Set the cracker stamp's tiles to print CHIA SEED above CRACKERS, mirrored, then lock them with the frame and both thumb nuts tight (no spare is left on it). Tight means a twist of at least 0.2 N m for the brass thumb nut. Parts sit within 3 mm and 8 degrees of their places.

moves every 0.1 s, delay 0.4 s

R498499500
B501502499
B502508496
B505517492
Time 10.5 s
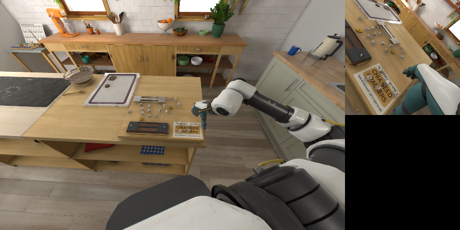C549 R536616346500600500467500594096t515488623i521606624m504606625r487607622l472604602e614574286 E480549

B508525488
B510533484
B512540480
B515546477
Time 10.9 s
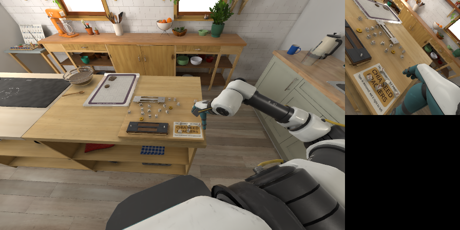C549 R535616346499600500467500594096t515488623i521606624m504606625r487607622l472604602e613574286 E480549

B517552475
B519557472
B520560470
B521563468
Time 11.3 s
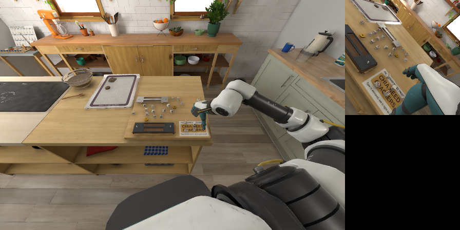C549 R535616346500600500467500594096t515488623i521606624m504606625r487607622l472604602e615575287 E480549

B521564468
B521566468
B521565468
B521564468
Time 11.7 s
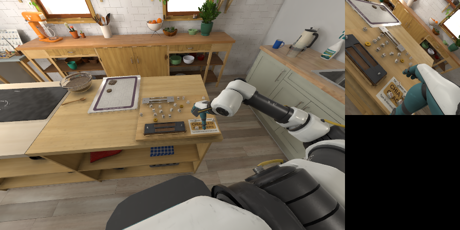C549 R535616346500600500467500594096t515488623i521606624m504606625r487607622l472604602e617574288 E480549

B520562469
B519559471
B518554474
B516548476
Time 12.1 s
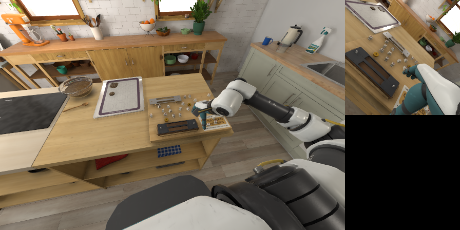C549 R536616346500600500467500594096t515488623i521606624m504606625r487607622l472604602e618574288 E480549

B514543479
B511535483
B508528486
B506520489
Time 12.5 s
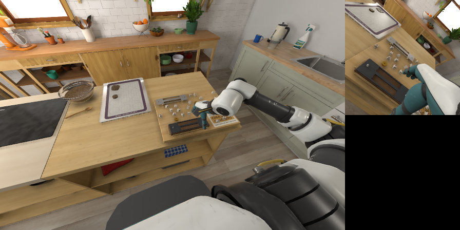C549 R536616346500600500467500594096t515488623i521606624m504606625r487607622l472604602e618573288 E480549

B504513494
hold
hold
hold
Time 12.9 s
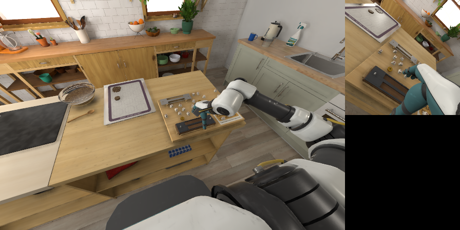C549 R537616346500600500467500594096t515488623i521606624m504606625r487607622l472604602e617572287 E480549

hold
hold
hold
hold
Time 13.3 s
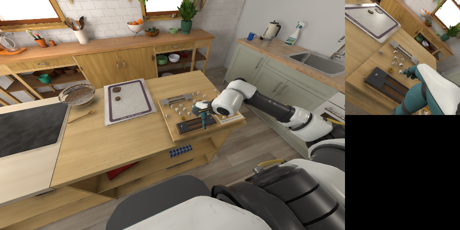C549 R536616346500600500467500594096t515488623i521606624m504606625r487607622l472604602e615573286 E480549

hold
hold
E497498
E480485
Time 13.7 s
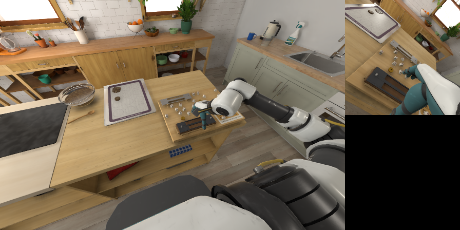C549 R536616346500600500467500594096t515488623i521606624m504606625r487607622l472604602e614574286 E480549

E456467
R497498500 E438454
E440456
E460471
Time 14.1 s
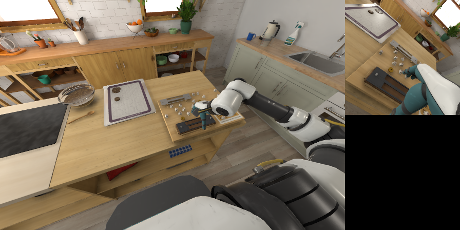C548 R535616346500600500466500594096t515488623i521606624m504606625r487607622l472604602e614574287 E480549

hold
hold
hold
hold
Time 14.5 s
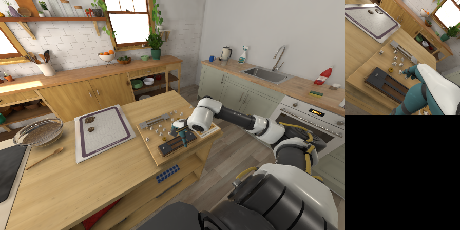C538 R507619349500600500445500583096t515488623i521606624m504606625r487607622l472604602e598577310 E466539

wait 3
Ri499500500m500490500r500497501
Ri497500500m500466493r500476499l501488505
Ri495500500m501445471r501442481l505457504
Ri495500500m502452457r502441455l507438480
Rm501474462r503463451l505451456
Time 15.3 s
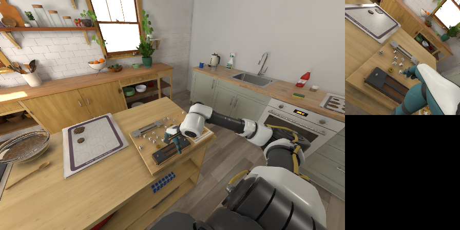C537 R502620349500600500441500581096t515488623i521606624m504606625r487607622l472604602e594578314 E464537

Rl503479459
Rm501498493l501498479
Rm501500495r500500497l500501492
Rr500500498
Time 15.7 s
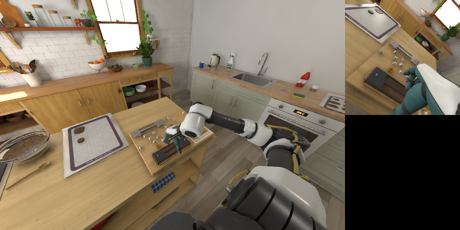C537 R502620349500600500441500581075t515488623i516605624m505551598r488549602l476559604e594578314 E464537

Rr500500498l500501497
Rr500500498
Rr500500498
R498499499
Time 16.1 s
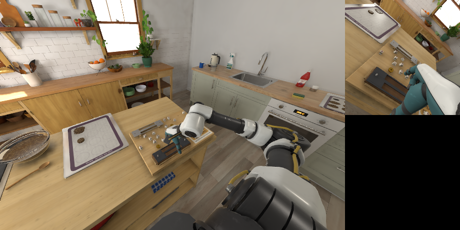C537 R502620349500600500441500581072t515488623i515605624m506543577r490539570l479538563e594578314 E464537

R498499498499501501500r500501499
R497500497498501501500r500501499
R496500496496502502500
R495499494494503503500
R495499493493504504500
R494500492492504505500
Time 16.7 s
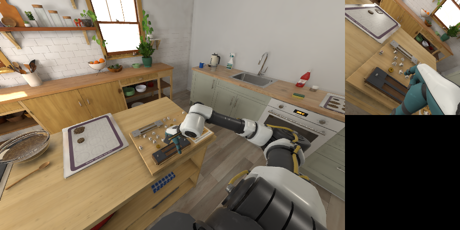C537 R502620348499600499442500581072t515488623i515605624m507544574r490539567l479539560e594577314 E464537

R494500490490505505500
R493499489488506506500
R492498488487507506500
R491497487486508507500
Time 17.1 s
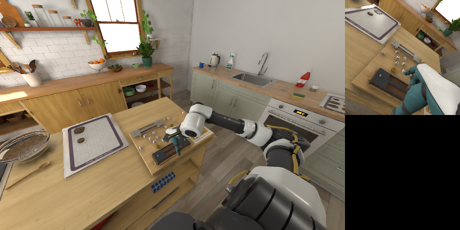C537 R501620346495600492445504583072t515488623i515605624m507544574r490540567l479539560e594578313 E464537

R491496486484509508500
R491495486482510508500
R490494487481510508500
R489492487479511509500
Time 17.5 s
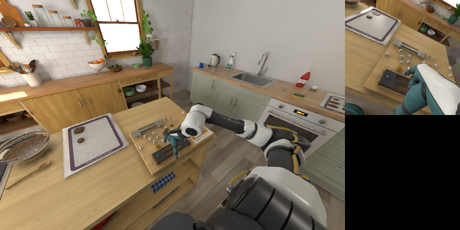C537 R499620341486596477451513586072t515488623i515605624m507544574r490540567l479539560e594579313 E464537

R488489487478513509500
R488487488476514509500
R488485490474515509500
R488483492473515509500
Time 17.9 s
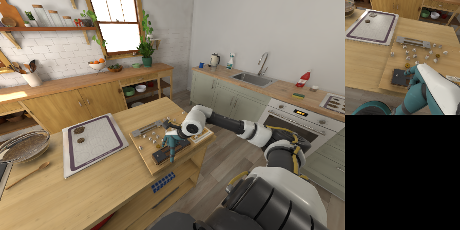C537 R495618335471586458460529587072t515488623i515605624m507544574r490540567l479539560e595579313 E464537

R488481494472516509500
R489479497470517508500
R490477500468517508500
R490476504466518508500
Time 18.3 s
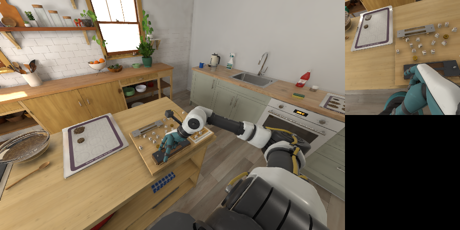C537 R490613330451564440472553580072t515488623i515605624m507544574r490540567l479539560e595580312 E464537

R492475508466518508500
R493474512464518508500
R495474518462518508500
R498475522461518508500
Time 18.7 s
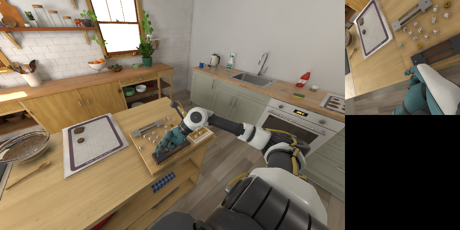C537 R486603328430530435480580557072t515488623i515605624m507544574r490540567l479539560e595581311 E464537

R501476526460518507500
R503478530458517507500
R506480533457516508500
R509482537456516509500
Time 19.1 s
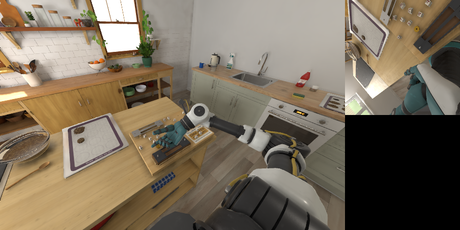C537 R483592334414491450480597516072t515488623i515605624m507544574r490540567l479539560e595584310 E464537

R513486541455515509500
R517490543454514510500
R521494544454513511500
R524498545453512512500
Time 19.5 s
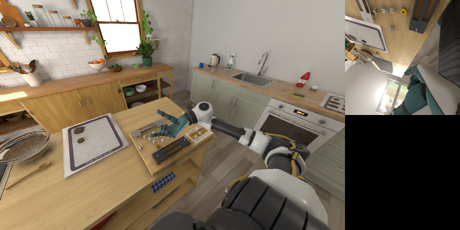C537 R485582347408462487469589466072t515488623i515605624m507544574r490540567l479539560e595585309 E464537

R528502546453512513500
R531506546452511515500
R534511545453510517500
R538515543453509519500
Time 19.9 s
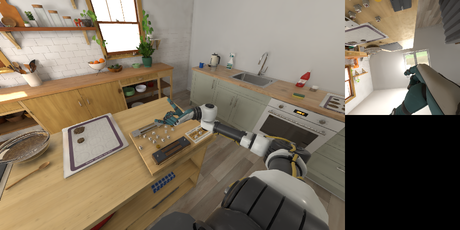C537 R492577366416457532449547428072t515488623i515605624m507544574r490540567l479539560e596586307 E464537

R541519541454509521500
R543522538455508523500
R545526536456508524500
R547528535457509525500
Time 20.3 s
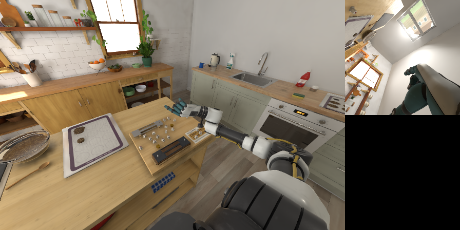C537 R506581387430476567434484426072t515488623i515605624m507544574r490540567l479539560e596588305 E464537

R548531537458512525500
R546532541459515521500
R538527541463516513500
R527520536470514505500
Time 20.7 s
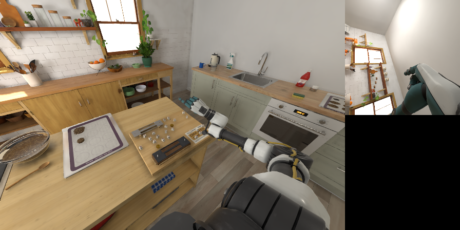C537 R524591403441505580443426463072t515488623i515605624m507544574r490540567l479539560e597590303 E464537

R518514530476512499500
R515511525478510496500
R514509520479508495500
R513508514479508496500
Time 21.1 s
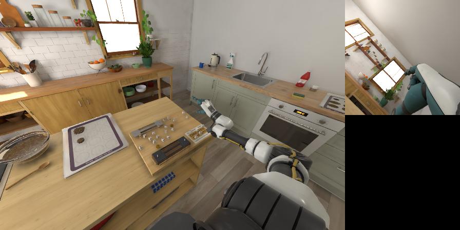C537 R543606419450535579467408520072t515488623i515605624m507544574r490540567l479539560e596590304 E464537

R513507509479507497500
R512506505479506498500
R511505501480505498500
R509504498481505498500
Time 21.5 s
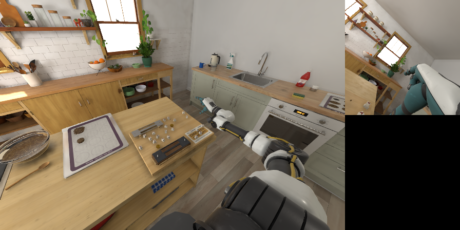C537 R551613430461561569471421553072t515488623i515605624m507544574r490540567l479539560e595588307 E464537

R509504496481505498500
R510504494482504497500
R510505493484503496500
R511505492485503495500
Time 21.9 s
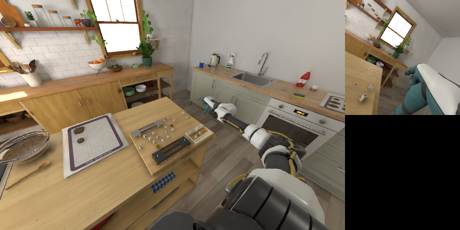C537 R556617433468580551475441576072t515488623i515605624m507544574r490540567l479539560e593584311 E464537

R511506492486504495500
R511506493487504494500
R511507492487505493500
R510507492488504493500
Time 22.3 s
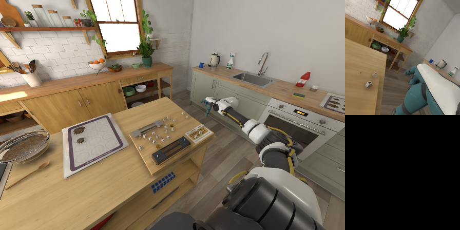C537 R561620431473591531478463590072t515488623i515605624m507544574r490540567l479539560e592583314 E464537

R509507491488504493500
R507506490488504494500
R506504489488504494500
R505503489489504495500
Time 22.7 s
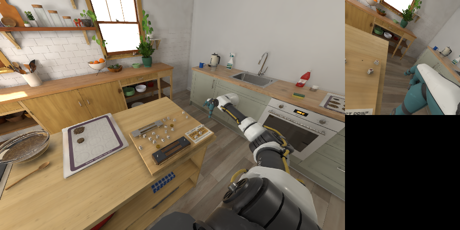C537 R566624427482597514481482597072t515488623i515605624m507544574r490540567l479539560e587585316 E464537

R503502489490504495500
R503501488490504495500
R501500488490503496500
R501499489490503497500
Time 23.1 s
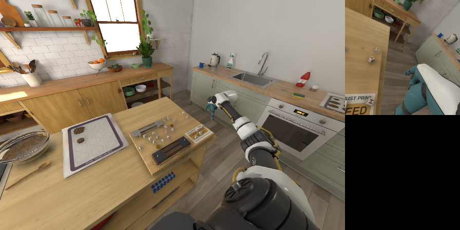C537 R570628423490600498486500599072t515488623i515605624m507544574r490540567l479539560e582588320 E464537

R500498489491503497500
R499498489492502497500
R499497490493502497500
R499497491494502498500
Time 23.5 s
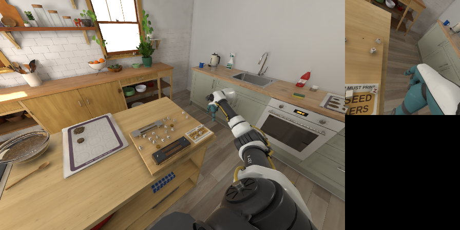C537 R572629419496599484491515598072t515488623i515605624m507544574r490540567l479539560e577590323 E464537

R499496492495502498500
R498497492495501499500
R498497493496501499500
R499497494497501499500
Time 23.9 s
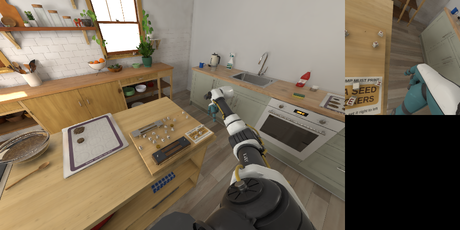C537 R572629415499596473495527596072t515488623i515605624m507544574r490540567l479539560e572590325 E464537

R499497495498501499500
hold
R499498497499500500500
hold
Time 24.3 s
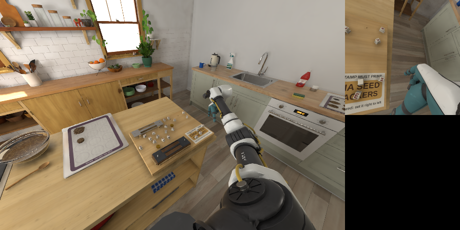C537 R572628412500594466498534594072t515488623i515605624m507544574r490540567l479539560e570590327 E464537

hold
hold
hold
hold
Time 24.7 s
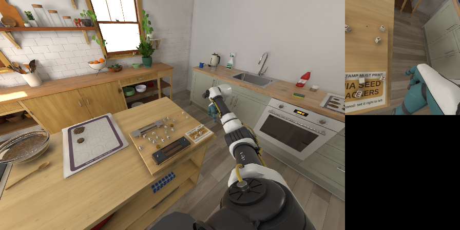C537 R571628412500593464499536593072t515488623i515605624m507544574r490540567l479539560e569590327 E464537

R499496496
hold
hold
hold
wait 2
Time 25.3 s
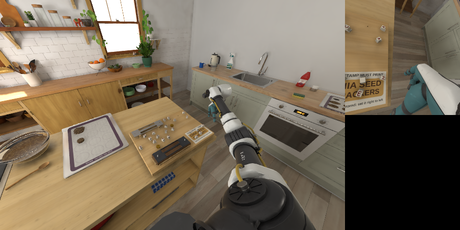C537 R571627411500593464499536593072t515488623i515605624m507544574r490540567l479539560e569590327 E464537

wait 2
R490496495499499502500t500508502i500486502
R479495492498498504500t500512502i500483502
R463495488495497507500t500512501i500485501
R451496484493497510500t500510500i500489500
R440498482491496512500t500509500i500489500
R435500481489496513500t500510500i500489500
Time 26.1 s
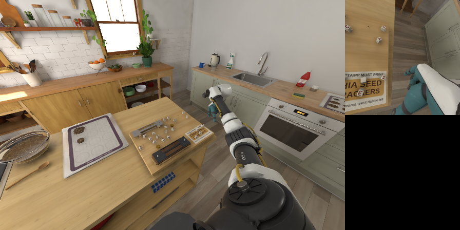C537 R570627411499593463498537593068t515489623i515602625m507544574r490540567l479539560e570590327 E464537

R436503481489496513500t500510500i500489500
R442507483490496511500t500509500i500488500
R456513486492497508500t500509500i500494500
R470515490494498505500t500509500i500494500
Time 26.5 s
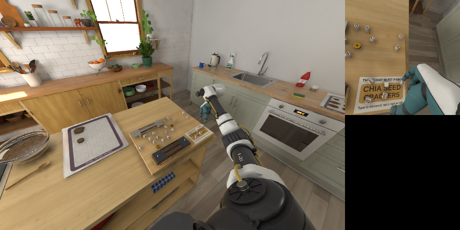C537 R552626405490589455489544589044t515504625i515582626m507544574r490540567l479539560e566593327 E464537

R486510494497499503500t500510500i500496500
R495503497t500503499i500494499
Rt501513497i502485496m500500498r500500498l500500498
Rt500504499i500497499m499500500r500500499l500499500
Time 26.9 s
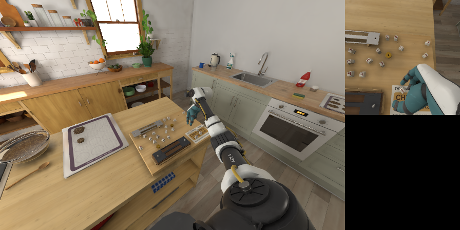C537 R528629398480579443477553582025t515516625i515569626m507544574r490540567l479539560e555597329 E464537

Rt500511498i501492498m500500498r500500498l500500499
R495498500502496499500t499498501i499505502m500500501r500500501l500500501
R488498502506490498500t499498501i499507501
R476498506512480498500i499508502
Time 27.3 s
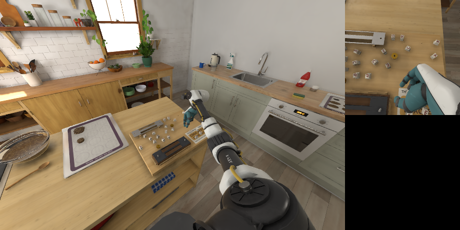C537 R525632397478577440475555580012t516525624i516561624m507544574r490540566l479539559e553599328 E464537

R465497510518469499500
R455497513524460501500
R450497515527454504500
R451498515527453507500
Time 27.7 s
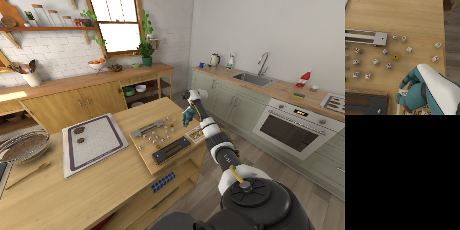C537 R523633398483579442471552580007t515530624i516561625m506544574r490540566l478539559e550599329 E464537

R455500514525456510500
R463503511521463511500
R474505508514472510500
R484505504508483507500
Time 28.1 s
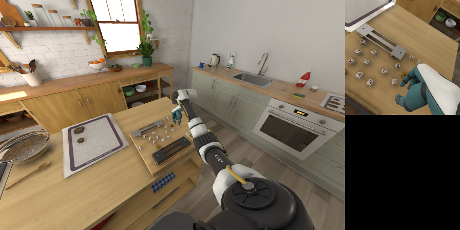C537 R507633405506594466431529567011t515528624i515565626m506544574r490540566l478539560e536600330 E464537

R493502501504493503500
hold
hold
hold
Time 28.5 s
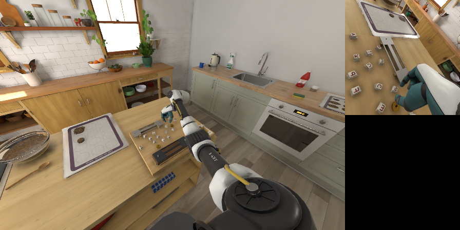C537 R492635411503600497404504527011t515528624i515565626m506544574r490540566l478539560e529597332 E464537

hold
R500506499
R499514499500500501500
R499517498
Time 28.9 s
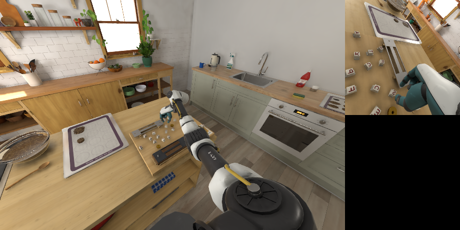C537 R490636412500600500402500520011t515528624i515565626m506544574r490540566l478539560e528596332 E464537

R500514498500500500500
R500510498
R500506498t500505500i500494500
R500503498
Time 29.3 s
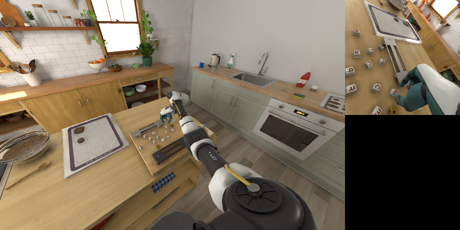C537 R490639412500600500402500521011t515528624i515565626m506544574r490540566l478539560e528596332 E464537

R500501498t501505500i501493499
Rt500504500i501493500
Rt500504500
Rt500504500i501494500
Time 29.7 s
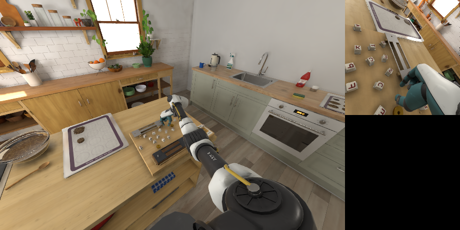C537 R490644412500600500402500521009t515529624i515564626m506544574r490540566l478539560e527597332 E464537

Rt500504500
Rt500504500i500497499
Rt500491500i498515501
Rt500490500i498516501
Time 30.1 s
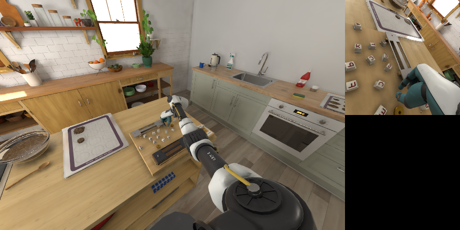C537 R490645412500600500402500521000t515535624i516555626m506544574r490540566l478539560e527597332 E464537

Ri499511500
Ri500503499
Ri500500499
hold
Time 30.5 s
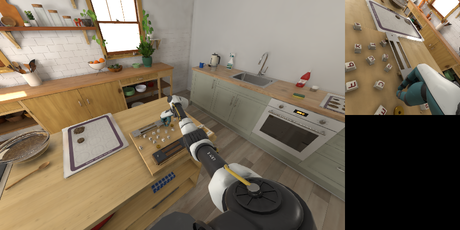C537 R490645412500600500402500521000t515537624i516554626m506544574r490540566l478539560e527597332 E464537

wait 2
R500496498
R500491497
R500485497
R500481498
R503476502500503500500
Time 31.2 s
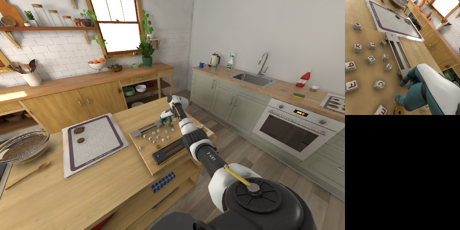C537 R490645412500600500402500521011t515528624i515565625m506544574r490540566l478539560e527597332 E464537

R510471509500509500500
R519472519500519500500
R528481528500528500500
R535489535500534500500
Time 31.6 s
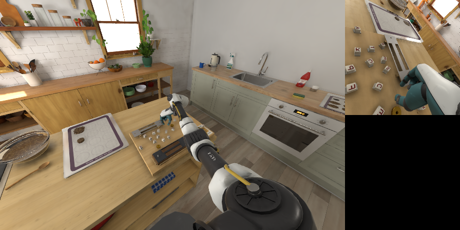C537 R490641412500600500402500521011t515528624i515565625m506544574r490540566l478539560e528597332 E464537

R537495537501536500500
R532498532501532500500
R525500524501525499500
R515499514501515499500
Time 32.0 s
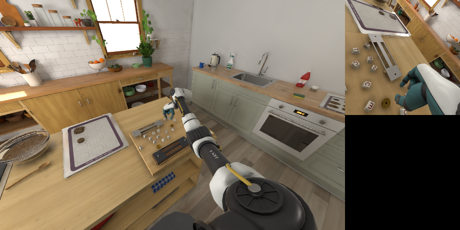C537 R497631420500600500410500543011t515528624i515565625m506544574r490540566l478539560e531593334 E464537

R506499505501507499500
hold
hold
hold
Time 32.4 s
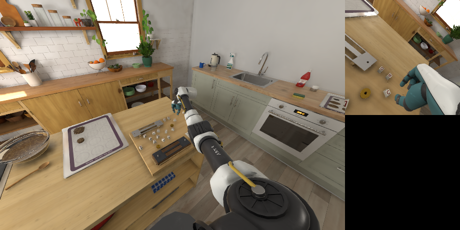C537 R510631433500600499436500577011t515528624i515565625m506544574r490540566l478539560e531588336 E464537

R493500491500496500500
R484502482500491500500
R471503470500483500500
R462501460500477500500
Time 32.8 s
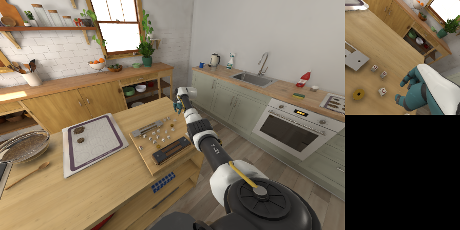C537 R512631435500600500441500581011t515528624i515565625m506544574r490540566l478539560e530586337 E464537

R455500453500473500500
R451500449500471500500
R452501450499471501500
R456502454499473501500
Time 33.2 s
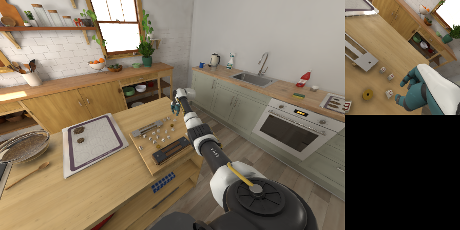C537 R506632429500600500432500573011t515528624i515565625m506544574r490540566l478539560e531593334 E464537

R466504465499480500500
R477506476499486500500
R488504487
hold
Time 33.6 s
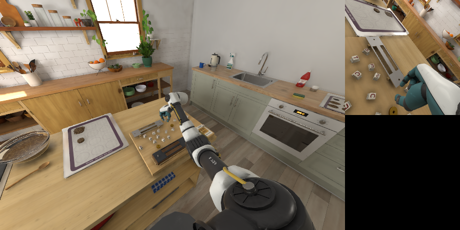C537 R487633410500600501409500542011t515528624i515565625m506544574r490540566l478539560e529604327 E464537

hold
R500498498
hold
R499503498500499500500
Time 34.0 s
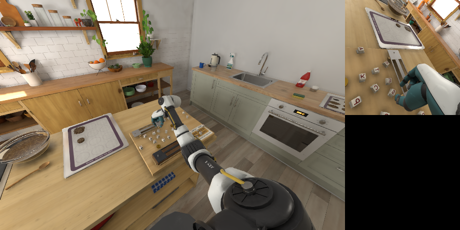C537 R477636400500600500402500522011t515528624i515565625m506544574r490540566l478539560e525607325 E464537

R499511499500498500500
R500516499500498500500
R500516498
R500513498501499500500
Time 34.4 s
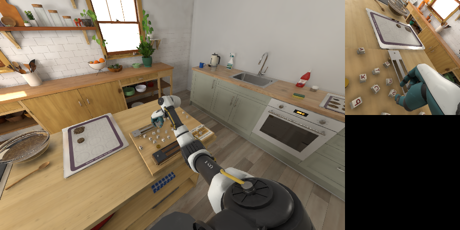C537 R477636400500600500402500522011t515528624i515565625m506544574r490540566l478539560e525607324 E464537

R500509498
R500504499t500505500i500495500
R499502499
Rt500505500i501495500
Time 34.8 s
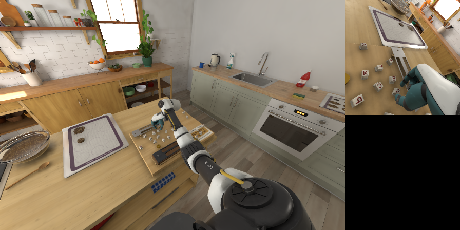C537 R477642400500600500402500520011t515528624i515565625m506544574r490540566l478539560e524608324 E464537

Rt500505500i501495500
R500498498t500502499i500497499
Rt501507497i501492497m500500498r500500498l501500499
Rt501512495i502488495m500500497r500500497l501500497
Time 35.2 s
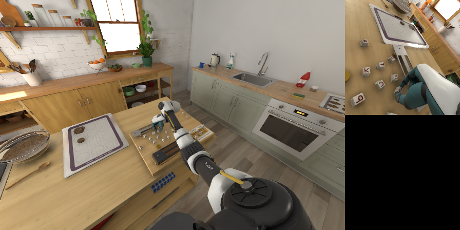C537 R477645400500600500402500519005t515532625i515561626m506544574r490540566l478539560e524608323 E464537

R500497499t501515495i502487495m500500497r500500497
R500492498t501514496m500500497r500500497l501500497
R500486498m500500497r500500497
R500481498m500500497r500500497l500500498
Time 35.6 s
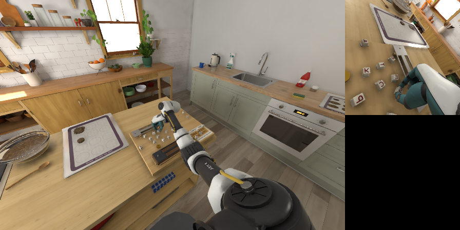C537 R477645400500600500402500519003t515533624i516559625m506544573r490540565l479539559e524608323 E464537

R500478497500501500500m500500497r500500497l500500498
R503477489500505500500
R508480479500509500500m500500497r500501497l500501498
R513487466500514500500
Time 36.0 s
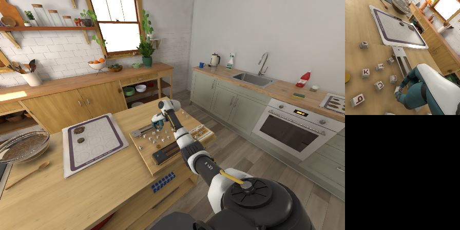C537 R477642400500600500402500519002t515534624i516559625m507544569r490540561l479539556e525608323 E464537

R516491457500518500500m500500497l500501498
R518495450499521500500
R521497443499524500500t502513496m500501498r499501499l500501499
R522499439499526500500
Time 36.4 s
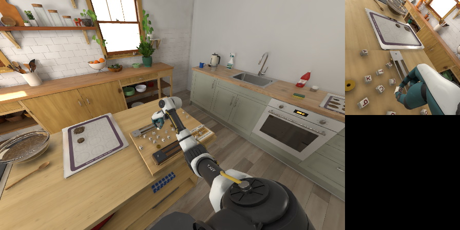C537 R479634395500600501404500528002t515534624i516559625m507544566r491540558l479540553e528611321 E464537

R522500438499527500500
R521501442499525500500m500500499r500502499l500501499
R517502454499520499500
R511503469499514499500
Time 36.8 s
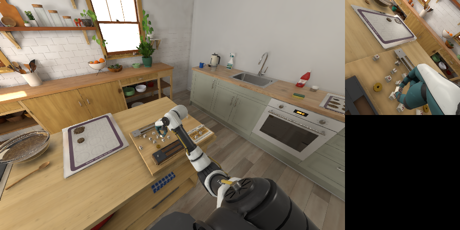C537 R487633374500600501417499556003t515534624i516559625m507545564r490541557l478541551e543624307 E464537

R504504485499507499500
R501503495
hold
R499500500
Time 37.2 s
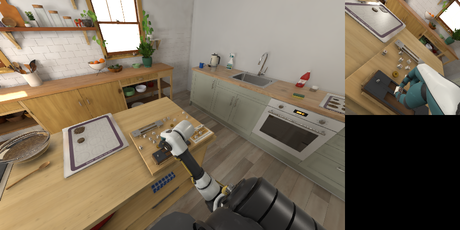C537 R495633354499600501439499579003t515534624i516559625m507545563r490543556l478542551e548633287 E464537

hold
hold
hold
hold
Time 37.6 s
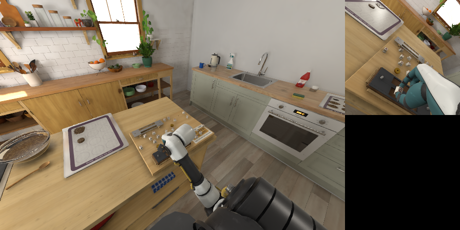C537 R496634351500600500442500581003t515534624i516559625m507545562r490543556l478542551e547635282 E464537

hold
R498500501
hold
hold
hold
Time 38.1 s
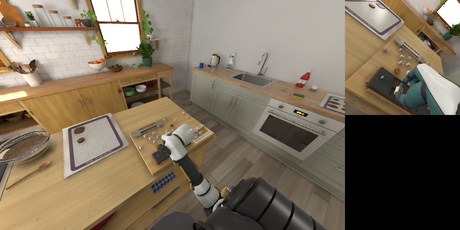C537 R496634351500600500442500581003t515534624i516559625m507545562r490543556l478542551e546635282 E464537

R499502499501501500500
R500506498501502500500
R500509498
R499509498
R499508499
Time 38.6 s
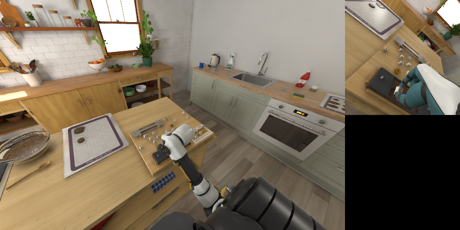C537 R495635352500600500442500581003t515534624i516559625m507545562r490543556l478542551e546635282 E464537

R499506500
R498504499
R497502498
R496501497
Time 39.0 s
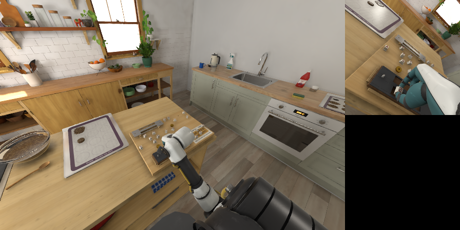C537 R496638351500600500443500582003t515534624i516559625m507545562r490543556l478542551e546636278 E464537

R496500497
hold
R498499499
hold
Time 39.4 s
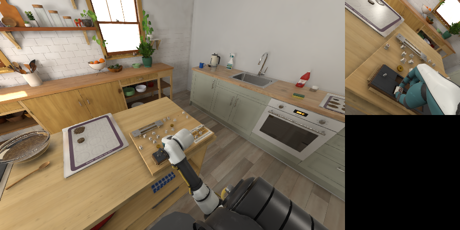C537 R495640351500600500443500582003t515534624i516559625m507545562r490543556l478542551e545636277 E464537

hold
hold
Rt501507498i501494498
Rt500499500i500499500
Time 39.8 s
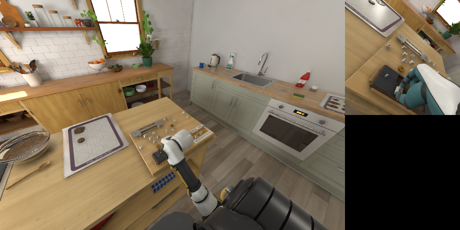C537 R495641351500600501443500582003t515534624i516559625m507545562r490543556l478542551e543637276 E464537

R499500499t500498500i500502500
R499499499t500497500i500503500
R499498499
R498495499
R499491499i499501500m500499505r500498504l500498504
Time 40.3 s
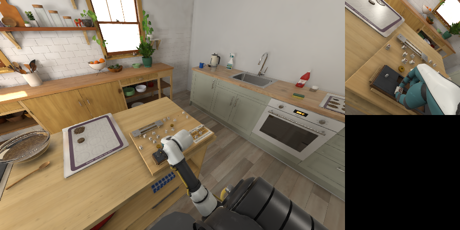C537 R494641351500600501443500582005t515532624i516560625m507545562r490543556l478542551e543637275 E464537

R500487500500501500500t500498500i499502500m500499504r500499504l500499503
R504485505500505500500i500502500m500499508r500498507l501498505
R508484512500511500500i500502500m499500505r500500504l501499502
R517487522500520500500r500500503l500500502
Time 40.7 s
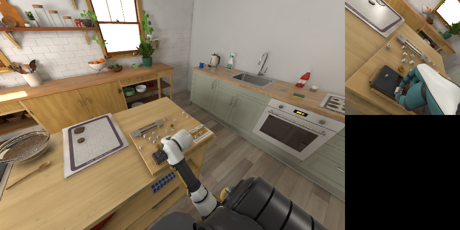C537 R494640351500600501443500582008t515530624i516562625m507545563r490543556l478542551e543637276 E464537

R525491531500528500500m500500502r500500502l500500502
R534493541500537499500m500500502r500500502
R540494548500543499500m500500502r500500502
R544495553500548500500m500500502r500500502l500500502
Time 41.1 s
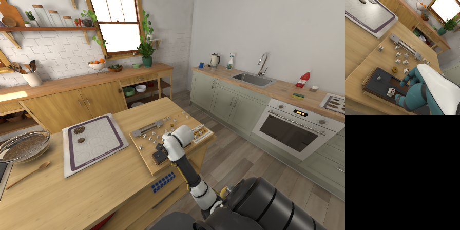C537 R497635354500600500452499588011t515529624i515565625m506544570r490541563l478540556e543636280 E464537

R546497556500551500500m500500502r500499501
R546497556501552499500
R545498554501550499500l501499501
R540498548500545499500
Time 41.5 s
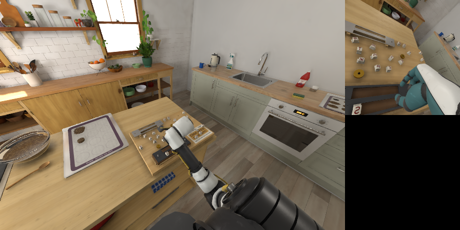C537 R511633371500600499503501600011t515529624i515566625m506543572r490541565l478540558e548631292 E464537

R535498541500539499500
R531499536500535499500
R527499532501530499500
R524499529501527499500
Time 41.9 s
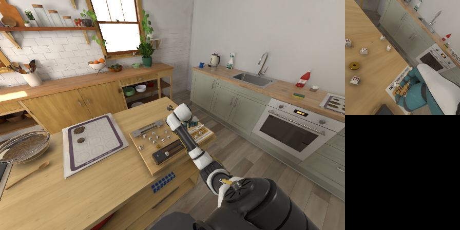C537 R530632393499600500567501574011t515529624i515566625m506543574r490540566l479539560e545622308 E464537

R520499523501522499500
R515499517500517499500
R509499510500511499500
hold
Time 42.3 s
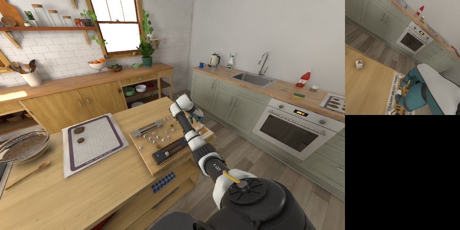C537 R542632408499600499593501536011t515529624i515566625m506543574r490540566l479539560e537610322 E464537

R500498499501501500500
hold
hold
hold
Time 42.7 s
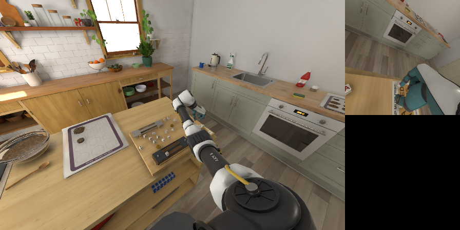C537 R548633415500600499599500515011t515529624i515566625m506543574r490540566l479539560e531598331 E464537

hold
R500498498
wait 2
B501499504
B503495517
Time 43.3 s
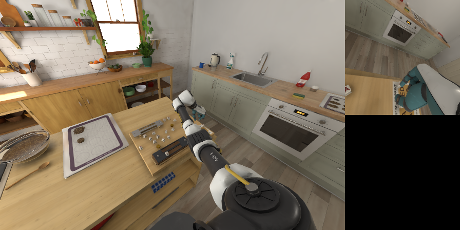C537 R548633415500600500599500515011t515529624i515566625m506543574r490540566l479539560e531598331 E464537

B506489534
R500499500 B509484549
B511482559
B511481563
B511481560
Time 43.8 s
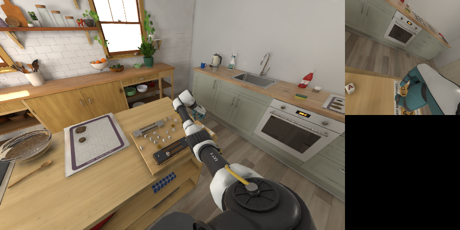C537 R549632415500600500599500515011t515529624i515566625m506543574r490540566l479539560e531598332 E464537

B510484553
B507488540
B504494522
hold
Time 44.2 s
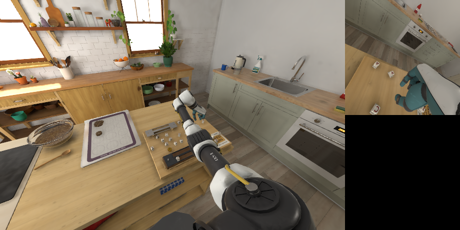C537 R549633415500600500599500515011t515529624i515566625m506543574r490540566l479539560e531598331 E464537

hold
hold
hold
hold
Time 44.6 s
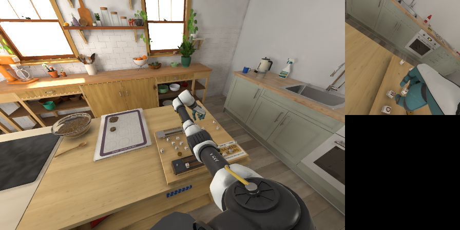C537 R548633414500600500599500515011t515529624i515566625m506543574r490540566l479539560e531598330 E464537

hold
hold
hold
hold
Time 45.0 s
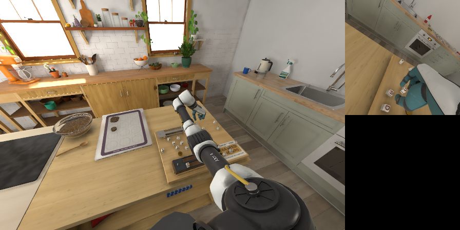C537 R549632415500600500599500515011t515529624i515566625m506543574r490540566l479539560e531598332 E464537

hold
hold
R501506499500503500500
R501513499500506500500
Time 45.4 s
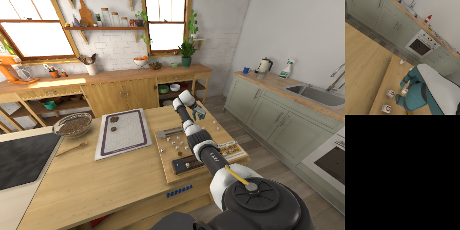C537 R548633415500600500599500515011t515529624i515566625m506543574r490540566l479539560e531598331 E464537

R500516499
R500515499
R500514498
R500513497
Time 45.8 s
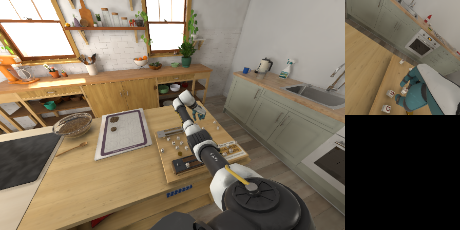C537 R549634415500600500599500513011t515529624i515566625m506543574r490540566l479539560e531598331 E464537

R500510497
R500507498t500504500i500496500
R499503498
R499500498i500496500
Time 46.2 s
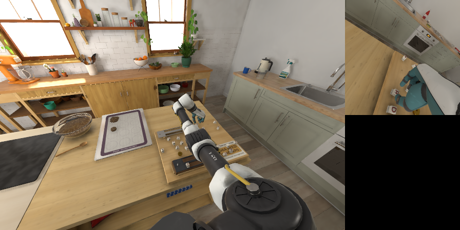C537 R549641415500600500600500509011t515529624i515566625m506543574r490540566l479539560e529597332 E464537

R500499498t500503500i501495500
Rt500503500
Rt500503500i501495500
Rt500502499i500497499
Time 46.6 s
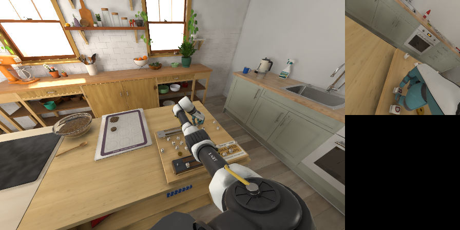C537 R549645415500600500600500509007t515531624i515563625m506543574r490540566l479539560e529597331 E464537

Rt501508498i501492497m500500498r500500498l500501498
R500495498t501513496i502487495m500500497r500500497l501500497
R500489498t501514495m500500497r500500497l501500497
R500483498t501514495i502487495m500500497r500500497l501500497
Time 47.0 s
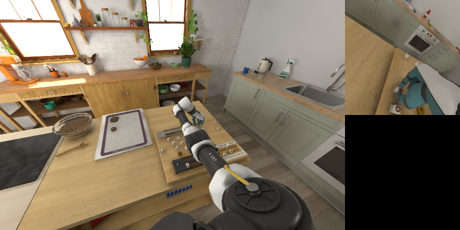C537 R549645415500600500600500509003t515533624i516560626m506543574r490540566l479539560e529597331 E464537

R500479498m500500497r500500497
R499480497500497500500m500500497r500500497l500500498
R499486496500492500500m500500497r500500497l500500498
R499493494500483500500
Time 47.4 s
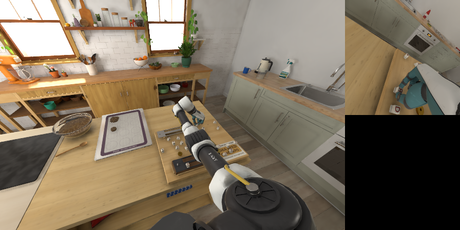C537 R549644415500600500600500509002t515534624i516558625m506544571r490540563l479539557e529597331 E464537

R500496492500473500500m500500497r500501498l500501498
R499497490500464500500
R499497489500456500500t502513496m500500497r500501498
R499497488500451500500
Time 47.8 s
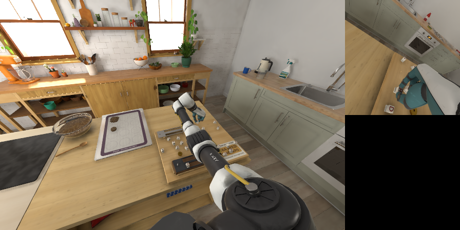C537 R549637415500600500599500514001t515534624i516558625m507544568r490540560l479539554e531599331 E464537

R498497487500447500500m500501498r499501499l500501499
R497498487500447501500
R496498488500448501500
R496498488500452501500r500502499l500501499
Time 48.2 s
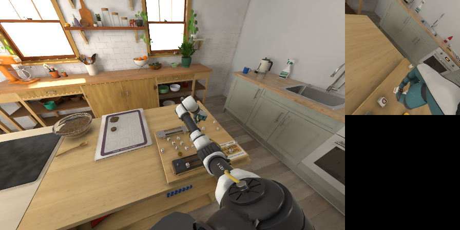C537 R548636412500600500582500557002t515534624i516558625m507544565r491541558l479540552e545611321 E464537

R497499490500458502500
R498500492500467502500
R498500495500477502500
R499504498500487501500
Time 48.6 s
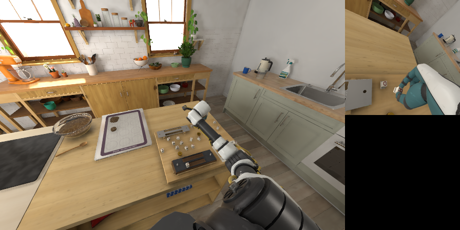C537 R548637407502600500522500598002t515534624i516558625m507545563r490541557l478541551e574608311 E464537

R500512500
R500516500
R499515500
R499510500500500500500
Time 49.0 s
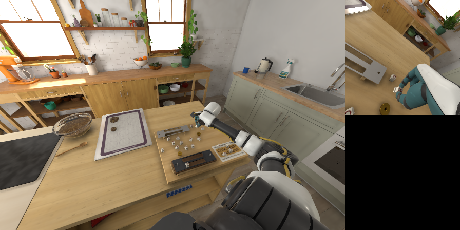C537 R546637404501600500474500597002t515534624i516558625m507545563r490543556l478542551e591591309 E464537

R500505499
R500501499t501507498i501493498
R500500499t500501500i500499500
Rt500498500i500502500
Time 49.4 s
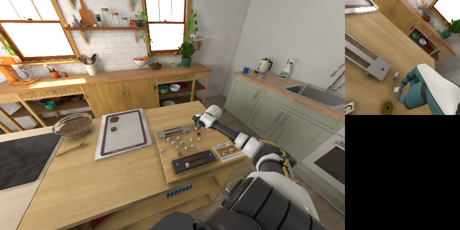C537 R546643404500600500470500595002t515534624i516558625m507545563r490543556l478542551e590595308 E464537

Rt500496500i500504500
R499498499500503500500t500493500i499508500m500500502r500499502l500499501
R499498499500510500500t500493500i499508500m500500504r500497503l501497503
R499497499500520500500t500496500i499505500m500499504r500499505l500499504
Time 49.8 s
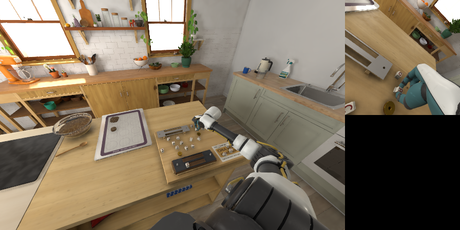C537 R547645404500600500469500595003t515534624i516559625m507545563r490543556l478542551e589597308 E464537

R499498499500531500500m500499507r500499504l500499503
R499498499500541500500m500500504l501499506
R499499499500548499500m499501504r500500502
R499499499500552499500m499500502r500500502
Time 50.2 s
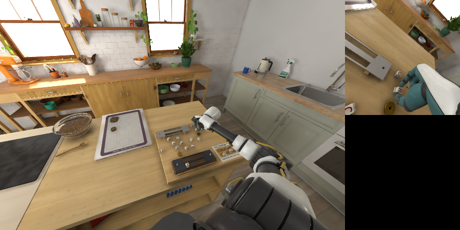C537 R547645404500600500475500597013t515527624i515566625m507545565r490542558l478541552e588598307 E464537

R499499499500554499500m500500502r500500502
R499499499500552499500m500500502r500500502
R498498498500547499500m500500502r500500502
R499498498500538499500r500500502
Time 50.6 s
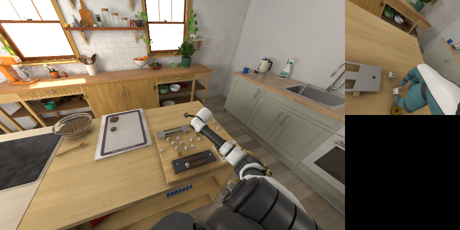C537 R547645404499600500527500596015t515526624i515568625m506544571r490541562l479539558e574611308 E464537

R499498498499527499500
R500498498499516499500
R500498499500507499500
hold
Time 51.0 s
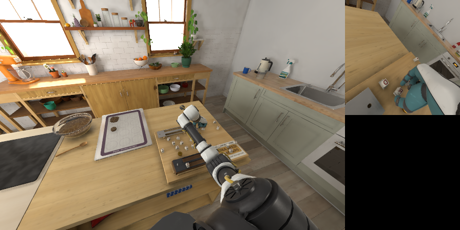C537 R547645404499600500583501555015t515526624i515568625m506544573r490541564l479539559e550617314 E464537

hold
hold
R500498498500499500500t500504500i500495500
R500498497500497500500
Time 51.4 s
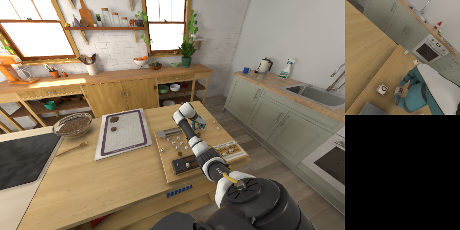C537 R547645404500600500595500531015t515526624i515568625m506544574r490541566l479539559e541614318 E464537

Rt500504500i500495500
Rt500503500i501494500
Rt500503500i501495500
Rt500503500i501494500
Rt499503500i500494500
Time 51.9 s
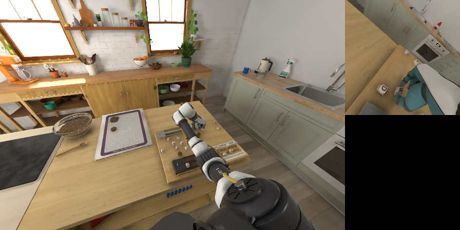C537 R547645404500600500595500532011t515528624i515565626m506544574r490541566l479539559e542614318 E464537

Rt500502500i500496499
R500498499t501508498i501492497m500500498r500500498l500501498
Rt502514495i502488494m500500497r500500497l500500497
Rt502515495i502488495m500500497l501500497
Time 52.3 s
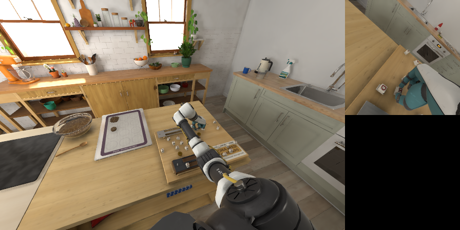C537 R547645403500600500594500533005t515531624i516559626m506544574r490541566l479539559e542615318 E464537

Rt501515495i502486495m500500497r500500497l501500497
Rt501514496m500500497r500500497
Rm500500497l500500498
R500497498m500500497r500500497l500500498
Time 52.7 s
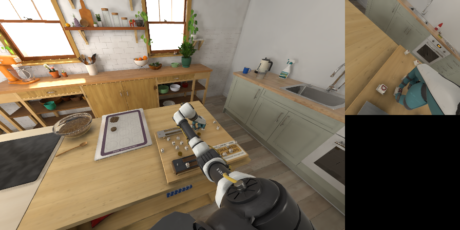C537 R547645404500600500594500533004t515532624i516557625m506544572r490541564l479539558e542615318 E464537

R500492498
R500486498m500500497r500501497l500501498
R499480499
R499478498500499500500m500500497
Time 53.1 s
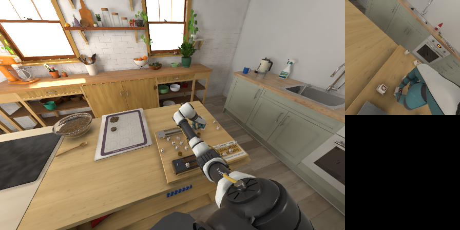C537 R547645404500600500594500533003t515533624i516557625m506544569r490541560l479539555e542615318 E464537

R495479494500495500500m500500497r499501499l500501499
R488482489500489500500
R478486481500479500500
R469489473500470500500
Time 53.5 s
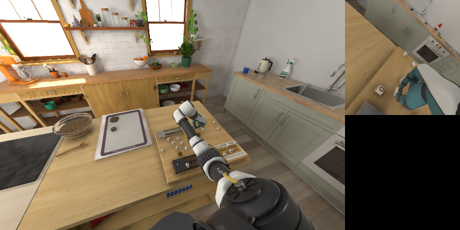C537 R547641403500600500594500533003t515533624i516557625m506544565r490541557l479540552e542614319 E464537

R461493465500461500500m500501500r500501499l500501499
R455495460500456500500
R450497457499452501500
R448497457499450501500
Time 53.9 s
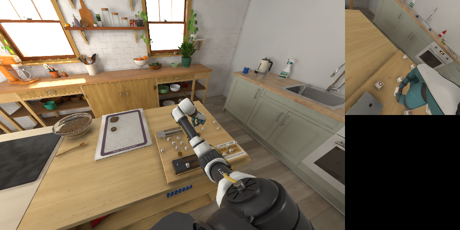C537 R542634400500600500588500547003t515533624i516557625m506545563r490542557l478541551e544616316 E464537

R449499458499450501500
R451499459500453500500
R456500463500457501500
R461500468499463501500
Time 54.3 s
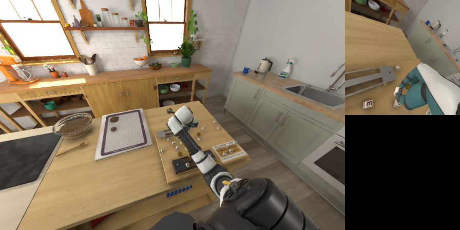C537 R525632385501600500546500589004t515533624i516557625m506545563r490543556l478542550e549625304 E464537

R472500477499473501500
R480500485500482501500
R490500493500491501500
R495500497
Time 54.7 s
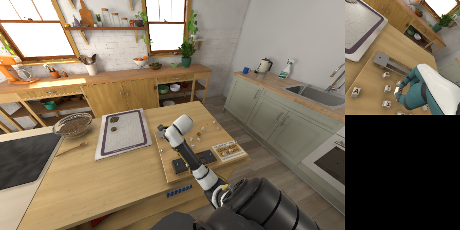C537 R506632369501600500483500598004t515533624i516557625m506545563r490543556l478542550e548631293 E464537

hold
hold
R499498499
B496501496
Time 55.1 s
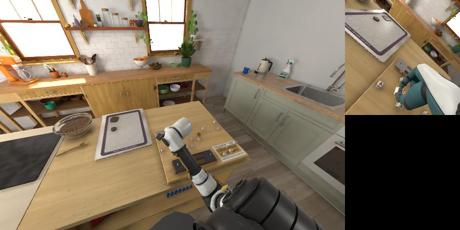C537 R498632362500600500456500590004t515533624i516557625m506545563r490543556l478542550e546633290 E464537

B484504486
B469508474
B458511464
B453513459
B456512462
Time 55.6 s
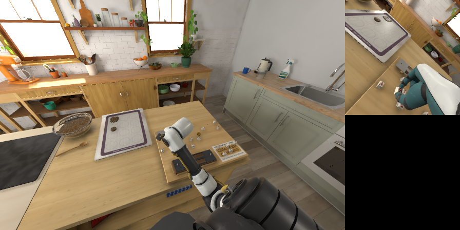C537 R498633362500600500456500590004t515533624i516557625m506545563r490543556l478542550e546632289 E464537

B466509471
Rt502515496 B482505484
hold
R495503508499500499500
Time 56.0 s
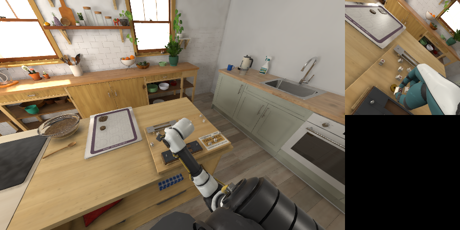C537 R498632361499600500456499590004t515533624i516557625m506545563r490543556l478542550e547633288 E464537

hold
hold
hold
hold
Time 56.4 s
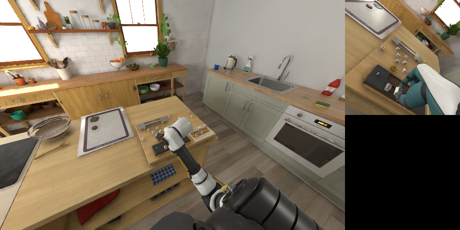C536 R497632364499600500456499590003t515533624i516557626m506545563r490543556l478542550e544633293 E464537

hold
hold
hold
hold
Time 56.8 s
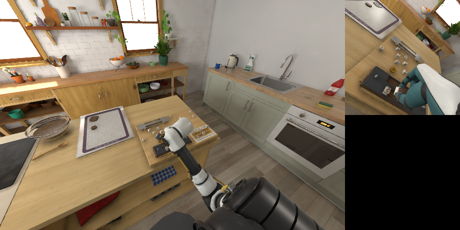C537 R498633362500600500456500590003t515533624i516558626m506545563r490543556l478542550e546633289 E464537

R499499499
R498502499500501500500
R498507499
R498509500
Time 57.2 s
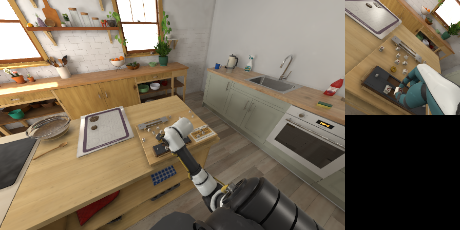C537 R498632362500600500456500590003t515533624i516558626m506545563r490543556l478542550e546633290 E464537

R499510500
R499510500
R499509499
R499508499
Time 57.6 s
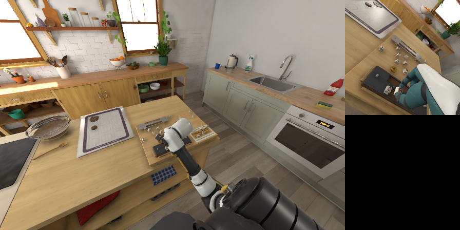C537 R498634362500600500456500590003t515533624i516558626m506545563r490543556l478542550e545633289 E464537

R499506499
R498504498
R497501498
R496500498
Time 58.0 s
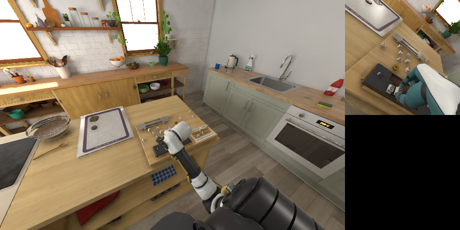C537 R497639363500600500456500590003t515533624i516558626m506545563r490543556l478542550e546634286 E464537

R496499498
R497499498
hold
R498499499
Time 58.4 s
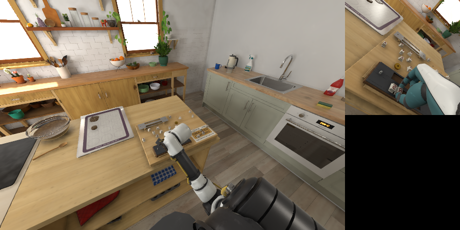C537 R497641362500600500456500590003t515533624i516558626m506545563r490543556l478542550e545634285 E464537

hold
hold
hold
hold
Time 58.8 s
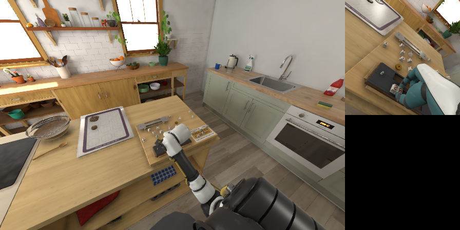C537 R496641362500600500456500590003t515533624i516558626m506545563r490543556l478542550e544635284 E464537

hold
R499499500
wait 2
R499500500t501507498i501493498
Rt499500500i500499500
Rt500498500i500502500
Rt500496500i500504500
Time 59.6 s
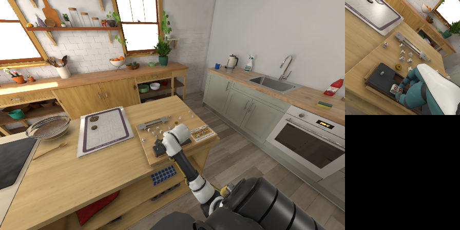C537 R496641362500600500456500590004t515533624i516557626m506545563r490543556l478542550e543635284 E464537

R499499499t500496500i499504500
R499496499i499504500
R499492499t500500499i499504500
R499487500t501500500i499504500m500500502r500499502l500499501
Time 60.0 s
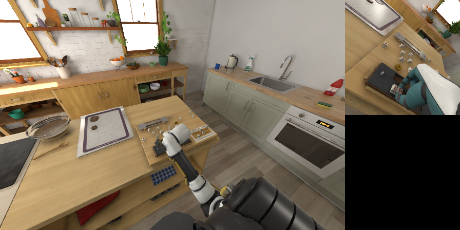C537 R496641362500600500456500590007t515531625i516559626m506545563r490543556l478542550e543635284 E464537

R502484503500497499500t500501500i500503500m500498507r500497503l501498505
R505484509500492499500m500499504r500498506l500498504
R512488516500485500500m500499506r500499504l501499506
R517491521500480500500i500499500m500500505
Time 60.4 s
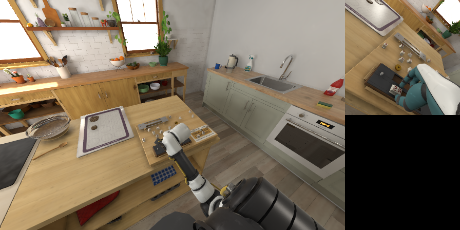C537 R496640362500600500456500590011t515528624i515563625m506545563r490543556l478542550e543635284 E464537

R523494522500478500500m500500505r500500502l501499504
R525495521500478501500r500500502l500500502
R526496520500478501500m500500502r500500502l500500501
R529497521500476501500r500500502l500500501
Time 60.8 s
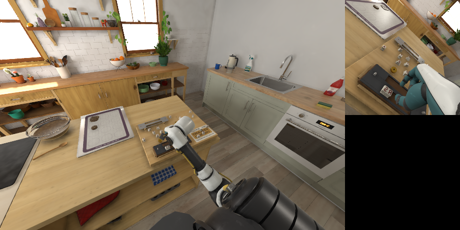C537 R500635367501600500444500583011t515529624i515566626m507544569r490540561l478540556e553630293 E464537

R537498524500474501500r500500502
R544498526500473500500r500500502
R550498526500473500500
R555498526500472501500
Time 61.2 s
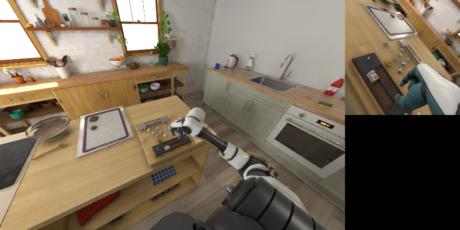C537 R510633376501600500421501561011t515529624i515565626m507544574r490540564l478539559e581608305 E464537

R555499523500473501500
R553501519500474501500
R550503515500477500500
R540505511500482499500
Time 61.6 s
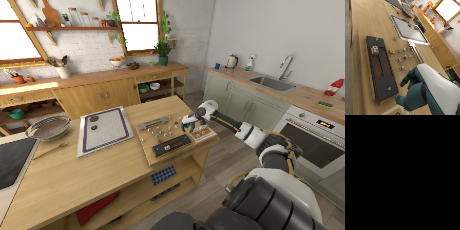C537 R529633386501600500404501528011t515529624i515565626m507543574r490540566l478539560e592585312 E464537

R528506506499487499500
R514504501499492499500
hold
hold
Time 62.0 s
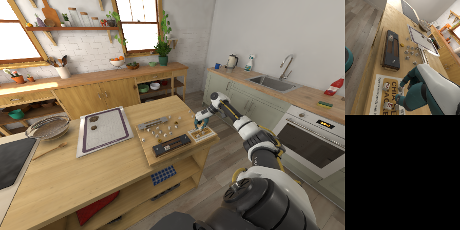C537 R550634394499600501400499494011t515529624i515565626m507543574r490540566l478539560e584587318 E464537

hold
hold
hold
R499498497
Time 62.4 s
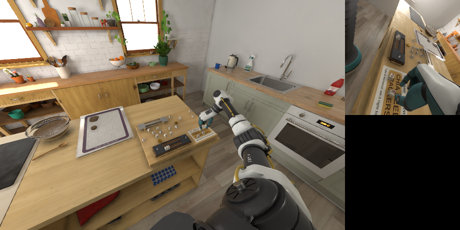C537 R556636396499600500401499485011t515529624i515565626m507543574r490540566l478539560e577588323 E464537

hold
hold
R500497498
hold
hold
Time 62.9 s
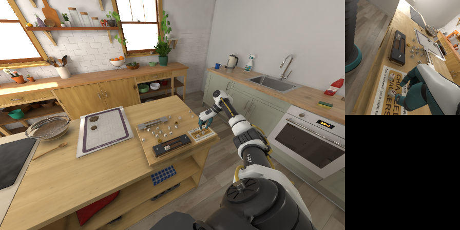C537 R556636396500600500401500485011t515529624i515565626m507543574r490540566l478539560e577588323 E464537

R500506498
R500514498
R499517498
R499514498
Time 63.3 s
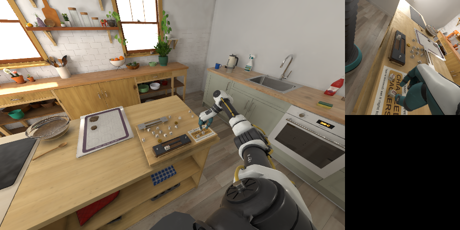C537 R556636395500600500401500485011t515529624i515565626m507543574r490540566l478539560e577588323 E464537

R499510498
R499507498t500505500i500494500
R499503498
R500501498t500505500i501494500
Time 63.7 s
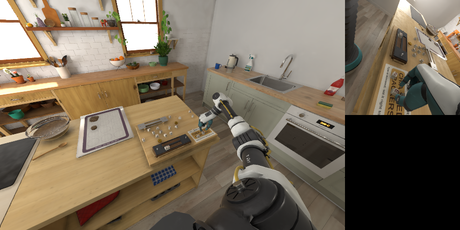C537 R556641395500600500401500485011t515529624i515565626m507543574r490540566l478539560e576590323 E464537

Rt500505500i501494500
Rt500502499i500497499
Rt501507498i501492497m500500499r500500499l501500499
Rt501512496i502487495m500500497r500500497l501500497
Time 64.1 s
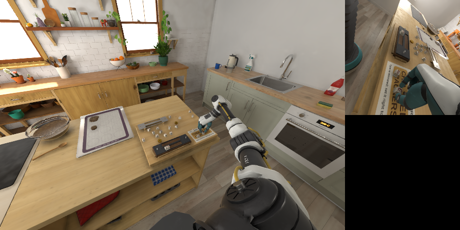C537 R556645395500600500401500485005t515532624i515561626m507544574r490540566l478539560e574591323 E464537

Rt502514495i503486495
R499495497t502515495m500500497r500500497l501500497
R499489497i502487495m500500497r500500497l501500497
R499483498m500500497
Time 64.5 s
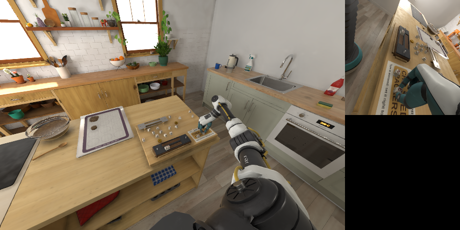C537 R556645396500600500401500485002t515533624i516558626m507544574r490540566l479539560e574592324 E464537

R499478498i501486495m500500497r500500497l500500498
R498478498500501500500
R495481498500503500500m500500497r500501497l500500498
R489486499500507500500
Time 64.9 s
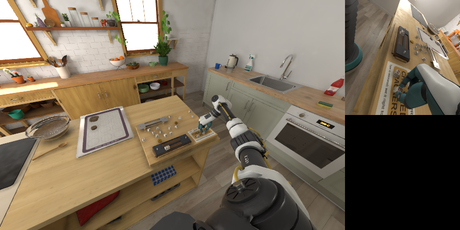C537 R556644395500600500401500485001t515535624i517558625m507544570r490540562l479539556e575591323 E464537

R484489499500512500500m500500497l500501498
R477492500501518500500
R473493500501524500500m500501498r499501499l500501499
R470495500500529500500
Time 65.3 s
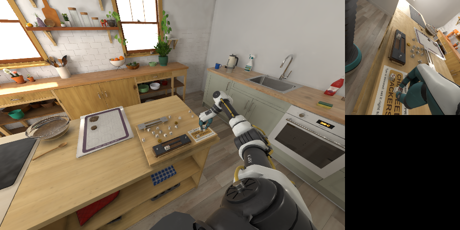C537 R555636395500600500401500486001t515535624i516558626m507544567r490540559l479539554e578588323 E464537

R468496500500534500500
R468498500500536500500r500502499l500501499
R469499500501537501500
R471500500501537501500
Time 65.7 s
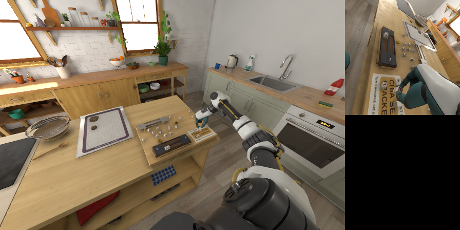C537 R547633396501600500401501510001t515535624i516558626m507544564r490541557l479540552e585587318 E464537

R472501500501538501500
R473501501501540500500
R473502502501541500500
R475503502500540500500
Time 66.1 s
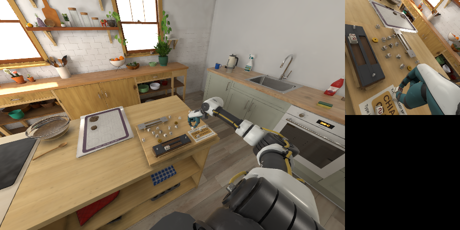C537 R535633396501600499417501555002t515535624i516558626m507545563r490543556l478541551e591586313 E464537

R478505501500537499500
R483507499500529499500
R489511498500519499500
R495516499
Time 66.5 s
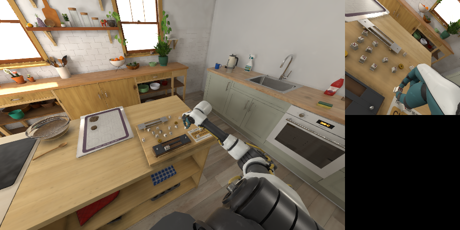C537 R524634397500600500458500591002t515535624i516558626m507545563r490543556l478542551e577606310 E464537

R499518499499503499500
R500516498
R500512498
R499506499
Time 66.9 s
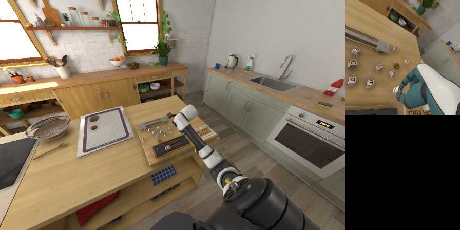C537 R518637398499600500498500600002t515535624i516558626m507545563r490543556l478542551e555621308 E464537

R499502499t502509498i502490497
R499500499t500502499i500498499
Rt500499500i500502500
Rt500497500i499504500
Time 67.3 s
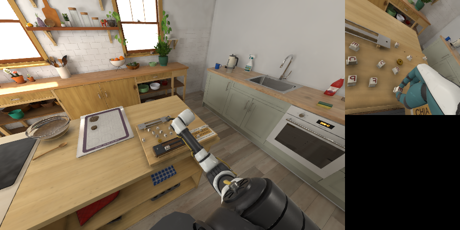C537 R518644398500600499501501600002t515535624i516558626m507545563r490543556l478542551e552623306 E464537

R499499499501498500500t500494500i499507500m500500501r500500501l500500501
R499498499501492500500t500491500i499508500m500498504r500498504l500499504
R500497498500484500500t500495500m500499504r500499503l501497504
R500497499500472500500i500502500m499499507r500498506l500499504
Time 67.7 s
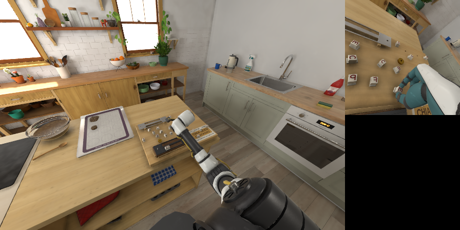C537 R518645398500600499500501600004t515533624i516560626m507545563r490543556l478542551e552623305 E464537

R500498499500463500500r500500504l500500503
R500498499500455500500m500500505r500500504l500500503
R499498498500451500500r500500502
R499498499500451501500m500500502r500500502l501500502
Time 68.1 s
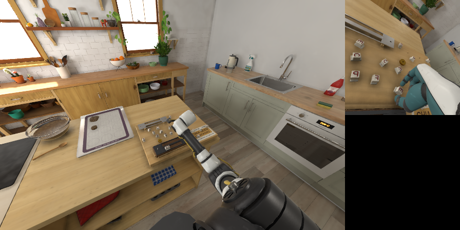C537 R518645398500600500489500599015t515526624i515568626m507543567r490542559l478540554e555622305 E464537

R499497499500452501500m500500502
R499497499500455501500r500499501l501500501
R499498499500457501500r500499501
R498498499500466501500l500499501
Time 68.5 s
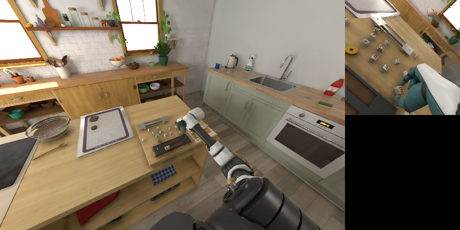C537 R517645397502600500436501577015t515526624i515568626m507543572r490541564l478539558e568613310 E464537

R498497498500475500500
R499497498500486500500
hold
hold
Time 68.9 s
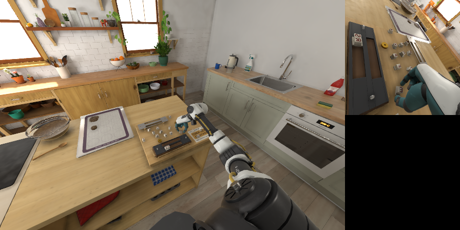C537 R517645397501600501403500524015t515526624i515568626m507543574r490540565l479539559e564607319 E464537

hold
hold
hold
R501499500
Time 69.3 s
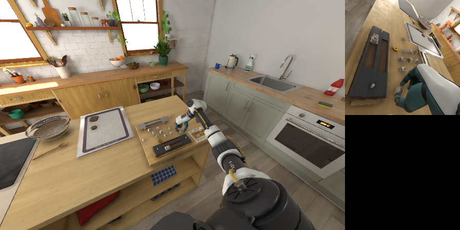C537 R517645397500600501400500500015t515526624i515568626m507543574r490540566l479539560e558605323 E464537

hold
hold
hold
R499497498500499499500t500501500i500496499
R498497498500498499500t501506499i501492498m500500499r500500499l500501499
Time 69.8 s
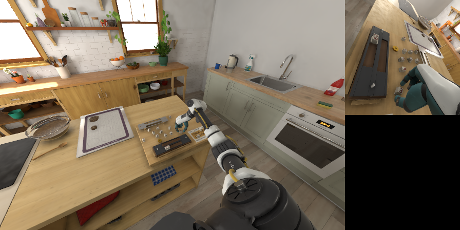C537 R517645397500600500400500500015t515526624i515568626m507543574r490540566l478539560e558604323 E464537

Rt500505500i500494500m500501500r500500501l500501500
hold
Rt499502501i500498501r500500501
Rt500503500i501495500
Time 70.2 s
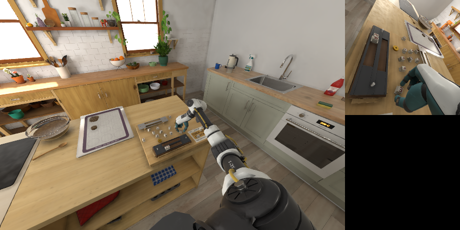C537 R517645398501600500400501499013t515526624i515566625m507543574r490540566l478539560e557604323 E464537

Rt500504500i501494500
Rt500501500i500497500
Rt501506498i501494498m500500499r500500499l501500499
Rt501512496i502489495m500500497r500500497l501500498
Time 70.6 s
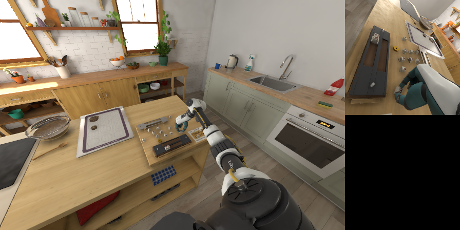C537 R517645398501600500400501499006t515531625i515561626m507544574r490540566l478540560e557604324 E464537

Rt501516495i502486494l501500497
Rm500500497r500500497
Rm500500497r500500497l500500498
Rt502515495m500500497r500500497l500500498
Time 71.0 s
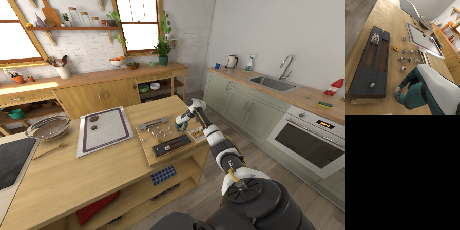C537 R517645398501600500400501499004t515532624i516558626m507544574r490540566l479540559e557604324 E464537

Rm500500497r500500497l500500498
hold
Rt502514496m500500497r500501497l500501498
R500495498
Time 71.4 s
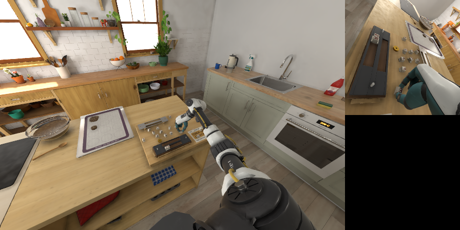C537 R517645398501600500400501499003t514533624i516558625m507544570r490540562l479540556e557604324 E464537

R500490498m500500497r500501498l500501498
R500484499
R500479499m500501497r499501498l500501498
R498477495500504500500
R495478488500510500500
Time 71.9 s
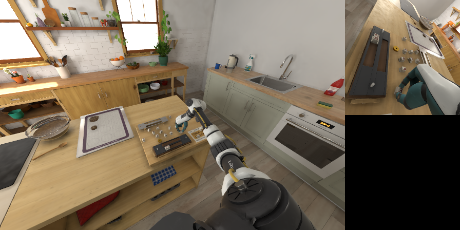C537 R517644398501600500400501499003t515533624i516558625m507544566r490541558l479541553e557604324 E464537

R491483479500518500500r500502499
R487489471500526500500
R484493465500531500500
R481496461500534501500
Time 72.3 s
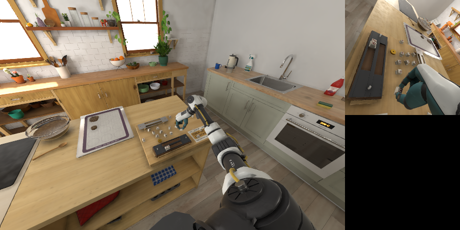C537 R517637397501600500400501500003t515533624i516558625m507545563r490541556l478542551e559602324 E464537

R480497460500535501500
R480499462500534501500
R481500466500532501500
R482501468500531501500
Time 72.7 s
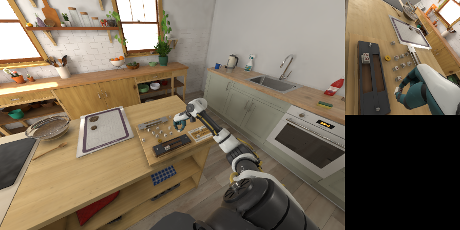C537 R512633387502600500406502533003t515533624i516558625m507545562r490543556l478542551e573604315 E464537

R485501473499526500500
R489502479499520499500
R493503487499512499500
hold
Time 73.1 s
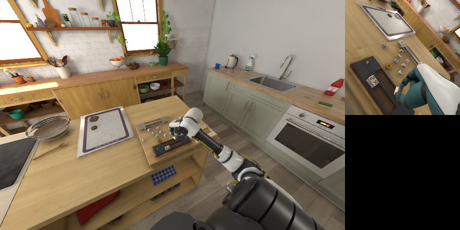C537 R505633373500600500431500572003t515533624i516558625m507545562r490543556l478542551e573615303 E464537

R500501499
R500500500
hold
R498499499
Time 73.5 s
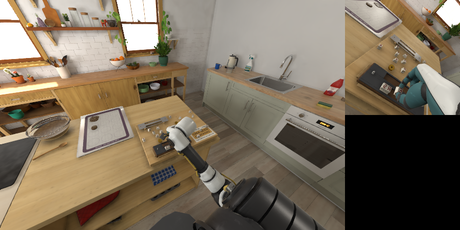C537 R501634364499600500455500589003t515533624i516558625m507545562r490543556l478542551e554630291 E464537

hold
hold
hold
R498499500
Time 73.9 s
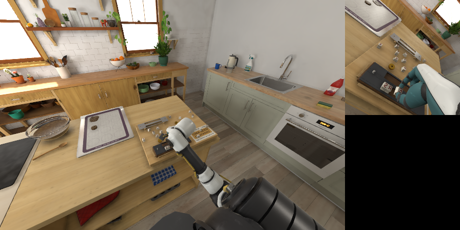C537 R501634364500600500455500589003t515533624i516558625m507545562r490543556l478542551e553631291 E464537

hold
R498499499
hold
Rt503515495
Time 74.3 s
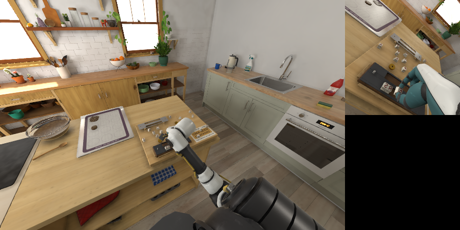C537 R501634364500600500455500589003t515533624i516558625m507545562r490543556l478542551e553631291 E464537

hold
R499501499
R500505500501502500500
R500508500501503500500
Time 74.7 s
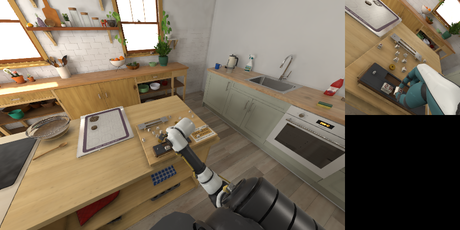C537 R500635364500600499455500589003t515533624i516558625m507545562r490543556l478542551e552631291 E464537

R499509499
R499508499
R499507499
R499505499
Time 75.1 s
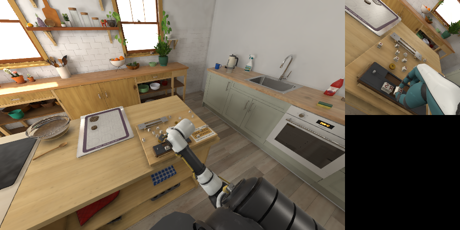C537 R501636364500600500457500590003t515533624i516558625m507545562r490543556l478542551e552631290 E464537

R498503499
R497501499
R496500498
R496499498
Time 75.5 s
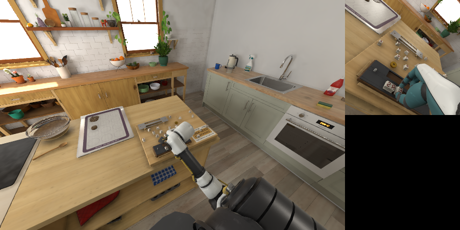C537 R501640364500600500457500591003t515533624i516558625m507545562r490543556l478542551e552632287 E464537

R497499498
hold
R498499499
hold
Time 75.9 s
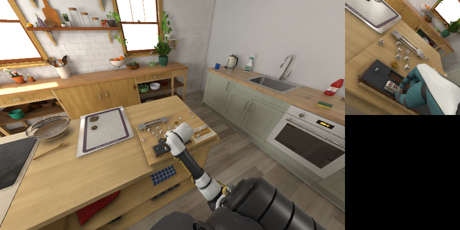C537 R500641364500600500457500590003t515533624i516558625m507545562r490543556l478542551e550633286 E464537

hold
hold
R499499499t501508498i501493498
Rt500501500i500499500
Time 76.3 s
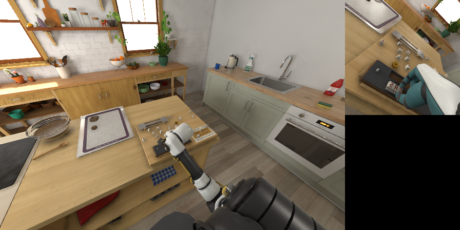C537 R499641363500600500457500591003t515533624i516558625m507545562r490543556l478542551e549633286 E464537

R499500499t500498500i500502500
Rt500496500i499504500
R499498499
R499495499
R499491500t501500500i500502500m500500501r500499501l500500501
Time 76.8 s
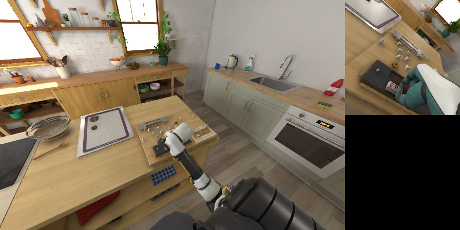C537 R499641363500600500457500591004t515533624i516559626m507545562r490543556l478542551e549634285 E464537

R499487500500501499500t500499500i500502500m500499505r500498504l500498504
R496484503500507500500i500502500m500497506l500499503
R492483507500514500500m499499504r500499506l501498505
R486487514500526500500m499498504l501500503
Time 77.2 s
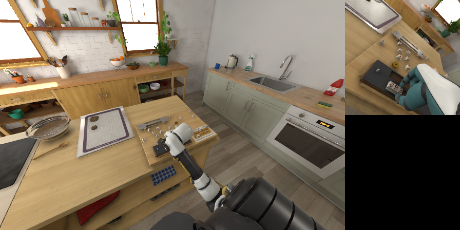C537 R499641363500600500457500591010t515529624i515562626m507545562r490543556l478542551e549634286 E464537

R480491519499536500500m500499504r500500502l500500503
R474494523499546499500r500500502l500500502
R472496526500551499500m500500502r500500502
R473497527501551499500m500501502
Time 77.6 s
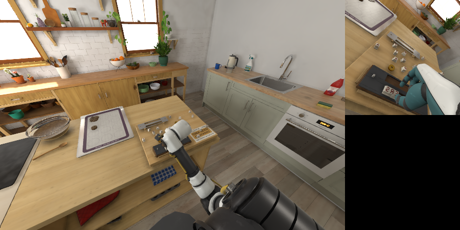C537 R498635365500600500466500594010t515528624i515565626m507543568r490541560l478540555e541634288 E464537

R476499525501548499500r500500502l501500501
R478500523500544499500
R479501521500540499500m500501501r500499501
R483502517501534499500l500499501
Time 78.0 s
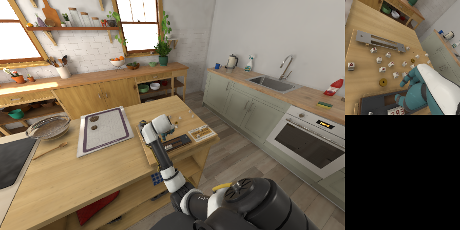C537 R490633374499600499524501597010t515528624i515565626m507542572r490541564l478540558e511629291 E464537

R487504512501527500500
R492505507501517500500
R496502502500508500500
hold
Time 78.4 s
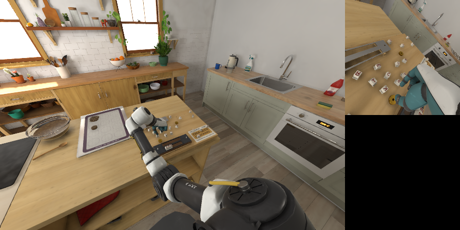C537 R481634384500600499577501564011t515528624i515565626m507543573r490541566l479540559e496615302 E464537

hold
R500498499
hold
hold
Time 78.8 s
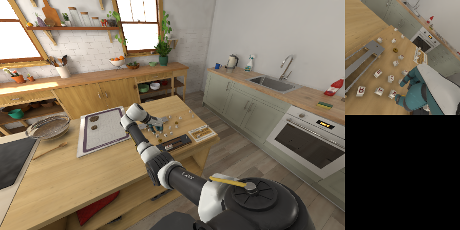C537 R477636388501600499591500541011t515528624i515565626m507543574r490540566l479539560e491606309 E464537

hold
R501498498
hold
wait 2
R499506498501502500500
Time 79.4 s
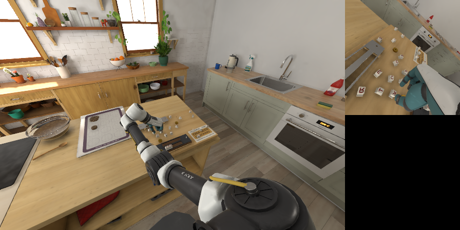C537 R477636388500600499591500541011t515528624i515565626m507543574r490540566l479539560e491606309 E464537

R499514498501503500500
R500518498
R500515498
R500511498
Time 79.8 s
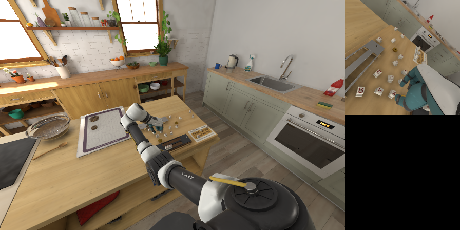C537 R477636388500600499591500541011t515528624i515565626m507543574r490540566l479539560e491606309 E464537

R500507498t500505500i501494500
R500503499
Rt500505500i500494500
R500499499t500505500i500494500
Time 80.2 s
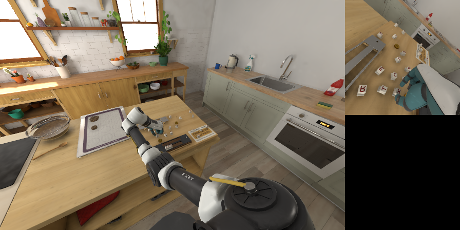C537 R477643388500600500592500538011t515528624i515565626m507543574r490540566l479539560e492607308 E464537

Rt500503499i500496499
Rt501508497i502491496m500500498r500501498l500501498
Rt501514495i502486494m500500497r500500497l501500497
Rm500500497r500500497l501501497
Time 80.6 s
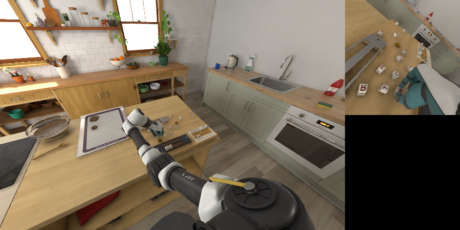C537 R477645388500600500592500538004t515532625i516560626m507543574r490540566l479539560e492608308 E464537

R500495498t501514495m500500497r500500497l501501497
R500489498m500500497r500500497
R499483498m500500497r500500497l500500498
R499478499i502487495m500500497r500500497l500500498
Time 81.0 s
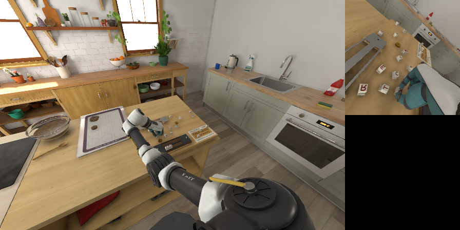C537 R477645388500600500592500538003t515533624i516558625m507544572r490540564l479539558e492608308 E464537

R501478497500498500500
R504481495500493500500m500500497r500501497l500501498
R509486491500484500500
R515489487500475500500m500500497l500501498
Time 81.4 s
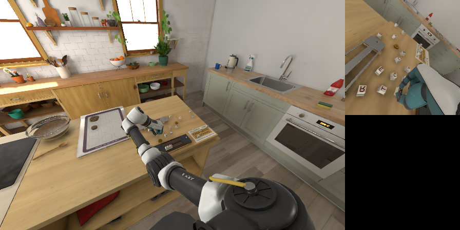C537 R477641388500600500592500538002t515533624i516558625m507544568r490540560l479540555e492607308 E464537

R520492482500467500500
R523494480500462500500m500501498r499501499l500501499
R525496478500457500500
R527497477500454500500
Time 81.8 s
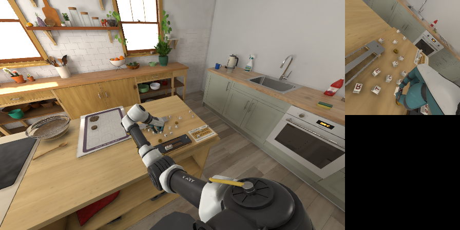C537 R479634386500600500585500552002t515533624i516558625m507544565r490541557l479541552e493610306 E464537

R528498476500452500500r500502499
R527498477501452500500
R524499479501456500500
R521499480500461500500
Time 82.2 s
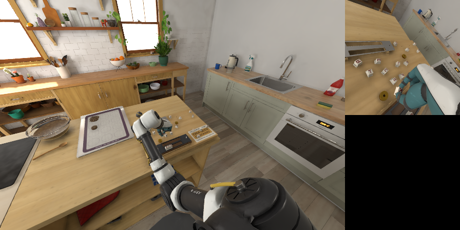C537 R489633378499600499545501589003t515534624i516558625m507545563r490542556l478542551e505624296 E464537

R517500483499468500500
R512501487499478500500
R506502492499486501500
hold
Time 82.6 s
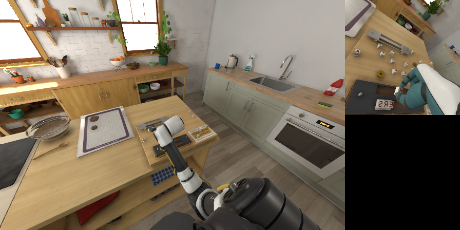C537 R499633370500600501483499599003t515534624i516558625m507545563r490543556l478542551e531633291 E464537

R499500499
R498500500
hold
hold
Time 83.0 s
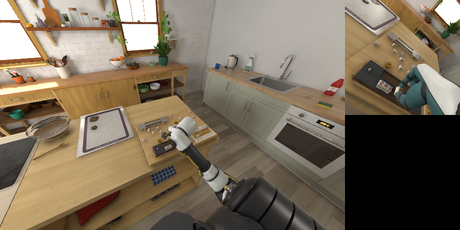C537 R504634365500600500455500589003t515534624i516558625m507545563r490543556l478542551e558628293 E464537

hold
hold
hold
hold
hold
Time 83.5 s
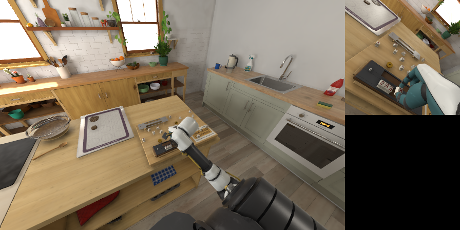C537 R504634365499600500455500589003t515534624i516558625m507545563r490543556l478542551e561627293 E464537

R498499500
hold
R499499499
hold
R499499499
R499503499500501499500
R499507499501502499500
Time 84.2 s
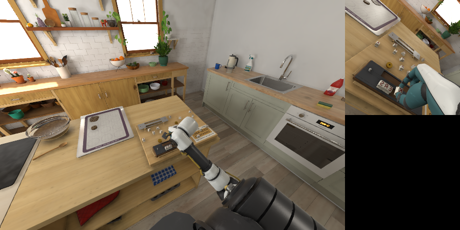C537 R504634365499600500455500589003t515534624i516558625m507545563r490543556l478542551e560628293 E464537

R499509499
R499509499
R499508499
R499506499
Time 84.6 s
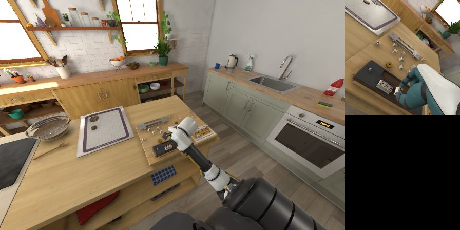C537 R504635365500600500456500590003t515534624i516558625m507545563r490543556l478542551e560628293 E464537

R499504499
R497502499
R496501498
R496500498
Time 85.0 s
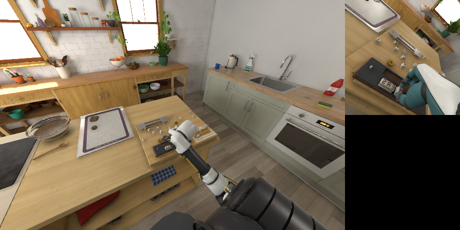C537 R504639365500600500457500590003t515534624i516558625m507545563r490543556l478542551e558630289 E464537

R497499498
R497499498
hold
hold
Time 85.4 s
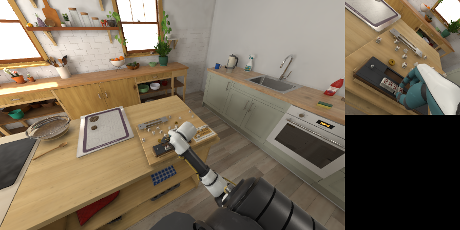C537 R503641365500600500457500590003t515534624i516558625m507545563r490543556l478542551e557631288 E464537

hold
Rt501507498i501492497
R499499499t500501500i500499500
Rt500498500i500502500
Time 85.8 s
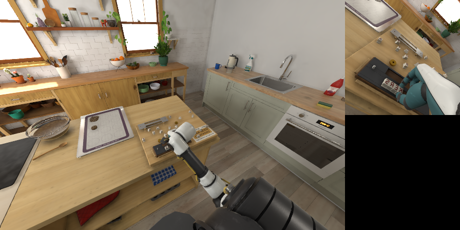C537 R502641365500600500457500590003t515534624i516558625m507545563r490543556l478542551e555631288 E464537

Rt500497500i500503500
R499498499
R499496499t500499500
R499491500i499502500m500500502r500499502l500500502
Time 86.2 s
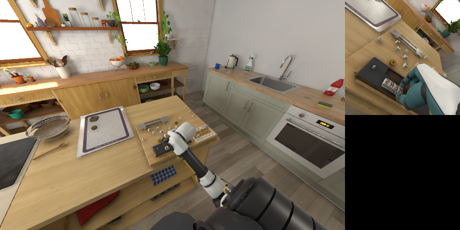C537 R502641365500600500457500590004t515533624i516560625m507545563r490543556l478542551e555631287 E464537

R500487501500501500500t500499500i499503500m499499507r500498506l501498505
R505483507500502500500t500498500m499499505r500498504l501497505
R512482516500503500500m500498505r500498506l501498505
R523485530500505500500t500499501m500498504r500499505l500500503
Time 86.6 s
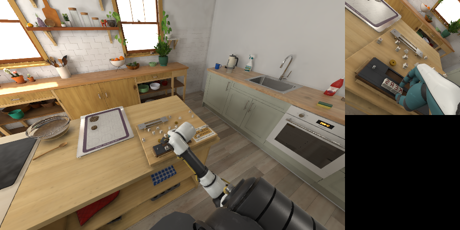C537 R502640365500600500457500590008t515530624i516562625m507545563r490543556l478542551e555631288 E464537

R533490543500508500500l500500502
R542493554500510500500m500500502r500500502l500500502
R546495560500511500500m500501502r500500501
R548496563500511500500r500500501
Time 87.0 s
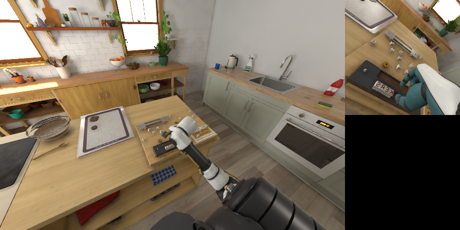C537 R506634369500600500460500591010t515529624i515565625m507543569r490540562l479539557e560628294 E464537

R547497562501511500500
R544498557501511500500m500501501
R538499549501509500500m500501501
R528500536501507500500m500501501
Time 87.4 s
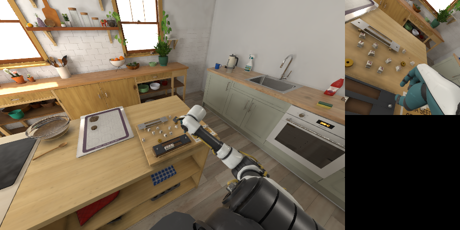C537 R523632391500600499473501596010t514529625i515565625m507542572r490540566l478539559e575611306 E464537

R519501524501505499500
R509500511
hold
hold
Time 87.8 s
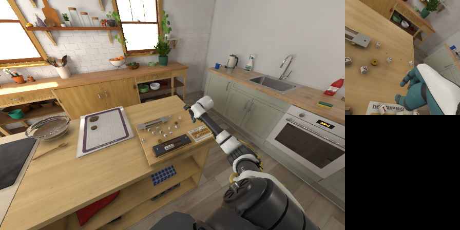C537 R540632413499600499486501599011t514529625i515565625m507543573r490540566l478539560e572605315 E464537

R499499498
hold
B500498504
B501492517
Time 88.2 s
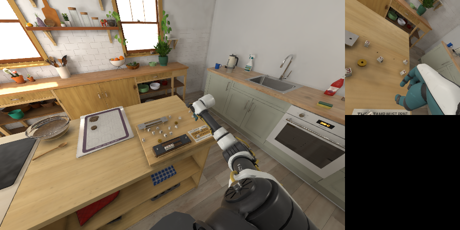C537 R544633418500600499489501599011t514529625i515565625m507543574r490540566l478539560e568604319 E464537

B503483534
B505476550
R501501503 B506471560
B507469563
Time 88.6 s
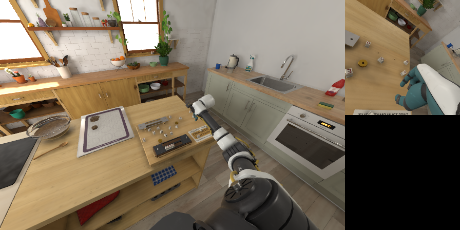C537 R544633418500600500489500599011t514529625i515565625m507543574r490540566l478539560e569604318 E464537

B506471560
B505474554
B504481541
B503489523
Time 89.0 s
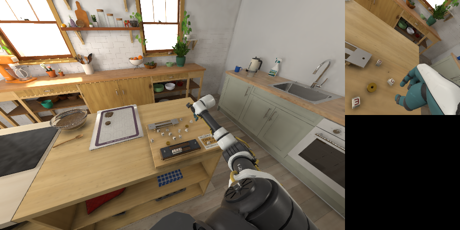C537 R545633419500600499489501599011t514529625i515565625m507543574r490540566l478539560e569604316 E464537

hold
hold
hold
hold
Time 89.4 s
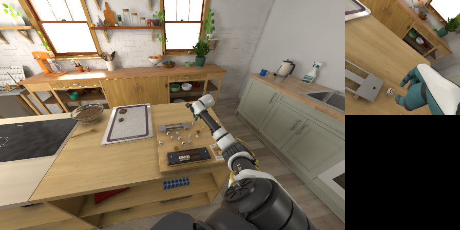C537 R543633417500600499489501599011t514529625i515565625m507543574r490540566l478539560e567604316 E464537

hold
hold
hold
hold
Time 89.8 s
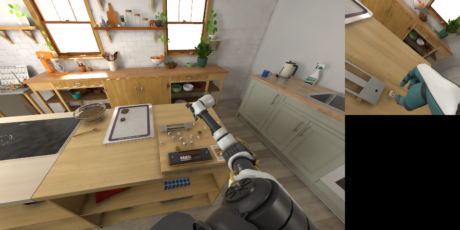C537 R544632418501600500489500599011t514529625i515565625m507543574r490540566l478539560e569604319 E464537

hold
hold
hold
R501505499
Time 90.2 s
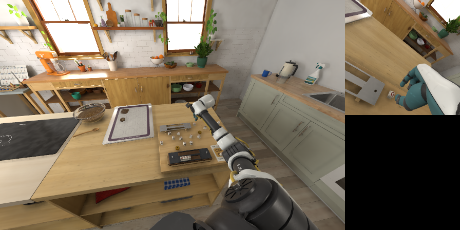C537 R544633418500600499489501599011t514529625i515565625m507543574r490540566l478539560e568604318 E464537

R502512499
R501517498
R500516498501500500500
R500515498
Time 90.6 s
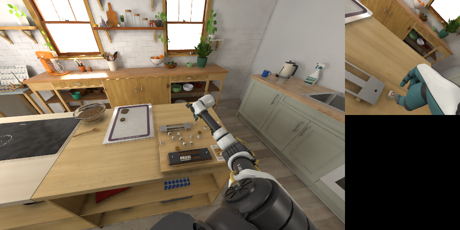C537 R544633418500600500489500599011t514529625i515565625m507543574r490540566l478539560e568604319 E464537

R500513498
R499510499
R499507499t501506500i501495500
R499503499
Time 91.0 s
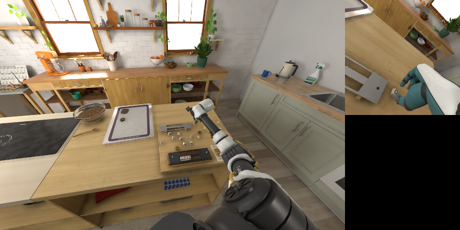C537 R545640418500600500489500599011t514529625i515565625m507543574r490540566l478539560e568606317 E464537

R500501499t500506500i500495500
Rt500506500i500495500
Rt500504499i500496499
Rt501509497i501491497m500500498r500500498l501500498
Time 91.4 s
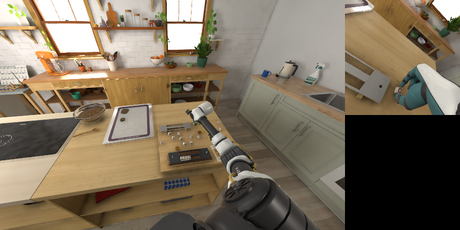C537 R545644418500600500489500599007t515531625i515563625m507543574r490540566l478539560e567608316 E464537

Rt502514494i503486494m500500497r500500497
Ri502487495m500500497r500500497l501500497
R499495498t501515495i502486495m500500497r500500497
R499489498i502488496m500500497r500500497l500500498
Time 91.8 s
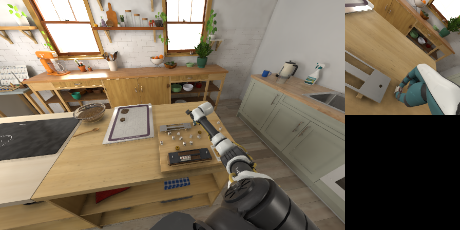C537 R545645418500600500489500599003t515534625i515560626m507543574r490540566l478539559e567608316 E464537

R499483498m500500497r500500497l500500498
R500478499
R498478495t503513496m500500497r500501497l500501498
R495480488
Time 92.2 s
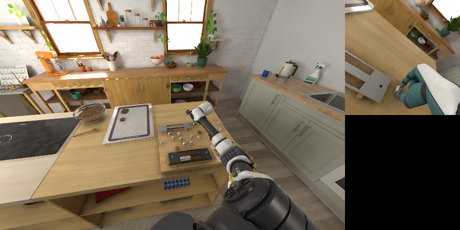C537 R545644418500600500489500599000t515537624i516558625m507544570r490540562l479539556e567608316 E464537

R489485476i501487495m500500497r500501497l500501498
R483488464500499500500
R478492451m500501498r500501498l500501498
R474494441
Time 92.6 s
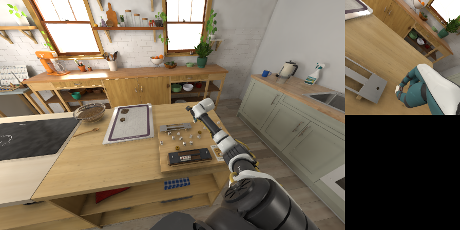C537 R544637417500600500489500599000t515537624i517559625m507544566r490541559l479540554e569606317 E464537

R470496433499499500500
R467497430499498501500m500500499r499502499
R467499432
R469500437
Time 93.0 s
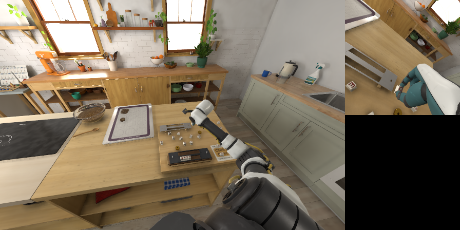C537 R537633402501600501489499599000t516537624i516559625m507545564r490542556l478541552e579604311 E464537

R472500444499499500500
R475501451
R478501457
R482502466
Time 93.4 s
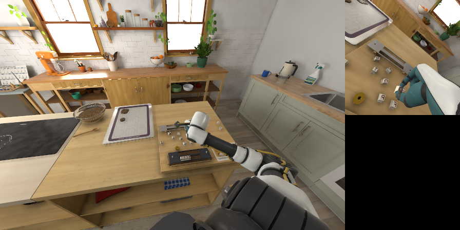C537 R525632375500600501487499599001t516536624i516560625m507545563r490543556l478542551e591600302 E464537

R487502476499499499500
R492503487
R496502495
hold
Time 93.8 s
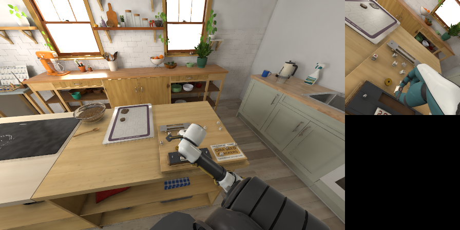C537 R516633356500600501486499599002t516536625i516560625m507545563r490543555l478542551e575623287 E464537

R499500500t500514495
hold
R498499499
hold
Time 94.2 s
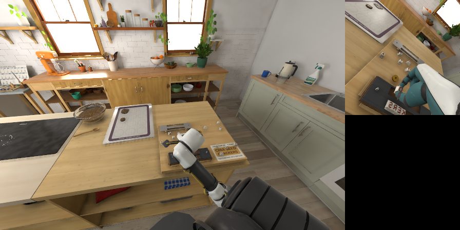C537 R514634351500600500485500599002t516536625i516560625m507545563r490543555l478542551e562632279 E464537

R497501499
R497505498500501501500
R497508497500502501500
R498509498
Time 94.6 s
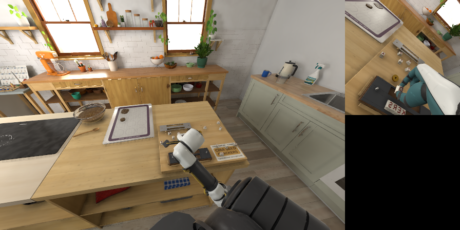C537 R514634351501600500485500599000t515537624i516559625m507545563r490543555l478542551e562632279 E464537

R498509499
R499508500
R498505500
R498503499
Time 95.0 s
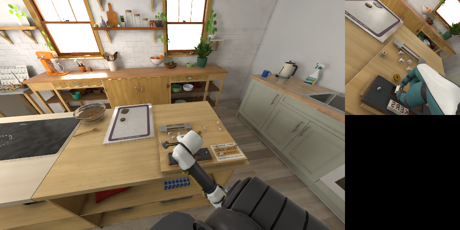C537 R514637350499600500487500599000t514537624i516559625m507545563r490543555l478542551e561633276 E464537

R496501499
R495501499
R495500499
R496499500
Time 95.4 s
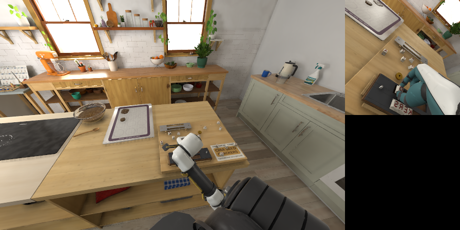C537 R513640350499600500487500599000t514537624i516559625m507545563r490543555l478542551e560634274 E464537

hold
hold
R498499499t503514496
hold
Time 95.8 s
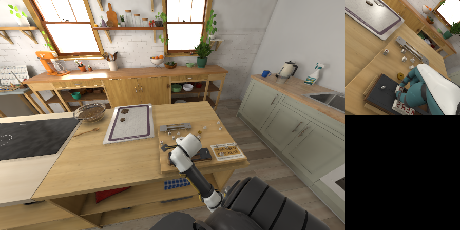C537 R512641350500600500487500599000t514537624i516559625m507545563r490543555l478542551e557635272 E464537

hold
Rt502512496i502488496
R499500499t501505499i501495499
Rt500499500i500501500
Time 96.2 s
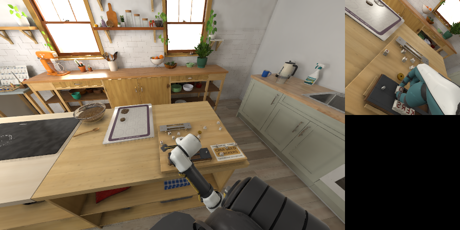C537 R512641350500600500487500599001t515536624i516560625m507545563r490543555l478542551e556635272 E464537

Rt500497500i500502500
R498498500t500496500i500503500
R498495500
R498491500
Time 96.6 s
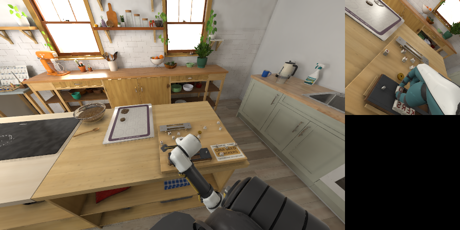C537 R512641350499600500487500599003t515535625i516561626m507545563r490543555l478542551e556635272 E464537

R499487501500499499500t500497500m500499505r500498504l501498502
R499484508500492499500m500499504l501498505
R499483517500485500500m499499508r500498507l500499504
R500487523500480500500i499501500r500500504l500499503
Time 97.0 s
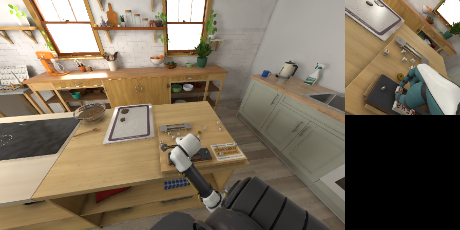C537 R512640350499600500487500599008t515531625i516564626m507545563r490543555l478542551e556635272 E464537

R500493524500478500500m500501504r500500502l500500502
R498496524500478500500m500500502r500500502
R497496524500478501500m500500502r500500502l501500502
R497497527499475501500m500500502r500500502
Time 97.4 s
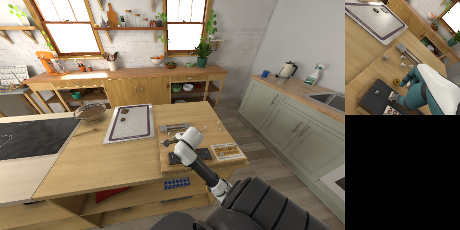C537 R512634355500600500473500596010t515529625i516565626m506543569r490541561l478540555e566630282 E464537

R498498532499471501500m500500502r500500502l500500502
R498498537500469501500l500500502
R499499539501468501500r500499501
R499500538501468501500
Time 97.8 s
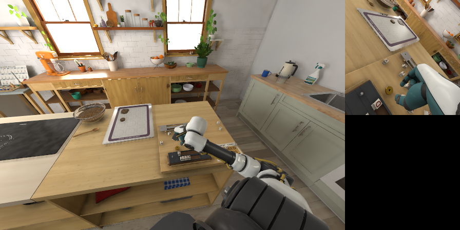C537 R512633365501600500445501583011t515529625i515566626m506543573r490541564l479539558e588607298 E464537

R499501537500468501500
R498503533500470500500
R498505527501474500500
R498505518501481500500
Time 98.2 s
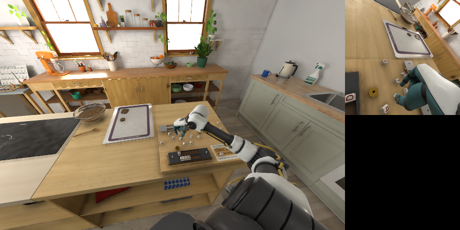C537 R513633379501600500415501552011t515529625i515566626m506543574r490540566l478539560e587599308 E464537

R499502508501490500500
hold
hold
hold
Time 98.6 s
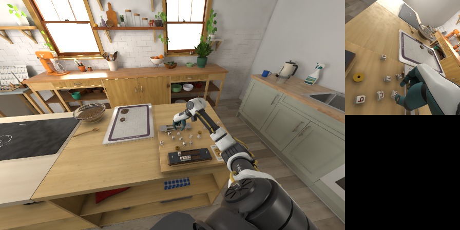C537 R513635392500600500401500516011t515529625i515566626m506543574r490540566l478539560e568605318 E464537

hold
hold
R500506499500503500500
R500514499500504500500
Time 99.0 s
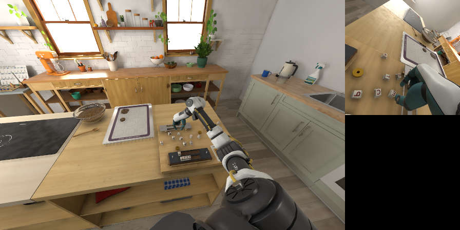C537 R512636393500600500401500510011t515529625i515566626m506543574r490540566l478539560e563605321 E464537

R500517498500503500500
R500515498
R500511499
R499507499t500506500i501493500
R499504499
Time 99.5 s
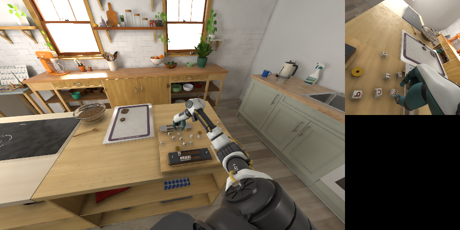C537 R513639393500600500401500514011t515529625i515566626m506543574r490540566l478539560e563606320 E464537

Rt500506500i501493500
Rt500502499
R500499498t501506498i501493498m500500499l500500499
Rt501512496i502488495m500500497r500500497l501500497
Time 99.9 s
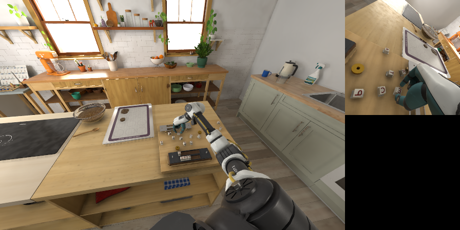C537 R512644393500600500401500515009t515530625i515564626m506543574r490540566l478539560e562608318 E464537

Rt502516495i503485494
Ri502486495m500500497r500500497l501501497
Rm500500497r500500497l501500497
Rm500500497l500500498
R500498498m500500497r500500497l500500498
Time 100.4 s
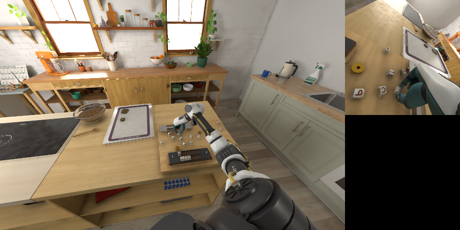C537 R513645393500600500401500515003t515533624i516559626m506543573r490540565l478539559e562608318 E464537

hold
Rm500500497r500501497l500501498
hold
Rm500500497r500501498l500501498
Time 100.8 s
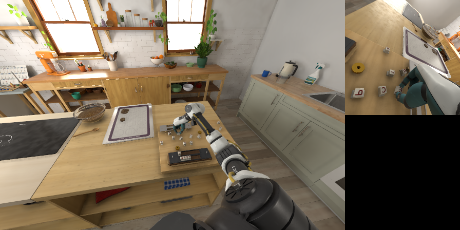C537 R513645393500600500401500515002t515534624i516559626m507543569r490540561l479540555e562608318 E464537

hold
R500495499
R500489499m500501498r500501499l500501499
R500483499
R499479498
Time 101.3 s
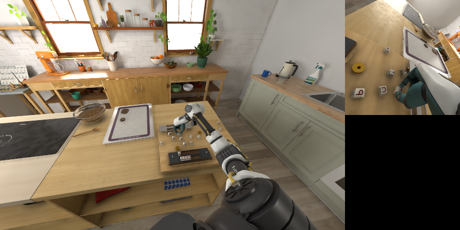C537 R513645393500600500401500515002t515534624i516559626m507544565r490541558l478541552e562608318 E464537

R500478495500505500500m500501500r499502499
R501480490500512500500
R502484482500521500500
R503489474500529500500
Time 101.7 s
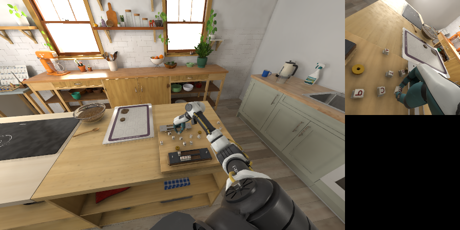C537 R513642393500600500401500514002t515534624i516559626m507544563r490542556l478542551e563607319 E464537

R503493469500533500500
R502495467500534500500
R501496466500533500500
R500497465500533501500
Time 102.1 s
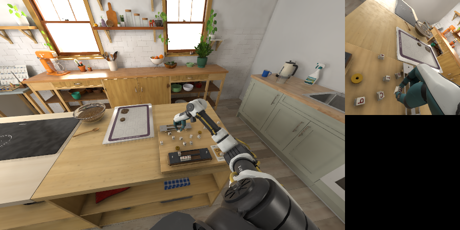C537 R513635390500600500405500530003t515534624i516559626m507545563r490543556l478542551e572604316 E464537

R501499461499533501500
R502500458499533500500
R503500460500530500500
R502500463500526500500
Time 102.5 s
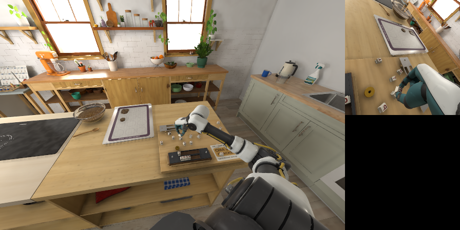C537 R515633378501600500428500569003t515534624i516559626m507545563r489543556l478542551e589597307 E464537

R502502468499520499500
R501503476499513499500
R500504485499507499500
R499504494499503499500
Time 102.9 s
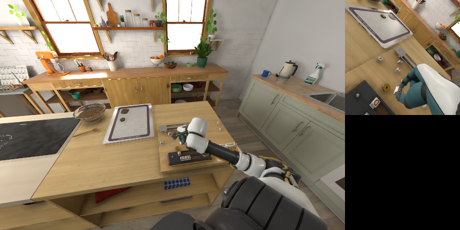C537 R516633362500600501465499594003t515534624i516559626m507545563r489543556l478542551e590605296 E464537

hold
hold
hold
hold
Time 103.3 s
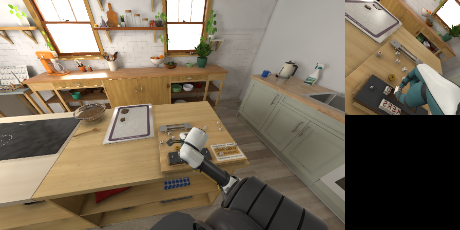C537 R517634352500600501485499599003t515534624i516559626m507545563r489543556l478542551e577624283 E464537

hold
hold
R497500500
R496500501
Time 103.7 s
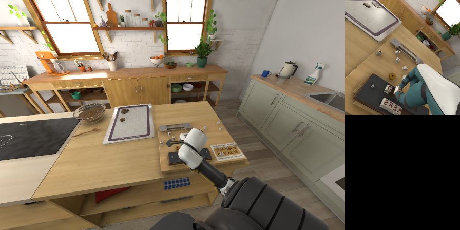C537 R517634351500600500486500599003t515534624i516559626m507545563r489543556l478542551e574625282 E464537

hold
hold
hold
R499503499500501500500
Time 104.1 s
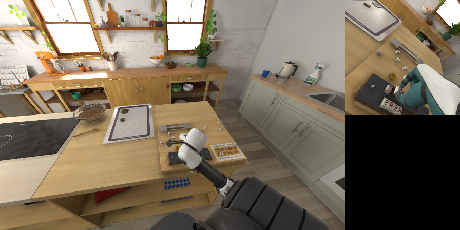C537 R517635352500600500486500599003t515534624i516559626m507545563r489543556l478542551e574626282 E464537

R500507498500502500500
R499510498500502500500
R498509498
R498508499
R498506500
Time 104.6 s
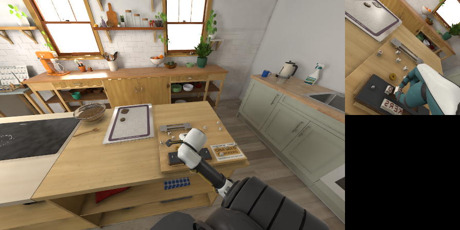C537 R517635352500600500486500599003t515534624i516559626m507545563r489543556l478542551e572627281 E464537

R498504500
R497502500
R496501499
R495499499
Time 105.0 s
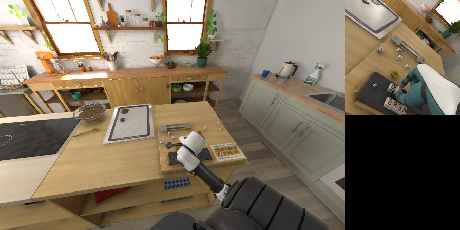C537 R517639351500600500488500599003t515534624i516559626m507545563r489543556l478542551e570629277 E464537

R495499499
hold
hold
hold
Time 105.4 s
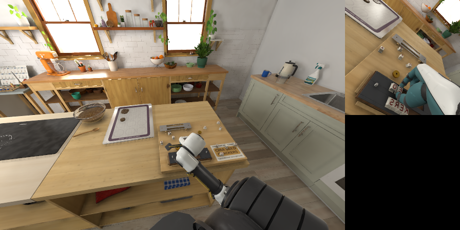C537 R517641351500600500488500599003t515534624i516559626m507545563r489543556l478542551e568630276 E464537

hold
hold
hold
hold
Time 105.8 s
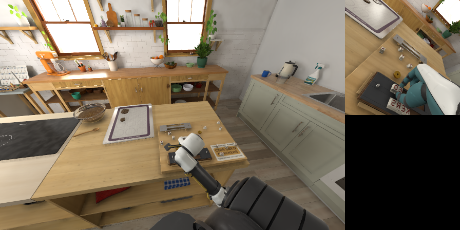C537 R516641351500600500488500599003t515534624i516559626m507545563r489543556l478542551e566631275 E464537

R499499500t500507498i501492498
R499500500t500499500i500499500
Rt500498500i500502500
Rt500496500i499504500
R498498499t500497500
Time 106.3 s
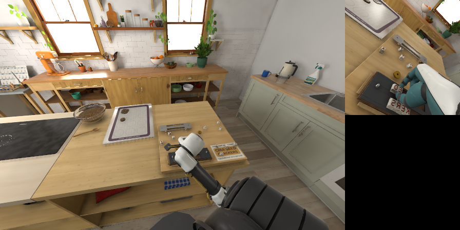C537 R516641351500600500488500599003t515534624i516559626m507545563r489543556l478542551e566631275 E464537

R498495499
R498491500i500502500m500500503r500499502l500500502
R498488501t500499500m500498507r500498506l501498505
R497485504500496500500m500497506r500499504l501497505
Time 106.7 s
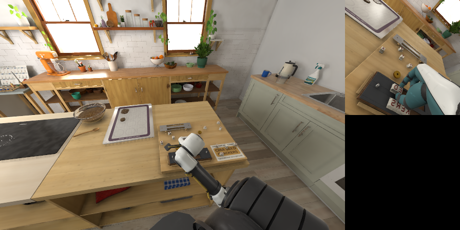C537 R516641351500600500488500599008t515531624i515562626m507545563r489543556l478542551e566631275 E464537

R494485508500490500500m499499506r501497504l501498505
R492488515500481500500i500500499m499501504r501498504l500500503
R489492521500474500500m500501504l500500502
R489494523500470500500r500500502l500500502
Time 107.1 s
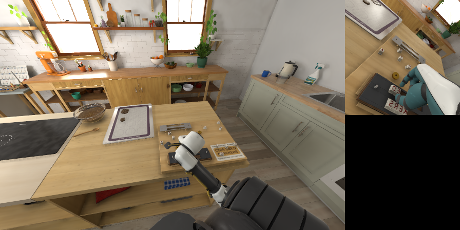C537 R516638352500600500487500599010t515529624i515565626m507544568r490542560l478541554e566631277 E464537

R489495523500468500500m500500502r500500502
R490496522500467501500
R491497522500466501500r499501501
R494498523500466501500
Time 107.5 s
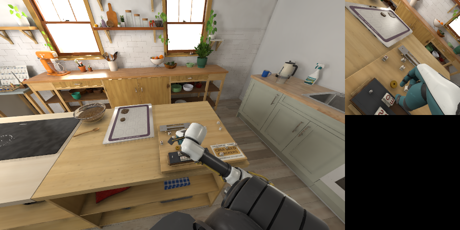C537 R513634358501600500460500592010t515529624i515565625m506544573r491539564l478539558e581618290 E464537

R496498523500465501500
R499499521500463501500
R500499520500462501500
R503499518500460500500
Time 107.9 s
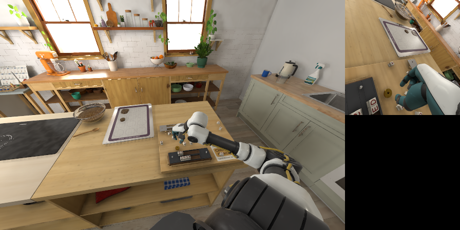C537 R510633367501600500423501564010t515529624i515565625m506544574r490540566l478539559e593596304 E464537

R506500517500458500500
R508501514500458501500
R509502510500462501500
R509503506501470500500
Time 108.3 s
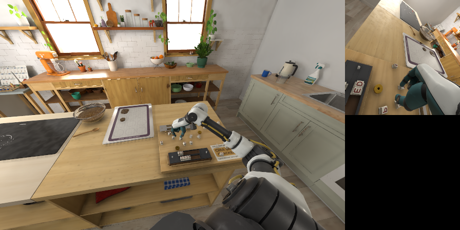C537 R511633376501600500402501518010t515529624i515565625m506544574r490540566l478539559e584599311 E464537

R508504503501479499500
R505503501500488499500
R502501500500495499500
hold
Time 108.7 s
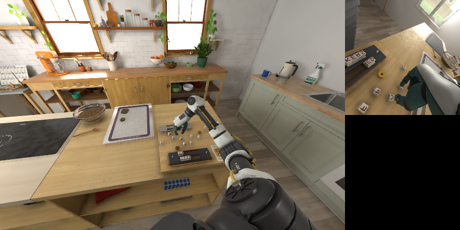C537 R514634381499600500407499464010t515529624i515565625m506544574r490540566l478539559e566603320 E464537

hold
R499498498500500500500
R499499498
R500506498
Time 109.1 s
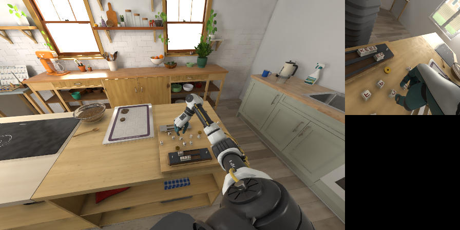C537 R516636382500600500414500450010t515529624i515565625m506544574r490540566l478539559e558603324 E464537

R500514498
R500517498
R500515498
R500510498
R500507499t500505500i500496500
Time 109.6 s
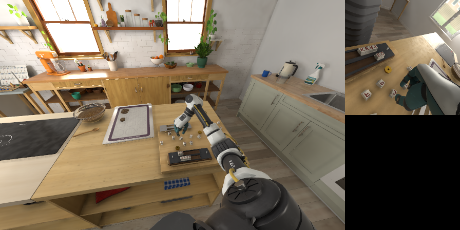C537 R516638382500600500414500450010t515529624i515565625m506544574r490540566l478539559e558604324 E464537

R500503499
Rt500505500i500496500
R500499498t500505500i500496500
Rt500501500i500499500
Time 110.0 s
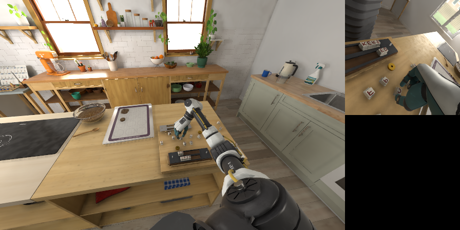C537 R516644382500600500414500450010t515529624i515565625m506544574r490540566l478539559e557606322 E464537

Rt501505498i501495498m500500499
Rt502510496i502490496m500500497r500500497l501500498
Rt502514495i502487496
R499498499m500500497r500500497l501501497
R499497499m500500497r500500497
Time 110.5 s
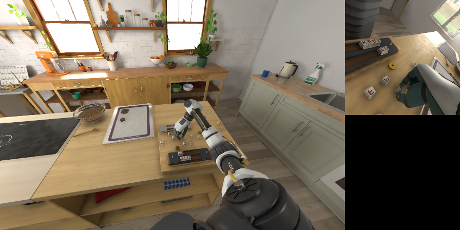C537 R516645382500600500414500450003t515534625i515561626m506544574r490540566l478539559e557606322 E464537

R499492498i502488496m500500497l501500498
R500486498m500500497r500500497l500500498
R500481499
R499478499t501513496m500500497r500501497l500500498
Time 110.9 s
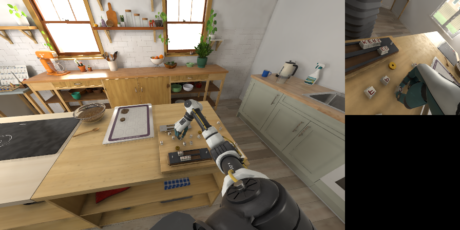C537 R516645382500600500414500450002t515535624i516560625m506544571r490540563l479540557e557606322 E464537

R498479498500505500500
R497481497500511500500m500500497r500501498l500501498
R494486495500520500500
R492490494500529500500m500501497r500501498l500501498
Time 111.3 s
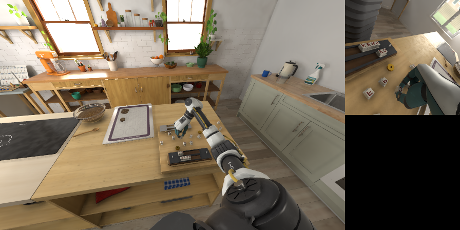C537 R516641382500600500414500450002t515535624i516560625m506544568r490540560l479540555e557605323 E464537

R489493493500537500500
R487495493501542500500
R485496492501545500500r500502499
R485497492501547501500
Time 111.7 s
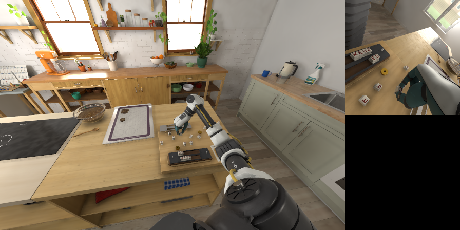C537 R515634382500600500407500463002t515535624i516560625m507544565r490541557l478541552e563603322 E464537

R485498493501547501500
R485499493500545501500
R486500494500541501500
R488500495500536500500
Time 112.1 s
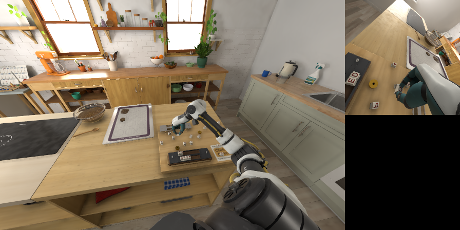C537 R510632379501600500402501519002t515535624i516560625m507545563r490542556l478541551e577603314 E464537

R491500496500527499500
R494500497500519499500
R497500498500510499500
hold
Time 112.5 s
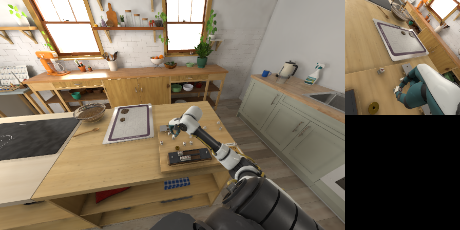C537 R505632377499600500431500572002t515535624i516560625m507545563r490543555l478541551e571615305 E464537

hold
hold
hold
B499502497
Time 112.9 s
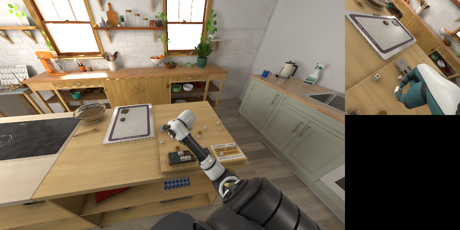C537 R503632376499600500455500589002t515535624i516560625m507545563r490543555l478541551e557625300 E464537

B496509485
B492518468
B488527453
B485534441
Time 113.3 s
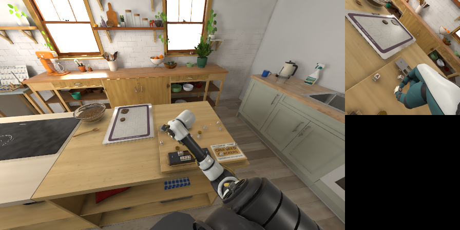C537 R502632376500600500455500589002t515535624i516560625m507545563r490543555l478541551e555625300 E464537

R498497495 B484537437
B484535440
B486531446
B490523458
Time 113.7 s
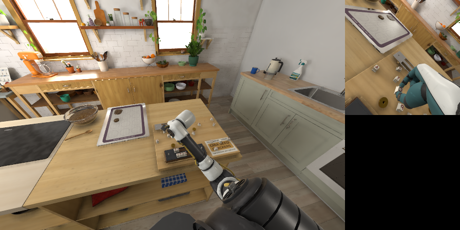C537 R502633375500600500455500589002t515535624i516560625m507545563r490543555l478541551e554626298 E464537

B494514474
hold
hold
hold
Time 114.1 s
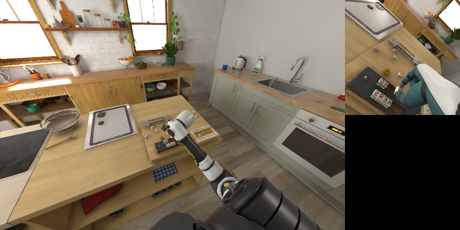C536 R502632377500600501455499589002t515535624i516560625m507545563r490543555l478541551e556626302 E464537

hold
hold
R498500494500501500500
R500504493500503499500
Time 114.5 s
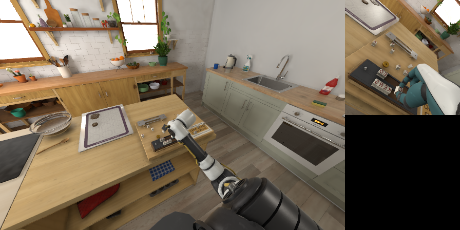C537 R503633377500600500455500589002t515535624i516560625m507545563r490543555l478541551e556625301 E464537

R500508495
R500510498
R500511499500500500500
R499509499
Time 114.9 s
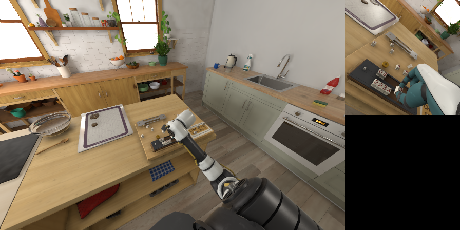C537 R502633376500600500455500590002t515535624i516560625m507545563r490543555l478541551e555626300 E464537

R499507499
R499505499
R498504498
R497502498
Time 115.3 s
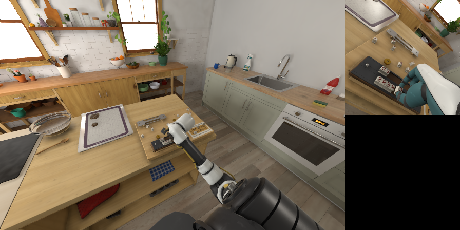C537 R503637375501600500457500590002t515535624i516560625m507545563r490543555l478541551e555628297 E464537

R497501498
R497501498t503512496i502487495
R497500497
R497500497
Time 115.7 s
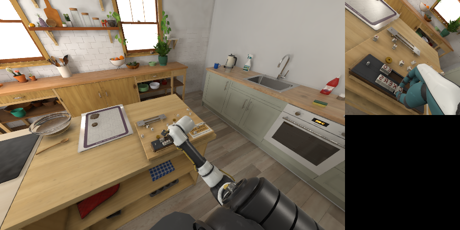C537 R503640375500600500457500590002t515535624i516560625m507545563r490543555l478541551e554628295 E464537

hold
hold
hold
R499498500
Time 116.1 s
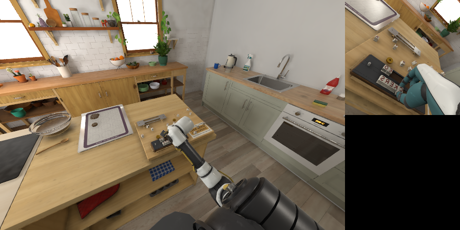C537 R502640374500600500457500591002t514536624i516561625m507545563r490543555l478541551e553629295 E464537

R500496501
R501493502
R502490502
R501492501
R500496500
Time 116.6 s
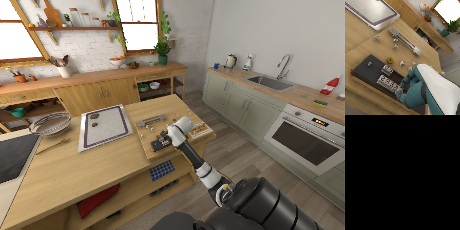C537 R501640374501600500457500591002t514536624i516560625m507545563r490543555l478541551e552629295 E464537

hold
hold
hold
hold
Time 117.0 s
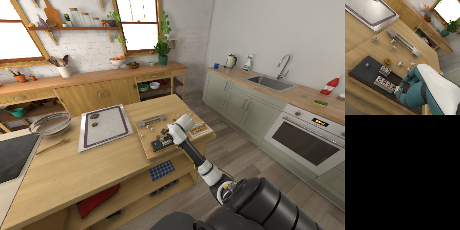C537 R502638375500600500457500590002t515535624i516560625m507545563r490543555l478541551e554628296 E464537

R500498499
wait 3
R500502500
R501505500
R501506500
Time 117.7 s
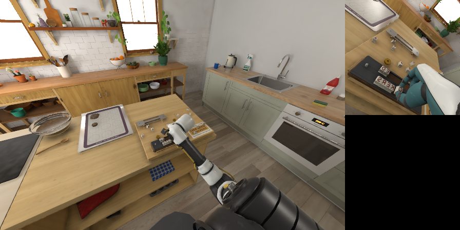C537 R503637375500600500457500590002t515535624i516560625m507545563r490543555l478541551e554628297 E464537

R500504499
R499503498
R497502498
R496501498
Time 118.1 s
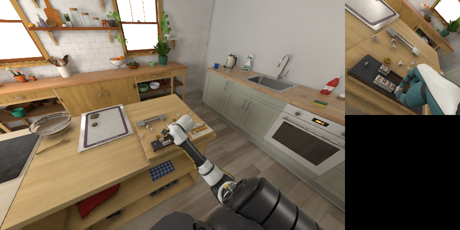C537 R503639375500600500457500590002t515535624i516560625m507545563r490543555l478541551e555628296 E464537

R496499498
R497499498
hold
hold
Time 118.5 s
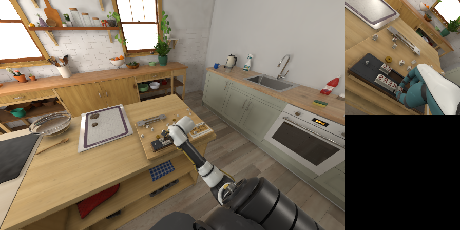C537 R503641375500600500457500590002t515535624i516560625m507545563r490543555l478541551e555628295 E464537

R499498499
hold
hold
R499499499t501506498i501493498
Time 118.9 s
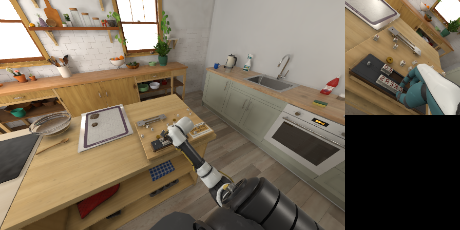C537 R502641375500600500457500590002t515535624i516560625m507545563r490543555l478541551e553629295 E464537

Rt499500500i500499500
R499500499t500498500i500502500
R499499499t500498500i500503500
R499498499i500502500
R499495499
R499491499t500498500m500500502r500499502l500499501
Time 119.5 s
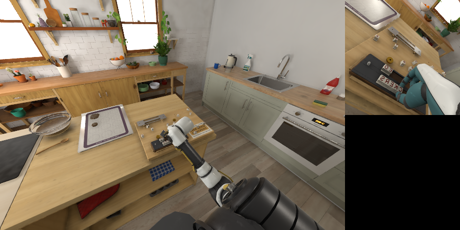C537 R502641375500600500457500590003t515534624i516561625m507545563r490543555l478541551e553629295 E464537

R500487500500499500500t500496500i500501500m500499507r500498506l501498505
R500483508500497500500i500502500m500499505r500498504l500499504
R501482519500493500500m500497505r500497504l500499503
R502485535500487500500i499501500m500498504r500498504l500500502
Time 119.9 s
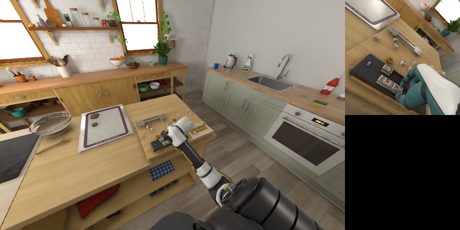C537 R502641375500600500457500590007t515532624i516563625m507545563r490543555l478541551e553629295 E464537

R503490548500482500500
R504494556500479501500m500500502l501500502
R504497557500478501500m500501502r500500502
R504498553501480501500l500500502
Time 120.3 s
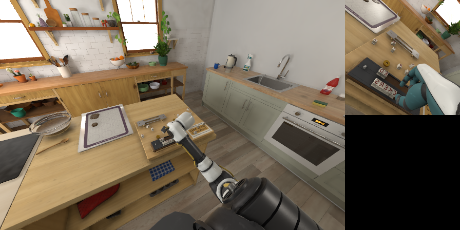C537 R502635378500600500453500588010t515529624i516565625m507543568r490541561l478540555e555626301 E464537

R503500545501483500500r500501501l500500502
R503501539501485500500m499501501r500501501
R502503532501487500500m499501501
R502505525501489500500
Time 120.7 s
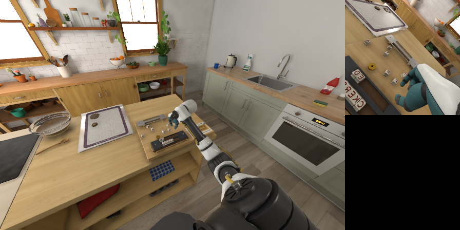C537 R504633399500600499431501572010t515529624i515566625m507542572r490539564l479539557e552614316 E464537

R501505513
R500501503501497500500m500500501
hold
R500497498501500500500
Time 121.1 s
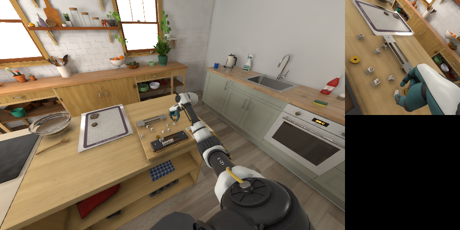C537 R505634416500600499417500555011t515529624i515566625m506543573r490540566l478539559e541602329 E464537

hold
R499502499
R499510499500497500500
R499515498501496500500
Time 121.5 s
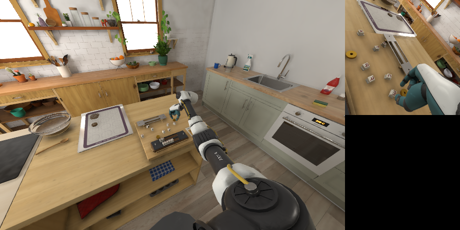C537 R506636420500600500413500550011t515529624i515566625m506543574r490540566l478539559e537597332 E464537

R500515498
R500513498
R500508498
R500505498t500504500i500496500
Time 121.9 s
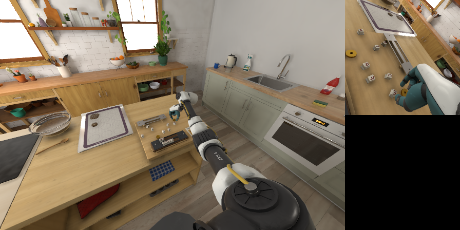C537 R506638420500600500413500549011t515529624i515566625m506543574r490540566l478539559e537597332 E464537

R500502498
R500500498i501496500
Rt500503500i501496500
Rt500503500i501496500
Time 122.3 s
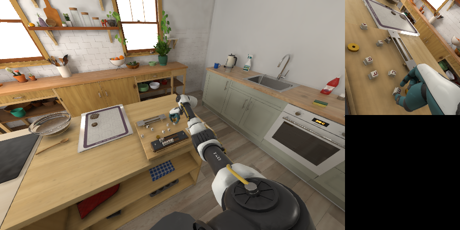C537 R506644420500600500412500547011t515529624i515566625m506543574r490540566l478539559e536597332 E464537

Rt500503500i500498500
Rt500503499i500496499m500500499
Rt501508497i501491496m500500497r500500497l501500498
Rt501513496i502486495
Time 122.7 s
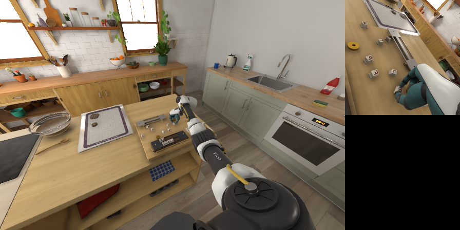C537 R506645420500600501412500547005t515533624i516561625m506543574r490540566l478539559e536597332 E464537

R500498497t501513496m500500497r500500497l501500497
R500497496i502488496m500500497r500500497
Rm500500497l500500498
Rm500500497r500500497l500500498
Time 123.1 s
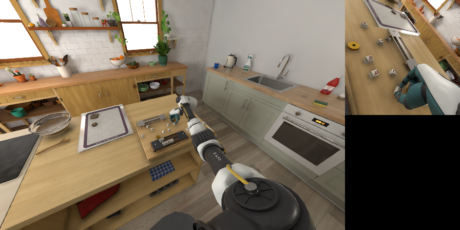C537 R506645420500600501412500547003t515534624i516559625m506543572r490540564l479539558e536597332 E464537

hold
Rm500500497r500500497l500501498
hold
R500493498m500500497r499501498l500501498
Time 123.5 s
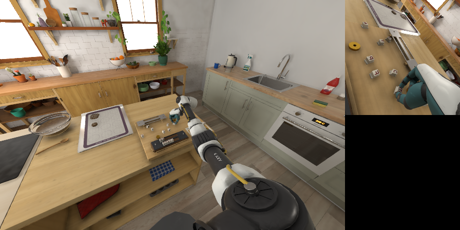C537 R506645420500600501412500547002t515534624i516559625m506544569r491540561l479540555e536598331 E464537

R500487498
R500481498m500501498l500501498
R500477497m500501498r500501499
R498477491500503500500
R494480482499507500500
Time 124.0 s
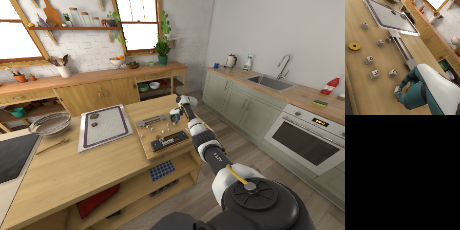C537 R506644420500600501412500547002t515534624i516559625m506544565r490540558l479541553e536598331 E464537

R490486471499511500500t502513496r500502499
R487490464500514500500
R485494457500518500500
R481496449500522500500
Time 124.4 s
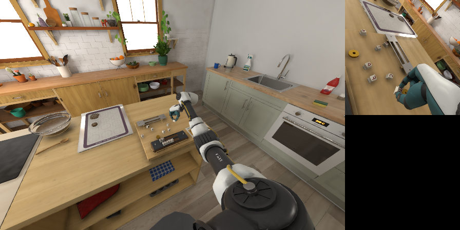C537 R505636418500600501413500550003t515534624i516559625m506545563r490541557l478542551e538598331 E464537

R479499443499524500500
R479500444499523500500
R482500451500520500500
R487501464500516500500
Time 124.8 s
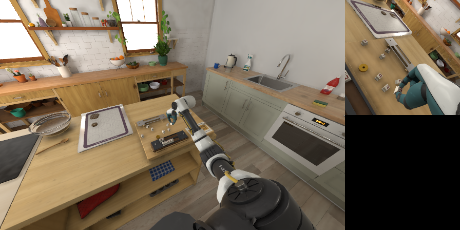C537 R500632403500600501426500567003t515534624i516559625m506545563r490543556l478542551e546611321 E464537

R492502477499510500500
R496503489499505499500
hold
R499500499
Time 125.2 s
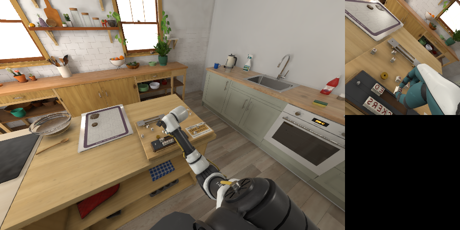C537 R493633383500600501450499587003t515534624i516559625m506545563r490543556l478542551e541625305 E464537

hold
hold
hold
hold
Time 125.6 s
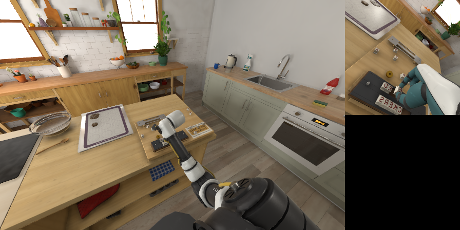C537 R492634379500600500456500590003t515534624i516559625m506545563r490543556l478542551e536629299 E464537

hold
hold
R499499500
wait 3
R500503498
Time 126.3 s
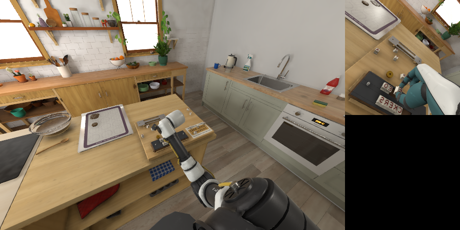C537 R491634379501600500456500590003t515534624i516559625m506545563r490543556l478542551e535629299 E464537

R500507498500501501500
R500510498
R500509499500501500500
R500507499
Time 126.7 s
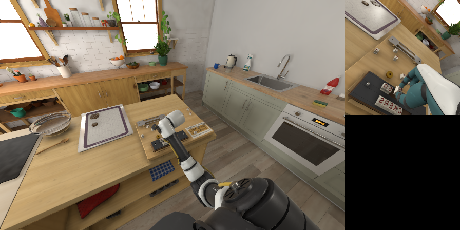C537 R491634379501600500456500590003t515534624i516559625m506545563r490543556l478542551e535629299 E464537

R499505499
R499503498
R498502498
R497500498
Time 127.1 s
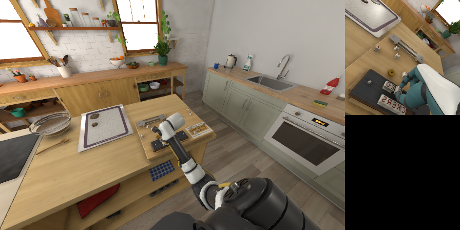C537 R491639379500600500457500590003t515534624i516559625m506545563r490543556l478542551e536630298 E464537

R496499497
hold
R498499498
hold
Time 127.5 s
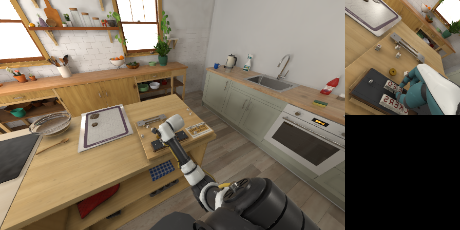C537 R491641379500600500457500590003t515534624i516559625m506545563r490543556l478542551e536630296 E464537

hold
hold
Rt501507498i501494498
R499499499t499500500i500499500
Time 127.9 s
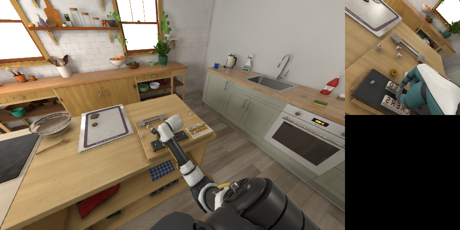C537 R490641378500600500457500590003t515534624i516559625m506545563r490543556l478542551e534631296 E464537

Rt500498500i500502500
Rt500497500i500502500
R499497498
R499495498
R500491499t500499500i499501500m500500502r500499502l500499501
R502487500500499500500t500498500i499503500m500499507r500498506l501498505
R510483503500492500500m500500506r500499504l500499504
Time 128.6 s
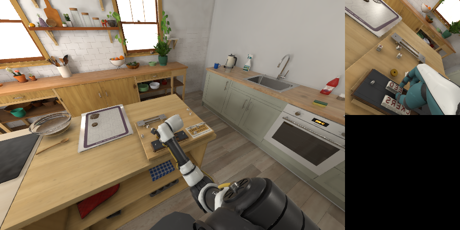C537 R490641378500600500457500590006t515532624i516561625m506545563r490543556l478542551e534631296 E464537

R520482506500485500500m500500503r500497504l500499503
R531486510500478500500m500499504r500498504l500500502
R537492511500473500500
R539494511500471500500m500499504l500500502
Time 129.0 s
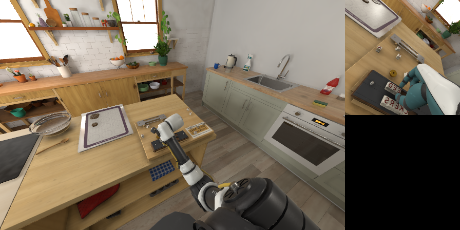C537 R490638378500600500457500590008t515530624i515563625m506544565r490542558l478540553e534630297 E464537

R541496511499469501500r500501502
R544496513499468501500m500501502l500500502
R547497515500466501500
R548498517500465501500l501500501
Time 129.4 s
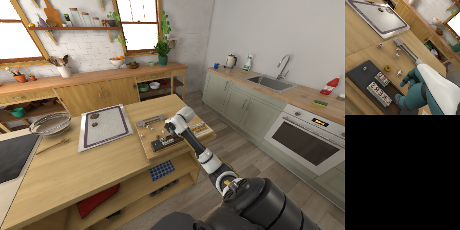C537 R501634382501600500434500575010t515529624i515565625m506543571r490539564l478540556e559620306 E464537

R549499518500465501500
R548500517500465501500l501499501
R540503513500469500500
R529506508500476500500
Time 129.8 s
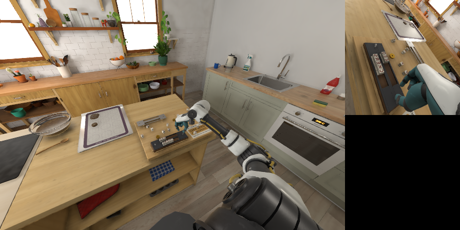C537 R518633388501600500408501539010t515529624i515565625m507543574r490540566l478540559e582598313 E464537

R516505502500486499500
R506502499500494499500
hold
R500498498
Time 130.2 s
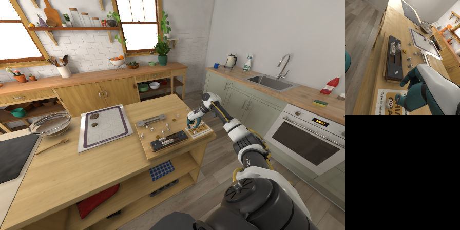C537 R537634395499600500400499493010t515529624i515565625m507543574r490540566l479539560e575593322 E464537

hold
hold
R499507499500503500500
R499515499500505500500
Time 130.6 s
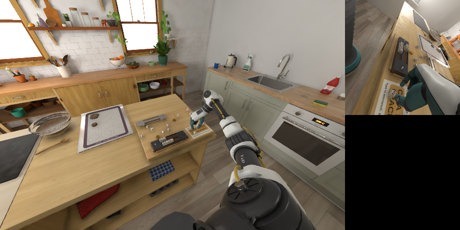C537 R542636396499600500402499480010t515529624i515565625m507543574r490540566l479539560e570593325 E464537

R500517498500505499500
R500514498
R500510498
R499508498t500504500i500496500
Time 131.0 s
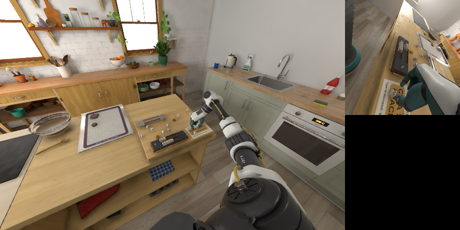C537 R542638396500600500402500482010t515529624i515565625m507543574r490540566l479539560e570593325 E464537

hold
R500501498i500496500
Rt500503500i501495500
R500499498t500503500
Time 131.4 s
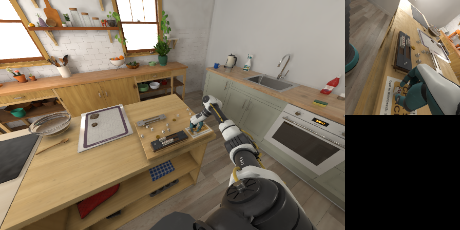C537 R542644396500600500401500486010t515529624i515565625m507543574r490540566l479539560e570596323 E464537

Rt500501500i500498500
Rt501506498i501494497m500500499r500500499l500500499
Rt501511496i502488495m500500497r500500497l500500497
R499495499t501513495i502487495l501500497
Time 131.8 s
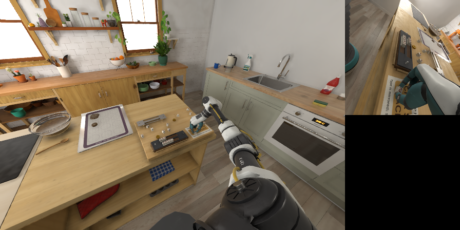C537 R542645396501600500401501486004t515533624i516560626m507543574r490540566l479539560e570596323 E464537

R499489499t501513496m500500497r500500497
R499483498m500500497r500500497l501501497
R500479498m500500497
R495477497500504500500m500500497r500500497l500500498
R485478494500511501500m500500497r500500497l500500498
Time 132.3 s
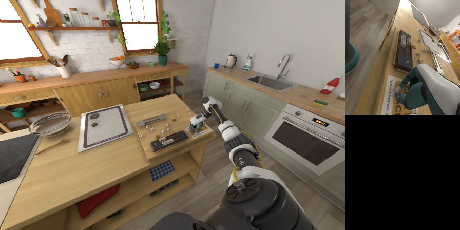C537 R542645396501600500401501486002t515534624i516559625m507544572r490540563l479539557e569596323 E464537

R473483490500520500500
R461489486500529500500m500500497r499501498l500501498
R453493483500534500500
R450496482500536501500
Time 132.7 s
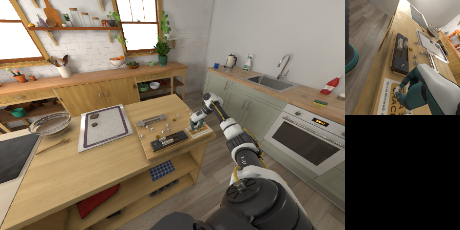C537 R541638396501600500401501487002t515534624i516559625m507544568r491540560l479540554e572594323 E464537

R449498483501536501500m500501498r500501499l500501499
R450499483501536501500
R454498485500534501500
R458499487500532500500r500501499
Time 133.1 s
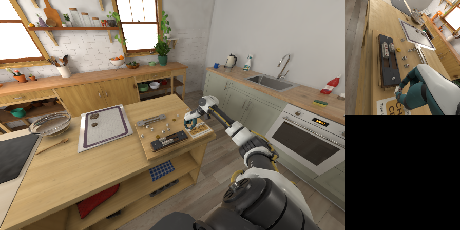C537 R527633391502600499403502524002t515534624i516559625m507544565r490541558l479540552e582594316 E464537

R461500488500529500500
R466502489500525499500
R475502491500519499500
R486503495500510499500
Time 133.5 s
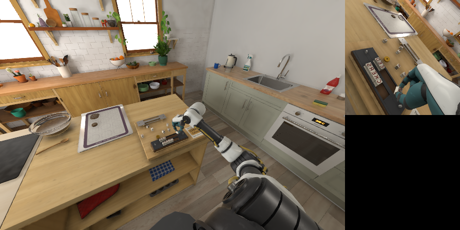C537 R508633385500600500425500566003t515534624i516559625m507545563r490541557l478541551e572611310 E464537

R496502498
hold
hold
R499499498
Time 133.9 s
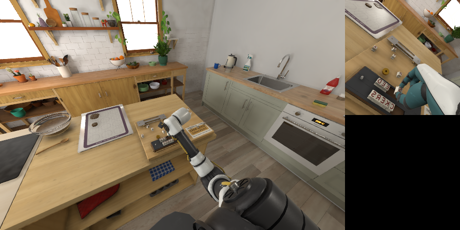C537 R495634381499600500453500588003t515534624i516559625m507545563r490542556l478541551e544627302 E464537

hold
hold
hold
R500502499500502500500
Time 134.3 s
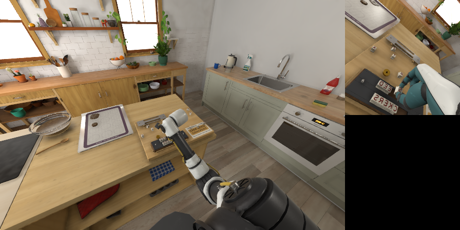C537 R494634381500600500455500589003t515534624i516559625m507545563r490542556l478541551e540628301 E464537

R501507498500503500500
R500510498500503500500
R500509498
R499507499
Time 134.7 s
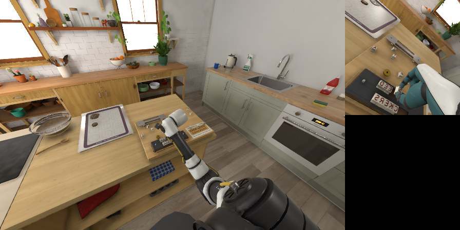C537 R494635381500600500455500589003t515534624i516559625m507545563r490542556l478541551e540628301 E464537

R499505499
R498503499
R498502498
R497500497
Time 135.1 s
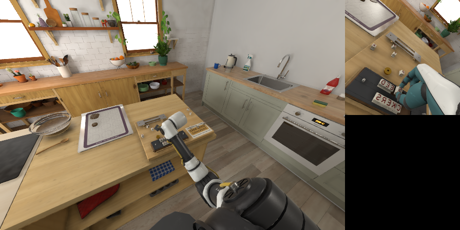C537 R494638381500600500458500591003t515534624i516559625m507545563r490542556l478541551e540629299 E464537

R497499497
R497499497
R498499498
hold
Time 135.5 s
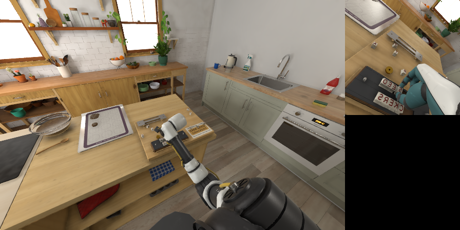C537 R494640381500600500458500591003t515534624i516559625m507545563r490542556l478541551e539630298 E464537

R499498499
hold
hold
hold
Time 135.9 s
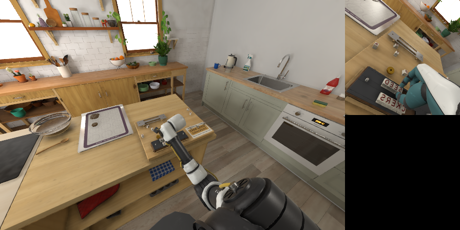C537 R493641380500600500458500591003t515534624i516559625m507545563r490542556l478541551e538630297 E464537

R499499499t501506498i501494498
Rt501500500i500499500
Rt500498500i500502500
Rt500498500i500502500
R500497499
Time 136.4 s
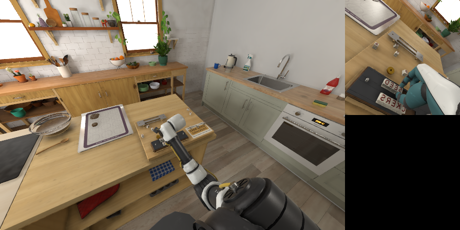C537 R493641380500600500458500591003t515534624i516559625m507545563r490542556l478541551e538630297 E464537

R500495499
R500491499i500501500m500500502r500499501l500499501
R498487499t500498500i500503500m500500504r500497503l501498503
R491483500500499500500i499503500m500499504r500499506l500498505
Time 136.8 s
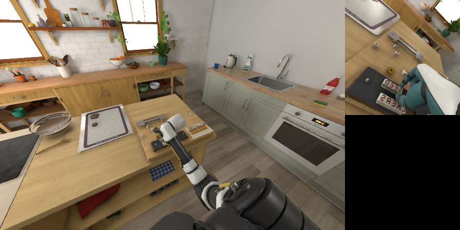C537 R493641380500600500458500591007t515531624i516561625m507545563r490542556l478541551e538630297 E464537

R481482502500498500500t500498500m499499507r500500505
R466486505500497500500r500499503l500500502
R453491508500496499500m500501504r500500502l501500502
R444495510500495499500m500500502r500500502
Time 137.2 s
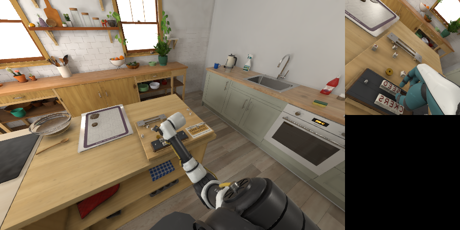C537 R493637380500600500458500591009t515530624i516563625m507545566r490540558l479540553e538629298 E464537

R440497511501494500500m500500502r500500502l500500502
R443500510501494500500t500499501r500500502l500500502
R448502508501495500500m500500502
R461504506501496500500r500501501
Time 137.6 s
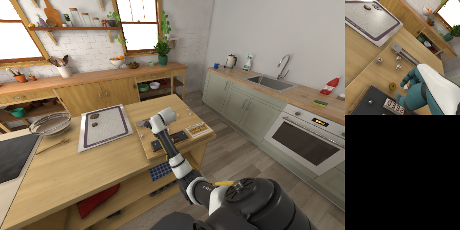C537 R478633383500600499454501589010t515529624i515565625m506544572r490540563l479539557e522627301 E464537

R473506504
R487504501
R495501499500499501500
hold
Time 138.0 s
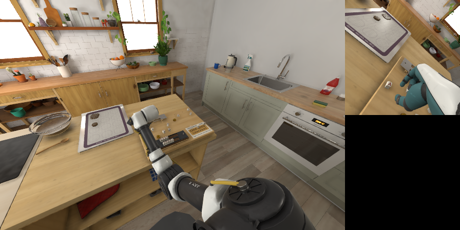C537 R456634387501600499447501585011t515528625i515565625m506543574r490540565l479539559e502619302 E464537

hold
hold
R500507499501497500500
R500515499501495500500
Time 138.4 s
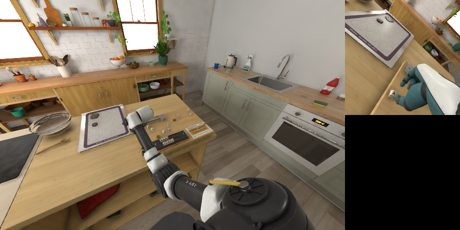C537 R451636388500600500445501584011t515528625i515565625m506543574r490540566l479539559e498616303 E464537

R501518498500496500500
R500513499500498500500
R500510499
R500508499t500506500i500496501
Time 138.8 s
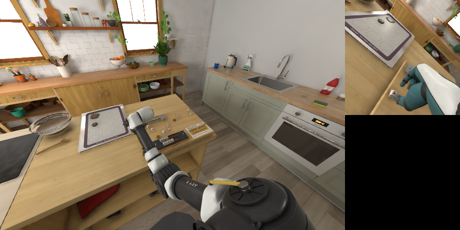C537 R451638388500600500443500582011t515528625i515565625m506543574r490540566l479539559e498616303 E464537

R500504498
R500501498t500506500i501495500
Rt500506500i501492500
Rt500503499i501495499
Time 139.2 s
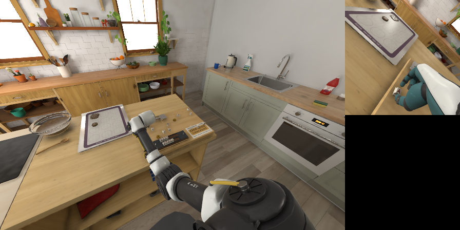C537 R451644388500600500441500581011t515528625i515565625m506543574r490540566l479539559e500618302 E464537

Rt501508497i502491497m500500498r500500499l500500499
Rt501513495i502486494m500500497r500500497l501500497
Rt502516494i502485494m500500497
R500495499t502515495i502486495m500500497r500500497l501501497
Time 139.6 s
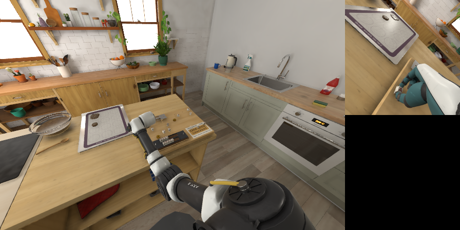C537 R451645388500600500441500581003t515534625i515561627m506544574r490540566l479539559e500619302 E464537

R500489499m500500497r500500497l500500498
R500483499m500500497l500500498
R500479498m500500497r499500497l500500498
R504478497
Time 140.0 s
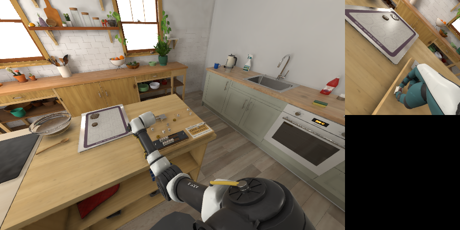C537 R451645388500600500441500581002t515534624i516559626m506544571r491540563l479539556e500619301 E464537

R511480496500501500500m500500497r500501497l500501498
R524484494500502500500
R538489491500504500500m500500497r500501498l500501498
R551492489500505500500
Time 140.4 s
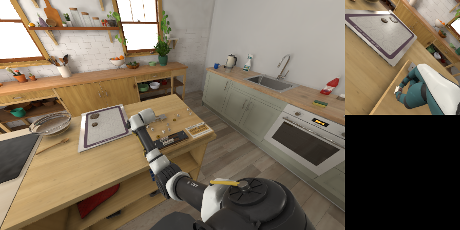C537 R451639388500600500441500581002t515534624i516559626m507544568r490540559l479540554e500617302 E464537

R560494487500505500500
R564497486500505500500m500501498r500501499l500501499
R566499485499506500500
R562499486499506500500
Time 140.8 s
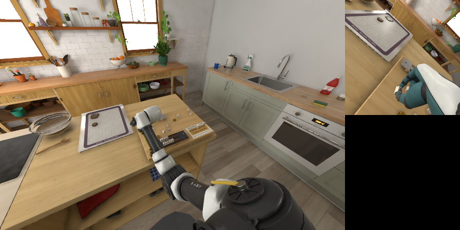C537 R463634386500600501444500583002t515534624i516559626m507544565r490541557l478541552e505620303 E464537

R556499488499505499500
R544500490500504499500
R531502492500503500500
R517502495
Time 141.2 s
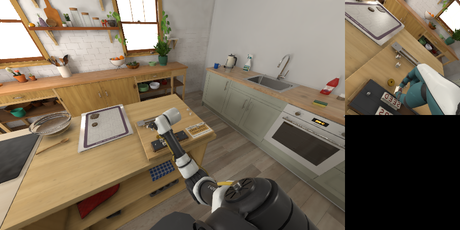C537 R488633381500600501451499587003t515534624i516559626m507545562r490542556l478542551e529627301 E464537

R507502497
hold
hold
R499499500
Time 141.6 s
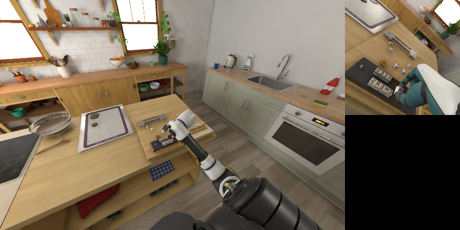C537 R505634377500600501456499590003t515534624i516559626m507545562r490542556l478542550e557625301 E464537

hold
hold
R499503498500501500500
R499507498500502499500
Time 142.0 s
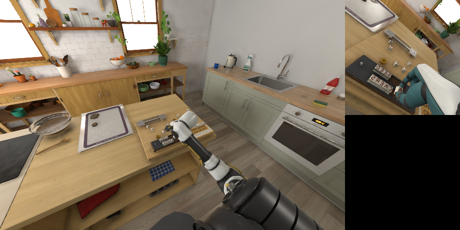C537 R506635377500600500456500590003t515534624i516559626m507545562r490542556l478542550e562623300 E464537

R499510498499502499500
R499509498
R500508499
R499506499
R498503499
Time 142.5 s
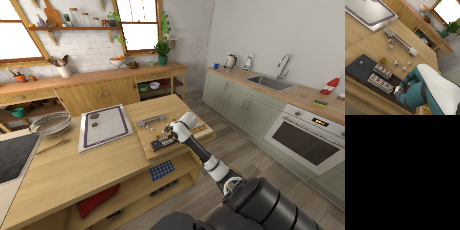C537 R506636377500600500457500590003t515534624i516559626m507545562r490542556l478542550e561624299 E464537

R497501498
R497500498
R497500497
R497499498501500500500
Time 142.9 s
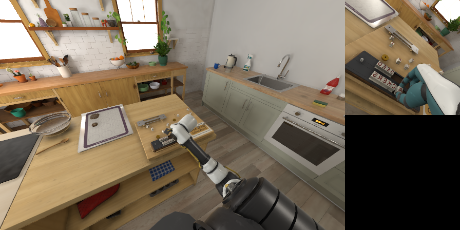C537 R506640377501600499458501591003t515534624i516559626m507545562r490542556l478542550e560626297 E464537

R497499498t503515495r499501500
hold
hold
hold
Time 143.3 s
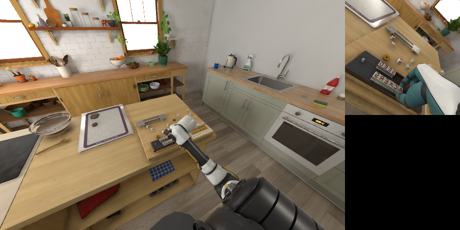C537 R505641376501600499457501591003t515534624i516559626m507545562r490542556l478542550e558627296 E464537

Rt501508498i501493498
R499499499t499500500i500500501
Rt500498500i500502500
Rt500496500i500504499
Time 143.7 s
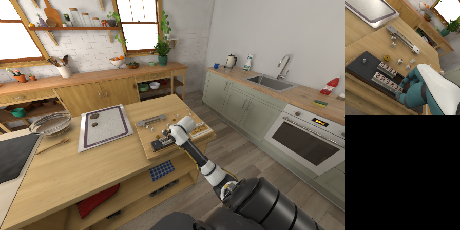C537 R505641376501600500457500590003t515534624i516559626m507545562r490543556l478542550e558627296 E464537

R500498499
R500496499t500497500
R499491499t500499500i499501500m500499505r500498503l500498504
R500487500t500498500i499502500m500499506r501497504l500499503
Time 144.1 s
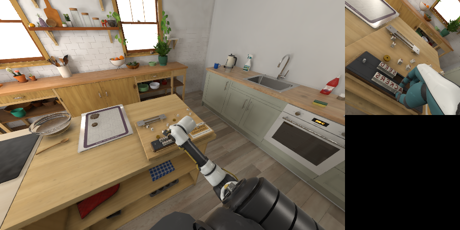C537 R505641376501600500457500590005t515533625i516561626m507545562r490543556l478542550e557627296 E464537

R505483505t500499500m500499507r500500505l501498505
R513483511500499500500m500500503r500500503
R525486520500497500500m500500502r500500502l500500502
R536490529500496500500i500499500m499500502r500500502l500500502
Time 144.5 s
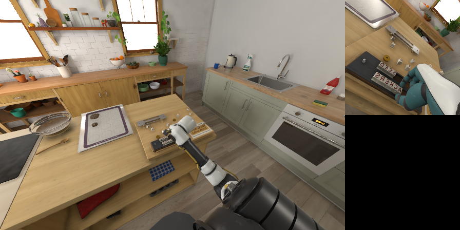C537 R505640376501600500458500591010t515530624i516564625m507545563r490542557l478541551e558627296 E464537

R545493536500495500500r500500502
R549495541500494501500m500500502r500500502
R551497543500494501500m500500502r500500502l501500502
R551499543500495500500m500500502r500500502
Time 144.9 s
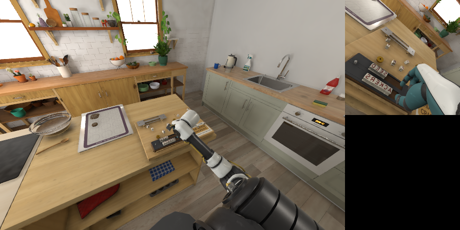C537 R510634381501600500456500590011t515529624i515566625m507544569r490541562l478539556e568619303 E464537

R547500539501495500500m500500502
R542502534501495500500m500500502r500499501
R531504525
R519506516500498500500
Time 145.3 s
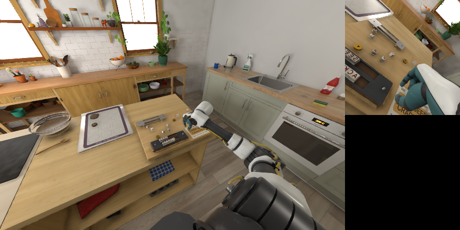C537 R529633397500600499449501586011t515529624i515566625m506543572r490541564l478539558e586597310 E464537

R509504507
hold
R500498499
hold
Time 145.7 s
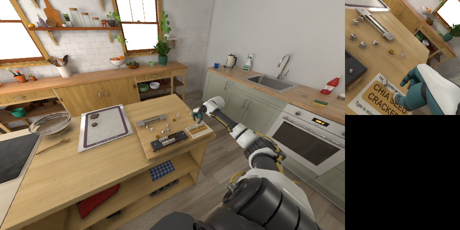C537 R546634411500600500444500583011t515529624i515565625m506543574r490540566l479539559e584593315 E464537

hold
R499507498501499500500
R500514498
R500517498500499500500
R499514499
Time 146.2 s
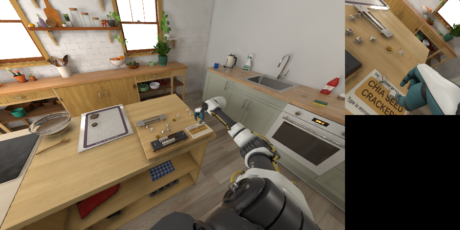C537 R549636413500600500443500582010t515529624i515565625m506543574r490540566l479539559e582594316 E464537

R499511499
R499507499t500505500i500495500
R499503498
R499501498t500505500i501495500
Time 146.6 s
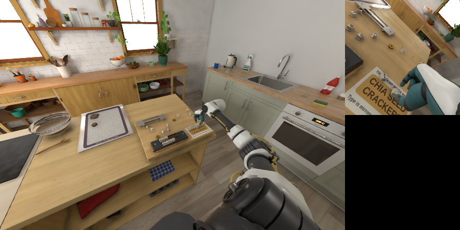C537 R549641413500600500442500581010t515529624i515565625m506543574r490540566l479539559e581596315 E464537

Rt500505500i501495500
Rt500501500i500498500
R500498499t501506498i501494498m500500499r500500499
Rt501511496i501488496m500500497r500500497l500500497
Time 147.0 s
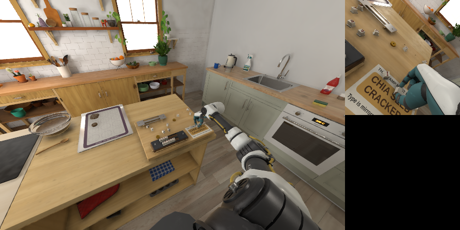C537 R549645413500600500442500581005t515532624i515562626m506543574r490540566l479539559e580598315 E464537

Rt501514495i502486495
R499495499m500500497r500500497
R499489498t501514495i502486495m500500497r500500497l501501498
R499483498m500500497l501501498
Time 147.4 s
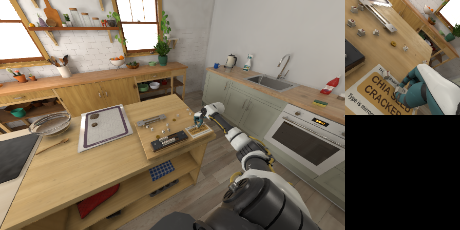C537 R549645413500600500442500581003t515533625i516560626m506543574r490540566l479539559e580598315 E464537

R500479498t502514496m500500497r500500497l501501498
R496479496m500500497l500500498
R488479492500501500500m500500497r500501497l500500498
R476484485500502500500
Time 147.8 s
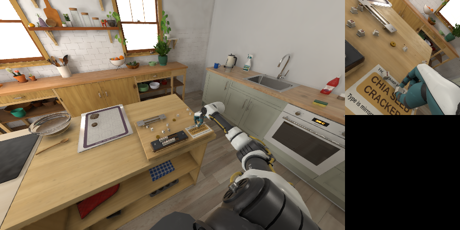C537 R549643413500600500442500581002t515535624i516559625m506543570r490540562l479540556e580597315 E464537

R464488478500503500500m500500497r500501498l500501498
R452493471500504500500
R443495466500505500500
R438497463500505500500m500501499r499501499
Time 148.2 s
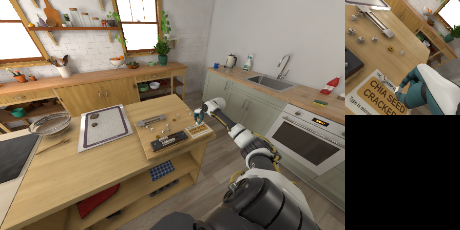C537 R547636412500600500442500582002t515535624i516559625m507544567r490540559l479540553e583594315 E464537

R437498463500505500500
R441499465500505500500
R446500468499505500500r500502499
R456501474499504500500
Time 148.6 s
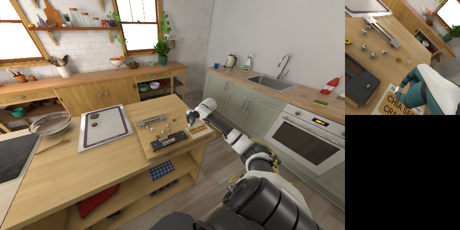C537 R530633401500600500447500585002t515535624i516559625m507544564r490541557l478541551e581600312 E464537

R468502482
R482502489500501499500
R493502494
R499501498
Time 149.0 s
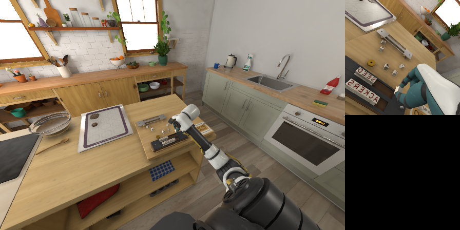C537 R506633387500600500453500588002t515535624i516559625m507545563r490542556l478541551e558620307 E464537

hold
hold
hold
R498503498500502500500
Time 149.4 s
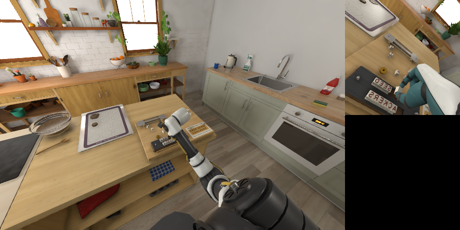C537 R498634382501600500455500589002t515535624i516559625m507545563r490543556l478541551e545626303 E464537

R499507497500503501500
R499510497
R500509498
R500507499
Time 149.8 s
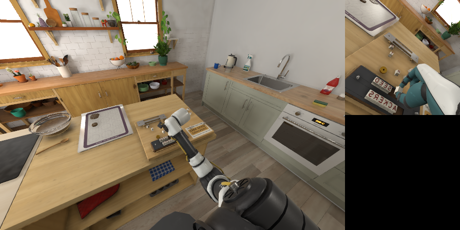C537 R498634382501600500455500589002t515535624i516559625m507545563r490543556l478541551e545626303 E464537

R500505499
R498503499
R497502498
R497500498
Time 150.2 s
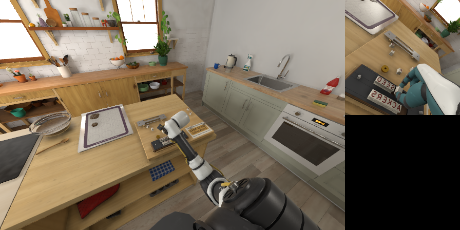C537 R497638382500600500458500591002t515535624i516559625m507545563r490543556l478541551e545628300 E464537

R497499497
R497499498
R497499498
hold
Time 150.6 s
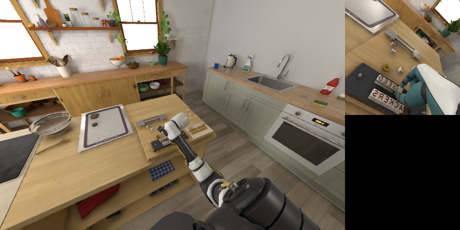C537 R497640382500600500457500590002t515535624i516559625m507545563r490543556l478541551e544628299 E464537

hold
hold
Rt501507498i501493498
Rt499500500i500499500
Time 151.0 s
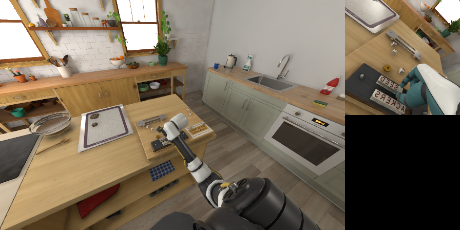C537 R496641381500600500457500590002t515535624i516559625m507545563r490543556l478541551e543629299 E464537

R500499499t500498500i500502500
Rt500496500i499504500
R500498499
R499495499
R499490499i500501500m500500502r500498504l500499502
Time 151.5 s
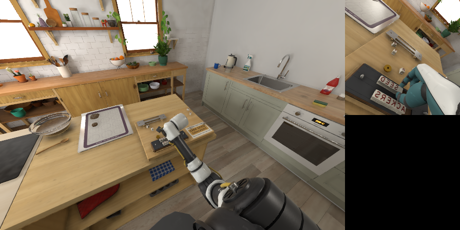C537 R496641381500600500457500590003t515534624i516560626m507545563r490543556l478541551e543629299 E464537

R499487499t500498500i500501500m500499507r500499503l500498505
R499484500500495500500m500499505r500498507l500499504
R497483501500489500500r500499504
R496485504500479500500m500499504r500500504l500500502
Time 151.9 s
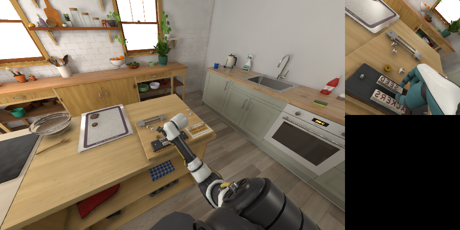C537 R496641381500600500457500591009t515530624i515564626m507545563r490543556l478541551e543629299 E464537

R494490506500470500500r500500502
R493493508500461500500r500500502
R491494509500456500500m499500502r500500502l501500502
R490495510500452500500m499501502r500500502
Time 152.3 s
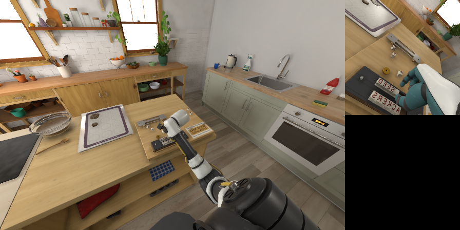C537 R496635382500600500451500587011t515529624i515565626m507544568r490541562l478540556e544627302 E464537

R490497510500450501500
R490498510500450501500r500499501l500500501
R490498510500452501500l500499501
R491498508500457501500
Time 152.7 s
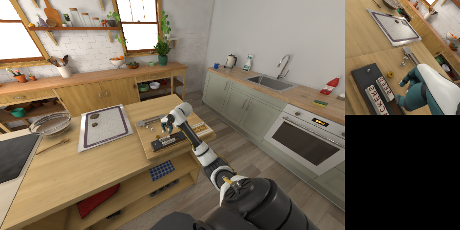C537 R493633385501600500415501553010t515528624i515565626m507542572r490541565l478540557e549619312 E464537

R493498506501464501500
R495498503501473500500
R496498501501482500500
R498499500500491500500
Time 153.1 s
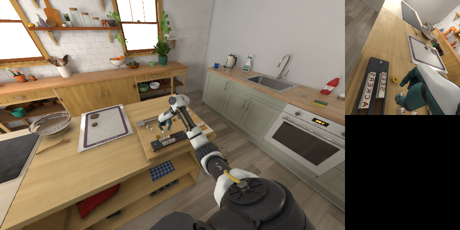C537 R489632390500600500401500487011t515528624i515565626m506543574r490540566l478539559e537608325 E464537

hold
hold
hold
hold
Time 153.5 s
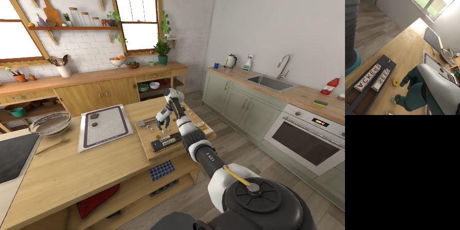C537 R487633392499600500414499449011t515528624i515565626m506543574r490540566l478539560e525596331 E464537

B501496504
B504487517
B508474534
R502500502500500500500 B512462549
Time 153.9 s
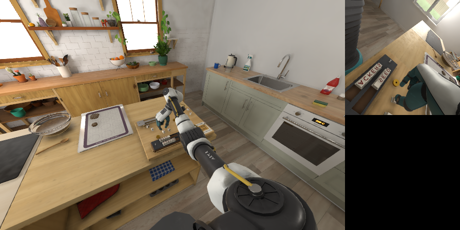C537 R487633392499600500415499447011t515528624i515565626m506543574r490540566l478539560e523595332 E464537

B515455559
B517452563
B516454560
R496497497 B513461552
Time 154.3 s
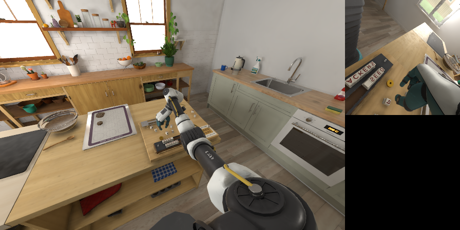C536 R488632393500600500415500447011t515528624i515565626m506543574r490540566l478539560e526595333 E464537

B509472537
B505486519
hold
hold
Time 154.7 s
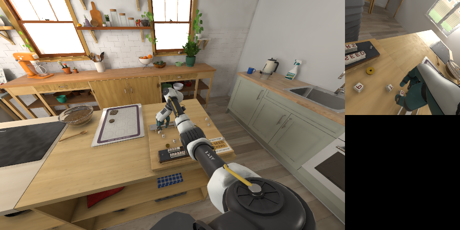C537 R486633392499600500415499447011t515528624i515565626m506543574r490540566l478539560e523595329 E464537

hold
hold
hold
hold
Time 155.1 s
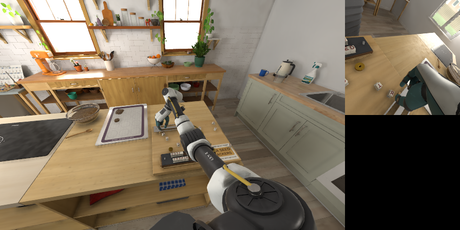C537 R486632391500600500415500447011t515528624i515565626m506543574r490540566l478539560e523596330 E464537

hold
hold
hold
hold
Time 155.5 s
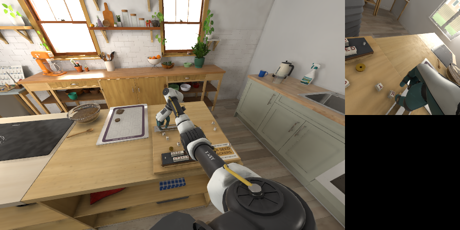C537 R487633392500600500415499447011t515528624i515565626m506543574r490540566l478539560e524595332 E464537

R500499498
R500506499500497500500
R499512499500494500500
R498515498
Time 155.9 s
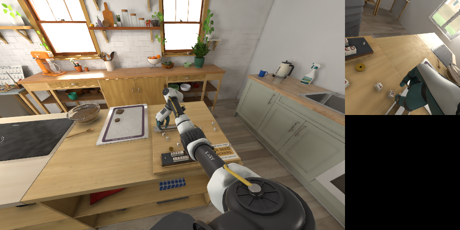C537 R487633392500600500415500447011t515528624i515565626m506543574r490540566l478539560e524595332 E464537

R499515498
R500515498
R500513498
R500510498
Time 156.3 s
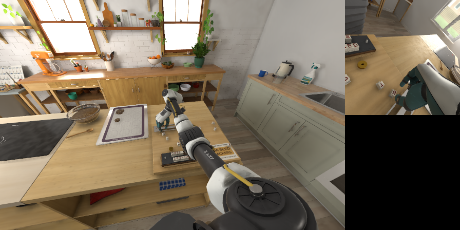C537 R487636392499600500418499443011t515528624i515565626m506543574r490540566l478539560e522594332 E464537

R500507498t501505500i501493500
R500504498
Rt500505500i500493500
hold
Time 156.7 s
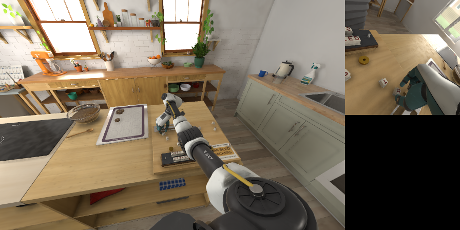C537 R487643392500600500418499443011t515528624i515565626m506543574r490540566l478539560e521594332 E464537

Rt500505499i501493498r500500499
Rt501511496i502488495m500500497r500500497l501501498
Rt502515495i503485494
Rm500500497r500500497l501501497
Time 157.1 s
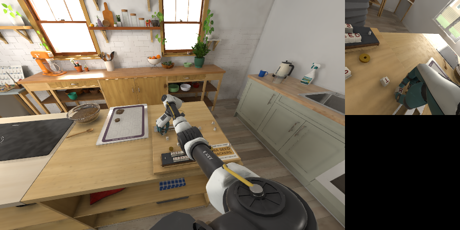C537 R487645392500600500418500443004t515532625i516559626m506543574r490540566l478539560e520594332 E464537

Rt501516495i502486495m500500497r500500497
Rt502515495m500500497r500500497l500500498
R500497496m500500497r500500497l500500498
hold
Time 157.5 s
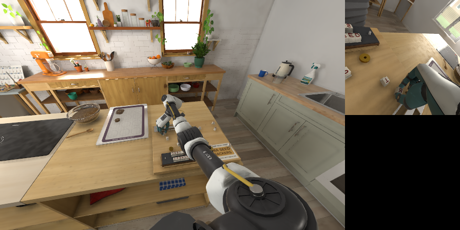C537 R487645392500600500418500443003t515533624i516557625m506544571r490540564l479540558e520594332 E464537

Rm500500497r500501497l500501498
hold
Rm500500497r500501497l500501498
hold
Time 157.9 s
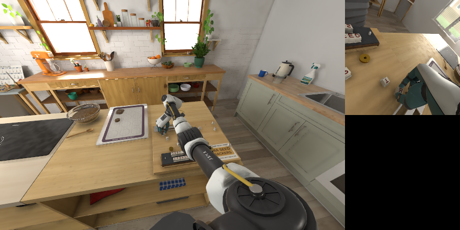C537 R487645392499600500418500443003t515533624i516558626m506544568r490540560l479540555e521594332 E464537

R500495498m500501497r500501498l500501498
R500489498
R500483498
R500479498r499502500
R501479496500503500500
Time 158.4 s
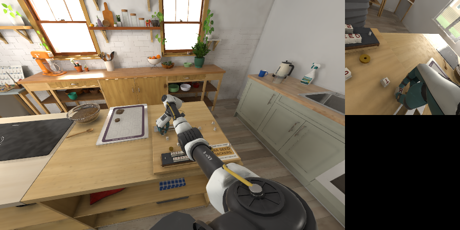C537 R487645392500600500418500443003t515533624i516558626m506544565r490541557l478541552e521595332 E464537

R504480492500508500500
R508484486500515499500
R510489481500521500500
R510493477500524500500
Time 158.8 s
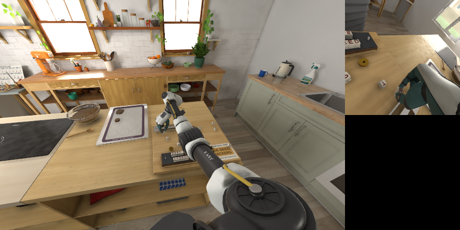C537 R487638392499600500418500443003t515533624i516558626m506545563r490543556l478542551e522595332 E464537

R511495475500528500500
R512496472500532500500
R514496470500535501500
R515496467499537501500
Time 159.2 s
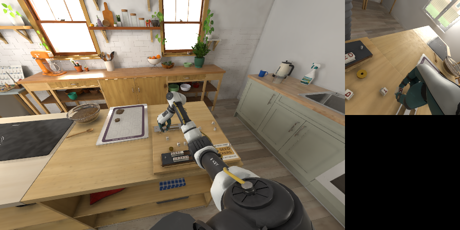C537 R490633386500600501407500463003t515533624i516558626m506545563r490543556l478542551e532604327 E464537

R516497465499540501500
R517498463500543500500
R516498461500544501500
R516498461500544501500
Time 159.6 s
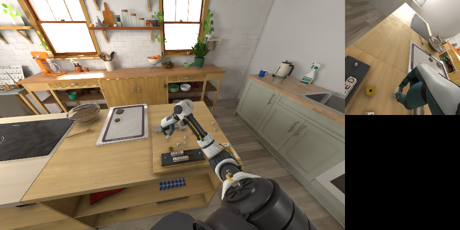C537 R495632376501600501400501508003t515533624i516558626m506545563r490543556l478542551e555614316 E464537

R514499465500541500500
R513500470500537500500
R511500475499532500500
R509501481499524499500
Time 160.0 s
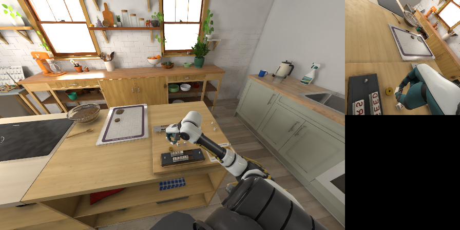C537 R502632361500600500422500563003t515533624i516558626m506545563r490543556l478542551e578613302 E464537

R505501488499515499500
R501501495499507498500
R500500499
hold
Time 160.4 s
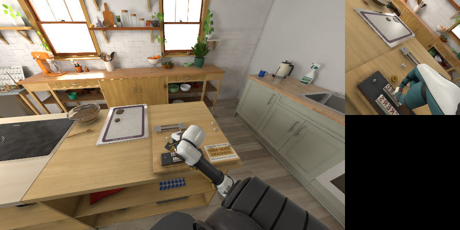C537 R508632350499600501461499592003t515533624i516558626m506545563r490543556l478542551e570627285 E464537

hold
hold
hold
R497500499
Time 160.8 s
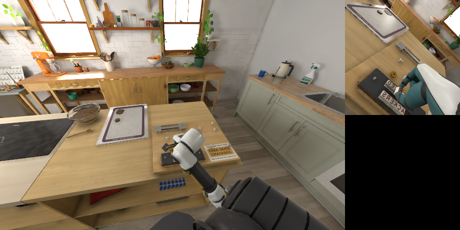C537 R510632348500600501470500595003t515533624i516558626m506545563r490543556l478542551e560633278 E464537

R496500500
R496500501
R497499500500500500500
hold
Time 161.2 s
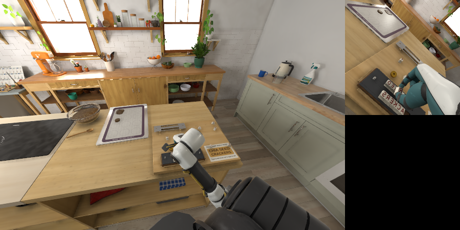C537 R510632348500600500470500595003t515533624i516558626m506545563r490543556l478542551e560633278 E464537

hold
hold
B500500495
B500499481
B500499464
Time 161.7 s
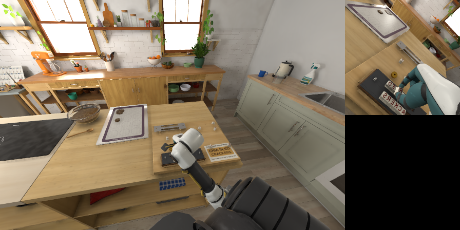C537 R509633348500600500470500595003t515533624i516558626m506545563r490543556l478542551e558634278 E464537

B501499455
R499499499 B501499456
B500499468
B500500486
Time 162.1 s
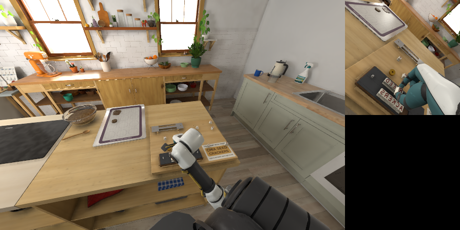C537 R509633348500600500470500595003t515533624i516558626m506545563r490543556l478542551e557634279 E464537

hold
hold
hold
hold
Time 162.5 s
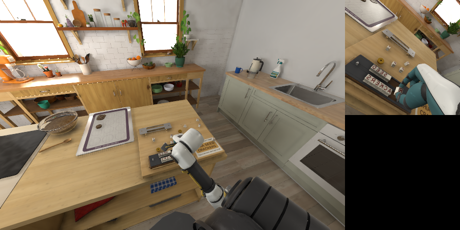C537 R509633348500600500470500595003t515533624i516558626m506545563r490543556l478542551e557633278 E464537

hold
R501502498500501500500
R502505498500502500500
R501508498500502500500
R499509499
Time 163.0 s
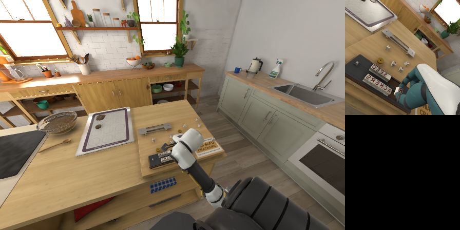C537 R509633348500600500470500595003t515533624i516558626m506545563r490543556l478542551e558634278 E464537

R498510499
R498510499
R499508499
R499506499
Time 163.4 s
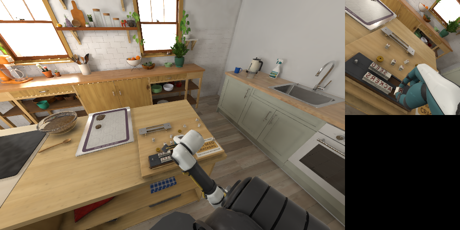C537 R510635348500600500472500596003t515533624i516558626m506545563r490543556l478542551e559633276 E464537

R498504499
R496502499
R495501499
R495501499
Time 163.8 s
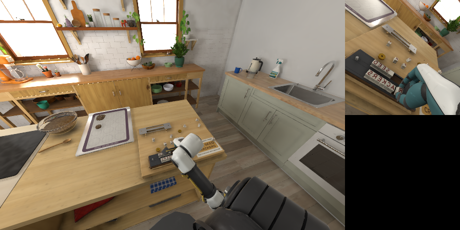C537 R510639347500600500472500596003t515533624i516558626m506545563r490543556l478542551e559634272 E464537

hold
R497499499
hold
R498498499
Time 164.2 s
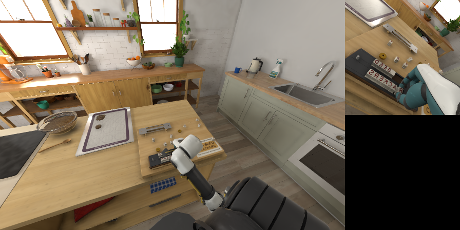C537 R509641347500600500472500596003t515534624i516558626m506545563r490543556l478542551e557635271 E464537

hold
hold
hold
hold
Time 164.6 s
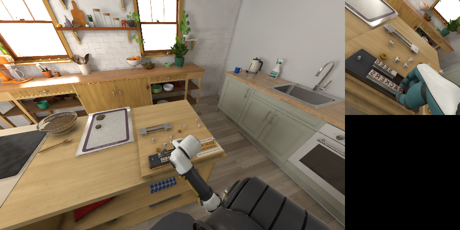C537 R508641347500600500472500596003t515534624i516558626m506545563r490543556l478542551e555636270 E464537

hold
R500499500
hold
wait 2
R498499499
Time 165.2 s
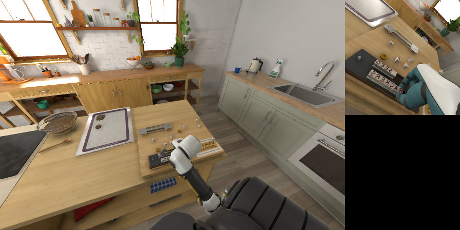C537 R508641347500600500472500596003t515534624i516558626m506545563r490543556l478542551e555636270 E464537

R497499498t502511497i502488496
Rt501504499i501496499
R498499499t500499500i500501500
Rt500497500i499503500
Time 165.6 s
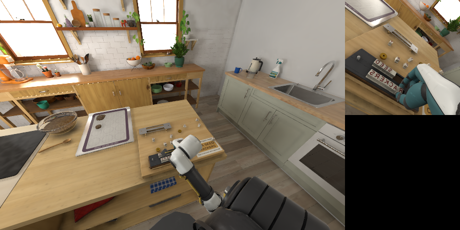C537 R509641347500600500472500596003t515534624i516558626m506545563r490543556l478542551e556635270 E464537

Rt500496500i499504500
hold
Rt500499500i499504500m500500502r500499502l500499501
Ri500502499m500497504r500498506l501498505
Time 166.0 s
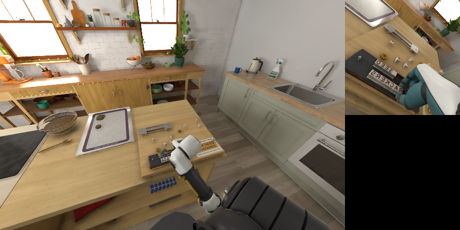C537 R508641347500600500472500596005t515532624i516560626m506545563r490543556l478542551e555636270 E464537

Rm500500505r500499504l500499503
Rm500498506r500497504l501498503
Rm500500507r500498504l501498503
R498498500r500499505
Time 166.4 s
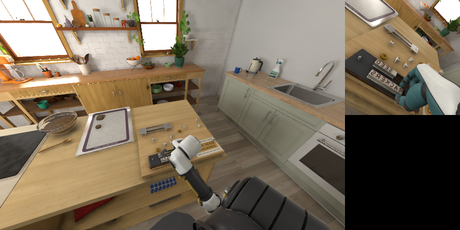C537 R508641347500600500472500596010t515529624i515564626m506545564r490543557l478541552e555636270 E464537

R498496500r500500502
R499491499m500501502r500501502l500500501
R500487500t501499500l500500501
R503485507500503500500r500500501
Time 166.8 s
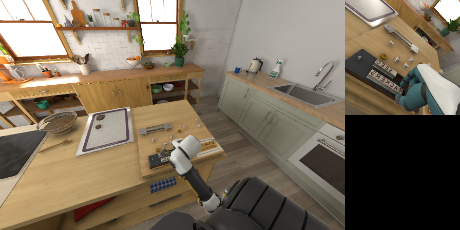C537 R508641347500600500472500596009t515529624i515565625m506542572r490540564l479538557e555636270 E464537

R509486516500506500500t500499500l500501501
R518488530500511500500
R527491542500515500500
R534494554500519500500
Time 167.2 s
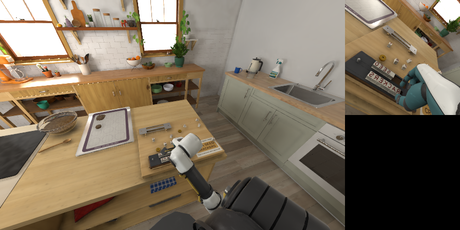C537 R509637347500600500472500596010t515529624i515565625m506543574r490540566l479538558e555635272 E464537

R539495560500522500500
R542496566500524500500
R543497568501525500500
R543499568501525500500
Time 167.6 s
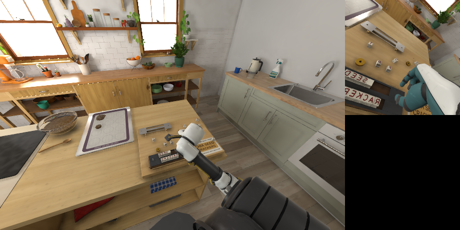C537 R518634361500600500489500599011t515528624i515565625m506544574r490540566l478539559e571626287 E464537

R542500566501524499500
R538502558501521499500
R531504548501518499500
R522505534501513499500
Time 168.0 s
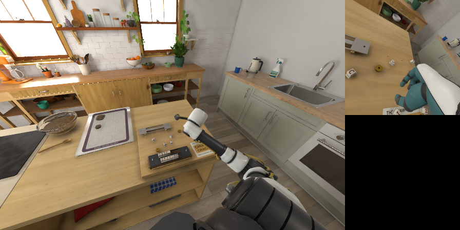C537 R535633388500600499522501597011t515528624i515565625m506544574r490540566l478539559e580610303 E464537

R513506522501509499500
R505504510
hold
hold
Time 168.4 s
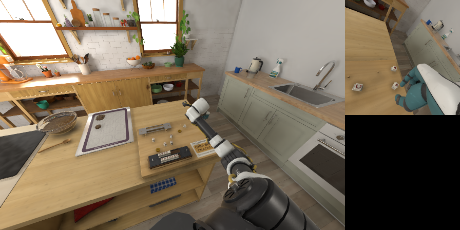C537 R550634410499600499549501587011t515528624i515565625m506544574r490540566l478539559e567610314 E464537

hold
R499499498500500500500
R499503499
R500511499
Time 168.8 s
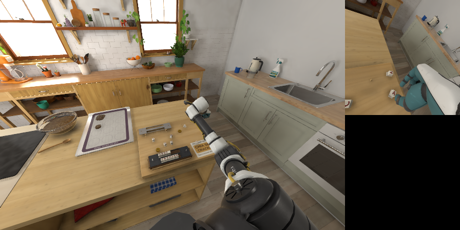C537 R553636415500600500554500584011t515528624i515565625m506544574r490540566l478539559e561609318 E464537

R500516499
R500516498
R500512498
R500508499
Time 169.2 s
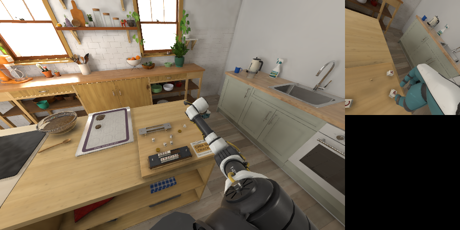C537 R553637415500600500554500584011t515528624i515565625m506544574r490540566l478539559e560609318 E464537

R499505499t500505500i500496500
R499502499
Ri500496500
Rt500504500i500496500
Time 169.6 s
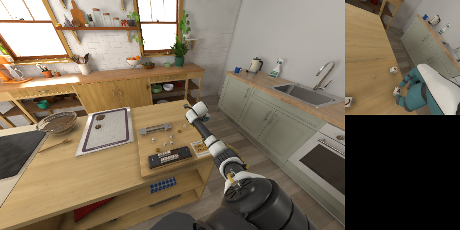C537 R553644415500600500554500584011t515528624i515565625m506544574r490540566l478539559e560611316 E464537

Rt500504500i501496500
Rt500502499i500497499
Rt501507497i501492497m500500498r500500498l501500499
Rt501512495i502488495m500500497r500500497l501500497
Rt501513496i502488496m500500497r500500497
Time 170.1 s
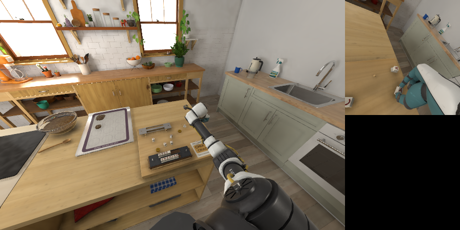C537 R553645415500600500554500584004t515533624i515561626m506544574r490540566l478539559e559612316 E464537

R500498498t501513496m500500497r500500497l501500497
Rm500500497r500500497
Ri502488496m500500497r500500497l500501498
R500498498m500500497r500500497l500500498
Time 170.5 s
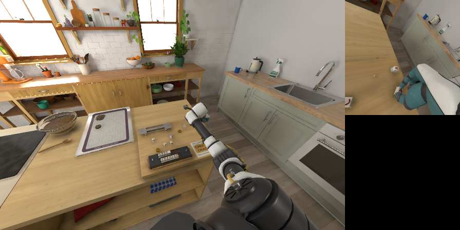C537 R553645415500600500554500584002t515534624i516559625m506544572r490540564l479539557e559612316 E464537

hold
Rm500500497r500501497l500501498
R500497499
R500492499m500500497l500501498
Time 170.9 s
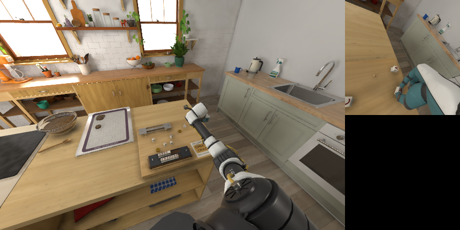C537 R553645415500600500554500584002t515534624i516559625m507544568r490540560l479540554e559612316 E464537

R499486499
R499481499m500501498r500501499l500501499
R499478497
R494478492500497500500
R488482484500494500500r499501499
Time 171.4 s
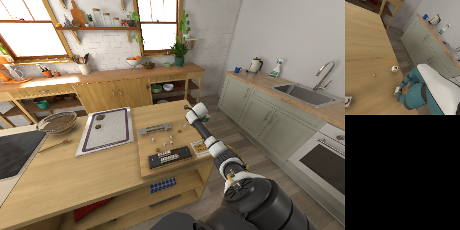C537 R553644414500600500554500584002t515534624i516559625m507544565r490541558l479541552e560612316 E464537

R478487472500489500500
R469490461500485500500
R459493450500480500500
R453495443499477500500
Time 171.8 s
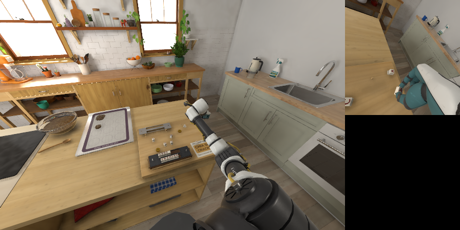C537 R552637413500600500553500585003t515534624i516559625m507545563r490541557l478542551e562610317 E464537

R448497438499475500500
R446499436499474500500
R446500437499474500500
R449500440499475501500
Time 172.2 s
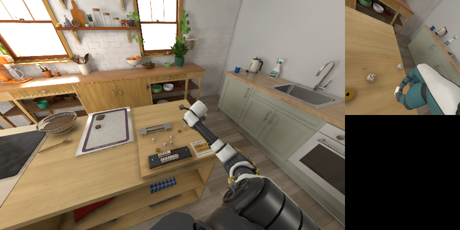C537 R541633400500600501535499594003t515534624i516559625m507545563r490542556l478542551e570612309 E464537

R453501446499478501500
R460502454499481500500
R470502466499486500500
R480502478499491500500
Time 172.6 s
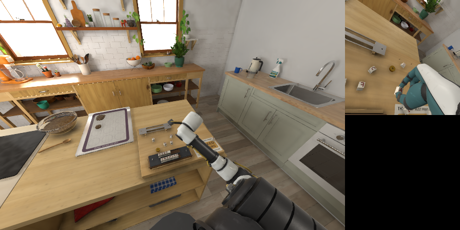C537 R521633375501600501501499600003t515534624i516559625m507545563r490542556l478542551e568622297 E464537

R490502489499495500500
R496502496
hold
Rt502512497r500501500
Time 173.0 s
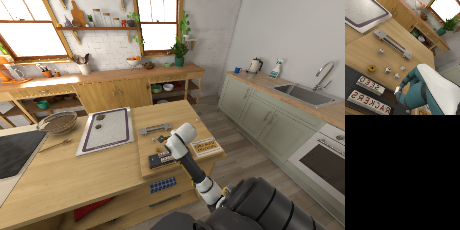C537 R505633356500600501474500597003t515534624i516559625m507545563r490542556l478542551e548635283 E464537

hold
hold
hold
hold
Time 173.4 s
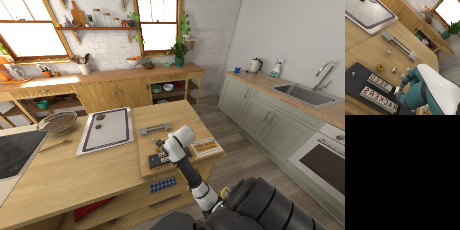C537 R503634354500600500470500595003t515534624i516559625m507545563r490542556l478542551e544636279 E464537

hold
R498499500
hold
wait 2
R499503499501501500500
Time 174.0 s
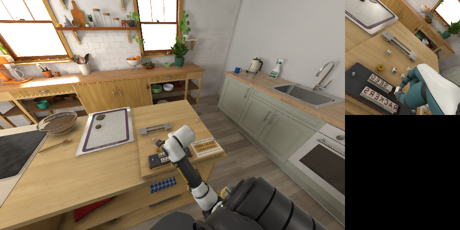C537 R503634354500600500470500595003t515534624i516559625m507545563r490543556l478542551e544636280 E464537

R499508498501502500500
R499510498500502500500
R498509499
R499508499
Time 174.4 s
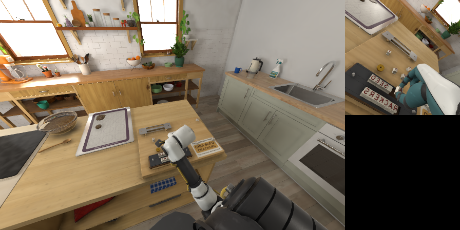C537 R502635354500600500470500595003t515534624i516559625m507545563r490543556l478542551e544636280 E464537

R499506499
R498504499
R497502499
R496501498
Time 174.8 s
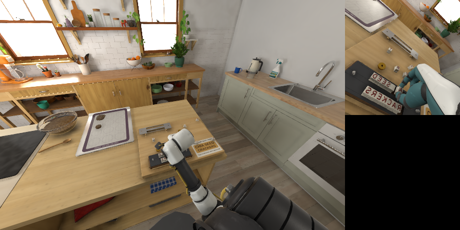C537 R502639354500600500472500596003t515534624i516559625m507545563r490543556l478542551e543637276 E464537

R496499498
R496499499
R497499499
hold
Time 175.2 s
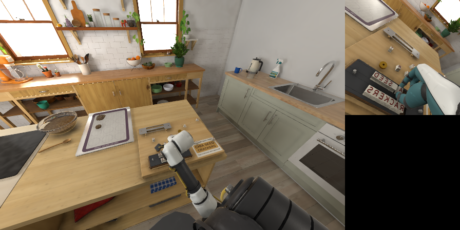C537 R502641353500600500472500596003t515534624i516559625m507545563r490543556l478542551e543637274 E464537

hold
hold
Rt501506498i501494498
R499500499t500501500i500499500
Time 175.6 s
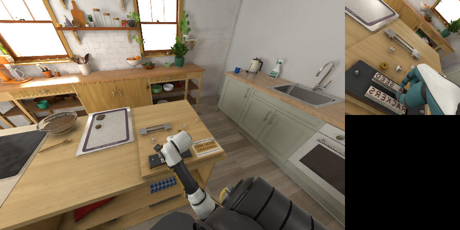C537 R501641353500600500472500596003t515534624i516559625m507545563r490543556l478542551e541637273 E464537

Rt500498500i500502500
R499499499t500497500i500503500
R499498499
R499495500
R499491500t500499500m500500502r500499502l500499501
R499487500t500498500i499502500m500499506r500498504l501497503
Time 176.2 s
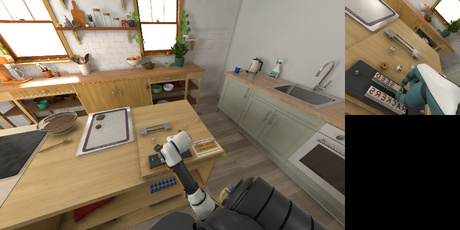C537 R501641353500600500472500596005t515533624i516561625m507545563r490543556l478542551e541638273 E464537

R501486502m500499504r500499503l500499504
R503486506500501500500t500498500m500498505r500499506l500499503
R507488512500502500500i500501500m500499504l500501504
R511490517500504500500m500499504r500499505
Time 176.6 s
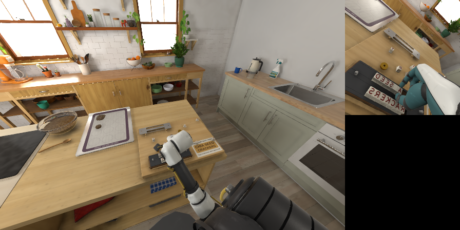C537 R501640353500600500472500596008t515531624i516563625m507545564r490543557l478542551e540637274 E464537

R515492523500507500500r500500502
R518494527500510500500m499500502r500500502l500500501
R520495532501515500500
R522496534501521500500m500501502
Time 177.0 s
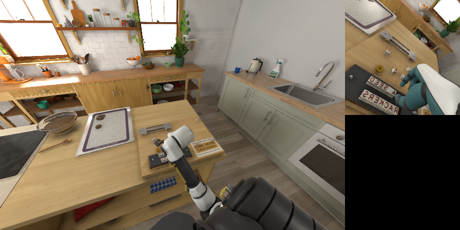C537 R503635356500600500473500596010t515529624i515565625m507543570r490541563l478540556e544636281 E464537

R523496537500528500500l501499501
R524497538500534500500m500501501
R525498539500541499500
R525499538501545499500l500500501
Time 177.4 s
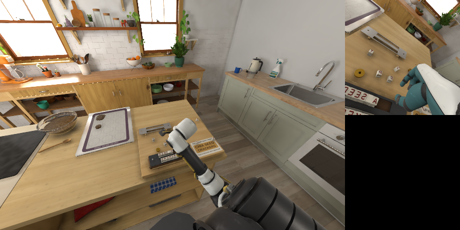C537 R510633367500600500487500599010t515529624i515566625m506543573r490540566l478540558e554630291 E464537

R524499536501549499500
R522499534500552499500
R519499530500550499500
R517499526500547499500
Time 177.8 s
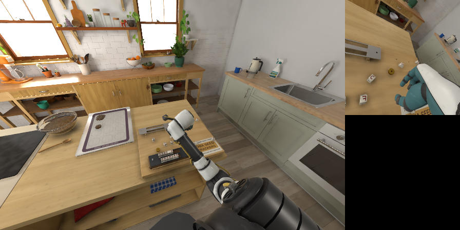C537 R520632382499600499532501595011t515529624i515566625m506544574r490540566l479539559e549626302 E464537

R515499521500542499500
R512498517500537499500
R510498514501532499500
R508498511501526499500
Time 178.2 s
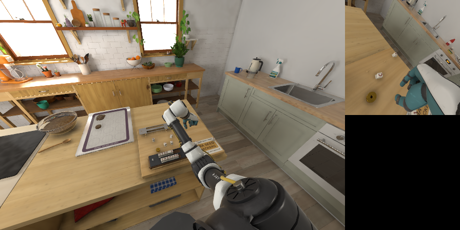C537 R530632397499600499586501552011t515528624i515566625m506544574r490540566l478539560e534618315 E464537

R506498507500518500500
R503498503500509500500
hold
hold
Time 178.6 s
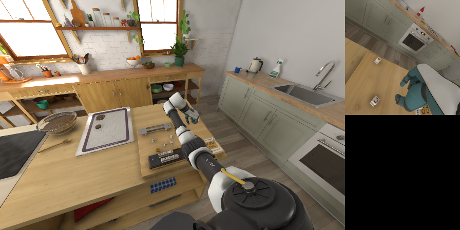C537 R535633405500600499600500500011t515528624i515566625m506544574r490540566l478539560e525603327 E464537

hold
hold
hold
R500498497
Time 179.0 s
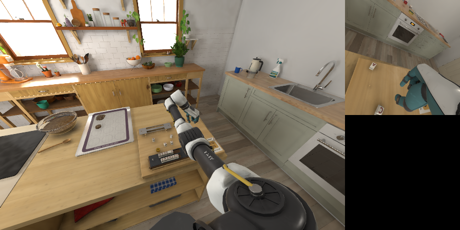C537 R537633407500600499599500484011t515528624i515566625m506544574r490540566l478539560e522595332 E464537

hold
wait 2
B501501500
R500497498 B508505499
B517511499
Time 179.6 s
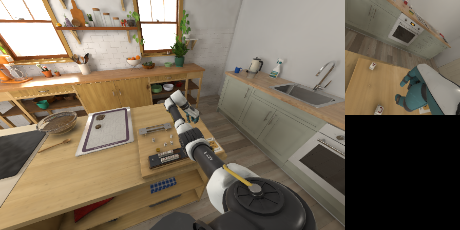C537 R537633407500600499599500484011t515528624i515566625m506544574r490540566l478539560e522595331 E464537

B524516499
B524516499
B517511499
hold
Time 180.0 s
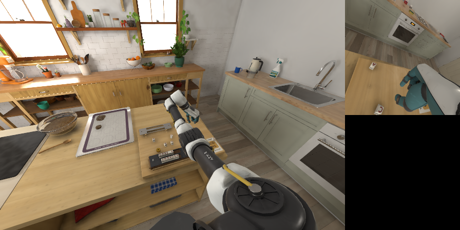C537 R536632407500600500599500484011t515529624i515566625m506544574r490540566l478539560e521595332 E464537

hold
hold
hold
hold
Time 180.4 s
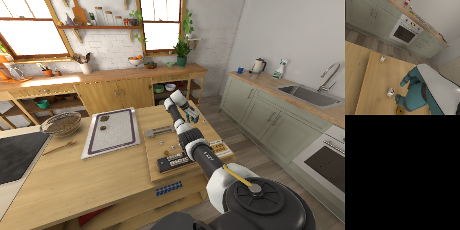C537 R538633406501600499599499484011t515528624i515566625m506544574r490540566l478539560e526595330 E464537

hold
hold
hold
hold
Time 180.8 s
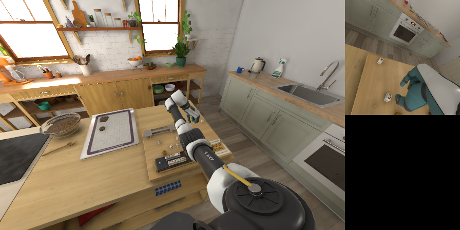C537 R537633407500600499599500484011t515529624i515566625m506544574r490540566l478539560e521596332 E464537

hold
hold
R498505500500499500500
R497513501501498500500
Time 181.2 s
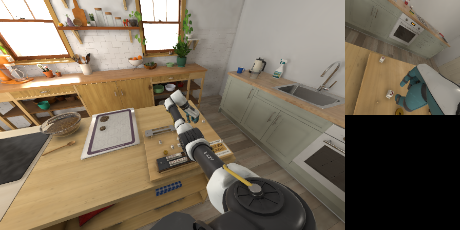C537 R537633407500600499599500484011t515528624i515566625m506544574r490540566l478539560e522595331 E464537

R498517500
R500516499
R500514498
R500513498
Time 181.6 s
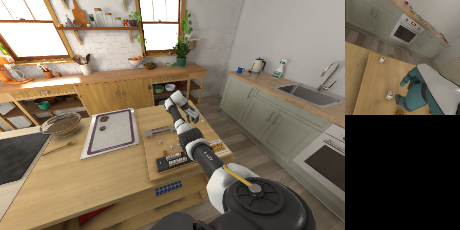C537 R537634407500600499599500485011t515528624i515566625m506544574r490540566l478539560e522595332 E464537

R500510498
R500507498t500504500i500495500
R499504498
Rt500504500i500495500
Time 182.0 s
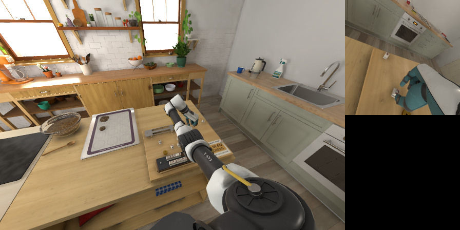C537 R537641408500600500599500486011t515528624i515566625m506544574r490540566l478539560e521596331 E464537

R500498498t500504500i501495500
Ri501495500
Rt500502499i500497499
Rt501507498i501493497m500500498r500500498l501500498
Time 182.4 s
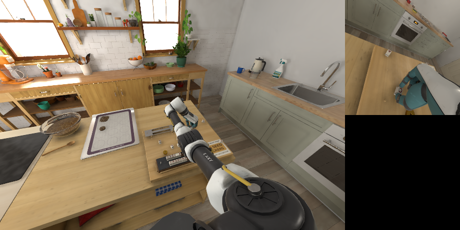C537 R537645408500600500599500486006t515532624i515562625m506544574r490540566l478539560e521597331 E464537

Rt501513496i502488495m500500497r500500497
R500495498t501514495i502487495m500500497r500500497l501500497
R500489498m500500497r500500497
R500483498m500500497r500500497l501500498
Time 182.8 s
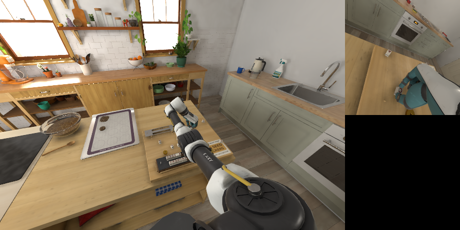C537 R537645408500600500599500486004t515532624i516559626m506544574r490540566l478539560e521597331 E464537

R500479498m500500497r500500497l500500498
R499478496500497500500m500500497r500500497l500500498
R497481494500493500500
R494486490500487500500m500500497r500501497l500501498
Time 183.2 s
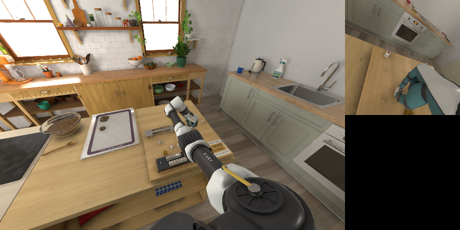C537 R537643408500600500599500486003t515534624i516558625m506544570r490540563l479540556e521597330 E464537

R490489485500480500500
R486491479500472500500t502513496m500500497r500501498l500501498
R484493476500466500500
R482495473500462500500m500501498r500501499l500501498
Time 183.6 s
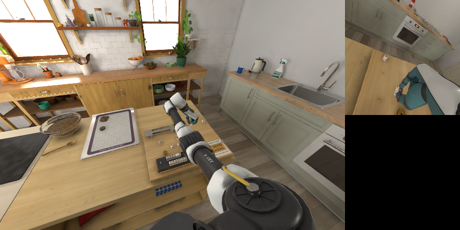C537 R536635407500600500600500492003t515534624i516558625m506544567r490540560l479540554e523599330 E464537

R479496471500457500500
R477496468500453500500
R477497467500451500500r499501499
R476498466500449500500
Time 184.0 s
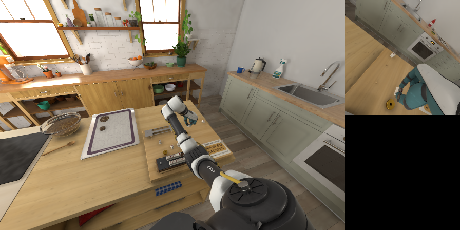C537 R531633399500600500595500532003t515534624i516558625m507544564r490541557l478541552e528612320 E464537

R476498466500449500500
R477498468499452500500
R479498470499455501500
R480499473499460501500
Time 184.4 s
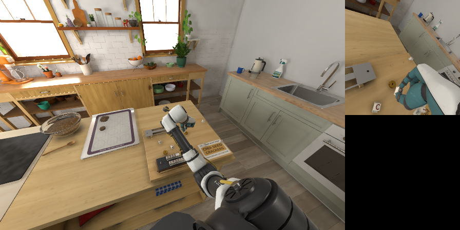C537 R522632387500600500555500584003t515534624i516558625m507545563r490542556l478542551e539624306 E464537

R482499476500465501500
R485499481500472501500
R489499487499480501500
R493499493499489501500
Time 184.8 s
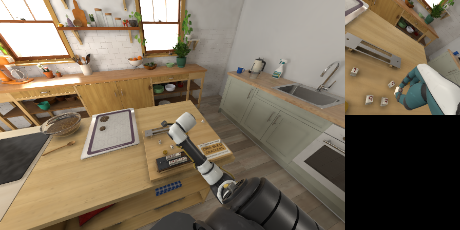C537 R513632374501600500492500600003t515534624i516558625m507545563r489542556l478542551e555627297 E464537

R496499497499495501500
hold
hold
hold
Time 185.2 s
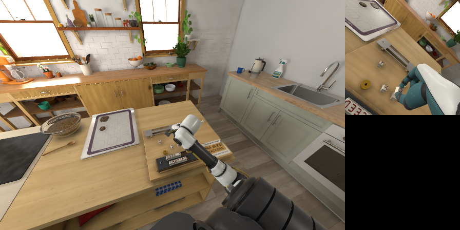C537 R508632367500600500457500590003t515534624i516558625m507545563r489542556l478542551e568623296 E464537

R499499500
hold
R498500501
hold
R498499501
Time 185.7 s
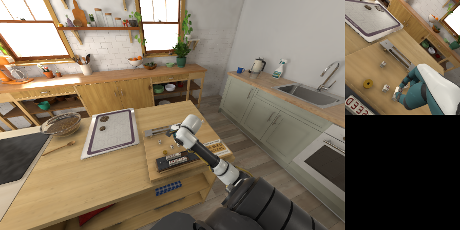C537 R508632367500600500455500589003t515534624i516558625m507545563r489542556l478542551e570622296 E464537

hold
hold
hold
B497503495
B488511482
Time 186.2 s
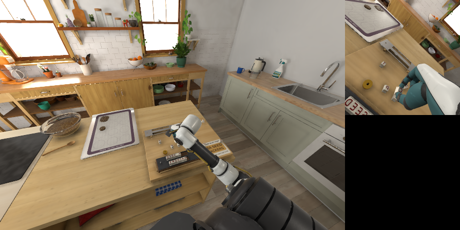C537 R507633367500600500455500589003t515534624i516558625m507545563r489542556l478542551e570622296 E464537

B479521468
B472528459
B471528457
B476523464
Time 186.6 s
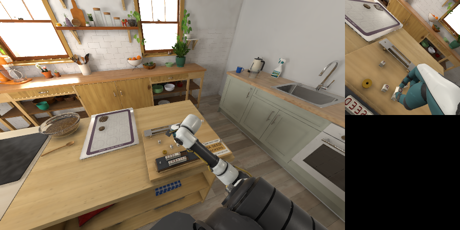C537 R507633367500600499455501589003t515534624i516558625m507545563r489542556l478542551e569622296 E464537

B485515477
hold
hold
hold
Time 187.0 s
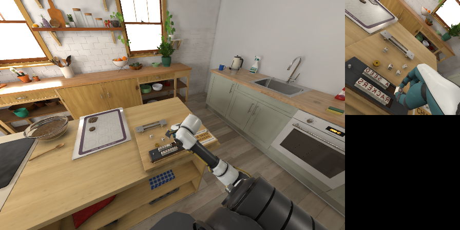C536 R507632367500600500455499589003t515534624i516558625m507545563r489542556l478542551e568622301 E464537

hold
hold
hold
hold
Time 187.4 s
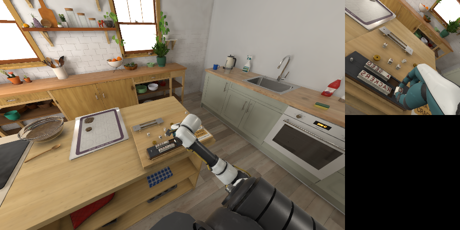C537 R507633368500600499455501589003t515534624i516558625m507545563r489542556l478542551e569622297 E464537

hold
hold
hold
hold
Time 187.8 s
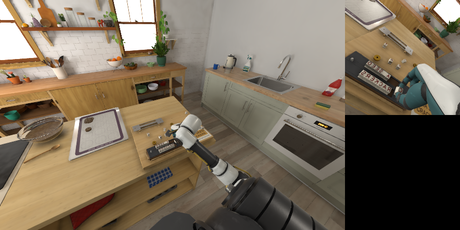C537 R507632367500600500455500589003t515534624i516558625m507545563r489542556l478542551e569622297 E464537

R499501498500502500500
R499505497501503499500
R499508498
R499510499
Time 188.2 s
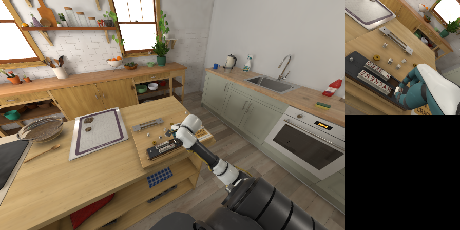C537 R507633367500600499455500589003t515534624i516558625m507545563r489542556l478542551e570622296 E464537

R499509500
R499508500
R498505499
R496502498
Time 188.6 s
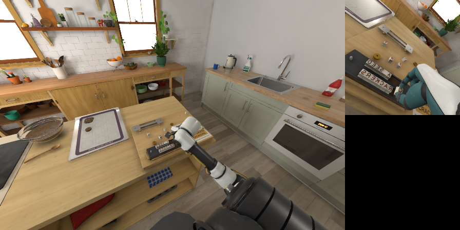C537 R508635367500600500457500591003t515534624i516558625m507545563r489542556l478542551e567624294 E464537

R495500497
R495500497
hold
hold
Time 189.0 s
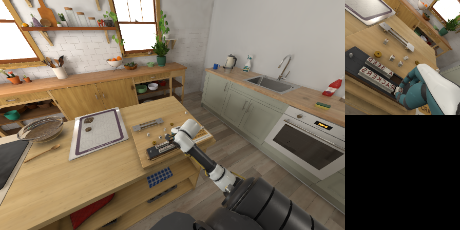C537 R507639367500600500457500591003t515534624i516558625m507545563r489542556l478542551e566626292 E464537

R500500500
R500502500
R499503499
R498503499
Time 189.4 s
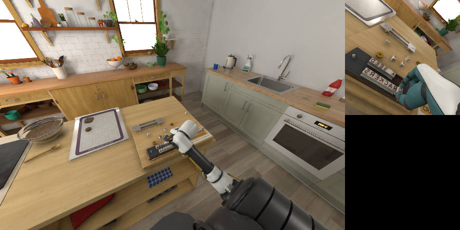C537 R506639367500600500458500591003t515534624i516558625m507545563r489542556l478542551e563628291 E464537

hold
hold
hold
hold
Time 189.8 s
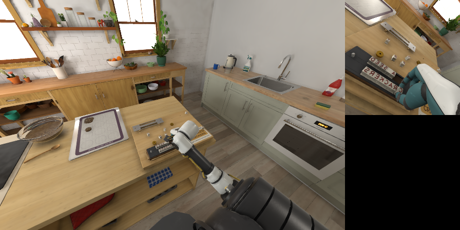C537 R506640367500600500458500591003t515534624i516558625m507545563r489542556l478542551e563628290 E464537

hold
R499498498
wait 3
R499499499t501507498i501494498
R499500499t500501500i500499500
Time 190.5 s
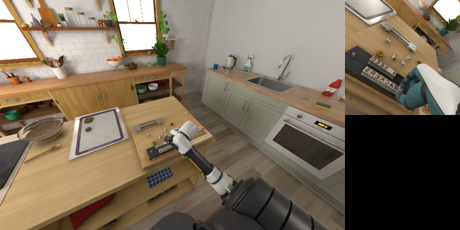C537 R506641366500600500458500591003t515534624i516558625m507545563r489542556l478542551e563628290 E464537

Rt500498500i500502500
R499499499t500497500i500502500
R499497499
R499495499
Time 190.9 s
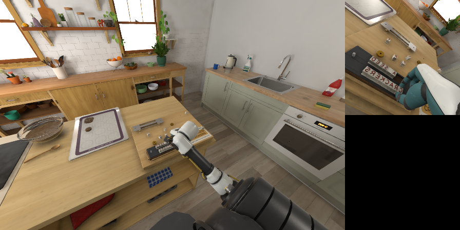C537 R506641366500600500458500591004t515533624i516559625m507545563r489542556l478542551e563628290 E464537

R499491500t500501500i499501500m500500501
R500487501500499500500t500499500i499503500m500501503r500498503l500499501
R507483509500494500500m500499506r500498506l501498505
R514482518500487500500t500498500i500503500m500497506l500499504
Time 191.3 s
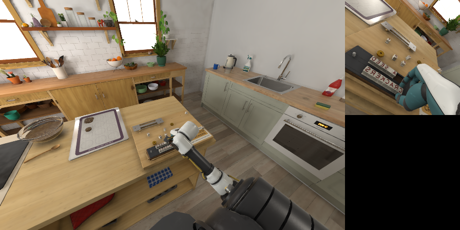C537 R506641366500600500458500591008t515531624i516561625m507545563r489542556l478542551e563628290 E464537

R520487524500482500500m500499506l501499506
R522492526499480500500m500500505r500500502
R521495527499479500500t500499501r500500502l501499504
R522496529500478501500r500500502l500500502
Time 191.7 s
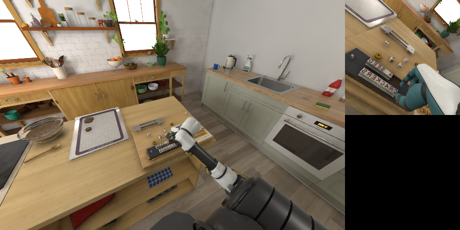C537 R508636369500600501453500588010t515530624i515564625m507545567r490540560l478540554e568624294 E464537

R525498533500477501500m499500501r500500502
R529499537500475500500r500500502
R527502535500476501500m500500501
R521506528500479501500
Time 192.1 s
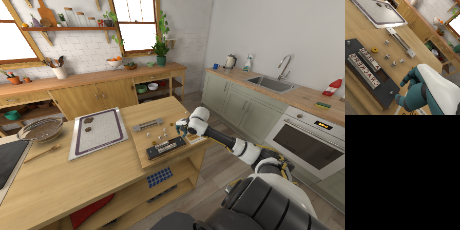C537 R517633379501600499430501571011t515528624i515566625m507544573r490540564l479539559e589598306 E464537

R513507516501486500500
R505503506501493500500
hold
hold
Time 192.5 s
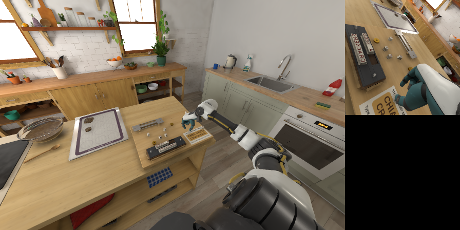C537 R528634393500600499411500545011t515528625i515566625m506544574r490540566l478539559e588591313 E464537

hold
hold
R500500499
R500507499
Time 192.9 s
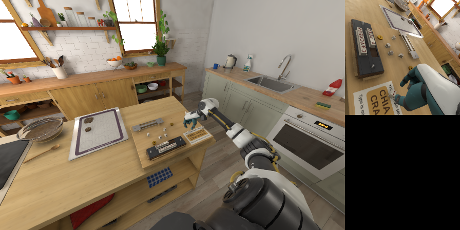C537 R530636396500600500407500536011t515528625i515566625m507544574r490540566l478539559e583594315 E464537

R499514500
R499516499
R499514499
R500511499
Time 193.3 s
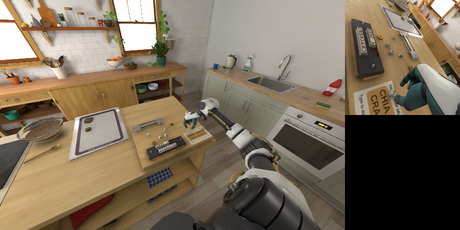C537 R531636396500600500407500536011t515528625i515566625m507544574r490540566l478539559e583594315 E464537

R499508499t500506500i500496500
R499503499
R499501499t500506499i500495500
Rt500506499i500495500
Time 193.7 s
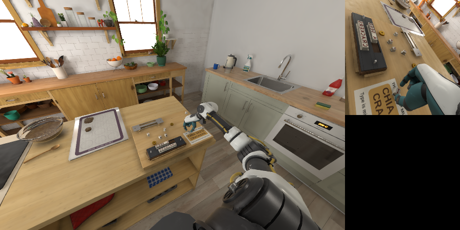C537 R531643396500600500407500536011t515528625i515566625m507544574r490540566l478539559e581598315 E464537

Rt500502500i500499500
Rt500505498i501495498m500500499
Rt501511496i502490496m500500497r500500497l501500497
Rt501514495i502486495
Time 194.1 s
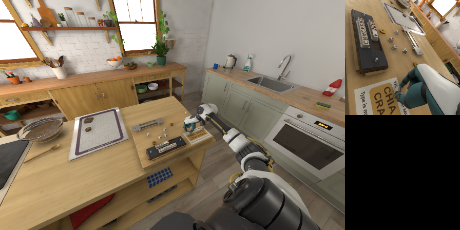C537 R531645396500600500407500536004t515534624i515562626m507544574r490540566l478539559e579599314 E464537

R500495498m500500497r500500497
R500489498m500500497r500500497l501501498
R499483499m500500497l501501498
R499479499m500500497r500500497l500500498
R494477495500503499500t502513496m500500497r500501497l500500498
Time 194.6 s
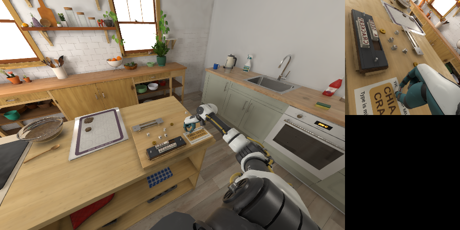C537 R531645396500600500407500536002t515535624i516560625m507544572r490540563l479539557e579600314 E464537

R485478488500509499500
R474483479500517500500m500500497r500501497l500501498
R464489472500523500500
R458494467500526500500m500500497r500501498l500501498
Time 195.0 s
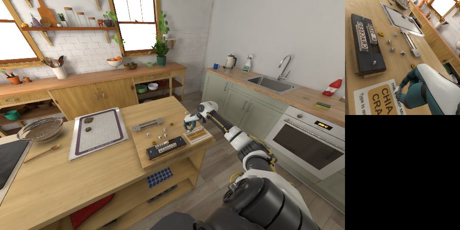C537 R531640396500600500407500536002t515535624i516560625m507544568r490540560l479540555e581597315 E464537

R458497469500526501500
R462499473500525501500
R465499475500523500500
R469501477500521500500
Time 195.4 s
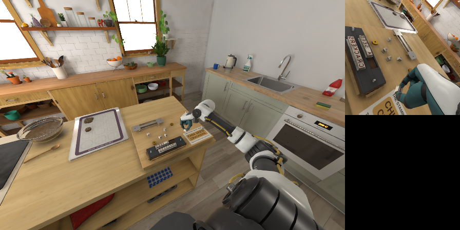C537 R522633389501600500416501555002t515535624i516560625m507544565r490541557l478541552e586596312 E464537

R473502480500518499500
R482503486500511499500
R491503493
R499501499500501499500
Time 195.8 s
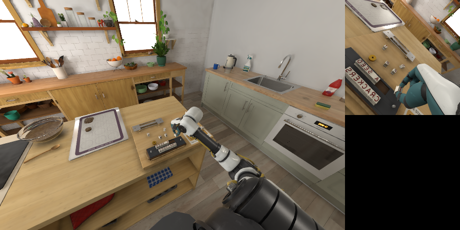C537 R506633378500600500440500580002t515535624i516560625m507544563r490542556l478541551e569617304 E464537

hold
hold
hold
hold
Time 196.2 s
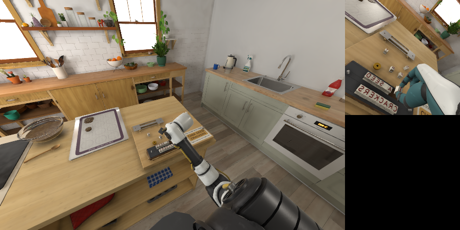C537 R499634373500600500455500589002t515535624i516560625m507544563r490542556l478541551e550629297 E464537

R499499497500501500500
R500500496500502500500
R500504496500502500500
R499507498
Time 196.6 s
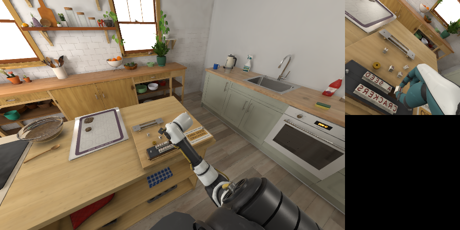C537 R499634373500600500455500589002t515535624i516560625m507544563r490542556l478541551e549629297 E464537

R499509499
R500509499
R500508499
R499505499
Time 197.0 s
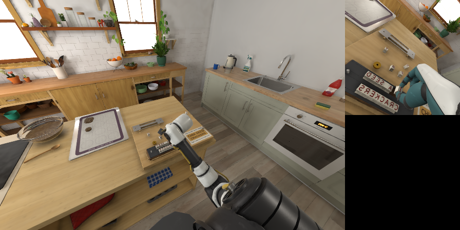C537 R499635372500600500457500590002t515535624i516560625m507544563r490542556l478541551e549630295 E464537

R498503499
R497502498
R497501498
R496499497
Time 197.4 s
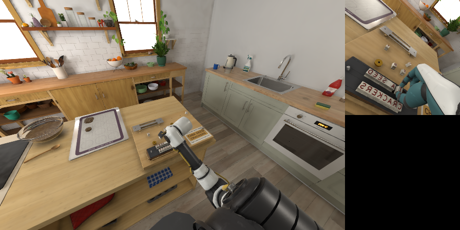C537 R500639372500600500457500590002t515535624i516560625m507544563r490542556l478541551e549631293 E464537

hold
R498498498
hold
R499499499
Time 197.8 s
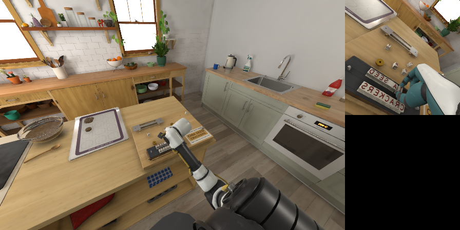C537 R499641372500600500457500590002t515535624i516560625m507544563r490542556l478541551e548631292 E464537

hold
hold
hold
R499499499t501507498i501494498
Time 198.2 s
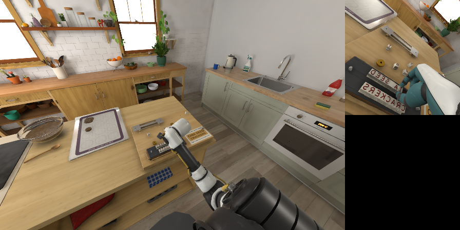C537 R498641371500600500457500590002t515535624i516560625m507544563r490542556l478541551e547632292 E464537

Rt501500500i500499500
Rt500498500i500502500
Rt500497500i500503500
R499498499
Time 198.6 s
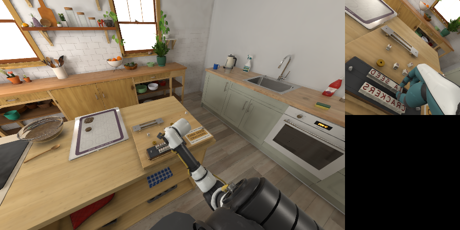C537 R498641371500600500457500590002t515535624i516560625m507544563r490542556l478541551e547632292 E464537

R499495499i500501500
R499491499t500498500m500498503r500499502l501498502
R500487499500501500500t500497500i500501500m500499507r500499506l501498505
R506485503500506500500m500501506r500500505l501498505
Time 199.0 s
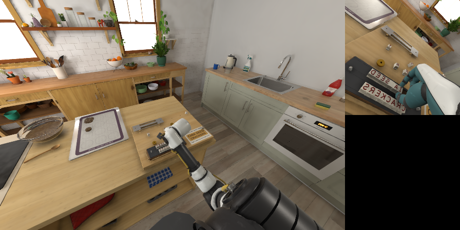C537 R498641371500600500457500590006t515533624i516563625m507544563r490542556l478541551e547632292 E464537

R514484508500512500500t500498500m500500504r500499503l500500503
R526487515500523500500m499500502r500500502l500500502
R536490521500532500500m499500502r500500502l500500502
R547493528500542499500m499501503r500501503
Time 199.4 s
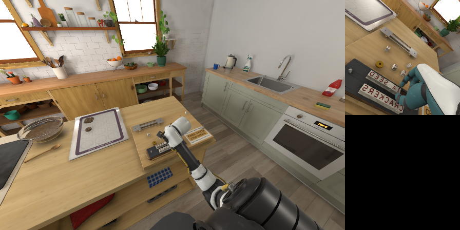C537 R498638371500600500458500591008t515530624i516564625m507543568r490541560l479539555e547631293 E464537

R554495532500548499500m500500502r500500502l500500502
R559497535500552499500m500500502r500500502
R561498537501554499500m500500502
R561499536501554499500r500499501
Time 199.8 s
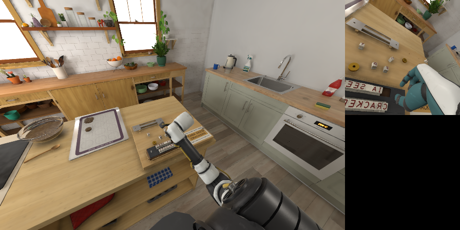C537 R510633379499600499493501600010t515529624i516565625m506543571r490541563l479539558e551628298 E464537

R558500534500552499500
R552501530500547499500
R544502525500539499500
R533504518500529499500
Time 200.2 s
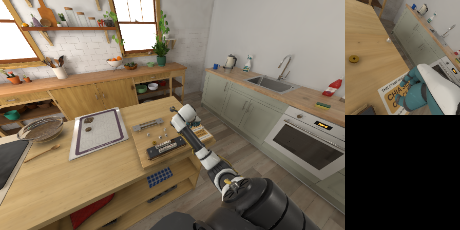C537 R534633393499600499561501579010t515529624i516565625m506543574r490541565l478539559e553621308 E464537

R522504511500520499500
R510503504501510499500
hold
hold
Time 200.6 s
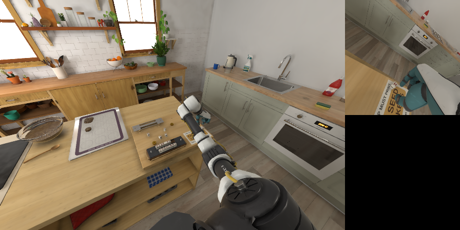C537 R554634405499600499596501530010t515529624i516565625m506543574r490540566l478539559e548611320 E464537

R499499498500500500500
hold
R500498499
R500502499
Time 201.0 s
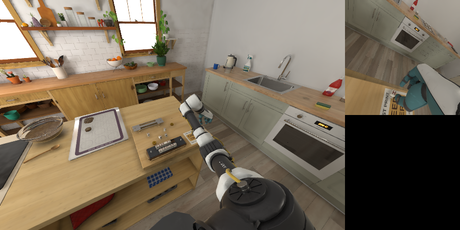C537 R558636407500600500599500517010t515529624i516565625m506543574r490540566l478539559e545607324 E464537

R500510499500501500500
R500516498500502499500
R500516499
R500512499500500500500
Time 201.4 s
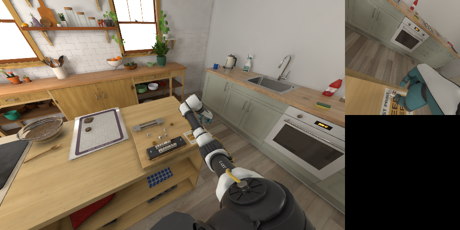C537 R558636407500600500599500517010t515529624i516565625m506543574r490540566l478539559e545607325 E464537

R500508498
R500505498t500504500i500496500
R499502498
Rt500504500i500496500
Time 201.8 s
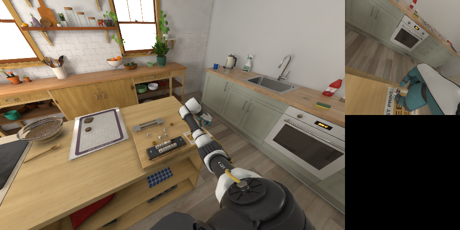C537 R559642407500600500599500515010t515529624i516565625m506543574r490540566l478539559e543608324 E464537

R499498499t500504500i500496500
Ri500496500
Rt500501499i500498499
Rt500506498i501493498m500500498r500500498l501500499
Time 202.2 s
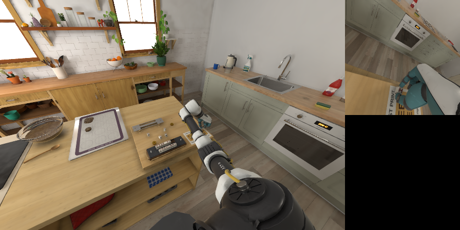C537 R558645407500600499599500516005t515532624i516562625m506543574r490540566l478539559e543608323 E464537

Rt501512496i502488496m500500497r500500497l501500497
R500498498t501514496i502488496m500500497r500500497
R500495498t501514496i502487496m500500497r500500497l501500497
R500489498m500500497r500500497
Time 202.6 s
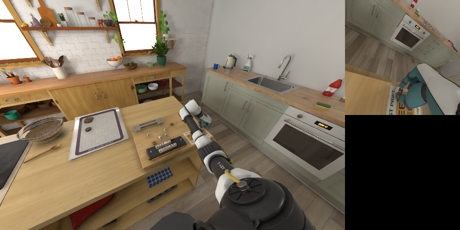C537 R558645408500600500599500516004t515533624i516560625m506543574r490540566l478539559e543608324 E464537

R500483498i502487495m500500497r500500497l500500498
R500479498t502513496m500500497r500500497l500500498
R497478497500497500500
R491480493500492500500m500500497r500501498l500501498
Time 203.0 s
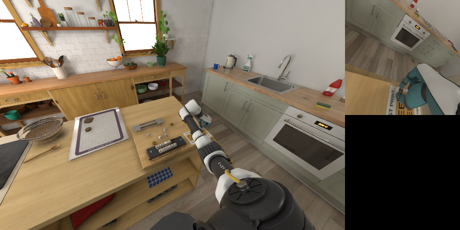C537 R558644407500600499599500516002t515534624i516559625m506544571r490540562l479539556e543608323 E464537

R481485487500482500500
R470489480500472500500m500500497r499501498
R460492475500462500500
R451494470500454500500m500501498r500501499l500501499
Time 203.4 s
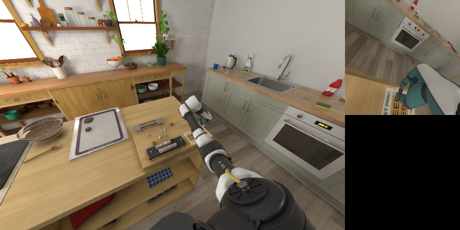C537 R558637407500600500598500518002t515534624i516559625m506544567r491540559l479539553e544607324 E464537

R446496467500448500500
R442498464499445500500
R441499464499444501500m500500499r499501499l500501499
R442499465499445501500
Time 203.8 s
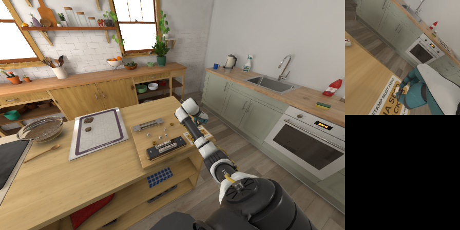C537 R545633399500600500582500558002t515534624i516559625m506544564r490541557l479540552e550615316 E464537

R446500468500449501500
R452501472500455501500
R462501478500465501500
R473502485499475501500
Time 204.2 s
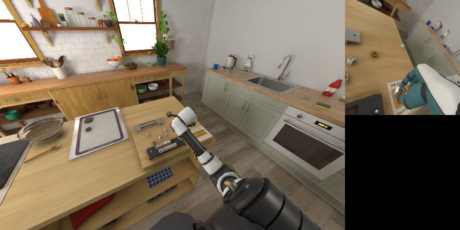C537 R522633386501600500520500598003t515534624i516559625m506545563r490542556l478542551e556623304 E464537

R484502491499485501500
R492502496
hold
hold
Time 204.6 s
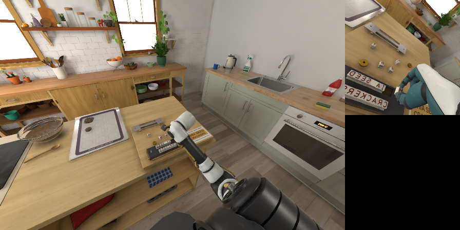C537 R505633375501600501463500593003t515534624i516559625m506545563r490542556l478542551e555626299 E464537

hold
R499503499500501501500
R499508499500502501500
R499510499500502500500
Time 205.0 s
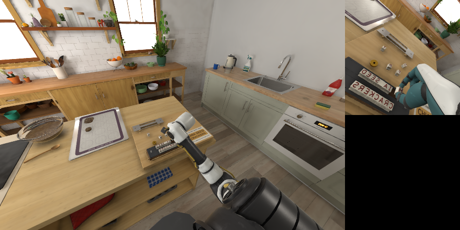C537 R502634374500600500455500589003t515534624i516559625m506545563r490542556l478542551e555627298 E464537

R499509499
R499507499
R499506499
R498504498
R498502498
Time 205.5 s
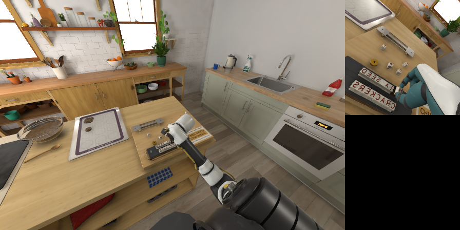C537 R502637374500600500457500590003t515534624i516559625m506545563r490542556l478542551e554628296 E464537

R497500498
R496500498
R496499498
hold
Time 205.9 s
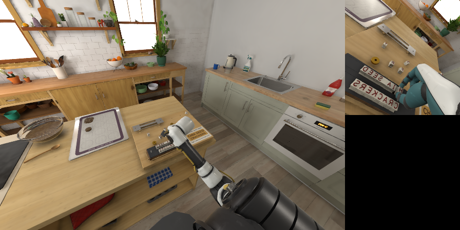C537 R502640374500600500457500590003t515534624i516559625m506545563r490542556l478542551e554629294 E464537

hold
hold
R499499499t501507498i501494498
Rt500501500i500499500
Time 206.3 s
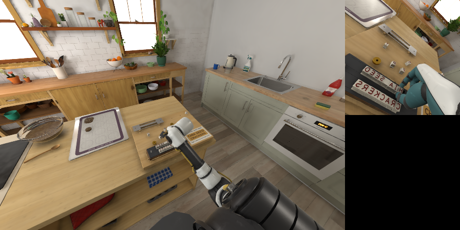C537 R501641373500600500457500590003t515534624i516559625m506545563r490542556l478542551e552630294 E464537

Rt500498500i500502500
Rt500497500i500503500
R499498499
R499496499
R499491499t500499500i499501500m500499504r500500503l500498503
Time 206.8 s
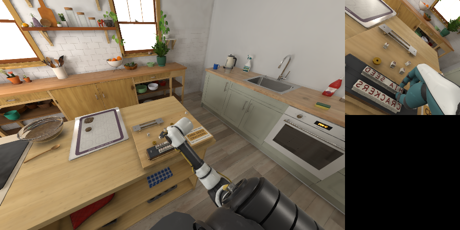C537 R501641373500600500457500590004t515533624i516560625m506545563r490542556l478542551e552630294 E464537

R499487500501499500500t500498500i499502500r500499504l500499503
R496482508501492500500i499502500m500499508r500498508l501498506
R491481519500483500500i500502500l501500504
R485485534500472500500l500500503
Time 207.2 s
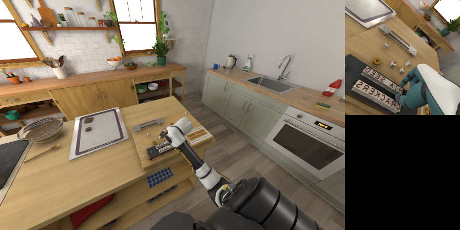C537 R501640373500600500457500590008t515530624i516562625m506545563r490542556l478542551e552630294 E464537

R481491544500463500500m500500502r500500502l500500502
R481495546500461500500m500500502r500500502
R482498541500465500500m500500502
R484502535500469501500m500500502l501500501
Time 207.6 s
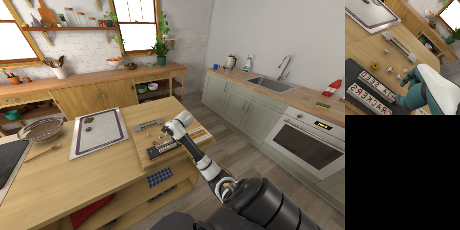C537 R498634379500600500443500582010t515529624i515565625m506543571r490540564l478540557e553626301 E464537

R486505529501473501500m500501502
R490506520501480501500l500499501
R495502509l500499501
R499499501501497500500
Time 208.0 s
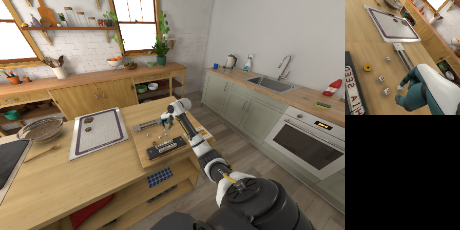C537 R491633396501600499410501544011t515529624i515566625m507543573r490540566l478540558e544615317 E464537

hold
R500498498
hold
R499505499500501500500
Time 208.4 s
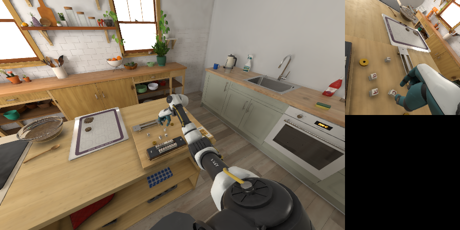C537 R488636403500600499402500522011t515529624i515566625m507544574r490540566l478539560e533605326 E464537

R499513499500502500500
R499517499
R500515499
R500511498
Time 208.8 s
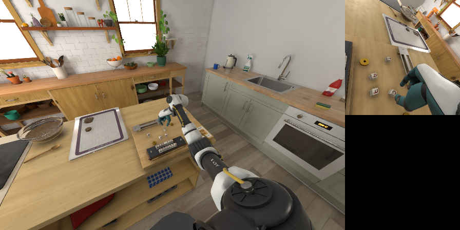C537 R488636404500600500402500522011t515529624i515566625m507544575r490540566l478539560e533605327 E464537

R500507498t500503500i500497500
R500504498t500504500i500495500
R500502499t500504500
Rt500504500i501495500
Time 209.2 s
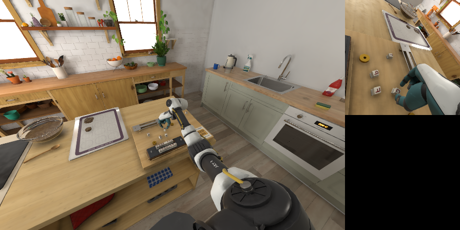C537 R488643404500600500403500523011t515529624i515566625m507544575r490540566l478539560e532607325 E464537

Rt500504500i501495500
Rt500502500i501495500
Rt500504499i500496499m500500499r500500499
Rt501509497i501491496m500500497r500500497l501500498
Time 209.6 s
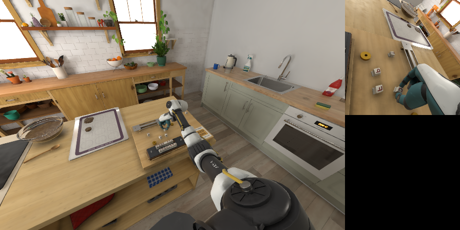C537 R488645404500600500403500523005t515533624i515561625m507544575r490540566l478539560e532607325 E464537

Rt501514495i502487494
Rm500500497r500500497l501501497
R501497498t501514495i502487495m500500497r500500497
Rm500500497r500500497l501500497
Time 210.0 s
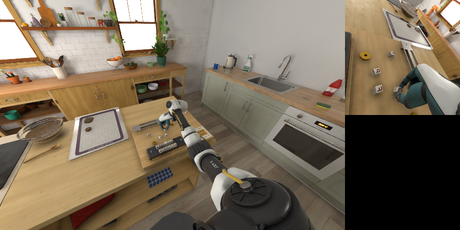C537 R488645404500600500403500523003t515533625i516559626m507544574r490540566l478539560e532607325 E464537

Rm500500497r500500497l500500498
R500498498
Rm500500497r500501497l500500498
hold
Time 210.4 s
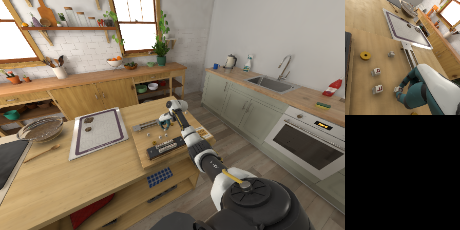C537 R488645404500600500403500523002t515535624i516558625m507544570r490540562l479540556e532607325 E464537

Rm500500497r500501498l500501498
R500496498
R500495498501502500500m500500497r500501498l500501498
R500496498501508500500
R500497498500516500500
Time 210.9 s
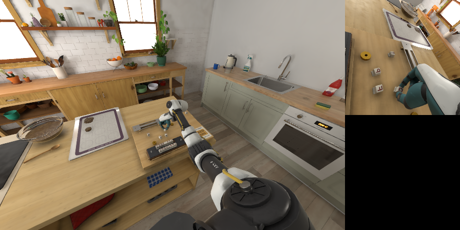C537 R488645404500600500403500523002t515535624i516558625m507544566r490540558l479540553e533607325 E464537

R500498498500526500500t502514496i502487496m500501499r500502499l500501500
R500498499500536500500
R499499498500543500500
R499499498500547500500
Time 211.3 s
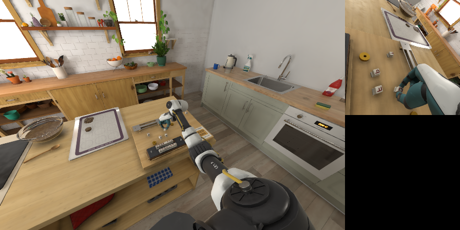C537 R488644404500600501404500528002t515535624i516558625m507544563r490541556l478541551e534609324 E464537

R499499499500549500500
R500499499501548499500
R500499499501544499500
R500498499500536499500
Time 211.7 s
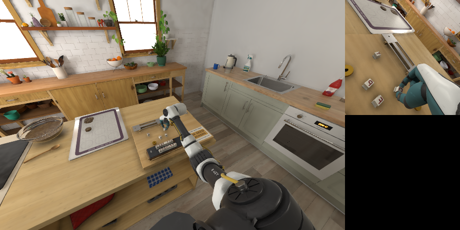C537 R489644404500600500427500568002t515535624i516559625m507545562r490543556l478542551e534616316 E464537

R500498499500527499500
R500499498500517499500
R499500498500508499500
Rt501508497i502491497
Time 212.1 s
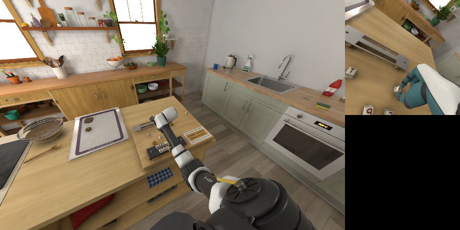C537 R489644404499600500483500599002t515535624i516559625m507545562r490543556l478542551e523621310 E464537

R500500499t500501500i500498500
Rt500498500i500502500
Rt500497500i499504500
R500498498500498500500t500493500i499508500m500500502r500499501l500499501
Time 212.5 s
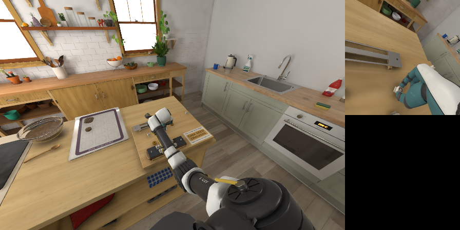C537 R489645404500600500511500599002t515535624i516559625m507545562r490543556l478542551e517620309 E464537

R499498498500492500500t500492500i499507500m500497504r500499502l500500503
R499497498500483500500t500495500m500499505r500498506l501498505
R500497499500471500500m499499508r500499504l501499503
R500498499500461500500r500497504l501498504
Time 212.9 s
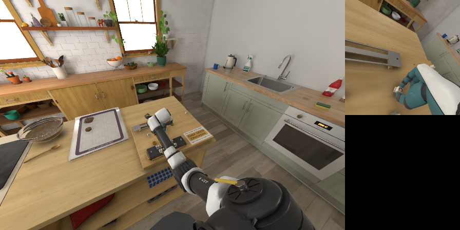C537 R489645404500600500511500599005t515533624i516561626m507545562r490543556l478542551e517620309 E464537

R500498499500453500500m500500505r500498503l501499504
R500498499500449501500m500500502r500499503l501499503
R500497499500447501500m500500502l500500502
R500497498500447501500r500500502
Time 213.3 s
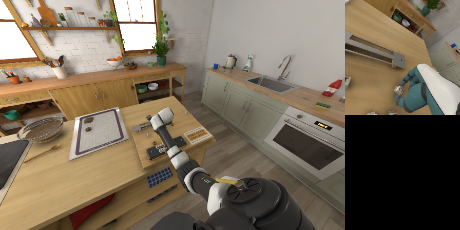C537 R489645404501600500488500599015t515526624i515568626m507544568r490541560l478540555e522621309 E464537

R499497498500452501500r500500502
R499497498500459501500r500501501
R499497498500471501500r500501501
R499497498500481501500
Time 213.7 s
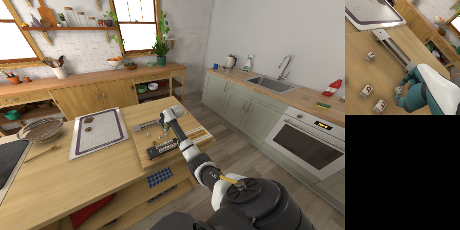C537 R489645404501600500428501569015t515526624i515569626m506543573r490539564l479539559e533617316 E464537

hold
hold
hold
R500498500499498500500t500501500i500497499
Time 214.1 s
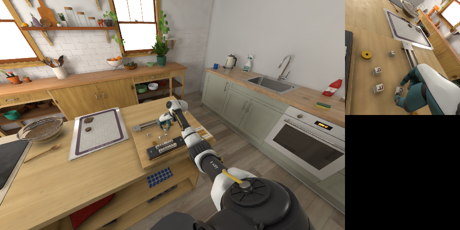C537 R489645403501600501402500519015t515526624i515569626m506543574r491540566l479539560e532607325 E464537

R500498501499496500500t500506499i501492498m500500499r500500499l500500499
R500498500500496500500t500504500i500494500m500501501r499500500l501500500
Rt500503500
Rt500502501i500498501
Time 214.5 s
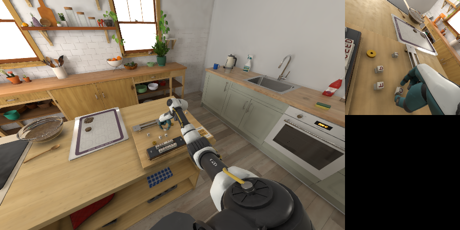C537 R488645403500600501401500511015t515526624i515569626m506543574r490540566l479539560e531605327 E464537

Rt500503500i501495500
Rt500504500i501494500
Rt500505500i501494500
Rt500503499i500496499
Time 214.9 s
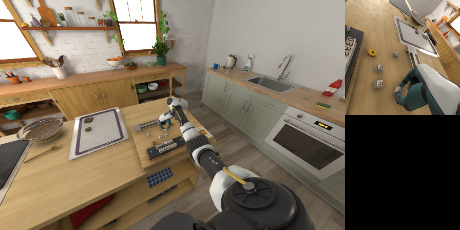C537 R489645404500600500400500506008t515530624i515563625m506544574r490540566l479539559e530603328 E464537

Rt501509497i501492496m500500497r500501498l500500498
Rt501514495i502487494r500500497l500500497
Ri502487495m500500497
Rt501514496m500500497r500500497l501501497
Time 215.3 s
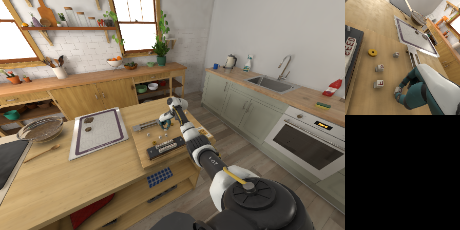C537 R489645404500600500400500507004t515532625i516559626m506544574r490540566l479539560e530603328 E464537

Rm500500497r500500497
Rm500500497l501501498
Rt502513496i502486495m500500497r500501497l500500498
hold
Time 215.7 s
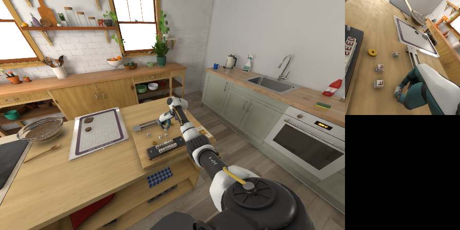C537 R489645404500600500400500507003t515533624i516558625m506544572r490540563l479539557e530603328 E464537

R500495498m500500497r500501497l500500498
R500489498
R500483498m500500497r500501498l500501498
R500478498
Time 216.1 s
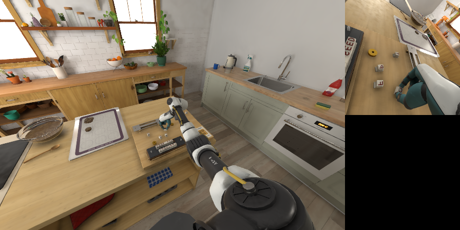C537 R489645404500600500400500507003t515534624i516558625m507544568r490541560l479540554e530603328 E464537

R502478496500503500500
R505479491500509500500m500501498r500501499l500501499
R509484483499517500500
R513488475499523500500
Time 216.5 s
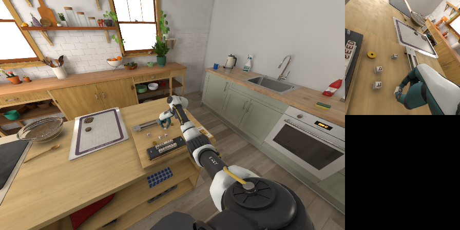C537 R489641404500600500400500507003t515534624i516558625m507545564r490542557l478541552e530602328 E464537

R516493470500528500500
R519495465500534500500
R520497461500538500500
R520498461500539500500
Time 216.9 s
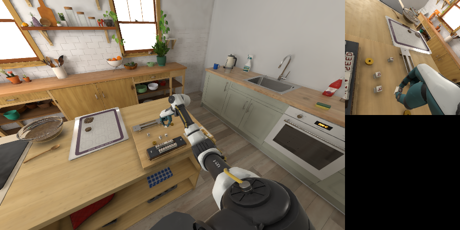C537 R491634400500600500403500523003t515534624i516558625m507546562r490543556l478542551e537606325 E464537

R518500464500537501500
R515502472499529500500
R511503480499521500500
R505503490499511500500
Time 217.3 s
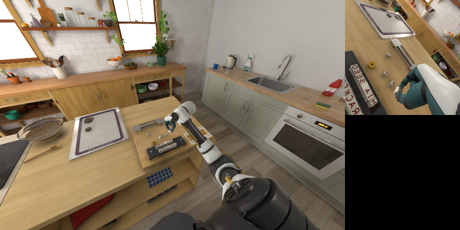C537 R499633386500600500425500566003t515534624i516558625m507546562r490543556l478542551e555617312 E464537

R501503496
hold
R499500499500500499500
hold
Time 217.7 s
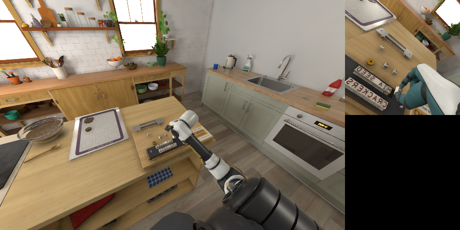C537 R505634376499600500454500589003t515534624i516558625m507546562r490543556l478542551e562623301 E464537

hold
hold
hold
hold
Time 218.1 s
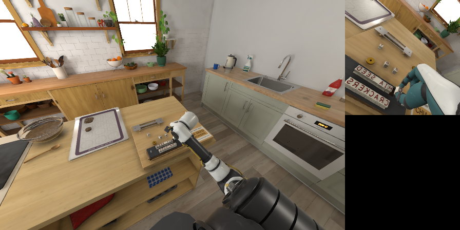C537 R505635375500600500455500589003t515534624i516558625m507546562r490543556l478542551e562624299 E464537

R498499500
hold
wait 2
R500502499500501500500
R501506499500503500500
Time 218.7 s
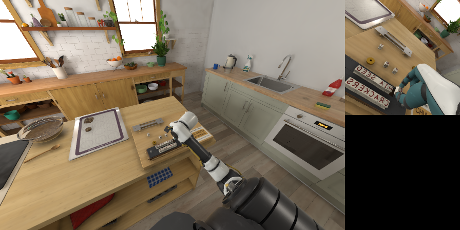C537 R505635376500600500455500589003t515534624i516558625m507546562r490543556l478542551e561624299 E464537

R500509499
R499508499
R498505498
R496502498
R495500497
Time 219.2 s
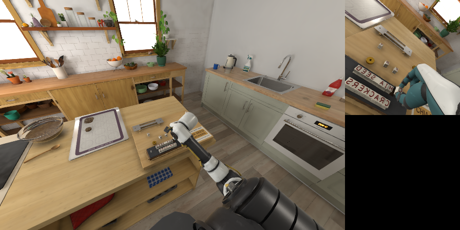C537 R505636376500600500457500590003t515534624i516558625m507546562r490543556l478542551e561625299 E464537

R496499498
hold
R498499499
R499501499
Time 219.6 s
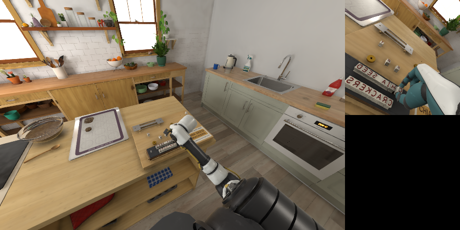C537 R505639375500600500457500590003t515534624i516558625m507546562r490543556l478542551e559626297 E464537

R499502499
R499502499
R499502499
hold
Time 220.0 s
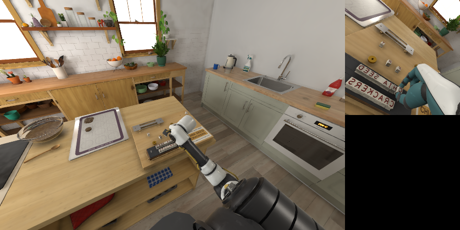C537 R504639375500600500457500590003t515534624i516558625m507546562r490543556l478542551e558627296 E464537

R500500499
hold
hold
hold
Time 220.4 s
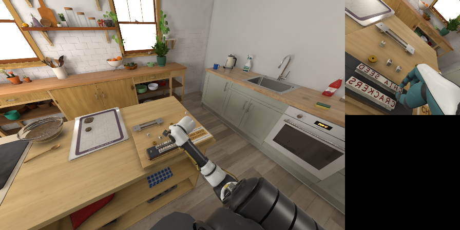C537 R504641375500600500457500590003t515534624i516558625m507546562r490543556l478542551e558627296 E464537

R499499499t501507498i501493498
Rt499500500i500499500
Rt500498500i500502500
R499499499t500496500i499504500
R499498499
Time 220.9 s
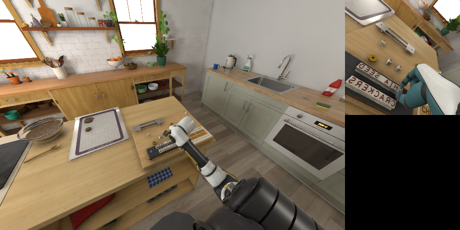C537 R504641375500600500457500590003t515534624i516558625m507546562r490543556l478542551e558627295 E464537

R499496499i500502500
R499491499i500501500m500499504r500500503l500499503
R499486500t500496500i500506500m500500505r500499504
R500479504t500489500i499512500m500497506r500497504l501498506
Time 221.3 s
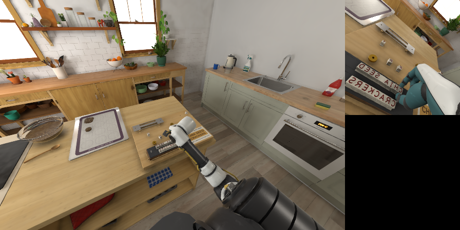C537 R504641375500600500457500590007t515531624i516561625m507546562r490543556l478542551e558627295 E464537

R501476509m500499506r500498505l501499503
R503481514i500506500m499501504r500500504l500500503
R503490517m499501505r500500504l500500502
R503496516
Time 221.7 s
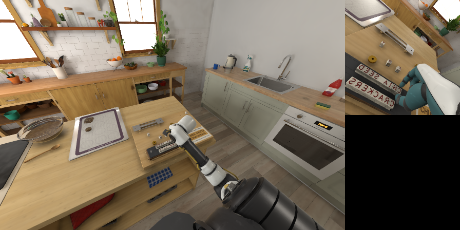C537 R504638375500600500457500590011t515528624i515564626m507545565r490542558l478541553e558627297 E464537

R502498511r500500502l500500501
R500498506l500500501
hold
Rl501499501
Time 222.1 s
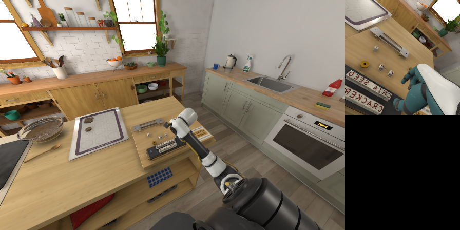C537 R505632380500600500457500590026t515519624i515575626m506544572r490540564l478540557e559622303 E464537

hold
hold
R493500503t500489500i500512500
R484501509t500477500i500524500
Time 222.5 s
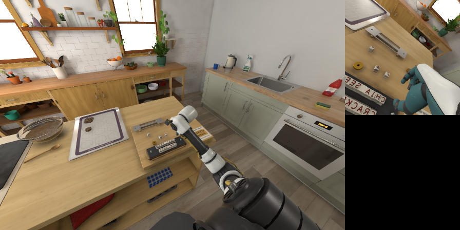C537 R506632384500600499457500590026t515518624i515575626m506544574r490540566l478540559e558621305 E464537

R470501518t501476500i500525499
R459500526t500481499i500517498
R448500532501499499500t500490498i500508498
R443499535
R440499537501499500500
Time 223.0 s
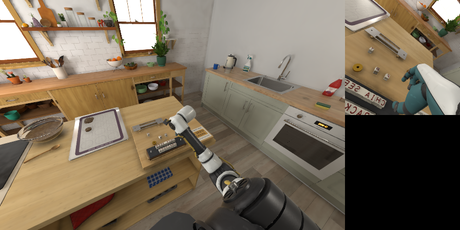C537 R503632386500600500457500590043t515508625i515588626m506544574r490540566l479539559e552623306 E464537

R441499536501499500500
R447500533
R454500528
R466502521502499500500
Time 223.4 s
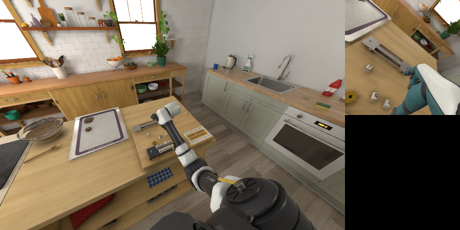C537 R485633398500600499456501590071t515489623i515605624m506544574r490540566l479539559e525620312 E464537

R476504514
R488503507
hold
hold
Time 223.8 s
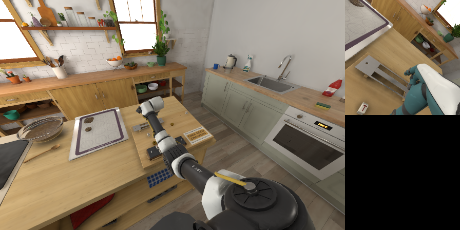C537 R463634412500600499455501589072t515488623i515606624m506544574r490540566l479539559e504604319 E464537

hold
hold
hold
hold
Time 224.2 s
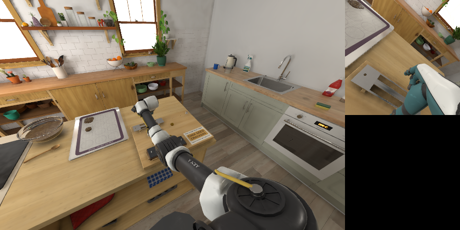C537 R457635416501600500454500589072t515488623i515606624m506544574r490540566l479539559e499597322 E464537

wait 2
Ri502500500m500499505
Ri505500500m499502523
Ri507501500m499531545
Ri506501500m501558543
Rm501557524
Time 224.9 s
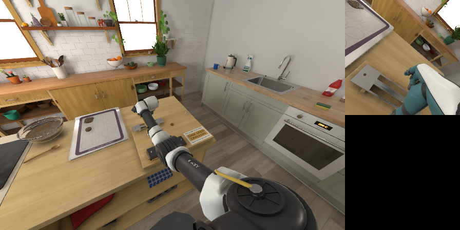C537 R457635416500600501455500589072t515488623i515605624m506544574r490540566l479539559e499598322 E464537

Rm501531504
Rm500512499
hold
hold
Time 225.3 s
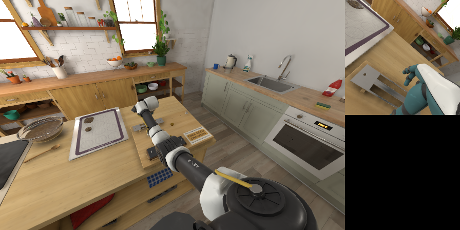C537 R457635416500600501455500589092t515488623i523606624m506585625r490540566l479539559e499598322 E464537

hold
hold
hold
R500502498t500508502i501494502m500494501
R500505498499501500500t500510501i501491501m500487500
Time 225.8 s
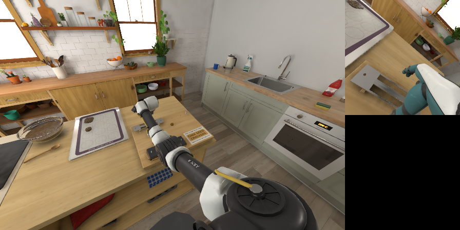C537 R457635416500600501455500589096t515488623i523606624m506606625r490540566l479539559e499598322 E464537

R500509498t500509501i500492501m500487500
R499509499500500500500t500505500i500495500m500495500
R500512498t500504500i500495500m500497500
R500511498t500502500i500499500
R500510498t500508501i500497501m500495500r500500499l500500499
R500507499t500504500i500499500m500499500r499500500l500500501
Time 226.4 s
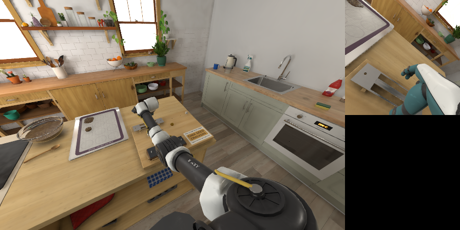C537 R457638416500600500455501589083t515497624i524597625m506594625r490540566l479539559e499598322 E464537

R500505499t501500500i500497500m500501500r500500501l500500501
R500502499t500503499i500497499m500494500r500500501
R500500498t500511500i500489500m500488500
R500499498t500512500i500489500m500488500
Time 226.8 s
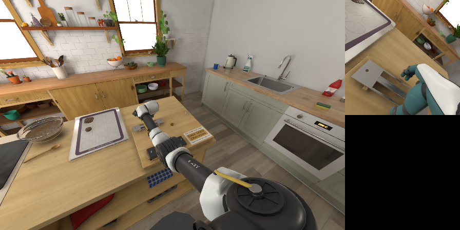C537 R457643416500600500455500589076t515502624i524594626m506591625r490540566l479539559e499598321 E464537

Rt500512500i500488500m501488500
Rt500498500i500492500m500501500
R500499498t500506500i500498500m500497499r500500499l500500499
Rt501515498i499497499m500494498r500500497l501500497
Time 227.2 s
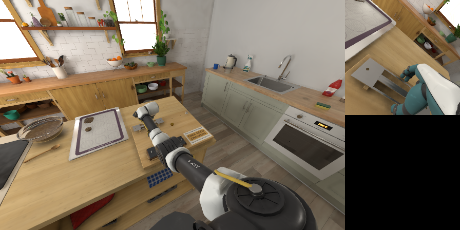C537 R457645416500600500455500589063t515508624i524588625m506585625r490540566l479539560e499598321 E464537

Rt501522497i499494499m500491498
Rr500500497l501501497
Rt501520497i499491499m500489498r500500497l501500497
Rr500500497
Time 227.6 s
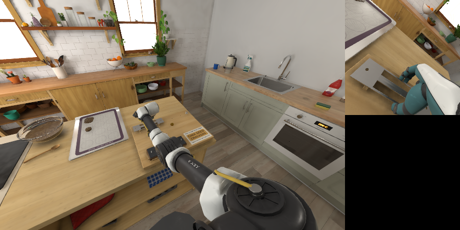C537 R457645416500600500455500589057t515509625i524581626m506582625r490540566l479539560e499598321 E464537

Rr500500497l500500498
hold
Rm499490498r500501497l500500498
hold
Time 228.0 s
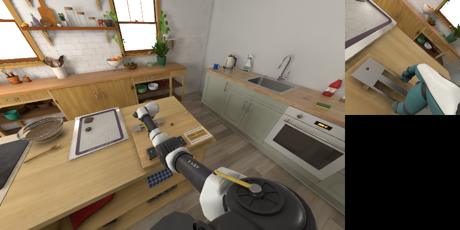C537 R457645416500600500455500589055t515511624i524581625m506581625r490540562l479540556e499599321 E464537

Rl500501498
Rt502520498r499501498
hold
R500496499
R500493499t502521497r500502499l500501499
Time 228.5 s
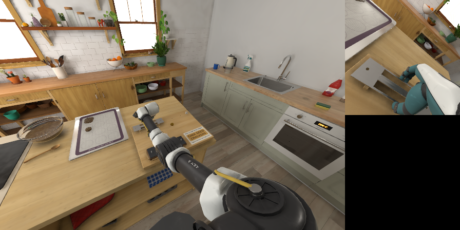C537 R457645416500600500455500589055t515511624i523581625m506581625r491541558l479539553e499599321 E464537

R500488498
R500481498
R502478495
R505477490
R512480481
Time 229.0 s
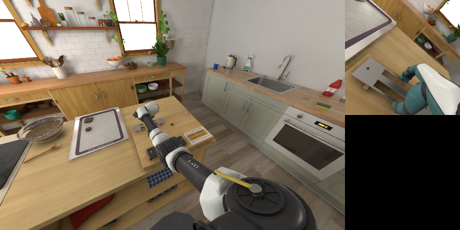C537 R457645416500600500455501589055t516511624i523581625m506581625r490542556l478541551e499598321 E464537

R519485472
R526490462
R531492456t500520497
R534494451
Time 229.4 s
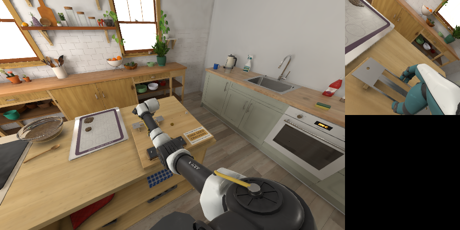C537 R459637414500600500455500589055t516511624i523581625m506581625r490543556l478541551e500600320 E464537

R536496448
R537498446
R536499447
R534499450
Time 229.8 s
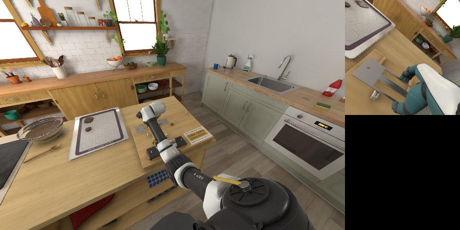C537 R469634399500600501455499589055t516511624i523581625m506581625r490543556l478541551e509615312 E464537

R530500457
R524501465
R517502475
R510503485
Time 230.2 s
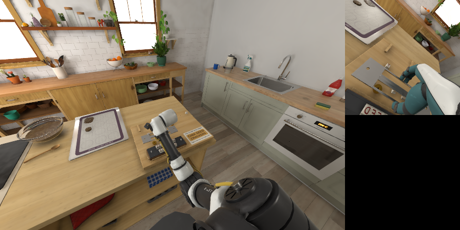C537 R484634378500600501455499589055t515511624i523581625m506581625r490543556l478541551e523628299 E464537

R504505493
R500506497
R499505499
R499502499
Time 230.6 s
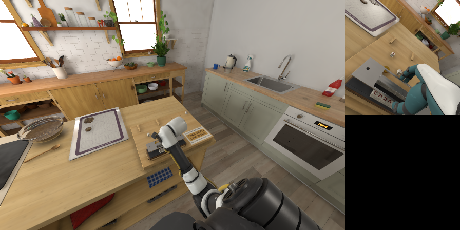C537 R493635366500600500455500589055t515511624i523581625m506581625r490543556l478541551e536633290 E464537

hold
hold
R499499498
R499501498500499500500
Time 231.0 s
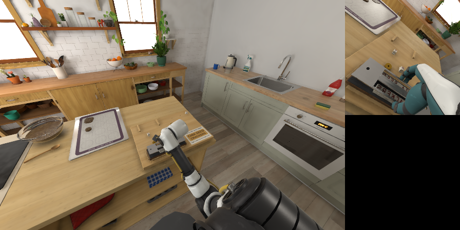C537 R494638365500600500455500589055t515511624i523581625m506581625r490543556l478541551e539634288 E464537

R499501498
R500501499t499520497i500491499
R500500499
R500500499
R499499499
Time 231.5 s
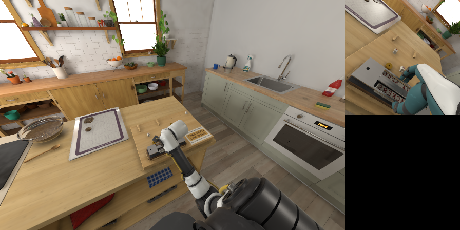C537 R494639365500600500454500589055t515511624i523581625m506581625r490543556l478541551e539634287 E464537

R499499499
R499499499
R499499499
Rt502520498m500489498
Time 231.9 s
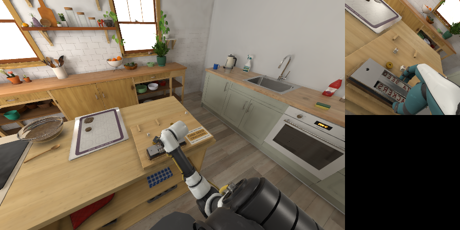C537 R494640365500600500454500589055t514511624i524581625m506581625r490543556l478541551e540634287 E464537

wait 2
R499497499
R499496498
R499494499
R499493499
hold
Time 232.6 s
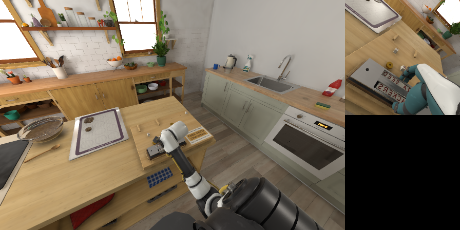C537 R494640365500600500454500589055t514511624i524581625m506581625r490543556l478541551e540634287 E464537

R500495499
hold
Rt502521497
hold
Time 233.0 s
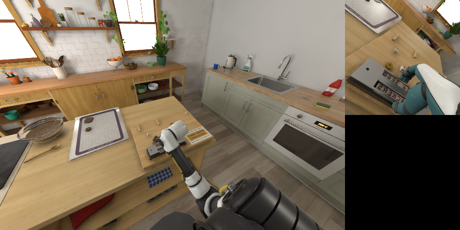C537 R494639365500600500454500589055t514511624i524581625m506581625r490543556l478541551e539634287 E464537

hold
hold
hold
R498498498
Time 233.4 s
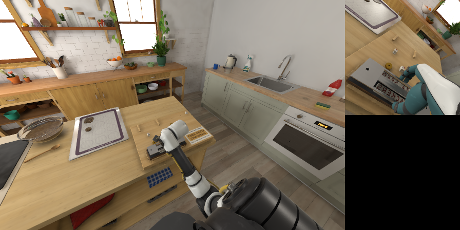C537 R494638365500600500454500589055t514511624i524581625m506581625r490543556l478541551e539634288 E464537

hold
hold
hold
R500498500
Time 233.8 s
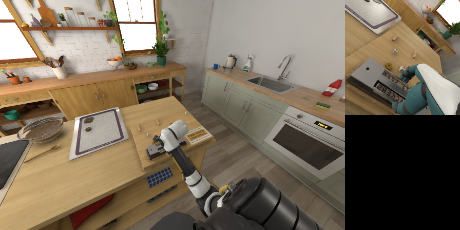C537 R494638365500600500454500589055t515511624i524581625m506581625r490543556l478541551e539634288 E464537

R500499500501501499500
R500500499
R499500498
R499500499
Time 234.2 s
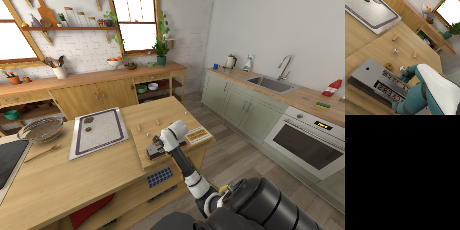C537 R493638365500600500454500589055t515511624i524581625m506581625r490543556l478541551e539634287 E464537

R499500499
R499500499
hold
R499499499
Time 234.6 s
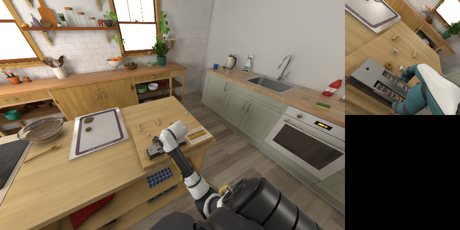C537 R494639365501600500455500589055t515511624i524581625m506581625r490543556l478541551e538634286 E464537

hold
hold
R500498499
hold
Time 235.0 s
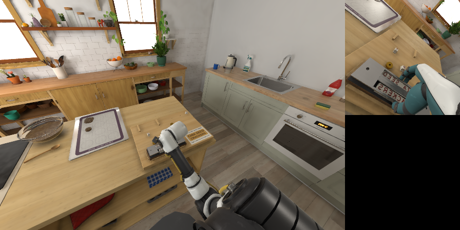C537 R493640365501600500455500589055t515511624i524581625m506581625r490543556l478541551e538634286 E464537

hold
hold
R499498498
R499499498
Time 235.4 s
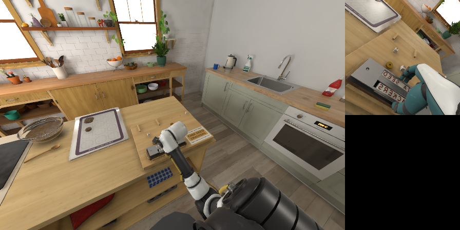C537 R494640365501600500455500589055t515511624i524581625m506581625r490543556l478541551e538635286 E464537

hold
R499500499
R499500499
R499500499
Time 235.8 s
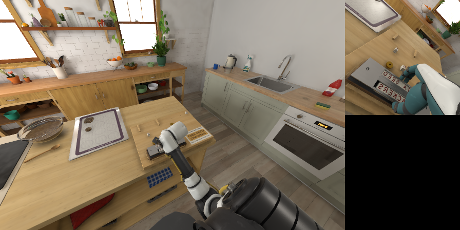C537 R494640365501600500455500589055t515511624i524581625m506581625r490543556l478541551e539635286 E464537

R499499499
R500499499
R500499499
R500499499
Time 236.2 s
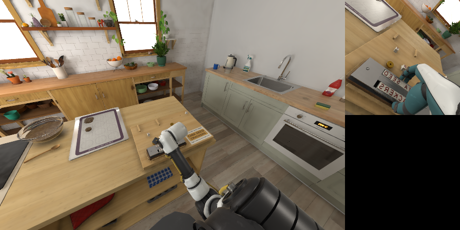C537 R493641365501600500455500589055t515511624i524581625m506581625r490543556l478541551e538635285 E464537

hold
hold
R499499499t502516498i500494500m500492498
Rt501505500i500498500m500497500
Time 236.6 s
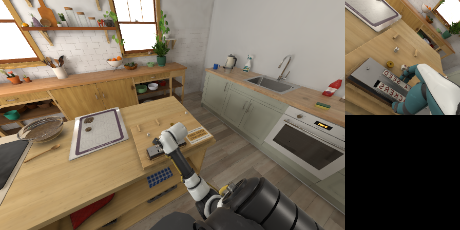C537 R494642365501600501455500589055t515511624i524581625m506581625r490543556l478541551e539635285 E464537

Rt500499500i500501500m500501500
Rt499497500i500503500m500503500
Rt499495500i500505500m500505500
Rt500494500i500506500m500507500r500498504l500499504
Rt500496500m500505500r500499503l500499503
Rt500499500m500502500r500498507l501498505
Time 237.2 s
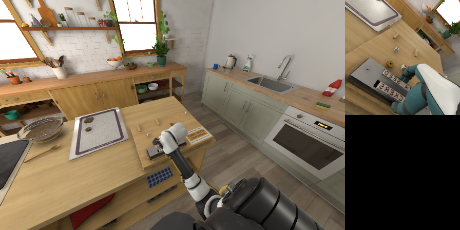C537 R493642365501600501455500589057t516510625i524582625m506582625r490543556l478541551e539635285 E464537

Rr500499504l500500503
R500495499r500500504l500500503
R500490499r500500502l500500503
R499484499r500500502l500500502
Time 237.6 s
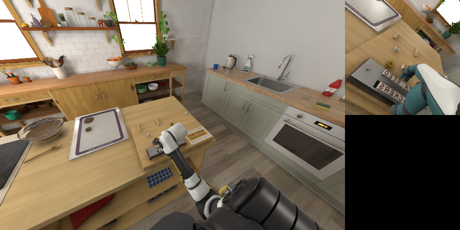C537 R493642365501600501455500589069t515504625i524588625m506589625r490542559l478541553e539635285 E464537

R499481499r500500502l501500501
R499485499r500500502l501500501
Rr500499501
Rl500499501
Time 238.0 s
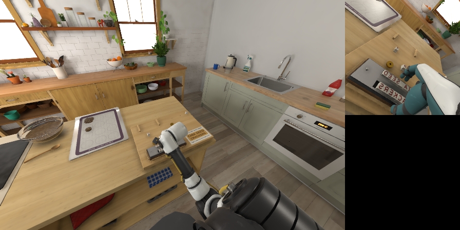C537 R494640365501600500455500589069t515505625i524588625m506589625r490541564l478540557e539635286 E464537

hold
hold
Ri499501500m500499500
Rt500496500i497505501m499487496
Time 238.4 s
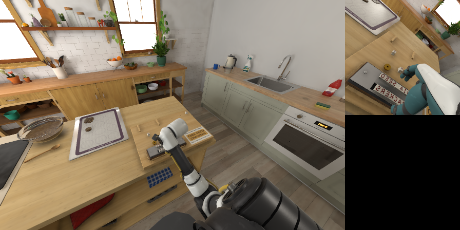C537 R494635365501600501455500589069t515505625i524588625m506589625r490541566l479540559e538634289 E464537

Rt500490500i495511500m499466480
Rt500486499i494513499m500460462
Rt500488498i494511498m501472460
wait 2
Rm500499494
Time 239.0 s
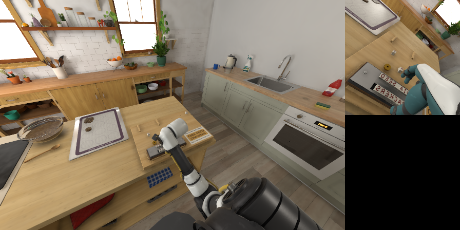C537 R494635365501600501455500589068t515500625i521595626m505572619r490540566l478539560e538634289 E464537

Rm500500495
R499499500500499500500t500510502i500495502
R500501507500497500500t501516500i500489502
R502503516500494500500t500516496i499489501
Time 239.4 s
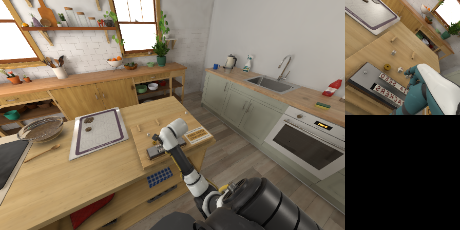C537 R494635365501600501455500589071t515488623i515606624m506544579r490540566l478539560e538634289 E464537

R504503530500490500500t500512491i500488496
R506502543500485500500t501512484i500490491
R507501554500481501500t501511487i501487483
R508499560500479501500t500508492i501489486
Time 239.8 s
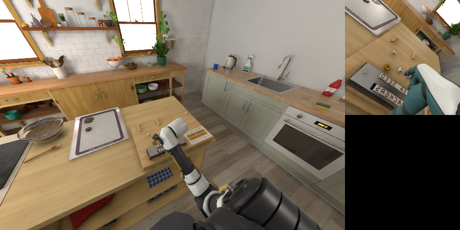C537 R494636366501600500453500588060t515497624i515600625m506544575r490540566l478539560e539633290 E464537

R508498559500480501500i501491492
R507498556501481501500t500503499i500497498
R506500549501483501500t500501499
R506501542501485500500t500504499i500497499m500500498r500500499l501500499
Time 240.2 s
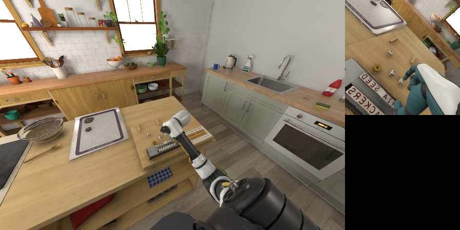C537 R496638382501600500437501578033t517515609i515582616m506544575r490540566l478539560e548625304 E464537

R505501537501487500500t501500500i500499500m500499500r500501500l501500500
R504503530501489500500t500501500i500497499m500500499r500500499l500500499
R502505521501492500500t500499500i500501500m500500501r500500501l500500501
R501503510501495500500
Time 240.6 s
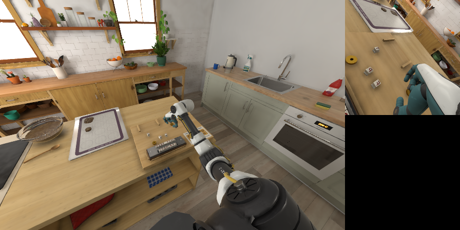C537 R499638405500600499419501558025t516519606i516575608m506544575r490540566l478539560e544612320 E464537

R500500502
hold
R500498498
hold
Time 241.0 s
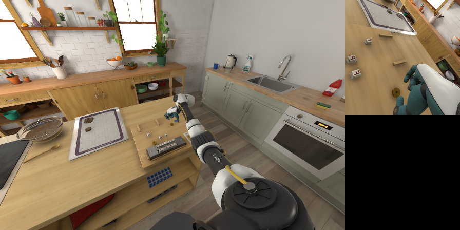C537 R501640418500600499411500545022t516521606i517572607m506544574r490540565l479539559e534598331 E464537

hold
R500503498
R500509498
R500513498
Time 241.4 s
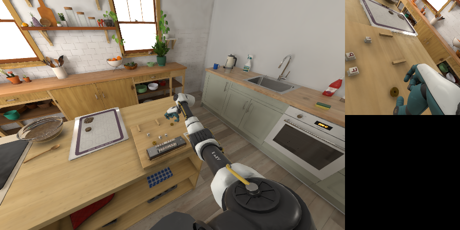C537 R501641419500600500410500543024t516520606i517574607m506544574r490540566l479539560e533596332 E464537

R500514498
R500513498
R500511498t500499500
R499507498t500502500i500497500m500500499r500500499l500500499
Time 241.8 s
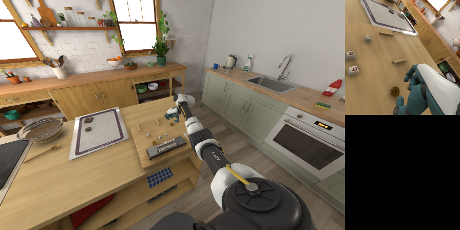C537 R501643419500600500410500543024t516520606i517574607m506544574r490540566l479539560e533597332 E464537

R499504498t500504500i500496500m499500500
R500502497t500502500i500498500m500500499
R500500498t501502500i500499500m500500501
R500499498i500498500m501500500
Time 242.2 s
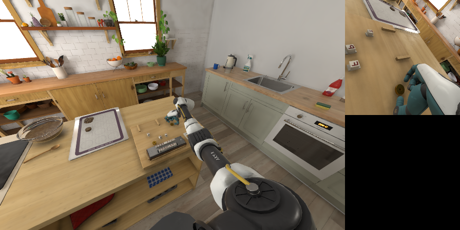C537 R501649419500600500410500543024t516520606i517574607m506544574r490540566l479539560e532596332 E464537

Ri500499500r500500501
Rt500502500i500497500m500500499r500501500
Rt500504500i500496500m499500500r500500501
Rt500504500i500496500
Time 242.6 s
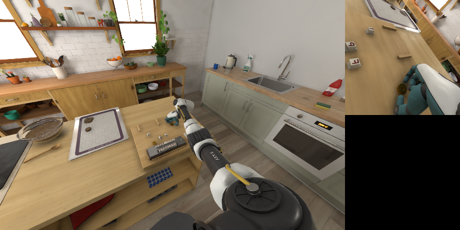C537 R501651419500600500410500543019t516523606i517571607m506544574r490540566l479539559e531596332 E464537

Rt500503500i500496500
Rt500503500i500495500
Rt500498500i500500501
Rt500501499i500498499r500500499
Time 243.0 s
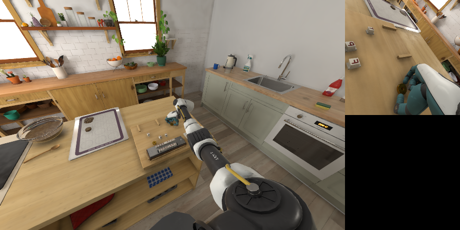C537 R501651419500600500410500543014t517526606i517567607m506544574r490540566l479539559e531596332 E464537

Rt500504498i501495497m501500497r500500497l500501498
Rt500507497i501493496l501500497
Rt501506498m500500497r500500497l501501497
Rt501507498i501492498m500500497r500500497l501501498
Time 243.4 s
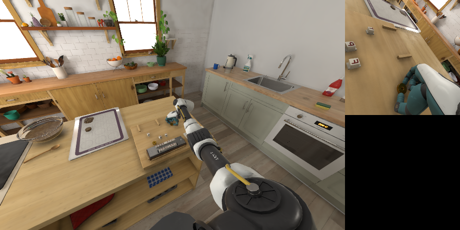C537 R501651419500600500410500543013t517527606i517565608m506543574r490540566l479539559e531596332 E464537

Rm500500497r500500497l500500498
Ri501492497m500500497r500500497l500500498
Rm500500497r500500497l500500498
hold
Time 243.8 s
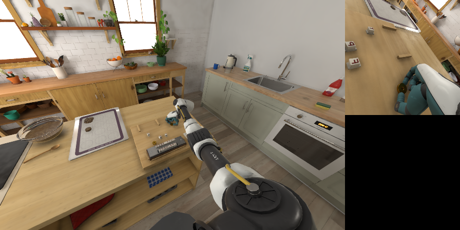C537 R501651419500600500410500543010t517528606i518564607m506543570r490540563l479540556e531596332 E464537

Rm500500497r500501497l500501498
R500498497
R500498496
Rm500501498r499501499l500501499
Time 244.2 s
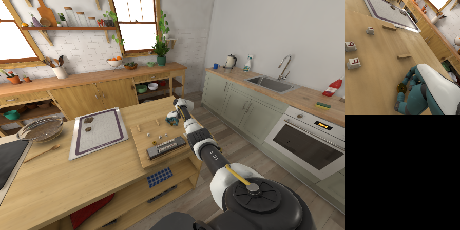C537 R501651419500600500410500543010t517529606i518564608m506544566r491540559l479540553e531596332 E464537

hold
hold
R500494498m500501500r500502499
R500489498
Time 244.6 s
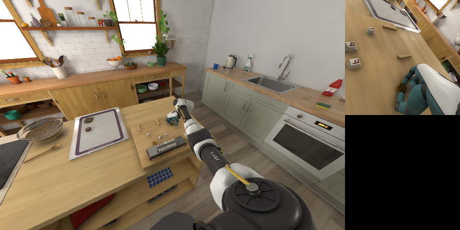C537 R501651419500600500410500543010t517529606i518564608m506544564r491541557l479541552e531597332 E464537

R500482498
R501478497
R503475490500499500500
R506475480500498500500
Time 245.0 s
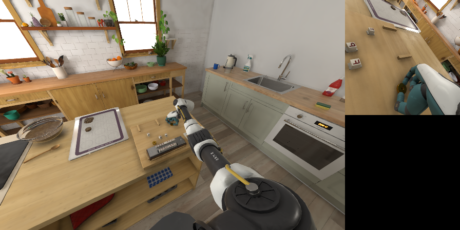C537 R501650419500600500410500543011t518529607i518564608m506545563r490542556l478542551e532597332 E464537

R510479468500497500500
R514486459500496500500
R517492451500495501500
R519496443499494501500
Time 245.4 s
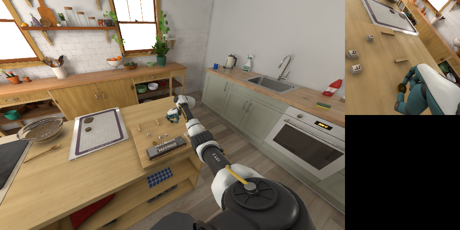C537 R502642417500600500409500543011t518529607i518564608m506545563r490543556l478542551e535599331 E464537

R519499440499493500500
R518501442499493500500
R514503451499494501500
R510506464499496501500
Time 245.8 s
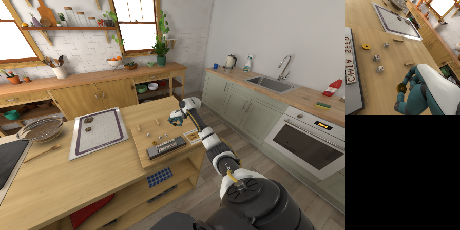C537 R508637400500600501407500537011t518529607i518564608m506545563r490543556l478542551e553608322 E464537

R505506479499498501500
R501504491499499500500
R499501498
hold
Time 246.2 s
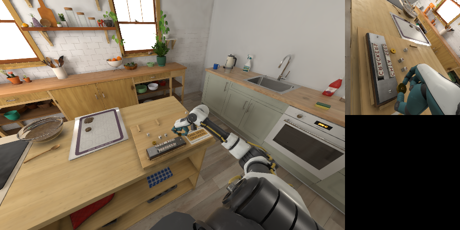C537 R514639380500600501404500529011t518529607i518564608m506545563r490543556l478542551e581602311 E464537

hold
hold
hold
hold
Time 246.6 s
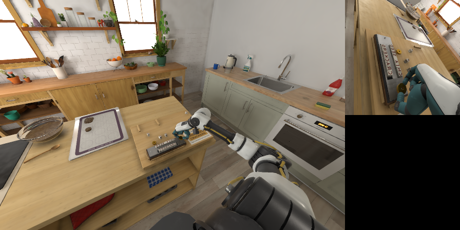C537 R515641376500600500404500528011t518529607i518564608m506545563r490543556l478542551e588597308 E464537

R499499501
hold
hold
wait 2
R498500499
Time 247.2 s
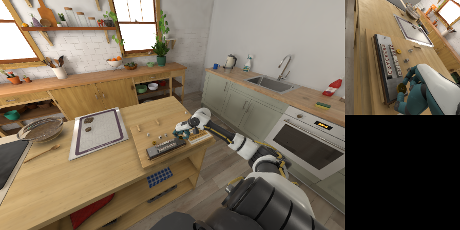C537 R515641376500600500404500528011t518529607i518564608m506545563r490543556l478542551e588597308 E464537

R498502499
R498503499
R499502499t499507496
R499501499
R499501499
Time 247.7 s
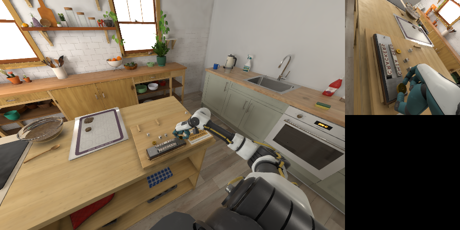C537 R515641376500600500404500528011t518529607i518564608m506545563r490543556l478542551e587598308 E464537

R499501499
R499501499
R499502499
hold
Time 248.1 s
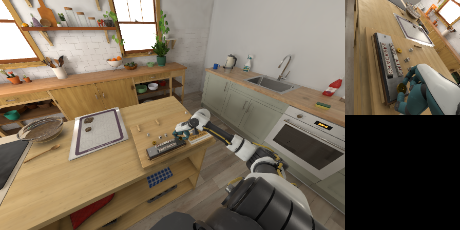C537 R515642376500600500404500528011t517529606i518564608m506545563r490543556l478542551e587599308 E464537

R499498500
hold
R498497499
hold
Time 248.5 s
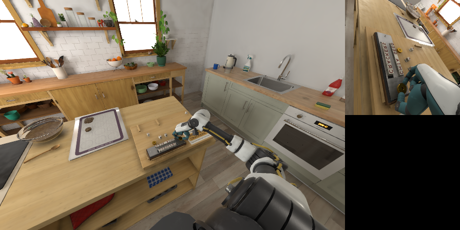C537 R515643377500600500404500528011t517529606i517565608m506545563r490543556l478542551e586600308 E464537

hold
hold
hold
R499496499
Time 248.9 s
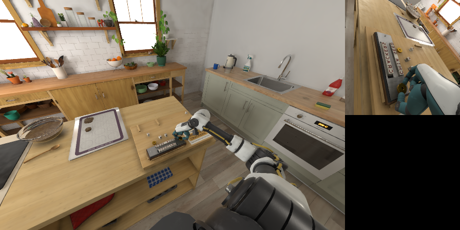C537 R515643376500600500404500528011t516529606i517564608m506545563r490543556l478542551e586600308 E464537

R499495499
R499495499
hold
R499498500
hold
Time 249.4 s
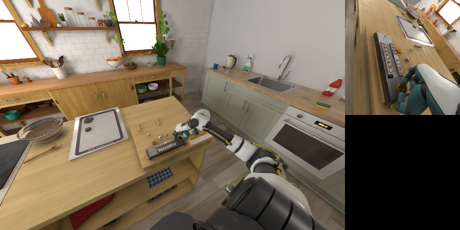C537 R515642376500600500404500528011t516529606i517565608m506545563r490543556l478542551e586599308 E464537

hold
hold
hold
R500498498499499501500
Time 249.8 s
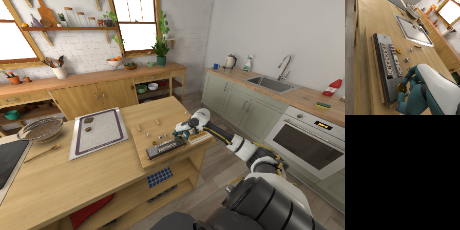C537 R515642376500600500404500528011t516529606i517565608m506545563r490543556l478542551e587599308 E464537

hold
R500500499500500500500
R499501499
R499502499t502506497
R499501499
R499501499
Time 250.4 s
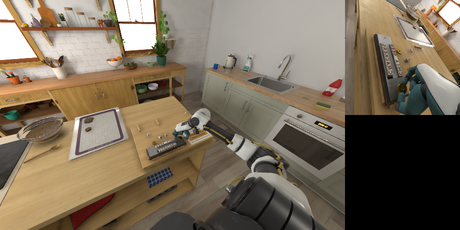C537 R515642376499600499404499527011t516529606i517565608m506545563r490543556l478542551e587598308 E464537

R499502499
hold
R499498499
hold
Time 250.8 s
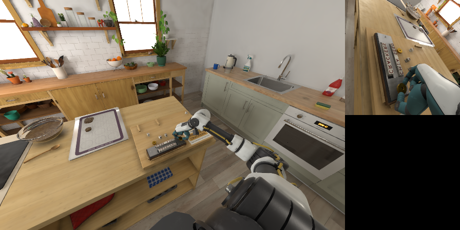C537 R515643376500600500404500528011t517529606i518564608m506545563r490543556l478542551e587599308 E464537

hold
hold
hold
hold
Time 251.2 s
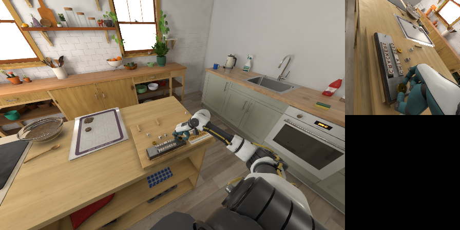C537 R515643376500600500404500528011t518529606i518564608m506545563r490543556l478542551e587599308 E464537

R499498499
R499497499
R499496499
hold
hold
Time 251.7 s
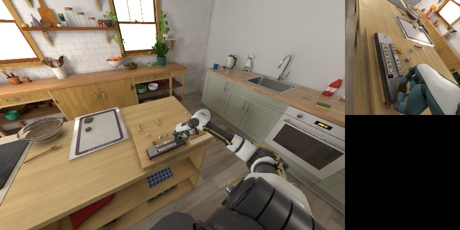C537 R515643376500600500404500528011t518529606i518564608m506545563r490543556l478542551e587599308 E464537

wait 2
R499498500
R499497500500500499500
Rt499507496i501492497
R499499500
R499501500
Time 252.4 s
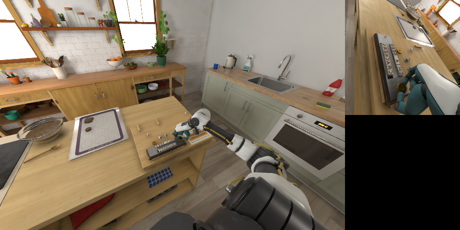C537 R515642376500600500404500528011t518529606i518564608m506545563r490543556l478542551e587599308 E464537

R499502499
R499502499
hold
R499501499
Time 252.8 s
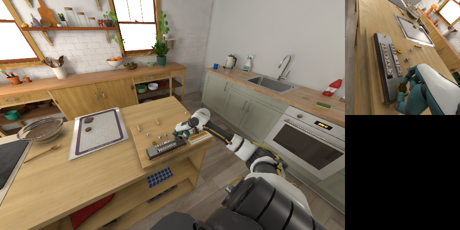C537 R515642377500600500404500528011t517529606i517565608m506545563r490543556l478542551e586599308 E464537

hold
R499501499
hold
hold
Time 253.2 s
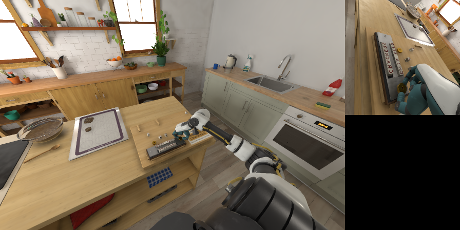C537 R515643377500600500404500527011t517529606i517565608m506545563r490543556l478542551e586600308 E464537

hold
R499499499501515500500t500503498i501496498
R499499498501529500500t501500500i500499500
R499499498500539500500t500501500
R499499498500542500500i500499500
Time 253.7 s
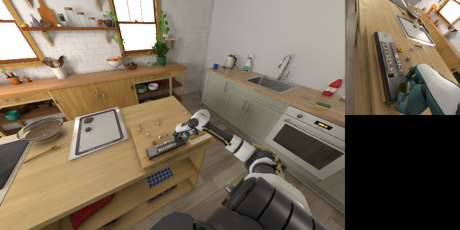C537 R515644376500600500404500528011t517529606i517565608m506545563r490543556l478542551e586600308 E464537

R499499498500546500500t500501500
R499499499500549500500
R499499499501553499500
R499499499501554499500t501501499
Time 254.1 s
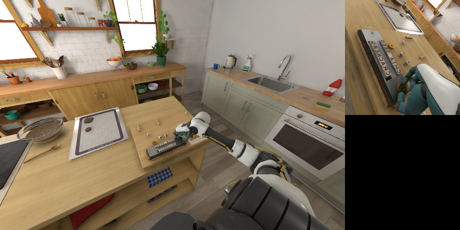C537 R516644376500600500418501557011t517529606i517565608m506545563r490543556l478542551e588601304 E464537

R498499498500550499500i500498499
R498500498499543499500t501500499i500499499
R499500499500521499500t501495500i500503499
R499499500500492499500i499504499
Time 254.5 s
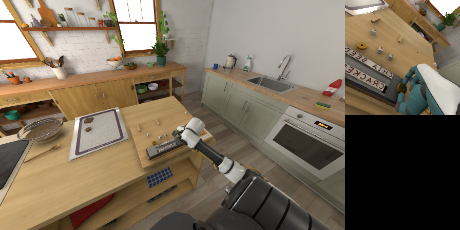C537 R516644376499600500471500596012t516529607i517565609m506545563r490543556l478542551e573621295 E464537

R501499500500468499500t501495501
R501498500500454499500t500499500i500502500m500499504r500498504l501498502
R500498499500448500500t500501500m500498507r500499504l501498503
R498498499500447500500m500498507r500498507l500498506
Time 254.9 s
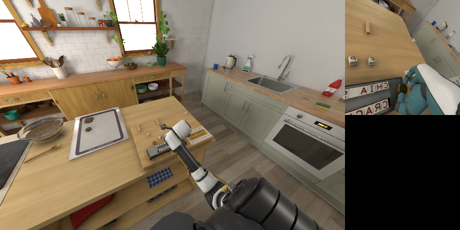C537 R516644376499600500525501597013t516528606i517566608m506545563r490543556l478542551e548632291 E464537

R497498499500449501500i500499500m500500506
R496498499499453501500m500500504r500500503l500499503
R497497500499456501500t500505500i500495500m500500504r500500503l501500503
R498497501500459501500m500500502
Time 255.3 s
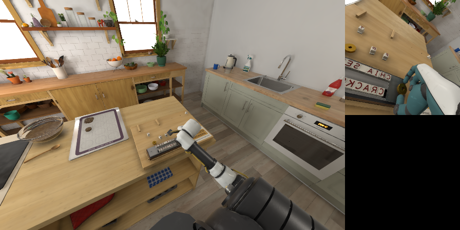C537 R516644377501600500470500596018t517524606i517570608m506544567r490541559l479540553e572621295 E464537

R498497501500470501500
R499498500500497501500t500498500
R499498499500523501500t500504498i501494497m500500498r500500499l500500499
R500498498500537500500t500511495i502489494m500500497r500500497l500500497
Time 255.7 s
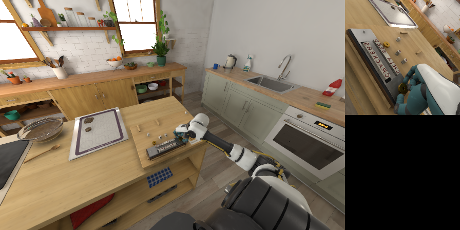C537 R515644376502600499418502557015t517526606i517568608m506543573r490541564l479539558e587603304 E464537

R499499498500542500500t501512495i502488494m500500497
R499499498501546500500i502488495m500500497r500500497l501500497
R499499499501549500500t502510497i502489496m500500497r500500497
R499499499500552500500t502508497i502490496m500500497l501501498
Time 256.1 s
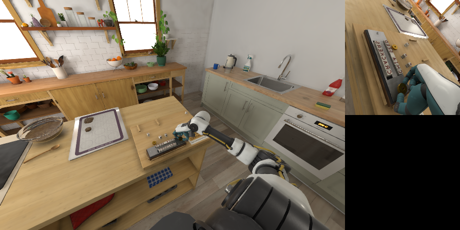C537 R516644376501600500413501548012t517527606i517565608m506543574r490541565l479539559e588600305 E464537

R499499499500553500500t501507497i501492496m500500497r500500497l500500498
R499499498500548499500t501506498i501494497m500500497l500500498
R498499498499540499500t500504498i501495498l500500498
R498499499499515499500t500502499i500498499m500500501r500501500l500501500
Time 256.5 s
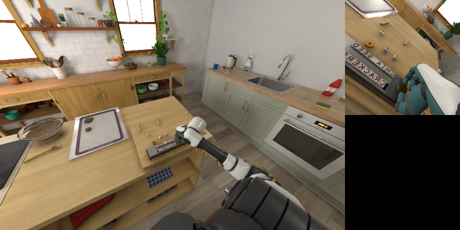C537 R516644376500600500457500591010t517529606i518564608m506543569r490540562l479539556e578616296 E464537

R499499499500486499500t500499500i500501500r500500501l500500501
R500499500500464499500t501496501i500502500
R500499500500453500500t500495500i500503500
R499499500500448500500
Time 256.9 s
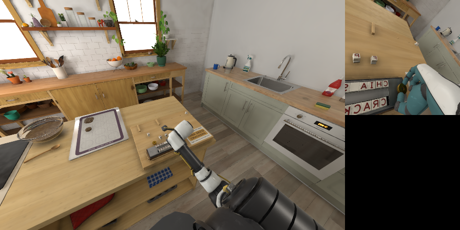C537 R516644376499600500522500598010t517529607i518564608m506543566r490540559l479540553e550631291 E464537

R498498499500447500500t500499500i500503500m500500501r500500501l501500501
R497498499499450501500m500500504r500500503l500500502
R497498499499453501500t500501500m500500505r500500504l501499503
R497498500500456501500t500506500i500495500m500500505r499500505l500500505
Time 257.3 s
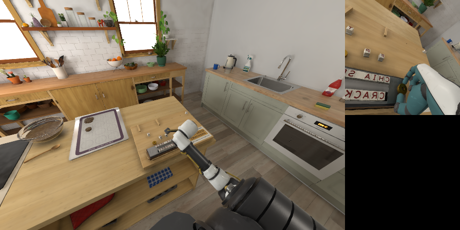C537 R516644377501600500485500599015t518525607i518567608m506543567r491540560l479540554e566625293 E464537

R498498501500460501500t500503499i500497499l500500503
R498498501500475501500t500508497i501492496m500500499r499500500l500501500
R499497500500502501500t501512495i502488494m500500497r500500497l500500497
R499498499500526500500t501515494i502487494m500500497
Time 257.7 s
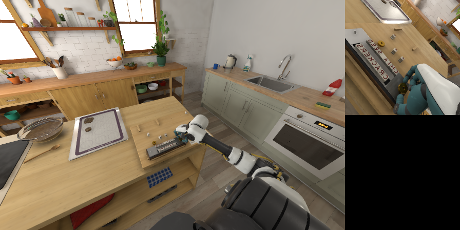C537 R515644376501600500425501566017t517524607i517570608m506543571r491540563l479539556e587604302 E464537

R499498498500538500500t501514494m500500497r500500497l501500498
R499498498500543500500m500500497r500500497l501501498
R499498499500547500500t501512495i502488495m500500497l501501498
R499498499500551500500t501510495i502489495m500500497r500501497l500500498
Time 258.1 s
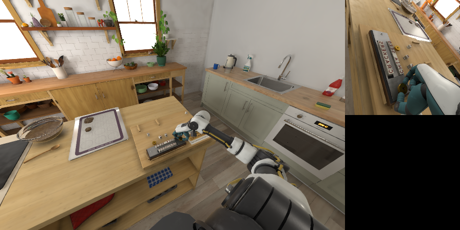C537 R515644376501600500408500540011t517529606i518565607m506543572r490540564l479540558e588600306 E464537

R499498499501554500500t501509496i502491496m500500497l500500498
R499499499500553499500t500507496i501492496m500500497r500501497l500500498
R498498498500548499500t500506497i501493497m500500497l500501498
R498498498500536499500t500505498i501495498m500501499
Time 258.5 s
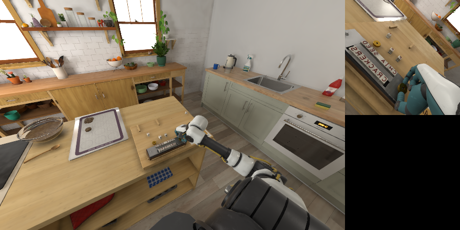C537 R516644376500600499444501583010t518530607i517565607m507543568r490540561l479540555e583611299 E464537

R499498499500509499500t501502499i501498499m500500501r500500501l500500501
R500498500499481499500t501499500i500501500
R500499500500461499500t501497500i500503500
R499498500500452500500t500497500i500503500
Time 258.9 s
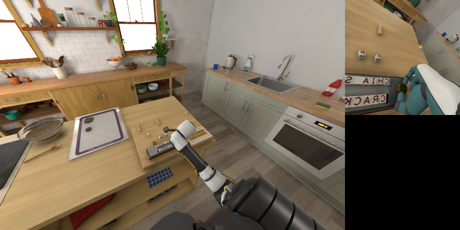C537 R516644376499600500512500599010t517529606i517565608m507543564r490541557l478540552e554630291 E464537

R499499500500448500500
R498498499499446500500t499499500
R497498499499449501500i499501500m500500503r500500502l500500502
R497498499499454501500t499501500i499499500m500500509r500498505l501499506
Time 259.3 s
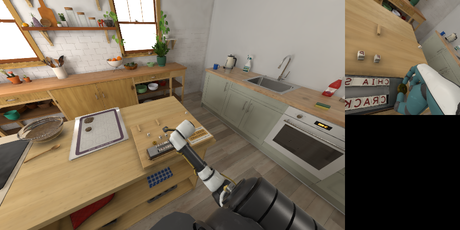C537 R516644376501600500499500600012t518528607i518567608m507543565r490541558l478540553e559628292 E464537

R497498500500458501500t500503499i500497499r500499507
R498498500500461501500t501509497i502492497m500500503r500500503l501499502
R498498500500480501500t500503499i500497499m500500501r500501502l500500501
R499498500500508501500t501508498i501492497m500500498r500501499l500500499
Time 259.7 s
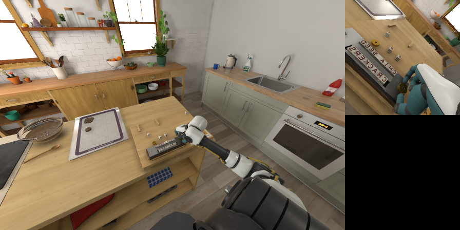C537 R516644376502600500433501574016t517525606i518569608m507543566r490541559l478540554e585608300 E464537

R499498499500530501500t501514495i502488495m500500497r500500497l500500497
R499498499500540501500r500500497
R499499499500544500500m500500497r500500497l501501498
R499499499500548500500t502511495i502489495m500500497r500500497l501501498
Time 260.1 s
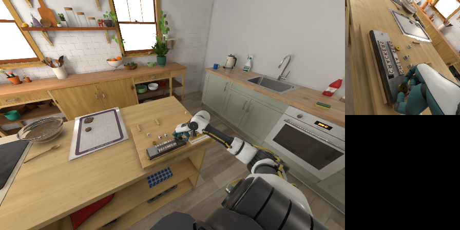C537 R515644376501600500406501535011t518528606i518565607m507543573r490540564l479539558e587600306 E464537

R499499499500551500500t501510496i501490496m500500497l501501498
R499499499500553500500t501508496i501491496m500500497r500500497l500500498
R499499499500551499500t501507497i501493497m500500497l500500498
R499499498500545499500i501494497m500500497r500501498l500500498
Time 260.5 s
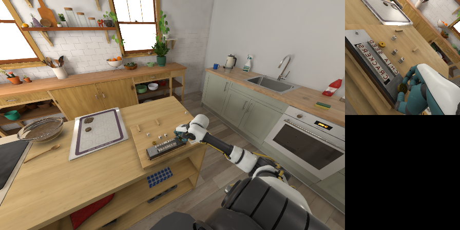C537 R515644376500600500434500575010t517530606i518565607m507543570r490540561l479539556e586607300 E464537

R499499498500536499500t501506497m500501498l500501498
R499499498499521499500t501505498i500495498r499501499
Rm500501499r499501499
Rt501504498i500496498m500501499l500501499
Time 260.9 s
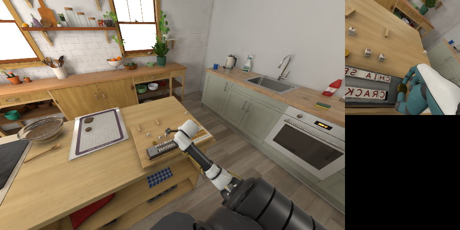C537 R516644376499600500500500600010t517529607i518565608m507543566r490540558l479540553e559628292 E464537

Rt501502499i500498499r500501499l500501500
Rm500500501r500501501l500500501
R499499499500490500500t500501500i500499500r500500501
R499499499500476500500t500499500i500500501m500499500r500499500l500499500
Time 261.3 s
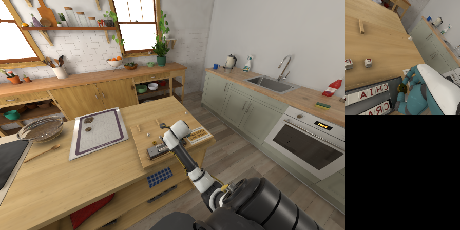C537 R516644376500600500533501594011t517529606i518565607m507544563r490542557l478541551e545632291 E464537

R500498500501462500500t500497501i500502500m500500499l500500499
R500499500500452500500t499496500i500503499
R499499500500448500500t499497500
R498498499500448501500m500500501r500500501l501500501
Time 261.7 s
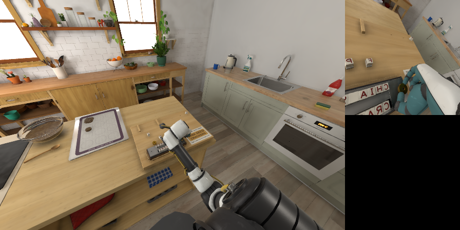C537 R516644376500600499529501596011t518529606i517566608m507545564r490542557l478542552e546632291 E464537

R497497499500450501500m500499506r500498503l500500503
R497497499499453501500i500500501r500499506l500499503
R497498500499456501500t500505500i500496501m500499510r500499508l501498508
R498498501500459501500l501498506
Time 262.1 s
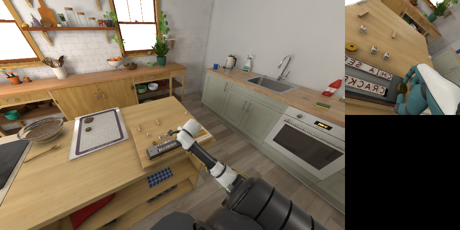C537 R516644377502600500469501595017t517525607i517569607m507545563r490541556l478541551e572621295 E464537

R498497501500473502500t500501500i500499500
R499497500500500501500t501504498i501495498m500501499r500501500l501500500
R499498500500525501500t501510496i502491495m500500497r500500497l501500497
R499499498500538500500t501513494i502488494m500500497
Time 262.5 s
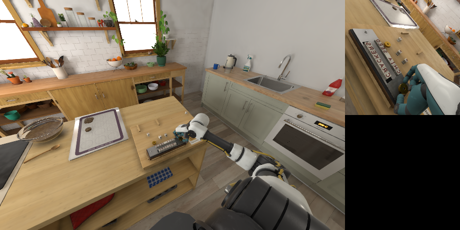C537 R515644376502600499417502555015t517526607i517568608m507543570r490540562l478540555e587602304 E464537

R499498498500543500500t501511495i502490495m500500497r500500497
R499498499501547500500t501511496m500500497r500500497l500500498
R499498499501550500500t501510496i502490496m500500497l500500498
R499498499501552500500t501509497i501491497m500500497r500500497l500501498
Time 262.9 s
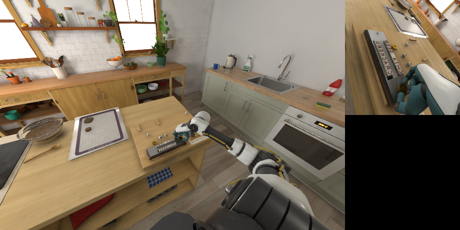C537 R516644376501600500413501549011t517529606i518565607m507544573r490540565l479539558e588601305 E464537

R499499499500552499500t501508497i501492497m500500497r500501497l500501498
R499499498499548499500t501507497i501493497m500500497l500501498
R498499498499539499500t500505498i500495498
R498499499500513499500t500502499i500498499m500500501r500499500l501500500
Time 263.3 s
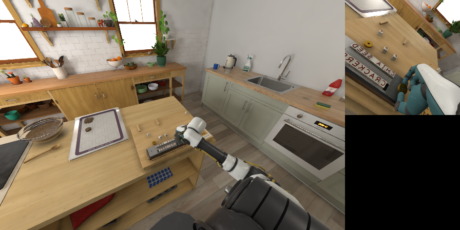C537 R516644376500600500459500591010t517529606i518565608m507543569r490540561l479539555e577617296 E464537

R499499499500484499500t500499500i500501500r500499501l500499501
R500499500500462499500t500497501i500503500
R500498500500452500500t500496502i500504500r500500501l500500501
R499498500500449500500t500497501
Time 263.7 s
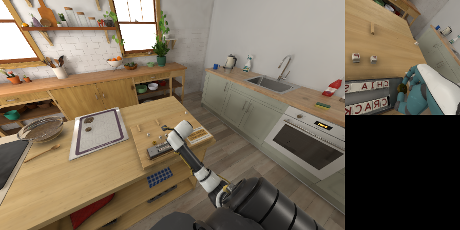C537 R516644376499600500523501597010t517529606i518565608m507544565r490540558l479540553e549631291 E464537

R498498499499448501500t500498499
R497498499499450501500m500500504r500500502l500500502
R497498499499454501500t500500499m500500505l500500503
R497498500500457501500t500503499i500498499m500500506r500501506l500499505
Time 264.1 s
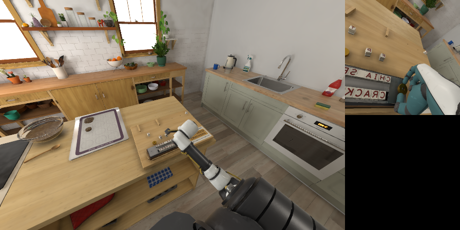C537 R516644377501600500482500598015t517526608i518568608m507544567r490539559l478540554e567625294 E464537

R498498501500460501500t500509498i500492497m500500502r500501503l500499502
R498498501500477501500t500505500i500495500m500500502r500501504l500499503
R499497500500505501500t500503499i500497499r500500501l501500501
R499498499500529501500t500509496i501492496m500500498r499500498l501501499
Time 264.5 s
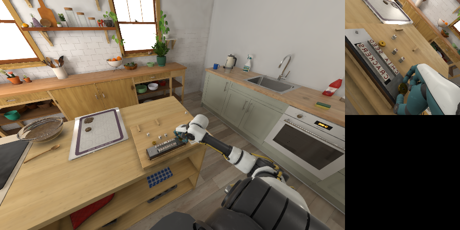C537 R515644376501600500424501565017t517524607i518569608m507543570r490540561l478540556e587604302 E464537

R499499499500539500500t501515493i503487493m500500497l501500497
R499499499500544500500t501513494i502488494m500500497r500500497l501500497
R499499499500548500500t502513495i502488495m500500497r500500497l501500498
R499499499501551500500t502512495i501489495m500500497l500500498
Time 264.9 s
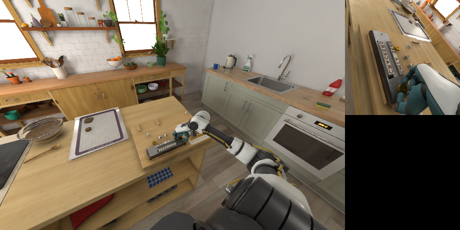C537 R515644376501600500409501540011t518528607i517565607m507543573r491540566l479539559e588600306 E464537

R499499499501553499500t502511496i502490496m500500497r500500497l500500498
R499499499500552499500t502509496i502491496m500500497l500500498
R499499498499546499500i501492497m500500497r500501497l500501498
R499499498500534499500t501506498i501494498r500500498l500500499
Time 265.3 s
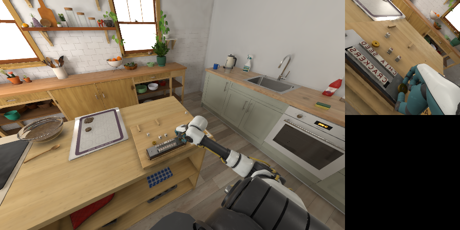C537 R515644376500600499447501585010t517529606i518565607m507543570r490540562l479539556e582612298 E464537

R499499499500506499500t500502499i500498499m500500501r500500501l500500501
R499499499500479499500t500499500i500501500m500500502
R500499500500460500500t500496500i500503500
R500499500500451500500i500503500
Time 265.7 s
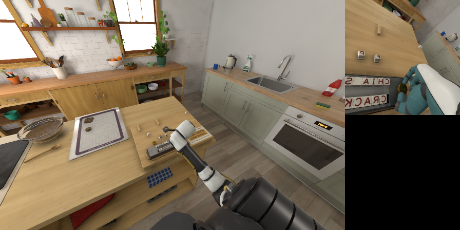C537 R516644376500600500514500599010t517529606i518565607m507543566r490540559l479540554e553631291 E464537

R499498499499447500500t499498500
R497498499499447500500m500500502r500500501l500500501
R497498499499451501500m500500504r500500503l500500502
R497498500500454501500t501502500i500498500m500500507r500500506l501499505
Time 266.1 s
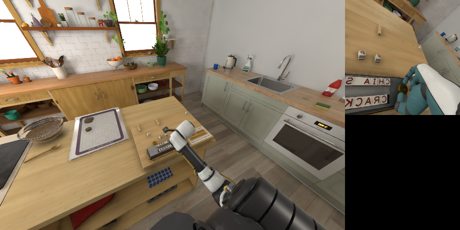C537 R516644376500600500498500600013t517527606i518567607m507543567r490540560l478540554e560628292 E464537

R497498500500457501500t501503499i500497499
R498498500500461501500t501501500i500499500
R498498500500483501500t500503499i500497499
R499498500500511501500t501510497i502491497m500500497r500500498l500501498
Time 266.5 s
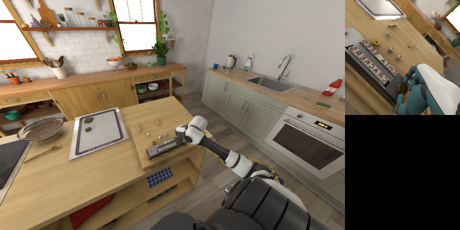C537 R515644376502600500433501574016t516525606i518569608m507543569r490540561l478540555e585608300 E464537

R499498499500532501500t501516493i502486493r500500497l501500497
R499498498500541500500t502513495i502490495m500500497l501500497
R499498498500545500500i502489495m500500497r500500497l501500497
R499498499500548500500t502511496i502490496m500500497r500500497
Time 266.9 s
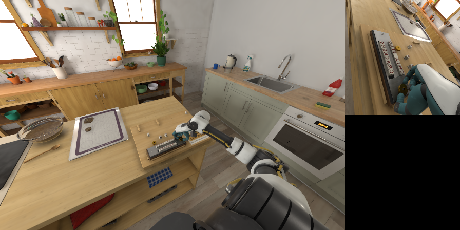C537 R515644376501600500406501535013t517527606i518566607m507543574r490540566l479539560e587601306 E464537

R499498499501551500500t501509496i501491496m500500497l500500498
R499499499501553500500t500508496m500500497r500500497l500500498
R499499499500551499500t500507497i501493497m500500497l500500498
R499498498499545499500t500506497m500500497r500501497l500501498
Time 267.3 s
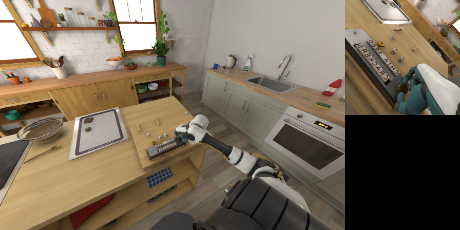C537 R515644376501600500436501577010t517529606i518565607m507543570r491540563l480539556e585608300 E464537

R498498498499530499500t500504498i500496498m500500499r500500499l500500499
R499499499500501499500t501501500i500499500m500500501r500500501l500500501
R500499500500474499500t501498500i500502500m500500502
R500499500500456499500t500496502i499504500
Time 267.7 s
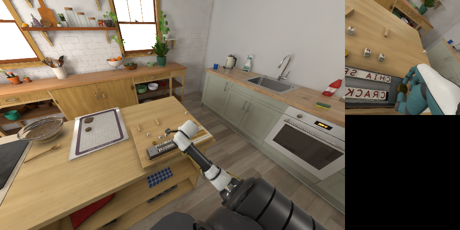C537 R516644376499600500501500600010t517529606i518565607m507544566r491540559l479539553e559629292 E464537

R499498500500449500500t499497501
R499498499500447500500t499498500i500502500
R498498499499448501500t500499499m500500502r500500502l500500501
R497498499499452501500m500500504r500500503l500500502
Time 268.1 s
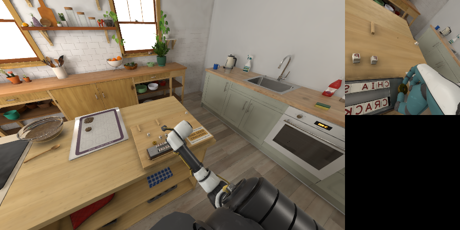C537 R516644376500600500511500599011t518528607i517566608m507543566r491540559l479539553e555630291 E464537

R497498500499455501500t500505499i500495500m499500507r499500506l500500506
R497498500500458501500
R498498500500462501500t500502499i500499499m500500503l500500503
R498498500500476501500t501505498i501495497m500500499r500501499l500500499
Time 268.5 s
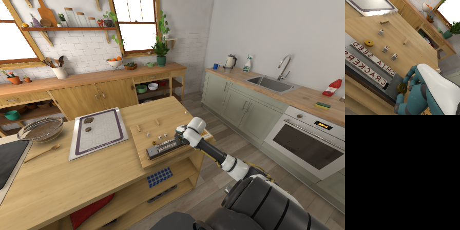C537 R516644376501600500443501582016t517525607i517569608m507543567r491540560l479539554e582612298 E464537

R498498500500490501500t501511496i502491495m500500497r500500497l501500497
Rt501514495i502488495m500500497
Rt500512495i502490496m500500497r500500497l501501497
Rt500513495i502489496m500500497r500500497
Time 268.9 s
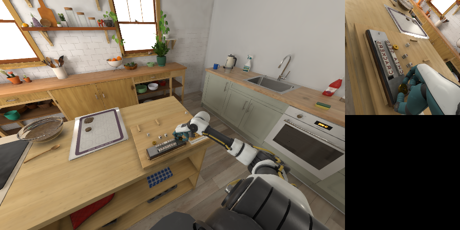C537 R515644376501600500407501536012t518528606i517566608m506543574r490540566l479539560e587601306 E464537

R499499500500506500500t500511495i502490496m500500497l500500498
R499499500500520500500t500510496i501491496m500500497r500500497l500500498
R499499499500532499500t500509496i501493496m500500497l500500498
R499499499500539500500t500507497i501494497m500500497r500501497l500501498
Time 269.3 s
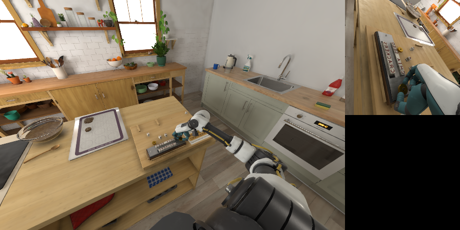C537 R515644376500600500404500528010t518529606i518565607m506543570r490540562l479540556e586601307 E464537

R499499499500543500500t500505497i501496498m500500497l500501498
R500499499500548500500m500501498r500501498
R500499499500551500500t500506498i500495498r500501499l500501499
R500499499500553499500m500501499l500501499
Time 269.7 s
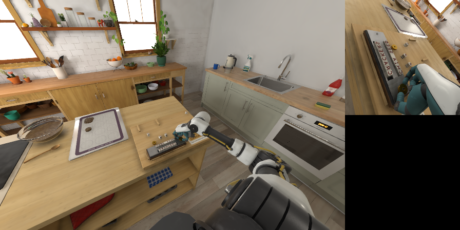C537 R515644376501600500413501550010t518529607i518565607m506543567r490540559l479540554e588601305 E464537

R499499499500552499500t500506498i501493497r500501499
R499499498500547499500r500501499
R499499498500536499500t501505498i501495498
R499499498499509499500t500502499i500498499
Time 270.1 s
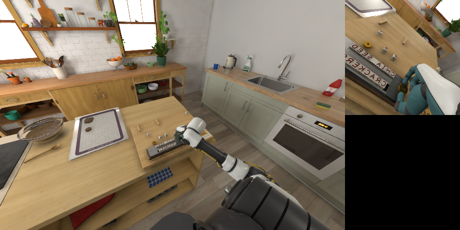C537 R516644376499600500461500592011t518529606i518566607m506544564r490541557l478541552e577617296 E464537

R500499499499481499500t500499500i499501500r500499501
R501499500500461499500t500496500i500503500
R500498500500451499500
R499499499500447500500i500502500
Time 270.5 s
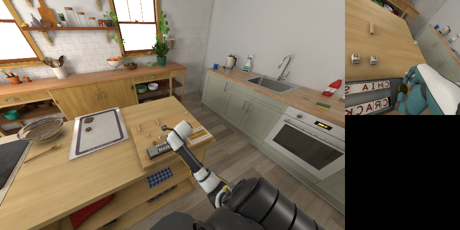C537 R516644376499600500523500597011t517529606i518566608m506545563r490542556l478542551e549632291 E464537

R497499499499448501500
R497498499499451501500m500499505r500499504l500500503
R497497500500454501500t500501500i500499500m500499509r500499508l500498505
R497497500500457501500t500502500i500498500m500499510r500499508l501497508
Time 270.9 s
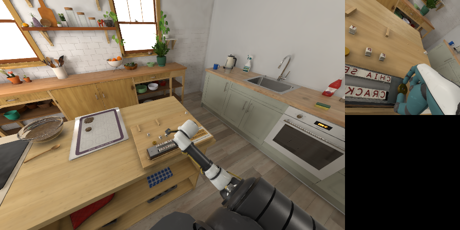C537 R516644377501600500481500598015t518526606i517568608m506545563r490541557l478542551e567625294 E464537

R498498500500460501500t500508498i501492497m500500504r500500503l501498504
R498498500500480501500t500503499i500497499m500500503r500500502l501499503
R499498500500508501500t500509497i501493497m500500499r500501499l500500499
R499498500500530500500t500514495i502489495m500500497r500500497l500500497
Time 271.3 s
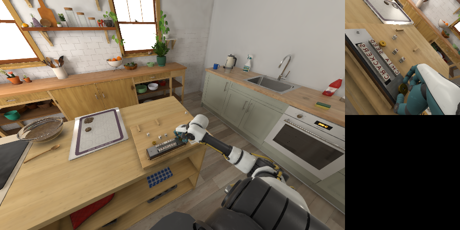C537 R515644376501600500423501564016t517525606i517569608m506543568r491540561l478541554e587604302 E464537

R499498499500540500500l501500497
R499499499500544500500m500500497r499500497l501501498
R500499500500548500500t502512495i502489496m500500497r499500497l501501498
R500499500500551500500t502510495i501490496m500500497l500500498
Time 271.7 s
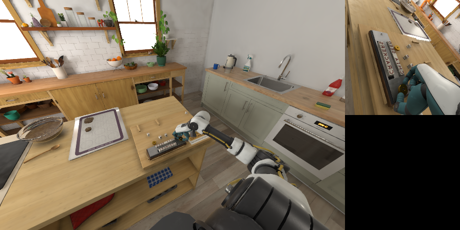C537 R515644376501600500409501542011t518528606i518565607m506543573r491540565l479539558e588600306 E464537

R500499499501553500500t502509496i501491497m500500497r500501497l500500498
R500499498500552499500t501508496i501493497m500500497r500501497l500500498
R499499498499545499500t500507497m500500497l500501498
R499499498499532499500t500504498i501496498m500500499r500500499l500500499
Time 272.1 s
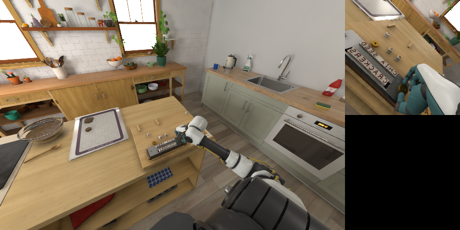C537 R516644376500600499448501585010t517529607i518565607m506543569r490540561l479540555e581613298 E464537

R499499498500503499500t500501500i500499500m500500501r500500501l500500501
R500499499500476499500t501498500i500502500m500500502
R501499499500458499500t500496500i499504500r500500501
R500499500500450500500
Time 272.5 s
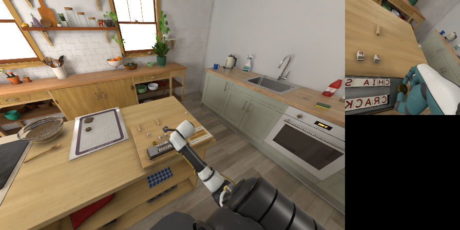C537 R516644376499600500515500599010t518529607i517565608m506543565r490541557l479540552e553631291 E464537

R498499499499447500500
R497498499499447501500m500500504r500500502l500500502
R497498499499451501500m500500506r500499504
R497498500500455501500t500504500i500496500m500500507r500499507l501499506
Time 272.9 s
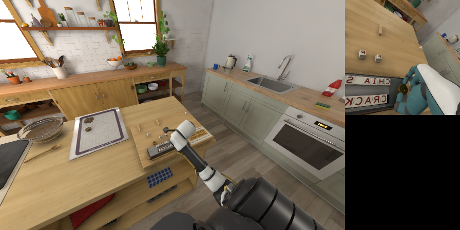C537 R516644376501600500496500600013t518527607i517567608m506543566r490541558l478540553e561628292 E464537

R497498500500458501500t500505500i501495500
R498498500500463501500t500501499i500499499
R499498500500485501500t500505498i501496498m500500499r500501499l500500499
R499498500500513501500t500510495i501492495m500500497r500500497l500500497
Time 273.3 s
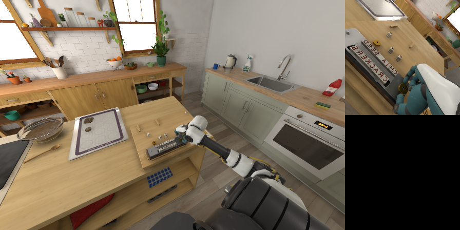C537 R516644376501600500431501573016t517525607i517569608m506543570r490540560l478540555e585607301 E464537

R499498499500533501500t501514494i502488494
R499498499500541500500t501512495i502490496m500500497r500500497l501501497
R499498499500545500500t502513495i502489496m500500497r500500497
R499498499500548500500t502512495i502490496m500500497r500500497l501501498
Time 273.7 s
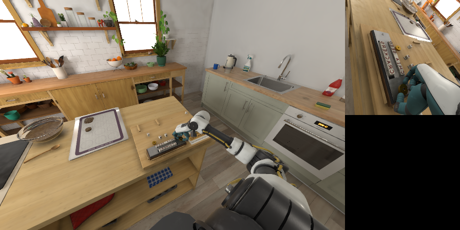C537 R515644376501600500407501536012t518527606i518566607m506543574r490540566l479539559e587601306 E464537

R499498499500551500500t501510495i501491496m500500497r500500497l500500498
R499499499500553500500t501509496i501492496m500500497l500500498
R498499498500551499500t500507497i501493497m500500497r500501497l500500498
R499498498500545499500i501494497m500500497l500501498
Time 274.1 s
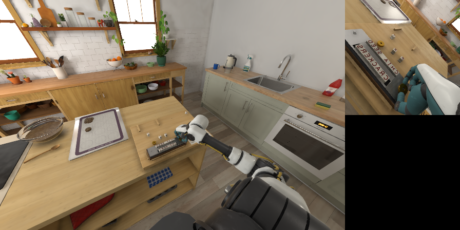C537 R516644376500600500437501578010t517529606i518565607m506543569r490540561l479540555e585609300 E464537

R499498498499526499500t500504498i500496498m500500499r500500499l500500499
R499499499500497499500t501500500i500499500m500500502r500499501l500500501
R500499500500472499500t501498500i500502500
R500498500500456499500t501496500i500503500
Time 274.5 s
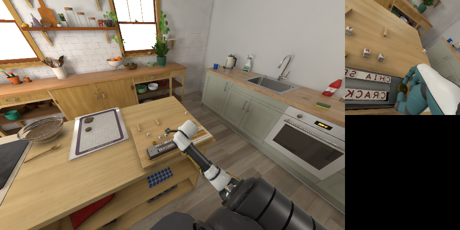C537 R516644376499600500503500600010t518529607i518565607m506543566r490540558l479540553e558629292 E464537

R499498499500450499500r500500501
R498499499499447500500t499498500
R497499499499448501500m500500502r500500502l500500501
R497498500499451501500m500500504l500499504
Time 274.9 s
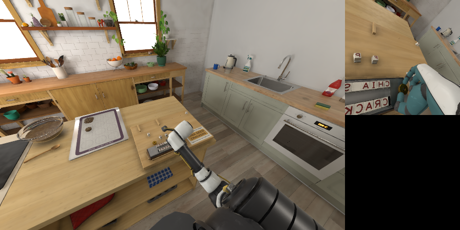C537 R516644376500600500508500600011t518528607i517566608m506543566r491540558l479540553e556630291 E464537

R497498500500455501500t500505500i500496500m500500507r499501507l500499507
R498498500500458501500t500505499i501496499m500500505r499501505l501499505
R498498500500466501500t500504500i500496501m500501504r500501504
R499498500500491501500t499504498i500497498m500501500r500501500
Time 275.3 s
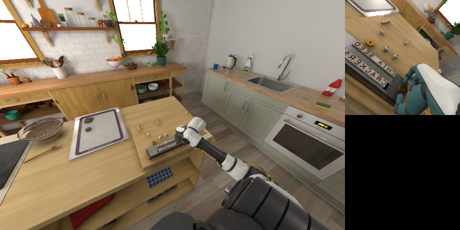C537 R516645376502600500441501581016t518525607i517568607m506543567r491540559l478540553e582611299 E464537

R499498500500518501500t500509496i501492496m500500497r500500497l500500497
R500498499500535500500t500512494i502490494
R499498499500541500500t500509496i501492496m500500497r500500497l501500497
R499498499500545500500t501510496i502490496m500500497r500500497l501501498
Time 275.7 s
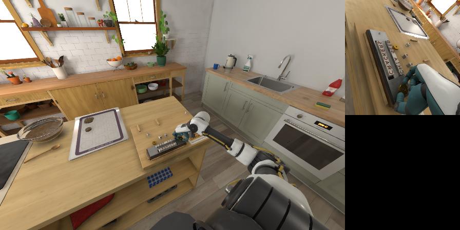C537 R515644376501600500407501537011t518528607i518565607m506543574r490540565l479539559e587601306 E464537

R499498499500549500500i502491496m500500497l501501498
R500498499500552500500t501509497i502492497m500500497r500500497l500500498
R500498498500553500500t500508497i501493497m500500497l500500498
R499498498500549500500t500507497m500500497r500501497l500500498
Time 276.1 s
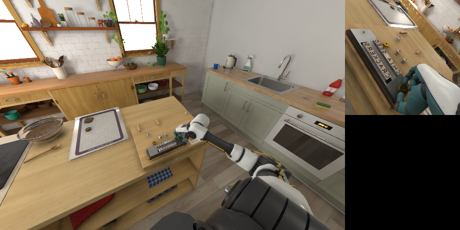C537 R516644376501600500428501569011t518528607i518565607m506543571r490540562l479539556e587605301 E464537

R499498498500543499500t500506497i500494497m500500497l500501498
R499498498499530499500
R499498498499515499500t501505498m500501498r500501499l500501499
Ri501495498l500501499
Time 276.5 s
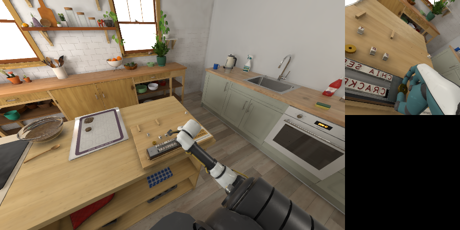C537 R516644376499600500489500599010t518529607i518565608m506544567r490540559l479540554e564626292 E464537

Rt501503498i501497498r499502499
Rt500502499i500498499m500500502r499501501l500500501
R499498499500496500500t500501499r500500501
R500498499500484500500t500501500i500499500m500500501l500500501
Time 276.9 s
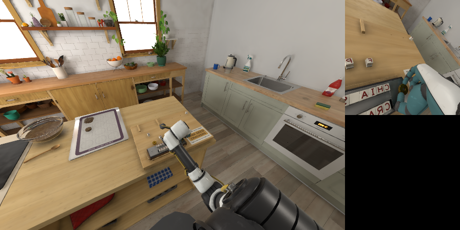C537 R516644376500600500533501594011t517529607i517565608m506544564r490541557l478541552e545632291 E464537

R500498500500470500500t500499500i500501500m500500498r501499499l500500499
R500498500500458500500t500496501i500503500m500500498
R500499500500451500500t499496501i500504500
R500499500500448500500t499498500
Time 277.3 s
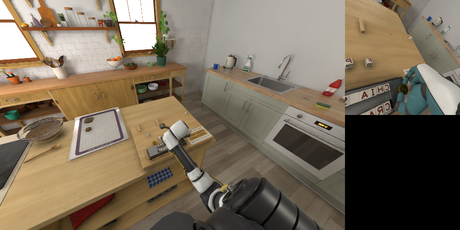C537 R516644376500600499531501595011t518529607i517565608m506544564r490542557l478541552e545632291 E464537

R498498499500447501500
R497498499500450501500m500499504r500499502l501499503
R497498499499454501500t500503499i500498500m500499512r499499510l501498508
R497498500499458501500t500505499i500495500l501498508
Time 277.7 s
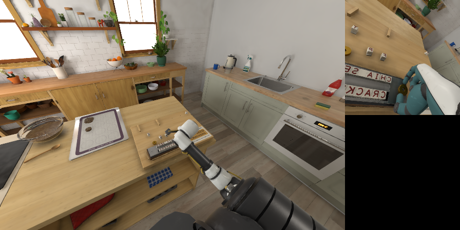C537 R516644377501600500480501598016t518525608i517568608m506544563r491542556l478541551e567624294 E464537

R498497500500462501500t500503499i500499499
R498498500500483502500t500505498i500496498m500501500r500500501l500500501
R499498500500511501500t501510496i502491496m500500497r500500497l500500497
R500498499500532500500t501516493i502487494l501500497
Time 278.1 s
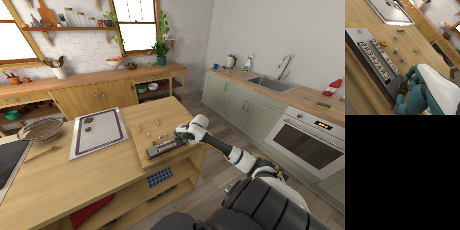C537 R515645376502600500422502562016t517525607i517569608m506543568r491540560l479540555e587604302 E464537

R499498499500541500500t501514494i502489495m500500497r500500497
R499499499500544500500t502514494i502488495m500500497r500500497l501501497
R499499499500548500500t502513494i502489495m500500497
R499499499501552500500t502511495i502490496m500500497r500500497
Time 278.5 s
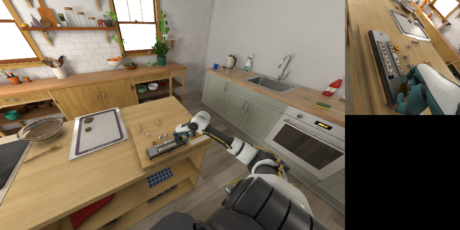C537 R515644376501600500409501542011t518528606i518565606m506544573r490540565l479539559e588601305 E464537

R499499499501554500500t501510495i501491496m500500497r500501497l500500498
R499499498500551500500t501509496i501492497m500500497l500500498
R499499498499545499500t501508496i501493497m500500497r500501497l500500498
R499499498499529499500t501505498i501496498m500500499r500500499l500500499
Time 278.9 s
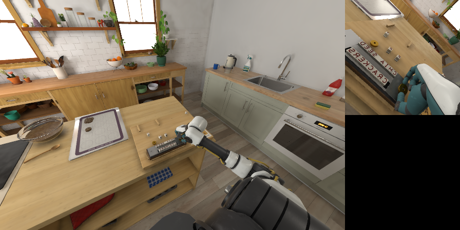C537 R516644376500600499449501586010t517529607i518565607m506543569r490540561l479540555e581614298 E464537

R499499499500500499500t500501500i500499500m500500501r500500501l500500501
R500499499500474499500t500498500i500501500m500500502
R501499500500457499500t500496501i500503500r500500501
R500499500500450500500
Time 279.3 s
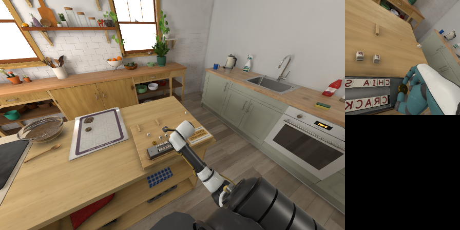C537 R516644376499600500517500599010t517529607i518565607m506544565r490541558l479540553e552631291 E464537

R499498499499447500500t500498500
R497498499499448501500t500499499m500500502r500500502l500500501
R497498499499451501500i499501500m500500505r500500503l501499503
R497498500500455501500t501505499i500496500m500500507r500499507l501499506
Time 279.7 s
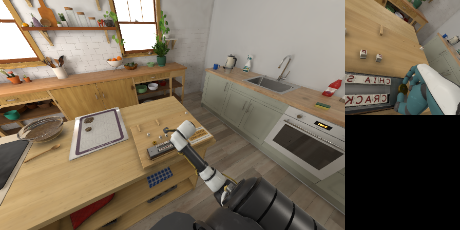C537 R516644376501600500494500600013t517527607i518567607m506544566r490541559l478540553e561628292 E464537

R498498500500458501500t500505499i500497499r500500505
R498498500500464501500t500503500i500497500r500500504l500500503
R498498500500488501500t500502499i500497499r500500501
R499498500500516501500t500508497i501492497m500500497r500500497l500500498
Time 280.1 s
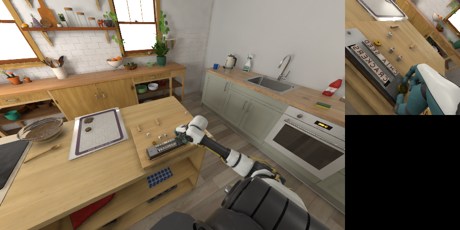C537 R515645376501600499430501572016t517525607i518569607m506543569r490541560l479540555e585607301 E464537

R500498500500535500500t501514494i503488494
R500498499500541500500t501512495i502490495m500500497l501500497
R499498499500545500500t501512495i502489495m500500497r500500497l501501497
R499499499500549500500t501511496i501490496m500500497
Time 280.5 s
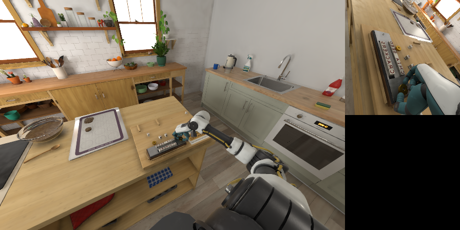C537 R515645376501600500407501536012t518527607i518565607m506543574r490540566l479539560e587601306 E464537

R499499499500552500500t500509496m500500497r500500497l500500498
R499499499500553500500t500508497i501492497m500500497r500500497l500500498
R499499498500549499500t500507497m500500497l500500498
R499499498500544499500t500506497i500493497m500500497r499501497l500501498
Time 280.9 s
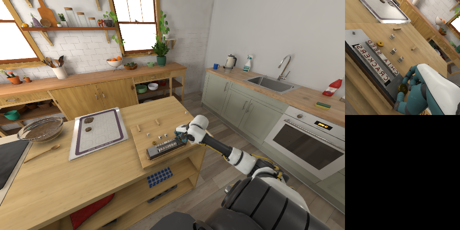C537 R516644376500600500438501578010t518529606i518565607m506544570r490540562l479539556e585609299 E464537

R499499498t500503499i500496499m500500499r500500499l500500499
R500499498499494499500t501500500i501500500m500500502r500500501l500500501
R500499499499469499500t500498501i500502500
R501499500500455499500t500496502i500504500
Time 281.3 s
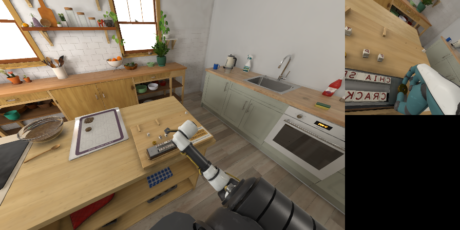C537 R516644376499600500504500600010t518529607i518565608m506544566r491540559l479540553e557629291 E464537

R499499500500449500500t499496501
R498499499499447500500
R497498498499448501500t499499499
R497498499499451501500m500500501r500500501l500499501
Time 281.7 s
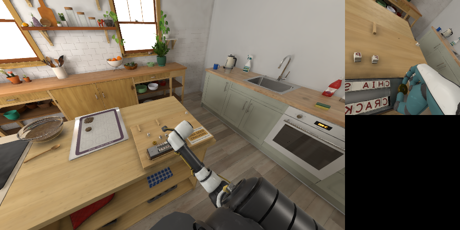C537 R516644376500600500507500600012t519528607i518566608m506544566r490540559l479540553e556630291 E464537

R497498500499455501500t499505499i499497500m500500507r500500507l500499506
R497498501500459501500t500507498i500494498m500500506r500500506l500499505
R498497500500468501500t500505499i500496500m500500505r499500505l500500504
R498497500500494501500t501505497i501495497m500500501r499500500l501500500
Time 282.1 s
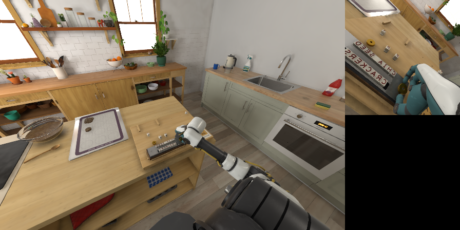C537 R516645376502600500440501580017t518524608i518569608m506544567r490540559l479540554e583611299 E464537

R499498500500520501500t501511495i502491495m500500497r500500497l501501497
R499498499500537501500t500513494i502489494
R499498498500542500500t500511495i501491496m500500497r500500497
R499498499500546500500m500500497r500500497l500500498
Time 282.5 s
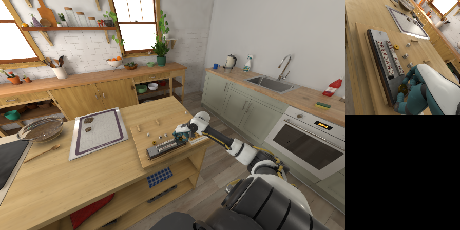C537 R515645376501600500407501537011t518528607i518565607m506543573r490540565l478539559e587601306 E464537

R499498499500550500500t502510496m500500497l500500498
R499498499500553500500t501509496i501492497m500500497r500500497l500501498
R499498499500553500500t501508497i501493497m500500497r500501497l500501498
R499498498500549499500t501507497m500500497l500501498
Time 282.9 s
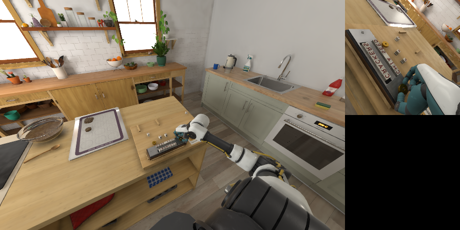C537 R515645376501600500429501570011t517529607i518565607m506543570r490540562l479540556e587606301 E464537

R499498498500542499500t501506497i501494498
R499498498500517499500t500503499i500497499m500501500
R499498499499489499500t500499500i500501500m500500502r500499501l500500501
R500499500499465499500t500497501i500502500
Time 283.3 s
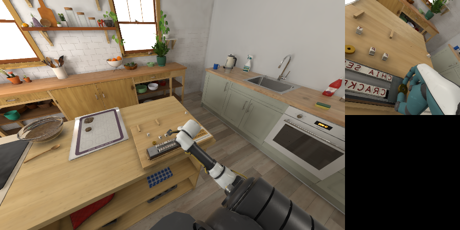C537 R516645376499600500492500600011t517528607i518565607m507543566r490540559l478541554e563627292 E464537

R500499500500453500500t500496501i500504500
R500499499500448500500
R498498499499447500500t499499499
R497498499499449501500m500500503r500500502l501499502
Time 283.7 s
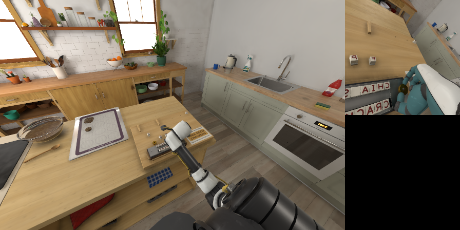C537 R516644376500600500518500598011t517528607i517565608m507544565r490541558l478541553e551631291 E464537

R497498499499453501500t500500499m500500505r500500504l501499504
R497498500500456501500t501502499i500499499m500500507r500500507l501498506
R498498500500460501500t501507498i501494498m500500503r500500504l500499503
R498498500500467501500t500504500i500497500m500500503r500500503l500500502
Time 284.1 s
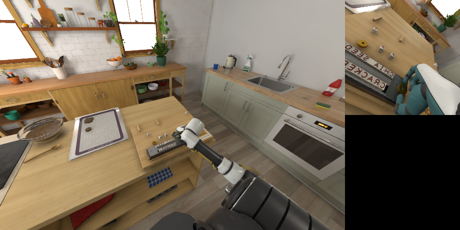C537 R516645376501600500452501588017t517524607i517569608m507544567r490540559l478541553e579616297 E464537

R498498500500481501500t500506498i500494498m500500499r500501500l500500499
Rt501511495i502490495m500500497r500500497l500500498
Rt501515493i503488493l501500497
Rt500513494i502490495m500500497r500500497
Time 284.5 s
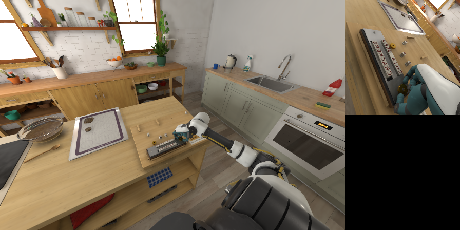C537 R515645376501600500410501544014t517527606i518567607m507543573r490540565l479539559e587601305 E464537

Rt500513495i501489496m500500497r500500497l501501498
R499498499500511500500t501512495i501490496m500500497l500500498
R499498500500526500500t501511496i501491497m500500497r500500497l500500498
R499499500500537500500t501510496i501492497m500500497r500500497l500500498
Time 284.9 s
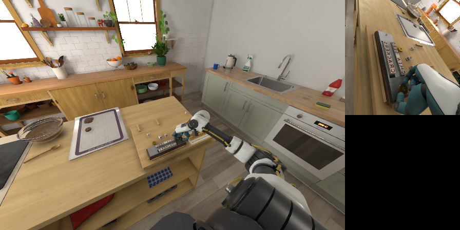C537 R515645376501600500404500528011t518528606i518565606m507543571r490540563l479539557e586601307 E464537

R499499499500541500500t501508496i501493497m500500497l500501498
R500499499500545500500t501507497i501494498r499501498l500501498
R500499499500548500500t501506497i501495498m500501498
R500499499500552500500i500496498l500501499
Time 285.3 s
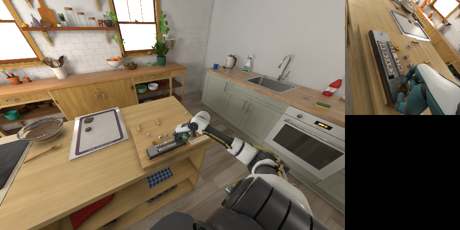C537 R515644376501600500410501543010t518529607i518565607m507543567r491540560l479539554e588601305 E464537

R499499499500553499500t500505498m500501499r500501499
R499499498500551499500t500504498l500501499
R499499498500545499500r500502499
R499499498500527499500t500502499i500498499r500501500
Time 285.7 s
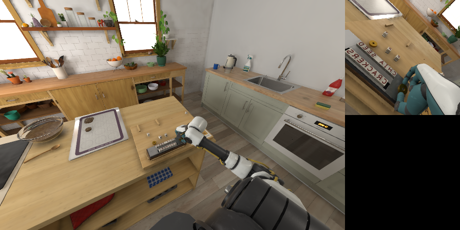C537 R516644376500600500451500587010t518529607i518565607m507544564r490541557l479541552e580614297 E464537

R499499498499497499500t501500500i500499500r500499500l500500501
R500500499499471499500t501498500i500501500
R501499500500456499500t500495502i499503500
R500499499500450500500t499496501
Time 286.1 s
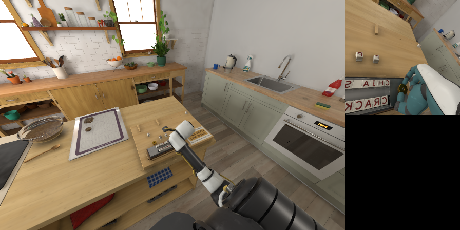C537 R516644376499600500518500598011t517529606i518565607m507545563r490542556l478542551e552631291 E464537

R498499499500447500500t499498500i500502500
R497499499499449501500m500499503r500499502l500500501
R497498499499452501500m500499507r500499506l501498505
R497497500500455501500t500505499i500496500m500499511r500500509l501497508
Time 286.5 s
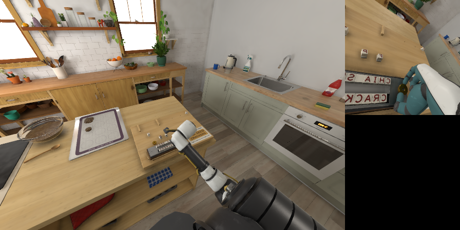C537 R516645377501600500492500600014t518527607i517567607m507545563r490541556l478542552e562627292 E464537

R498498500500459501500t500505498i500496499m500500507r500500506l501498505
R498498500500466501500t500504499i500496500m500500504r500500504l500500503
R498498500500491501500t500504498i501496498m499500500r500501500l501500500
R499498500500518501500t500509497i501492496m500500497r500501498l500501498
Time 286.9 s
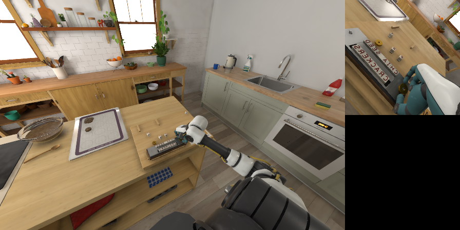C537 R515645376501600500429501570016t517525607i517568607m507544566r490540559l478541553e586607301 E464537

R500498499500535500500t500513495i502489495r500500497l501500497
R500498499500542500500t500510496i501492496m500500497r500500497
R499499499500546500500t501511496i502490496m500500497r500500497l501500498
R499499499500550500500t501510496m500500497r500500497l500500498
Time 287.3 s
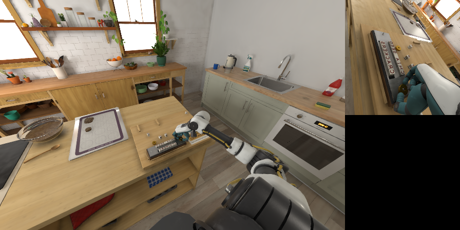C537 R515645376501600500407501537011t518527606i518564607m506543574r490540565l479539559e587601306 E464537

R500499499500552500500t501509496i502491496m500500497r500500497l500500498
R500499499500553500500t501508497i501492497m500500497r500500497l500500498
R499499498500548499500t500507497i500493497m500500497l500501498
R499499498500543499500t500506497i501494497m500500497r500500498
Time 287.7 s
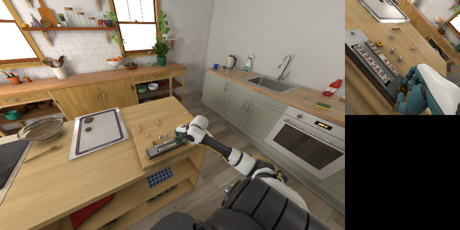C537 R516645376500600500440500580011t517529606i518565607m506543569r490540562l479539556e584610299 E464537

R500499498499520499500t500503499i501497499m500500499r500501500
R500499498499491499500t501500500i501500500m500500502r500500501l500499501
R500499499500467499500t501497501i500502500
R500499500500454500500t500496501i500504500
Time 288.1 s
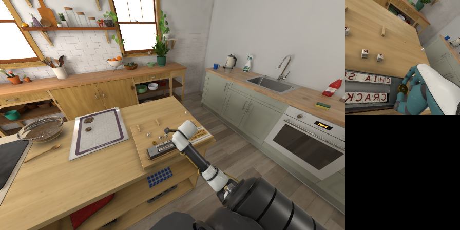C537 R516644376499600500507500600010t518529607i518565608m506543565r491540558l479540553e556630291 E464537

R499499500500448500500t499497500
R498498499500446500500
R497498499499449501500m500500502r500500502l500500501
R497498499499452501500i499500500
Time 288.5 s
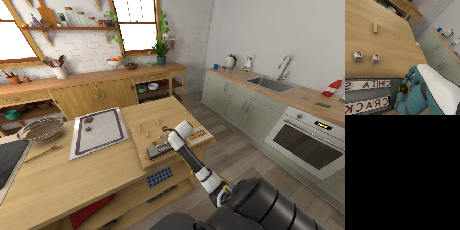C537 R516645376500600500506500600012t519528607i518566608m506543566r491540559l479540553e556630291 E464537

R497498500500456501500t499504499i499497500m500500507r499500507l500500506
R498498500500459501500t500507498i500495498m500500505r499500505l501500504
R498498500500470501500t501513495i502489495m500500501r500501501l501500501
R498497500500497501500t501516493i502486493m500500497r500500497l501500497
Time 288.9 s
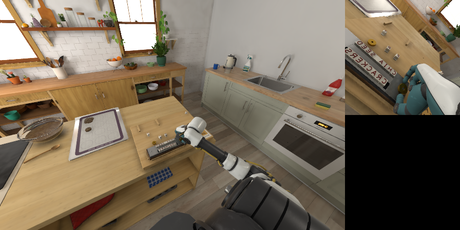C537 R516645376501600500439501579016t518525607i518569608m506543567r491540559l478539554e583611299 E464537

R499497500500522501500t501515494i502488495r500500497
R499497499500537501500m500500497r500500497l500500498
R499498499500543500500t501513494m500500497r500500497l500501498
R499499500500547500500t501511494i502490495m500500497l500501498
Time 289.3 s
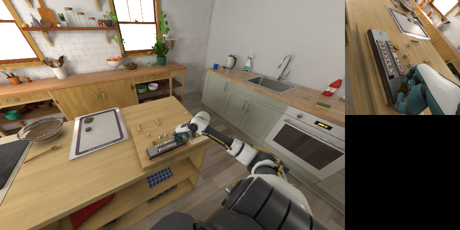C537 R515645376501600500407501536011t518528606i518565606m506543572r490540565l479539558e587601306 E464537

R499499500500550500500t501509495i502491496m500500497r500501497l500501498
R499498499501552500500t500508496i501492497m500500497l500501498
R499498499500552499500t500507496i500493497r500501498l500501498
R499498498500548499500t500507497i500494498m500501498r500501498
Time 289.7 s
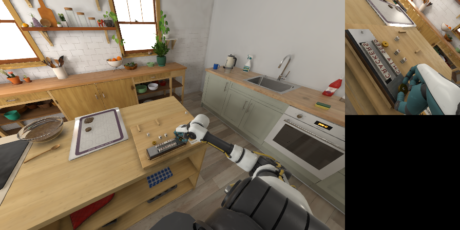C537 R516645376501600500430501571010t518530607i518566607m506543568r490540561l479540555e587606301 E464537

R499498498500540499500t500505498i500496498
R499498498500515499500t500502499i500498499m500501500r499500500
R500498499499486499500t500499500i500501500m500499501r500499501l500500501
R501499499500463499500t500497500i500503500
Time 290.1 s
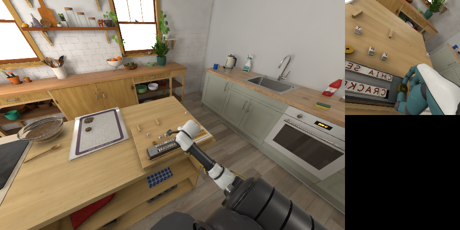C537 R516645376499600500493500600010t518529606i518565607m506543564r490541558l478541552e562627292 E464537

R500498500500452500500t500496500i500503500
R499499499499448500500
R498498499499447501500t500499500
R497498499499450501500m500500504r500500503l501498502
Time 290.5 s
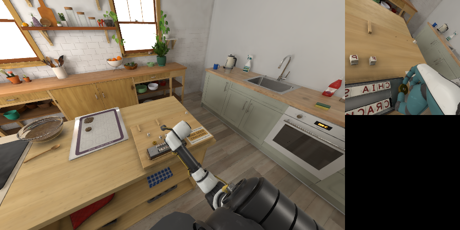C537 R516645376500600500517500599011t517529606i517566608m506544564r490541557l478541552e552631291 E464537

R497498499500453501500m500500506r500499504l500499503
R496498500500456501500t500502500i500499500m500500509r500500508l501498507
R497498500500460501500t501507498i501493498m500500505r500500504l501499504
R498498500499475501500t500503500i500499500m500501504r500500504l501500504
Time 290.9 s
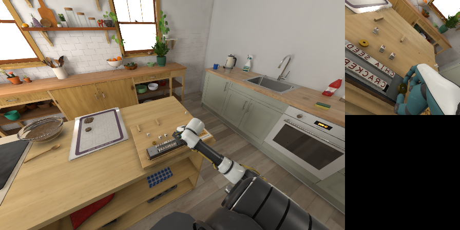C537 R516645376501600500450501587016t517525606i517569608m506543564r490541558l478541552e579615297 E464537

R499498500500502501500t500507498i501494498m500501499r499500500l500501500
R499498500500526501500t500512495i501491495m500500497r500500497l500500498
R499498499500539501500t501514494i502489494r500500497l500500497
R499498499500543500500t501514494i502488495m500500497r500500497
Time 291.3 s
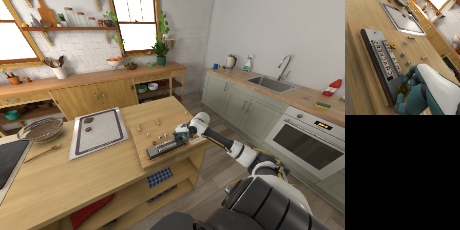C537 R515645376502600500409501542013t518527606i518567607m506543573r490540565l479539558e587602305 E464537

R499498499500547500500t501513495i502488495m500500497r500500497l501501498
R499499499500551500500t501511495i502489495m500500497l501501498
R499499499500553500500t501510496i502490496m500500497r500500497l501501498
R499499498500553499500t500509496i501492496m500500497l500500498
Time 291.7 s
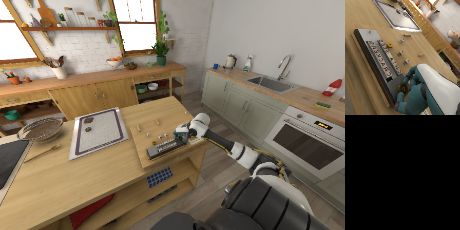C537 R516645376500600500421500562010t518529606i518565607m506543571r490540563l479539557e588603303 E464537

R499499498500547499500t500508497i501493497m500500497r500501497l500500498
R499499498499539499500t500507497m500500497l500500498
R499499498499524499500t500506497i501494497m500501498l500501498
Rt500505497r499501499
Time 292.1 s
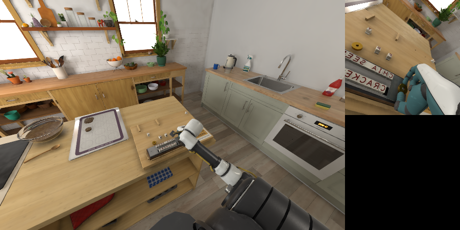C537 R516645376499600500479500598010t518529607i518565607m506544567r490540560l479540554e569623294 E464537

Rm500501499
Rt500503498i501496498r500501499l500501499
Rt500502499m500500501r500501500l500501500
R499498498500492500500t500501500i500498500m500500501l500500501
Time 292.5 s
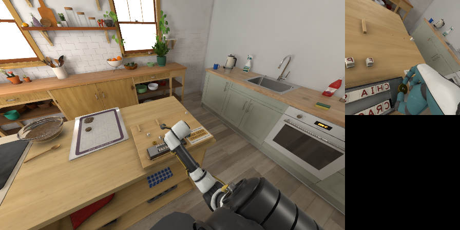C537 R516645376499600500532500595010t518529607i517566608m506544564r490541557l479541552e546632291 E464537

R499498499500479500500t500500501i500499500r500499500l500499500
R500499500500465500500t500498500i500502500m500500499r500499500
R500499500500454500500t499497500i499503500
R499498499500449500500
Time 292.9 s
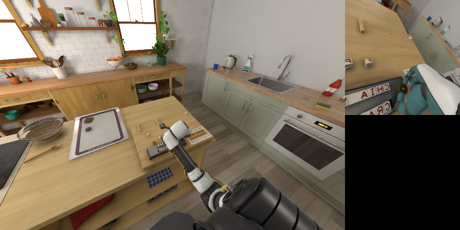C537 R516645376500600499533501594011t518529606i518566607m506545563r490542556l478542551e544632291 E464537

R498498499500447501500i500501500
R497498499500449501500t500499500m500499503r500500502l501500501
R497498500500452501500m500499505
R497498500500455501500t500503500i500498500m500499511r500499509l501498508
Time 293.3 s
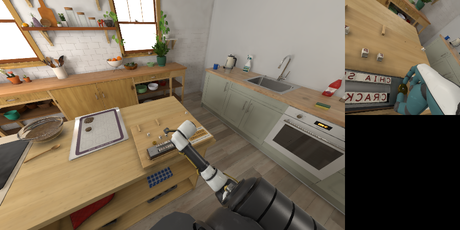C537 R516645377501600499490501600014t518527606i517567608m506545563r490541557l478541551e563627293 E464537

R498498501499459501500t500506498i500495498m500500508r500499507
R498497501499469501500t501512496i502490496m500500502r500500503l500499503
R498497500500494501500t502517493i503485493m500500497r500500497l500501498
R499497500501520501500t501515494i502489495r500500497l501501497
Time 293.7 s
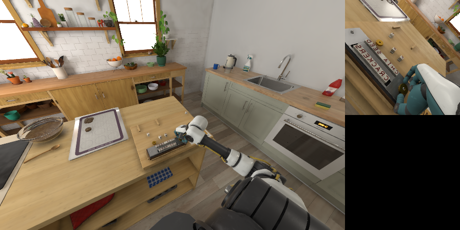C537 R515645376502600500428501569016t517525607i517568607m506544565r490541558l478541552e585607301 E464537

R499498499500537501500t501516493i502488494m500500497r500500497l501501498
R499498499500543500500t501513494i502489495m500500497r500500497l500501498
R499498499500546500500t501511494i502490495m500500497l500500498
R499499500501550500500t501510495i501491496m500500497r500501497l500500498
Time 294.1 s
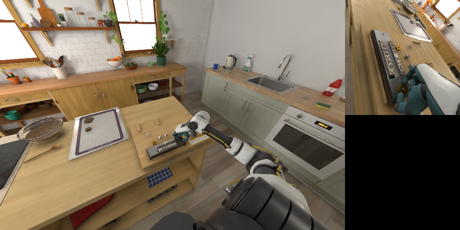C537 R515645376501600500407501537011t518528607i518565607m506543571r490540563l479539557e587601306 E464537

R499498499501552500500t501509495i500492496m500500497l500501498
R500498499500553499500t500508496i500494497l500501498
R500498499500550499500t500507496m500501498r499501498
R499498498500543499500t500506497i501495498
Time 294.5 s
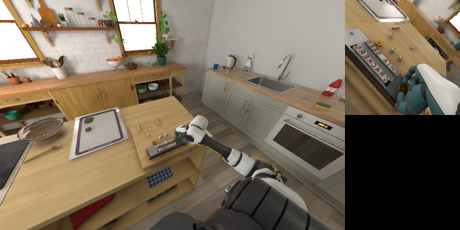C537 R516645376500600499441501581010t517529607i519565607m507543567r490540559l479540554e583610299 E464537

R499498498500519499500t500503499i500498499r500501500
R500498499500489499500t501499500i500501500m500499501r501499501l500500501
R501498500500465499500t501497501i500503500
R501498500500453500500t501496500
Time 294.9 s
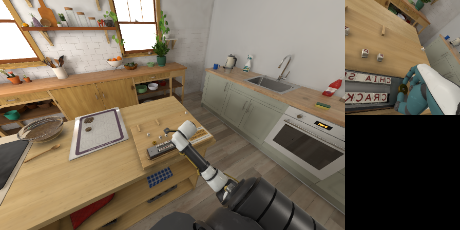C537 R516645376499600500507500600011t517529607i518565607m507544564r490541557l478541552e556630291 E464537

R499499500499448500500
R498499499499447500500t499499500
R497498499499450501500i499501500m500500504r499500503l500500502
R497497499500452501500t499500500m500500506r499500504
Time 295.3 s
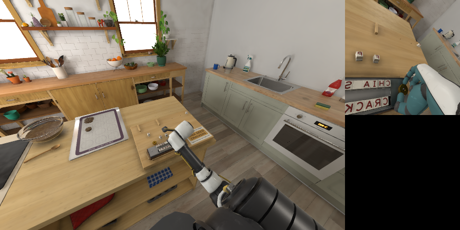C537 R516645376501600500504500600012t518527607i518566607m507543564r491541557l478541552e557630291 E464537

R497497500500456502500t500502499i500499500m500501509r499500508l501498507
R498498500500459501500t500507497i501494498m500501505r500500505l501498504
R498498500500473501500t500503500i500498501m500500504r500500504l501498504
R498498500500500501500t500503499i500498499m500500501r500500501l500500501
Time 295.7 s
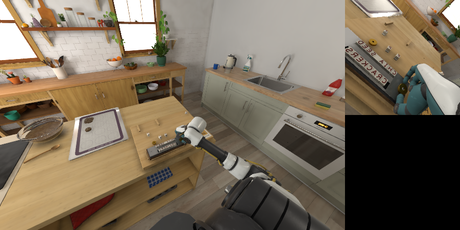C537 R516645376502600500437501578016t517525607i518568607m507543565r491541558l478541553e583610299 E464537

R499498500500525501500t501508497i501493497m500500498r500500498l500500499
R500498499500538500500t501515494i502487494m500500497r500500497l501500497
R499498498500543500500t501513495i502489495m500500497r500500497l501500497
R499499498500548500500t502514495i502488495m500500497r500500497
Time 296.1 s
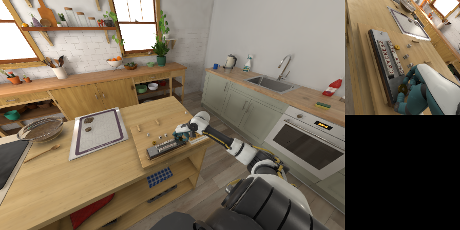C537 R515645376501600500407501536012t517528606i518565607m507544573r490540565l479539558e587601306 E464537

R499499499500551500500t503513495i502489495m500500497r500500497l500500498
R499499499500553500500t504511496i502490496m500500497l500500498
R499499499500553500500t504510496m500500497r500500497l500501498
R498500498500549499500t505509496i501492497m500500497l500501498
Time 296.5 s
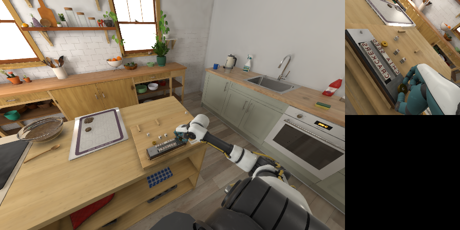C537 R516645376501600500430501572010t516529606i518565607m507543571r490540563l479539557e586606301 E464537

R498500498500539498500t504507497i500494498
R499500498500514499500t502503499i500498499m500500501r500500501l500499500
R501501499499485499500t500499500i500500499m500500502l500499501
R502501500499463499500t499497500i500502499
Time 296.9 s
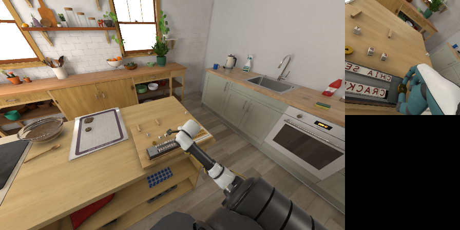C537 R516644376499600500494500600010t514529607i519565607m507544567r490540560l479540554e562627292 E464537

R501500500500452499500t498496501i500503500
R499499499500448500500
R497498499500447501500
R496497499499450501500t501500500m500500502r500500502l501500502
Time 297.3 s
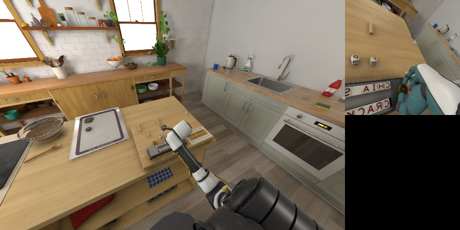C537 R516644376500600500515500599011t516529606i518566607m507544567r490540559l478539553e553631291 E464537

R497497499499453501500t502500499i499500500m500500504r500501503l501500504
R497497500500457501500m500500505r500500504
R498498501500460501500t502500499i499501500m500500504r500501503l500500503
R498498500500469501500t501500500r500500502
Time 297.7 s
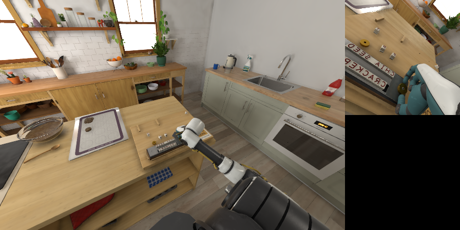C537 R516645376501600500449501586016t514525607i518568607m507544568r490540560l478539554e580615297 E464537

R498497500500484501500r500500502l500500502
R499498499m500500501l500500501
hold
hold
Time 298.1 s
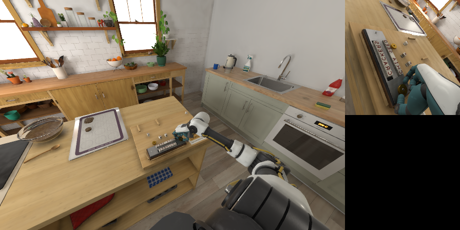C537 R515645376502600500409501541016t516525606i517569607m507543573r490540564l479539558e587601306 E464537

Rt501506500i501494500
R500498500t501507500i500497500
Rt501507498i501494498m500500498r500500498l500500499
R500498500t501512495i502490495m500500497r500500497l501500497
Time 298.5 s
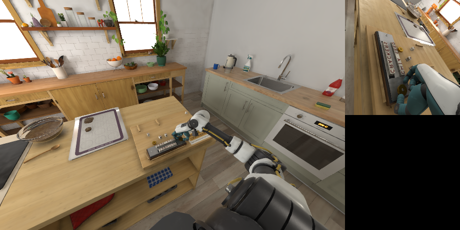C537 R515644376501600500404501528016t516525606i517569607m507543574r490540566l479539559e586601307 E464537

Rt502516492i503485492m500500497
R499498500500500500500i503486493m500500497r500500497l501501497
R499498499500501500500t502518491i503484492m500500497r500500497
R499499499500507500500i503483492m500500497l500500498
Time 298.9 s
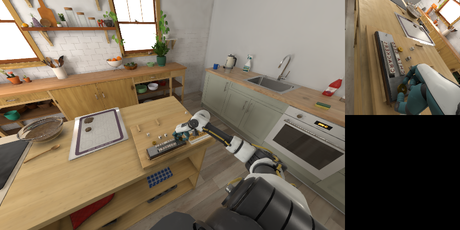C537 R516644376501600500404500528011t517529607i517566607m507543574r490540565l479539559e586601307 E464537

R499499499500514500500m500500497r500500497l500500498
R499499499500518500500m500500497l500500498
R499499499500518501500
R499499499500518501500m500500497r499501498l500501498
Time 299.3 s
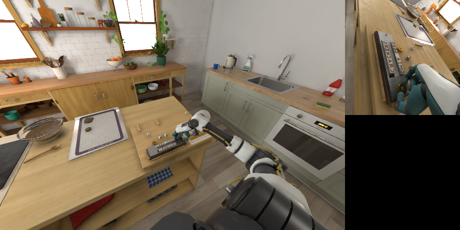C537 R516644376500600500404500528010t518530607i519565607m507544569r490540561l479540556e586600307 E464537

R499499499500519500500
R499499499500519499500
R500499500500518499500t507518490m500501499r500501499l500501499
R500499500500512500500
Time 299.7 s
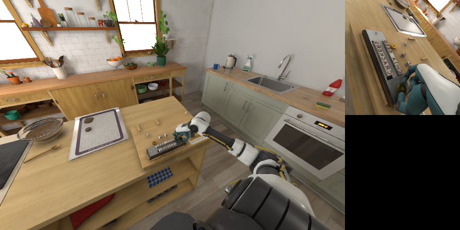C537 R516644377500600500413500549009t515530607i521565608m507544566r491540559l479540553e589600305 E464537

hold
Rt509518490r500501499
hold
hold
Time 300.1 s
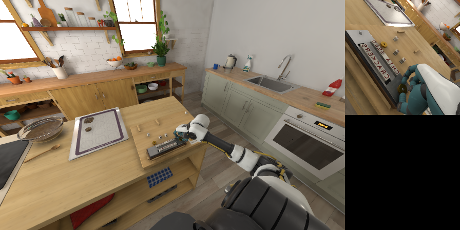C537 R516644376500600500428500569009t512530607i521565608m507544564r490541557l478541552e588604302 E464537

Rt505510496i499491496
Rt499500500i500499500
Rt500498500i500502500
Rt499495500i500504500
Rt500493501i499506500m500499503r500499502l500499501
Rt503495500i498505500m500500506r500497503l501497503
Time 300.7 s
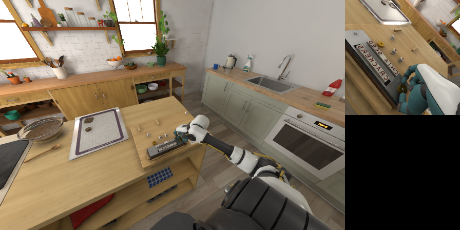C537 R516644376499600500430500572010t512530607i521565608m507545563r490543556l478542551e588605301 E464537

Rt504498499i497502500m500499507r500498506l501498505
Rm500500506l500499503
R498497499t502499500i498501500m500500505r500500503l500500502
R498494500i499501500r500500502l500500502
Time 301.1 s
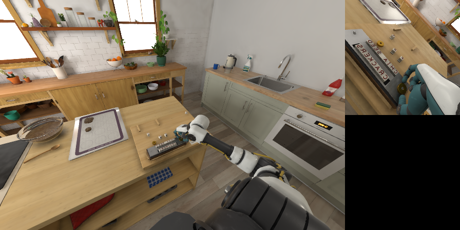C537 R516644376500600500431500572017t512524607i520570608m507544565r490542557l478541552e588605301 E464537

R499489500t501498500i499502500r500500502
R499483499r500500502
R495482499500496499500t500498500i499502500r500500502l501500502
R486488499500490499500t500498500r500500502
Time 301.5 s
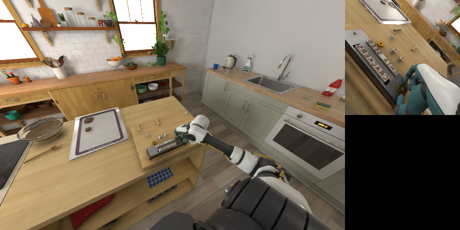C537 R516644376500600500431500572019t516523607i517571608m507544573r490540562l478539556e588605301 E464537

R473494499500481500500m500500501l500500502
R458498498500471500500l500500501
R446498498500461500500
R438499498500455500500
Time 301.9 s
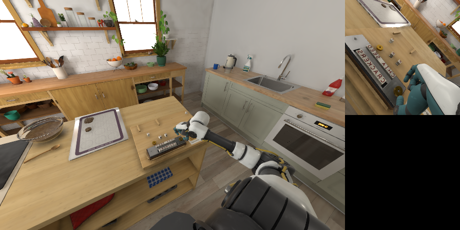C537 R515638376500600500428500570022t516521607i516573608m507544574r490540565l479539558e589600304 E464537

R437499498500454500500
R440501497501456500500
R451503496501463500500
R465505496501473500500
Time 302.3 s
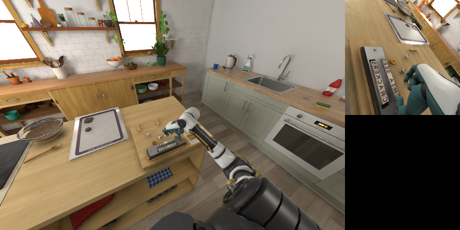C537 R498638376500600500406500533024t517520607i516574608m507544574r490540566l479539560e568615308 E464537

R480504497501484500500
R492502498501493500500
hold
hold
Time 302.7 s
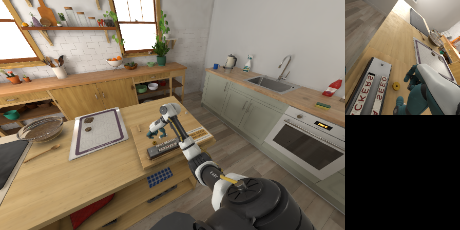C537 R476639375500600500403500477024t517520607i516574608m507544574r490540566l479539560e533617315 E464537

hold
R500504499
R499509498499500500500
R500514498
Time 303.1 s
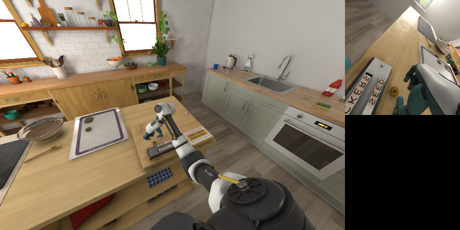C537 R473641375500600501406500467024t517520607i516574608m507544574r490540566l479539560e525616317 E464537

R500515499
R500514499
R500511498t500501500i500499500
R500508498
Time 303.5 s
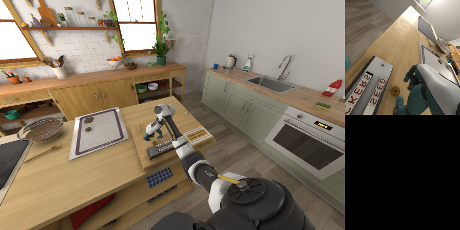C537 R472643374500600500406500467024t517520607i516574608m507544574r490540566l479539560e525616316 E464537

R500505498t500502500
R500503499t500503499i500497499m500500499
Rt500503500i500497500m499500500
R499499499t500502499i500497499m500500499
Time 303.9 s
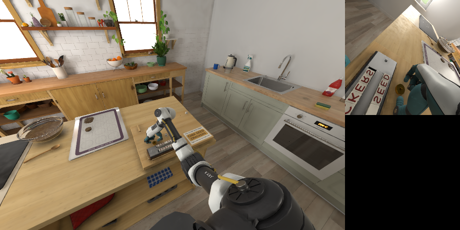C537 R473649374500600500406500467023t517520607i516573608m507544574r490540566l479539560e525617315 E464537

R499498498t500501500i500499500m500500501
Ri500498500m500500499
Rt501502501i501496501m500500501
Rt501504500i501495500
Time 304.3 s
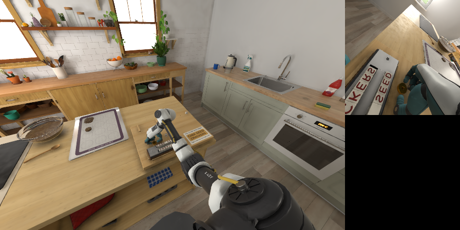C537 R473651375500600500406500467019t517523606i517571608m506544574r490540566l479539560e525617315 E464537

Ri501495500
Rt500503500i500495500
Rt500499500i500499500m500500499
Rt500502499i500497498m500500498r500500498l500500499
Rt500506497i501494496m500500497r500500497l501500497
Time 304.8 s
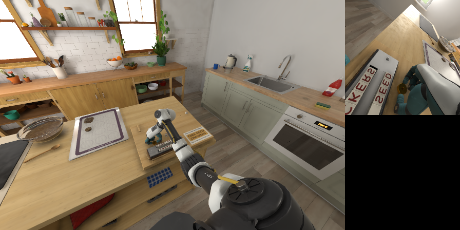C537 R472651374500600500406500467014t517526606i518566608m506544574r490540566l479539560e525617314 E464537

Rt500507497m500500497
Rt500507497i501492497m500500497r500500497l501501497
Rm500500497r500500497
Rm500500497l500500498
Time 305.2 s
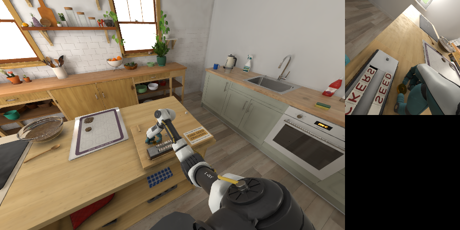C537 R472651374500600500406500467013t517526606i518564608m506544574r490540566l479539559e525617314 E464537

Rm500500497r500500497l500500498
R500498499
R500494499m500500497r500501497l500501498
R500489499
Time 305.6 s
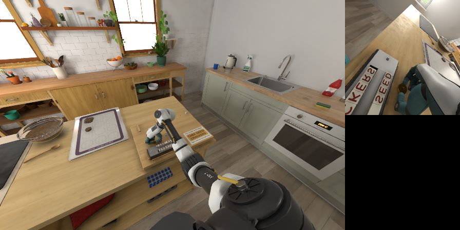C537 R472651374500600500406500467011t517528606i518564608m506544570r490540562l479540556e525617314 E464537

R500483499m500500497l500501498
R501479498500501499500m500501498r499501499
R507473497500507500500
R516472495500514500500
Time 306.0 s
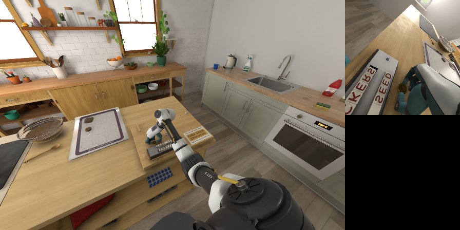C537 R473651374500600500406500467010t517529606i518565608m506544567r490540559l479540553e525617315 E464537

R529478493500525500500m500500499r500501499l500501499
R537486492500533500500
R542494490500537500500
R540498490500536500500
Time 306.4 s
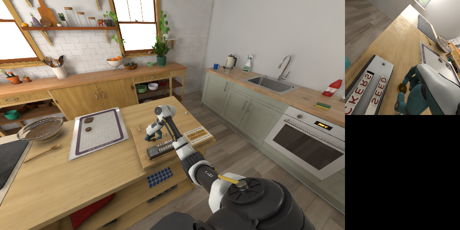C537 R474643374500600500404500471011t517529606i518565608m506545564r490541557l478541552e527617316 E464537

R532500491500530500500
R521499494500521500500
R510499497500511500500
hold
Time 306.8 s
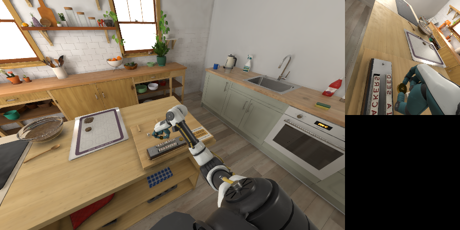C537 R487637372501600500401500512011t517529606i518565608m506545563r490542556l478542551e549620310 E464537

hold
hold
R500499499
B498503505
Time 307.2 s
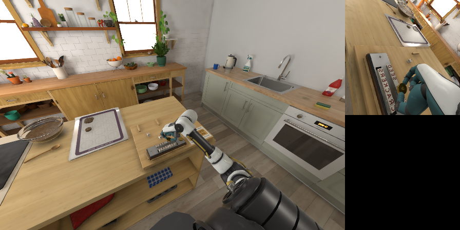C537 R497637370500600500409500542011t517529606i518565608m506545563r490542556l478542551e566619304 E464537

B494510519
B488518537
B484524548
B484524547
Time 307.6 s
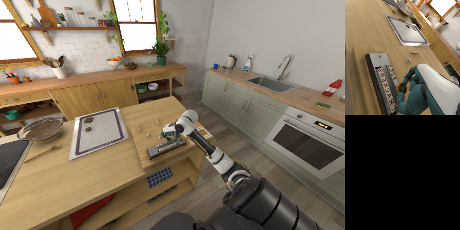C537 R497637370500600500410500543011t517529606i518565608m506545563r490542556l478542551e567618304 E464537

B488518535
B494509517
hold
hold
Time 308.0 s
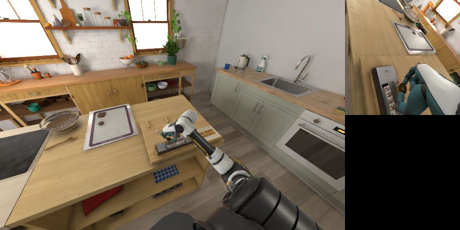C537 R497638369500600500410500543011t517529606i518565608m506545563r490542556l478542551e565619302 E464537

hold
hold
hold
hold
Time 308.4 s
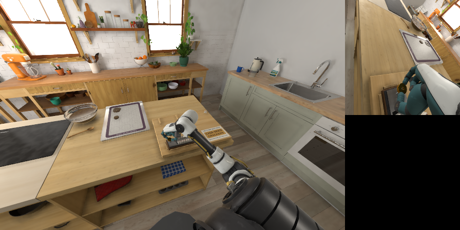C536 R498637371501600501410500543011t517529606i518565608m506545563r490542556l478542551e568618306 E464537

hold
hold
R500499500
hold
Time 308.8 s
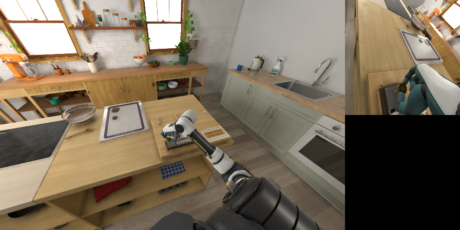C537 R497637369500600500410500543011t517529606i518565608m506545563r490542556l478542551e566619304 E464537

hold
hold
hold
R500501499
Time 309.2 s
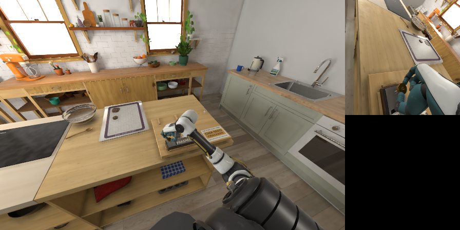C537 R497637370500600500410500543011t517529606i518565608m506545563r490542556l478542551e567618304 E464537

R500504500
R500506500
R500506499
R500504499
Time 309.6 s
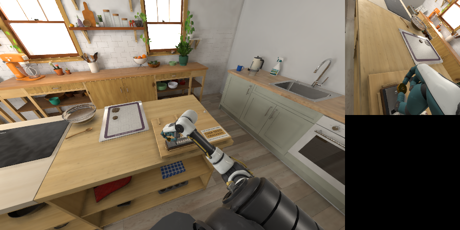C537 R497637370500600500410500543011t517529606i518565608m506545563r490542556l478542551e567619304 E464537

R499502499
hold
hold
hold
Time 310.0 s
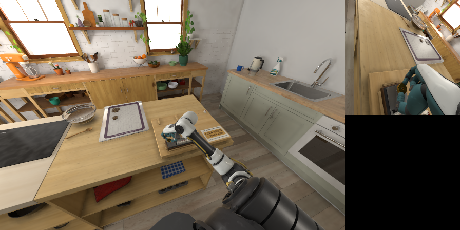C537 R498640370500600500410500543011t517529606i518565608m506545563r490542556l478542551e567619303 E464537

R500500499
R501501499500501501500
R501502499
R500502499
R499502499
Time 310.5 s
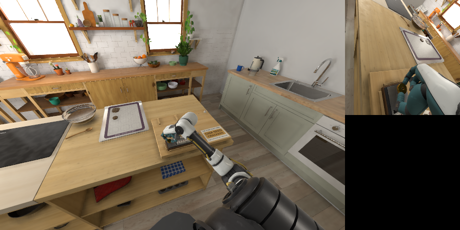C537 R498641370500600500410500543011t517529606i518565608m506545563r490542556l478542551e566620303 E464537

R499502499
R499501499
R499501499
R499501499
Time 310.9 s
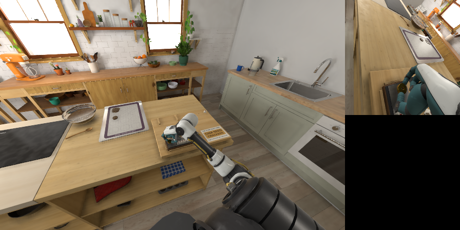C537 R498642370499600500410500543011t517529606i518565608m506545563r490542556l478542551e567619302 E464537

R499501499
hold
hold
R499499499500514499500t500504498r500501500
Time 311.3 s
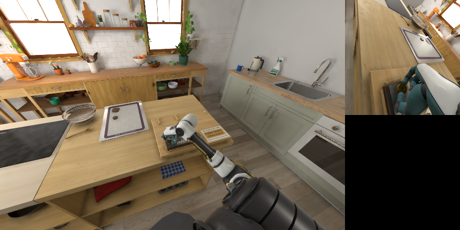C537 R498643370499600500410500543011t517529606i518565608m506545563r490542556l478542551e567620302 E464537

R499499499500529499500i501493497
R499499499501542500500t499503499
R499499499501549500500
R499500499500552500500t500502499i501494498
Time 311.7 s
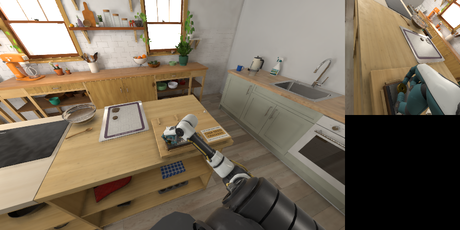C537 R498644370500600500411500545011t517529606i517565608m506545563r490542556l478542551e567620301 E464537

R499500499500553500500i501495498m500500501l500500501
R499500499500553499500
R499499498500553499500t501502499r500500501l501499501
R498499499500547499500m500500501l501499501
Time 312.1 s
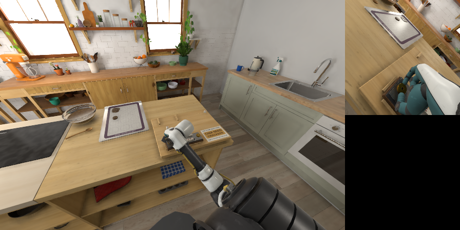C537 R498644370500600500451500587011t516529607i518564608m506545563r490543556l478542551e554630292 E464537

R498499499500537499500t500501499i500497499
R499499499500509499500i500499500l500501500
R499499500500481499500t500499500i500501500m500500499r500500499
R500500501500461499500t500496500i500503500
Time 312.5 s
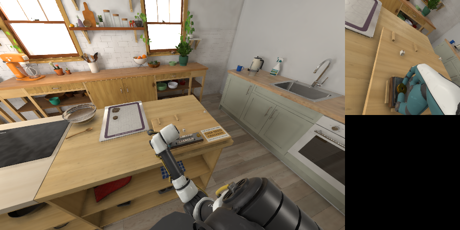C537 R499644369499600500522500598011t516528607i518564608m506545564r490543557l478541552e527635283 E464537

R500499501501452500500t500496500
R500499500501448500500
R499498500500447500500i500501500
R498498499500447500500i500501499m500499504r500498502l500498502
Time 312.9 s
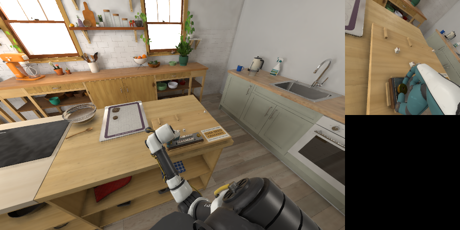C537 R499644369500600500523501597013t516528606i517566608m506545564r490543557l478542552e522634283 E464537

R498497499500448501500t501505500i500496500m500499511r500498510l501497508
R498497499499453501500t502505500i500496500r500498509
R499498499499463501500
R499498499500491501500t500500499i500498499
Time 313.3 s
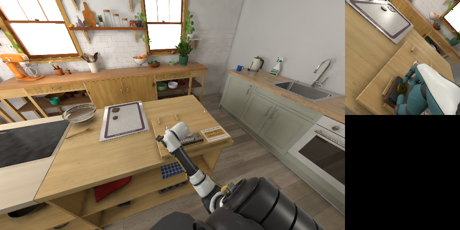C537 R498644370501600500454500589017t516524606i517568608m506545563r490543557l478542552e545633288 E464537

R499498499500519501500t500505497i502493496m500500498r500500498l500500498
R499498498500540501500t500510496i502488494m500500497r500500497
R500498498500549500500m500500497r500500497l501500497
R500498498500553500500t501510497m500500497r500500497l501501497
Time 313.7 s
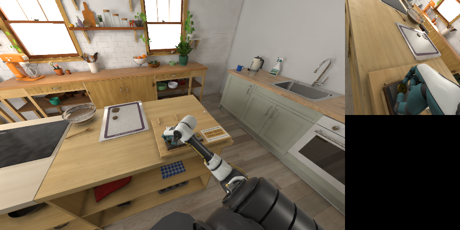C537 R498644370501600500413500549012t518528607i517565608m507543574r490540566l479539559e564623299 E464537

R499498499500553500500t501509497i502490496m500500497r500500497
R499499499500554499500t501507497i501492496m500500497r500500497l500500498
R499499498500553499500t501506497i501493497m500500497r500500497l500500498
R499499498500547499500t501505498i501494498m500500497l500500498
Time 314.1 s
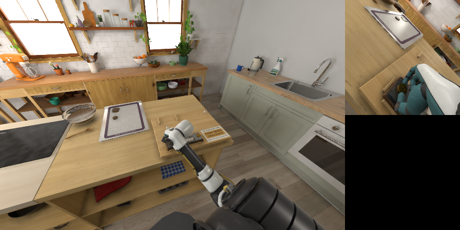C537 R498644370500600500451500587010t517528606i518564608m507544571r490540563l479539557e554630292 E464537

R499498499500537499500t501503499i501496499
R499498500500509499500t500501500i500498500m500500501r500500501l500500501
R499499500500481499500t500499500i500501500m500500502
R500499501500461499500t500496501i500503499
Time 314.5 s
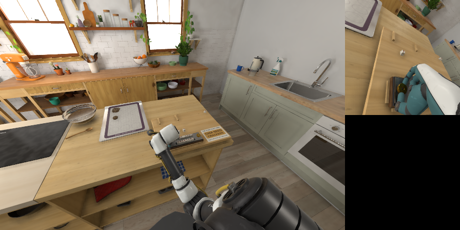C537 R499644369499600500521500598010t517529606i518564608m507544567r490540559l479540554e527635283 E464537

R500499501500452500500t500496499i500503499
R500498501500447500500t499497499
R499498500500447500500
R498498499500446501500i500501500m500500503r500500502l500500502
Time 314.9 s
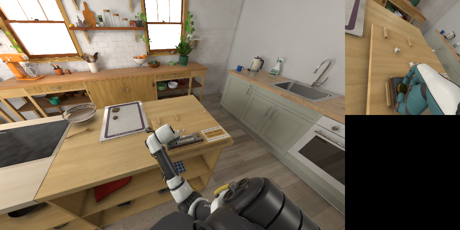C537 R499644369500600500524500597012t517528607i517565608m507544567r491540560l479540554e522634283 E464537

R498498498500448501500t501505500i500496500m500500507r500500506l500499505
R498498499500453501500
R498498499499464501500
R498498499499491501500t500498500i500499500
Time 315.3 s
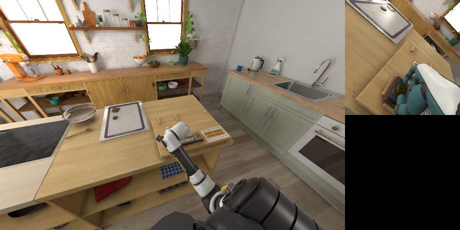C537 R498644370501600500454500589017t516524606i517568608m507544568r491540560l479540554e545633288 E464537

R499498499500519501500t500504498i501494497m500500499r500500499l501500499
R499498498500539501500t501510496i502489495m500500497r500500497l501500497
R500498498500548500500t501513495i502488494
R500498499500553500500t502510496i502490495m500500497r500500497l501500497
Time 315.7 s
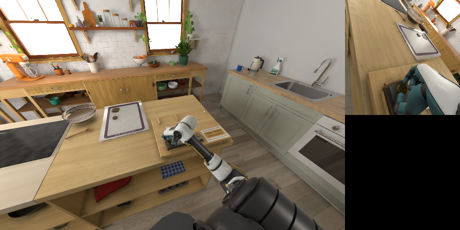C537 R498644370501600500413500550012t517527606i517566608m507544574r491540566l478539559e564623299 E464537

R499498499500554499500i502490496m500500497r500500497
R499498498500554499500t502509497i502491496m500500497l500501498
R499499499501552499500t501507497i501492497m500500497r499500497l500500498
R499499499501547499500t501506498i501493497m500500497l500500498
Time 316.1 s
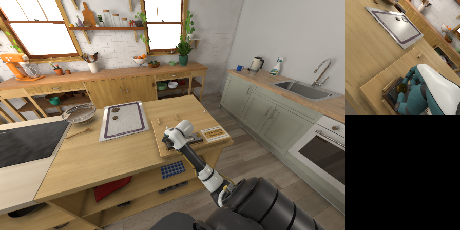C537 R498644370499600500450500587011t516528606i518564607m507544572r491540563l479539557e554630292 E464537

R498499499500536499500t501504498i501495498r500500498l500500499
R499499500500509499500t500501499i500498499m500500501r500500501
R499499501500481499500t500499500i500501500m500500502l500500501
R500499501500461499500t500496500i500503500
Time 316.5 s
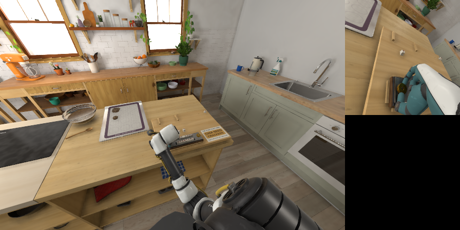C537 R499644369499600500521500598010t517529606i518564608m507544568r490540560l479539554e527635283 E464537

R500498501500451500500t500496500i500503500r500500501
R500498501500447500500
R499498500500447500500i500502500m500500501l501500501
R498498499500447500500m500500503r500500502l501500502
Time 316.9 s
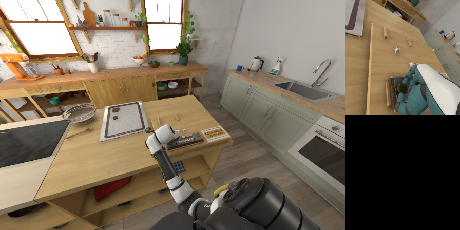C537 R499644369500600500524500597012t516528607i518566608m507544568r490540560l479539554e522634283 E464537

R497498499500447501500t501505500i500496500m500500506r500501506l500500505
R498498499499452501500
R499498499499463501500l500500503
R499497500500491501500t500500499i500498499
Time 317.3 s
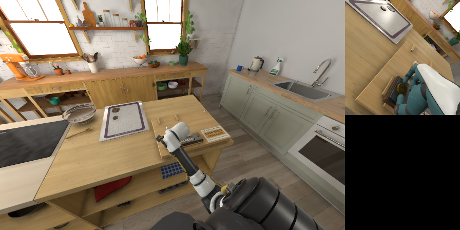C537 R498644370501600500454500589017t516524606i518569608m507544569r490539561l479539555e545633288 E464537

R499498499500519501500t500505497i501492496m500500498r500500498l500500498
R499498498500539501500t500511495i502488493m500500497r500500497l501500497
R500498498500548500500t501511496i502489495m500500497
R499498498501552500500m500500497r500500497l501501497
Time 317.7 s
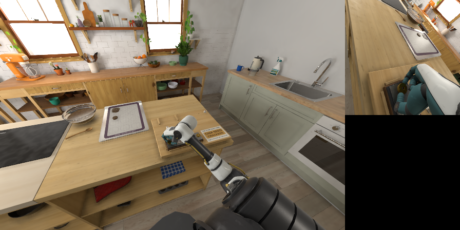C537 R498644370501600500413501550012t517528607i517566608m507544574r490540566l479539559e564623299 E464537

R499498498501553499500t502509497i502490496m500500497r500500497
R499498498500553499500t501508497i501492496m500500497l500500498
R499498499500552499500t501506498i501493497m500500497r500500497l500500498
R498498499500547499500t501505498i501494497m500500497l500500498
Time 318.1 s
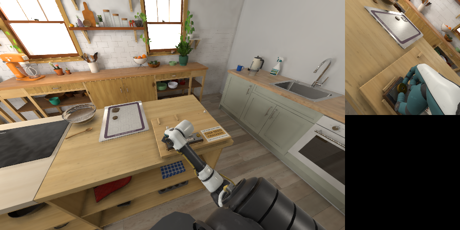C537 R498644370499600500451500587010t517529606i518564608m507544571r490540563l479539557e554630292 E464537

R498498499500538499500t501504498i501495498m500500497r499500497l500501498
R499498500500523499500t501503498m500500497r499501498
R499498500500510499500t501502499i501496499m500501498l500501499
Rm500501500r500502500
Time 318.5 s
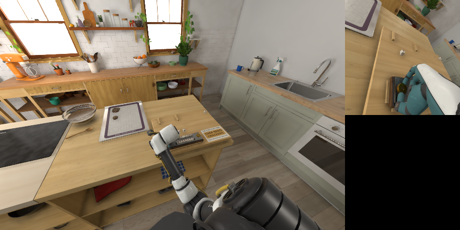C537 R499644369499600500522500598010t517529606i518564608m507544567r491540560l479540554e527635283 E464537

Rl500500501
Rt500501499i500497498m500500502r500501501
R499498500500492500500i500498499m500500501
R499498501500478500500t500501500i501500500m500500499r500499499l500500499
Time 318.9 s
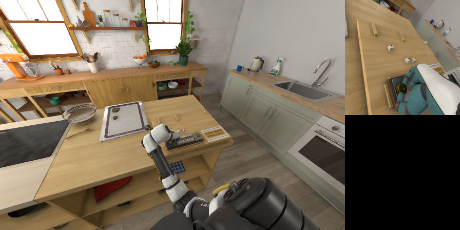C537 R499644369500600500548500588011t517529606i518565608m507544564r490541558l478541552e517633283 E464537

R499498501500464500500t500498500i500502500r500499499
R500499501500455500500t500496500i500504500
R500499501500449500500t499496500
R500498500500447500500
R499498499500446500500
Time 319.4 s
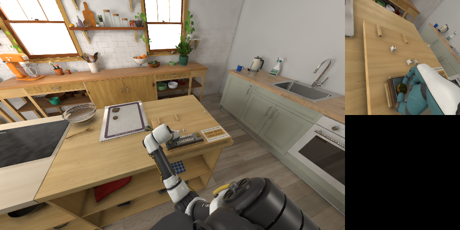C537 R499644369500600500536500593011t517528607i518565608m507545565r490542558l478541553e520634283 E464537

R498498499500446501500t500501500i499501500m500499503r500500502l500500502
R498498499499450501500t501506499i500495499m499499510r500499509l501498508
R498498498499456501500r500499508
R498498499500476501500m500500506
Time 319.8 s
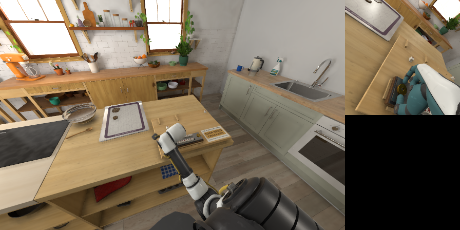C537 R499644370501600500471500596018t517524607i518569608m507545564r490541558l478541552e541634287 E464537

R499498499500506501500t500500499
R499499498500531501500t500506497i501493496m500500498r500500498l500501498
R499499498500544500500t501512495i502488494m500500497r500500497l501500497
R500499498500550500500m500500497r500500497l501500497
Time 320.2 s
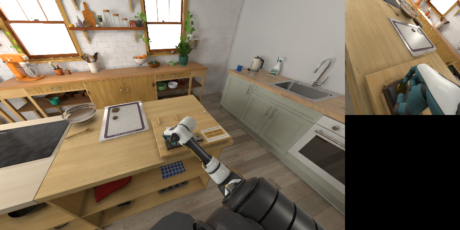C537 R498644370501600500417501555012t517527607i517566608m506543572r490540565l479539558e563623299 E464537

R499498498500553500500i502489496m500500497r500500497l501500497
R499499498500554499500t502510496i502490496m500500497r500500497
R499499499500553499500t502508497i502491497m500500497r500500497l500500498
R499499499500550499500t502507497i501493497m500500497r500500497l500500498
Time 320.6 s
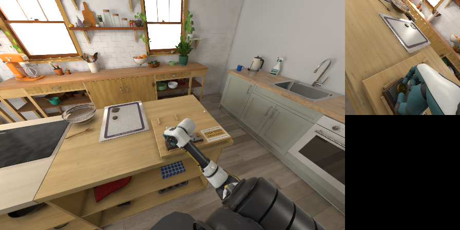C537 R498644370500600500436500577011t516528606i518564607m506543572r490540564l479539558e557629293 E464537

R498499499500544499500t502505498i501494498m500500497l500500498
R498499500500524499500t500503499i500497499m500500499r500500499l500500499
R498499500500495499500t499500500i501500500m500500502r500500502l500500501
R499499501500470499500t500498500i500502500r500500502
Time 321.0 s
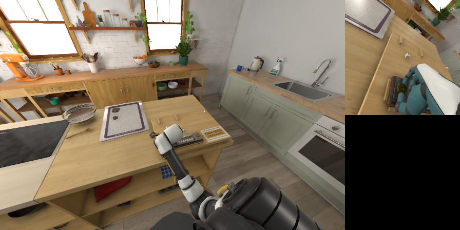C537 R499644370499600500504500600010t516528606i518564608m506543568r490540560l479539555e530635284 E464537

R500499501500455500500t500495501i500503500
R500499501500449500500
R499499500500447500500t500498500
R498498499500446500500t500500499i499502500m500500502r500500501l501500502
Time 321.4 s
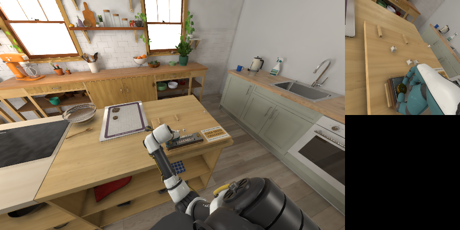C537 R499644369500600500536500593011t516528607i518565608m506543567r490540559l479539553e520634283 E464537

R498498499500447500500t501501499m500500504r500500502l501499502
R498498499500451501500t501503499i500498499m500500506r500500505l500500505
R499498499499456501500t501508497i501491496m500500502r500501503l500500502
R499498499t501504500i500497500m500500502r500501503l500500503
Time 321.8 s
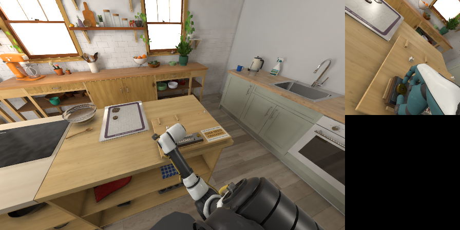C537 R498644370501600500471500596017t516524608i518568608m506543568r490540561l479539554e542634287 E464537

R499498499500505501500t501506498i501495498m500500499r499500500l500501500
R499499499500530501500t501511496i502490495m500500497r499500497l500500498
R499499498500545500500t501513494i503488493r500500497l501500497
R499498498500551500500i502488494m500500497r500500497l501500497
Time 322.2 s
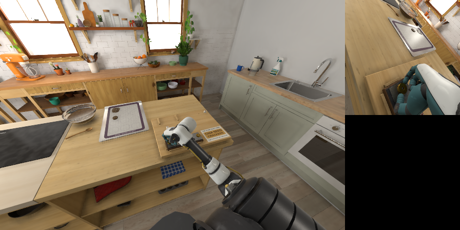C537 R498644370501600501417500556012t517527606i518566607m506543573r491540565l479539558e564624298 E464537

R499498499500554500500t502512495i502489495m500500497r500500497l501501498
R499499499500553499500t502510496i501490496m500500497l500500498
R499499499500554499500t502509497i501491497m500500497r500500497l500500498
R499499499500550499500t501508497i500492497m500500497l500500498
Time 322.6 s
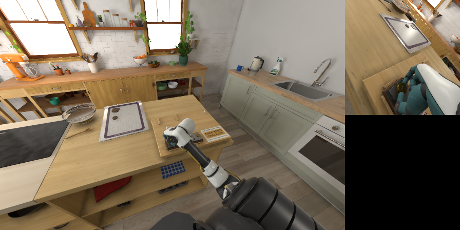C537 R498644370500600500435500576010t517529606i518565607m506543571r490540563l479539557e557628293 E464537

R499499499500544499500t502507497i501494497m500500497r500501497l500501498
Rt501503499i501497499m500500499r500500499l500500499
R499499501500495499500t500500499i501500500m500500502r500500501l500500501
R499499501500470499500t500498500i500502500
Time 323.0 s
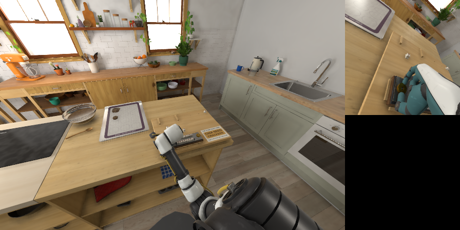C537 R499644370499600500504500600010t517529606i518564607m506543567r490540560l479540554e530635284 E464537

R500499501500455500500t500496500i500504500
R500499501500449500500r500500501
R499498501500447500500t499498500
R498498500500446500500
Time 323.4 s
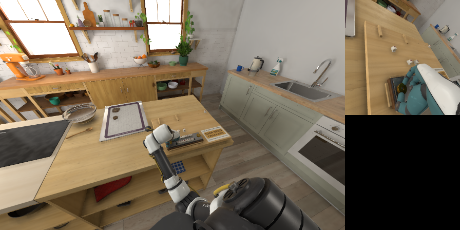C537 R499644369500600500536500593010t517529606i518565608m506543565r490540558l478540553e520634283 E464537

R498498499500447500500
R498498498500450501500t501505500i499495500m500500507r500500506l501499506
R498498499499457501500
R499498499
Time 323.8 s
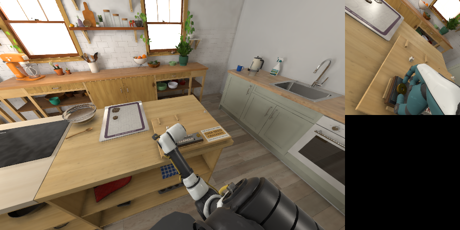C537 R498644370500600500471500596016t517525606i518568608m506543567r490540560l478540554e542634287 E464537

R499498499500505501500t500500499i500498499l500500501
R499499498500530501500t500505497i501493496m500500498r500501498l500500498
R500499498500545500500t501511495i502489494m500500497r500500497
R500498498500551500500t502510496m500500497r500500497l501500497
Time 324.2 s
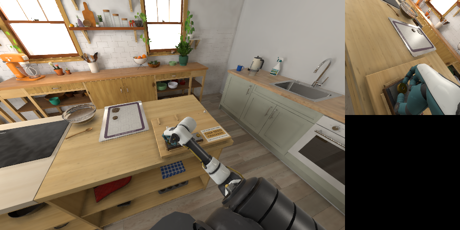C537 R498644370501600500417500556012t517528607i517566608m506543572r490540565l479539559e563624298 E464537

R499498498500554500500t502510497i502490496m500500497r500500497
R499498499500554499500t502509497i502491496m500500497r500500497l501501497
R499498499500553499500t501508497i501492497m500500497r500500497
R499498499500550499500t502507497i501493497m500500497r500500497l500500498
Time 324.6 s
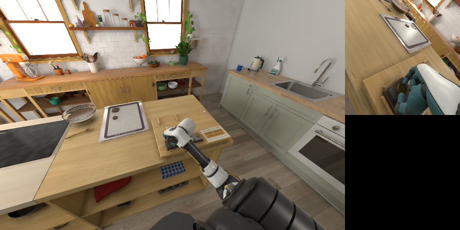C537 R498644370500600500436500577010t516528606i518564607m506543572r490541564l479539558e557628293 E464537

R498498499501544499500t502505498i501494498m500500497r500501497l500500498
Rt501503499i501497499m500500499r500500499l500500499
R499499501500495499500t499500500i500499500m500500502r500500502l500500501
R499499502500470499500t500497500i500502499r500500502
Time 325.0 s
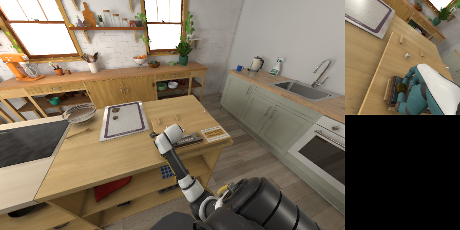C537 R499644370499600500504501600010t517529606i518564608m506543568r490540560l479540555e530635284 E464537

R499499502500455499500t500496501i500504500
R499499501500448499500i500503500
R500498500500447500500t500498499
R499498499500447501500
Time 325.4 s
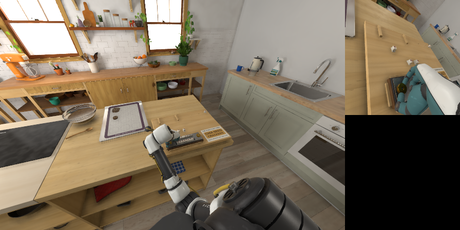C537 R499644369500600500536500593011t516528607i518565608m506543566r491540559l479540553e521634283 E464537

R498498499500446501500t500500499i500501500m500500502r500500502l500500502
R498497499500450500500t501505500i500496500m500500506r499500506l500499505
R498497499499457500500
R498497499499468501500l500500503
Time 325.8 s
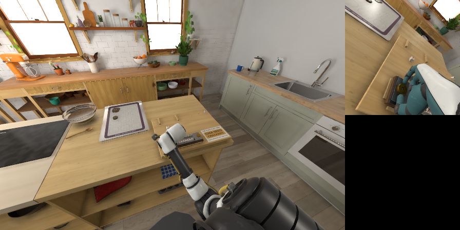C537 R499645370501600500471500596016t516524607i518568608m506543568r491541560l479540555e542634287 E464537

R499498499500484501500t500499500i500498499r500500501
R499498499500495501500t500503498i501494497m500500499r500500499l500501499
Rt500508496i502490495m500500497r500500497l501500497
Rt500510496i502489495l501500497
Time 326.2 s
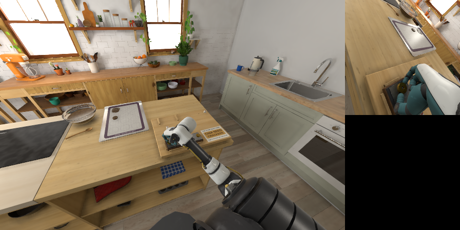C537 R498644370501600500417501556012t517527606i517566608m506543573r490540565l479539559e563624298 E464537

R500498500500502500500i502490496m500500497r500500497l501501497
R500498499500514500500t500508498i501491497m500500497r500500497l501501497
R500499499500528500500t500507498i501492497m500500497
R500499498500541500500t501505498i501493497m500500497r500500497l500500498
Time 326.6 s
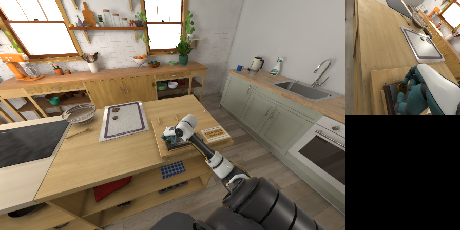C537 R498644370500600500410500544011t517528606i518564607m506543572r490540565l478539558e566621301 E464537

R500499499500549500500t501504498i501495497m500500497l500500498
R499499499501552499500t501503499i501495498m500500497r500501497l500500498
R499499498501553499500t500502499i501496499m500501498l500501498
R499499498500553499500i500497499r500502499l500501500
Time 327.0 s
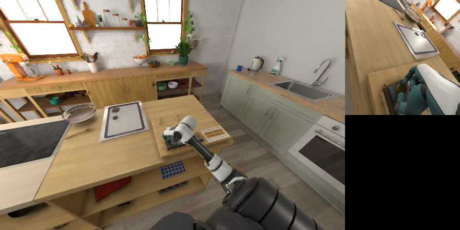C537 R498644370500600500420500560010t517529606i517564608m506543569r490540561l479540555e564624298 E464537

R499499499500552499500t500501499m500500501r500501501l500500501
R499499499500546499500m500500502r500500502l500499502
R499499499500536499500i500498499
R499499500500510499500t500501500i500499500m500500499r500500499l500501500
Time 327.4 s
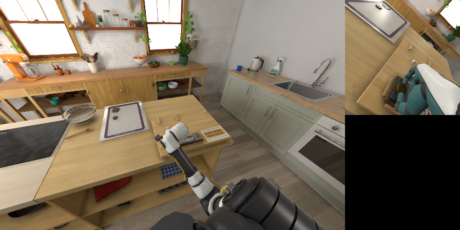C537 R498644370499600500477500597010t517529607i518564608m507544565r490541558l479540552e539635286 E464537

R499499501500482499500t500499500i500501500l500501499
R500499501500460499500t500497500i500503500
R500499501500451500500t500496500i500504500
R500499500500448500500
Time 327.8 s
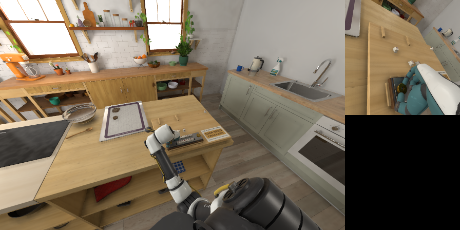C537 R499644369499600500539500592011t517528606i517564608m506544566r490541559l478540554e520634283 E464537

R499498500500447500500
R498498499500446500500m500500503r500500502l500500501
R497498499500447500500t500506499i500495499m500500509r500498508l501498507
R497498498499452501500
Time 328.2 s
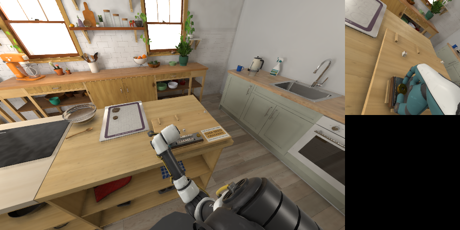C537 R499644370500600500498500600015t517525607i517567609m507544565r490542558l478541553e532635284 E464537

R498498499499463501500r500499505
R499497499500491501500t500500499i500497499l500500501
R499498499500519501500t500505498i501492496m500500498r500501498l500500498
R499498498500538501500t501510496i502488494m500500497r500500497
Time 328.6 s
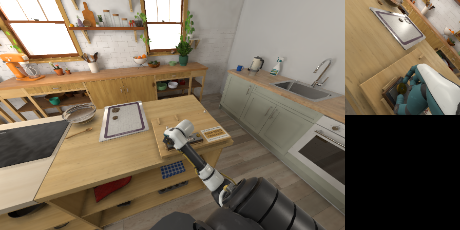C537 R498645370501600501432500573016t517525607i517568609m507544569r490541561l478540555e558628294 E464537

R500498498500548500500m500500497r500500497l501500497
R499498498501552500500m500500497r500500497
R499498498501553500500t502508497i502491496m500500497r500500497l501501497
R499498498500553499500t501507497i501492497m500500497r500500497
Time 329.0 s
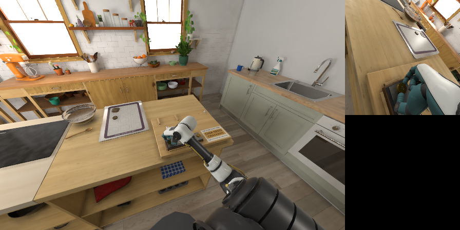C537 R498644370500600500420500560011t517528606i518564608m507544573r490540565l479539559e563624297 E464537

R498499498500552499500t501505498i501493498m500500497r500500497l500500498
R498499499500547499500t501504498i501494498m500500497r500501497l500500498
R498498499500536499500t501503499i501496499r500500498
R498498500500509499500t500501499i500498499m500500501r500500501l500501500
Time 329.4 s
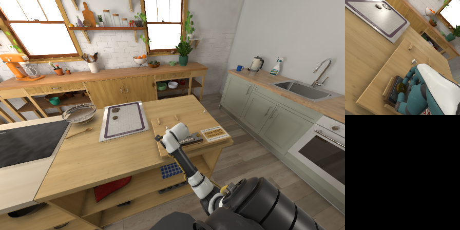C537 R498644370499600500477500597010t517529606i518564608m507544569r490540561l479539556e540635286 E464537

R498499501500481499500t500499500i500501500m500500502l500500501
R499499501500461499500t500496501i499503499
R500499501500451500500t500496500i500504499
R500499501500447500500
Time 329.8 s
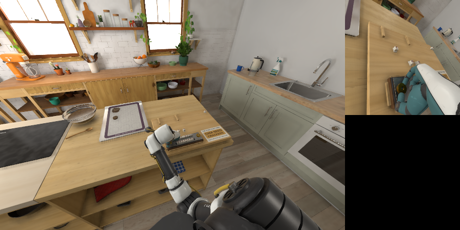C537 R499644369499600500539500592010t516529607i518564608m507544565r491540558l479540553e520634283 E464537

R499498500500446500500t500498499
R498498499500446500500t501500500m500500503r500500502l500500502
R498498499500448501500t501505500i500495500m500500507r499500507l500499506
R498498499499454501500t501505500
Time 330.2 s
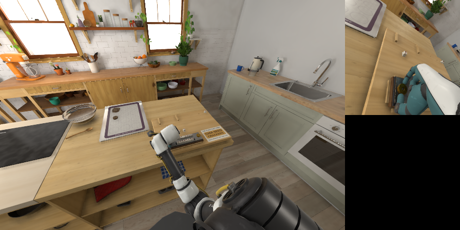C537 R499644370500600500498500600015t516525607i517567608m507544567r491540560l479540554e532635284 E464537

R498498499499463501500t501505500
R498497499500490501500t500500499i500498499r500500501
R499498499500518501500t500506497i501493496m500500498r500500498l501501498
R499499498500538501500t500511495i502488494m500500497r500500497
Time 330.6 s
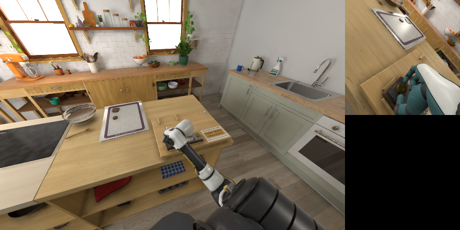C537 R498645370501600501432500573016t517525607i517568608m507544571r490540562l479539556e558628294 E464537

R500498498500548500500m500500497r500500497l501500497
R500498498500553500500t502511496i502489496m500500497r500500497l501500497
R500498499500553499500t502509496i502490496m500500497r500500497
R500498499500553499500t501508497i501492497m500500497r500500497l500500498
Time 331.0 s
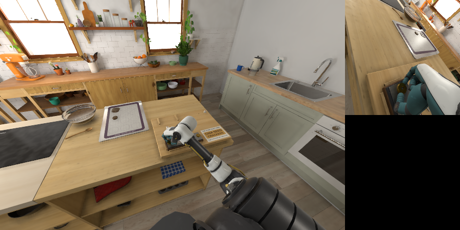C537 R498644369500600500420500560011t517528606i518564607m507544574r490540566l479539559e563624297 E464537

R499499498500552499500t501506497i501493497m500500497r500500497l500500498
R499499499500547499500t501505498i501495498m500500497l500500498
R499498499500537499500t501503498i501496498
R499498500500509499500t500501500i500499500m500500501r500500501l500500501
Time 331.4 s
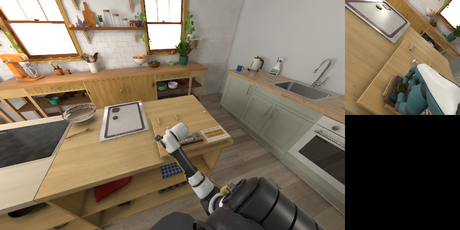C537 R498644370499600500477500597010t517528607i518564608m507544569r490540562l479540556e540635286 E464537

R499499501500481499500t500499500i500501500m500500502
R500499501500461499500t500496500i500503500
R500499501500451499500t499496501i499504500
R500498501500447500500t499497500
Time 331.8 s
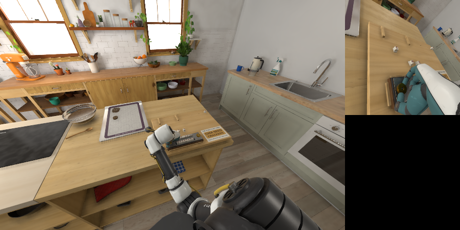C537 R499644369499600500540500592011t517528607i518564608m507544566r490540559l479540553e520634283 E464537

R499498500500446500500t500499500m500500501r500500501l501500501
R498498499500447500500t500501499m500500504r500500502l500500502
R497498499500448501500t501506499i501495499m500500506r500500506l500499505
R498498499499453501500t500505499i500498499
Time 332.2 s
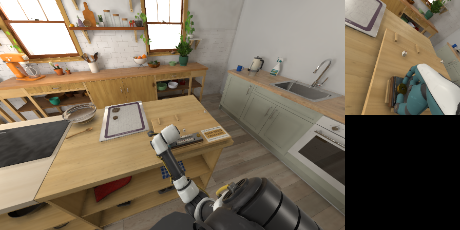C537 R499645370500600500499500600016t517525607i518567608m507544568r490540560l478540555e531635284 E464537

R498498499499463501500t501505498i501495498m500500502r500501502l501500502
R498497499500490501500t501509496i502491496m500500497r500501498l501501498
R499498499500519501500t501513494i502486493r500500497
R499498498500539501500i502487494m500500497r500500497l501500497
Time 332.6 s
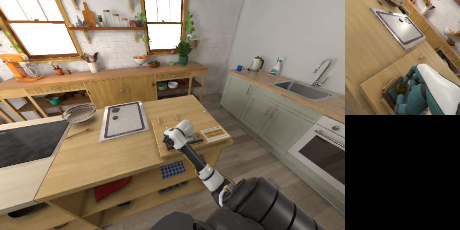C537 R498645370501600501432500573015t517525607i517568608m507544571r490540563l478539557e558628294 E464537

R500498498500548500500t501513495m500500497r500500497l501500498
R499498499500552500500t501511496i502489495m500500497r500500497l500500498
R499498499500553499500t501509497i502490496m500500497r500500497l500500498
R499499499500554499500t501508497i502492497m500500497r500500497l500500498
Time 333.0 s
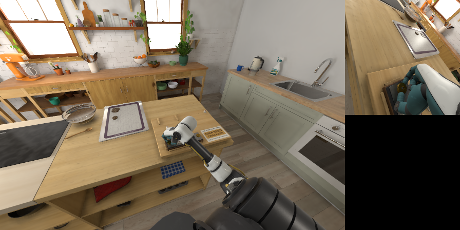C537 R498645369500600500420500560010t517529606i518565607m507544571r490540564l479540558e563624297 E464537

R499499499500552499500t501507497i501493497m500500497l500501498
R499499499500547499500t501506497i500495497m500500497r500501498l500501498
R499499499501538499500t501505498i500496498r500501498l500501498
R499498500501523499500t501504498m500501498
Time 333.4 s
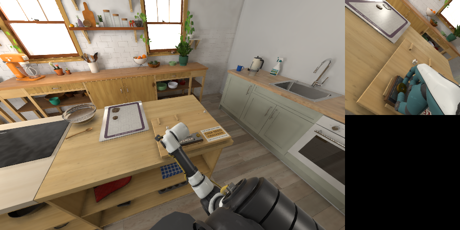C537 R498644370499600500477500597010t517529606i518564608m507544567r490540560l479540555e540635286 E464537

R499498500500510499500t501503499i501496499r499501499l500501499
hold
Rr499502499
Ri500497498m500500501
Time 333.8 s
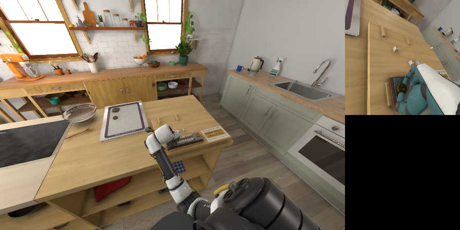C537 R499645369499600500540500592010t517529606i518565607m507544564r490541558l479541552e520634283 E464537

R499498501500492499500t500502499i500498499r500501500
R499499501500478499500t500501500i501500500m500500499r500499500
R500499501500465500500t500498500i500502500m500500499
R500499501500454500500t500496501i500504500r500499500
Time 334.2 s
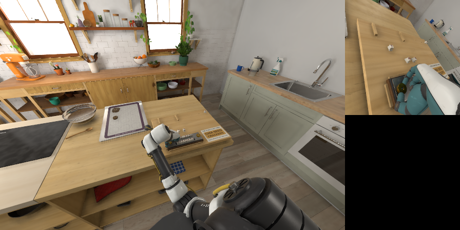C537 R499644369500600500548500588011t517529607i518565608m507545563r490542556l478542551e517633283 E464537

R500499501500449500500t499496501
R500498500500447500500t499498500
R499498500500446500500t499499499
R498498499500446501500t500500499m500499503r500500502l500499501
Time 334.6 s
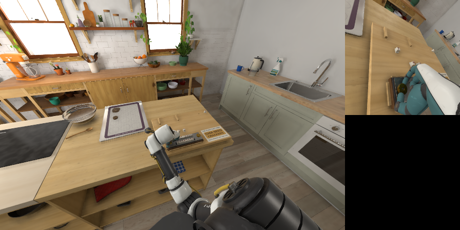C537 R499645370500600500524500597013t517528607i518566608m507545562r490542556l478542551e523635283 E464537

R498498498499450501500t501503498i500498499m499499512r500499509l501497508
R498498498499456501500t501509497i500492497m500499509r500499507l501498506
Rt501505500i500496500m500500508r500499507l501499506
R499498499500505501500t500501501i499501501r500500503
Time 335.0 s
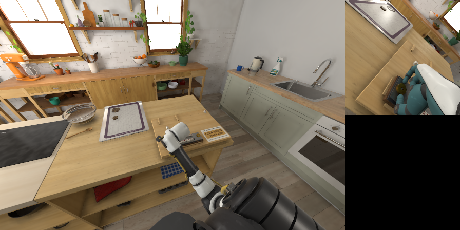C537 R498645370501600501454500589018t517524607i518569608m507545562r490541556l478542551e548632289 E464537

R499498498500530501500t500503499i501495498m499500500r500500501l500500501
R500499498500545500500t500510496i502489495m500500497r500500497l500500498
R499499498500551500500t502513494i503487493l501500497
R499499498500553500500t502511496i502490495m500500497r500500497
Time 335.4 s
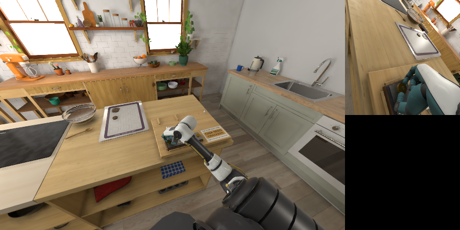C537 R498645370500600500413500550011t517528605i518565607m506543573r490540564l479539558e565622299 E464537

R499499499500553499500i501489496m500500497r500500497l501501497
R499499499500553499500t502510497i501490497m500500497
R499499499500549499500t501509497i501492497m500500497r500500497l500500498
R499500499500544499500t501507497i501494497m500500497r500501497l500500498
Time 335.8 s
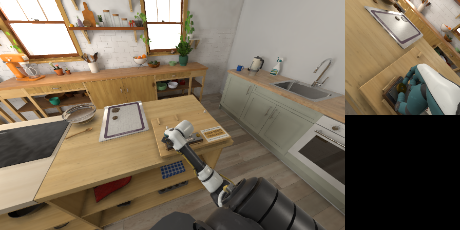C537 R498644370499600500451500587010t516529606i518564607m506543571r490540564l479539558e550632290 E464537

R498500500t501504498i501497498m500500499r500500499l500500499
R499500501500495499500t501500500i500499500m500500502r500500502l500500501
R499500502500470499500t501497500i500502500r500500502
R500500502500456499500t500495500i499504500
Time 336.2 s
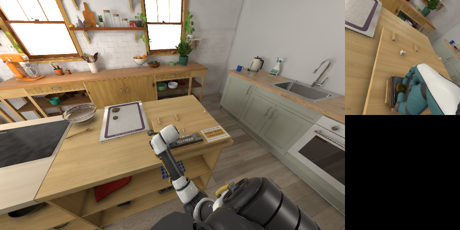C537 R499644370499600500521500598010t517529607i518564608m506544568r490540561l479540555e525635283 E464537

R499499501500449500500
R499498500500446500500
R498498499500446500500t500501500i500501500m500500501r500500501l501500501
R498498499500447500500t500501500m500500503r500500502l500500502
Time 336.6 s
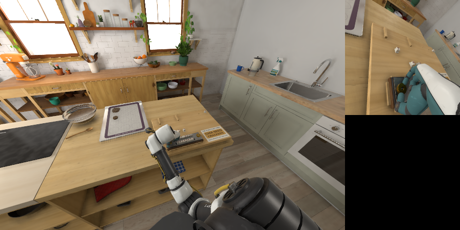C537 R499644370500600500524500597012t517528607i517565608m506543568r490540561l479540555e524635283 E464537

R498498499500450501500t501505500i501495500m500500505r500500505l500500504
R499498499499456501500t501505500
Rt500502499i500498499
R499498499500505501500t501506498i501495497m500500499r500500499l500500499
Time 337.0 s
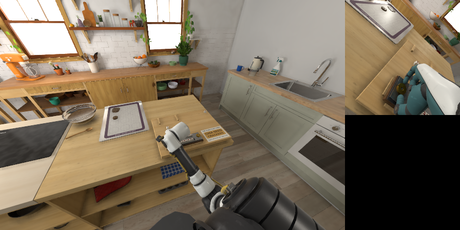C537 R498645370501600500454500589017t516524606i517569608m506544569r490540561l479539555e549632289 E464537

R499499498500530501500t501510496i502490495m500500497r500500497l500500497
R499498497500544500500t501511496i502489495l501500497
R499498498500551500500t502512495i502489495m500500497r500500497
R499498498501553500500t502510496i502490496m500500497r500500497l501501498
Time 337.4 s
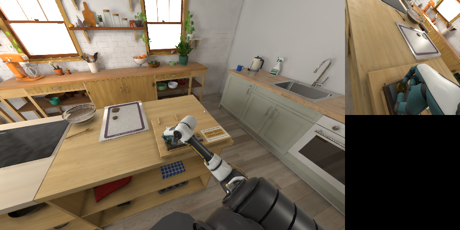C537 R498645370501600500414501551012t517528606i518566608m506543574r490540566l479539559e565622299 E464537

R499498498501554499500t502509496i501491496m500500497l500500498
R498498499500553499500t502508497i501492497m500500497r500500497l500500498
R498499499500550499500t501507497i500494497m500500497l500500498
R498498499500543499500t501506498i501495498m500500497r500501497l500501498
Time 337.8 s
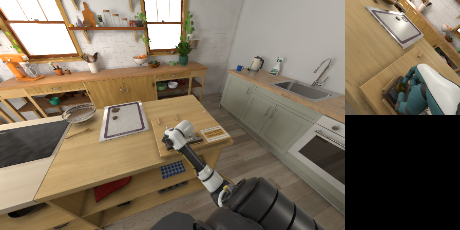C537 R498645370499600500451500587010t517529606i518565607m506543570r490540563l479539556e550632290 E464537

Rt501503499i501497499m500500499r500500499l500500499
R498498501500495499500t501500500i500499500m500500502r500500502l500500501
R499499502500470499500t501498500i500502500r500500502
R500499502500455500500t500496501i499504500
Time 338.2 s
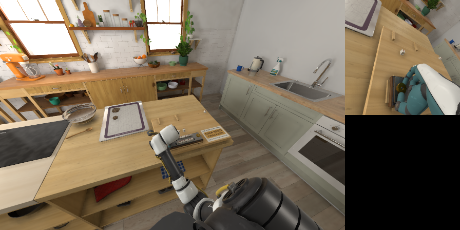C537 R499645369499600500522500598010t517529606i518564607m506544566r491540559l479540553e525635283 E464537

R500499501500449500500
R499498501500447500500t499498500
R498498500500446500500t500499499m500500501r500500501l500499501
R498498499500446500500t500500499m500500503r500500502l500500502
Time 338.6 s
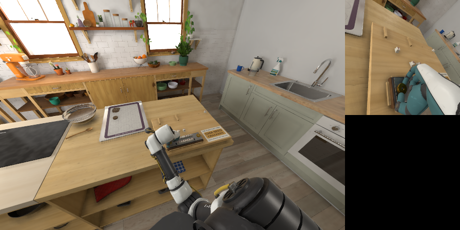C537 R499645369500600500524500597011t517528607i518565608m506544567r491540560l479540553e524635283 E464537

R498498499500449501500t501503499i501498499m500500507r499500506l500499505
R498498499500456501500t501509497i501492497m500500504r499500503l501500503
Rt502515495i503487494m500500499r500501499l501500500
R499498499500505501500t501500500i500499500m500500501r500500501l500500502
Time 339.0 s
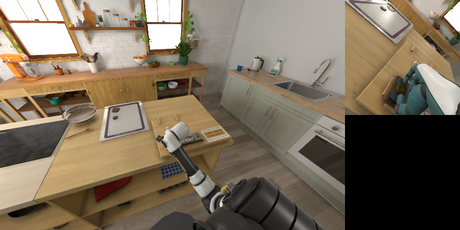C537 R498645370501600500454500589016t516525607i517569608m506544568r491540560l479540554e548632289 E464537

R499498498500530501500t500504499i501494498m500500499r500500501l500500501
R499498498500545500500t501510496i501489495m500500498r500500498l500501498
R500498498500551500500t501513495i502488495l501500497
R500498499500553500500t502513495i502488495m500500497l501500498
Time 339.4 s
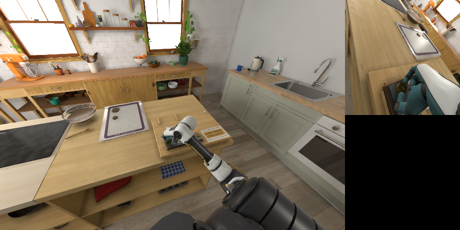C537 R498645370501600501414500551010t517529605i518565607m506543572r490540564l479539557e564623299 E464537

R499499499500553499500t502511496i502489496m500500497r500500497l500501498
R499499499500553499500t501509496i501491496m500500497l500500498
R499499499500550499500t501508497i501493497m500500497r500500497l500500498
R499499499500544499500t501506497i501494497m500500497r500501497l500501498
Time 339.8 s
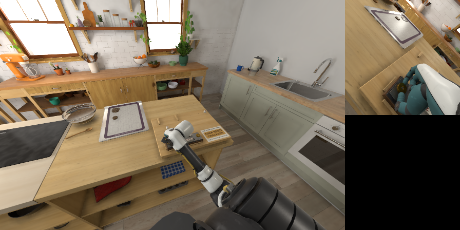C537 R498645370499600500451500587010t517529606i518564607m506543570r490541562l479540556e550632290 E464537

R499499500500524499500t501503499i501497499m500500499r500500499l500501499
R499499501500494499500t501500500i500499500m500500502r500500501l500500501
R500499502500469499500t500498500i500502500
R500499502500455499500t499495501i499504499
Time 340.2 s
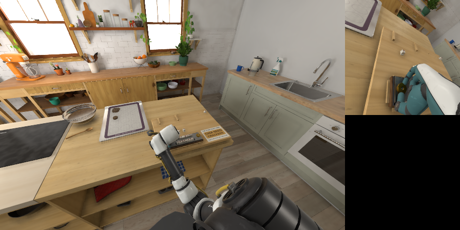C537 R499645369499600500521500598010t517529606i518564607m506543566r490540559l479540554e525635283 E464537

R499499501500449499500t499496501i500503500r500500501
R499498500500447500500t500498500
R498498500500446500500t500500499i500501500
R498498499500446501500m500500501r500500501l500500501
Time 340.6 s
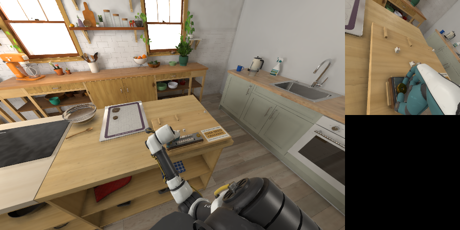C537 R499645370500600500524500597012t517527607i517565608m506543567r490541559l478540554e524635283 E464537

R498498499500450501500t500503499i500498500m500500507r500500506l501499505
R499498499499456501500t501509497i501492497m500500505r500500504l501499504
R498498499500468501500t501505500i500496500m500500505r500500504l500499504
R499497499500484501500t501500500
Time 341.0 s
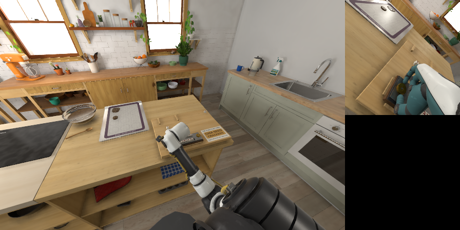C537 R498645370501600500454500589017t517524607i517568608m506544567r490541560l478540554e548632289 E464537

R499497499500495501500t500505498i501493497m500500499r500500499l500500499
Rt501512495i503488494m500500497r500500497l501500497
Rm500500497
R499499499500502500500t501511496i502488495m500500497r500500497l501501497
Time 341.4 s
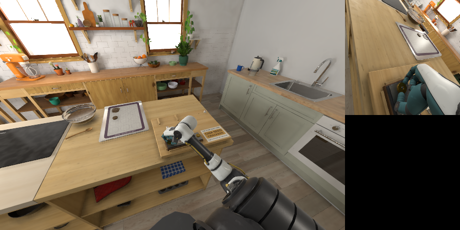C537 R498645370500600500412500547011t517529606i518565607m506543573r490540565l479539559e565622300 E464537

R499499499500514500500t501509497i501490496m500500497r500500497
R500499499500528500500t500508497i500491496m500500497l500500498
R500499498500541500500t501507497i501492496m500500497r500500497l500500498
R500499499500549499500t501506498i501493497m500500497l500500498
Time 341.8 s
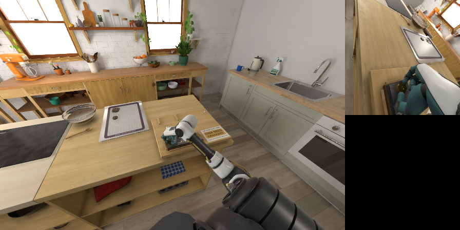C537 R498645370500600500410500543010t518529606i519565607m506543571r491540563l479539557e566621301 E464537

R500499499500552499500t501504498i501494497m500500497r499501497l500501498
R499499499500553499500i500495498m500500497l500501498
R499500499501553499500t500503498i500496498m500501498
R499499499501552499500t500503499r500502499l500501499
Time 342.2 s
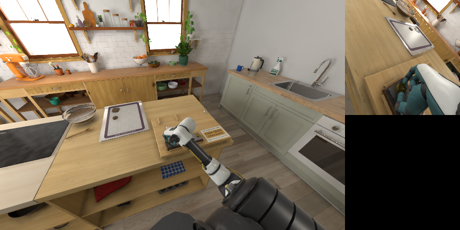C537 R498644370499600500430500571010t517529606i518565608m506543568r491540560l479540554e560627295 E464537

R498499499500546499500
R499499500500536499500t500502499i500497499r500501500
R499499501500509499500t500501500i500499500r500499500
R499499501500482499500t501499500i500501500l500499500
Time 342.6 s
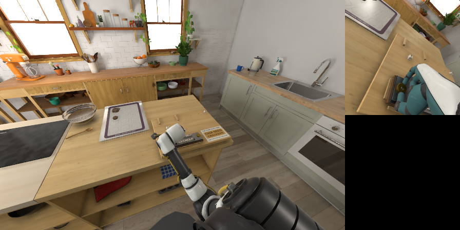C537 R499645370499600500496500600010t517529606i518564608m506544564r490541557l479541552e533635284 E464537

R500499501500461499500t501497501i500503500r500499500
R500499501500451500500t500496501i500504500
R500499501500448500500t499497500
R499498501500446500500t499499499
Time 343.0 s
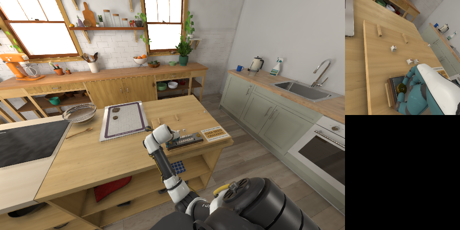C537 R499645369500600500540500592011t516529607i517565608m506544564r490542557l478542551e520634283 E464537

R498498500500446500500m500500501r500500501l501500501
R498498499500447501500t501505500i500495500m500499511r500499509l501498508
R498498498500453501500t501505498i500495498m500499510
R498498498500463501500t501511496i501490495m500500504r500500504l500500503
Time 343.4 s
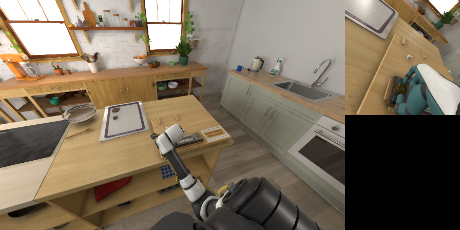C537 R499645370500600500480500598017t517525607i517568608m506544564r490541557l478541551e538635285 E464537

R498498499500490501500t501514494i502487493m500500497r500500497l501501498
R498498499500518501500i502488495r500500497
R499498498500539501500m500500497r500500497l501501498
R499498498500548501500t502512496i502489495m500500497r500500497l500500498
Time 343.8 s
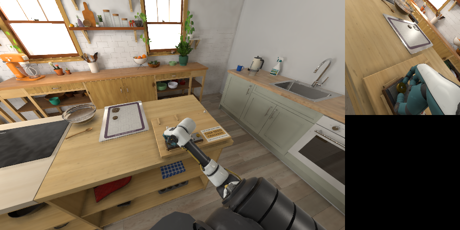C537 R498645370501600500421501562011t517528606i517566608m506543572r490540564l479539558e562625297 E464537

R499499498500552500500t502510496i502490495m500500497l500500498
R498499499500553499500t502508497i502492496m500500497r500501497l500500498
R498499499500553499500t502506497i501493497m500500497l500501498
R498499499500552499500t502505498i501495498m500501498r500501498l500501498
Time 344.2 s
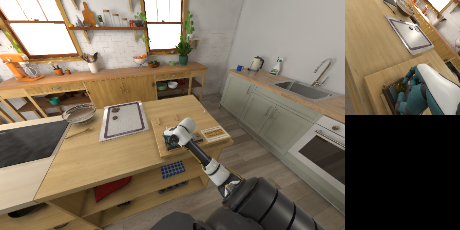C537 R498645370500600500430500571009t516530606i518565607m506543569r490540561l479540556e559627294 E464537

R498499499501547499500i500496498m500501498r499501498
R498499500501537499500t501503499i500497499
R498499501500509499500t500501500i500499500m500499500r500500501
R498498502500481499500t500499500i500501500m500499501l500500501
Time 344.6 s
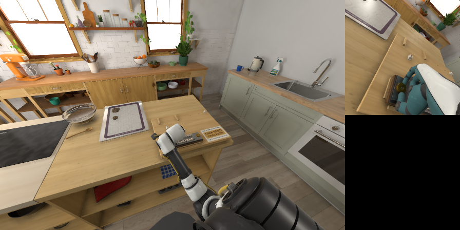C537 R499645369499600500495500600010t516529606i518564607m506543565r490541558l479540553e533635284 E464537

R499499502500461499500t500496501i500503500
R500499502500451500500t500496501i500503499
R500499501500447500500t500497500
R499498500500446500500t499499499
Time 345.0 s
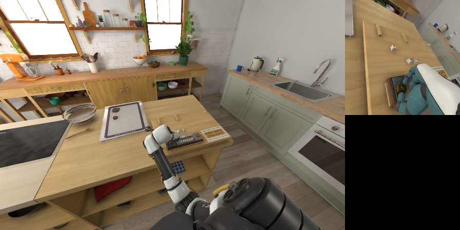C537 R499645369500600500540500592010t516529606i517565608m506544563r490542557l478541552e520634283 E464537

R498498499500446500500
R498498499500447501500t501505500i500496501m500500510r500499508l501498507
R498498499500453501500t501505499i500496499m500500509
R499498499500464501500t501504500i500496500m500501508
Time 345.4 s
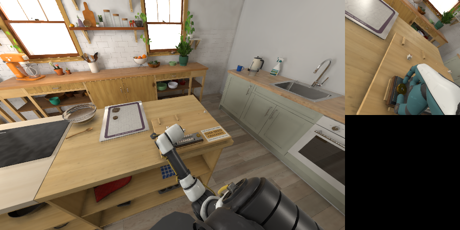C537 R499645370500600500480500598016t516525607i517568607m506543564r490541558l478541553e538635285 E464537

R499498499500491501500t501501499i501497499m500501502
R499498499500518501500t501507497i502492497m500500498r500500498l500501498
R499498498500538501500t501510495i502488494m500500497r500500497l500500497
R500498498500548500500t501510496m500500497
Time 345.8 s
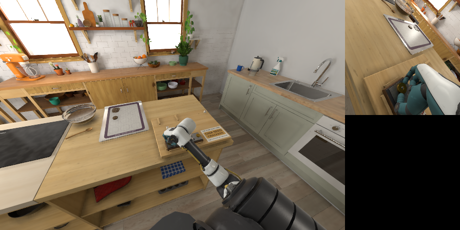C537 R498645370501600500421500561011t517528606i517566607m507543572r490540564l479539558e562625297 E464537

R500498498500553500500t502511496i502489495m500500497r500500497l501500498
R499498498500554499500t501510497i502490496m500500497r500500497l501501498
R499498499500553499500t501508497i501491497m500500497l501501498
R498498499500552499500t501507497i501493497m500500497r500500497l500500498
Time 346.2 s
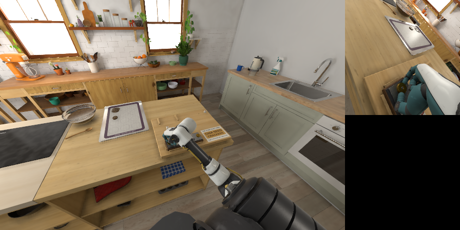C537 R498645370500600500429500571010t517529606i518564607m507543572r490540564l479539558e560627294 E464537

R499498499500547499500t502506498m500500497l500500498
R499498500500536499500t501504498i501496498
R499498500500509499500t501501499i500498499m500500501r500500501l500500501
R499499501500481499500t500499500i499501500m500500502
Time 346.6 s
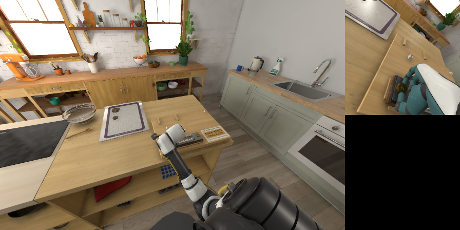C537 R498645370499600500495500600010t516529606i518564608m507544568r490540561l479540555e533635284 E464537

R500499502500461499500t500496500i499503500
R500498502501451499500t499496501i499504500
R499498501501447500500t499497500
R498498500500446500500
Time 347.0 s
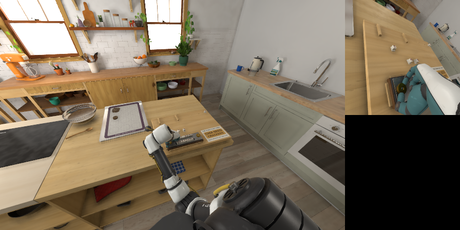C537 R499645369499600500540500592010t516529607i518564608m507544566r491540559l479540553e520634283 E464537

R498498499500446500500t500500499
R498498499500447500500t502505499i501495500m500500507r499500506l500499505
R498498499499453501500t502505500
R498498499499463501500
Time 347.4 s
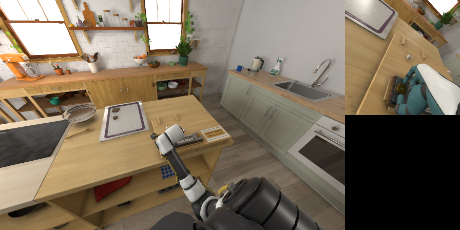C537 R499645370500600501480500598016t516525607i517568608m507544567r491540560l479540554e538635285 E464537

R499498499500490501500i500499500
R499499498500518501500t500503498i501494497m500500499r500500499l501501499
R499499498500539501500t500508496i502490495m500500497r500500497l501500497
R500498498500548500500t501510495i502489494l501500497
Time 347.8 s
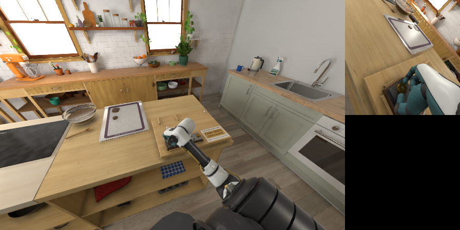C537 R498645370501600501421500561012t517527606i518566608m507543573r490540565l479539558e562625297 E464537

R500498498500553500500t501508497i501491496m500500497r500500497l501500497
R499498498500554499500t502508497m500500497r500500497
R499498499500553499500t501507497i501492497m500500497l500500498
R499498499500552499500t501506498i501493498m500500497r500501497l500500498
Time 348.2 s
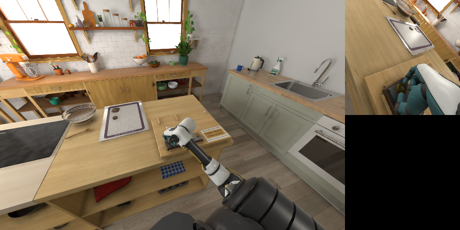C537 R498645370500600500429500571010t517528606i518564607m507544573r490540564l479539558e559627294 E464537

R498498499501546499500t501505498i501494498m500500497l500500498
R498498500501539498500t501504498i501495498m500500497r500501497l500501498
R498498500500524499500t502503498i501496498m500500497
R499498501500510499500t502502499i501497499m500501498r500501499l500501499
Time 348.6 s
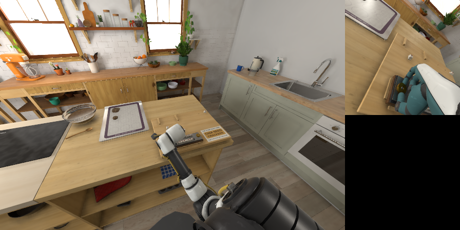C537 R499645369499600499496501600010t517529606i518564607m507544569r490540561l479539555e533635284 E464537

Rt502501499m500501500l500501500
Rt501501499i500497499m500500502r500501501l500500501
Rm500500503r500500502l501500502
R499499500500500500500m500499503r500500503
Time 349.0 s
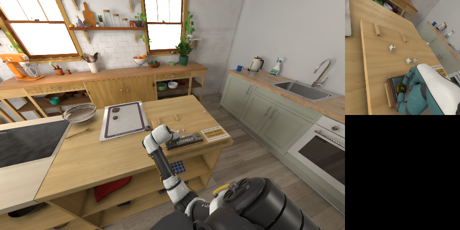C537 R499645369500600500546500589010t516529607i518564608m507544565r490541558l478540553e518634283 E464537

Rl501500502
Rm500500502
hold
R499499499
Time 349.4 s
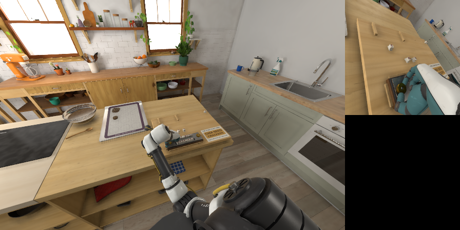C537 R499645369500600500548500588011t517528607i518564608m507544566r490542559l478540553e517633283 E464537

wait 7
R499498501500485500500i501498499
R499498502500470500500t501500500i500499500
R499498502500458500500t500499500i500501500
R499499502500451500500t499497500i499503500
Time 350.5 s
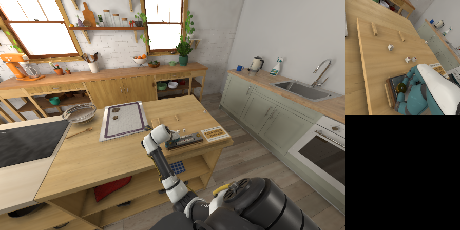C537 R499645369500600500548500588011t517528607i518564608m507544569r490542561l479540555e517634283 E464537

R499499501500448500500t499496500i500504500
R499499500500447500500
R498498500500447500500
R498498499500448501500t501506500i500496500m500500505r500498505l500499504
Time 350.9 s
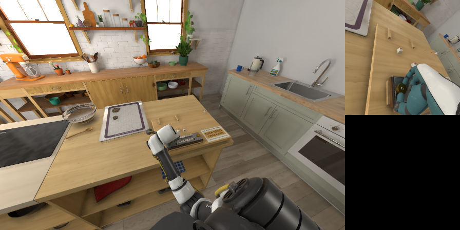C537 R499645370500600500515500599012t518527607i517565608m507544569r490542561l479540555e526635283 E464537

R498499498500454501500
R499498498499464501500r500499504
R499498499499491501500t500500499i501498499
R499499499500519501500t500505496i502492496m500500498r500501498l500500499
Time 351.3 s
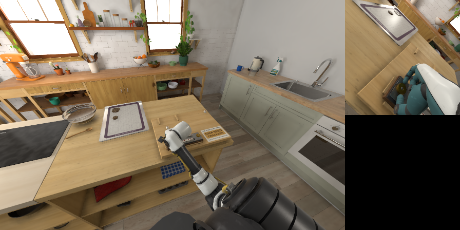C537 R498645370501600500445500584017t517524607i517568608m507544569r490542561l479540555e552631291 E464537

R499499498500539500500t500510495i502488494m500500497r500500497l500500497
R500498498500548500500t500509496i501491495m500500497r500500497l501500497
R500498498501552500500t501510497i501489496m500500497r500500497
R500498498501553500500t501509497i501491497m500500497r500500497l501501498
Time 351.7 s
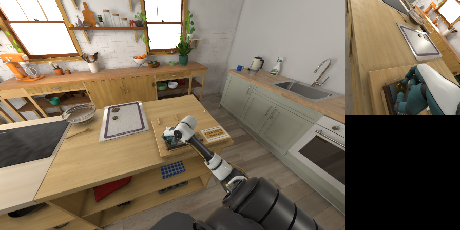C537 R498645370500600500414500551011t518528607i517566608m507544574r490540566l479539559e565622299 E464537

R499498498500553499500t501507497i501492497m500500497r500500497l500500498
R499499499500552499500t501506498i501493497m500500497r500500497l500500498
R499498499500547499500t501504498i501495498m500500497r500501497l500500498
R499498499500536499500t501503499i501496499r500500498
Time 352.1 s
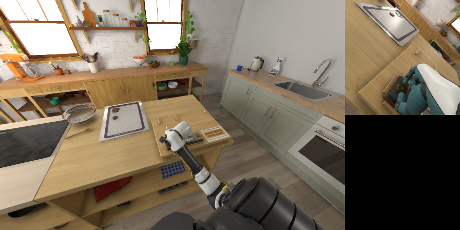C537 R498645370499600500459500591010t517529606i518564607m507544570r490540562l479539556e547633288 E464537

R499498500500510499500t500501499i500499499m500500501r500500501l500500501
R499499501500482499500t500499500i500501500m500500502
R500499501500461499500t500496501i500503500
R500498501500451500500t499496500i499504500
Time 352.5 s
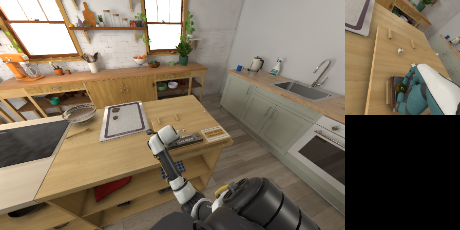C537 R499645369499600500528500596010t517529607i518564608m507544566r490540559l479540553e523635283 E464537

R500498501500447500500
R499498500500446500500
R498498499500446500500i500501500m500500501r500500501l500500501
R498498499500448501500t502505500i501496500m500499507r500500506l500499505
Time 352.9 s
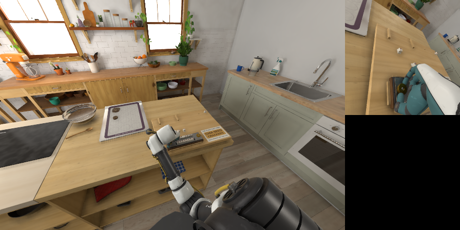C537 R499645370500600500517500599013t517527607i518565608m507544567r490540560l479540554e526635283 E464537

R498498499500453501500
R498498499499464501500i500496500
R498498499499490501500t500499499i500499499
R499499499500518501500t500504497i501494497m500501498r500500499l501501499
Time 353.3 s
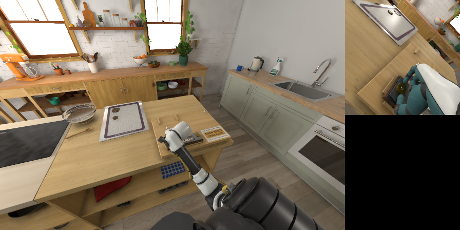C537 R498645370501600500446500584017t516524607i517569608m507544568r491540560l478540555e552631291 E464537

R499499498501539500500t500510495i502489494m500500497r500500497l501500497
R500498497500549500500t501512496i502489495m500500497l501500497
R499497498500552500500i502489496m500500497r500500497l501500497
R499498498500553500500t502510496i502490496m500500497r500500497
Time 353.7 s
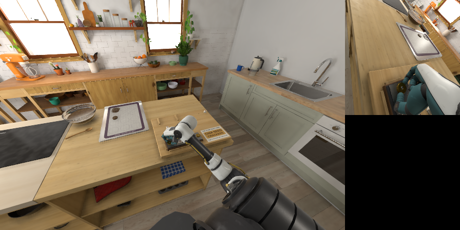C537 R498645370500600500414500551012t518528607i517566608m507543574r490540566l478539559e564623299 E464537

R499498498501554499500t502508497i501491497m500500497l500500498
R499498498500553499500t502507497i501493497m500500497r499500497l500500498
R498498499500547499500t502505498i501495498m500500497l500500498
R499498499500536499500t502503498i501496498r500500498
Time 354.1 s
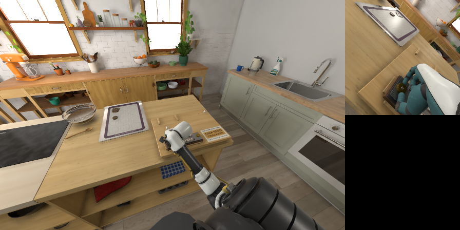C537 R498645370499600500459500591010t516529606i518564607m507543571r491540562l479539556e547633288 E464537

R499499500500509499500t501501499i500498499m500500501r500500501l500500501
R500499501500482499500t501499500i499501500m500500502
R500499501500461499500t501496500i499503500
R500498501501452499500t501495501i500504500r500500501
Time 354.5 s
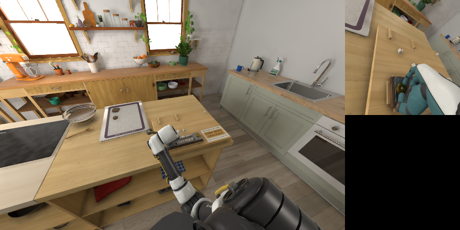C537 R499645369499600500529501596010t515529606i518564608m507544567r490540559l479539554e523635283 E464537

R499498501501448500500t500497500i500503500
R499498501500447500500t500499500
R498498500500446500500m500500502r500500501l501500501
R498498499500447501500t501500500r500500502l500500502
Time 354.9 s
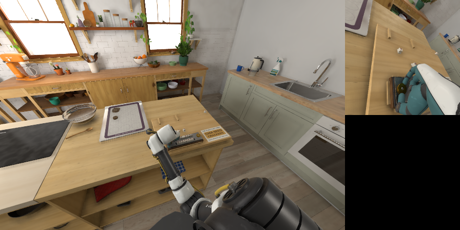C537 R499645369500600500516500599012t515527607i517566608m507543568r490540560l479539554e526635283 E464537

R498497498499453501500m500500502
R499497499499461501500i499501500l500500501
R498497500500476501500
Rm500500502r500500502l501500501
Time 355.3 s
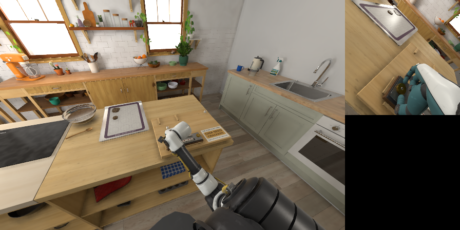C537 R498645370501600501446500584017t515524607i517568608m507543568r490540561l479539555e552631291 E464537

R499498499m500500503l500500502
Rt501501500r500500502
Rm500500502r500500502l500500502
Rt501511500i501489500
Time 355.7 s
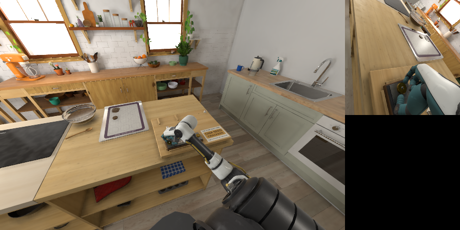C537 R498645370500600500411500545017t516524607i517569608m507543570r490540562l478539556e565621300 E464537

R498499499t501504498i501495498r500501500
R498498498500499500500t500502500i500499500r500501500
R498499498t501502498i501494497
Rt501510496i502488495m500500497r500500497l500500498
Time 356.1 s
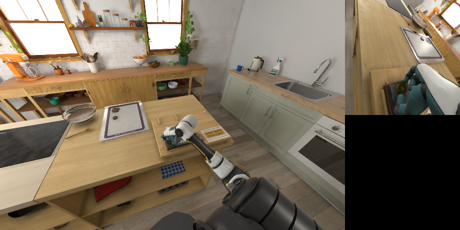C537 R498644370500600500410500544017t517525607i517569608m507543573r490540565l478539559e566621301 E464537

Rt502516492i503482490l501500497
R499498499500504500500t502517492i503483491m500500497
R499498498500511500500t503518492i504482491m500500497r500500497l501501498
R500498498500517500500t502514494i503485493m500500497l501500498
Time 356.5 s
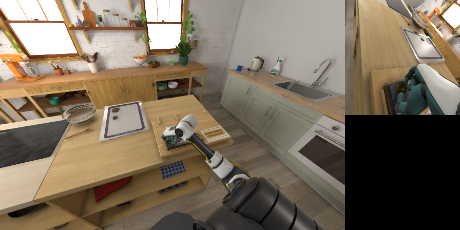C537 R498644369500600500410500543011t517528607i517566608m507543574r490540565l479539559e566621301 E464537

R500499499500518500500t503515493m500500497r500500497l500500498
R500499499500519500500t504517491i503484491m500500497r499500497l500500498
R500499498500519499500t505519490i503482490m500500497l500500498
R500499499500519499500m500500497r500501498l500501498
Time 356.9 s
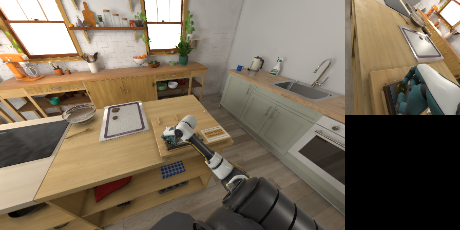C537 R497644369500600500413500549010t516529607i517564608m507543570r491540562l479540556e565622300 E464537

R499499499500519500500t506518490r500501498l500501498
R497499497500514500500i497482489m500501498
R497499496500507500500
Rt507518490m500501499r500501499l500501499
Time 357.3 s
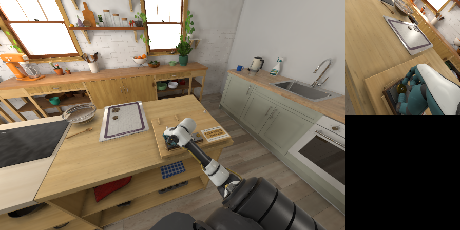C537 R498644369500600500428500570010t514529607i519564608m507543566r490540559l479540554e560627295 E464537

hold
R499499500
Rt507514494i500484491r500501500
Rt503505498i500495498r499500500
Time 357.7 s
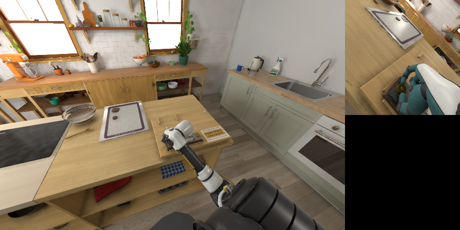C537 R498644369499600500443500582009t513530607i522564608m507544563r490541557l478541552e554630291 E464537

Rt500499500i501501500r500499500
Rt499497500i501503500r500499500
Rt499495500i501506500
Rt502493501i499507499m500499505r500499502l500500503
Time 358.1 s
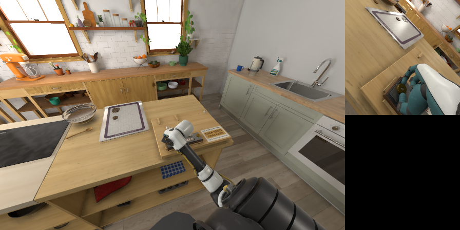C537 R498644369499600500443500582010t513530607i519564609m507545563r490542556l478542551e554630292 E464537

Rt503496500i498504499m500498507r500499506l500499504
Rt503499499m500498507r500499505l501498506
Rt502500499i498500500m499500506l500499503
R499496499r500501504
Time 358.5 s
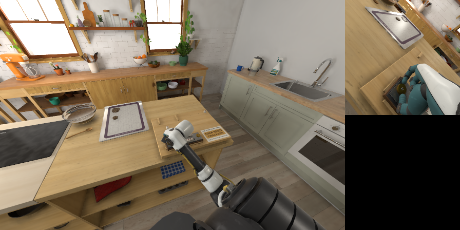C537 R498644369500600500443500582014t512527607i520567609m507545563r490541556l478542551e554630292 E464537

R499492499t501498500i499501500m500501503l500500502
R499485499r500501503
R500476500t500496500i499506499r500500502
R504454505501502499500t499492503i498508503
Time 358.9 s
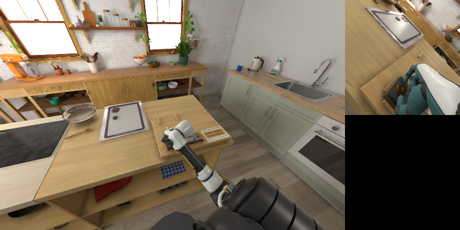C537 R498644369500600500443500582019t515523606i518571608m506543571r490540561l478540556e554630291 E464537

R509435512500504499500i499507503l501499501
R516439521500507500500
R523460529500509500500
R529479535500511500500
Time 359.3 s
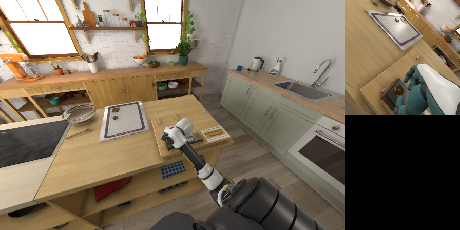C537 R498639369500600500443500582023t516520606i517573608m506543574r490541565l478540558e554629294 E464537

R531489538500512500500
R529495537500512500500
R526497533500511500500
R520498525501508500500
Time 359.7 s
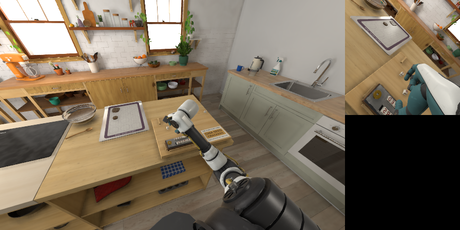C537 R504618377500600500450500587033t515513609i515580611m506543574r490541566l479539559e561617310 E464537

R513499517501505500500
R506499508501503500500
R502498502
hold
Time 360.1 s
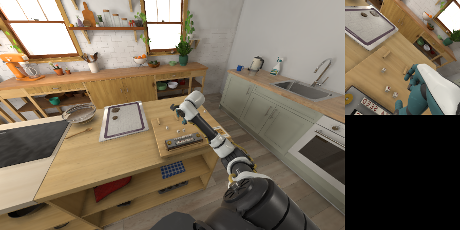C537 R516616392500600499465501594033t515513609i515580611m506543574r490541566l479539559e567608315 E464537

hold
hold
R499499499
hold
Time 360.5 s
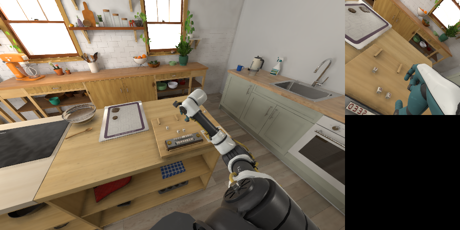C537 R520616397500600500470500595033t515513609i515580611m506543574r490541566l479539559e568606316 E464537

hold
hold
hold
hold
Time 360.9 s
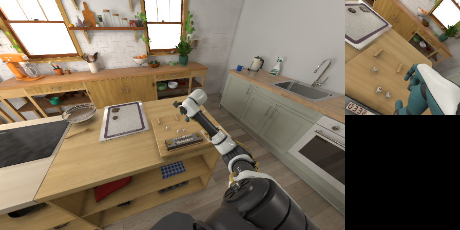C537 R520616397500600500470500595033t515513609i515580611m506543574r490541566l479539559e568606317 E464537

hold
hold
hold
hold
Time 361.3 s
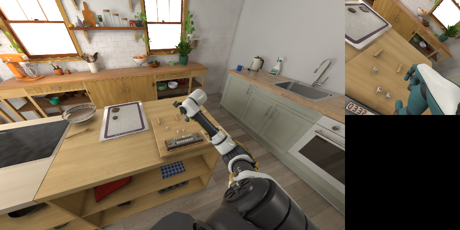C537 R520616397500600500470500595033t515513609i515580611m506543574r490541566l479539559e568606316 E464537

done
